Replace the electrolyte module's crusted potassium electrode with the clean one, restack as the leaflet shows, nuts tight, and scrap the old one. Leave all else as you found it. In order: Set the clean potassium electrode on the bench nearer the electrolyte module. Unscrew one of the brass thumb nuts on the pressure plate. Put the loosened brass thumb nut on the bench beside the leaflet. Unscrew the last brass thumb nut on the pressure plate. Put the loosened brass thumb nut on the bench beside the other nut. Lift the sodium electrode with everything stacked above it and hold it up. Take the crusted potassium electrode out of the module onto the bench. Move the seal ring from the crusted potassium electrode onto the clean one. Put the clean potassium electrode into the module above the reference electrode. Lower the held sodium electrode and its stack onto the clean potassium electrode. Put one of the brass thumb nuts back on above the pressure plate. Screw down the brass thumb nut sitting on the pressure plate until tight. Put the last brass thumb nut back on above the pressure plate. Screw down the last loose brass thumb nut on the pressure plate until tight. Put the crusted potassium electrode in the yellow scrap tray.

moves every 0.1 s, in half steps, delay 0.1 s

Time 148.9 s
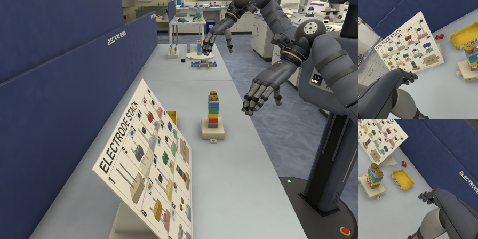C529 R543558505500600500406500466096t515488623i521606624m504606625r487607622l472604602e609510582 L560576403500600500594500534096t515512623i521394624m504394625r487393622l472396602e619576359

hold
R500496500 L500496500
R500486500e500488500 L500486500e500488500
R500474500e500472500 L500474500e500474500
R500462500e500460500 L500462500e502462499
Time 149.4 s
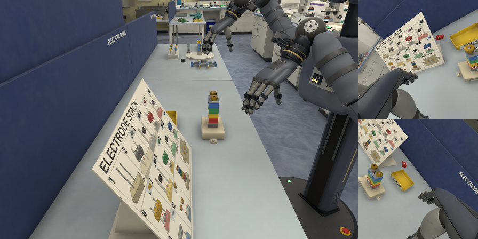C529 R543556505500600500406500466096t515488623i521606624m504606625r487607622l472604602e609509582 L560574403500600500594500534096t515512623i521394624m504394625r487393622l472396602e619575359

R503454500e500456500 L503454500e500456500
R500444500e502454499 L502444499e497448502
R500448500e502456499 L500448500e497452502
R500456500e500458500 L500456500e498456501
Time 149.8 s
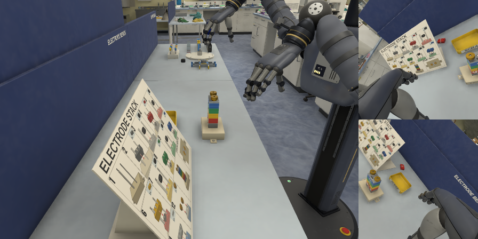C529 R543545506500600500406500466096t515488623i521606624m504606625r487607622l472604602e609500582 L560563403500600500594500534096t515512623i521394624m504394625r487393622l472396602e619566359

R500460500e500458500 L500460500e500458500
R500458500e500458500 L500458500e500458500
R502460499e500458500 L500460500e502460499
R502460499e500458500 L500460500e502460499
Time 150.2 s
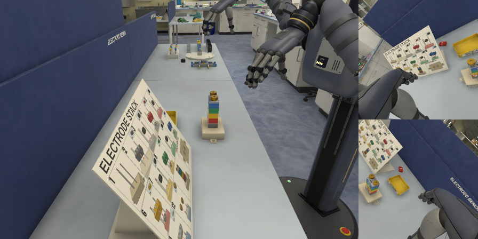C529 R543537506500600500406500466096t515488623i521606624m504606625r487607622l472604602e609491582 L560554403500600500594500534096t515512623i521394624m504394625r487393622l472396602e619556359

R500460500e500458500 L500460500e502460499
R500456500e500458500 L500456500e500458500
R500458500e500458500 L500458500e500458500
R501458502e500458500 L500458500e500458500
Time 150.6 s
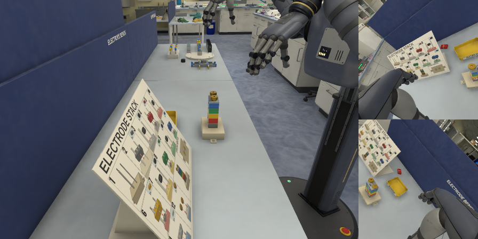C529 R543528505500600500406500466096t515488623i521606624m504606625r487607622l472604602e609482582 L560545403500600500594500534096t515512623i521394624m504394625r487393622l472396602e619548359

R501460502e500458500 L502460499e502458499
R500460500e500458500 L502460499e502460499
R500466500e498460501 L501466502e502464499
R500476500e497466502 L500476500e503472498
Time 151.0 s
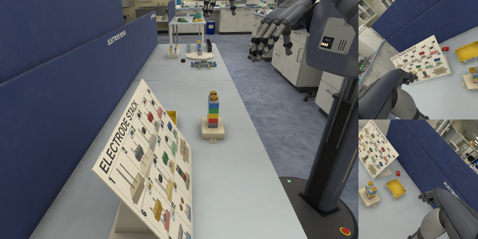C529 R543519506500600500406500466096t515488623i521606624m504606625r487607622l472604602e610473582 L560537403500600500594500534096t515512623i521394624m504394625r487393622l472396602e619539359

R500490500 L500490500
hold
hold
hold
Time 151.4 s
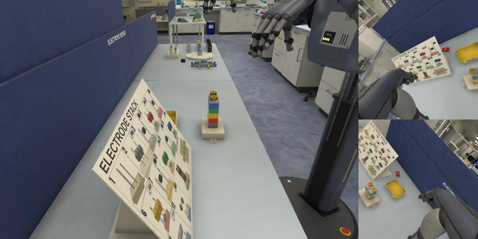C529 R543517506500600500406500466096t515488623i521606624m504606625r487607622l472604602e609469583 L560535403500600500594500534096t515512623i521394624m504394625r487393622l472396602e619535359

hold
hold
B506500502
B518500505
B532500508
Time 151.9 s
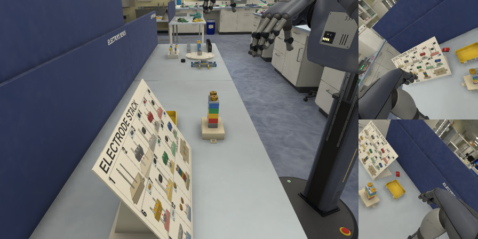C529 R543517505500600500406500466096t515488623i521606624m504606625r487607622l472604602e608469582 L560535403500600500594500534096t515512623i521394624m504394625r487393622l472396602e619535358

R488504494 B544500512
B554501515
B560501517
B563501516
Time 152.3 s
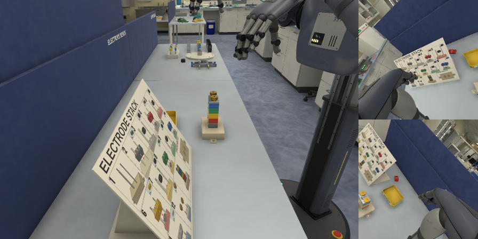C529 R525517495500600500407500463096t515488623i521606624m504606625r487607622l472604602e589469574 L546535393500600500593500537096t515512623i521394624m504394625r487393622l472396602e606535350

B562501516
B558501516
B551501514
B541501510
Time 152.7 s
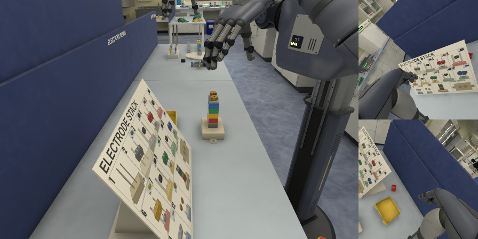C529 R500517478500600500409500458096t515488623i521606624m504606625r487607622l472604602e560469560 L525535378500600500591500542096t515512623i521394624m504394625r487393622l472396602e589535338

B528500507
B514500502
hold
hold
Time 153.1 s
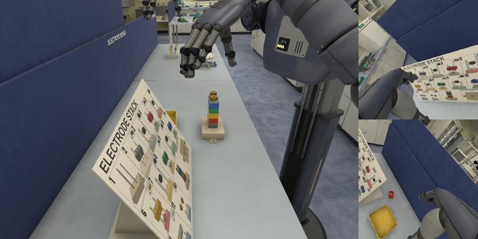C529 R487518469500600501410501456096t515488623i521606624m504606625r487607622l472604602e546469553 L515536369501600500590499544096t515512623i521394624m504394625r487393622l472396602e580535332

hold
hold
hold
hold
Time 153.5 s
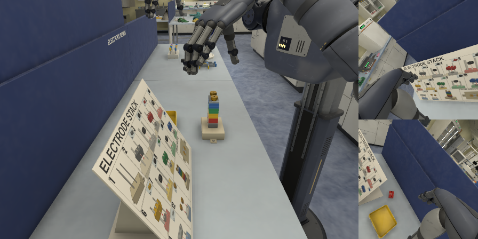C529 R489517470500600500410500456096t515488623i521606624m504606625r487607622l472604602e546469553 L516535370500600500590500543096t515512623i521394624m504394625r487393622l472396602e580535332

hold
hold
hold
hold
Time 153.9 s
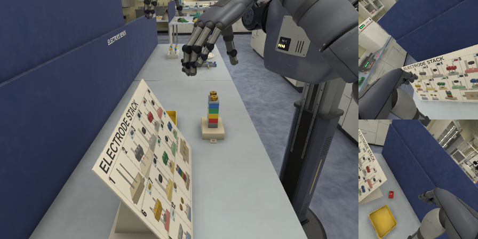C529 R488517470500600500410500456096t515488623i521606624m504606625r487607622l472604602e546469553 L516535370500600500590500544096t515512623i521394624m504394625r487393622l472396602e580535332

hold
Ri499500500m500490500r500497501
Ri497500500m500466493r500476499l501488505
Ri495500500m501445471r501442481l505457504
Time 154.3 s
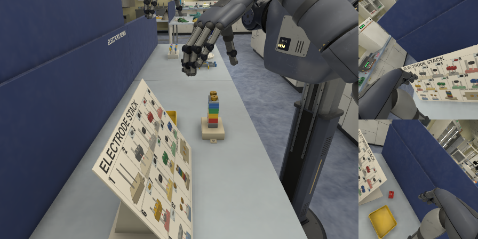C529 R488517470500600500410500456096t515488623i521606624m504604625r487606622l472604602e546469553 L516535370500600500590500544096t515512623i521394624m504394625r487393622l472396602e580535332

Ri495500500m502451457r502440455l507437481
Rm502473461r502461451l505449456
Rm501492479r502488467l503477458
Rm501498493r501499488l501498477
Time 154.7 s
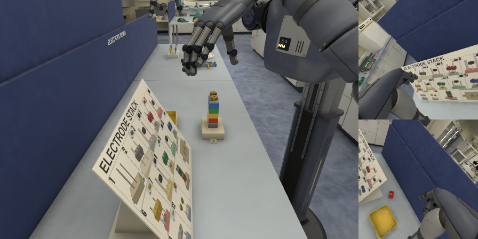C529 R488517470500600500410500456073t515488623i516605624m506545585r489541582l478541586e546469553 L516535370500600500590500544096t515512623i521394624m504394625r487393622l472396602e580535332

Rm500499495r501500497l500502493
Rr500500498l500501496
Rr500501496l500500496
hold
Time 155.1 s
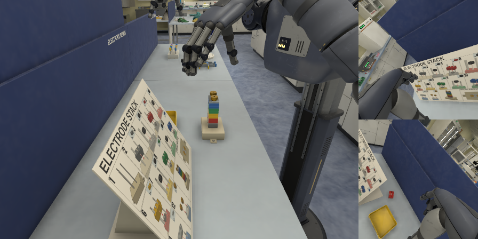C529 R488517470500600500410500456072t515488623i515605624m506543575r490539570l478539562e546469553 L516535370500600500590500544096t515512623i521394624m504394625r487393622l472396602e580535332

Rr500500498
Rr500500499
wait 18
R498500501
R496498508498502501500
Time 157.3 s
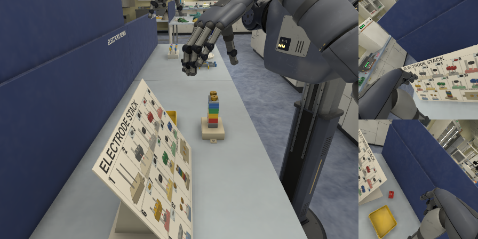C529 R488517470500600500410500456072t515488623i515605624m506543575r490540566l479539559e546469553 L516535370500600500590500544096t515512623i521394624m504394625r487393622l472396602e580535332

R490496520496504501500
R484496535496508501500
R475498550493510501500e513530533
R471500561490512500500e514542540
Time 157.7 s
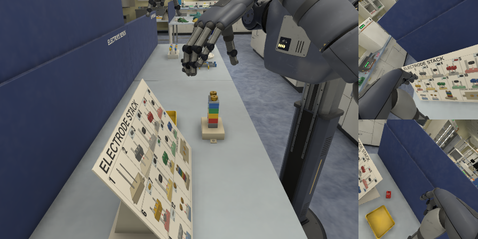C529 R486516475499600498408498460072t515488623i515605624m506543575r490540566l479539559e547472557 L516535370500600500590500544096t515512623i521394624m504394625r487393622l472396602e580535332

R469504567488512501500e511556547
R467514571487512500500e510568548
R466526570486512498500e504578545
R467536561486510495500
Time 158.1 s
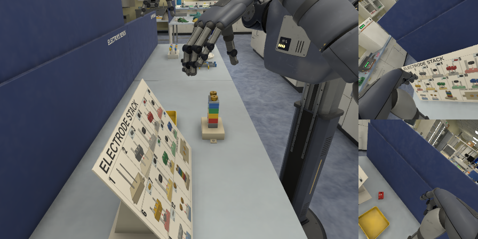C529 R479518489499599488405495469072t515488623i515605624m506543575r490540566l479539559e550484566 L516535370500600500590500543096t515512623i521394624m504394625r487393622l472396602e580535332

R468548547485506494500
R469558529487502493500e474604522
R471566508488496491500e465604510
R473570485491490492500e454598496
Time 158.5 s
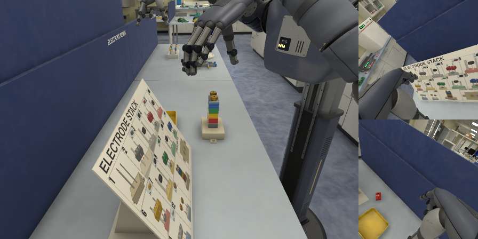C529 R472529498502597476404496472072t515488623i515605624m506543575r490540566l479539559e547504573 L516535370500600500590500544096t515512623i521394624m504394625r487393622l472396602e580535332

R476568463494486495500e447590481
R480560439496482495500e436582466 Le498500501
R487554421500478497500e432574454
R491542408503474500500e429554444
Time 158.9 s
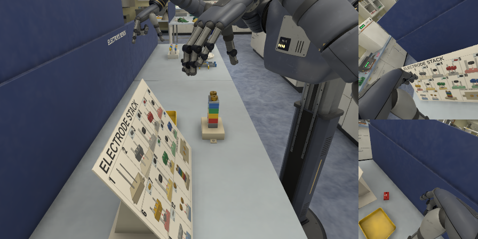C529 R468543488510596473408499461072t515488623i515605624m506543575r490540566l479539559e536524570 L516535370500600500590500544096t515512623i521394624m504394625r487393622l472396602e580535332

R496536404507472502500e430536440
R501522403509474505500e433524433
R504514408511476507500e441510437
R508510415511476507500e449500441
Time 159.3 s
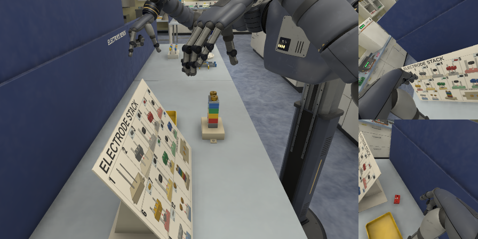C529 R467549468513597480417500444072t515488623i515605624m506543575r490540566l479539559e521533557 L516535370500600500590500544096t515512623i521394624m504394625r487393622l472396602e579535332

R509504427510478510500e457500445
R509500440509482508500e465492451
R509500453509486508500e475490464
R507500467505490506500e483492475
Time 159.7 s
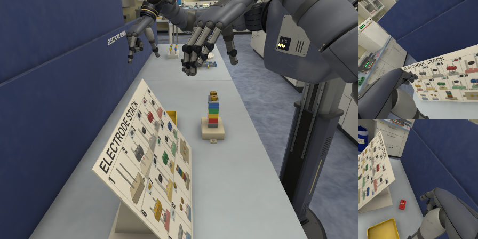C529 R468550454510599490427500432072t515488623i515605624m506543575r490540566l479539559e511532545 L516535370500600500590500544096t515512623i521394624m504394625r487393622l472396602e580535332

R504498482502494503500
R501498494501498502500
hold
hold
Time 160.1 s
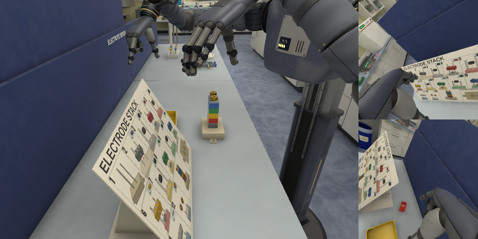C529 R469550450507599493429500429072t515488623i515605624m506543575r490540566l479539559e508531542 L516535370500600500590500544096t515512623i521394624m504394625r487393622l472396602e580535332

hold
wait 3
R490526490499498498500t500503501i500492502
R478554479499496498500t500510502i500490502
R469582466498492497500t500514504i500482504m500500498r500500499l500501499
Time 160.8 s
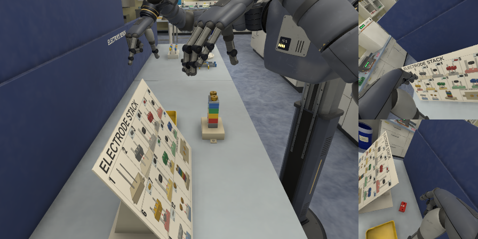C529 R468552450508599492430500429071t515488623i515604624m506543575r490540566l479539559e508532541 L516535370500600500590500544096t515512623i521394624m504394625r487393622l472396602e580535332

R460600458496490495500t500501500i500497500m500500499r499500500l500501500
R454612454496488495500t500503500i500499500
R454612454496488498500t500523501i501479499m500500499r500500498l500500499
R456612456496490498500t500500499i500503499m500500501r501500500l501500501e491544449
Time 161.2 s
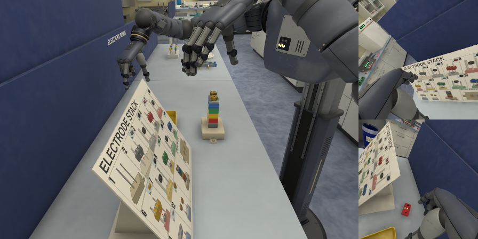C529 R460572442512599491435501424057t515496625i515593626m506543573r490540566l478539559e506541534 L516535370500600500590500544096t515512623i521394624m504394625r487393622l472396602e580535332

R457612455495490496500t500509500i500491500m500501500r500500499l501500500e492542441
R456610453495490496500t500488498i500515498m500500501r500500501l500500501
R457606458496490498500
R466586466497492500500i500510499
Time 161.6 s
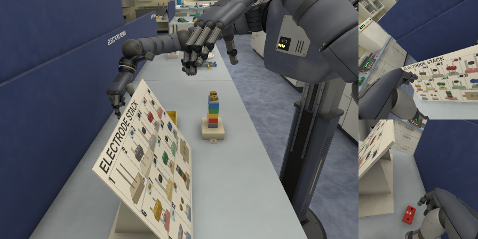C529 R450595432516598489441501419044t515506626i515586626m506544574r490540565l479539559e504550521 L516535370500600500590500544096t515512623i521394624m504394625r487393622l472396602e580535332

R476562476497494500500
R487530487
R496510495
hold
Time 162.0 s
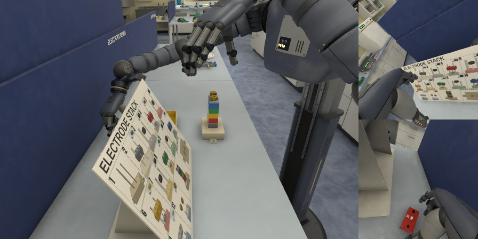C529 R445609427518598489445500416057t515498625i515596625m506543574r490540566l478539559e504556509 L516535370500600500590500544096t515512623i521394624m504394625r487393622l472396602e580535332

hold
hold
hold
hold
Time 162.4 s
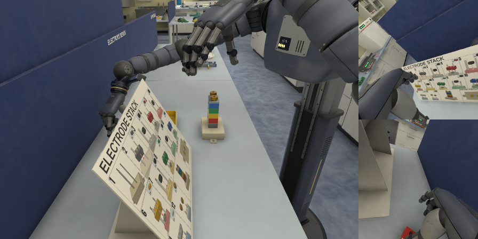C529 R445609427517598488445500416057t515498624i515596625m506543574r490540566l478539559e504556509 L516535370500600500590500544096t515512623i521394624m504394625r487393622l472396602e580535332

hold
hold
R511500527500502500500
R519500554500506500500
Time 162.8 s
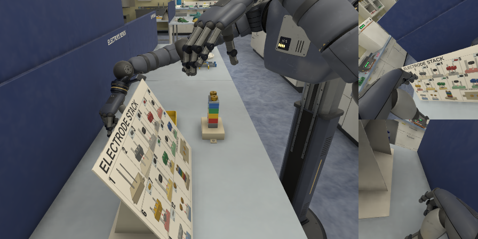C529 R445609427517598488445500416057t515498624i515596625m506543574r490540566l478539559e504556509 L516535370500600500590500544096t515512623i521394624m504394625r487393622l472396602e580535332

R528498575500510500500
R533498581500510500500
R529498573500508500500
R523500558499506498500e518486562
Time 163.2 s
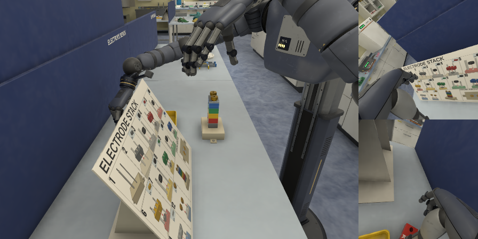C529 R450609440516598488440500420057t515498624i515596625m506543574r490540566l478539559e508556526 L516535370500600500590500543096t515512623i521394624m504394625r487393622l472396602e580535332

R513500530500504497500
R505500509
R502500499
hold
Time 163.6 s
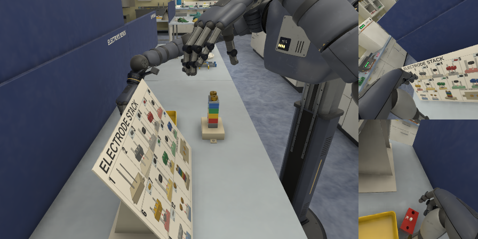C529 R454609448516598487437500422057t515498624i515596625m506543574r490540566l478539559e511554534 L516535370500600500590500544096t515512623i521394624m504394625r487393622l472396602e580535332

hold
hold
R500502500
R500514500
R500528500
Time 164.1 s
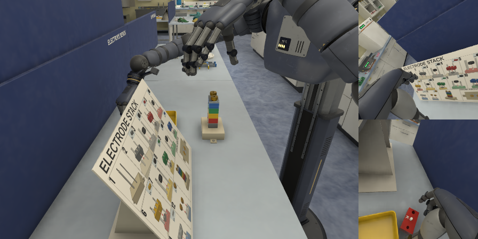C529 R454610448516598487438500422057t515498624i515596625m506543574r490540566l478539559e511554534 L516535370500600500590500544096t515512623i521394624m504394625r487393622l472396602e580535332

R503536500
R500536500
R500534500
R500532500
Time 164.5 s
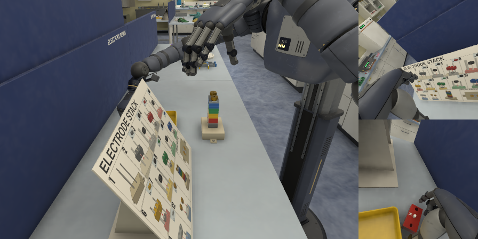C529 R454617448517598487438500422057t515498624i515596625m506543574r490540566l478539559e512557533 L516535370500600500590500544096t515512623i521394624m504394625r487393622l472396602e580535332

R502520499
hold
hold
hold
Rt500505500i500495500
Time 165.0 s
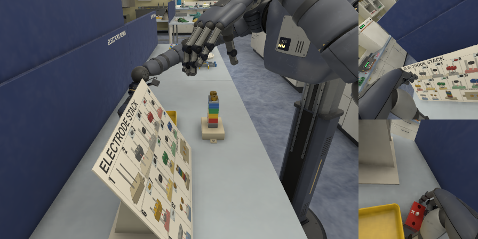C529 R454620448517598487438500422057t515498624i515596625m506543574r490540566l478539559e512559532 L516535370500600500590500544096t515512623i521394624m504394625r487393622l472396602e580535332

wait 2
Rt500504500i500496500
Rt500504500i500495500
Rt500504500
Rt500504500i500495500
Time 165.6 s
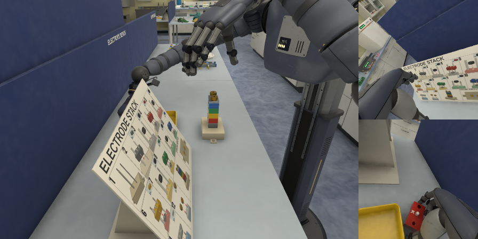C529 R454620448517598487438500422046t515505625i515588625m506543574r490540566l478539559e512559532 L516535370500600500590500544096t515512623i521394624m504394625r487393622l472396602e580535332

Rt500504500i500495500
Rt500504500i500495500
Rt500503500i500495500
Rt500503500i500495500
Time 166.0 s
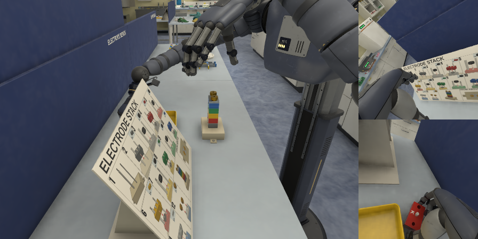C529 R454620448517598487438500422038t515510625i515582625m506543574r490540566l478539559e512559532 L516535370500600500590500544096t515512623i521394624m504394625r487393622l472396602e580535332

Rt500501500i500498500
Rt500508499i500492499m500500498r500500498l501500499
Rt501514499i501487499m500500497r500500497l501500497
Rt501516498i501485498m500500497
Rt501518498i502483498m500500497r500500497
Rm500500497r500500497l501500498
Rm500500497l501501498
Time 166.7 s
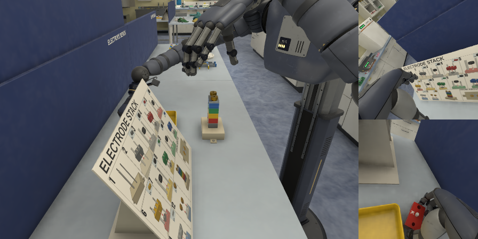C529 R454620448517598487438500422036t515511624i515580625m506543571r490540563l479539557e512559532 L516535370500600500590500544096t515512623i521394624m504394625r487393622l472396602e580535332

R500498500m500500497r500500497l500501498
R500492500m500500497l500500498
R500474500m500500497r500501497l500500498
R500452500
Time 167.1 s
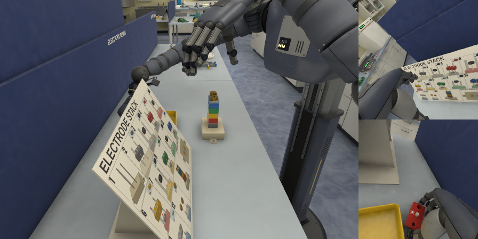C529 R454620448517598487438500422035t515512624i516580625m506544567r490540560l479540554e512559532 L516535370500600500590500544096t515512623i521394624m504394625r487393622l472396602e580535332

R500430500m500501497r500501498l500501498
R500416500
R505408506500498500500
R517408515500496500500m500501499r499501499l500501499
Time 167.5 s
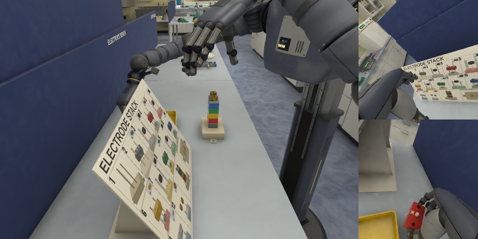C529 R454607448516598487437500422036t515512624i516580625m506544563r490541557l478541552e511554535 L516535370500600500590500544096t515512623i521394624m504394625r487393622l472396602e580535332

R539428533500490500500e511460547
R566460555500480500500
R587486572499474498500r500502499
R593498577499472498500
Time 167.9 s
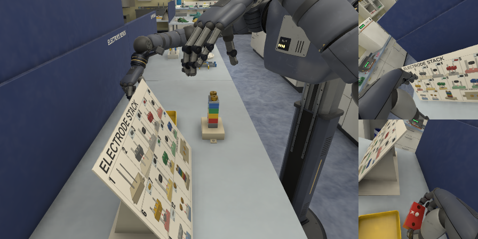C529 R462592455516598489444500417036t515512624i516580625m506545562r490542556l478542551e514546545 L516535370500600500590500544096t515512623i521394624m504394625r487393622l472396602e580535332

R594500579500472497500
R596500577502470499500
R595502576500470500500
R593502577499472498500
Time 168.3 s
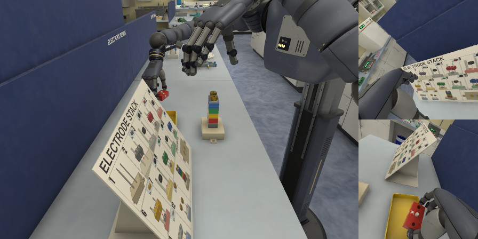C529 R482592471519598492462500408036t515512624i516580625m506545562r490543556l478542551e527537562 L516535370500600500590500543096t515512623i521394624m504394625r487393622l472396602e580535332

R594502579500472497500
R594500579500472497500
R589512572499472498500
R578534564499476498500
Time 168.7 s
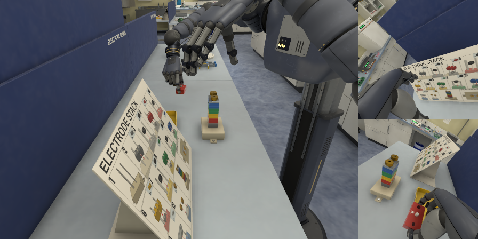C529 R502592487520598496481500402036t515512624i516580625m506545562r490543556l478542551e541521572 L516535370500600500590500544096t515512623i521394624m504394625r487393622l472396602e580535332

R557558547500484497500
R528580526502492499500
R509590508
R501592502500498500500t503517498
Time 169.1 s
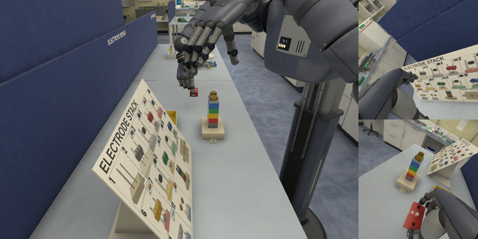C529 R514603497521598499493500400036t515512624i516580625m506545562r490543556l478542551e545515574 L516535370500600500590500544096t515512623i521394624m504394625r487393622l472396602e580535332

R500578500
R500554500
R500530500
hold
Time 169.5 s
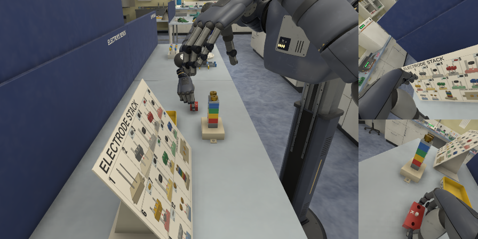C529 R514619497521598499494500400036t517512624i516580625m506545562r490543556l478542551e540524572 L516535370500600500590500544096t515512623i521394624m504394625r487393622l472396602e580535332

Rt500517498
hold
hold
R500500500t500508499i500491499
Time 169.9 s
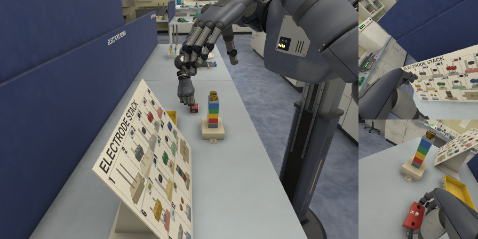C529 R515621497521598499494500400036t516512624i516580625m506545562r490543556l478542551e540525572 L516535370500600500590500544096t515512623i521394624m504394625r487393622l472396602e580535332

Rt501500500i500499500
Rt501498500i500502500
Rt501498500i501503500
Rt500497500i500504500
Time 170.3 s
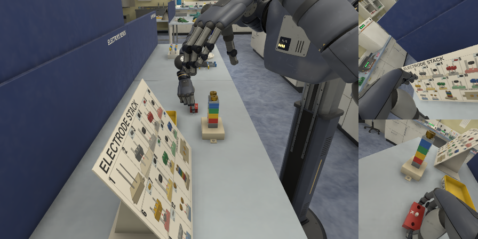C529 R514621497521598499494500400039t517509624i515582625m506545562r490543556l478542551e540525572 L516535370500600500590500544096t515512623i521394624m504394625r487393622l472396602e580535332

Rt499494500i500506500m500499503r500499502l500499501
Rt499496500m500499506r500496504l501497503
Rt499498500r500499505l500499504
Rt499500500m500500506r500499503l500499503
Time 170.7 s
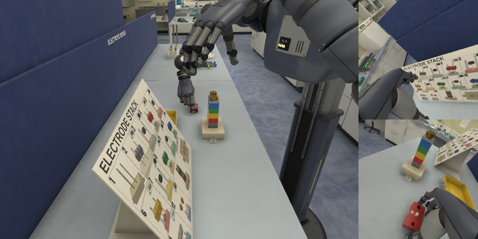C529 R514621497521598499494500400047t516505624i516588625m506544567r490541558l478540553e540525572 L516535370500600500590500544096t515512623i521394624m504394625r487393622l472396602e580535332

Rm500500506r500500506l500501504
R500488500m500499505l501499504
R500466500r500500505l501499504
R500446503499506498500r500500502
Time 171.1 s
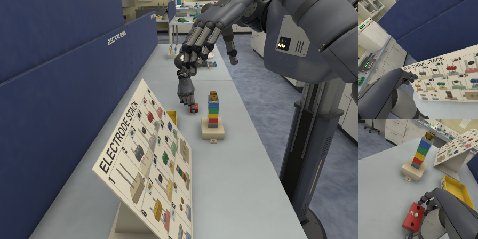C529 R514619497521598499494500400046t515505624i516588625m506544573r490540565l478540558e540525572 L516535370500600500590500544096t515512623i521394624m504394625r487393622l472396602e580535332

R502434509498514497500
R501432517494528495500e544440517
R501438530490546490500
R501444537486558488500
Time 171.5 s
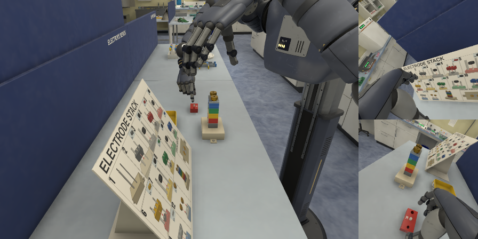C529 R515605500523597492479497402046t515505624i516588625m506543574r490540566l479539559e546514574 L516535370500600500590500544096t515512623i521394624m504394625r487393622l472396602e580535332

R502446542486562488500
R501446540487562487500e595462517
R502446539486562485500e608482518
R504446538485562487500e614490513
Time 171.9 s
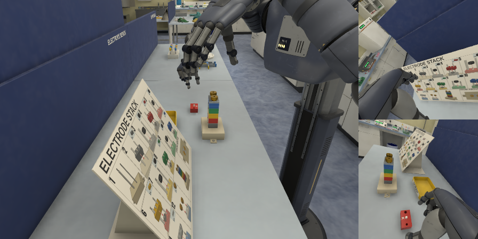C529 R515593507523593472438492422046t515505624i516588625m506543574r490540566l479539559e562502578 L516535370500600500590500544096t515512623i521394624m504394625r487393622l472396602e580535332

R505446539486562488500e611488502
R505446539486560488500e609488494
R505446536487560487500e603484486
R505448536487560487500e594480477
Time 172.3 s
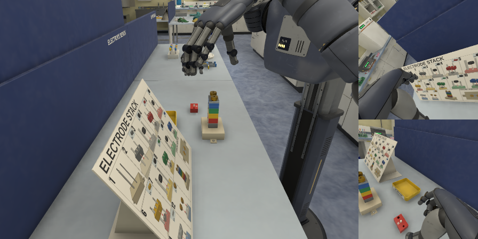C529 R516582515514587453409492459046t515505624i516588625m506543574r490540566l479539559e586499578 L516535370500600500590500544096t515512623i521394624m504394625r487393622l472396602e580535332

R504448535487560487500e585472472
R503454530487552490500e565468470
R503464523491540492500e545466473
R501480514494524495500e524476482
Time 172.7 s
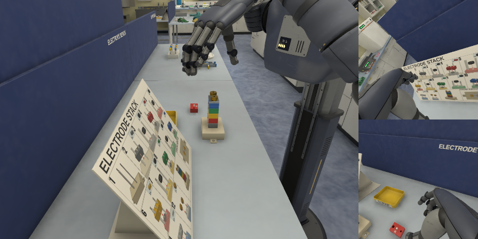C529 R516571521499582443400498498046t515505624i516588625m506543574r490540566l479539559e604494572 L516535370500600500590500544096t515512623i521394624m504394625r487393622l472396602e580535332

R499492506498510497500e509490493
Re502498499
R500500500500500500500
hold
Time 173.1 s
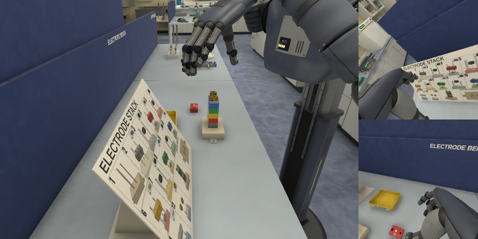C529 R516569523497581441400500506046t515505624i516588625m506543574r490540566l479539559e607491570 L516535370500600500590500544096t515512623i521394624m504394625r487393622l472396602e580535332

B498500496
B491500485
B482500468
R505500506 L505496506 B474501452
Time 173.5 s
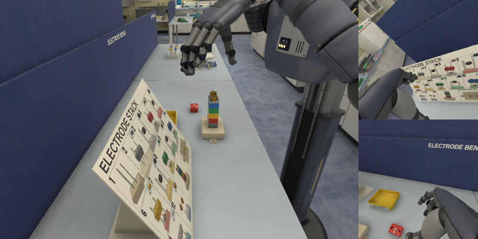C529 R519570525495581442400500508046t515505624i516588625m506543574r490540566l479539559e610491571 L515535373500600500591499541096t515512623i521394624m504394625r487393622l472396602e579535333

L507494509 B467502439
R508498507 B462502431
B460503429
L500500497 B461503430
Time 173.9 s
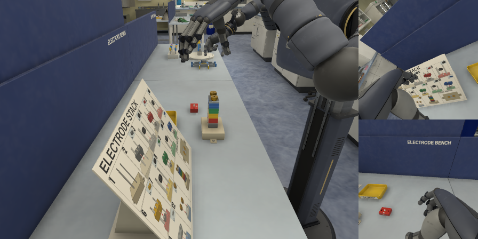C529 R548570549485581443403500526046t515505624i516588625m506543574r490540566l479539559e642491575 L516535399500600500597500524096t515512623i521394624m504394625r487393622l472396602e571535346

B464502436
B469502447
L498502497 B476501459
B486501475
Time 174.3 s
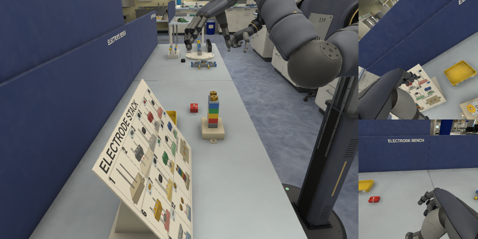C529 R580569565474581447410500543046t515505624i516588625m506543574r490540566l479539559e679491574 L521535424500600500600500506096t515512623i521394624m504394625r487393622l472396602e566535363

R493500498 L495504494
R489502496 L492504493
hold
R499500498
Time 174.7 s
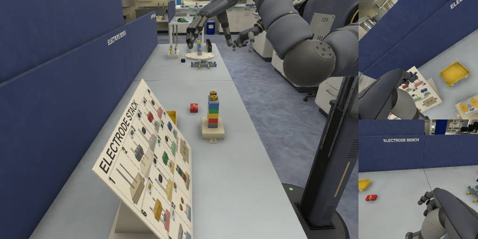C529 R584569566473581448411500546046t515505624i516588625m506543574r490540566l479539559e687491573 L522535427500600500600500504096t515512623i521394624m504394625r487393622l472396602e565535367

hold
hold
hold
hold
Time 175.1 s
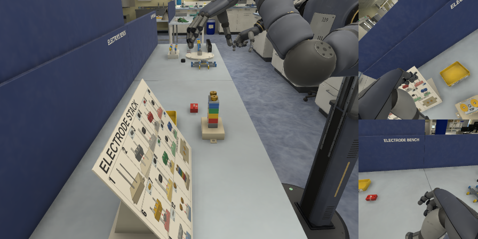C529 R584569567473581448411500545046t515505624i516588625m506543574r490540566l479539559e686491573 L523535427500600500600500504096t515512623i521394624m504394625r487393622l472396602e565535366

hold
hold
hold
Lm500503500
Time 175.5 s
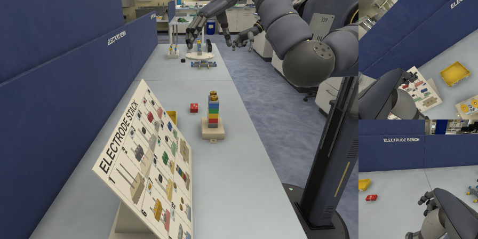C529 R584569566473581448411500545046t515505624i516588625m506543574r490540566l479539559e686491573 L522535427500600500600500504096t515512623i521394624m504394625r487393622l472396602e565535366

Li498500500m500520498r500513502l500503502
Li496500500m500547483r500540494l502524507
Li495500500m502556459r502561468l506556494
Lm502540454r503552450l507561465
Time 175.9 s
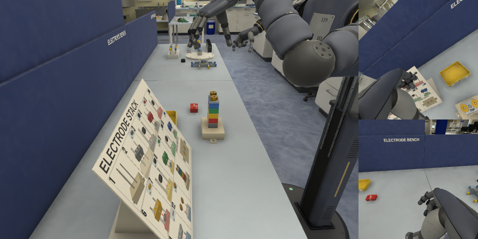C529 R584569566473581448411500546046t515505624i516588625m506543574r490540566l479539559e686491573 L522535427500600500600500504085t515512623i518395624m504429617r487421620l473411608e565535366

Li498500500m502516467r502525452l504539454
Lr501505474l502510464
Lm500500496l500499488
Rt500502500i500498500 Lt500499500i500502500r500500498l501499495
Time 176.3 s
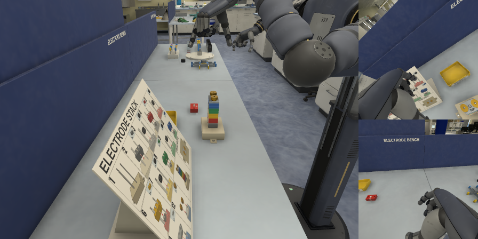C529 R584569566473581448411500546046t515505624i516588625m506543574r490540566l479539559e686491573 L522535427500600500600500504072t515512623i516395624m506456575r490460568l478462563e565535366

R489502489500494500500t500505500i500495500 L502510499507500499500t500490501i500510501r500500499e511506484
R471502472500484500500t500505500 L505522496518502501500t500487501i500512501e526514465
R447504452500472500500t500505500i500495500 L508542494531504501500t500485501i500515501e547530443
R431506437500464500500t500504500i500496500 L507558492543506500500t500487500i500514500e565556437
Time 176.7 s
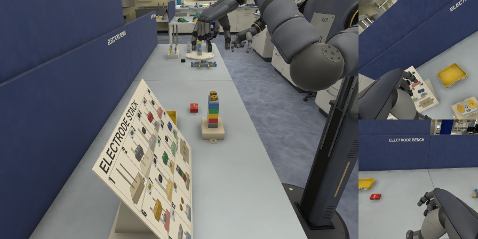C529 R580570563478581446408500538040t515509624i516584625m506543574r490540566l479539559e683491576 L523538427500600509600500503056t515502624i516406625m506456575r490460566l479461560e567537363

R422508426500460500500t500502500i500498500 L508566491550506499500t500487500i500513500e582576436
R420510423500458500500t500506500i500493500m500500499r500500499l500500499 L511570491553506499500t500487500i500512500
R421508425500458500500t500499500i499500500m500500501r500499500l500500501 L512570493553506499500t500488500i500512500
R421506425498458501500t500501500i499500500r500500501 L512566493551508501500t500490500i500510500
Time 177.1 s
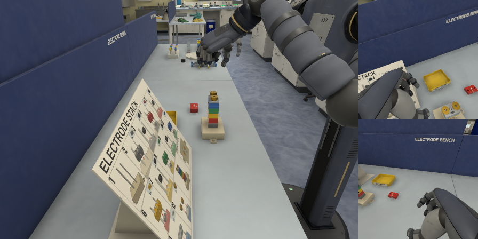C529 R564572547495581442400501509032t515514624i516578626m506543573r490540566l479539559e660493592 L525552427502590543600499498032t515486624i516422625m506456575r490460566l479461560e583551350

R421508425498458501500m500500501r500500501l500500501 L511554494541506501500t500492500i500504500
R420508423498458501500i500501500 L506538495531502501500t499498500i499503500
R419508426500458500500 L502522499518500501500t500498500
R422506429501460502500 L500510500507500499500t500495499i500508499m500500499r500500499l500500499
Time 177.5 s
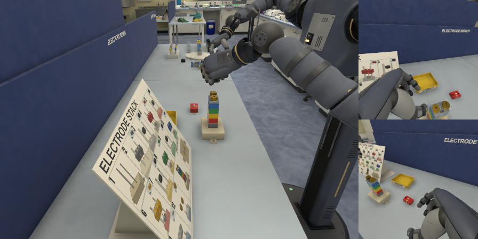C529 R548573531514581443403501477034t515513624i515580625m506543574r490540566l478539560e634508601 L527561426503575566600500495020t515478624i515429625m506456575r490460566l479461560e601562343

R435504439500468503500 Lt500499500i500501500r500499500
R452502451500476503500
R474502470500486500500 Lt500501500m500500501
R492500486500494500500
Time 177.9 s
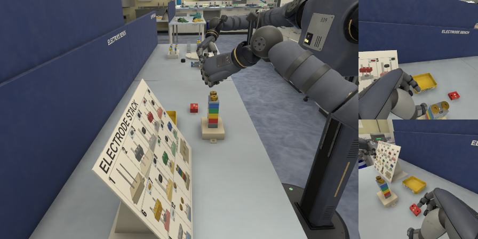C529 R535574520526581447410500456034t515513624i515580625m506543574r490540566l478539560e614537599 L527562427504574567600500494017t515476624i515431625m506456574r490459566l479461559e603563343

hold
Lr500501500
hold
L502502506492496499500
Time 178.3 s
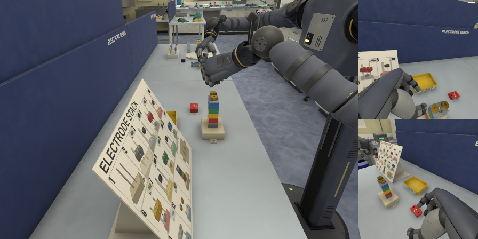C529 R535574520526581447411500455034t515513624i515580626m506543574r490540566l478539560e611540598 L527562427504574567600500494017t515476624i515431625m506456575r490460566l479461559e603563343

R500500500 L507504515482490496500
L511506530469484493500
L514508540458478492500
L514510547450472491500
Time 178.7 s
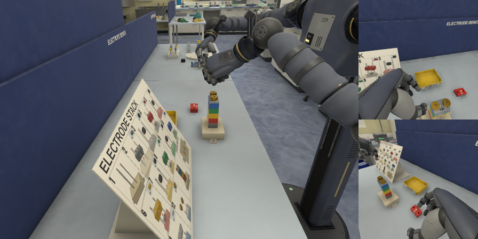C529 R535574519526581448411500455034t515513624i515580625m506543574r490540566l478539560e611540598 L529564430501584554600496503017t515476624i515431625m506456575r490460566l479461559e597562346

L515512549447470491500
L514512547447470491500e390460596
L514510545448472492500e398430590
L513508536457478493500e418406567
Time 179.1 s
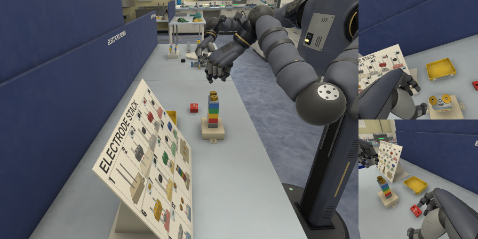C529 R535574520526581447411500455034t515513624i515580626m506543574r490540566l478539560e611540598 L531567439499598520596496526017t515476624i515431625m506456575r490460566l479461559e575557363

L510506525468484495500e441394541
L504504512482490496500e467424523
Le489470511
hold
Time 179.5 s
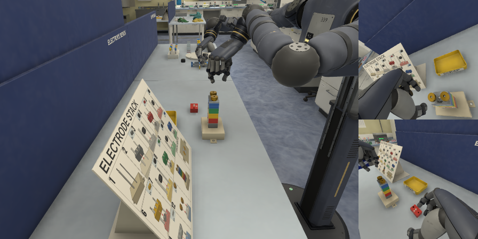C529 R535574520526581447411500455034t515513624i515580625m506543574r490540566l478539560e611540598 L533568443500600500593500537017t515476624i515431625m506456575r490460566l479461559e562538373

hold
L498502501500518500500e506476478
L498504501500538500500e514450456
L496508498500558500500e528452438
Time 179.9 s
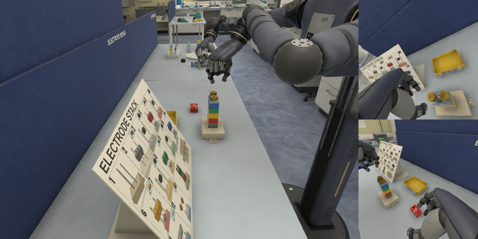C529 R535575520526581447411500455034t515513624i515580626m506543574r490540566l478539560e611540598 L533568443500600499596500529017t515476624i515431625m506456575r490460566l479461559e562536372

L495510496502572499500e540482434
L495510496502580499500e547510433
L493510498503582500500
L493510501503582500500
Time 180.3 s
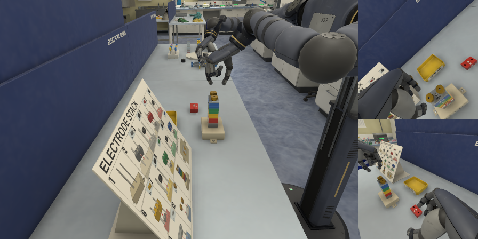C529 R535574519526581447411500455034t515513624i515580625m506543574r490540566l478539560e611540598 L532571442501600499597499477017t515476624i515431625m506456575r490460566l479461559e569531359

L493510501501582502500
L493510501501582502500
L492510499503578500500
L492508499503562500500
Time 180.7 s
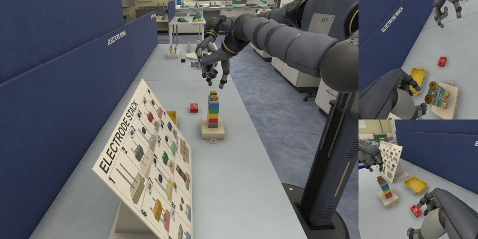C529 R535574520526581447411500455034t515513624i515580625m506543574r490540566l478539560e611540598 L530573443500600499568499427017t515476624i515431625m506456575r490460566l479461559e576533351

L494506499503544500500
L498502501502524499500
L500500500500508500500
hold
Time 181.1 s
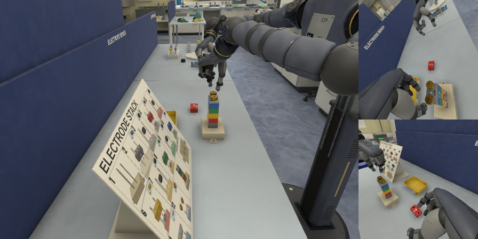C529 R535574520526581447411500455034t515513624i515580625m506543574r490540566l478539560e611540598 L529574443500600500545500411017t515476624i515431625m506456575r490460566l479461559e576534351

hold
hold
L502522499
L503544500
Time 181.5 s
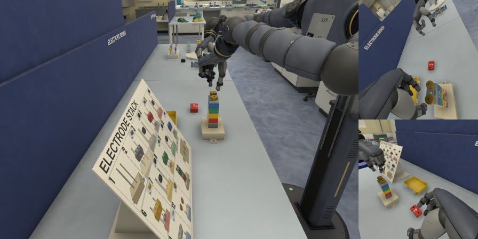C529 R535574520526581447411500455034t515513624i515580625m506543574r490540566l478539560e611540598 L529574443500600500545500411017t515476624i515431625m506456575r490460566l479461559e576534351

L504552502e504516499
L504544502
L503528500
hold
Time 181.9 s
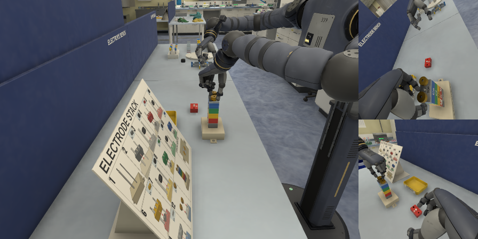C529 R535574520526581447411500455034t515513624i515580625m506543574r490540566l478539560e611540598 L530584443500600500545500411017t515476624i515431625m506456575r490460566l479461559e577537351

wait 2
Lt500496500i500505500
hold
Li500505500
Lt500497500
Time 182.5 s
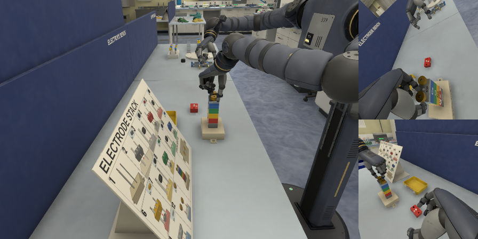C529 R535574520526581447411500455034t515513624i515580626m506543574r490540566l478539560e611540598 L530584443500600500545500411013t515473624i515434626m506456575r490460566l479461559e578538351

Li499500500
Li500505499m500500499
Lt501490497i502514496m500500497r500499498l500499498
Lt502482495i504521493r500500497l501500497
L500500500500482500500t502481494i504521492m500500497r500500497l501499497e503510500
L502500499500448500500t502480493i503521492m500500497r500500497l501499497
L502500499500422500500t502480494i502520493m500500497r500500497
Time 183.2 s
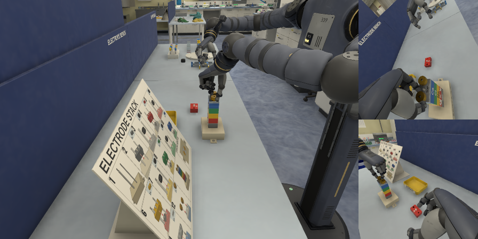C529 R535574520526581447411500455034t515513624i515580625m506543574r490540566l478539560e611540598 L530584443500600500550500413009t515471624i517437625m506456572r490460564l479461557e578539351

L502500499500408500500t503481494i502519493m500500497r500500497l500500498
L500500500500400500500t504481494i502521493m500500497r500500497l500500498
L500500500500398500500m500500497l500500498
L500500500498400501500t505480494m500500497r500499497l500499498
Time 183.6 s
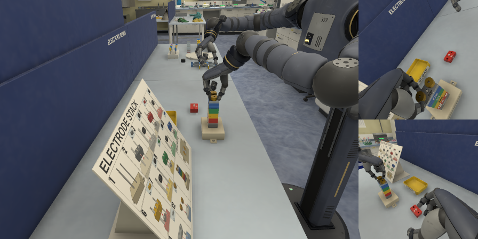C529 R535574520526581447411500455034t515513624i515580626m506543574r490540566l478539560e611540598 L530584443501600500591500459009t513470624i516437625m506456568r490460560l479460554e575542355

L500500500497400500500i504521492m500500497l500499498
L502500499497412500500e455508578
L502500499497448500500m500499498r500499499l500499499
hold
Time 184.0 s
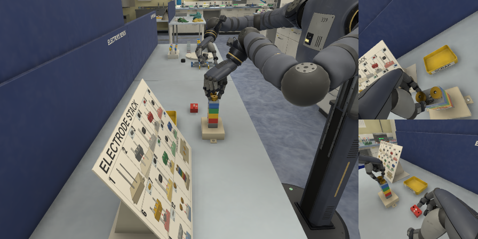C529 R535574520526581447411500455034t515513624i515580626m506543574r490540566l478539560e611540598 L530584443500600501596500528009t514471624i516437625m506456564r490459557l478459552e566547370

L503500500
L503500500500500500500t505479493i502520493r499499499
hold
hold
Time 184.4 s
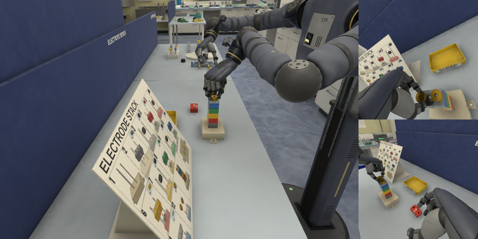C529 R535574519526581447411500455034t515513624i515580625m506543574r490540566l478539560e611540598 L530584443500600500594500535010t514471624i516437625m506455563r490458557l478458551e565547372

Lt503487496i502514496
Lt500497499i501504499
Lt500502500i501500500
L500500500t499503500i500498500
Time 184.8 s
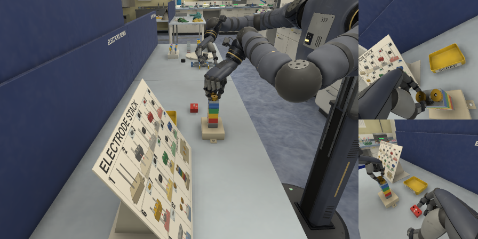C529 R535574520526581447411500455034t515513624i515580626m506543574r490540566l478539560e611540598 L530584443500600500594500535010t515471624i515436626m506455563r490458556l478458551e565547372

Lt500504500i500497499
Lt500505500i500495499m500500501r500501501l500500501
Li500494499m500501505r500501504l501502503
Lm500502507l501503504
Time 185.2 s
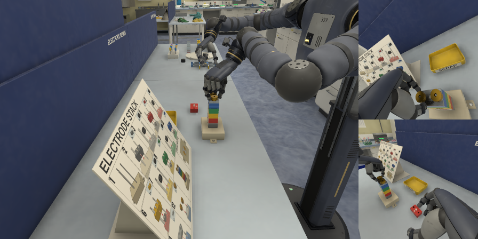C529 R535574520526581447411500455034t515513624i515580625m506543574r490540566l478539560e611540598 L530584443500600500594500535016t515475624i516433625m506455563r490458556l478458551e565547372

L500500500500514500500i499498500m500501508r500501507l500501504
L500500500500554500500m500500506l500501502e522480450
L503500498500580500500r500501505l500500502
L512498496500556500500m500500502r500500502
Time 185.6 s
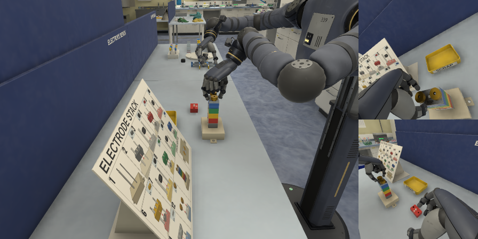C529 R535574520526581447411500455034t515513624i515580625m506543574r490540566l478539560e611540598 L530585443500600500598500519020t515477624i515428625m506457572r490460563l478460556e567545368

L519498492r500500502l500500503
L526498485m500500501l501500502
L528500478i500502500
L536500482i501506500l501500501
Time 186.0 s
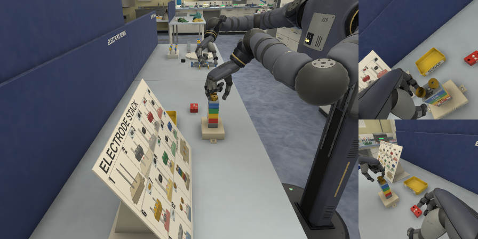C529 R535574520526581447411500455034t515513624i515580625m506543574r490540566l478539560e611540598 L533584441500600500600500495022t514478624i514424625m506457574r490460566l478461558e571543360

L541500494i501509500
L531500514502502499500i502511500
L513500533i502510499
L490500543
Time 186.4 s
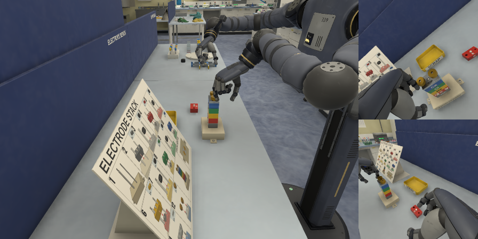C529 R535574519526581448411500455034t515513624i515580625m506543574r490540566l478539560e611540598 L540584439500600500600500495020t514478624i514428626m506457574r490460566l479461559e573544358

L472502539e475498532
L463502521i500496501e482492522
L464500500i499493501
L474498480i499492501
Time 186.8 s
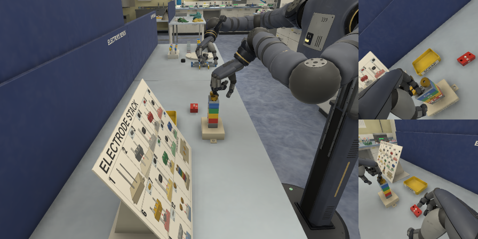C529 R535575520526581447411500455034t515513624i515580625m506543574r490540566l478539560e611540598 L536584447500600500600500494016t515478624i516436624m506457574r490460566l479461559e569544364

L490498467i499492501
L508500458i498494501
L526502462
L537502476
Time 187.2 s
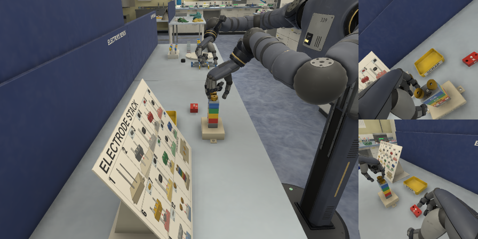C529 R535574520526581447411500455034t515513624i515580625m506543574r490540566l478539560e611540598 L533584442500600500600500494023t515477624i516423626m506457574r490460566l479461559e571543360

L538500496i500507499
L526498518i501508499
L511500534i501508499
L492500542i501505500
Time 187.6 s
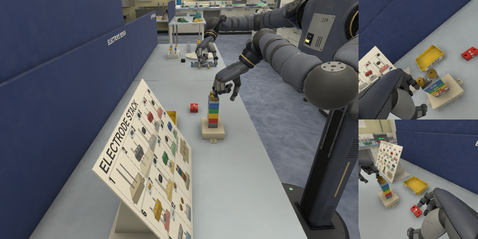C529 R535574519526581448411500455034t515513624i515580625m506543574r490540566l478539560e611540598 L540584439500600500600500495021t515478624i514426625m506457574r490460566l479461559e573544358

L475500540i501500500
L463500524i500496501e483492521
L460502504i500492501
L471500479i499491501
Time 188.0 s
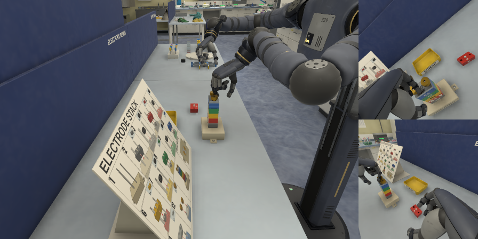C529 R535574520526581447411500455034t515513624i515580625m506543574r490540566l478539560e611540598 L537584447500600500600500494016t515478624i516436624m506457574r490460566l479461559e569544364

L491500466i499493501
L510500461
L527500469
L536498482i500504500
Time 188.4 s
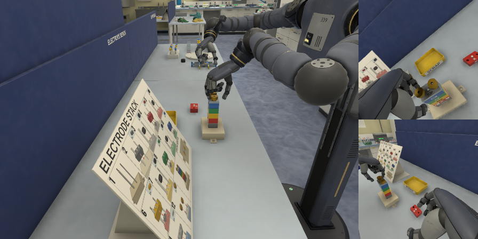C529 R535574520526581447411500455034t515513624i515580625m506543574r490540566l478539560e611540598 L533584441500600500600500494023t515477624i515423626m506457574r490460566l479461559e571543360

L536498497i500507500
L526500518i501509499
L513500533i502510499
L494500545i502508499
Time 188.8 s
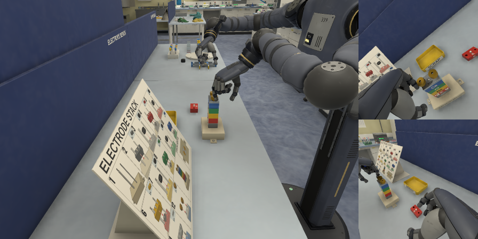C529 R535574519526581448411500455034t515513624i515580626m506543574r490540566l478539560e611540598 L539584439500600500600500495022t515478624i513424626m506457574r490460566l479461559e573544358

L476500544e473496537
L462502527
L460502504i500493501
L471500479i499492501
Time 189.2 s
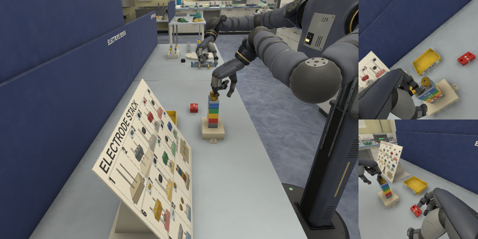C529 R535574520526581447411500455034t515513624i515580625m506543574r490540566l478539560e611540598 L537584447500600500600500494016t515478624i516437624m506457574r490460566l479461559e569544364

L490498467i499492501
L509500460i498494501
L526500465
L537500479i499504500
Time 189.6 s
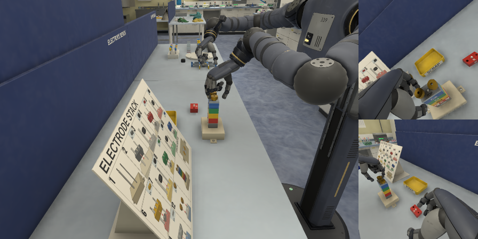C529 R535574520526581447411500455034t515513624i515580626m506543574r490540566l478539560e611540598 L533584442500600500600500494023t515477624i515423626m506457574r490460566l479461559e571543360

L538500496i500507499
L526500518i501508499
L516500530i502509499
Li502505500
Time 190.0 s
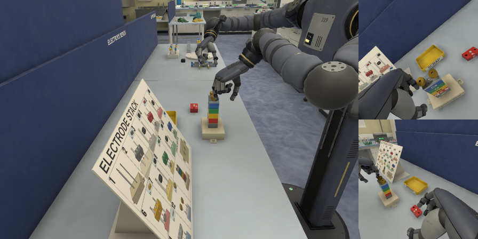C529 R535574519526581448411500455034t515513624i515580625m506543574r490540566l478539560e611540598 L540584439500600500600500495021t515478624i514427625m506457574r490460566l479461559e573544358

hold
hold
L500500500i500498501
L496500505i499496501
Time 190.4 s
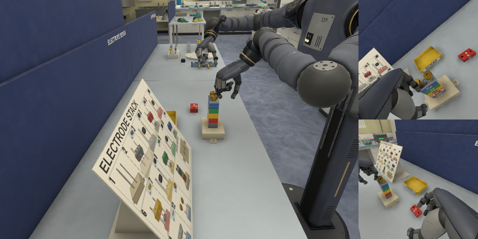C529 R535574520526581447411500455034t515513624i515580626m506543574r490540566l478539560e611540598 L541584442500600500600500495018t515478624i516433625m506457574r490460566l479461559e572545360

L484500518
L472500527i499495500e480494526
L462500520i499492501
L460502504i499488501
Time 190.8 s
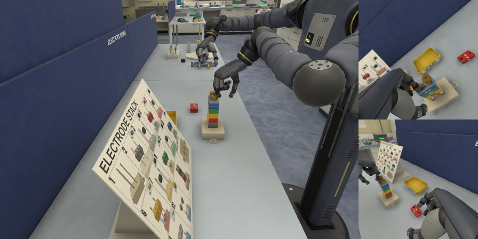C529 R535574519526581447411500455034t515513624i515580626m506543574r490540566l478539560e611540598 L539583445500600500600500494016t515477624i516437624m506457574r490460566l479461559e569544363

L470502481i499487501
L489502466i499490501
L510500461i499497500
L527498469i500503500
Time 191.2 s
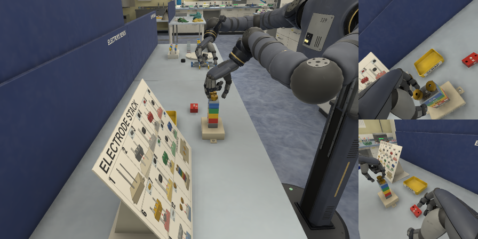C529 R534574520526581447411500455034t515513624i515580625m506543574r490540566l478539560e611540598 L533584443501600500600499494022t515477624i515424625m506457574r490460566l479461559e570544362

L533498484i500507499
L534500499i501509499
L526500518i502510499
L513498533i502509500
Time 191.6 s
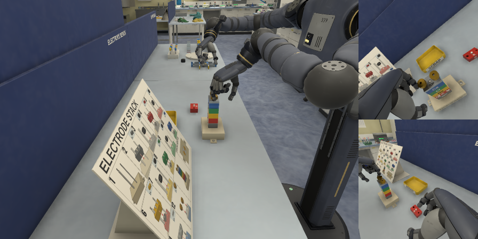C529 R535574519526581447411500455034t515513624i515580626m506543574r490540566l478539560e611540598 L538584439500600500600500495023t515478624i514423625m506457574r490460566l479461559e574544357

L493500543i502507500e473498537
L475500540
L463502524i500496501
L461502505i500492501
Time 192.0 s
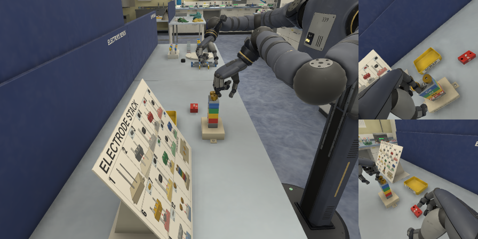C529 R535574520526581447411500455034t515513624i515580625m506543574r490540566l478539560e611540598 L538583445500600500600500495015t515478624i516438624m506457574r490460566l479461559e570544363

L472502481i499491501
L489500466i499491501
L509500460i498493501
L526500465
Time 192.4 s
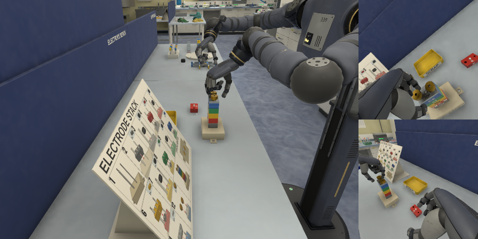C529 R535575520526581447411500455034t515513624i515580626m506543574r490540566l478539560e611540598 L533583444500600500600500494021t515477624i516427625m506457574r490460566l479461559e570543362

L537500479i499503500
L538500496i500507500
L528500519i501508499
L511500534i501508499
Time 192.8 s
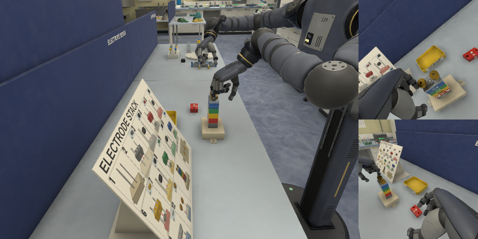C529 R535574519526581447411500455034t515513624i515580625m506543574r490540566l478539560e611540598 L538583438500600500600500495023t515478624i514422626m506457574r490460566l479461559e574544357

L492500542i501507499e473498534
L474500541i501501500
L461502525i500496501
L461502505i500491502
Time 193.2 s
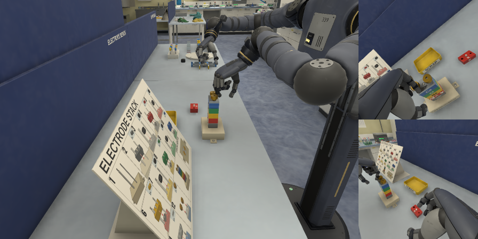C529 R535574519526581447411500455034t515513624i515580626m506543574r490540566l478539560e611540598 L539583445500600500600500495015t515478624i516438624m506457574r490460566l479461559e569544363

L472502481i499490502
L489500466i499491502
L509500460i498495501
L526500465
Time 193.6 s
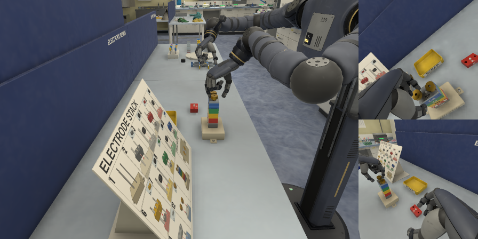C529 R535574520526581447411500455034t515513624i515580625m506543574r490540566l478539560e611540598 L533583444500600500600500494021t515477624i516426626m506457574r490460566l479461559e570543362

L535500480i499503499
L537500499i500506499
L526500518i501507499
L510500533i501506499
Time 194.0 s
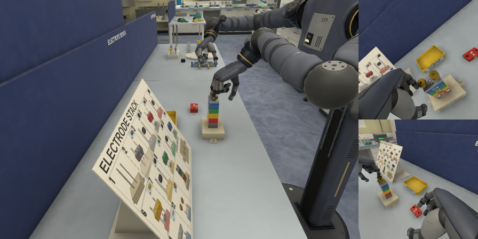C529 R535574519526581447411500455034t515513624i515580626m506543574r490540566l478539560e611540598 L539583439500600500600500495023t515478624i514424626m506457574r490460566l479461559e574544357

L491500540i502505499e473498537
L474500541
L461500525
L459502506i499492502
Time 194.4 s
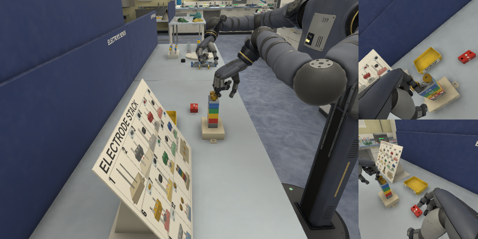C529 R535574519526581447411500455034t515513624i515580625m506543574r490540566l478539560e611540598 L539583445500600500600500495016t515478624i516437623m506457574r490460566l479461559e569544363

L471500482i499493502
L485500471i499495501
L487498480
L486500495i499500500
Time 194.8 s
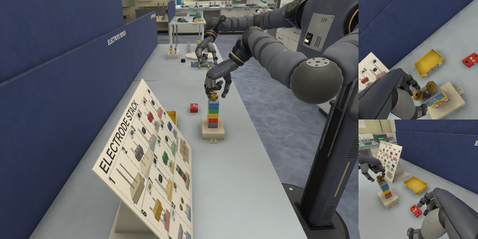C529 R535574520526581447411500455034t515513624i515580625m506543574r490540566l478539560e611540598 L532583443500600500600500494021t515477624i515427626m506457574r490460566l479461559e570543362

L487500503i500502500
hold
hold
hold
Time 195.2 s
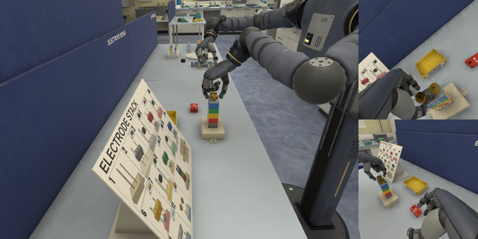C529 R535574520526581447411500455034t515513624i515580625m506543574r490540566l478539560e611540598 L530583443500600500600500494020t515478624i515428626m506457574r490460566l479461559e570543362

hold
Li500503499
Lt501496501i500506500
hold
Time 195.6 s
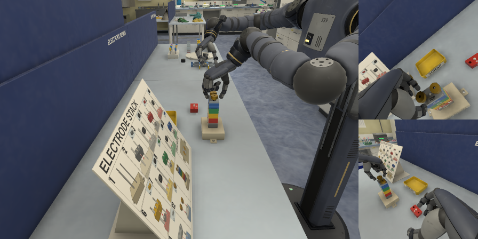C529 R535574520526581447411500455034t515513624i515580625m506543574r490540566l478539560e611540598 L530583443500600500600500494020t515478624i515429626m506457574r490460566l479461559e570543362

Lt501496500i500505500
Lt500494500i500506500
Lt500494500i500506500
Lt500498500i500501500
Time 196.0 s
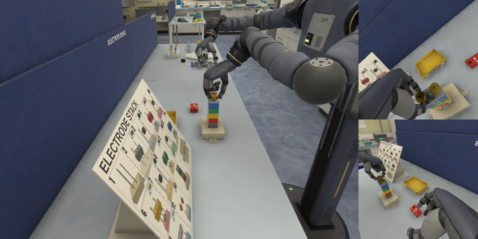C529 R535574520526581447411500455034t515513624i515580626m506543574r490540566l478539560e611540598 L530583443500600500600500494012t515473625i515435626m506457574r490460566l479461559e570543362

Lt500495498i501506498r500500499
Lt501489496i502512496m500500497r500500497l500500498
Lt501484495i502517494
Lm500500497r500500497l501500497
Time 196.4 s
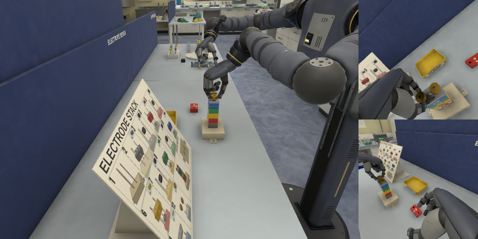C529 R535574520526581447411500455034t515513624i515580625m506543574r490540566l478539560e611540598 L530583443500600500600500494010t515472624i515437626m506457574r490460566l479461559e570543362

L501498502500478500500t501484496i503516495m500500497r500500497
L501498502500450500500m500500497r500500497l501499498
L501498502498440501500m500500497r500500497l500500498e469506552
L501496502498446501500
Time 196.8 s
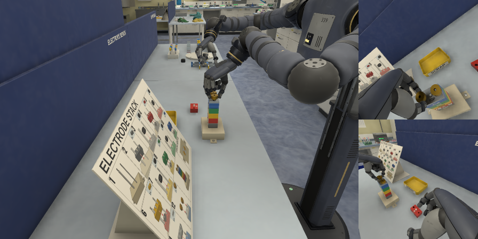C529 R535574519526581447411500455034t515513624i515580626m506543574r490540566l478539560e611540598 L530583443500600501599500511009t515471624i516437625m507456569r490460562l479461556e568545366

L500494500500460500500m500500497r500499497l500500498e479488534
L502494499500476500500e484482522
L502496499500488500500
Lm500500497r500499498l500499498
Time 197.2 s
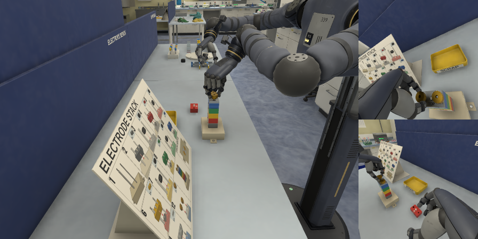C529 R535574520526581447411500455034t515513624i515580625m506543574r490540566l478539560e611540598 L530583443500600500592500540009t515471624i516437626m507456566r490459559l479460553e563543373

hold
hold
L499478496t503485495m500499499r500499499l500499499e495470496
L496460485500504500500e498456484
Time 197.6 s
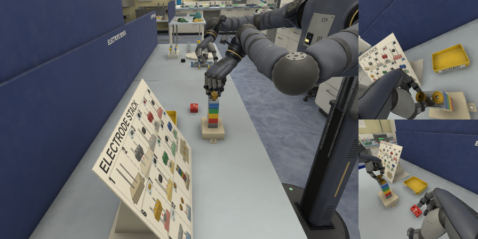C529 R535574520526581447411500455034t515513624i515580626m506543574r490540566l478539560e611540598 L530582443500600500591500542009t515471624i516437626m507456563r490459557l478459552e563543373

L489466450500514500500
L482486415500524500500
L479496392500530500500
L478504388500530500500
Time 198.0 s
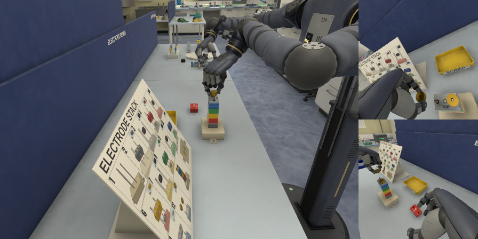C529 R535574520526581447411500455034t515513624i515580625m506543574r490540566l478539560e611540598 L528577434500600500594500533010t516471624i516437626m507455563r490458556l478458551e568536362

L479524395500530500500e591492409
L480548412500530500500e586500425
L486582443500526500500e561518458
L493608472500520500500e538536480
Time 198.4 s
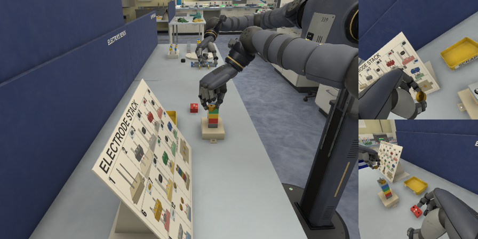C529 R535574519526581447411500455034t515513624i515580625m506543574r490540566l478539560e611540598 L523582412500600500599500511009t516471624i516437626m507455563r490458556l478458551e586535343

L497622490501516502500e520542497
L500622497501512502500e512542503
L502608503500510500500
L502590503500508500500
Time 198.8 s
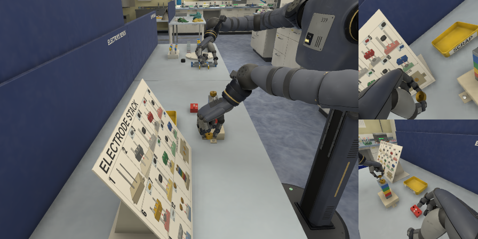C529 R535574520526581447411500455034t515513624i515580626m506543574r490540566l478539560e611540598 L522606407500600500600500499009t516471624i516437626m507455563r490458556l478458551e591543341

L501562502
L501538502501502502500
L501516502
hold
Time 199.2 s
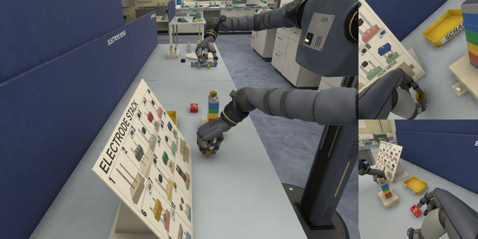C529 R535574520526581447411500455034t515513624i515580625m506543574r490540566l478539560e611540598 L522620408500600500600500495009t516471624i516437626m507455563r490458556l478458551e592549343

hold
L500500500t500489497i501513496r500499499
Lt500496499i500504499r500499500
Lt500501500i500499500r500501500
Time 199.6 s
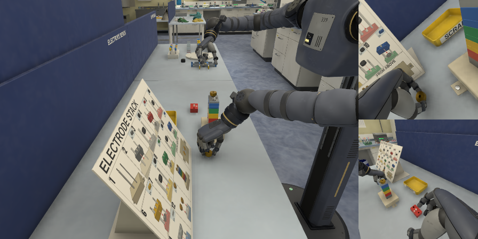C529 R535574520526581447411500455034t515513624i515580625m506543574r490540566l478539560e611540598 L522621408500600500600500495010t516471624i516437626m507455563r490457556l478458551e592549343

Lt500502500i500498500r500501500
Lt500503500i500497500
Lt500504500i500496500
Lt500504500i500495500m500501505r500501502l500501504
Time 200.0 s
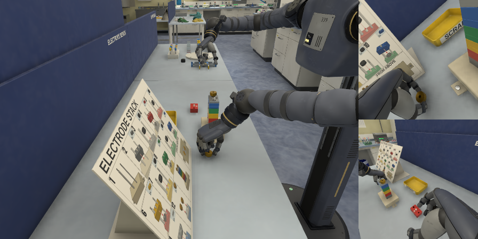C529 R535574520526581447411500455034t515513624i515580625m506543574r490540566l478539560e611540598 L522621408500600500600500495014t516474624i515434626m507455563r490458556l478458551e592549343

Lt499502500m500502507r500501506l500501503
Lm500501509r500501505l501502506
Ll501501503
L500496500m499499504r500500502l500500503
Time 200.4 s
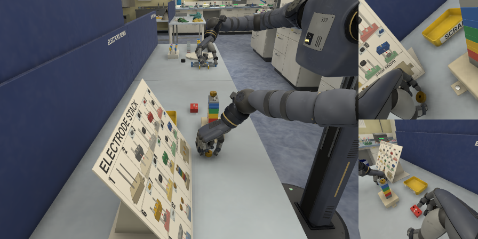C529 R535574520526581447411500455034t515513624i515580625m506543574r490540566l478539560e611540598 L522621408500600500600500495018t515477624i515430626m507457571r491459561l478460556e592549343

L500474500r500500502l500500502
L500446500500502500500
L500416500498512501500m500500501r500500502
L500396500500520500500r500500502l500500501e507442477
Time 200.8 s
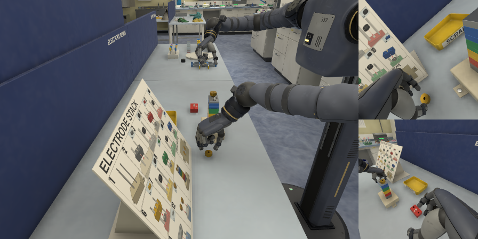C529 R535574520526581447411500455034t515513624i515580625m506543574r490540566l478539560e611540598 L522613408500600500600500493019t515477624i516429626m506456573r491460563l478460558e592547342

L500386500499524498500
L501384502499526498500r500500502
L502386509500528500500l501500501
L504394518502532499500
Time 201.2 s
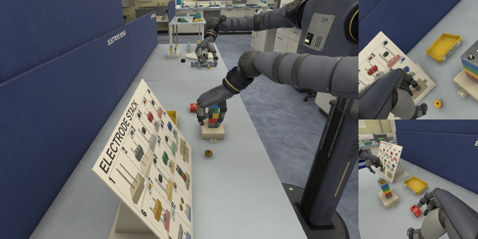C529 R535574520526581447411500455034t515513624i515580625m506543574r490540566l478539560e611540598 L522589408500600500597500475019t515477624i516429626m506457574r491460566l478460559e594535337

L508420542502538499500
L512446567500544500500
L515474587500546500500e455486527
L514492596500546500500e449496535
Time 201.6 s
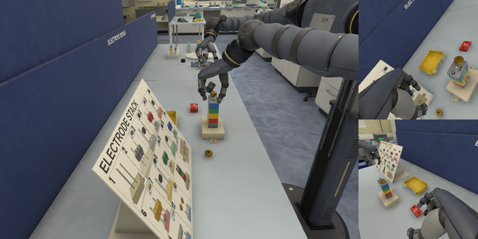C529 R535574519526581447411500455034t515513624i515580625m506543574r490540566l478539560e611540598 L524574419499600500586500448019t515477624i516429626m506457574r491460566l479460560e591529338

L515502597499544498500e443506544
L518504598502544499500e444508549
L518504595502544499500e447506549
L518504588500542500500e449506552
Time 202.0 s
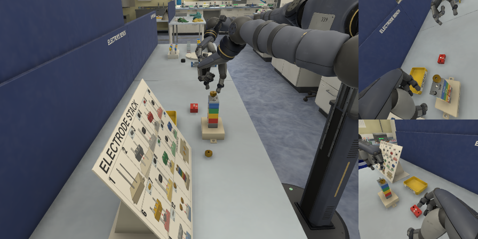C529 R535574520526581447411500455034t515513624i515580625m506543574r490540566l478539560e611540598 L528574439500600500564500423019t515477624i516429626m506457574r491460566l479460560e579529347

L513502571500532500500e460504544
L509500551503522500500
L505500526503512500500
hold
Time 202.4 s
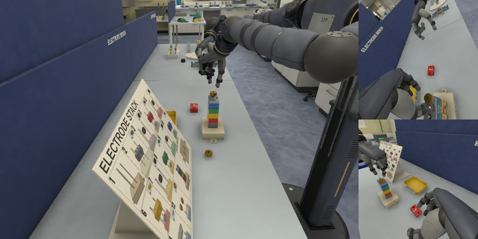C529 R535574520526581447411500455034t515513624i515580625m506543574r490540566l478539560e611540598 L531574453500600500546500411019t515477624i516429626m506457574r491460566l479460560e571530357

L500500497500500500500
hold
L500502500
L500520500
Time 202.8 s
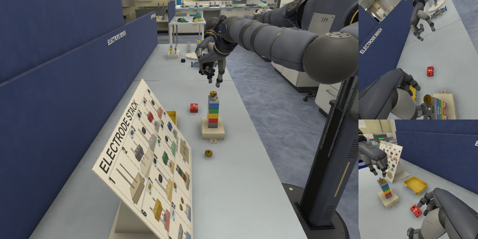C529 R535574520526581447411500455034t515513624i515580626m506543574r490540566l478539560e611540598 L531574453500600500545500411019t515477624i516429626m506457574r491460566l479460560e570530357

L500540500
L499548498
L499544498
L502526499
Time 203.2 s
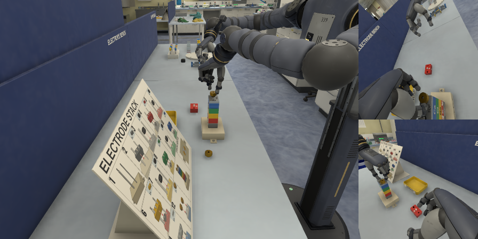C529 R535574520526581447411500455034t515513624i515580625m506543574r490540566l478539560e611540598 L530582453500600500545500411019t515477624i516429626m506457574r491460566l479460560e571534358

hold
L501500502
hold
L500500500t500496500i500505499
Li500506499
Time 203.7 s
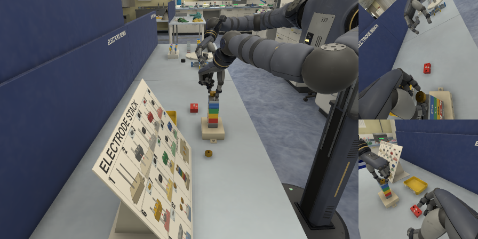C529 R535574520526581447411500455034t515513624i515580626m506543574r490540566l478539560e611540598 L531584453500600500545500411019t515477624i516429626m506457574r491460566l479460560e571536358

Lt500496500
Lt500496500i500503500
Li499500500
Lt499500500
Lt501493498i501507498m500500499r499500498l500500499
Lt501485496i502515496m500500497r499500497l500500497
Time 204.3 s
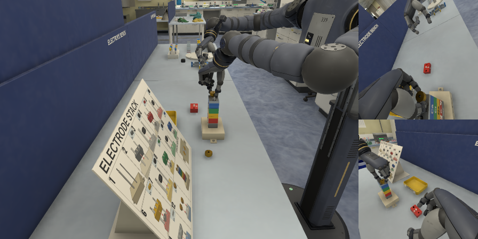C529 R535574520526581447411500455034t515513624i515580626m506543574r490540566l478539560e611540598 L531584453500600500545500411012t515472624i515434625m506457574r491460566l479460560e571536358

L500500500500494500500t502480494i503519494
L500500500500466500500m500500497r500500497e501510502
L500500500500434500500t502480493i503519494m500500497r500500497l501500498
L501500502500412500500t502480493m500500497l501499498
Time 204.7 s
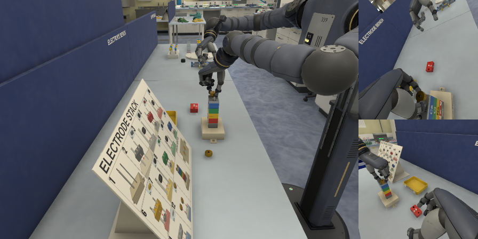C529 R535574520526581447411500455034t515513624i515580625m506543574r490540566l478539560e611540598 L531585453501600500560500420009t515470624i516436625m506456571r490460563l479460557e571536358

L500500500498404501500m500500497r500500497l501499498
L500500500500400500500t504481494m500500497l500500498
L498498501500398500500t505481494m500500497r500499497l500500498
L500500500498398501500e458518586
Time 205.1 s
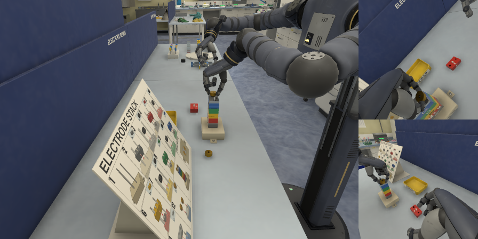C529 R535574520526581447411500455034t515513624i515580626m506543574r490540566l478539560e611540598 L531584453500600501597500477008t513470624i516436625m506456567r490460560l479460554e567541365

L500500500497400500500t506480493m500500497r500499498l500499498e458500589
L500498500497430500500e469486565
L500498500497468500500
Lm500499499r500499499l500499499
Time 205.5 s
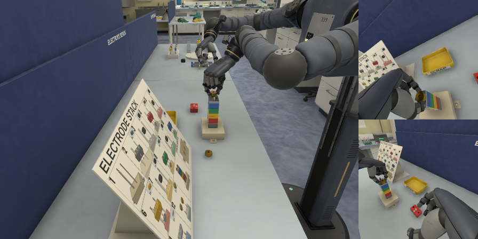C529 R535574520526581447411500455034t515513624i515580625m506543574r490540566l478539560e611540598 L531584453499600500594500534009t514470624i516437625m506456563r490459557l478459552e560542381

hold
Lt505482494i502516494
Lt502492498i501507498
Lt499500500i500499500m500501500r500501501l500501501
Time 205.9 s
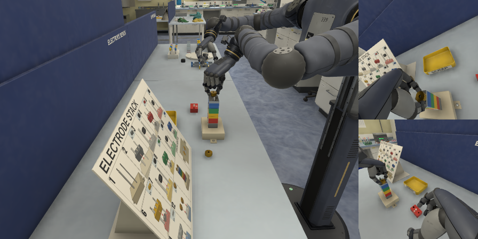C529 R535574520526581447411500455034t515513624i515580625m506543574r490540566l478539560e611540598 L531584453500600500593500536009t515470624i516437625m506455563r490458557l478458551e560542382

Lt499502500i500498500
L500500500t500502500i500497500
Lt500503500i500496500
Lt501505500i500495500m500500504r500500502l501500502
Li499497500m500500506
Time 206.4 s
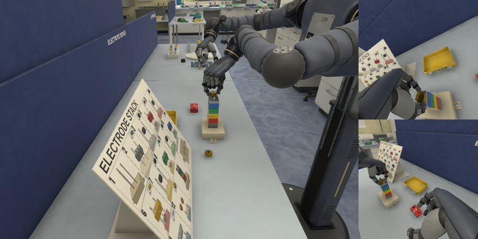C529 R535574520526581447411500455034t515513624i515580626m506543574r490540566l478539560e611540598 L531584453500600500593500536014t514474624i516433625m506456563r490459558l478459552e560542382

Li499498500m500500509r500501506l501502503
Ll500502503
L500500500500502500500m500500505r500500504l500501502
L500500500502534499500r500500502l500500502
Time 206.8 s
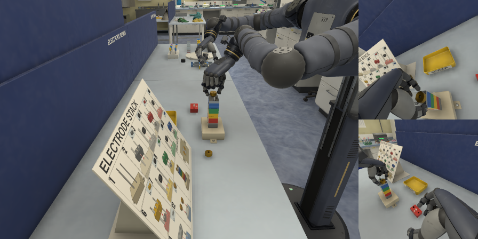C529 R535574520526581447411500455034t515513624i515580625m506543574r490540566l478539560e611540598 L531584453500600500593500536020t515478624i515429625m506457571r490460563l479461555e560542382

L500500500502576499500r500500502e525480428
L508498497500572500500l500500502
L516498495501536502500m500500501
L524500489l500500502
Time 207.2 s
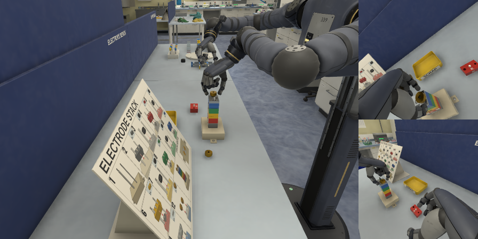C529 R535574520526581447411500455034t515513624i515580626m506543574r490540566l478539560e611540598 L531584453500600500600500499020t515478624i515429625m506457573r490460565l478461558e563539372

L527500479
L533500477l501500501
L539502485i500507499
L536502505i501509499e496500508
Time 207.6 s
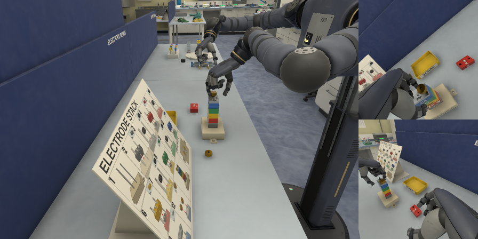C529 R534575520526581447411500455034t515513624i515580625m506543574r490540566l478539560e611540598 L536584450500600500600500495024t515478624i514422626m506457574r490460566l478461559e566539367

L524500524i501510499
L502498539i502508500
L480500543i501503500
L466502531i500498501
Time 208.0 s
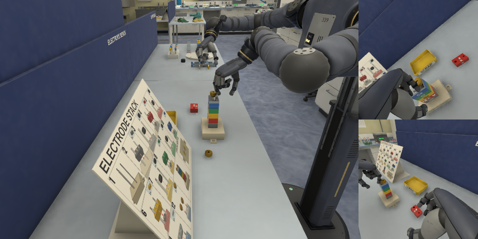C529 R535574519526581448411500455034t515513624i515580625m506543574r490540566l478539560e611540598 L541584452500600500600500495017t515478624i515435624m506457574r490460566l479461560e564540370

L459502512i500493501
L466500489i499491502
L479500473i499490502
L499500463i498491501
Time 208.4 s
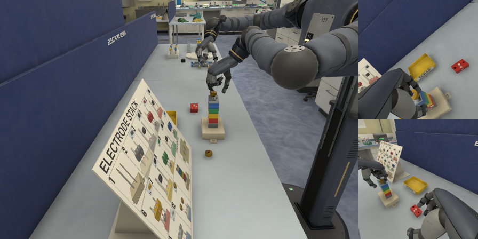C529 R535574520526581447411500455034t515513624i515580626m506543574r490540566l478539560e611540598 L534584457500600500600500494017t515478624i516434625m506457574r490460566l479461560e562540373

L518500458
L532500470e515494473
L539500488i500504500
L532500508i500506500
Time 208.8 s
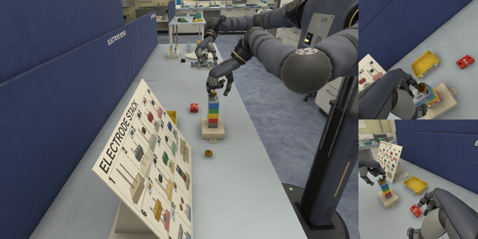C529 R535574519526581447411500455034t515513624i515580625m506543574r490540566l478539560e611540598 L536584449500600500600500495023t515478624i514422626m506457574r490460566l479461560e566539367

L518500526i501507499
L500498538i502508499
L482500545
L466500534
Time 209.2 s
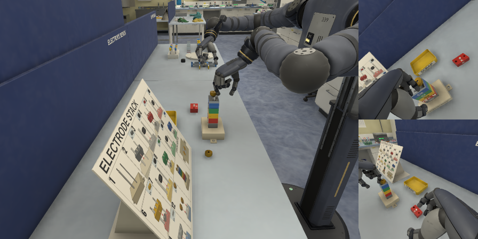C529 R535574519526581448411500455034t515513624i515580625m506543574r490540566l478539560e611540598 L541584452500600500600500495018t515478624i515433624m506457574r490460566l479461560e564540370

L457502516i500493502
L463502491i499491502
L478502472i499490502
L499500463i499494501
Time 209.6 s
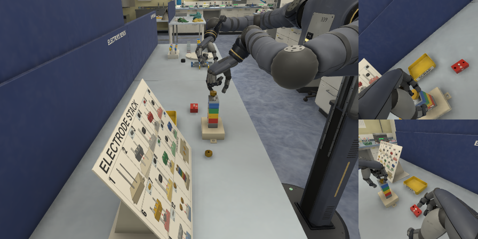C529 R535575520526581447411500455034t515513624i515580625m506543574r490540566l478539560e611540598 L534584457500600500600500494019t515478624i516432625m506457574r490460566l479461560e562540373

L519498462e517492464
L533498474
L537500489i500505499
L530500509i500507499
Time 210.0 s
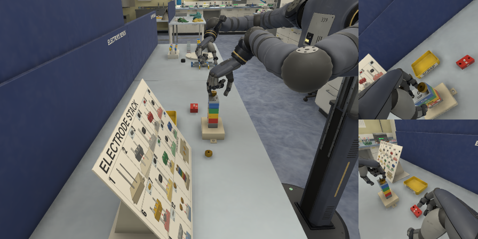C529 R535574519526581447411500455034t515513624i515580626m506543574r490540566l478539560e611540598 L536584449500600500600500495024t515478624i514421626m506457574r490460566l479461560e566539367

L519498528i501508499
L501498537i501506499
L482500545
L466500534
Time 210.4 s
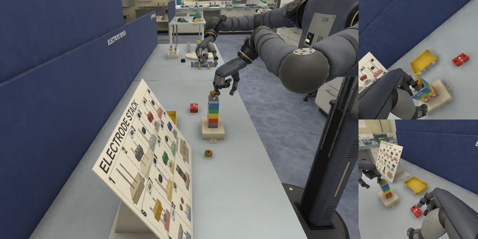C529 R535574519526581448411500455034t515513624i515580625m506543574r490540566l478539560e611540598 L541584452500600500600500495019t515478624i515432625m506457574r490460566l479461560e564540370

L457500516i500494501
L463500491i499491502
L478500472500500500500i499491502
L499500463i499494501e514490469
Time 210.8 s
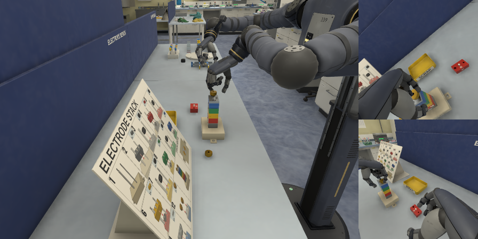C529 R535574520526581447411500455034t515513624i515580625m506543574r490540566l478539560e611540598 L534584457500600500600500494019t515478624i516432625m506457574r490460566l479461560e562540373

L518500461
L532498473
L539500488i500505499
L530500509i500507499
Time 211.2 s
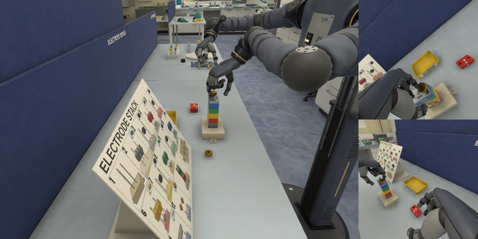C529 R535574520526581447411500455034t515513624i515580626m506543574r490540566l478539560e611540598 L536584449500600500600500494024t515478624i514422626m506457574r490460566l479461560e566539367

L518500526i501507499
L508500527i501505500
L502500519
hold
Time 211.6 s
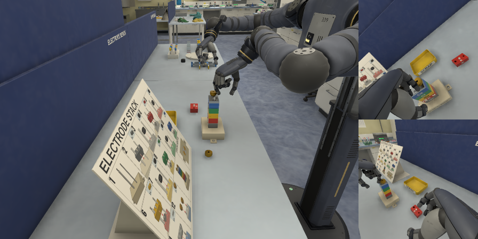C529 R535574519526581448411500455034t515513624i515580626m506543574r490540566l478539560e611540598 L541584452500600500600500495019t515478624i515431625m506457574r490460566l479461560e564540369

Li500498501
Li500496501
L489500509i500495501
L477500523i500495501
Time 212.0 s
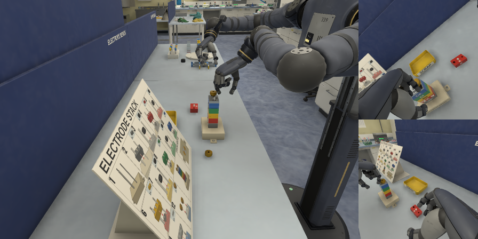C529 R535574520526581447411500455034t515513624i515580625m506543574r490540566l478539560e611540598 L541584453500600500600500494018t515478624i515433625m506457574r490460566l479461560e564540370

L464500525i500492501
L457502513i499489501
L463502491i498488501
L478500472i498490501e508488478
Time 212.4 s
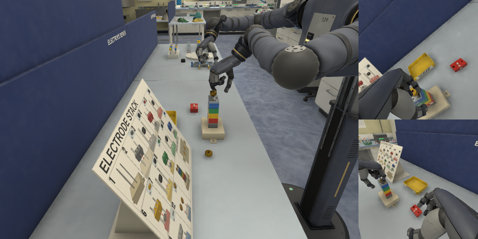C529 R535574520526581447411500455034t515513624i515580625m506543574r490540566l478539560e611540598 L536583457500600500600500494018t515478624i516432625m506457574r490460566l479461560e562540374

L502498463i499500500
L521498466i500504500
L533500477
L537500492i501507499
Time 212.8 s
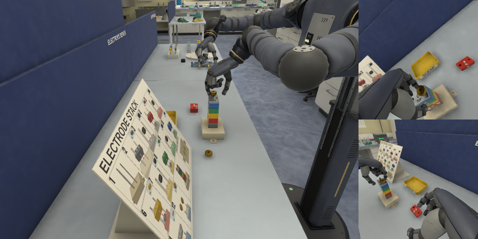C529 R535574519526581447411500455034t515513624i515580625m506543574r490540566l478539560e611540598 L535583451500600500600500494023t515478624i514423626m506457574r490460566l479461560e565538368

L531500511i501508499
L521500527i502508499
L504500538
L482500542
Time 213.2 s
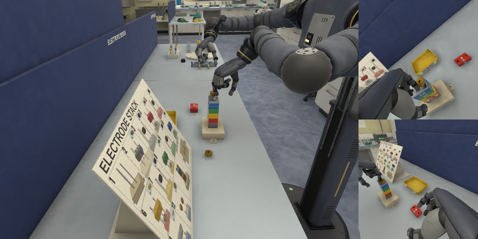C529 R535574519526581448411500455034t515513624i515580625m506543574r490540566l478539560e611540598 L541583450500600500600500495020t515478624i514430625m506457574r490460566l479461560e565539368

L467502533
L458502515i500493501
L465502491i499491501
L479500473i498490501e508490478
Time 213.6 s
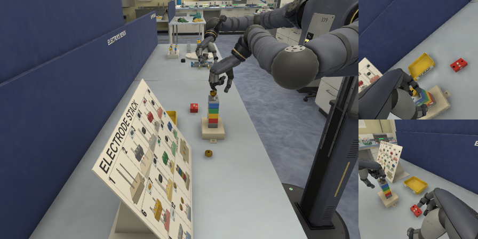C529 R535574520526581447411500455034t515513624i515580625m506543574r490540566l478539560e611540598 L536583457500600500600500494016t515478624i517437624m506457574r490460566l479461560e562540374

L499500463i498492501e514488469
L518500461i498496501
L532500473i499501500
L539500488i500504500
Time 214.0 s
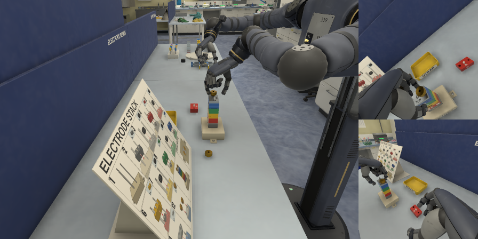C529 R535574520526581447411500455034t515513624i515580625m506543574r490540566l478539560e611540598 L535583451500600500600500494023t515478624i515422626m506457574r490460566l479461560e565538368

L532498508i501506500
L518498526i501507500
L500500538i502507500
L482500545
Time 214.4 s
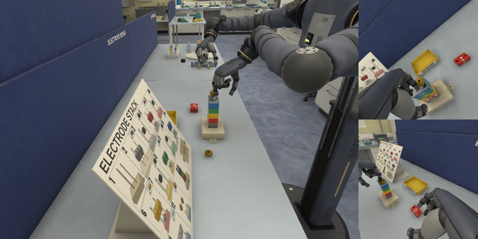C529 R535574519526581448411500455034t515513624i515580625m506543574r490540566l478539560e611540598 L541583450500600500600500495021t515478624i514427626m506457574r490460566l479461560e565539368

L466500534
L457502516i500493501
L463502491i499491501
L478500472i499490501
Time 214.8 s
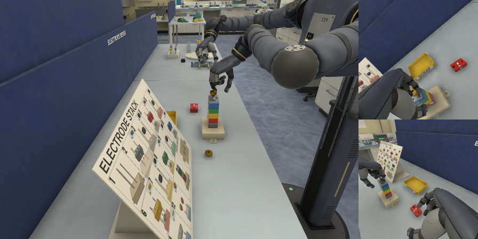C529 R535574520526581447411500455034t515513624i515580625m506543574r490540566l478539560e611540598 L536583457500600500600500494017t515478624i516436625m506457574r490460566l479461560e562540374

L499498463i499493500
L518500461e517490464
L532500473i499501500e514496476
L537498489i499505500e507500489
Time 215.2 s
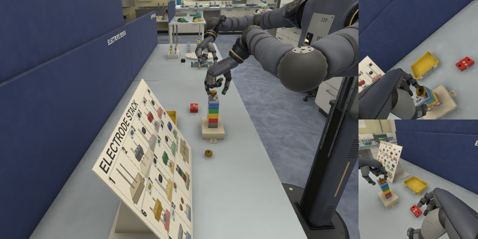C529 R535574520526581447411500455034t515513624i515580625m506543574r490540566l478539560e611540598 L535583451500600500600500494023t515478624i515422626m506457574r490460566l479461560e565539368

L530500509i500507500
L518500526i501507499
L502500539i501507499
L482498545i501504500
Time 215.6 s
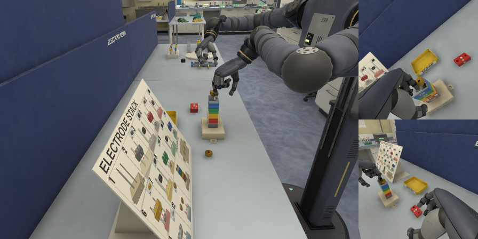C529 R535574519526581448411500455034t515513624i515580625m506543574r490540566l478539560e611540598 L541583450500600500600500495021t515478624i514428625m506457574r490460566l479461560e565539368

L466500534
L457502516i500494502
L463502491i499491502
L475500471i499490501
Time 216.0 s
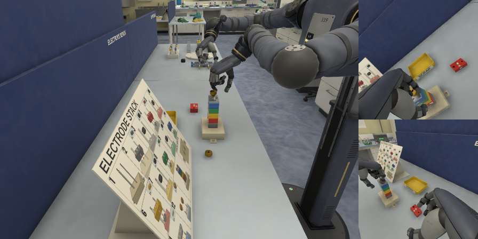C529 R535574520526581447411500455034t515513624i515580625m506543574r490540566l478539560e611540598 L536583457500600500600500494016t515478624i516437624m506457574r490460566l479461560e562539374

L482500471i499492500
L482500484i499496500
L486498498i499500500
Li500502500
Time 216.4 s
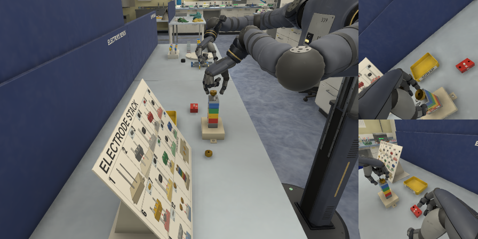C529 R535574519526581447411500455034t515513624i515580625m506543574r490540566l478539560e611540598 L532583453500600500600500494022t515478624i515426625m506457574r490460566l479461560e563539371

Li500503500
hold
Li500502500
hold
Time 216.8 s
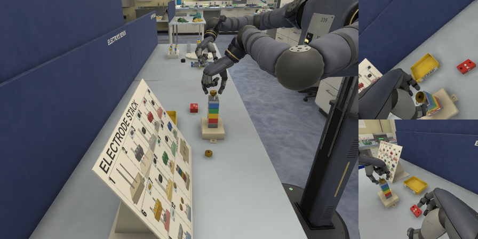C529 R535574520526581447411500455034t515513624i515580625m506543574r490540566l478539560e611540598 L531583453500600500600500494021t515478624i515428626m506457574r490460566l479461560e563539371

L500500500t500496500i500506500
hold
Lt500496500i500506500
Lt500496500i500506500
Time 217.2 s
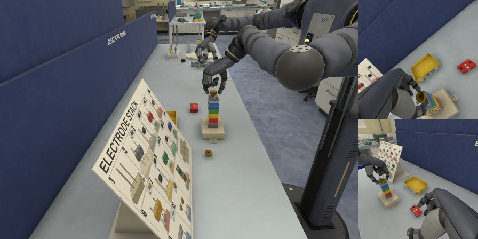C529 R535574520526581447411500455034t515513624i515580625m506543574r490540566l478539560e611540598 L531583453500600500600500494016t515475624i515432626m506457574r490460566l479461560e563539371

Li500506500
Lt500496500i500502499
Lt500499500i501504499
Lt501494498i502510497m500500499r500500499l500500499
Lt501488497i502516496m500500497r500500497l500500497
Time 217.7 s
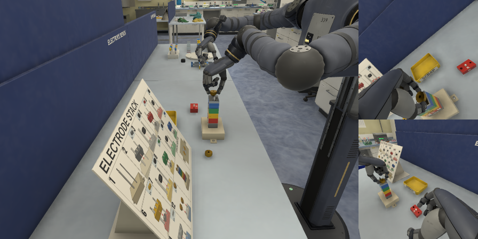C529 R535574520526581447411500455034t515513624i515580625m506543574r490540566l478539560e611540598 L531583453500600500600500494011t515472624i516436626m506457574r490460565l479461559e563539371

Lt501485495i502518494
L502500499500492500500t501485496m500500497r500500497
L503500500500466500500m500500497r500500497l501499498e485498532
L503498500500444500500m500500497l501499498
L503498500500440500500m500500497r500500497l501499498e477500556
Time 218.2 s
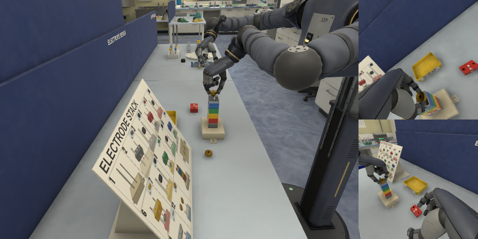C529 R535574520526581447411500455034t515513624i515580626m506543574r490540566l478539560e611540598 L531583453500600500600500505009t515471624i515438626m507457571r490460562l479460556e562539373

L503496500500450500500t502485496m500500497r500500497l500500498e479480544
L503494500498468501500
L502494499498482501500m500500497r499499498l500500498e490482520
L502494499500492500500
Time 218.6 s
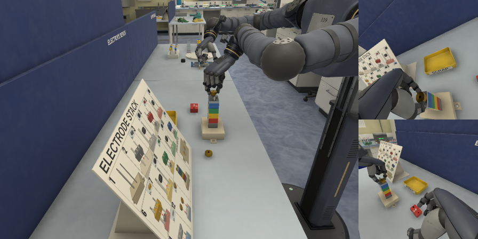C529 R535575520526581447411500455034t515513624i515580626m506543574r490540566l478539560e611540598 L531583453500600500592500539009t514471624i515438626m507456567r491460559l479460554e558537382

Lm500500497l500499498
Lm500499498r500499499
hold
L501494502t502490498i502511497
Lt500498499i500503499m500501501
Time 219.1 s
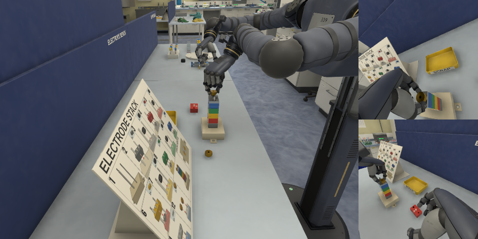C529 R535574520526581447411500455034t515513624i515580626m506543574r490540566l478539560e611540598 L531583453500600500591500542010t515472624i515438626m507455563r490459557l478459551e558536383

Lt500501500i500499500r500501501l500500501
Lt500502500i500498500
Lt500503500i500497500
Lt500505500i500494500m500500501r500500501l500501501
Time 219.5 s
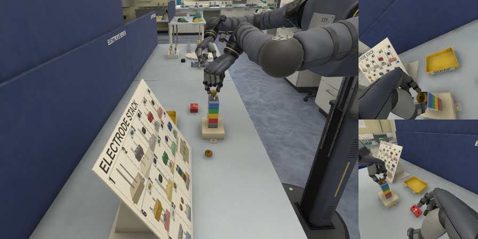C529 R535574520526581447411500455034t515513624i515580625m506543574r490540566l478539560e611540598 L531582453500600500591500542013t515474624i515435626m507457564r490460558l478459552e558536383

Li500493499m500500502r500500502l501502503
Lt500502500i500495500m500500506r500499505l500500503
Li500498500m500500506r500500504l500500503
Lm499500506l500500502
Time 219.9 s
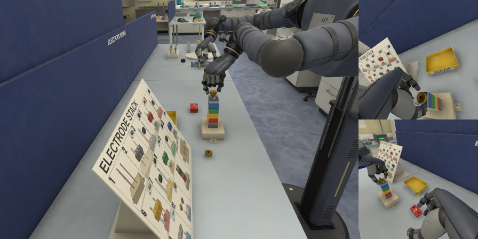C529 R535574520526581447411500455034t515513624i515580625m506543574r490540566l478539560e611540598 L531582453500600500591500542020t515478624i515428625m507457568r490459561l478460555e558536383

L502502499500508500500m499500504r500500502l500500502e501490492
L500506500500532500500r500500502e506478472
L499506498499554498500m500500502r500500502l500500502
L500504497499564498500r500500502
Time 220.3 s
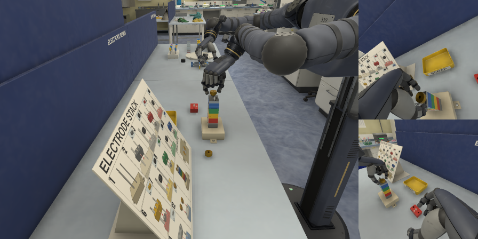C529 R535574520526581447411500455034t515513624i515580625m506543574r490540566l478539560e611540598 L531583454500600500596500528020t515478624i515428626m506457573r490460564l478460557e558533381

L503500498500558500500r500500502
L512500499503534500500e516490465
L519500495503512500500l501501501e510492480
L526498485e511496479
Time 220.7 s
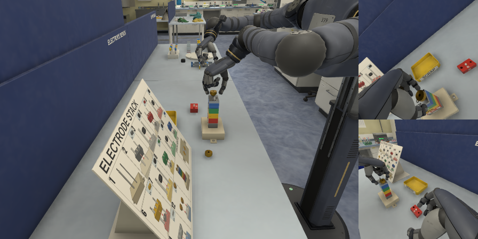C529 R535574519526581447411500455034t515513624i515580625m506543574r490540566l478539560e611540598 L532583453500600500600500495020t515478624i515428626m506457574r490460566l478460558e562531371

L532500475e515500473
L537500479i500505499e512506480
L538500493499500498500i500509499e502504496
L529500518i501510499
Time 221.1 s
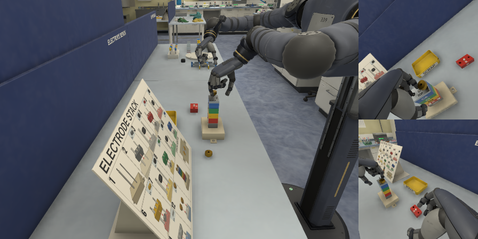C529 R535574519526581447411500455034t515513624i515580626m506543574r490540566l478539560e611540598 L538583449500600500600500495022t515478624i514425626m506457574r490460566l479461559e564531366

L511500534i501506499
L490500539
L472502532
L462502517i500495501
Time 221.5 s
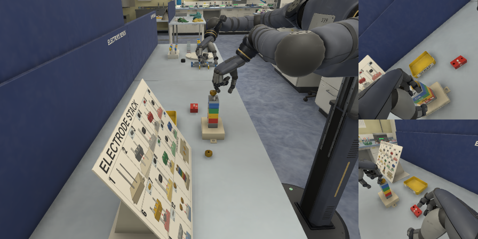C529 R535574520526581447411500455034t515513624i515580625m506543574r490540566l478539560e611540598 L540583455500600500600500494016t515478624i516436624m506457574r490460566l479461559e562532372

L463502498i499493502
L474502480i499492502
L490500467i499494501
L509500463
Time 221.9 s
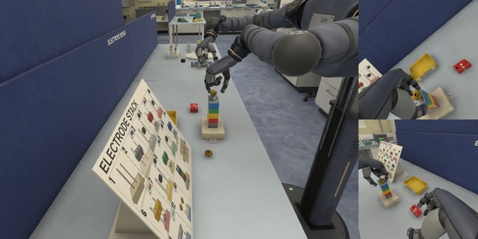C529 R535574520526581447411500455034t515513624i515580626m506543574r490540566l478539560e611540598 L533583455500600500600500494020t515477624i516428626m506457574r490460566l479461559e561532373

L527500466i499501500
L536500482e511498481
L536502500i500505499e500494497
L525500519i501505499e491500517
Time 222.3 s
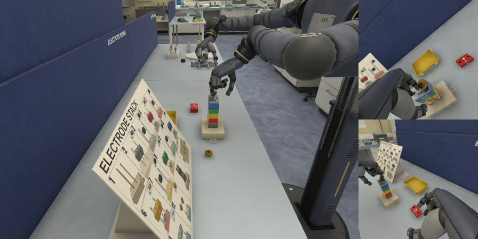C529 R535574519526581447411500455034t515513624i515580626m506543574r490540566l478539560e611540598 L538583449500600500600500495022t515478624i514425626m506457574r490460566l479461559e564532367

L509500531i501504499e484502528
L490500539i501502500
L470502533
L459500519i499494501
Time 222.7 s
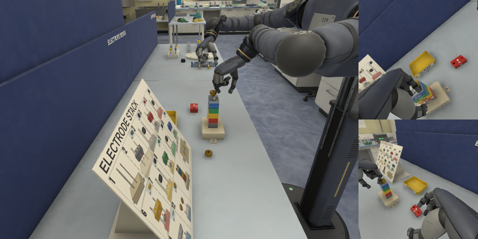C529 R535574520526581447411500455034t515513624i515580625m506543574r490540566l478539560e611540598 L540583455500600500600500494017t515478624i516435624m506457574r490460566l479461559e562532371

L460502501i499492501
L472500481i498492501
L485500471i499495501
L485500481
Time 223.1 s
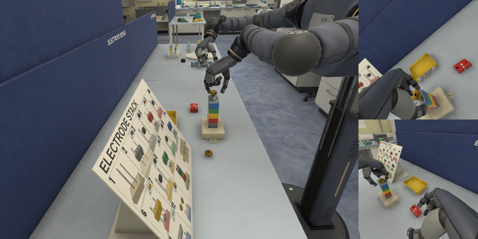C529 R535574520526581447411500455034t515513624i515580625m506543574r490540566l478539560e611540598 L533583455500600500600500494021t515477624i515427625m506457574r490460566l479461559e561531373

L484500495i500501500
Li500503500
hold
hold
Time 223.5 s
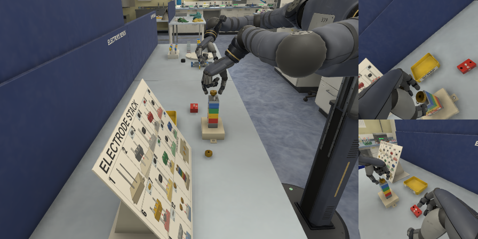C529 R535574520526581447411500455034t515513624i515580626m506543574r490540566l478539560e611540598 L531583453500600500600500495021t515478624i515427626m506457574r490460566l479461559e562532371

hold
hold
Lt500499500i500503499
Lt500496500i500507500
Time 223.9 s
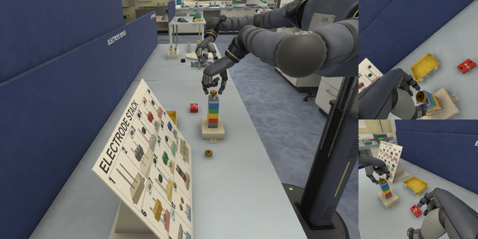C529 R535574520526581447411500455034t515513624i515580625m506543574r490540566l478539560e611540598 L531583453500600500600500495020t515478624i515428626m506457574r490460566l479461559e562531371

Li500506500
Lt500496500i500505500
Lt500496500i500506500
Lt500496500i500506500
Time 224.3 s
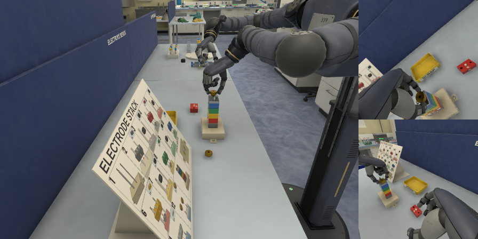C529 R535574520526581447411500455034t515513624i515580626m506543574r490540566l478539560e611540598 L531583453500600500600500495013t515473624i515434626m506457574r490460566l479461559e562531371

Lt500496500i500501500
L500500500t501497499i501506498
Lt501491497i502511496m500500498r500500498l500500498
Lt502485495i503517494m500500497r500500497
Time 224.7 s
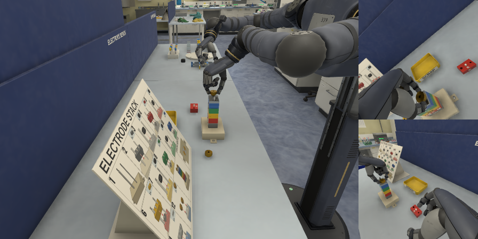C529 R535574520526581447411500455034t515513624i515580625m506543574r490540566l478539560e611540598 L531583453500600500600500495010t515472624i515436626m506457574r490460566l479461559e562531371

Lm500500497l501500497
L500498500500480500500t501485496m500500497r500500497
L501498502500452500500m500500497r500500497l501499497e480504543
L501498502500440500500m500500497
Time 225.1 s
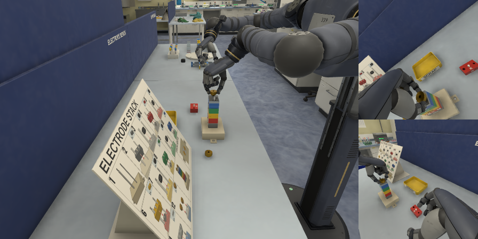C529 R535574519526581447411500455034t515513624i515580625m506543574r490540566l478539560e611540598 L531583453500600500600500505009t515471624i516438625m506457570r490460563l479461556e562532372

L501498502500444500500m500500497r500500497l500500498
L500496500500460500500t502485496m500500497r500500497l500500498e487502538
L500494500498476501500e490490526
L502494499498488501500m500500497r499499497l500499498
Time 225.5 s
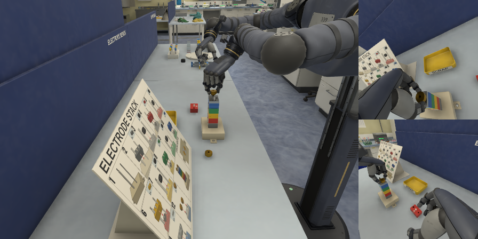C529 R535575520526581447411500455034t515513624i515580625m506543574r490540566l478539560e611540598 L531583453500600500592499539009t514471624i516438625m506457567r491460559l479460553e558533381

hold
L500498500
Li502515495m500499498r500499499l500499499
hold
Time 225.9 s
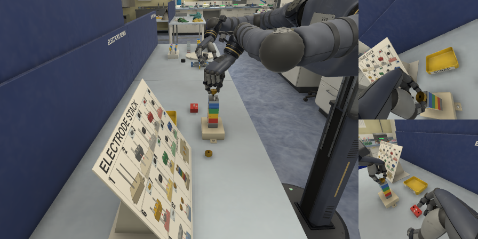C529 R535574520526581447411500455034t515513624i515580626m506543574r490540566l478539560e611540598 L531582453500600500591500542009t515471624i516438625m506456564r490459557l479459552e557532383

L501484494e499476496
L500464487500502500500t502485496r500498499e501450484
L502464453500508500500e517452446
L501482410500514500500e541470400
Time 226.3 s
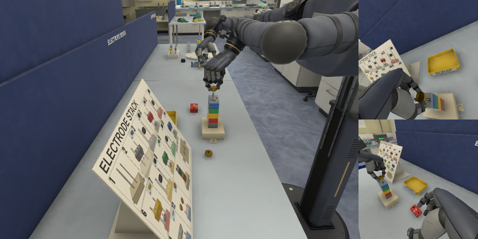C529 R535574520526581447411500455034t515513624i515580625m506543574r490540566l478539560e611540598 L530578451500600500591500541010t515471624i516438625m506456563r490457556l478459551e557527382

L502494379502520499500e569488370
L503498368502522499500e588492366
L502498369500522500500e604502370
L503502374500522500500
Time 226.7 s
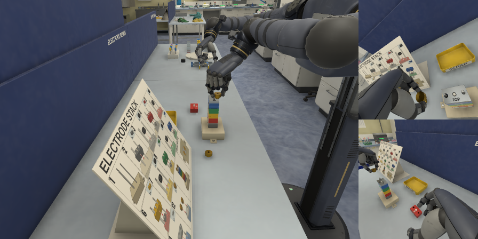C529 R535574519526581447411500455034t515513624i515580625m506543574r490540566l478539560e611540598 L531576426500600500596500527010t515471624i516438625m506456563r490457556l478459551e570523357

L502510376500522500500
L502522379500522500500
L503558404500520500500
L500594439500520500500e561520470
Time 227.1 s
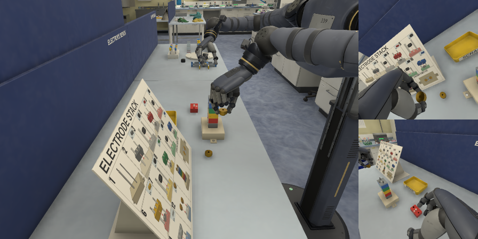C529 R535574520526581447411500455034t515513624i515580625m506543574r490540566l478539560e611540598 L531580401500600500599500511010t515471624i516438625m506456563r490457556l478459551e595525335

L498620471500518500500e524528492
L498628491498514501500e499540506
L501622502498512501500e489544511
L501608502500510500500e486538511
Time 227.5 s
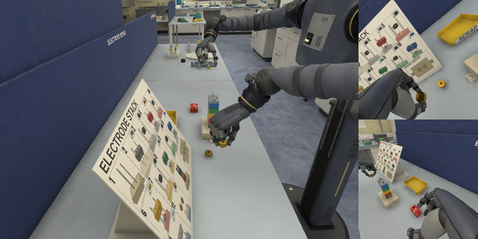C529 R535574520526581447411500455034t515513624i515580625m506543574r490540566l478539560e611540598 L531605395500600500600500499010t515471624i516438625m506456563r490457556l478459551e602531332

L500580500501506502500
L501552502
L501524502
L500508503500500500500
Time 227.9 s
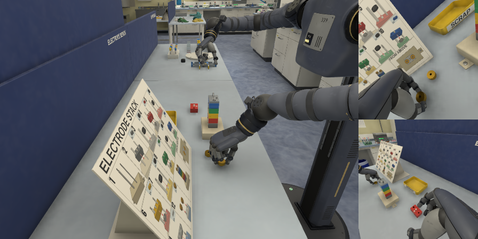C529 R535574519526581447411500455034t515513624i515580625m506543574r490540566l478539560e611540598 L531620395500600500600500495010t515471624i516438625m506456563r490457556l478459551e600538334

hold
hold
Lt502486496i502513496
Lt501494499i501506499
Lt500501500i500499500
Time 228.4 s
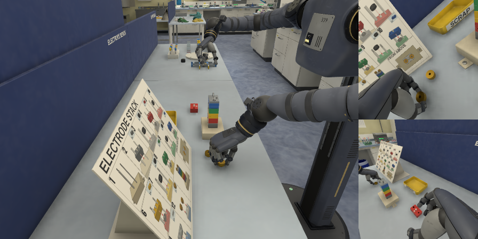C529 R535574520526581447411500455034t515513624i515580625m506543574r490540566l478539560e611540598 L531621395500600500600500495010t515471624i516438625m506456563r490457556l478459551e600539335

Lt500502500i500498500
Lt500503500i500497500
Lt500504500i500497500
Lt500509500i500490500m500501504r500501502l500501502
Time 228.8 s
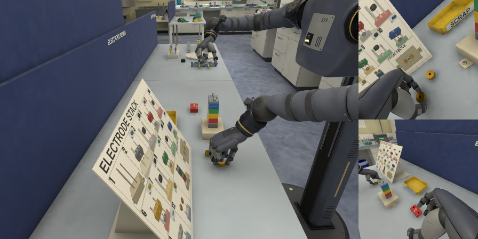C529 R535574520526581447411500455034t515513624i515580625m506543574r490540566l478539560e611540598 L531621395500600500600500495014t515474624i516435625m506456563r490457556l478459551e600539335

Lt500511500i500487500m500501506r500502506l500502505
Lm500500507r500501504l500501504
Lm500500506r500503504
Lm500500505r500502504l500500502
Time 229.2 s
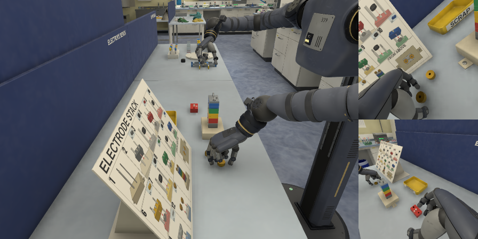C529 R535574520526581447411500455034t515513624i515580626m506543574r490540566l478539560e611540598 L531621395500600500600500495029t515484624i516423626m506457568r490459560l478460555e600539335

Lm500500504
hold
L502482499r500500502l501500502
L500460500
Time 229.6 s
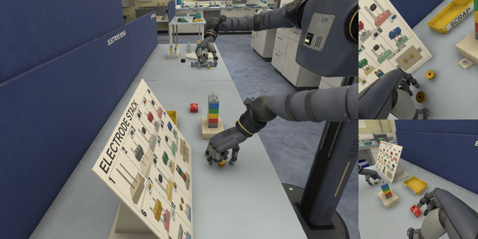C529 R535574520526581447411500455034t515513624i515580626m506543574r490540566l478539560e611540598 L531621395500600500600500495032t515486624i516421626m506456574r490461564l478460557e600539335

L499440511503500500500r500499501
L499430528510502500500r500499501l500500501
L498438550518502501500
L497456568524500502500e484490505
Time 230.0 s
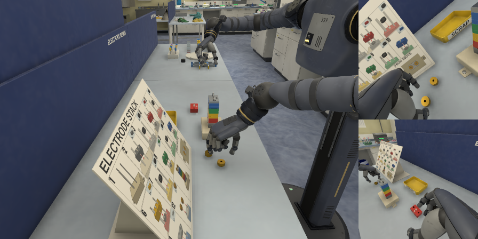C529 R535574520526581447411500455034t515513624i515580625m506543574r490540566l478539560e611540598 L531609398500600503600500494032t515486624i516421626m506456574r490460566l479460558e601535333

L496466579527500502500l500501501
L497470584530500502500
L497470584530502502500
L496470579530502502500
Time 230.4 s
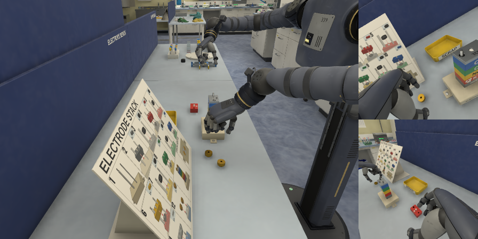C529 R535574520526581447411500455034t515513624i515580625m506543574r490540566l478539560e611540598 L530601414499597522600503495032t515486624i516421626m506456574r490460566l478461560e597535335

L497476568524500502500
L499482551518500501500
L499490531511500501500
hold
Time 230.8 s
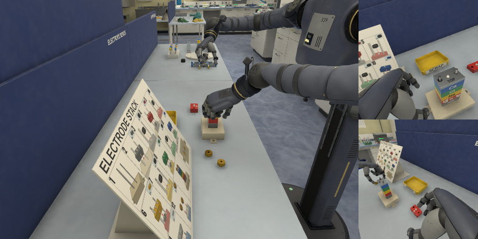C529 R535574520526581447411500455034t515513624i515580625m506543574r490540566l478539560e611540598 L530596429498592539600504495032t515486624i516421626m506456574r490460566l478461560e593538339

hold
hold
hold
hold
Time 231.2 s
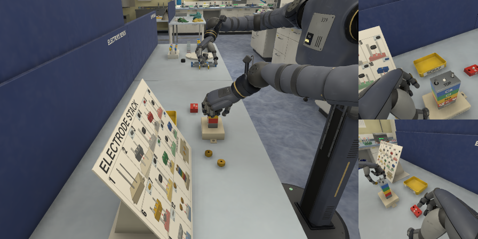C529 R535574520526581447411500455034t515513624i515580625m506543574r490540566l478539560e611540598 L530595431498591541600505495032t515486624i516421626m506456574r490460566l478461560e592539339

Lt500501501i500497501m500500502
Lt500508501i502490501m499498515
Lt500517501i505483501m498485537
Lt500522499i506481499m499454547
Lt500519497i506483497m501442534
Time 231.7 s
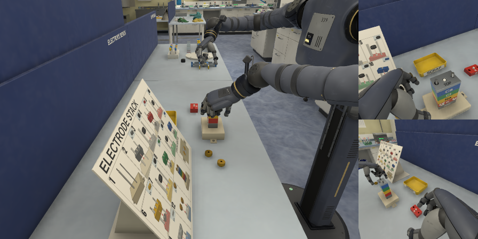C529 R535574520526581447411500455034t515513624i515580626m506543574r490540566l478539560e611540598 L530595431498591541600505495054t515498626i519407627m505450601r490460566l478461560e592539339

Lm502455514
L500498500t500504499m501476501
hold
hold
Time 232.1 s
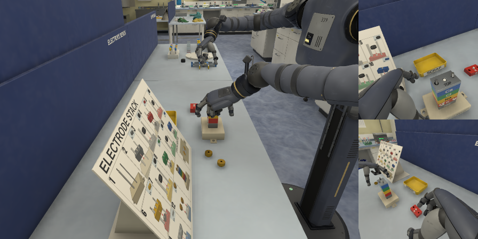C529 R535574520526581447411500455034t515513624i515580625m506543574r490540566l478539560e611540598 L529595431498591541600505495096t515512623i523394624m506396626r490460566l478461560e592539339

hold
L501506514t500494502i500511502m500507500
L502514529t500489501i500516501m500512499e478510517
L501518537t500489501i500515501m500511500
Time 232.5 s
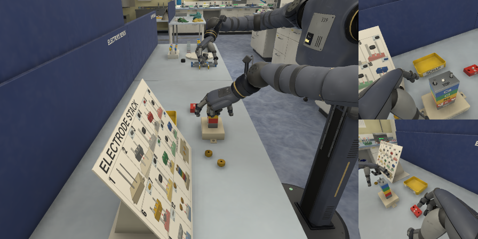C529 R535574519526581447411500455034t515513624i515580625m506543574r490540566l478539560e611540598 L530596433498591541600505495096t515509624i523400625m506397625r490460566l478461560e591539340

L501516537t500489500i500511500m500512500
L503518536t500490500i500512500m500513501
L501516534t500489500i500511500m500512500
L502514532t500489500i500504500m500511500
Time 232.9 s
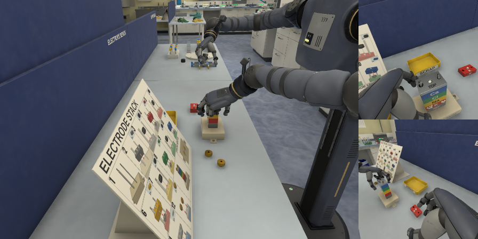C529 R535574520526581447411500455034t515513624i515580625m506543574r490540566l478539560e611540598 L530600441498591541600505495064t515495625i523418626m506414626r490460566l478461560e586543345

L502510529t500491500i500503500m500505500
L501510524t500497500m500504500
L501508517t500497500
L500504510i500502500m500502500
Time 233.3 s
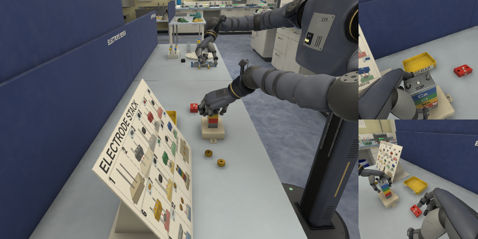C529 R535574520526581447411500455034t515513624i515580625m506543574r490540566l478539560e611540598 L530602446498591541600505495049t515486625i523422626m506422626r490460566l478461560e583547349

L500502503t500493499i500504499m500505499r500500498l501499498
Lt500498500i500502500m500502500r499500500l501500500
Lt500501500i500499500m501499500
Lt500497500i500503500m501503500r500500501l500500501
Li500505500m500505500
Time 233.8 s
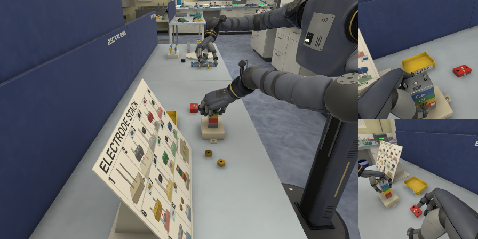C529 R535574520526581447411500455034t515513624i515580625m506543574r490540566l478539560e611540598 L530603447498591541600505495043t515482624i523424625m506424625r490460566l479461559e582548350

Lt500495500
Lt500496500i500504500m500505500
Lt500496500i500505500m500505500
Lt499500500i501500500m500501500
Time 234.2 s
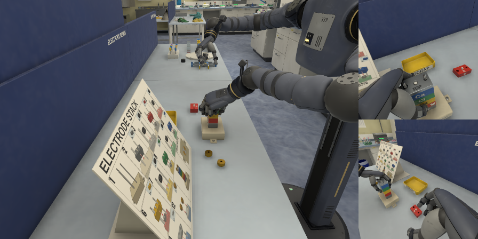C529 R535574520526581447411500455034t515513624i515580626m506543574r490540566l478539560e611540598 L530603447498591541600505495033t515478625i523430625m506430626r490460566l479461560e582548350

Lt500493499i500503500m500503499r500500499l500500499
Lt501485497i499505499m500505498r500500497l500500497
Lt502480495i499509498m500508497l501500497
Lr500500497
Lt501481495i499511497m499511496r500500497l501499498
Ll500500498
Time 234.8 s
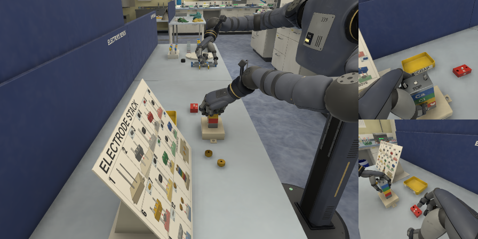C529 R535574520526581447411500455034t515513624i515580625m506543574r490540566l478539560e611540598 L530603447498591541600505495031t515476624i524430625m507431625r490460562l479460556e582548350

Lr500500497l500500498
Li499510498m500510497r500500497l500500498
L500498500
L500490500t502481495r500499497l500499498
L500480500e495482496
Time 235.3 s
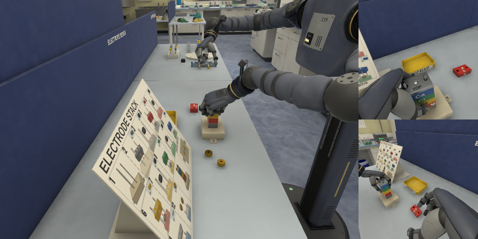C529 R535574520526581447411500455034t515513624i515580625m506543574r490540566l478539560e611540598 L530603447498591541600505495031t515477624i524431626m506431625r490460559l479460553e582548350

L500464500
L500454500r499499499l500499499
L500446500
L500446500
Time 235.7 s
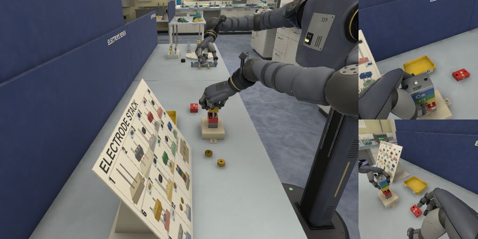C529 R535574520526581447411500455034t515513624i515580625m506543574r490540566l478539560e611540598 L530595447498591541600505495031t515477624i524431626m507431625r490459557l478459552e581544349

L502448499r500499499
L500454500
L500472500
hold
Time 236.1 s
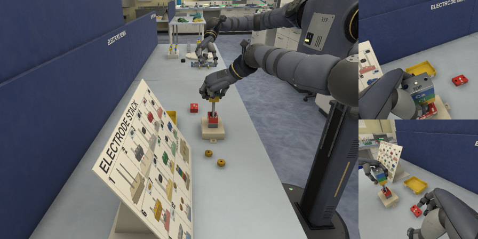C529 R535574520526581447411500455034t515513624i515580625m506543574r490540566l478539560e611540598 L530585447498591541600505495031t515477624i524431626m507431625r490458556l478458551e580539348

hold
R500512477500506500500 L500480500e498484497
R499526453500514500500 L500460497e496470498
R498538426500520500500 L500450487
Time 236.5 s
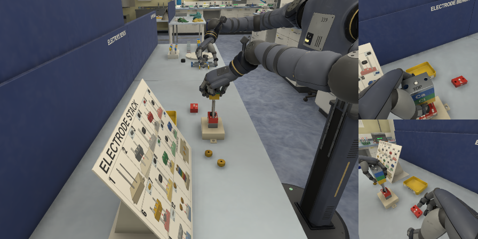C529 R535576516525581447409500458034t515513624i515580626m506543574r490540566l478539560e611541598 L530582447498591541600505495031t515477624i524431626m507431625r490458556l478458551e580537348

R499546407500526500500 L500454474
R498552397501528502500 L497470451
R499552394501528502500 L497488431
R498552393500530500500 L497498421
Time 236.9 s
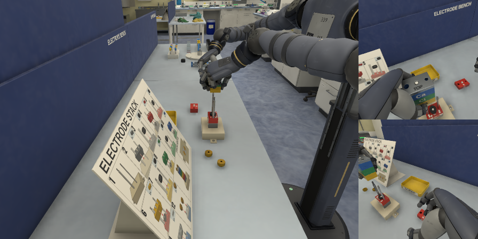C529 R533586497515581443403500475034t515513624i515580626m506543574r490540566l478539560e604550593 L530574440498591540600505495031t515477624i524431626m507431625r490458556l478459551e583531344

R499552394498530501500 L498500423
R497552398500530503500 L498500433
R497550406501528502500 L499498447
R498540423501524502500 L499498470
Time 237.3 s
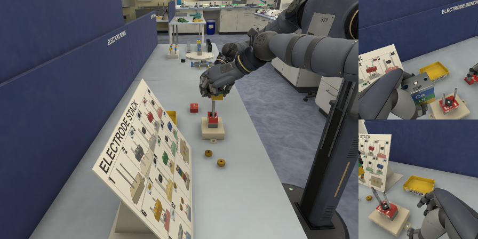C529 R532597475502581441400500495034t515513624i515580626m506543574r490540566l478539560e596571577 L529574425498591541600505495031t515477624i524431626m507431625r490458556l478459551e596529335

R498530446501516502500
R499516473500508500500
hold
hold
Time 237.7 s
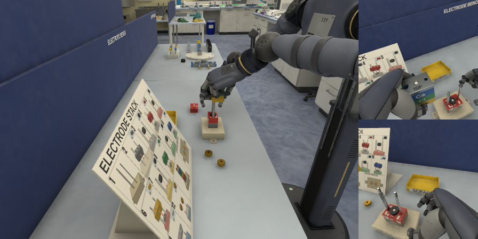C529 R531602465497581441400500505034t515513624i515580626m506543574r490540566l478539560e595583562 L529574422498591541600505495031t515477624i524431626m507431625r490458556l478458551e599529333

R501500502
R500502497
R501508484
R499514470
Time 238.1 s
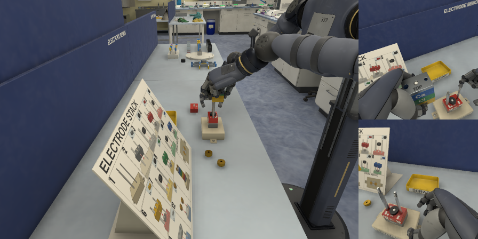C529 R531603465497581441400500505034t515513624i515580626m506543574r490540566l478539560e595583562 L529574422498591541600505495031t515477624i524431626m507431625r490458556l478459551e599529333

R499518463
R499518460
R500514462
R500508464
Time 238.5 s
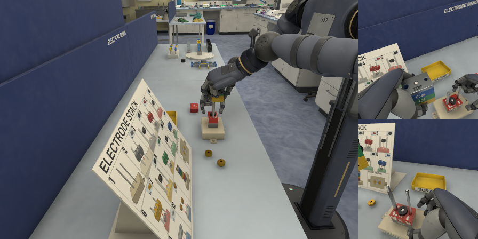C529 R531606457497581441400500505034t515513624i515580626m506543574r490540566l478539560e594587555 L529574422498591541600505495031t515477624i524431626m507431625r490458556l478458551e599529333

R498504468
R499502473
R499502483
hold
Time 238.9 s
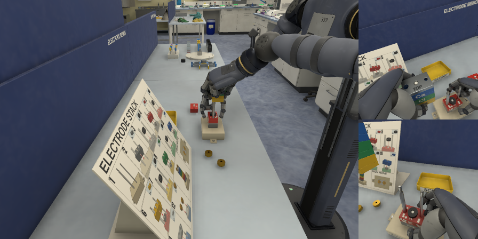C529 R531607450497581441400500505034t515513624i515580626m506543574r490540566l478539560e592589549 L529574422498591541600505495031t515477624i524431626m507431625r490458556l478458551e599529333

Lt503481495r500499500l500500499
L500498500
Rt500504500i500496500
R501498502502500499500t500505500i500495500
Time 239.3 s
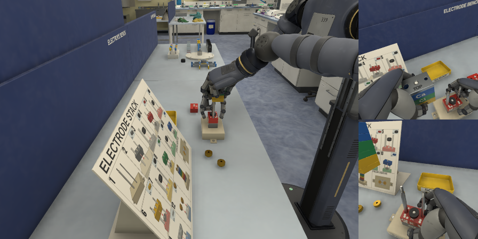C529 R530607450497581441400500505034t515513624i515580626m506543574r490540566l478539560e592589548 L529574422498591541600505495031t516477624i524431626m507431625r490457556l478458551e599529333

Rt500505500i500495500
R500500500t500504500i500495500
Rt500504500i500494500
Rt500504500i500494500
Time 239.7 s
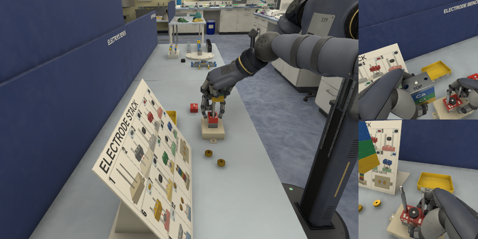C529 R530607450497581442400500505025t515519624i515574626m506543574r490540566l478539560e592589548 L529574422498591541600505495031t516477624i524431626m507431625r490457556l478459551e599529333

Rt500504500i500494500
Rt500504500i500497500
Rt500499500
Rt500505499i501492498m500500499r500500499l501500499
Rt501511498i502486497m500500497r500500497l501500497
Rt501516496i502483495
R503496500m500500497r500500497l501500497e495496504
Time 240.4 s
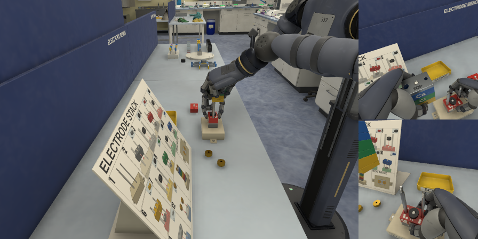C529 R530608450497581442400500505019t515523624i515569626m506543572r490540565l479539558e592589548 L529574422498591541600505495031t516477624i524431626m507431625r490457556l478459551e599529333

R503488500t501516496i502483495m500500497r500500497l501500497e492494503
R503474500m500500497r500500497e490494500
R500456500m500500497r500500497l500500498e483490498
R500440500m500500497r500500497l500500498e475486494
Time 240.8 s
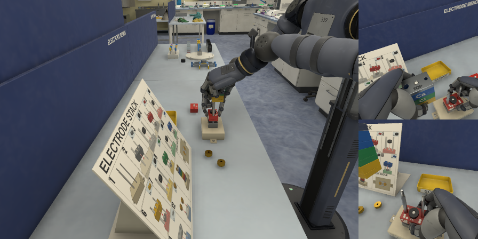C529 R530604450497581442400500505018t515524624i515569625m506543569r490540561l480539555e590588548 L529574422498591541600505495031t516477624i524431626m507431625r490457556l478459551e599529333

R502430499e471482492 Lt501481495i499510497m499509497
R502430499m500500497r500501497l500501498e468482492
R500428500e466480489
R501426502e466478489
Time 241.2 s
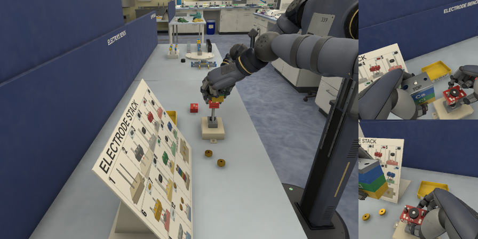C529 R530590450497581442400500505018t515523624i515569625m506543565r491540558l479540553e584585547 L529574422498591541600505495031t516477624i524431625m506431625r490457556l478459551e599529333

R502426506m500501498r499501499l500501499e467474490
R506432518e473474501
R516452556e500480543
R524480596m500501499r500502499l500501499e535486587
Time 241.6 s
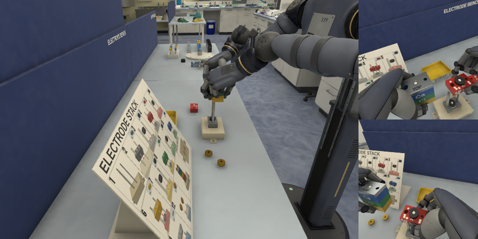C529 R531575453497581441400500505018t515523624i515569625m506544563r490541557l478541551e578580545 L529574422498591541600505495031t516477624i524431625m506431625r490457556l478459551e599529333

R528504617e564486615
R530522616e583482620
R528552600e600482609
R522582580500500500500e606484590
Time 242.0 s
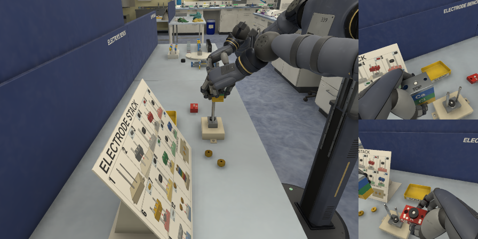C529 R537577476497581442400500505019t515523624i515569625m506545562r490543556l478542551e590576566 L529574422498591541600505495031t516477624i524431625m506431625r490457556l478459551e599529333

R516604556e598490563
R510614543e582496540
R510618535e570500524
R509614534e557504514
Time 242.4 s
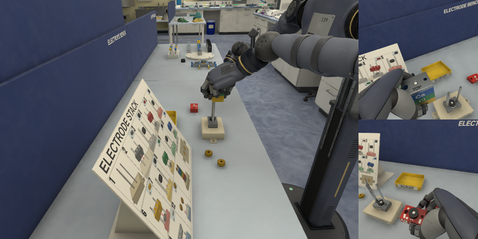C529 R541599488497581442400500505019t515523624i515569625m506545562r490543556l478542551e610574581 L529574422498591541600505495031t516477624i524431625m506431625r490457556l478459551e599529333

R509596528e543506507
R506574521e530508502
R503548510e516508498
R502528503e509508495 Lt500481495m500509497
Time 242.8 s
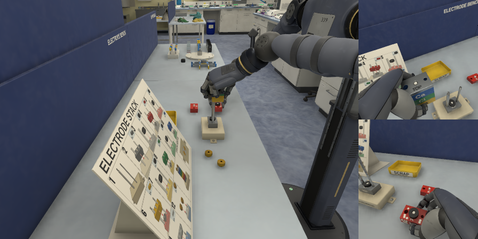C529 R542618493497581442400500505019t515523624i515569625m506545562r490543556l478542551e620575582 L529574422498591541600505495031t516477624i524431625m506431625r490457556l478459551e599529333

R502512499e505504496
R500504500e500502497
hold
hold
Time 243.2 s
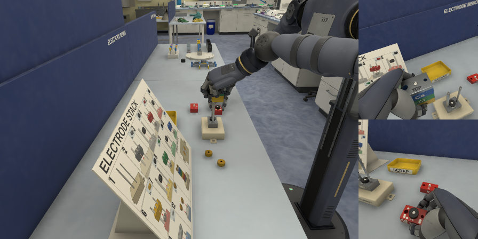C529 R542621493497581441400500505019t515523624i515569625m506545562r490543556l478542551e621576582 L529574422498591541600505495031t515477624i524431625m506431625r490457556l478459551e599529333

Ri502484496
Rt501510499i501491499m500500501
Rt500497502i500505502m500499503r500500501l500500501
Rt500481502i499524501m500498507r500497503l501499503
Rt499469499i499530499m500500508r500499505
Rt500473498i500526498m500500506r500498507l501498507 Lt503481495
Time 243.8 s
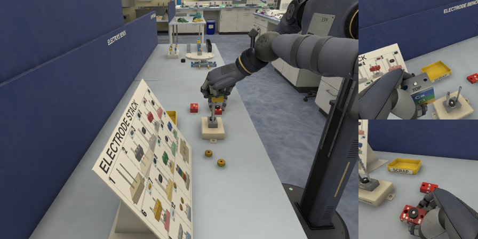C529 R542621493497581442400500505026t515518626i515575627m506544566r490542557l478541552e621576582 L529574422498591541600505495031t515477624i524431625m506431625r490457556l478459551e599529333

Rt500483497i501515497m500500506r500499506
Rt501491498i502508498r500499505
Ri501504499m500500502r500500502l500500502
Rr500500501
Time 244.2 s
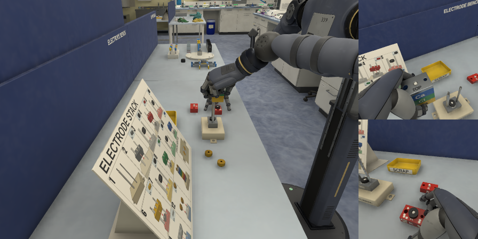C529 R542621493497581442400500505068t515490624i515602625m506543574r490540565l479539558e621576582 L529574422498591541600505495031t516477624i524431625m506431625r490457556l478459551e599529333

Rr500500501
R500494500t500511501i500493501
R500480500i500489501
R500468500t500514501i500488501
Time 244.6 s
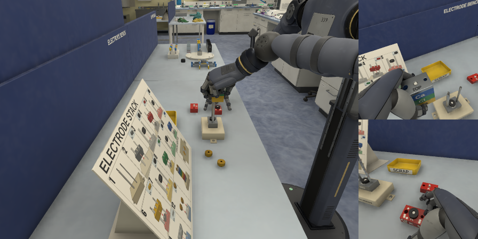C529 R542620493497581442400500505064t515493624i515601625m506544574r490540566l479539559e621576582 L529574422498591541600505495031t516477624i524431625m506431625r490457556l478459551e599529333

R500466500504496502500t500510496i500487492
R502472499507490502500t500512489i500487486
R500482497512480506500t500513483i500488483
R498494497516474508500t500510486i501490489
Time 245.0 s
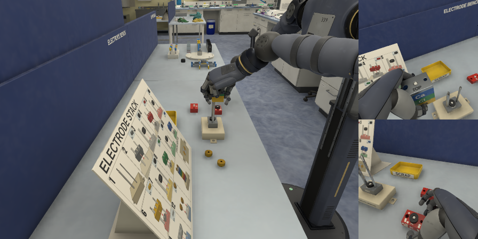C529 R542614493498583444400498500038t516510618i516582615m506544574r490540566l479539559e618573584 L529574422498591541600505495031t516477624i524431625m506431625r490457556l478459551e599529333

R498500497516472508500t501511492i501491496
R499500496516472508500t500502499i500499501r500500499
R499500496516472508500t500502499i500499500r500501500
R499500496517474509500t500500499i500498499
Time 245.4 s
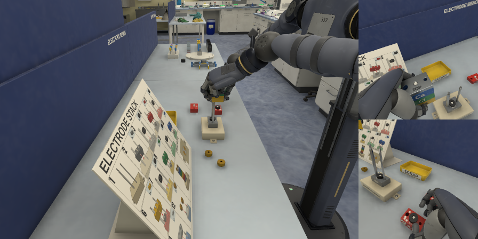C529 R542614493504590456402494480025t516519608i516574609m506544574r490540566l479539559e612569585 L529574422498591541600505495031t516477624i524431625m506431625r490457556l478459551e599529333

R500500497517474509500t500505498i501493497m500500498r500500498l500500498
R502500496516472508500t500502500i500499500m499500500r500499500l500499500
R499500496518472506500t500503499i500497499m500500499r500500499l501500500
R499500496519472508500t500498500i499502501m500500501r500500501l500500501
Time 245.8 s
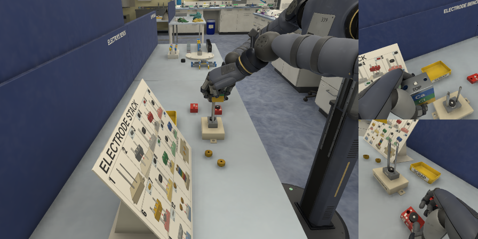C529 R542614492506595468409492459020t516522606i517571607m506544573r490540565l479539559e607566585 L529574422498591541600505495031t516477624i524431625m506431625r490457556l478459551e599529333

R501500494517472509500t501500500i500501500
R502500496516474508500
R502500496516474508500
R499500496516472508500
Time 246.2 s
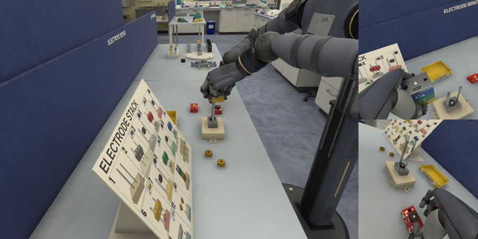C529 R542614492505598482419493441021t517522606i517572607m506544574r490540566l478539559e602565584 L529574422498591541600505495031t516477624i524431625m506431625r490457556l478459551e599529333

R499500496516472508500
R502500496516474508500
R502502496516476508500
R502500496513480507500
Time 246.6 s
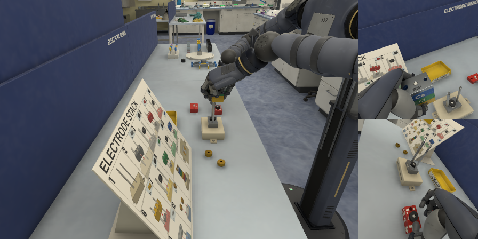C529 R542615492501600495433497426021t517522606i517572607m506544574r490540566l478539559e597563583 L529574422498591541600505495031t516477624i524431625m506431625r490457556l478459551e599529333

hold
R500500500503496500500
hold
hold
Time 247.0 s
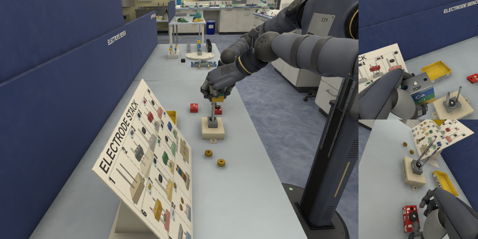C529 R542615492499600500439500421021t517522606i517572607m506544574r490540566l478539559e594563582 L529574422498591541600505495031t516477624i524431625m506431625r490457556l478459551e599529333

R501514502
R498526501500502500500
R500528500
R500520500e500502500
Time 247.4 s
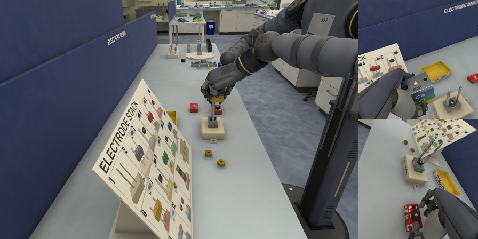C529 R542618492500600500438500422021t517522606i517572607m506544574r490540566l478539559e595564581 L529574422498591541600505495031t516477624i524431625m506431625r490457556l478459551e599529333

R500512500
hold
Ri500500501
hold
Rt500504500i500497501
Rt500505500i500496500
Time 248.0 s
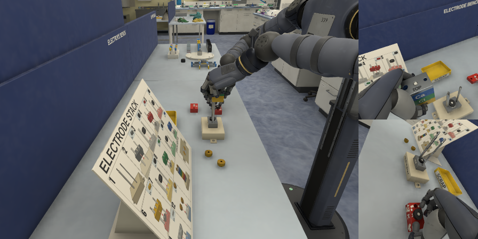C529 R542620492499600500438500422020t517522606i517571607m506544574r490540566l478539559e595564581 L529574422498591541600505495031t516477624i524431625m506431625r490457556l478459551e599529333

Ri500495500
Ri500495500
Rt500502500i500496500
Ri500496501
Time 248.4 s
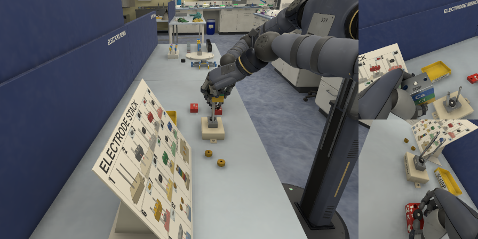C529 R542620492499600500438500422013t517527606i517566607m506544574r490540566l478539559e595564581 L529574422498591541600505495031t516477624i524431625m506431625r490457556l478459551e599529333

Ri500496501
Rt500500499i500499500
R501502502t500502498i500498498m500500498r500500498l501500499
Rt501505498i501496498m500500497r500500497l501500497
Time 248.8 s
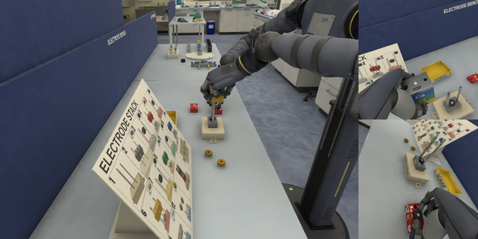C529 R542620492499600500438500422011t517527607i518563608m506544574r490540566l478539559e595564581 L529574422498591541600505495031t516477624i524431625m506431625r490457556l478459551e599529333

Rt501504499m500500497
Rt501504499i501495499m500500497r500500497l501500497
Rt500504499m500500497r500500497l501500498
Ri501494498m500500497l500500498
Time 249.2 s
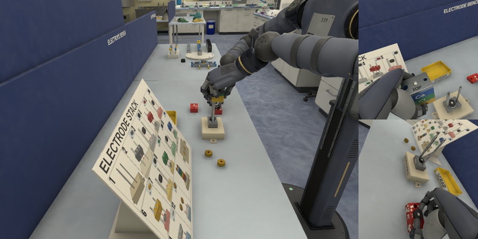C529 R542621492499600500438500422010t518529606i518563607m506544571r490540563l479539556e595564581 L529574422498591541600505495031t516477624i524431625m506431625r490457556l478459551e599529333

Rt500504498m500500497r500500497l500500498
hold
Rm500500497r500501497l500501498
hold
R500500500m500500497l500501498
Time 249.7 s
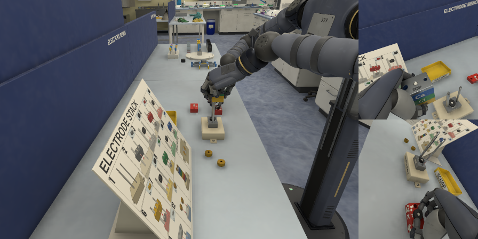C529 R542620492499600500438500422009t518529606i518563607m506544566r491540559l479539553e595564581 L529574422498591541600505495031t516477624i524431625m506431625r490457556l478459551e599529333

R500494500m500501498r499501499
R500486500
R500472500
R500464500r500501499l500501499
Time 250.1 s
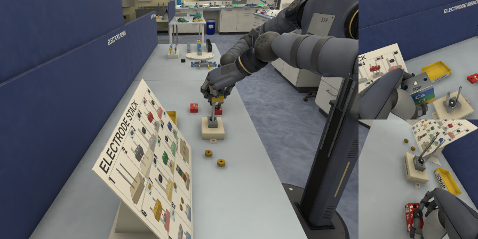C529 R542619492500600500438500422010t518530606i518564608m506545563r490541557l479540552e595564581 L529574422498591541600505495031t516477624i524431625m506431625r490457556l478459551e599529333

R502474499
hold
hold
hold
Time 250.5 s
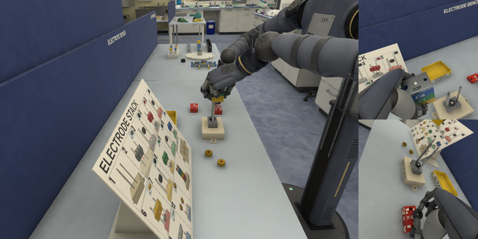C529 R542614492499600500438500422010t518530606i518564608m506545563r490542556l478541551e594562582 L529574422498591541600505495031t516477624i524431625m506431625r490457556l478459551e599529333

R497474502499502498500
R490452503499510498500
R472454507500528500500
R455470510501548502500
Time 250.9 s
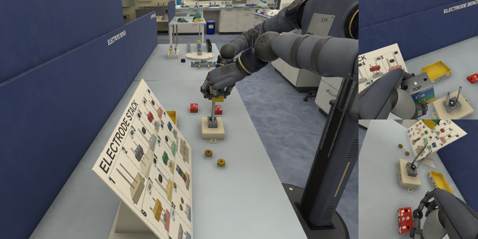C529 R540608492500600500434500425010t518530606i518564608m506545563r490542556l478541551e593561582 L529574422498591541600505495031t516477624i524431625m506431625r490457556l478459551e599529333

R443484511500560500500
R439496512500564500500
R437500514500566500500
R440500514501566502500
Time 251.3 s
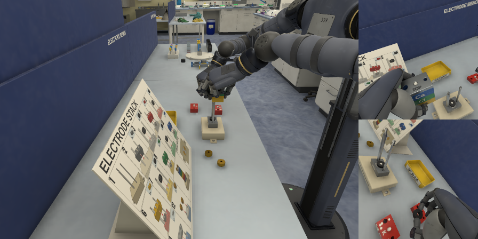C529 R528605495500600500408500460010t518530606i518564608m506545563r490542556l478541551e589565577 L529574422498591541600505495031t516477624i524431625m506431625r490457556l478459551e599529333

R440504514501564502500e469524451
R443512511501558502500e469520451
R462528507502540499500
R482540504502520499500
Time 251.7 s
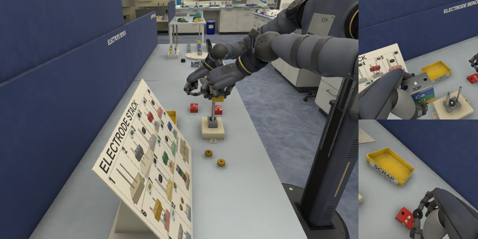C529 R516607498500600499400500503010t518530606i518564608m506545563r490542556l478541551e583570567 L529574422498591541600505495031t516477624i524431625m506431625r490457556l478459551e599529333

R495528504
R501510502
hold
R500500500501500502500
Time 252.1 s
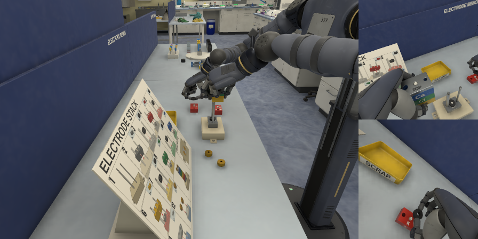C529 R515612498500600500400500508010t518530606i518564608m506545563r490542556l478541551e583572564 L529574422498591541600505495031t516477624i524431625m506431625r490457556l478459551e599529333

R500500500
hold
R503502500
R504516502
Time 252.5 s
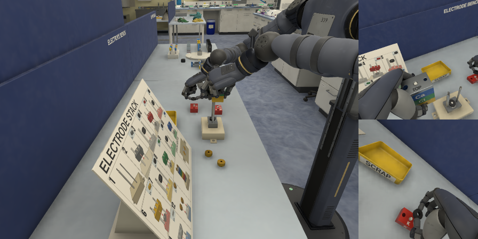C529 R515612498500600501400500508010t518530606i518564608m506545563r490542556l478541551e583573564 L529574422498591541600505495031t516477624i524431625m506431625r490457556l478459551e599529333

R504532502
R504536502
R503528500
R501518502
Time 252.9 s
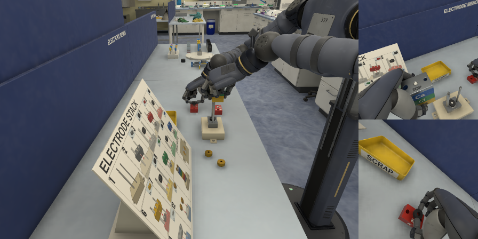C529 R515618498500600501400500508010t518530606i518564608m506545563r490542556l478541551e585574564 L529574422498591541600505495031t516477624i524431625m506431625r490457556l478459551e599529333

R501514502
hold
hold
hold
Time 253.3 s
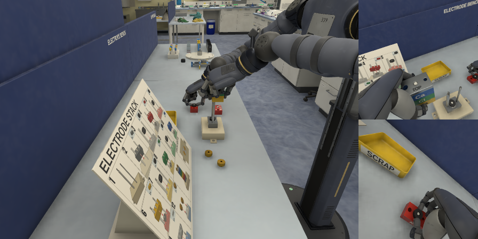C529 R516620499500600501400500508010t518530606i518564608m506545563r490542556l478541551e586575564 L529574422498591541600505495031t516477624i524431625m506431625r490457556l478459551e599529333

R500500500t500502500i500497499
Rt500499500i500499500
Rt500498500i500501500
Rt500497500i500503500
Rt500496501i500504500
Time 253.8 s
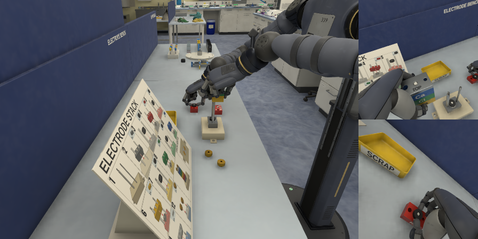C529 R516620499500600501400500508012t517528607i518564608m506545563r490542556l478541551e586575564 L529574422498591541600505495031t516477624i524431625m506431625r490457556l478459551e599529333

Rt499493500i499508500m500499503r500499502l500499501
Ri499508500m500499506r500497503l501498505
Ri498507500r500499506l500499504
Rt500499500i499502500m500500506l500499503
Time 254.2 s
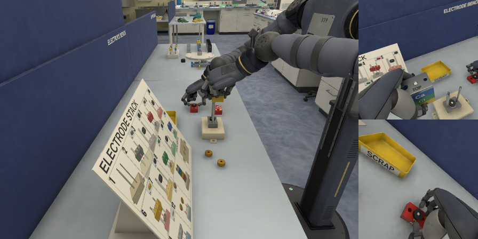C529 R516620499500600501400500508022t517521607i517573608m506544567r490540559l479540553e586575564 L529574422498591541600505495031t516477624i524431625m506431625r490457556l478459551e599529333

Ri500499500m500500505r500500503l500499504
Rm500500504r500500502l501499504
R502498499m500500503r500500502l501500504
Rr500500502
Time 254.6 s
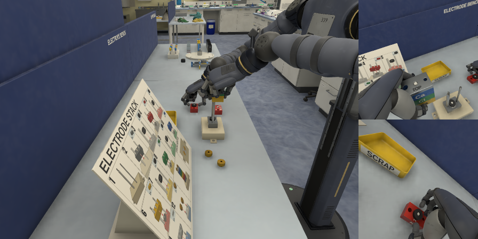C529 R516620499500600501400500508023t517521607i517573608m506544573r490540563l479539558e586575564 L529574422498591541600505495031t516477624i524431625m506431625r490457556l478459551e599529333

R500494500r500500502
R500486500r500500502
R500472500497500500500
R500468503487500500500
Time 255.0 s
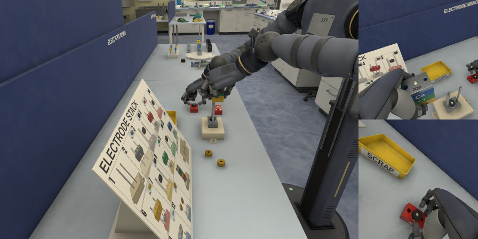C529 R516618498500600500400500508022t517521607i517573608m506544574r490540566l479539560e586575564 L529574422498591541600505495031t516477624i524431625m506431625r490457556l478459551e599529333

R499474506471500502500
R502482506458500502500
R502486506454500503500e544488547
R502488506451500503500e546486546
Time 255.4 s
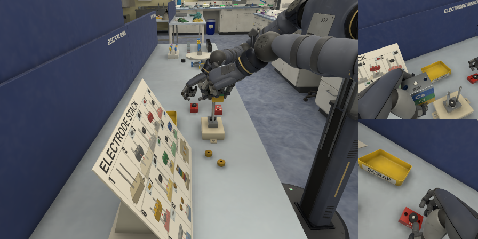C529 R516613498498598478400500508022t517521607i517573608m506544574r490540566l479539560e590574570 L529574422498591541600505495031t516477624i524431625m506431625r490457556l478459551e599529333

R499488506451500503500e545490541 Lt503480495i498510498m500509497
R499490506457500503500e540494532
R501492504464500503500e531494524
R502496503476500501500
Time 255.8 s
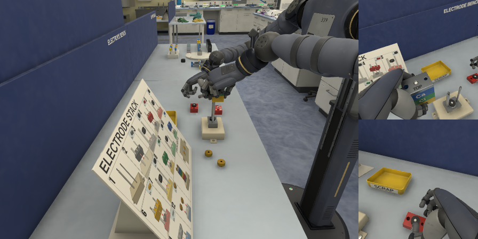C529 R515610498496585448400500507022t517521607i517573608m506544574r490540566l479539560e599571578 L529574422498591541600505495031t516477624i523431626m507431625r490457556l478459551e599529333

R501498502488502501500
hold
hold
hold
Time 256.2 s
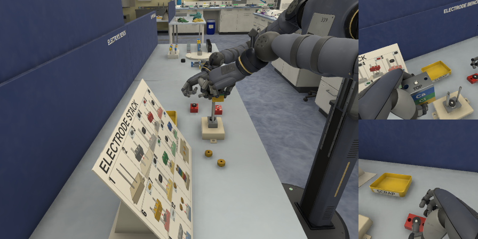C529 R516610498495581441400500508022t517521607i517573608m506544574r490540566l479539560e602571580 L529574422498591541600505495031t516477624i523431626m507431625r490457556l478459551e599529333

R500500500t500500501i500501502
Rt501495508i499507510
Rt501484516i498520517
Rt501474515i498526513 Lt501480495
Rt498473508i500521506
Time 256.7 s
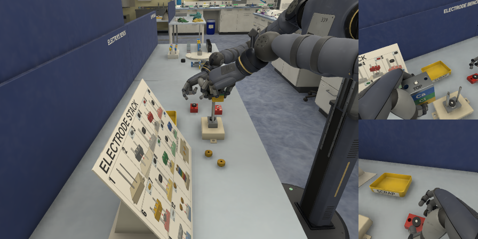C529 R516610498495581442400500508040t518511619i515588623m506544574r490540566l479539560e602571580 L529574422498591541600505495031t516477624i523431626m507431625r490457556l478459551e599529333

Rt499483501i501513499
Rt498492499
hold
Ri500501500
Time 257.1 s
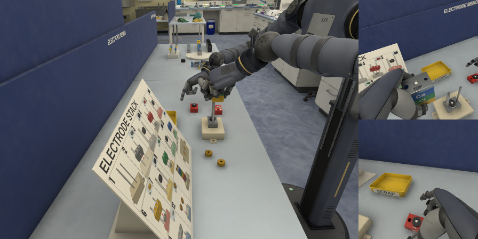C529 R515610498495581442400500508071t516489623i515605624m506544574r490540566l479539560e602571580 L529574422498591541600505495031t516477624i523431626m507431625r490457556l478459551e599529333

hold
hold
R502508506t500506501i500497501
R503518510t500515501i500489502
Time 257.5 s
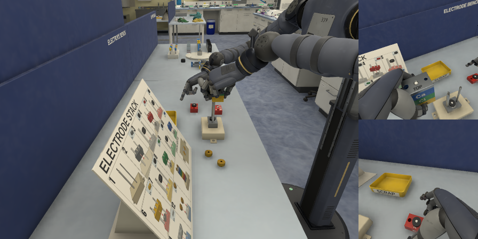C529 R515610498495581442400500508072t515488623i515606624m506544574r490540566l479539560e602571580 L529574422498591541600505495031t516477624i523431626m507431625r490457556l478459551e599529333

R502522509t500515501i500489502
R500518503t500513500i500486500
R500516500t500512500i500489500
R500516500t500507500i500490500
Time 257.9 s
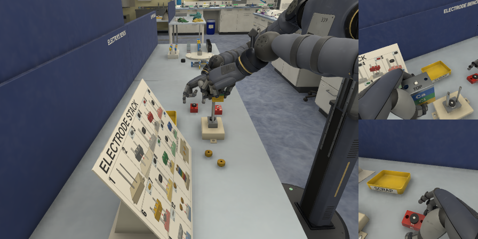C529 R516614500495581442400500508047t516505624i515590626m506544574r490540566l479539560e603572580 L529574422498591541600505495031t516477624i523431626m507431625r490457556l478459551e599529333

R500514500t500507500
R500514500i500496500
R501516502i500496500
R501516502t500498500i499500500
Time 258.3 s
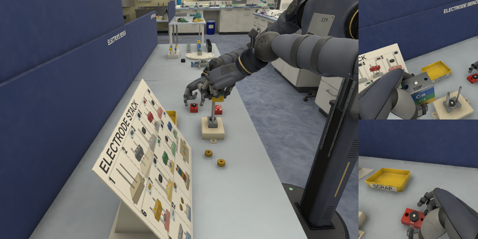C529 R516617500495581442400500508035t516513624i515583626m506544574r490540566l479539560e603573579 L529574422498591541600505495031t516477624i523431626m507431625r490457556l478459551e599529333

R502516499t500503500i500496500m500500499r500500499l500500499
R502514499t500501500i500498500m499500500r499500500l500499500 Lt500480495
R500508500t500504500i501496500m500500499r500500499l500500499
Rt499500500i500500499m500500501r500500501l500500501
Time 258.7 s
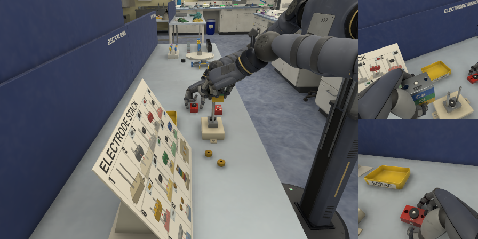C529 R516621500495581442400500508032t515515624i515579626m506544574r490540565l479539559e604574578 L529574422498591541600505495031t515477624i523431626m507431625r490457556l478459551e599529333

R500500500
Ri500501500
Rt500504500i500496500
Rt500505500
Ri499495500l500500499
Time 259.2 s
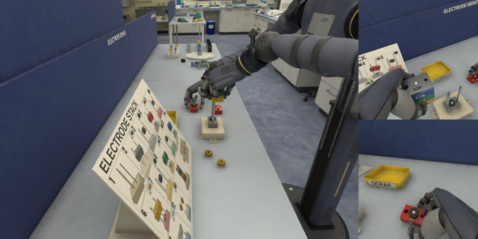C529 R516621500495581442400500508029t515516624i515577625m506544575r490540566l479539560e604574578 L529574422498591541600505495031t514477624i523431626m507431625r490457556l478459551e599529333

Rt500504500i500496500
Rt500504500i500496500
Rt500504500i500496500 Lt503480495
Rt500504500i500496500
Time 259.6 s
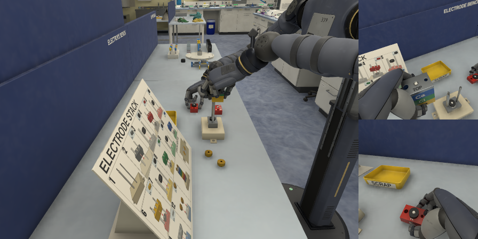C529 R516621500495581442400500508022t515522624i515572625m506544575r490540566l478539559e604574578 L529574422498591541600505495031t514477624i523431626m507431625r490457556l478459551e599529333

Rt500505500i500496500
Rt500503499i500497499m500500499
Rt501509498i501492498m500500497r500500498l501500498
Rt501514496i502486496r500500497
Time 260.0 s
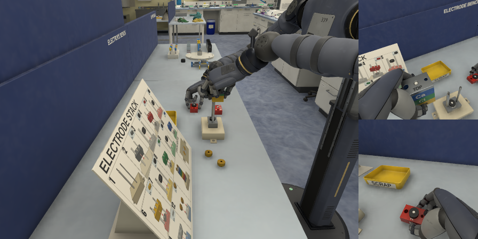C529 R516621500495581442400500508019t515523625i515571625m506544574r490540566l478539559e604574578 L529574422498591541600505495031t515477624i523431626m507431625r490457556l478459551e599529333

Rt501515496i502485497m500500497l501501497
Rt501515497m500500497r500500497
Rm500500497r500500497l501500498
Rm500500497r500500497l500500498
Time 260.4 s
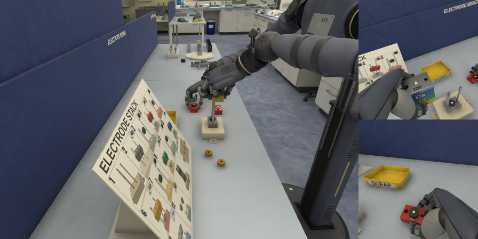C529 R516621500495581442400500508018t515524624i516570625m506544570r490540563l479540556e604574578 L529574422498591541600505495031t515477624i523431626m507431625r490457556l478459551e599529333

Rm500500497r500500497l500500498
hold
R500494500m500500497r500501497l500501498
R500486500
R500470500m500500497r500501498l500501498
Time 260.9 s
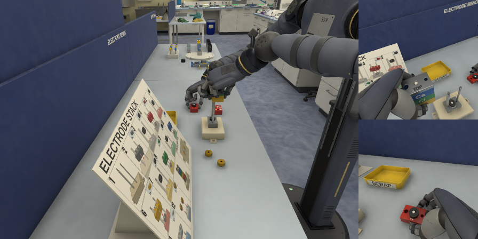C529 R516620500495581442400500508018t515525624i516570625m506544566r490540559l479540553e604574578 L529574422498591541600505495031t515477624i523431626m507431625r490457556l478459551e599529333

R502452499
R504430495t502515496m500501498r500501498l500501499
R506416485
R512408463500498500500e472482499
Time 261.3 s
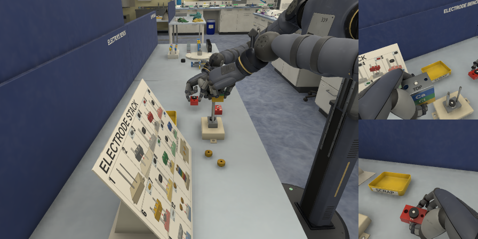C529 R516608499495581442400500508018t515525624i516570625m506544563r490541557l478542552e603571580 L529574422498591541600505495031t515477624i523431626m507431625r490457556l478459551e599529333

R519410440r499502499
R522414424500498500500
R524416418500496500500
R526420416
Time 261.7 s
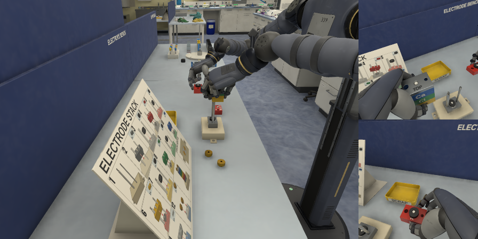C529 R520590486495581442400500507018t515525624i516570625m506545563r490543556l478542551e595570577 L529574422498591541600505495031t515477624i523431626m507431625r490457556l478459551e599529333

R528428415
R528448412500498500500
R528470409e448510427
R528488412
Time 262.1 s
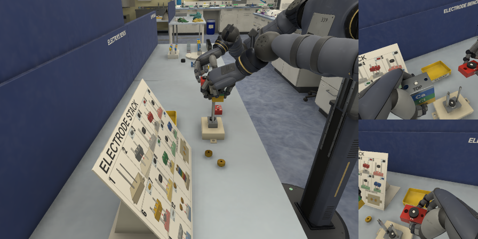C529 R525577467497581442400500506018t515525624i516570625m506545563r490543556l478542551e583573563 L529574422498591541600505495031t515477624i523431626m507431625r490457556l478459551e599529333

R526498419
R521510436
R514516456
R508512478
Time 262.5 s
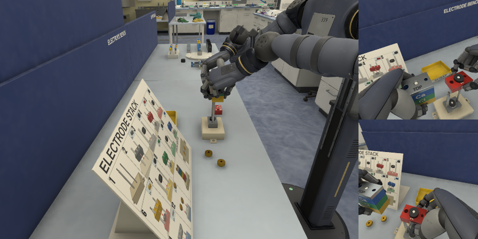C529 R530577452497581442400500505018t515525624i516570625m506545563r490543556l478542551e576576549 L529574422498591541600505495031t515477624i523431626m507431625r490457556l478459551e599529333

hold
hold
hold
R503508500498500501500
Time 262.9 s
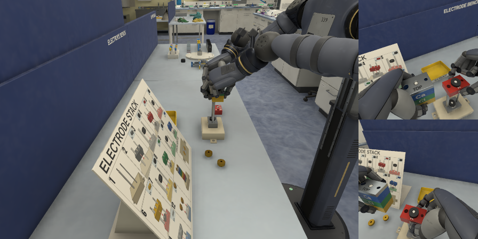C529 R530578450497581442400500506018t515525624i516570625m506545563r490543556l478542551e576577546 L529574422498591541600505495031t515477624i523431626m507431625r490457556l478459551e599529333

R504516502497502502500
R504518502
R501514502
R500512500
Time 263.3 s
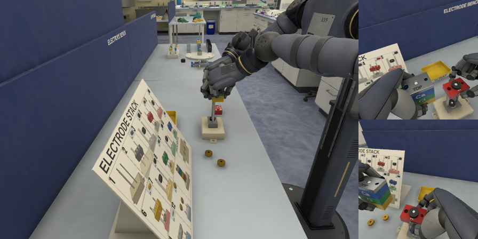C529 R531581450495580440400499506018t515525624i516570625m506545563r490543556l478542551e578579547 L529574422498591541600505495031t515477624i523431626m507431625r490457556l478459551e599529333

R500512500
R500508500
hold
hold
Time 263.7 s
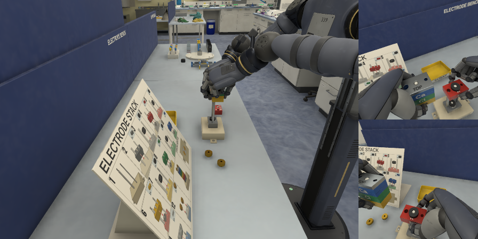C529 R531583450495580441400499506018t515525624i516570625m506545563r490543556l478542551e579580548 L529574422498591541600505495031t515477624i523431626m507431625r490457556l478459551e599529333

R501510502
R501522502
R501536502e513508510
R501546502e516510511
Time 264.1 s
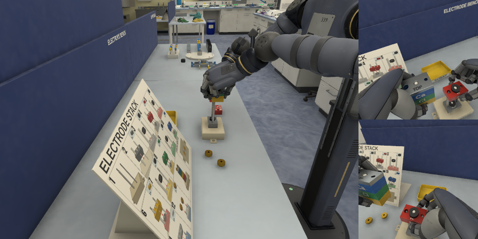C529 R531586450495580440400499506018t515525624i516571625m506545563r490543556l478542551e580581548 L529574422498591541600505495031t515477624i523431626m507431625r490457556l478459551e599529333

R501552502e522514508 Le500492500
R502554499e525516506
R500554500
R501552502
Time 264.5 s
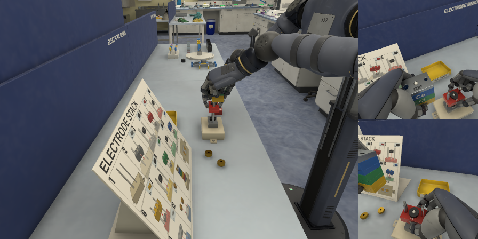C529 R531598450495580441400499506018t515525624i515571625m506545563r490543556l478542551e585583550 L529574422498591541600505495031t515477624i523431626m507431625r490457556l478459551e599528333

R501542502
R501530502
R500522500
R500516500
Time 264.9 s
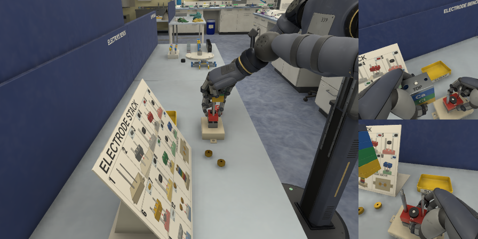C529 R531606450495580440400499506018t515525624i515571625m506545563r490543556l478542551e589586550 L529574422498591541600505495031t515477624i523431626m507431625r490457556l478459551e599528333

R502508499
hold
R501500502t501513497i502484496
hold
hold
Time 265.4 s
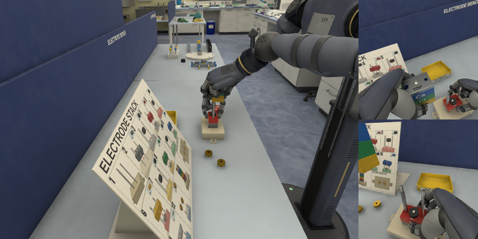C529 R531608450495580440400499506018t515525624i516571625m506545563r490543556l478542551e590587550 L529574422498591541600505495031t515477624i523431626m507431625r490457556l478459551e599528333

hold
Rt500507498i500492498
Rt500501500i500499500
Rt500499500i500502500
Rt500497500i500503500
Rt500496500i500503500
Rt500491500i500507500m500499503r500499502l500499501
Ri500505500m500500506r501496503l501498505
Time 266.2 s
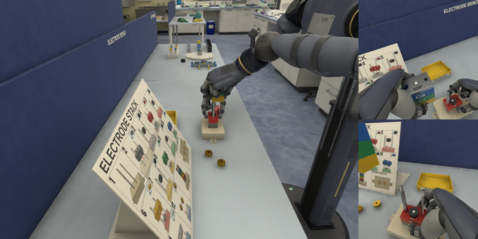C529 R531608450495580440400499506024t515521624i515574625m506545563r490543556l478542551e590587550 L529574422498591541600505495031t515477624i523431626m507431625r490457556l478459551e599528333

Rm500500506r500499505l500499503
Rm500500506r500499503l501498504
Rm500499505r500501505l501498503
R500498510m500499504r500499505
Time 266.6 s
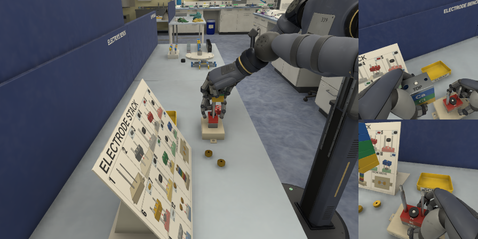C529 R531608450495580441400499506032t515514624i515579625m506544570r490541561l478540556e590587550 L529574422498591541600505495031t515477624i523431626m507431625r490457556l478459551e599528333

R502498529m500500503l500500502
R503496546r500500502e510482545
R503492556r500500501l500500501
R502484562r500500501l500500501
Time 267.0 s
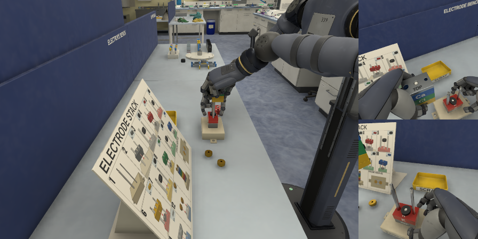C529 R531607457495580441400499506032t515514624i515579625m506544574r490540565l478539558e591585556 L529574422498591541600505495031t515477624i523431626m507431625r490457556l478459551e599528333

R502476564
R503470559
R503472549
R502480532
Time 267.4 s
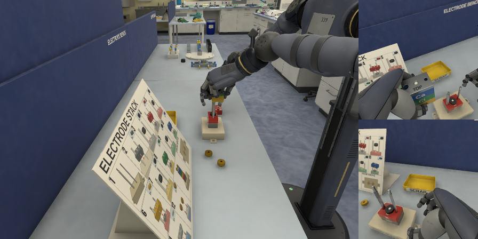C529 R532602470495580441400499506032t515514624i515579625m506544574r490540566l478539559e595579567 L529574422498591541600505495031t515477624i523431626m507431625r490457556l478459551e599528333

hold
hold
R500500500
hold
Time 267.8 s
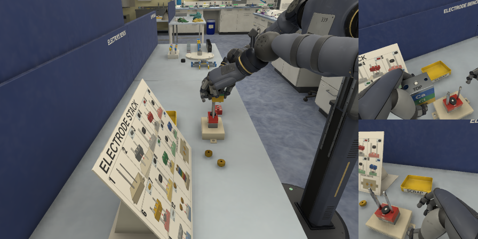C529 R532600473495580440400499506032t515514624i515579625m506544574r490540566l478539559e596576571 L529574422498591541600505495031t515477624i523431626m507431625r490457556l478459551e599528333

R501494512500496500500 L503500513
R501484527500490500500 L503500536
R499472551500484500500 L503500559502500499500
R500462571500476500500e512414574 L503502572
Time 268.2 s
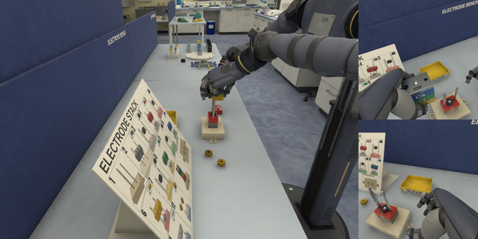C529 R532598476498580441400499502032t515514624i515579625m506544574r490540566l478539559e596574574 L529575427498591541600505495031t515477624i523431626m507431625r490457556l478459551e597528335

R500454584502472499500 L503502576
R499448590502470499500 L503500576500502500500
R502448590500470500500 L504506563
R502448590499470498500 L503518543i500510498m499509498
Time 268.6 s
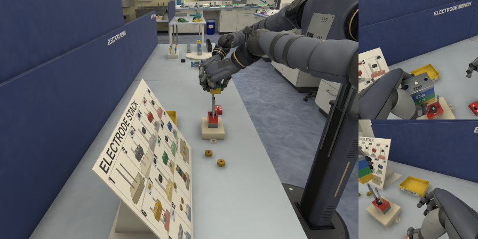C529 R533588494510581442402499481033t515514624i515579625m506544574r490540566l478539559e600554589 L530575443499591541600504494031t515477624i523431626m507431625r490457556l478459551e584532343

R499448587499470498500 L503522523e482510516
R498448582500470500500 L502512509503500500500
R501456570500474500500
R502466552499480498500
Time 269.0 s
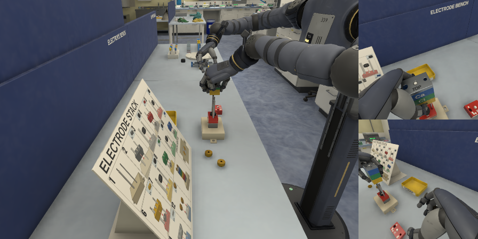C529 R533578513522581446408499462033t515514624i515579625m506544574r490540566l478539559e608540597 L530579447499591542600504494031t515477624i524431626m506431626r490457556l478459551e580534348

R502480532499488498500
L500498500
hold
hold
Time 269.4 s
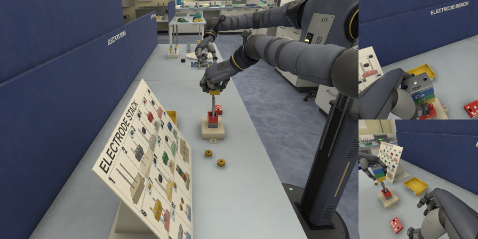C529 R534574518526581447411500455033t515514624i515579625m506544574r490540566l478539559e610537598 L530578447499591542600504494031t515477624i524431626m506431626r490457556l478459551e580534348

hold
R501500502 L500504500496498501500
L500510500494496502500
L500512500494498502500
L502512499
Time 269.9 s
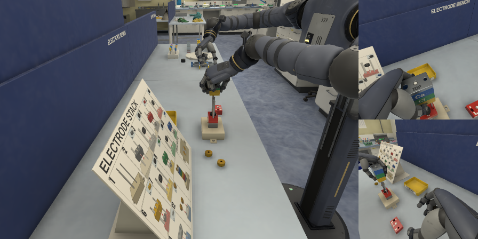C529 R534574518526581447411500455033t515514624i515579625m506544574r490540566l478539559e610537598 L530580447498591540600505495031t515477624i524431626m506431626r490457556l478459551e579535348

L502512499
L502512499
hold
L500502500
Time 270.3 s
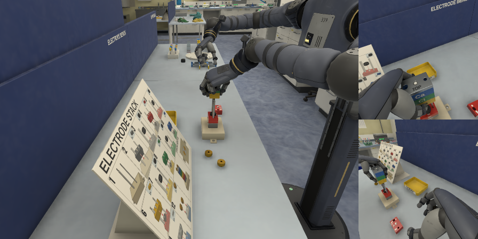C529 R534574518526581447411500455033t515514624i515579625m506544574r490540566l478539559e610537598 L530582447497592539600505495031t515477624i524431626m506431626r490457556l478459551e579536349

hold
hold
L500510500
L500520500
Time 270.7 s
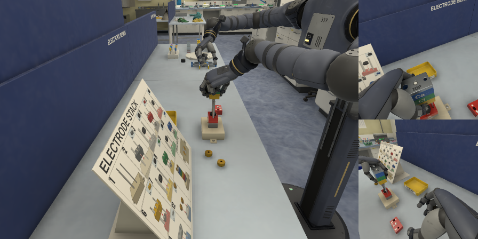C529 R534574518526581447411500455033t515514624i515579625m506544574r490540566l478539559e610537598 L530583447497592539600505495031t515477624i524431626m506431626r490457556l478459551e579536349

L502524499
L502520499
L500510500
hold
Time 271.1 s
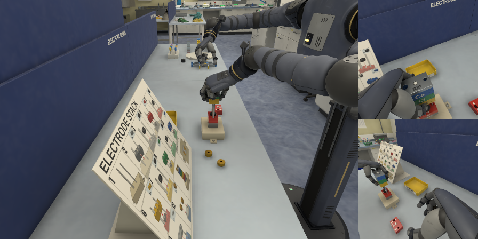C529 R534574518526581447411500455033t515514624i515579625m506544574r490540566l478539559e610537598 L530588447497592539600505495031t515477624i524431626m506431626r490457556l478459551e579539349

hold
hold
L502510499
L502522499
L502526499
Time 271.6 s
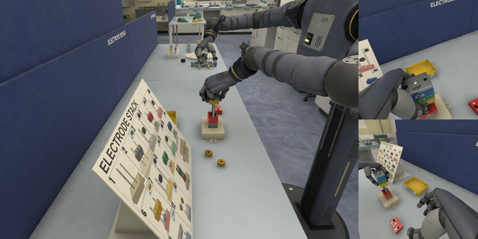C529 R534574518526581447411500455033t515514624i515579625m506544574r490540566l478539559e610537598 L530589447497592539600505495031t515477624i524431626m506431626r490457556l478459551e580540349

L500520500
L500512500
hold
hold
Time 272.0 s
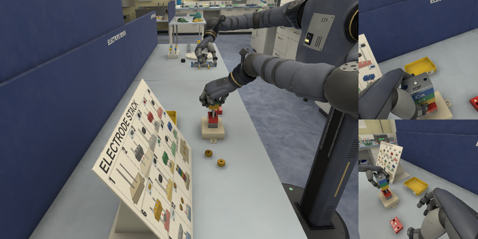C529 R534574518526581447411500455033t515514624i515579625m506544574r490540566l478539559e610537598 L530593447497592539600505495031t515477624i524431626m506431626r490457556l478459551e580542350

hold
L500510500e497496502
L500520500e498504504
L500524500
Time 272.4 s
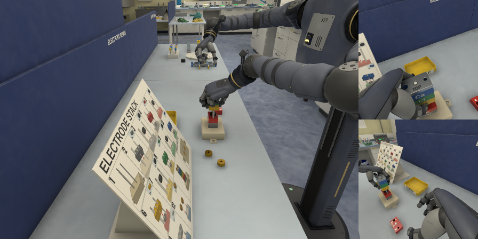C529 R534574518526581447411500455033t515514624i515579625m506544574r490540566l478539559e610537598 L530595447497592539600505495031t515477624i524431626m506431626r490457556l478459551e580542350

L502520499
L502512499
hold
Lt503481495i499510497m500509496
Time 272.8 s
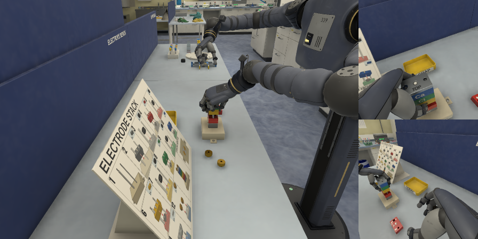C529 R534574518526581447411500455033t515514624i515579625m506544574r490540566l478539559e610537598 L530598447497592539600505495031t515477624i524431626m506431626r490457556l478459551e580544350

hold
hold
L501504502
L502512503
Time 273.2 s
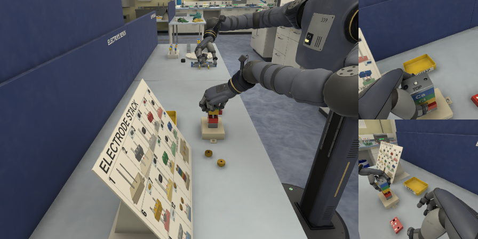C529 R534574518526581447411500455033t515514624i515579625m506544574r490540566l478539559e610537598 L530599447497592539600505495031t516477624i524431625m506432625r490457556l478459551e580545350

L502514503
L503512500
L503510500
L501512502
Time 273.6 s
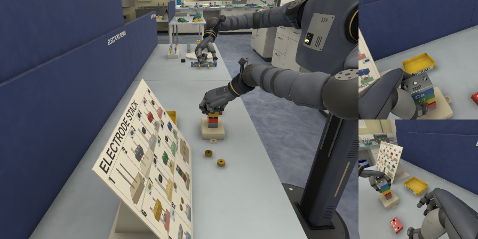C529 R534574518526581447411500455033t515514624i515579625m506544574r490540566l478539559e610537598 L530601447497592539600505495031t516477624i524431625m506431625r490457556l478459551e581546351

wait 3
Lt501490498i499505499m500505499
Lt500499500i500500501m500501500
Lt500502500i500498500m500499500
Lt500503500i500498500m500497500
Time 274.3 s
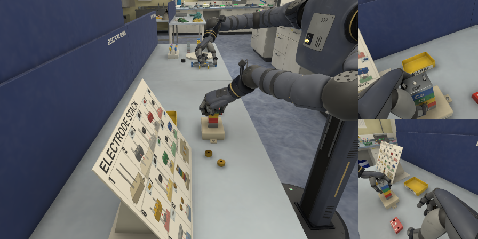C529 R534574518526581447411500455033t515514624i515579625m506544574r490540566l478539559e610537598 L530603447497592539600505495033t516478625i524430626m507430626r490457556l478459551e581547351

L500502500t500504499i500497499m500496499
Lt500506500i500493500m500493500r500501502l500501501
Lt500504500i500494500r500500504l501502505
Lr500502506l501501504
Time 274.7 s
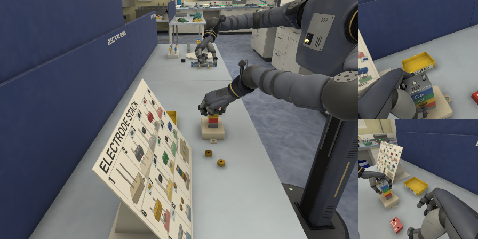C529 R534574518526581447411500455033t515514624i515579625m506544574r490540566l478539559e610537598 L530603448497592539600505495044t515483624i524425626m507425625r490458557l478459551e581547351

Li500499500m500499500r500501503l501502504
Lr500503504l500501504
L501496492r500502503
L500488477r500501503l500499503
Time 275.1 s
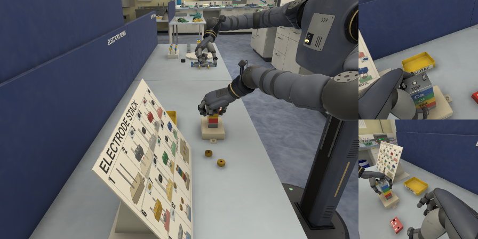C529 R534574518526581447411500455033t515514624i515579625m506544574r490540566l478539559e610537598 L530603447497592539600505495047t515484624i524422626m507423626r490460563l478461557e581547351

L498478458r500500502l501500502
L499472440e537462456
L498470436r500499501e539460459
L498474446e536466465
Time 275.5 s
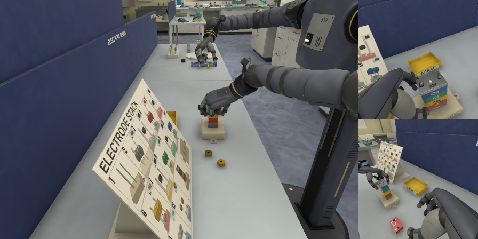C529 R534574518526581447411500455033t515514624i515579625m506544574r490540566l478539559e610537598 L530598437497592539600505495047t515484624i524422626m507423626r490460565l479461559e586543345

L499482466
R500500500 L501492484
L499498496
hold
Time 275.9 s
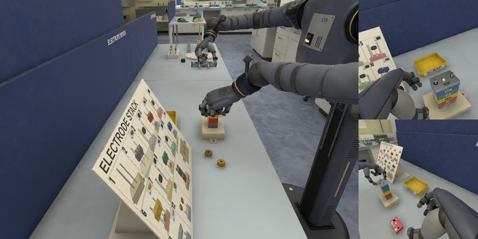C529 R534574518526581447411500455033t515514624i515579625m506544574r490540566l478539559e610537598 L530595431497592539600505495047t515484624i524422626m507422626r490460566l479461560e591538339

hold
Li499499500m500501499
Lt499506501i498492501m499510495
Lt499516501i495482501m498526479
Lt500524499i494476498m499531460
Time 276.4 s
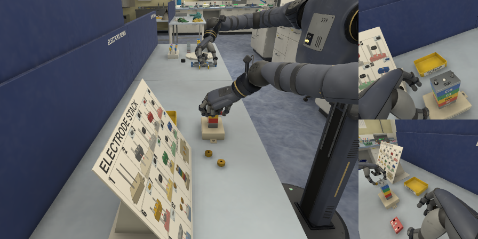C529 R534574518526581447411500455033t515514624i515579625m506544574r490540566l478539559e610537598 L530595431497592539600505495049t515488625i523418626m506429622r490460566l479461560e591538339

Lt501522498i494481497m501521461
Li496489497m501509474
Lm501501488
Lt500501500m500501494
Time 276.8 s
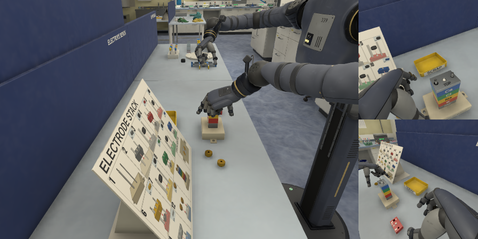C529 R534574518526581447411500455033t515514624i515579625m506544574r490540566l478539559e610537598 L530595431497592539600505495071t515512623i516395624m506456580r490460566l479461560e591538339

Lm500500496
hold
L502502499t500497501i500508502
L501508484494500499500t500489502i500517502
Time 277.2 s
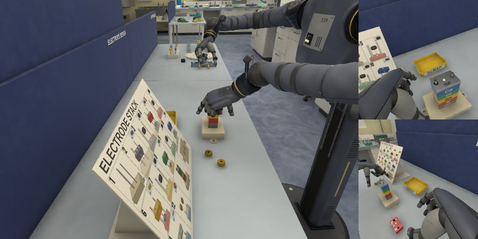C529 R534574518526581447411500455033t515514624i515579625m506544574r490540566l478539559e610537598 L530595431497592539600505495072t515512623i516394624m506457574r490460566l479461560e591538339

L501516466489500499500t500487501i500517501
L501526443482498499500t500488500i500512500
L503534426476500498500t499491500i499511500
L503540416472500497500t499489500i499512500
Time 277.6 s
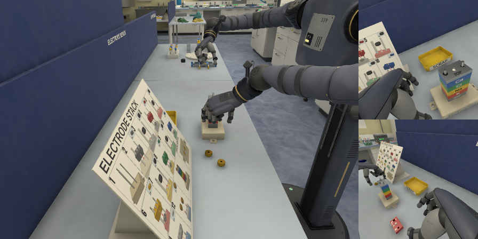C529 R534574518526581447411500455033t515514624i515579625m506544574r490540566l478539559e610537598 L530600422497596529600504495048t515498624i516413625m506457574r490460566l479461560e594537338

L504540414472500497500t500487500i500512500e523488487
L503540416472500497500i500505500e520490490
L503536422473500498500t500490500i500505500e518494491
L504530436479500499500t500501500e515498493
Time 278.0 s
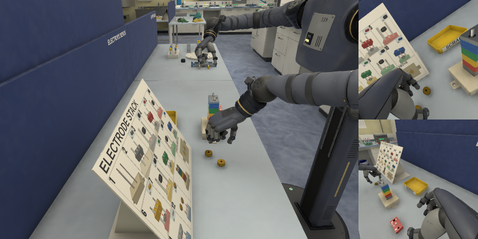C529 R534574518526581447411500455033t515514624i515579625m506544574r490540566l478539559e610537598 L530608403500600510600501494029t515485625i515425626m506457574r490460566l479461560e599535334

L503522455484500499500t501495499i501511498m500500498r500500499l500499499
L502510476492500499500t500496500i500501500m500499500r500500501l500499500
Lt500493499i500505499r500501500
L500500500t499499500i499496501m500500501r500500501l500500501
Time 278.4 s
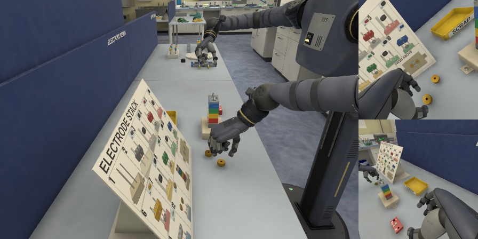C529 R534574518526581447411500455033t515514624i515579625m506544574r490540566l478539559e610537598 L531612395500600500600500494021t515480624i516431625m506456573r490460566l479461559e601534333

Lt500499500
L500502500
L501514502i500499500
L500530503
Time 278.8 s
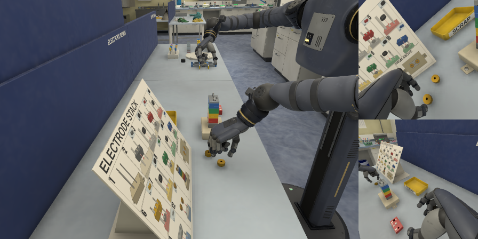C529 R534574518526581447411500455033t515514624i515579625m506544574r490540566l478539559e610537598 L531612395500600500600500495021t515478624i515428626m506457574r490460566l479461560e601535333

L500538503
L501536502
L503522500
hold
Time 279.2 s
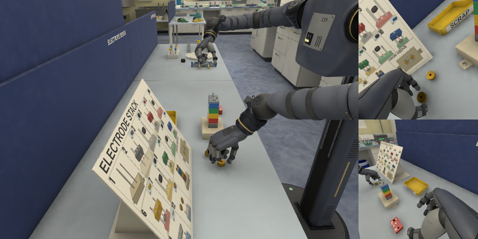C529 R534574518526581447411500455033t515514624i515579625m506544574r490540566l478539559e610537598 L531620395501600500600499495021t515478624i515428625m506457574r490460566l479461560e600538334

L500500500
hold
Lt500497500i500504500
Lt500495500i500505500
Li500505500
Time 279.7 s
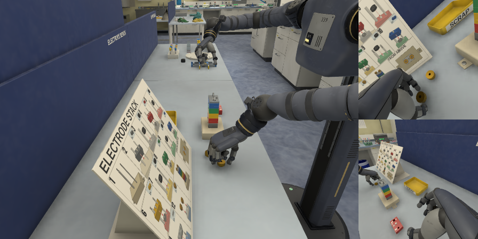C529 R534574518526581447411500455033t515514624i515579625m506544574r490540566l478539559e610537598 L531620395500600500600500495018t515477624i515430626m506457574r490460566l479461560e600538335

Lt500496500i500506500
Lt500496500i500505500
Li500506500
Lt499500500i500502499
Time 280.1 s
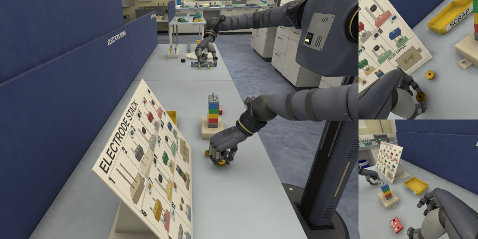C529 R534574518526581447411500455033t515514624i515579625m506544574r490540566l478539559e610537598 L531620395500600500600500495011t515472624i515435626m506457574r490460566l479461560e600538335

Lt500494499i501508498m500500499r500500499l500500499
Lt501487496i502513495m500500497r500500497l500500497
Lt502482494i502517494l501500497
L500498500m500500497r500500497
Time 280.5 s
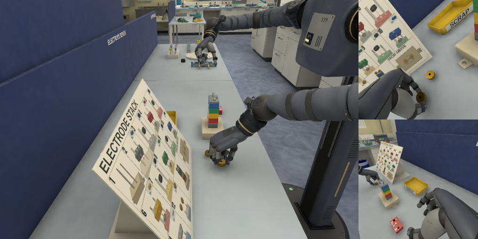C529 R534574518526581447411500455033t515514624i515579625m506544574r490540566l478539559e610537598 L531620395500600500600500495010t515472624i516437625m506457572r490460565l478461558e600538335

L500476500t502482495i503516495m500500497r500500497l501499498
L500448500t502483495m500500497r500500497l501500498
L500416500498496501500m500500497r500500497l500500498
L500394500500490500500m500500497r500500497l500500498e510458490
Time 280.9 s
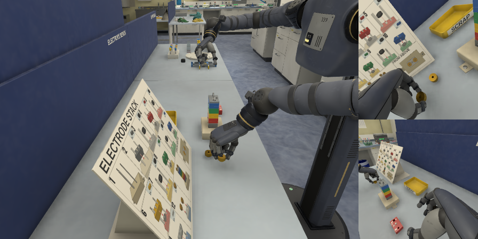C529 R534574518526581447411500455033t515514624i515579625m506544574r490540566l478539559e610537598 L531613395500600500600500495009t515471624i516437625m506456569r490460561l479460555e601536334

L500380500500488500500e510454490
L500378503500488500500m500500497r500499497l500499498e507454492
L500384520500488500500
L499396541499486498500
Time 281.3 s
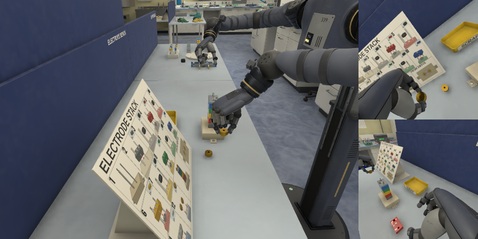C529 R534574518526581447411500455033t515514624i515579625m506544574r490540566l478539559e610537598 L531588396499600500600501504009t515471624i516437625m506456565r491459558l479460553e603527332

L499426574499484498500m500499498r499499499l500499498
L496458602499482498500
L497484619500480500500e380494581
L496494622500482500500r500499499e384494595
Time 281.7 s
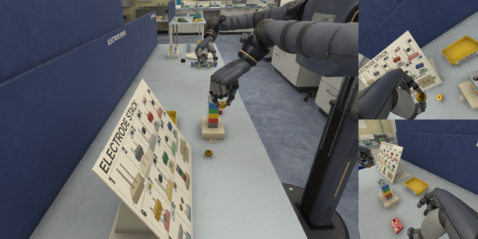C529 R534574518526581447411500455033t515514624i515579625m506544574r490540566l478539559e610537598 L531575412500600500599500516010t515471624i516437625m506455563r490458557l478458551e590523339

L498498621500482500500e393498606
L499500620500482500500e403500619
L500500617500484500500
L499502612500484500500
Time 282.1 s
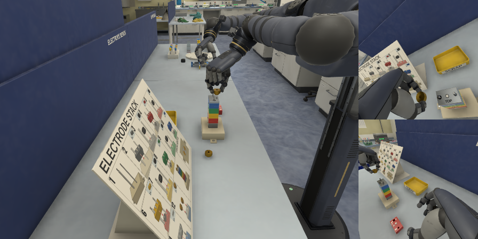C529 R534574518526581447411500455033t515514624i515579625m506544574r490540566l478539559e610537598 L531575438500600500596500529010t515471624i516437625m506455563r490458556l478458551e567523362

L498514582500488500500
L500526548500494500500
L501522517
hold
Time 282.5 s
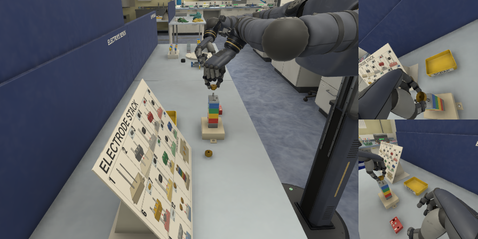C529 R534574519526581447411500455033t515514624i515579625m506544574r490540566l478539559e610537598 L531578454500600499593500536010t515471624i516437625m506455563r490458556l478458551e557526381

hold
hold
L500506500
L500514500
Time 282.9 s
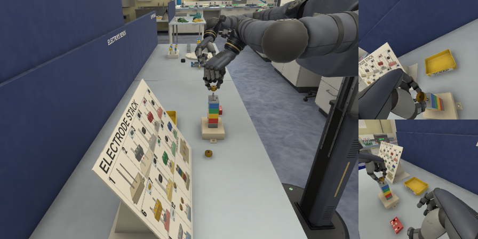C529 R534574518526581447411500455033t515514624i515579625m506544574r490540566l478539559e610537598 L531579453500600500593500535010t515471624i516437625m506455563r490458556l478458551e557526382

L500516497
L500512497t503483495r500499500
hold
L500502500
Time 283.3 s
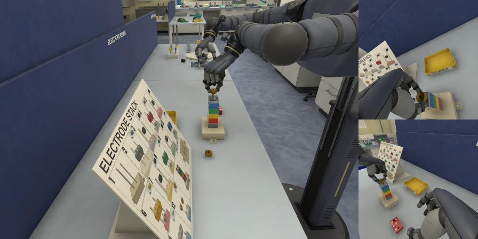C529 R534574518526581447411500455033t515514624i515579625m506544574r490540566l478539559e610537598 L531582453500600500594500535010t516471624i516437625m506455563r490457556l478458551e557528381

hold
hold
L500502500e500496503
L500506500e500498503
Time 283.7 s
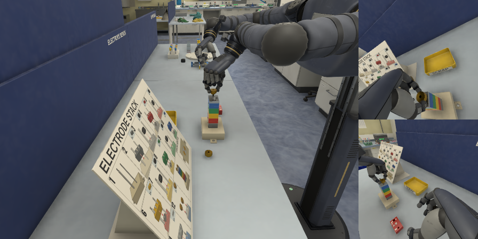C529 R534574518526581447411500455033t515514624i515579625m506544574r490540566l478539559e610537598 L531582453500600500594500535010t516471624i516437625m506455563r490457556l478458551e557528381

L500508500
L500508500500506500500
L500504500500546500500
L500502500500582500500e529484429
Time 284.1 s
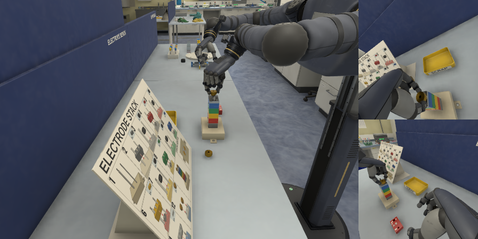C529 R534574518526581447411500455033t515514624i515579625m506544574r490540566l478539559e610536598 L531583453500600500595500531010t516471624i516437625m506455563r490457556l478458551e558528381

L502500499501564502500
hold
L500502503502504499500
hold
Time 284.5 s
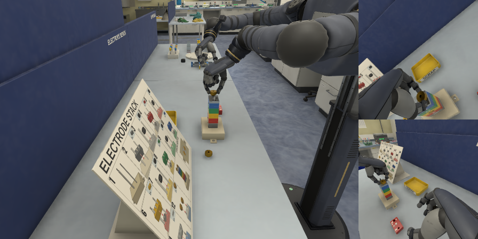C529 R534574518526581447411500455033t515514624i515579625m506544574r490540566l478539559e610536598 L531583453499600500600501495009t518471624i516437625m506455563r490457556l478458551e561526371

hold
Lt500488497i501513496
Lt500496499i500504499
Lt500501500i500499500
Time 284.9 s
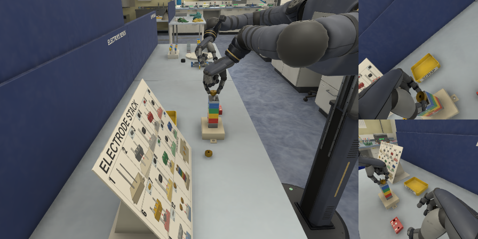C529 R534574518526581447411500455033t515514624i515579625m506544574r490540566l478539559e610536598 L531583453500600500600500495010t517471624i515437625m506455563r490457556l478458551e562526371

Lt500502500i500498500
Lt501503500i501497500
Lt501504500i501496500
Lt499505500i500494500m500501505r500502503l500501504
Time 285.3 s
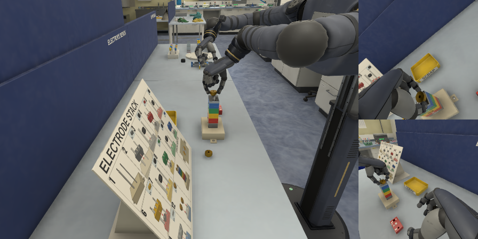C529 R534574518526581447411500455033t515514624i515579625m506544574r490540566l478539559e610536598 L531583453500600500600500495014t517474624i516434625m506455563r490457556l478458551e562526371

Lm500502507r500503504l500501503
Lm500502508r500502507l501502506
Lm500500506l500500503
L502500499t499500500m500499504r500500504l500500503
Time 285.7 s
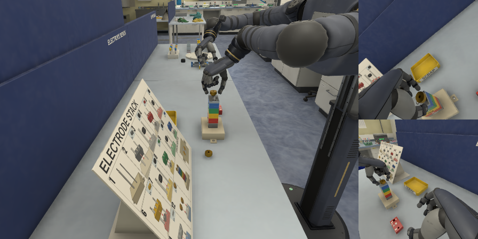C529 R534574518526581447411500455033t515514624i515579625m506544574r490540566l478539559e610536598 L531583453500600500600500495020t516478624i515429626m506458570r490460562l479460556e562526371

L509500498m500500502r500500502l500500502
L518500501m500499502r500500502
L527498512r500500502
L531498524l500500501
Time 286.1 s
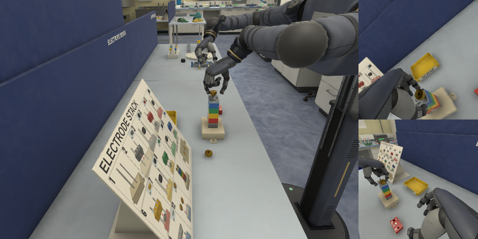C529 R534574518526581447411500455033t515514624i515579625m506544574r490540566l478539559e610536598 L533583453500600500600500495021t515478624i515427626m506457574r490460565l478460558e562526371

L536500520i500505499
L541502506i500509499e496496508
L532500485i500511499l501501501
L517500466i500511499
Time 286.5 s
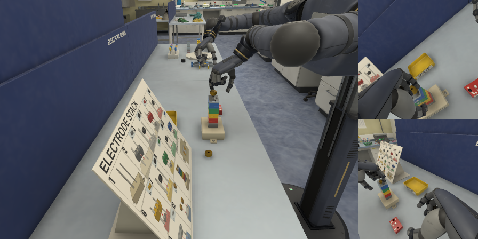C529 R534575519527581447411500455033t515514624i515579625m506544574r490540566l478539559e610537598 L540583457500600500600500494022t515478624i516425626m506456574r490460566l478460559e560527374

L492500458i499507499
L473502462i499501499
L460502478i499497500
L459502496i498492501
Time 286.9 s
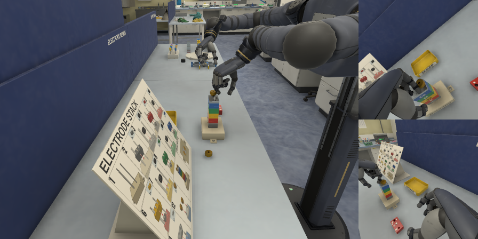C529 R534574518526581447411500455033t515514624i515579625m506544574r490540566l478539559e610537598 L538583450500600501600500494015t515478624i516439623m506456574r490460566l479461560e563526368

L470502516i498488503
L485502532i498487503
L506500541i499491501
L525500539i500497500
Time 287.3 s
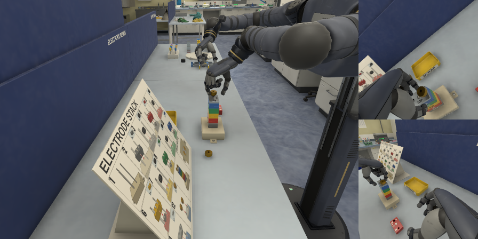C529 R534574518527581447411500455033t515514624i515579625m506544574r490540566l478539559e610537598 L533584453500600500600500495022t515478624i514426626m506456574r490460566l479461560e562527370

L537498522i501501500e490496523
L540498502i501505500
L529500482i501508500
L513502467i500511499
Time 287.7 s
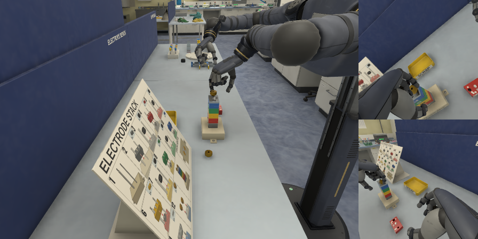C529 R534574519526581447411500455033t515514624i515579625m506544574r490540566l478539559e610537598 L540583457500600501600500494025t515478624i516420626m506456574r490460566l479461560e560526374

L492502458i499510499
R499498493 L473502453i498506499
L461502467i497498500
L456504489i497492501
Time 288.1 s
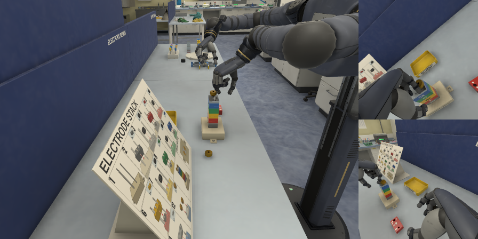C529 R535574518526581447411500455033t515514624i515579625m506544574r490540566l478539559e610537598 L539583450500600501600500494015t515478624i517439624m506456574r490460566l479461560e563526368

R496504505 L465504514i497489502
L483502534i498489502
R501500504 L510500538i499494501e481494535
L529498533e484498535
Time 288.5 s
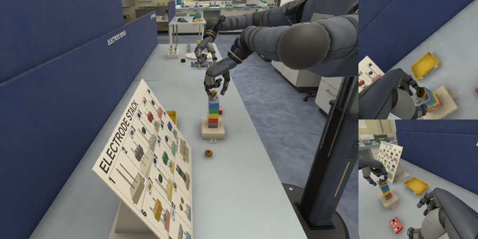C529 R534574518527581447411500455033t515514624i515579625m506544574r490540566l478539559e610537598 L533584453500600500600500495022t515478624i514426626m506456574r490460566l479461560e562527370

L538498519e490500520
L538500500i501506499
L529504482i501509499
L513500467i500511498
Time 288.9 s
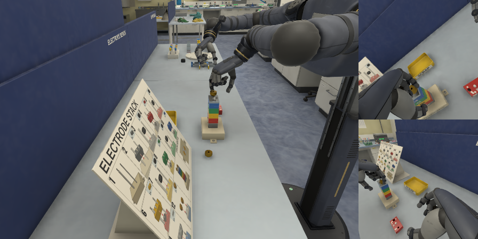C529 R534574519526581447411500455033t515514624i515579625m506544574r490540566l478539559e610537598 L540584457500600501600500494024t515478624i515421626m506456574r490460566l479461560e560526374

L491502456i498510499
L473502453i498505499
R498500494 L461502467i498497501
L457502490i498492502
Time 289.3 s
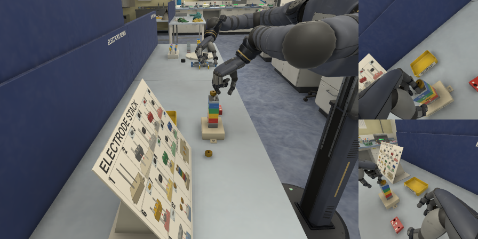C529 R535574518526581447411500455033t515514624i515579625m506544574r490540566l478539559e610537598 L539583450500600501600500494015t515478624i516439623m506456574r490460566l479461560e563526368

L467502516i498489502
L483502534i498489502
R501500504 L508500539i499493501
L527500535e485500532
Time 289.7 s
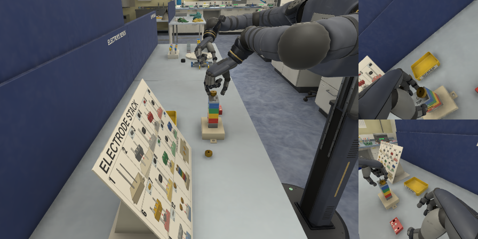C529 R534574518527581447411500455033t515514624i515579625m506544574r490540566l478539559e610537598 L533584453500600500600500495022t515478624i514426626m506456574r490460566l479461560e562527370

L536500517e490494520
L538500500i501506499e498498504
L528502481i501508499
L511500466i500510499
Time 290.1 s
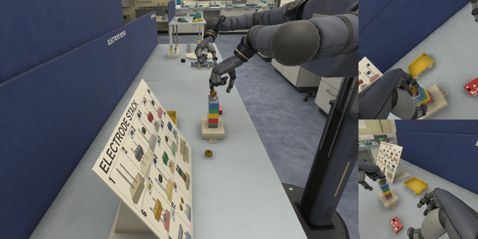C529 R534574519526581447411500455033t515514624i515579625m506544574r490540566l478539559e610537598 L540584457500600501600500494024t515478624i515422626m506456574r490460566l479461560e560527374

L493502455i499508499
L477502454
R498500494 L477504470i498497500
R497502500 Li498493501
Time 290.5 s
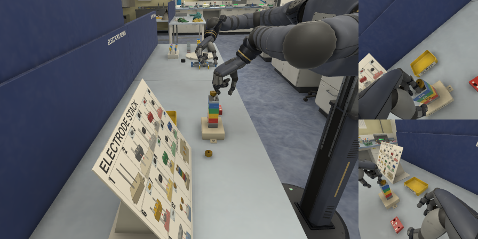C529 R535574518526581447411500455033t515514624i515579625m506544574r490540566l478539559e610537598 L539583450500600501600500494016t515478624i516437624m506456574r490460566l479461560e563526368

R497502502 L492502499i498491501
Li498490502
Li498489502
L488502501i498488502
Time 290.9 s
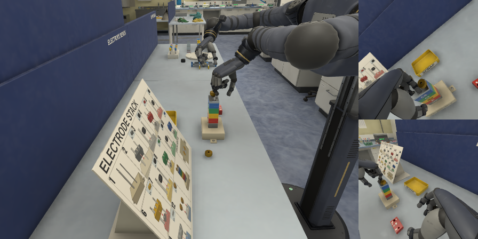C529 R534574518526581447411500455033t515514624i515579625m506544574r490540566l478539559e610537598 L538584449500600500600500495017t515478624i515435624m506456574r490460566l479461560e564526367

L472502504i499489501
L467502510i499490501
L477502523
L497500528i501502500
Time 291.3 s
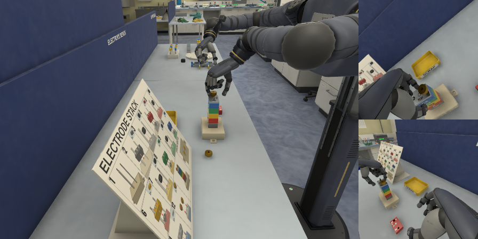C529 R534574518526581447411500455033t515514624i515579625m506544574r490540566l478539559e610537598 L533584451500600500600500495023t515478624i514423626m506456574r490460566l479461560e563527368

L516498530i501506499
L530500525e487494528
L538500513i501507499e492494516
L536500495i501509499e502500499
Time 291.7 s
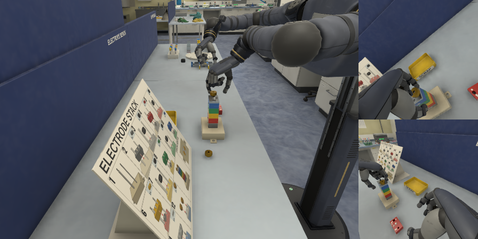C529 R534574518526581447411500455033t515514624i515579625m506544574r490540566l478539559e610537598 L537584457500600500600500495024t515478624i515421626m506456574r490460566l479461560e560527374

L526500475i500511499
L505500461i499507499
L482502458i499503500
L467502467i499499501
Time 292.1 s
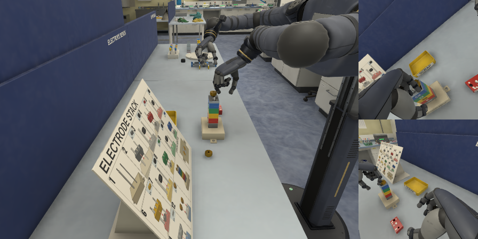C529 R534574518526581447411500455033t515514624i515579625m506544574r490540566l478539559e610537598 L541584452500600500600500494017t515478624i516435624m506456574r490460566l479461560e562527371

L456502483i499495501
L458502502i498490502
L473502524i498486503
L494502538i499488502
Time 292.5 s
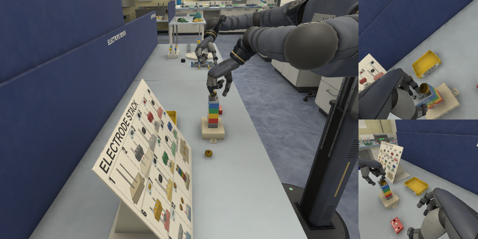C529 R534574518526581447411500455033t515514624i515579625m506544574r490540566l478539559e610537598 L533584450500600500600500495018t515478624i515433625m506456574r490460566l479461560e564526367

L516500540i500494501e481496538
L535498531
L543498512
L538500493i500504499
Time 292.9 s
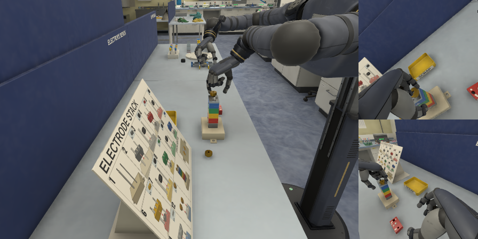C529 R534574519526581447411500455033t515514624i515579625m506544574r490540566l478539559e610538598 L537584457500600500600500495024t515478624i514422627m506456574r490460566l479461560e560526374

L522502473i500506499
L500502462i500506498
L480502455i499503499
L465502461
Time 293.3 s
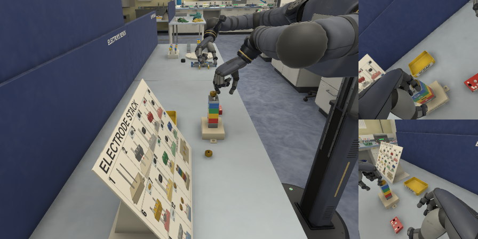C529 R534574519526581447411500455033t515514624i515579625m506544574r490540566l478539559e610537598 L541584453500600500600500494018t515478624i516434624m506456574r490460566l479461560e562527371

L453502478i498493501
L454502503i498490502
L470502526i498489502e485492527
L494500538e481494535
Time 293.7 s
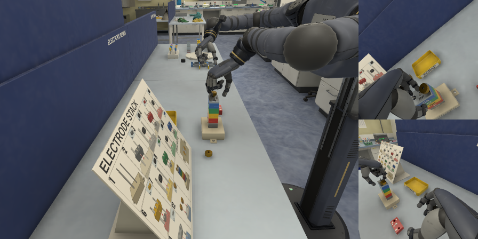C529 R534574518526581447411500455033t515514624i515579625m506544574r490540566l478539559e610537598 L533584450500600501600500495020t515478624i515429625m506456574r490460566l479461560e564527367

L518498536i500500501
L535498526i501502500
L541500511i501505499
L539502495i501509499
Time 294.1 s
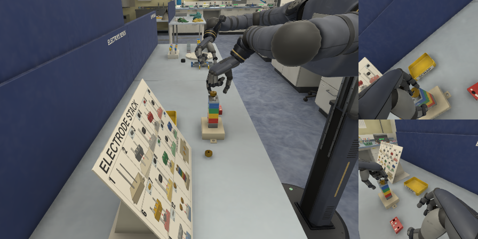C529 R534574518526581447411500455033t515514624i515579625m506544574r490540566l478539559e610537598 L537584457500600500600500495024t515478624i515421626m506456574r490460566l479461560e560527374

L526500475i500509499
L505500464i500505499
L481500459
L464502467i499498500
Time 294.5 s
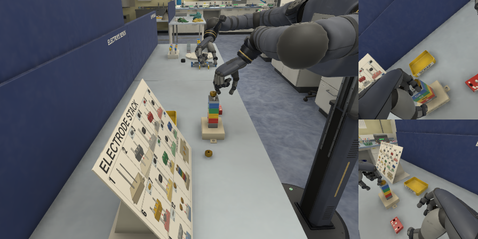C529 R534574518526581447411500455033t515514624i515579625m506544574r490540566l478539559e610537598 L541584452500600500600500494018t515478624i516435624m506456574r490460566l479461560e562527371

L456502483i498494501e507492487
L460502504i498490502e496492508
L471502525i498487503
L483500531500480500500i499493501
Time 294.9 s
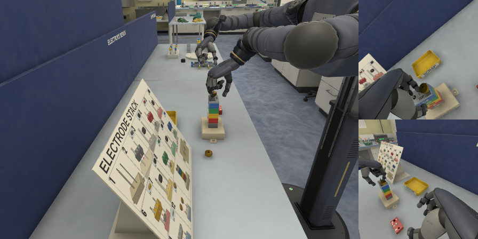C529 R534574518526581447411500455033t515514624i515579625m506544574r490540566l478539559e610537598 L533584450500600500600500495019t515478624i515430625m506456574r490460566l479461560e564526367

L486498518500436500500i500498500
L489498506500400500500i501501500e462512598
L496500501500386500500i501502500e464478607
L498498501498406501500e472452588
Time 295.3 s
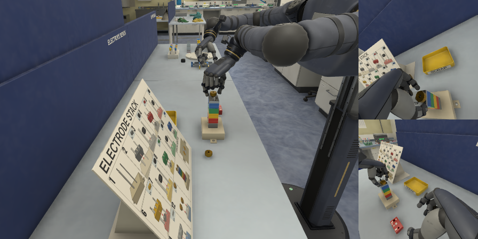C529 R534574518526581447411500455033t515514624i515579625m506544574r490540566l478539559e610537598 L531584453501600501590499544021t515478624i515427625m506456574r490460566l479461560e558528381

L500498500498450501500
Li500501500
L501498494499498498500
hold
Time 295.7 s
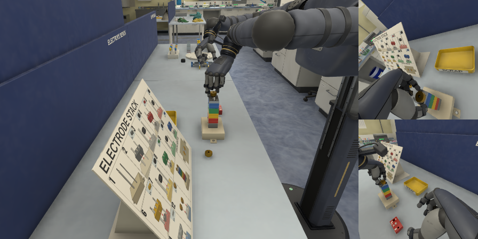C529 R534574518526581447411500455033t515514624i515579625m506544574r490540566l478539559e610537598 L531584454500600500571500571021t515478624i515428626m506456574r490460566l479461560e554523392

L500500500
Lt500496500i500505500
hold
Lt500496500i500506500
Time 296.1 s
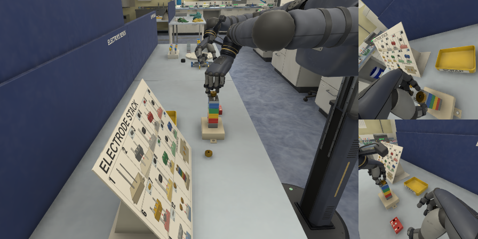C529 R534574518526581447411500455033t515514624i515579625m506544574r490540566l478539559e610537598 L531584453500600500571500571018t515476624i515430626m506456574r490460566l479461560e554523392

Lt500496500i500506500
Li500506500
Lt500496500i500506500
Lt500497499i500505498
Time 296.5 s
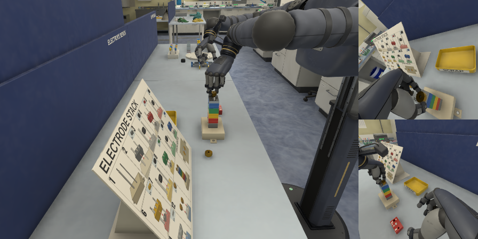C529 R534574518526581447411500455033t515514624i515579625m506544574r490540566l478539559e610537598 L531584453500600500571500571012t515473624i515436626m506456574r490460566l479461560e554523393

Lt501489497i502513496m500500497r500500498l500499498
Lt502481494i504520492r500500497l500500497
Lt502480494i504521492m500500497l501500497
L498500501500520500500t502479494i504522492m500500497r500500497l501500497e503482490
L498500501500560500500t501479493m500500497r500500497e510452464
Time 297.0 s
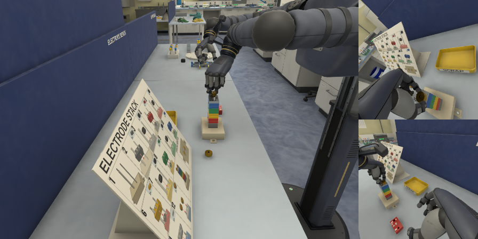C529 R534574518526581447411500455033t515514624i515579625m506544574r490540566l478539559e610537598 L531584453500600500571500571010t516471624i516437625m506456572r490460564l479461557e554523392

L498500501500594500500m500500497l500500498
L500500500500606500500t502482494i501519493m500500497r500500497l500500498
L500500497500588500500t501485496i500516495m500500497l500500498
L500500497501548502500t500482495i501518494m500500497r500499497l500499498
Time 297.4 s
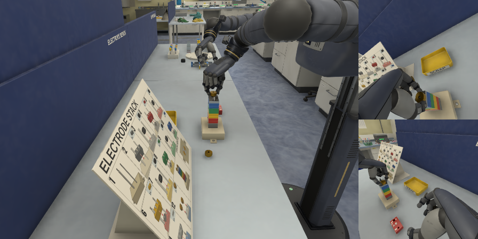C529 R534574518526581447411500455033t515514624i515579625m506544574r490540566l478539559e610537598 L531584454500600499598500521009t516471624i517438625m507456568r490460561l479461554e558515381

L502500499t499480494i504520493m500500497l500499498
Lt497479493i504521492m500500497r500499498
Lt497480493m500499498l500499499
Lr499499499l500499499
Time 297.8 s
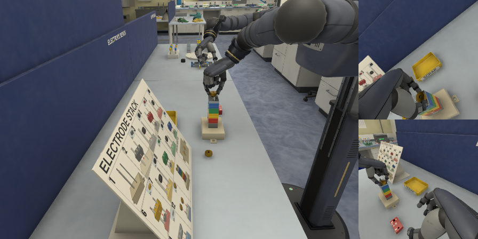C529 R534574518526581447411500455033t515514624i515579625m506544574r490540566l478539559e610537598 L531584453499600500600501500009t519471624i516437626m507456564r491459558l479460552e560515375

L500500500502508499500
L500500500500538497500
L500500500499570498500t497480493r500499499e528492445
L502500499500584500500
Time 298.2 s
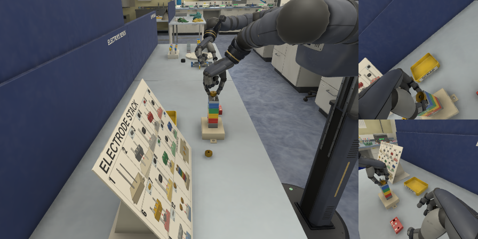C529 R534574518526581447411500455033t515514624i515579625m506544574r490540566l478539559e610537598 L531584453500600500599500489009t518471624i516437626m507455563r490458557l478459551e561515372

L500500497501578502500
L499500498501548502500e518490474
L500500500t495481493i503522491
hold
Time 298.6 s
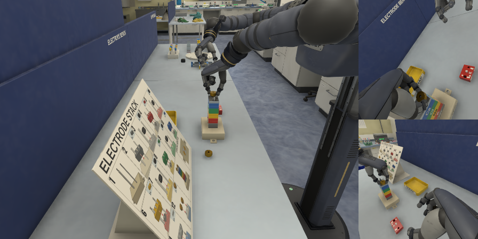C529 R534574518526581447411500455033t515514624i515579625m506544574r490540566l478539559e610537598 L530584453499600500582500442009t520470624i516437626m507455563r490458556l478459551e567513363

hold
L502502499500534497500
L503502498500568497500e511470494
L500500497500574500500t494481494i504523491
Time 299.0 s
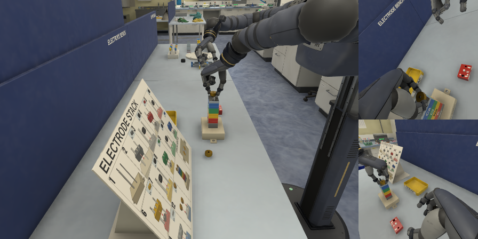C529 R534574518526581447411500455033t515514624i515579625m506544574r490540566l478539559e610537598 L531584454500600500576500435009t519470624i515437625m507455563r490458556l478459551e567512362

L496500495501564502500
L495500494500556500500
L491500492500536500500
Lt492484494
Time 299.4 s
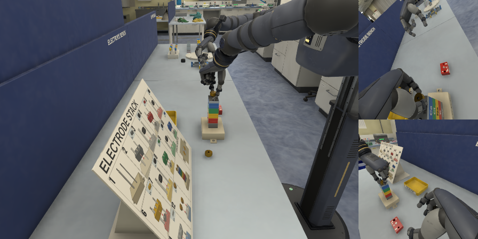C529 R535574519526581447411500455033t515514624i515579625m506544574r490540566l478539559e610537598 L532584454500600500537500407006t520468623i515439625m507455563r490458556l478459551e568510362

hold
Lt490484494
Lt493488496i503516494
Lt497496499i501506499
Lt500501500i500499500
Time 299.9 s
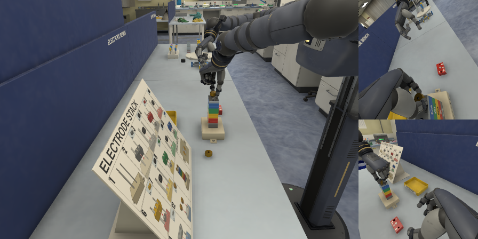C529 R534574518526581447411500455033t515514624i515579625m506544574r490540566l478539559e610537598 L532584454501600500531500405006t521468623i516439625m507455563r490458556l478459551e568511361

Lt500502500i500498500
Lt498504500i499498499
Lt498504500i500497499
Lt495507500i499494499m500502503r500500503l500500503
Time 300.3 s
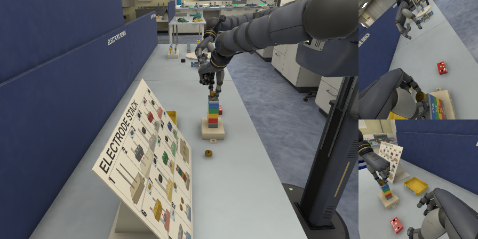C529 R534574518526581447411500455033t515514624i515579625m506544574r490540566l478539559e610537598 L531584453500600500531500405012t521471624i515434625m507455563r490458556l478459551e568511361

Lt495506500i500494500m500501503r500501504l500501503
Lt496503501m500502508r500502507l501502506
Lt497501501i500499501m500501507r500501504l500501504
L500494500m500500506r500500503l500500503
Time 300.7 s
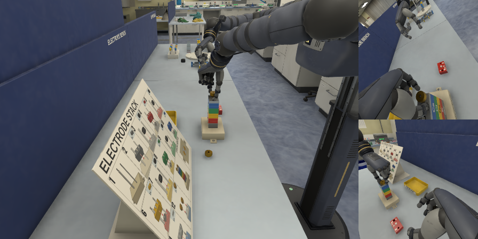C529 R534574518526581447411500455033t515514624i515579625m506544574r490540566l478539559e610537598 L531584453500600500531500405020t517477624i515428625m507457569r490459562l479460556e568512361

L500476500t499500500m500499504r500500502l500500502
L501456494500498500500r500500502
L497456470500484500500r500500502
L490468439500468500500r500500502l501500501
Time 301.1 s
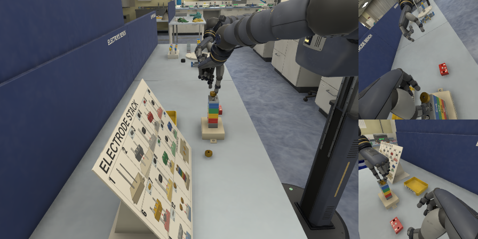C529 R534574518526581447411500455033t515514624i515579625m506544574r490540566l478539559e610537598 L530578452500600500533500405020t515477625i515429626m507456574r490459564l478460558e569510360

L486482417500456500500
L485494405500452500500r500501501
L483500404500450500500
L483500407500450500500
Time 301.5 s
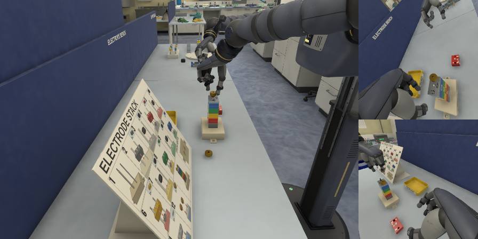C529 R534574518526581447411500455033t515514624i515579625m506544574r490540566l478539559e610537598 L527575435500600500561500421020t515477624i515429626m507456574r490460566l479460559e579506350

L484502408500450500500e550500461
L484508408500448500500e545502467
L486530420498448501500
L488556433497450500500
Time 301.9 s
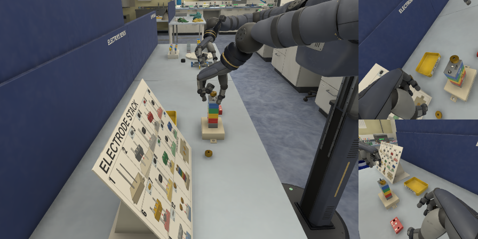C529 R534574518526581447411500455033t515514624i515579625m506544574r490540566l478539559e610537598 L523577415500600501586501449020t515477624i515429626m507456574r490460566l479460559e590507341

L492584461499456498500
L495604484500462500500
L499612498500466500500
L501608502500468500500e463558521
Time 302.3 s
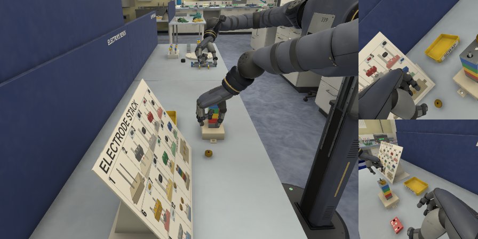C529 R534574518526581447411500455033t515514624i515579625m506544574r490540566l478539559e610537598 L522595408500600500597500478020t515477624i515429626m507456574r490460566l479460559e589515339

Re500500500 L501586502498474501500e470548521
L500560500498482501500e479534516
L500530500
hold
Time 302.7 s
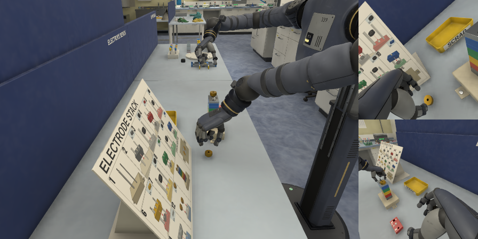C529 R534574518526581447411500455033t515514624i515579625m506544574r490540566l478539559e610537598 L522612408500600500600500494020t515477624i515429626m507456574r490460566l479460559e583525344

L501502502
L501500502
L500502500t500501500i500499500
L500516500
L503532500
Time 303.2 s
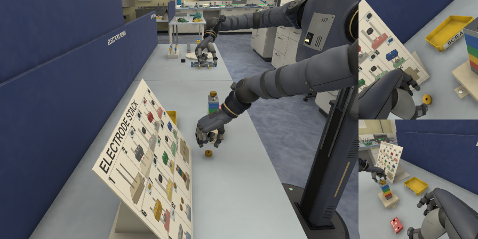C529 R534574518526581447411500455033t515514624i515579625m506544574r490540566l478539559e610537598 L522612408500600500600500494020t515477624i515429626m507456574r490460566l479460559e583526344

L504538502
L501534502
L500520500
hold
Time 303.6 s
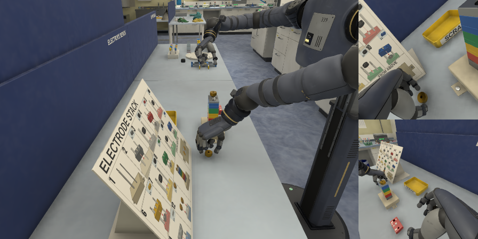C529 R534574518526581447411500455033t515514624i515579625m506544574r490540566l478539559e610537598 L522619408500600500600500494021t515478624i515428626m507456574r490460566l479460559e582531345

hold
Lt500495500i500505500
Li500506500
Lt500495500i500506500
Lt499495500i500507500
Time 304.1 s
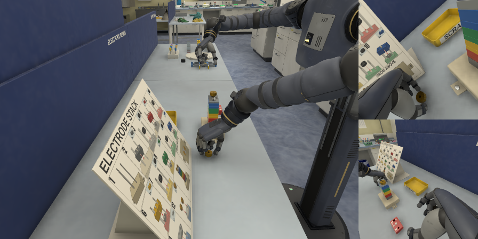C529 R534574518526581447411500455033t515514624i515579625m506544574r490540566l478539559e610537598 L522620408500600500600500494016t515475625i515431626m507456574r490460566l479460559e582531345

Lt500496500i501506500
Lt500495500
Lt501494499i501507498m499500499r500500499
Lt501488496i501513495m500500497r500500497l500500498
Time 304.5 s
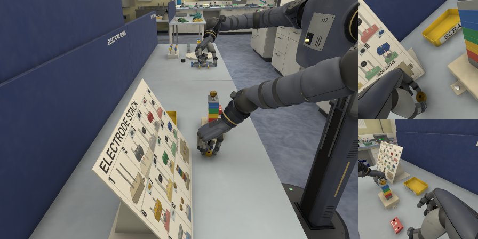C529 R534574518526581447411500455033t515514624i515579625m506544574r490540566l478539559e610537598 L522620408500600500600500494011t515472625i515436626m507456574r490460566l479460559e582531345

Lt502483494i503518493
Li503517494m500500497r500500497l500500497
Lt502481494i503517494m500500497r500500497
Lm500500497r500500497l501499498
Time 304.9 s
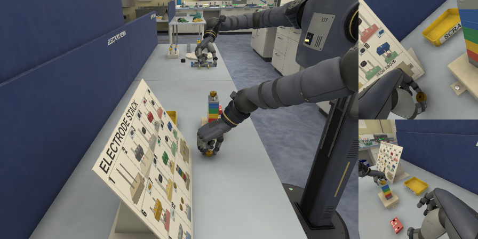C529 R534574518526581447411500455033t515514624i515579625m506544574r490540566l478539559e610537598 L522620408500600500600500494009t515471624i516438625m507456571r490460563l479460557e582531345

L500494500m500500497r500500497l501499498
L500472500500498500500
L500442500t502482495m500500497r500500497l500500498e509464488
L500408500501494502500e512446486
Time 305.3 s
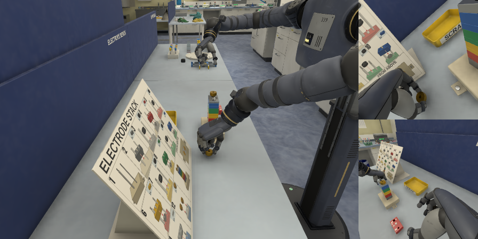C529 R534574518526581447411500455033t515514624i515579625m506544574r490540566l478539559e610537598 L522618408500600500600500495009t515471624i516438625m507456568r490460560l479459554e582530345

L500384500500490500500i502517495m500500497r500499498l500500498
L501374502500488500500
L502374509500488500500m500499497r500499499l500499498e510440497
L507384528499484498500
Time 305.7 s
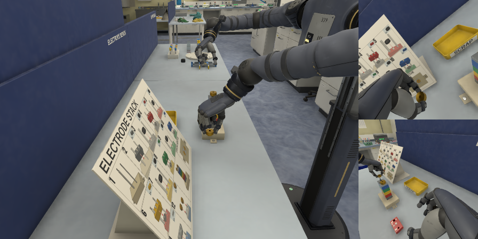C529 R534574518526581447411500455033t515514624i515579625m506544574r490540566l478539559e610537598 L522596408499600500600501501009t516471624i515437626m507456565r490459558l479459552e585519342

L510400555499478498500i503518494r499499499
L518438588499474498500
L522472610500472500500e415472592
L524492618502472499500r500498499e411478613
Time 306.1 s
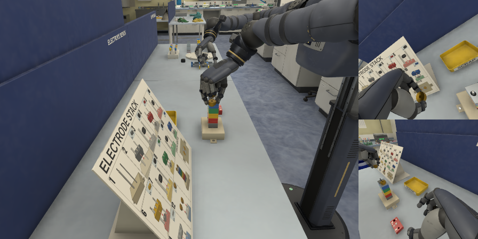C529 R534574518526581447411500455033t515514624i515579625m506544574r490540566l478539559e610537598 L525575418499600500599501516010t516470624i515437626m507455563r490459557l478459551e579509349

L522500612500474500500
L517516580499480498500
L511528547500488500500
L505520516
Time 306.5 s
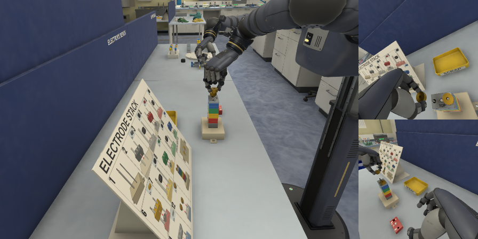C529 R534574519526581447411500455033t515514624i515579625m506544574r490540566l478539559e610537598 L529576441500600500594500534010t516470624i515437626m507455563r490457556l478459551e563507371

L501508502
hold
hold
L501504502
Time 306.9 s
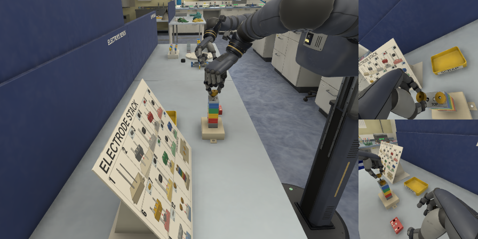C529 R534574518526581447411500455033t515514624i515579625m506544574r490540566l478539559e610537598 L530579443500600500593500536010t516470624i515437626m507455563r490457556l478459551e561509374

L501512502
L500514500
L500512497
hold
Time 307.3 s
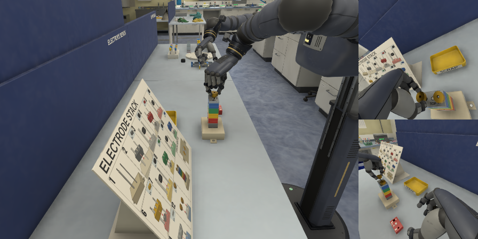C529 R534574518526581447411500455033t515514624i515579625m506544574r490540566l478539559e610537598 L530581443500600500593500536010t516470624i515437626m507455563r490457556l478459551e561510374

L500502500
hold
hold
L500502500
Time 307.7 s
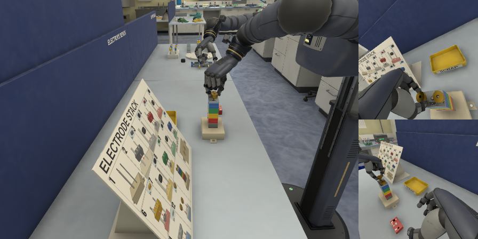C529 R534574518526581447411500455033t515514624i515579625m506544574r490540566l478539559e610537598 L530581443500600500593500536010t516470624i515437626m507455563r490457556l478459551e561511374

L500506500
L502508499
L502508499500508500500
L500504500499546498500e519492462
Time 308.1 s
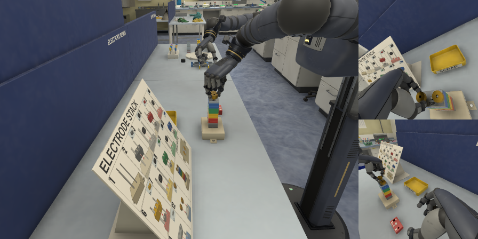C529 R534574518526581447411500455033t515514624i515579625m506544574r490540566l478539559e610537598 L530583443500600500593500536010t516470624i515437626m507455563r490457556l478459551e561511374

L500500500500580500500
L502500499501564502500
hold
Lt499483495
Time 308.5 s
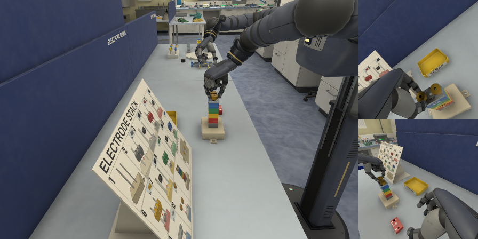C529 R534574518526581447411500455033t515514624i515579625m506544574r490540566l478539559e610537598 L530583443499600500600501496009t517470624i515437626m507455563r490457556l478459551e566511365

hold
Lt499487496i502514495
Lt501496499i501505499
Lt502501500i500499500
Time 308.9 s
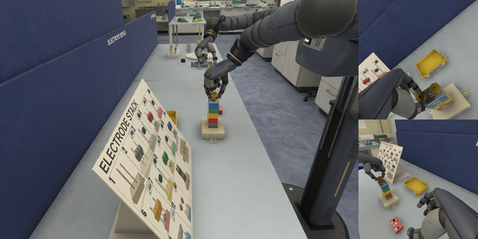C529 R534574518526581447411500455033t515514624i515579625m506544574r490540566l478539559e610537598 L530583443499600500600501495010t515471624i515437626m507455563r490457556l478459551e566511364

L500500500t502502500i500498500
Lt501503500i500497500
Lt501504500i500496500
Lt499506500i500493500m500501505r500502503l500500503
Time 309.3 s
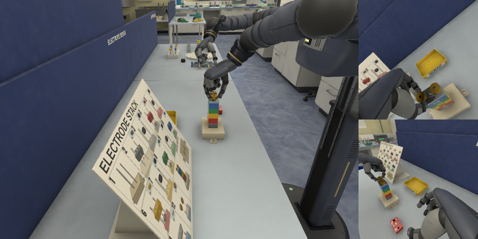C529 R534574518526581447411500455033t515514624i515579625m506544574r490540566l478539559e610537598 L530583443499600500600501495014t517473625i515434626m507455563r490457556l478459551e566511364

Lt499504500i500495500m500501506r500503504l500501503
Lt498502500m500500506r500501505l501502506
Lm500500506r500501503l500501503
Lm500500505
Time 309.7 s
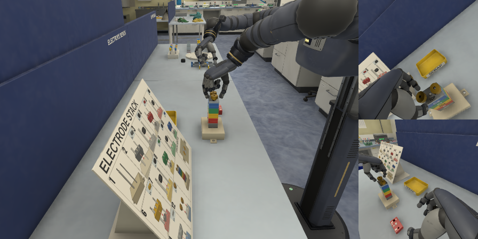C529 R534574518526581447411500455033t515514624i515579625m506544574r490540566l478539559e610537598 L530583443499600500600501495021t516478625i515428626m507456568r490459560l478460554e566511364

L507500499m500501504r500500502l500500502
L518500501m499500502r500500502e502492499
L527500512r500500502
L531500524499500498500i500501499m500500501r500500502l500500502
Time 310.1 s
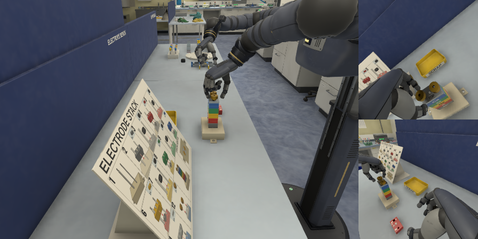C529 R534574518526581447411500455033t515514624i515579625m506544574r490540566l478539559e610537598 L532583443499600500600501495021t515478625i515428626m507456573r490459563l478460557e566510364

L538502519r500500502
L541502506i501509499r500500502
L532502485i500512499l501501501
L517500466i500511499
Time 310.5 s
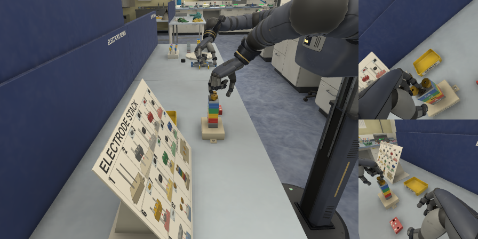C529 R534574519527581447411500455033t515514624i515579625m506544574r490540566l478539559e610537598 L538583447500600500600500495024t515478625i516422626m506456574r490459565l478460559e565510367

L492500458i499506499
L473502462i499501499e519496472
L461504480i499497500e511496481
L459502496500500500500i498492501e500498503
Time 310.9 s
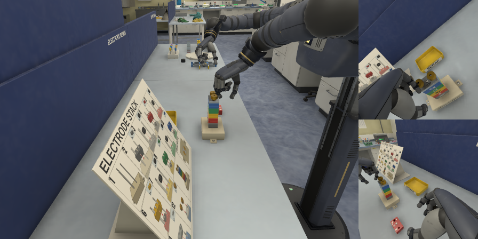C529 R534574518526581447411500455033t515514624i515579625m506544574r490540566l478539559e610537598 L538583440500600500600500495016t515478625i516439623m507457574r490460566l479461560e568510361

L470502516i498488503
L483502531i498486503
L506502541i499490502
R501500504 L525500539i500496500
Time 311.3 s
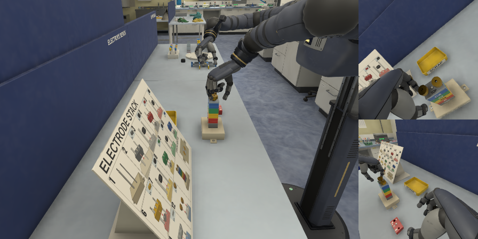C529 R534574518526581447411500455033t515514624i515579625m506544574r490540566l478539559e610537598 L533583441500600500600500495021t515478625i514428625m507456574r490460566l479461560e567510363

L537498522i501500500
L540500502i501505500
L529500482i501509499
L513500467i500511499e518494474
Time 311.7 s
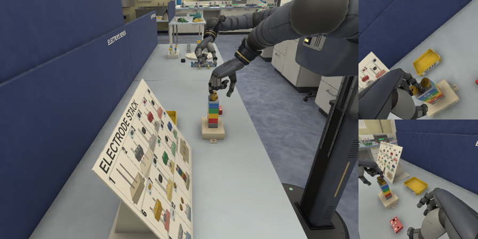C529 R534574519526581447411500455033t515514624i515579625m506544574r490540566l478539559e610537598 L538583447500600500600500494026t515478625i515418626m507456574r490460566l479461560e564511367

L491502456i499510499e522492470
R501498494 L473502455i497504499
L461502470i497497500
L456504489i497492501
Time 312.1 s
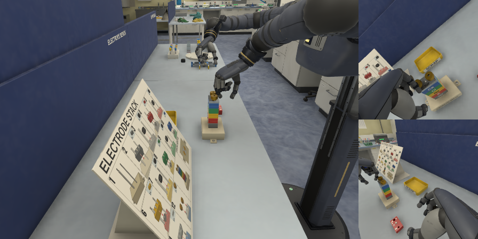C529 R535574519526581447411500455033t515514624i515579625m506544574r490540566l478539559e610537598 L539583441500600500600500494016t515478625i517438624m507456574r490460566l479461560e568510361

L465502514i498488502
R496502505 L483502534i498487502
R499500506 L506500541i499492501
L525500536
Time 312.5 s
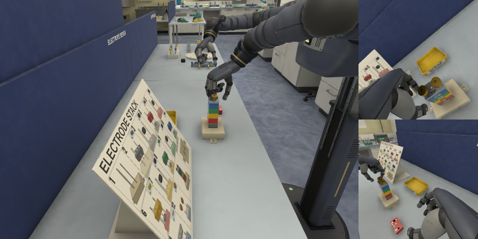C529 R534574518527581447411500455033t515514624i515579625m506544574r490540566l478539559e610537598 L532584441500600500600500495021t515478625i514427625m507456574r490460566l479461560e567510363

L536498517
L538500500i501505500e500494503
L526500482i501509500
L513500467i500511500
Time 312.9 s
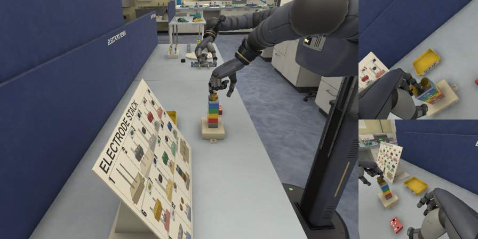C529 R534574519526581447411500455033t515514624i515579625m506544574r490540566l478539559e610537598 L538584447500600500600500494025t515478625i515419626m507456574r490460566l479461560e564510367

R502498496 L494502457i498510499
L475502451i498506499
L460502465i497498500
L455502487i498492501
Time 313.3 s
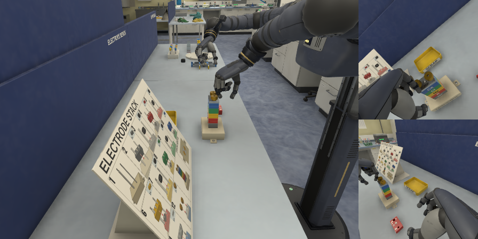C529 R535574519526581447411499455033t515514624i515579625m506544574r490540566l478539559e610537598 L539583441500600500600500494016t515478625i516438624m507456574r490460566l479461560e568510361

L464502515i497489502
L481502535i498489502e479496532
R502500506 L508500539i499494501
L527498532
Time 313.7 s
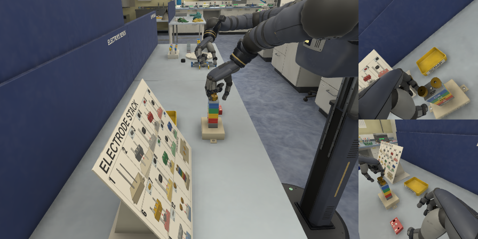C529 R534574518527581447411500455033t515514624i515579625m506544574r490540566l478539559e610537598 L532584442500600500600500495021t515478625i514427626m507456574r490460566l479461560e567510363

R503498498 L538498516i500501499
L538500500i501505499
L528502481i501509499
L514502466i500511499
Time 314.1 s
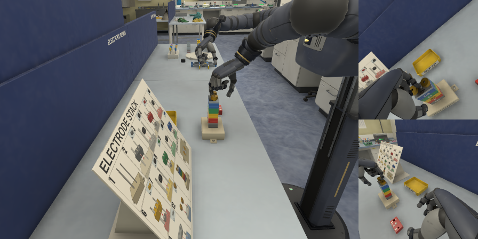C529 R534574519526581447411500455033t515514624i515579625m506544574r490540566l478539559e610537598 L538584447500600500600500494025t515478625i515419626m507456574r490460566l479461560e564511367

L494502457i499510499e521494471
R499498493 L477502452i498506499
L476502466i498499500
Li498494501
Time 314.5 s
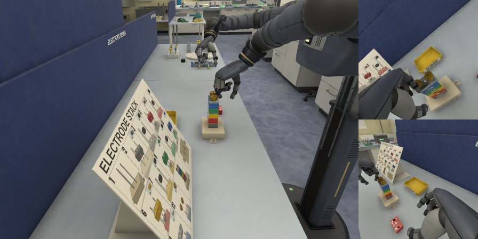C529 R535574518526581447411499455033t515514624i515579625m506544574r490540566l478539559e610537598 L539583441500600500600500494016t515478625i516437624m507456574r490460566l479461560e568510362

R498502504 L490502500i498493501
Li498493501
Li498491501
L491500505i499491501
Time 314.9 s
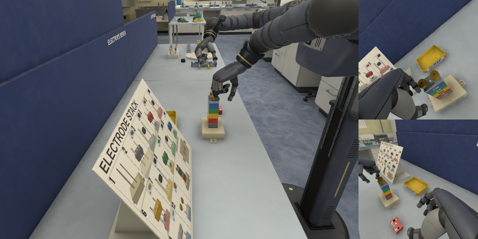C529 R534574518526581447411500455033t515514624i515579625m506544574r490540566l478539559e610537598 L537584438500600500600500495017t515478625i515435624m507456574r490460566l479461560e569510360

L474500505i499491501
L467500510i499492501
L477500523i500494501
L499500531i501501500
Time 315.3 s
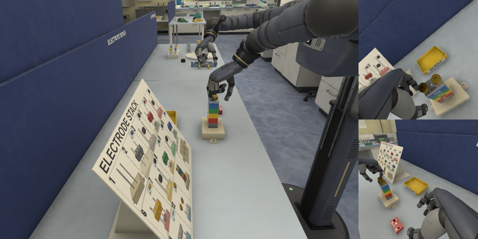C529 R534574518526581447411500455033t515514624i515579625m506544574r490540566l478539559e610537598 L533584439500600500600500495022t515478625i514425625m507456574r490460566l479461560e568510361

L517498532i501504500
L530498525
L538500513i501507499e493496513
L536502495i501509499e503494498
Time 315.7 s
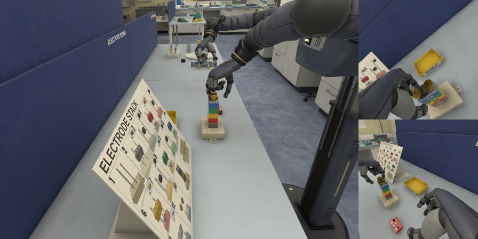C529 R534574518526581447411500455033t515514624i515579625m506544574r490540566l478539559e610537598 L535584446500600500600500495024t515478625i515422626m507456574r490460566l479461560e565511367

L526502475i500510499
R502498496 L506500462i499506499
L482500458
L467502467i499498500
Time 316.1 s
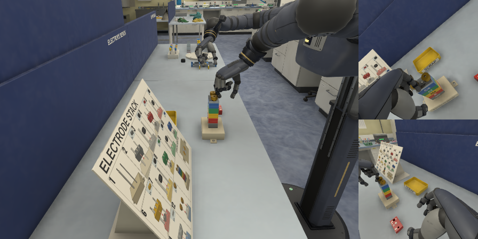C529 R534574519526581447411500455033t515514624i515579625m506544574r490540566l478539559e610537598 L540584443500600500600500494018t515478625i516434625m507456574r490460566l479461560e566510364

L457502480i499494501
L460502501i498489502
L470502523i498486503
L491502537i499489502e479496532
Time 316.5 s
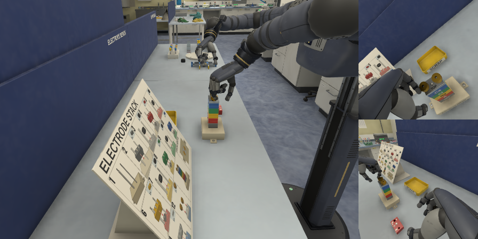C529 R534574518526581447411500455033t515514624i515579625m506544574r490540566l478539559e610537598 L534584438500600500600500495017t515478625i515436624m507456574r490460566l479461560e569511361

L516500540i500494501e479494534
L535498531
L543498512i500501500
L537500492i500504500
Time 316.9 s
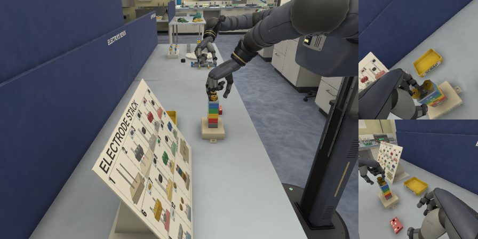C529 R534574519526581447411500455033t515514624i515579625m506544574r490540566l478539559e610537598 L535584446500600500600500495024t515478625i514422626m507456574r490460566l479461560e564510368

L522502473i500505500
L503502462i500505499
L482502454i499503499
L464502460i498498500e521494471
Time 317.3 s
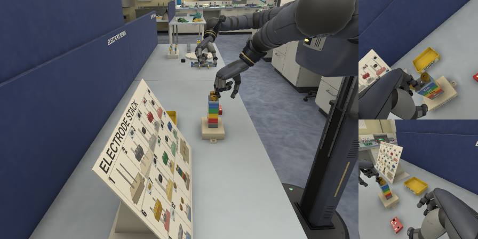C529 R534574519526581447411500455033t515514624i515579625m506544574r490540566l478539559e610537598 L541584444500600500600500494019t515478625i516431626m507456574r490460566l479461560e566511364

L452502477i497493501
L454502503i497490502
L470502526i498491501
L495500536i501498500
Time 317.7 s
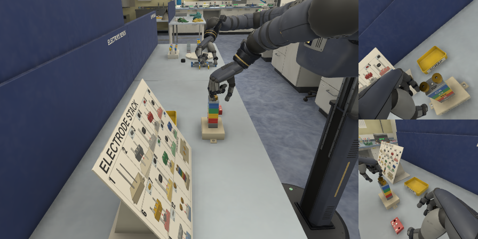C529 R534574518526581447411500455033t515514624i515579625m506544574r490540566l478539559e610537598 L533584439500600500600500495020t515478625i514429625m507456574r490460566l479461560e568510361

L521498537i501501500
L537498527
L543500512i501505500e493496513
L538502493i501508499
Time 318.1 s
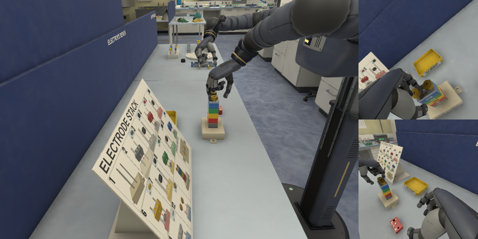C529 R534574518526581447411500455033t515514624i515579625m506544574r490540566l478539559e610537598 L535584446500600500600500495023t515478625i515422626m507456574r490460566l479461560e564511367

L525502473i500508499
L505500464
L482500461i499501499
L464500467i499498500
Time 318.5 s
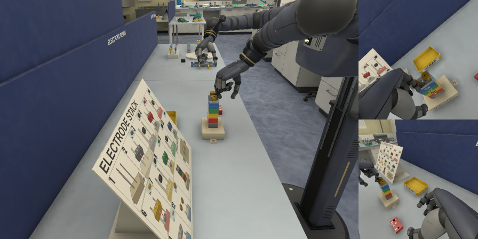C529 R534574518526581447411500455033t515514624i515579625m506544574r490540566l478539559e610537598 L541584443500600500600500494018t515478625i516433625m507456574r490460566l479461560e567510364

L454502483i498494501
L457502503i498490502e493494513
L472502527i499489502
L485500529500478500500i500494501
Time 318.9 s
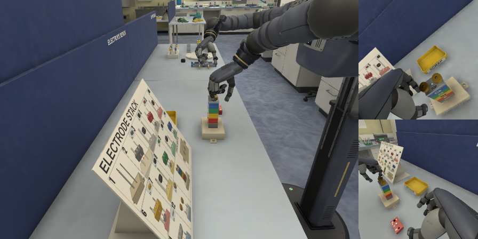C529 R534574518526581447411500455033t515514624i515579625m506544574r490540566l478539559e610537598 L533584439500600500600500495019t515478625i515432625m507456574r490460566l479461560e568510361

L489500519500434500500i501499500
L489498506500400500500e452514591
L493498501500388500500i500502500e457514594
L497498500498408501500
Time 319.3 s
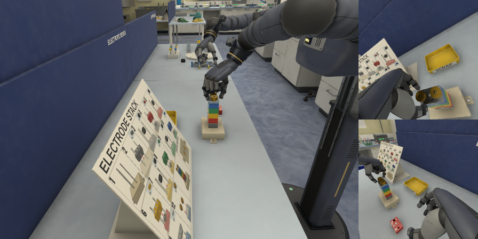C529 R534574518526581447411500455033t515514624i515579625m506544574r490540566l478539559e610537598 L530584443500600501594499535021t515478625i515427626m507456574r490460566l479461560e560512375

L500500500498450501500
L502500499
hold
hold
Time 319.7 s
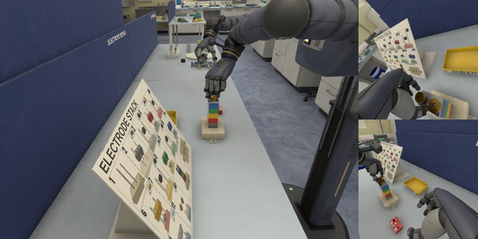C529 R534574518526581447411500455033t515514624i515579625m506544574r490540566l478539559e610537598 L530584443500600500571500571021t515478625i515428626m507456574r490460566l479461560e557514384

hold
Lt500496500i500505500
Lt500495500i500507500
Lt500495500i500507500
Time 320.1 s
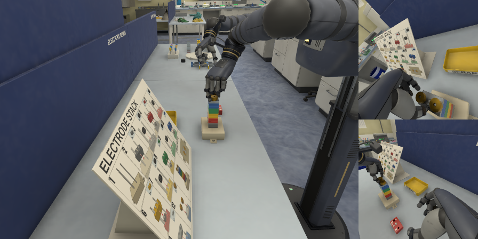C529 R534574518526581447411500455033t515514624i515579625m506544574r490540566l478539559e610537598 L530584443500600500571500571020t515477625i515429626m507456574r490460566l479461560e557514384

Lt500495500i501507500
Lt500495500i501507500
Lt500498500i500502499
Lt500493498i501510497m500500499l500500499
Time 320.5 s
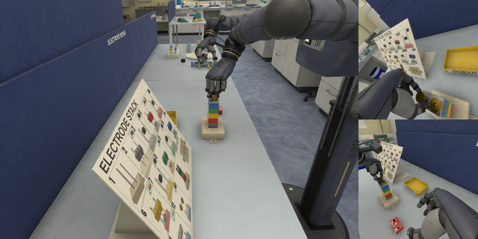C529 R534574518526581447411500455033t515514624i515579625m506544574r490540566l478539559e610537598 L530584443500600500571500571011t515472625i516436627m507456574r490460566l479461560e557514384

Lt501485495i502517494m500500497r500500497l500500497
L502500499500504500500t502478492i504523491l501500497
L500500500500540500500t502479493m500500497r500500497
L500500500500580500500i504523491m500500497r500500497l501499497e524478440
L502498499500602500500m500500497
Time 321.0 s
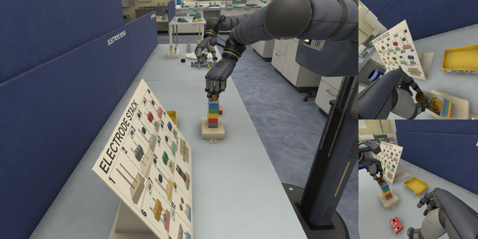C529 R534574518526581447411500455033t515514624i515579625m506544574r490540566l478539559e610537598 L530584443500600500578500562009t516471624i516438625m507456571r490460563l479461557e558514382

L502498499500602500500t501479493i504522492m500500497r500500497
R500500500 L500500500500568500500m500500497r500500497l500500498
L501498502500528500500
Lt497479493m500500497r500499497l500500498
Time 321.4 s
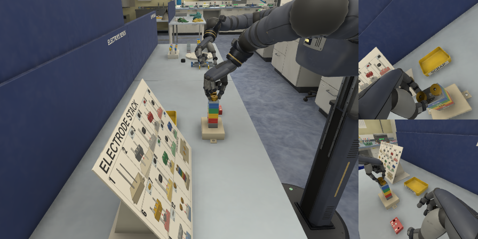C529 R534574518526581447411500455033t515514624i515579625m506544574r490540566l478539559e610537598 L530584443500600500600500502009t519471624i516438626m507456568r490460560l479460554e565511367

L501500502
L501500502503504500500i503523491m500500497l500499499e503494498
L500500500502532499500e518492474
L502500499500564500500m500499498r499499499l500499499
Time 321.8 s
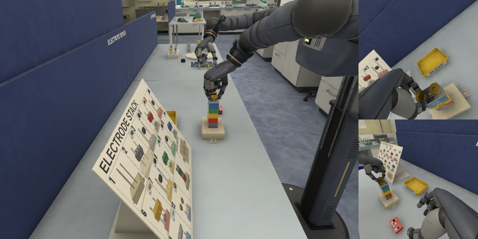C529 R534574518526581447411500455033t515514624i515579625m506544574r490540566l478539559e610537598 L530584443500600500600500499009t518471624i515437626m507456565r491459557l479460552e565510366

L500500497500580500500e537492450
L501500494500582500500
L498498494501554502500
L499498496501522502500t494481493r500499499l500499500
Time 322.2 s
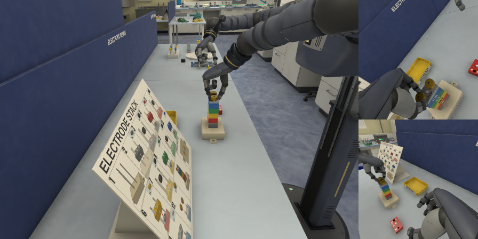C529 R534574518526581447411500455033t515514624i515579625m506544574r490540566l478539559e610537598 L530584443500600500586500449008t520470624i515438626m507455563r490458556l478459551e571508357

hold
Lt491481493i504523491
L499500496500502500500
L499500496499518498500
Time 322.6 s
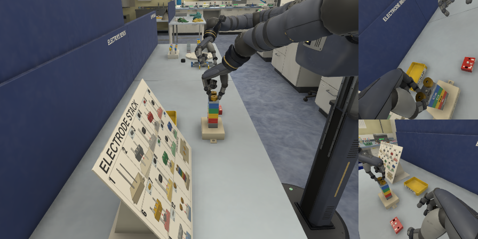C529 R534574518526581447411500455033t515514624i515579625m506544574r490540566l478539559e610537598 L530584443499600500581501441008t521469624i515438626m507455563r490457556l478458551e573508356

L499500496499534498500
L499500496500528500500e506482498
Lt490481493
hold
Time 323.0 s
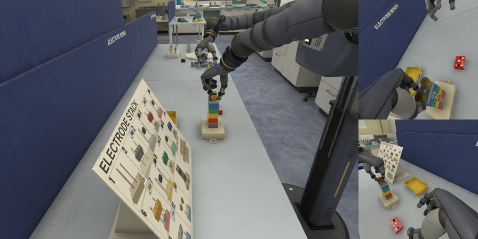C529 R534574519526581447411500455033t515514624i515579625m506544574r490540566l478539559e610537598 L531584444500600501570500429007t519469624i515439625m507455563r490457556l478458551e573506356

hold
Lt494485495i503519493
Lt497494499i501507498
Lt500501500i500499500
L493500491t500502500i500498500
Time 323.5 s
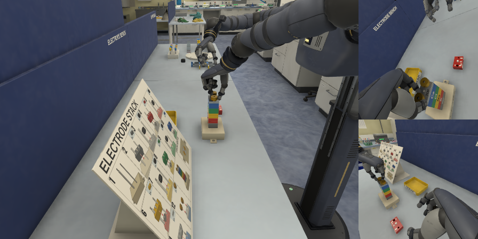C529 R534574519526581447411500455033t515514624i515579625m506544574r490540566l478539559e610537598 L531584444500600501569501428008t519470624i515438626m507455563r490457556l478458551e573506356

Lt499503500i500497500
Lt499503500i500497500
R500500500 Lt498506500i500493500m500500502r500502503l500500502
Lt497505500m500502507r500502506l501502505
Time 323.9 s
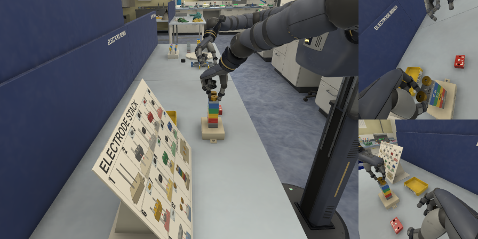C529 R534574518526581447411500455033t515514624i515579625m506544574r490540566l478539559e610537598 L530584443500600500570500428014t519473624i515434626m507455563r490457556l478458551e574506355

Lt497503500i500496500m499501509r500501505l500501503
Lm499501507r500500503l501502505
L500498500i500501500m500500505r500500502
L502476499m500500502r500500502
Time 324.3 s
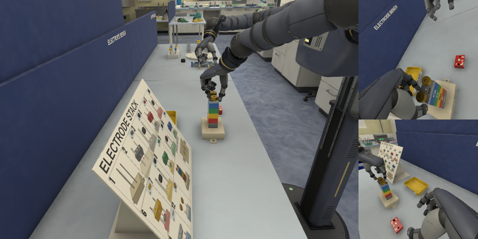C529 R534574518526581447411500455033t515514624i515579625m506544574r490540566l478539559e610537598 L530584443500600500570500428020t516477624i515428626m506457571r490459561l478460556e574506355

L501452494500498500500m500500502r500500502l500500502
L499448466500486500500r500500502
R502500499 L499460430500470500500r500500502
R504512489508504501500 L497474406500460500500r500500502e563494444
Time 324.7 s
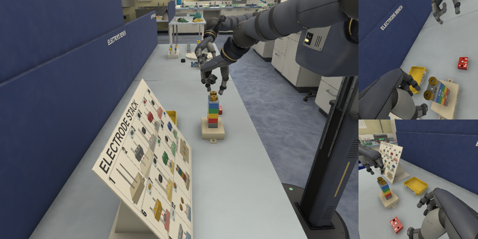C529 R534574519526581447411500455033t515514624i515579625m506544574r490540566l478539559e610537598 L530576438500600500574500433019t516477624i515429626m506457574r490459564l478461559e577502353

R509526475515510503500 L496482394500454500500e565500447
R513542462524518504500 L495486390500452500500e566508451
R519554452531524507500 L496486391499452498500e567512453
R521560446535528509500 L498486393499454498500e563514461
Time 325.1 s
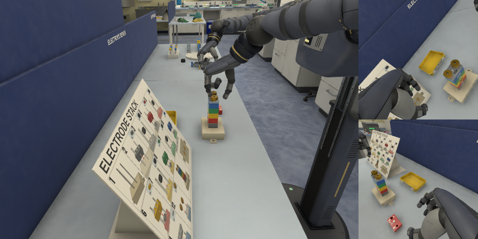C529 R536581513520587456407504464033t515514624i515579625m506544574r490540566l478539559e609538598 L529572416500600500592501462019t516477624i515429626m506457574r490459566l478461559e591502341

R519562442535530509500 L494488395499456498500e558512467
R516564442535530509500 L495490412500464500500
R515564445536530510500 L496492437498472501500
R517562446536528510500 L497496467497484500500
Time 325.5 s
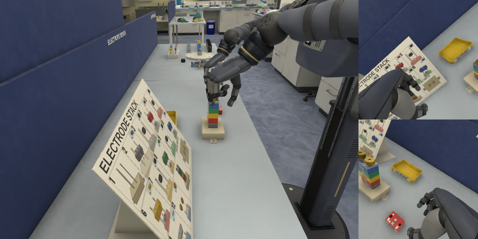C529 R539595502508597476401504485033t515514624i515579625m506544574r490540566l478539559e599549591 L528569396500600501600500490019t516477624i515429626m506457574r490459566l478461559e604506333

R516560449533526507500
R512548457528522506500 L500500500
R509536470521516504500
R506520485512510503500
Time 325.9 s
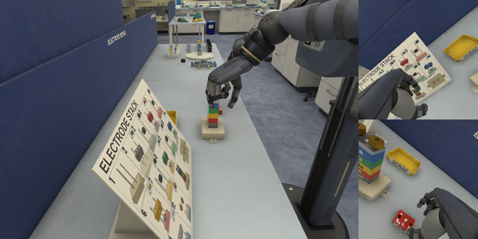C529 R542606492500600496400500503033t515514624i515579625m506544574r490540566l478539559e586566574 L527569393500600500600500495019t516477624i515429626m506457574r490459566l478461559e605506332

hold
hold
hold
R501512502
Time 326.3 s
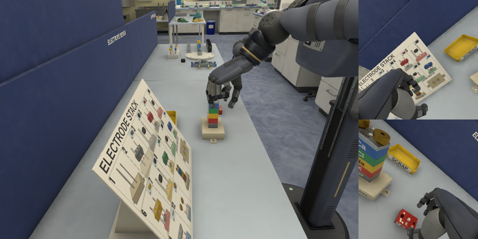C529 R542608492499600500400499506033t515514624i515579625m506544574r490540566l478539559e584569569 L528569393500600500600500495019t516477624i515429626m506457574r490459566l478461559e605506332

R503524500
R503530500
R501530502
R501530502
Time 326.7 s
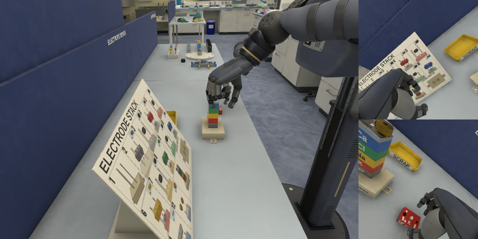C529 R543613492500600500400500506033t515514624i515579625m506544574r490540566l478539559e586570569 L528569393500600500600500495019t516477624i515429626m506457574r490459566l478461559e605506332

R500528500
R500528500
R502526499e503500500 L500500500
R500516500e500498500
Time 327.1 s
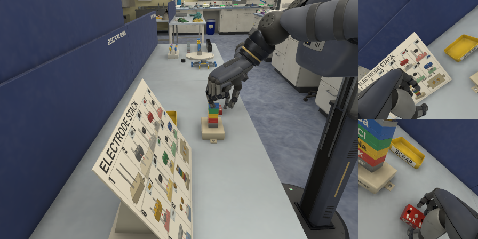C529 R543619492500600500400500506033t515514624i515579625m506544574r490540566l478539559e588572569 L527569393500600500600500495019t516477624i515429626m506457574r490459566l478461559e605506332

hold
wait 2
Rt500505500i500495500
hold
Rt500505500i500495500
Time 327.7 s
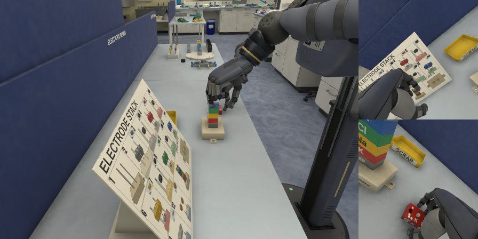C529 R543620492500600500400500506031t515515624i515578625m506544574r490540566l478539559e588572569 L527569393500600500600500495019t516477624i515429626m506457574r490459566l478461559e605506332

Rt500504500i500495500
Rt500504500i500495500
Rt500504500i500495500
Rt500504500i500495500
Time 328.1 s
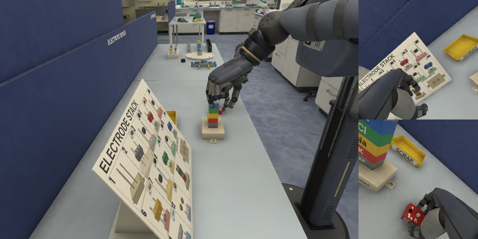C529 R543620492500600500400500506022t515521624i515572626m506544574r490540566l478539559e588572569 L527569393500600500600500495019t516477624i515429626m506457574r490459566l478461559e605506332

Rt500501500i500498500
Rt500506499i500493498m500500499r500500499
Rt500512497i501487496m500500497r500500497l501501498
Rt501516496i502485496l501501497
Rm500500497r500500497
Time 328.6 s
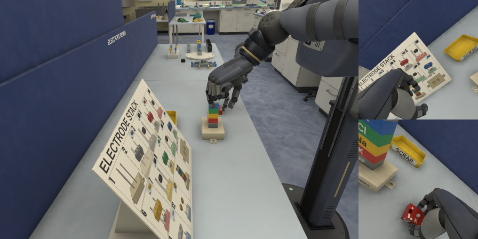C529 R543620492500600500400500506019t515522624i515569625m506544573r490540565l478539559e588572569 L527569393500600500600500495019t516477624i515429626m506457574r490459566l478461559e605506332

Rt501516496i502485496m500500497r500500497l501501498
Rm500500497r500500497l501501498
Rm500500497r500500497l500500498
Rm500500497r500500497l500500498
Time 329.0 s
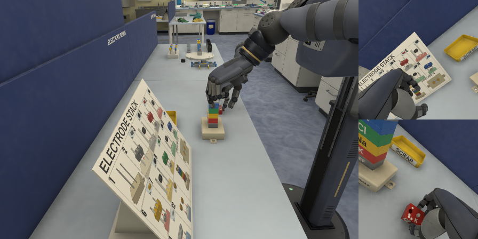C529 R543620492500600500400500506018t515523624i515569625m506544569r490540561l479540555e588572569 L527569393500600500600500495019t516477624i515429626m506457574r490459566l478461559e605506332

R501498502
R500492500m500500497r500501497l500501498
R500478500
R500460500
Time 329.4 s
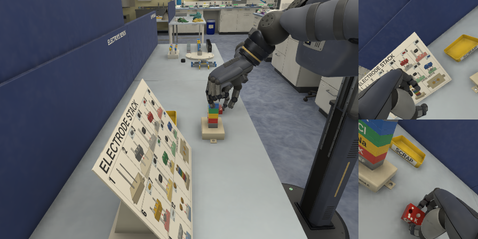C529 R543620492500600500400500506018t515523624i515569625m506544566r490540558l479540553e588572569 L527569393500600500600500495019t516477624i515429626m506457574r490459566l478461559e605506332

R495442496m500501498r499501499l500501499
R485426491
R457434478502498499500
R425462459r500502499l500500499e444482455
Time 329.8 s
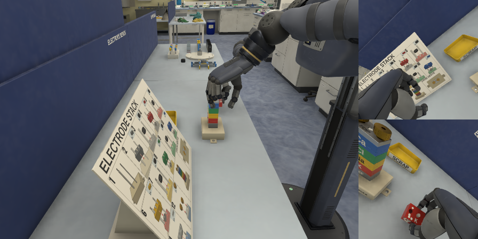C529 R541608491499600500400499506019t515523624i515569625m506545563r490542556l478542552e584569568 L528569393500600500600500495019t516477624i515429626m506457574r490459566l478461559e605506332

R402486449499498498500
R393496444500496500500
R393498444
R393498444498498501500
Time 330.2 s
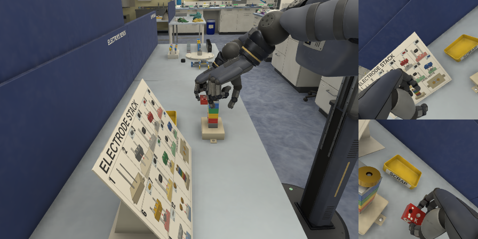C529 R522603482501600500400501504019t515523624i515569625m506545563r490543556l478542551e573567557 L527569393500600500600500495019t516477624i515429626m506457574r490459566l478461559e605506332

R393500444498498501500e455482426
R393500444500496503500e457476422
R393500444e462474416
R395500447498498501500e467472412
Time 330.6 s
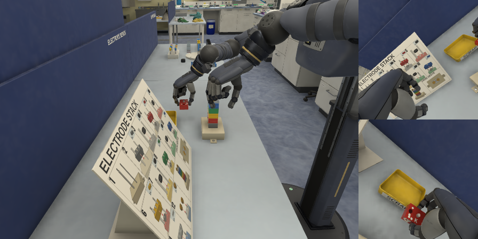C529 R500603470501600500400501502019t515523624i515569625m506545563r490543556l478542551e563563540 L527569393500600500600500495019t516477624i515429626m506457574r490459566l478461559e605506332

R414506455498498501500e476474420
R441514470
R468516485
R488510497500500503500
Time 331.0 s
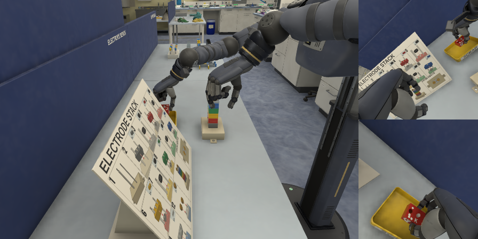C529 R482604460501600500400501500019t515523624i515569625m506545563r490543556l478542551e557558524 L527569393500600500600500495019t516477624i515429626m506457574r490459566l478461559e605506332

hold
hold
hold
R497522500
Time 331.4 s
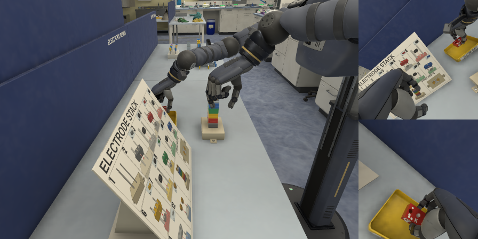C529 R480605460500600500400500500019t515523624i515569625m506545563r490543556l478542551e557558522 L527569393500600500600500495019t516477624i515429626m506457574r490459566l478461559e605506332

R494542499
R496554498
R499552498
R502544499
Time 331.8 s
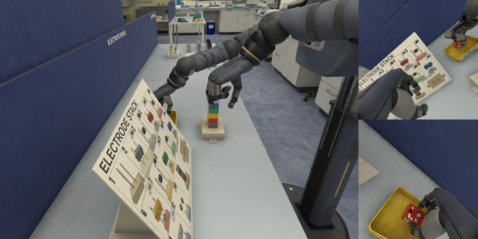C529 R479612460500600500400500500019t515523624i515569625m506545563r490543556l478542551e558560520 L527569393500600500600500495019t516477624i515429626m506457574r490459566l478461559e605506332

R501528502
R501512502
hold
R500500500
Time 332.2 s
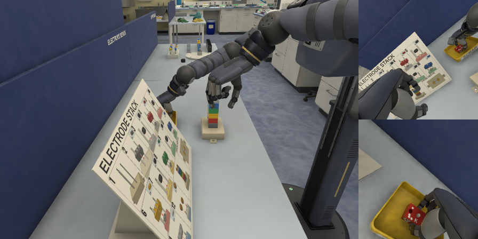C529 R479619460500600500400500500019t515523624i515569625m506545563r490543556l478542551e559563518 L527569393500600500600500495019t516477624i515429626m506457574r490459566l478461559e605506332

hold
Rt500512498i502488498
Rt500504499i501496499
Rt500499500i500501500
Rt500498500i500502500
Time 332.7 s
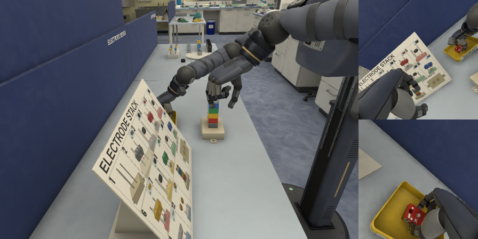C529 R479619460500600500400500500020t515523624i515569625m506545563r490543556l478542551e559563518 L527569393500600500600500495019t516477624i515429626m506457574r490459566l478461559e605506332

Rt500497500i499503500
Rt500496500i500504500
Rt500494500i500507500m500499505r500498504l501498504
Rt500496500m500499506l500499503
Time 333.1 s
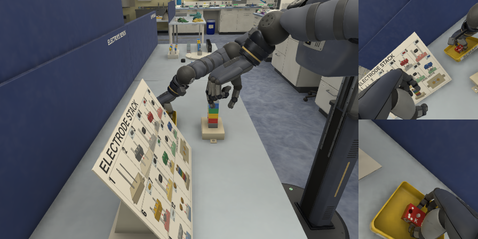C529 R479619460500600500400500500026t515519624i515573625m506545563r490543556l478542551e559563518 L527569393500600500600500495019t516477624i515429626m506457574r490459566l478461559e605506332

Rm500500506r500498507l501498506
Rm500500506r500499504l500499503
R500496500m500500505l500500502
R500470500m500499504r500500502l500500502
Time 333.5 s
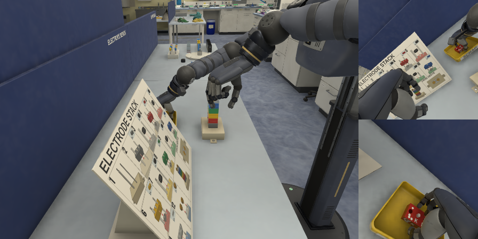C529 R479619460500600500400500500031t515515624i515578625m507544571r490541562l478539556e559563518 L527569393500600500600500495019t516477624i515429626m506457574r490459566l478461559e605506332

R500438500r500500502l501499502
R502406503r500500502l501499503e481464525
R511386507r500500502e479456532
R530380512
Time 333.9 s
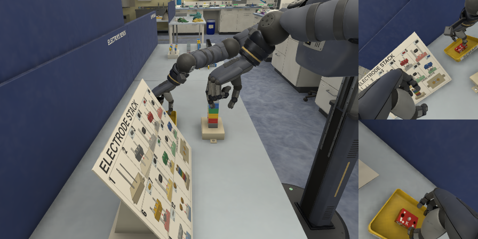C529 R479604460500600500400500500031t515515624i515578625m506543574r490541565l479539559e557559521 L527569393500600500600500495019t516477624i515429626m506457574r490459566l478461559e605506332

R550382519
R564388526
R566394530
R557414524e495470536
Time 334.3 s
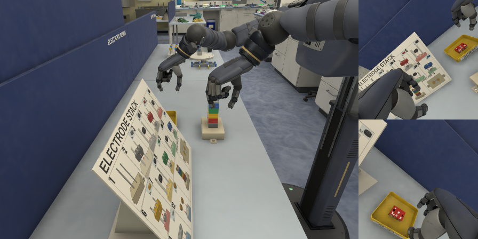C529 R490580464499600500400499500031t515515624i515578625m506543574r490541566l479539560e555552531 L527569393500600500600500495019t516477624i515429626m506457574r490459566l478461559e605506332

R541438516
R522468508
hold
hold
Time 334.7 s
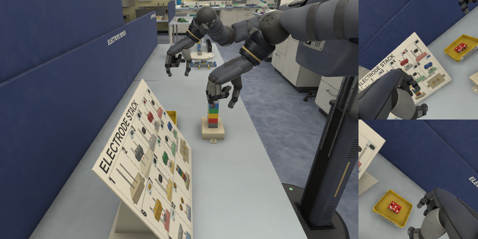C529 R498569467500600500400500500031t515515624i515578625m506543574r490541566l479539560e555548537 L528569393500600500600500495019t516477624i515429626m506457574r490459566l478461559e605506332

hold
hold
hold
hold
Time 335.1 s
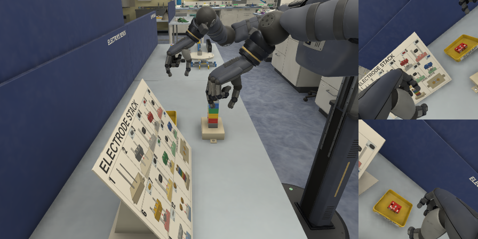C529 R498569467500600500400500500031t515515624i515578625m506543574r490541566l479539560e555547537 L527569393500600500600500495019t516477624i515429626m506457574r490459566l478461559e605506332

hold
hold
hold
hold
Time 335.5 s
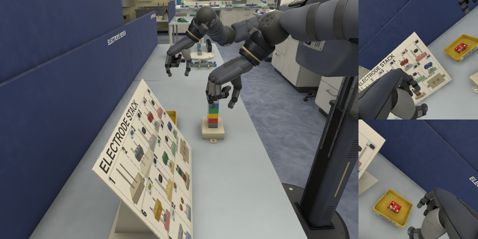C529 R498569467500600500400500500031t515515624i515578625m506543574r490541566l479539560e555547537 L527569393500600500600500495019t516477624i515429626m506457574r490459566l478461559e605506332

done
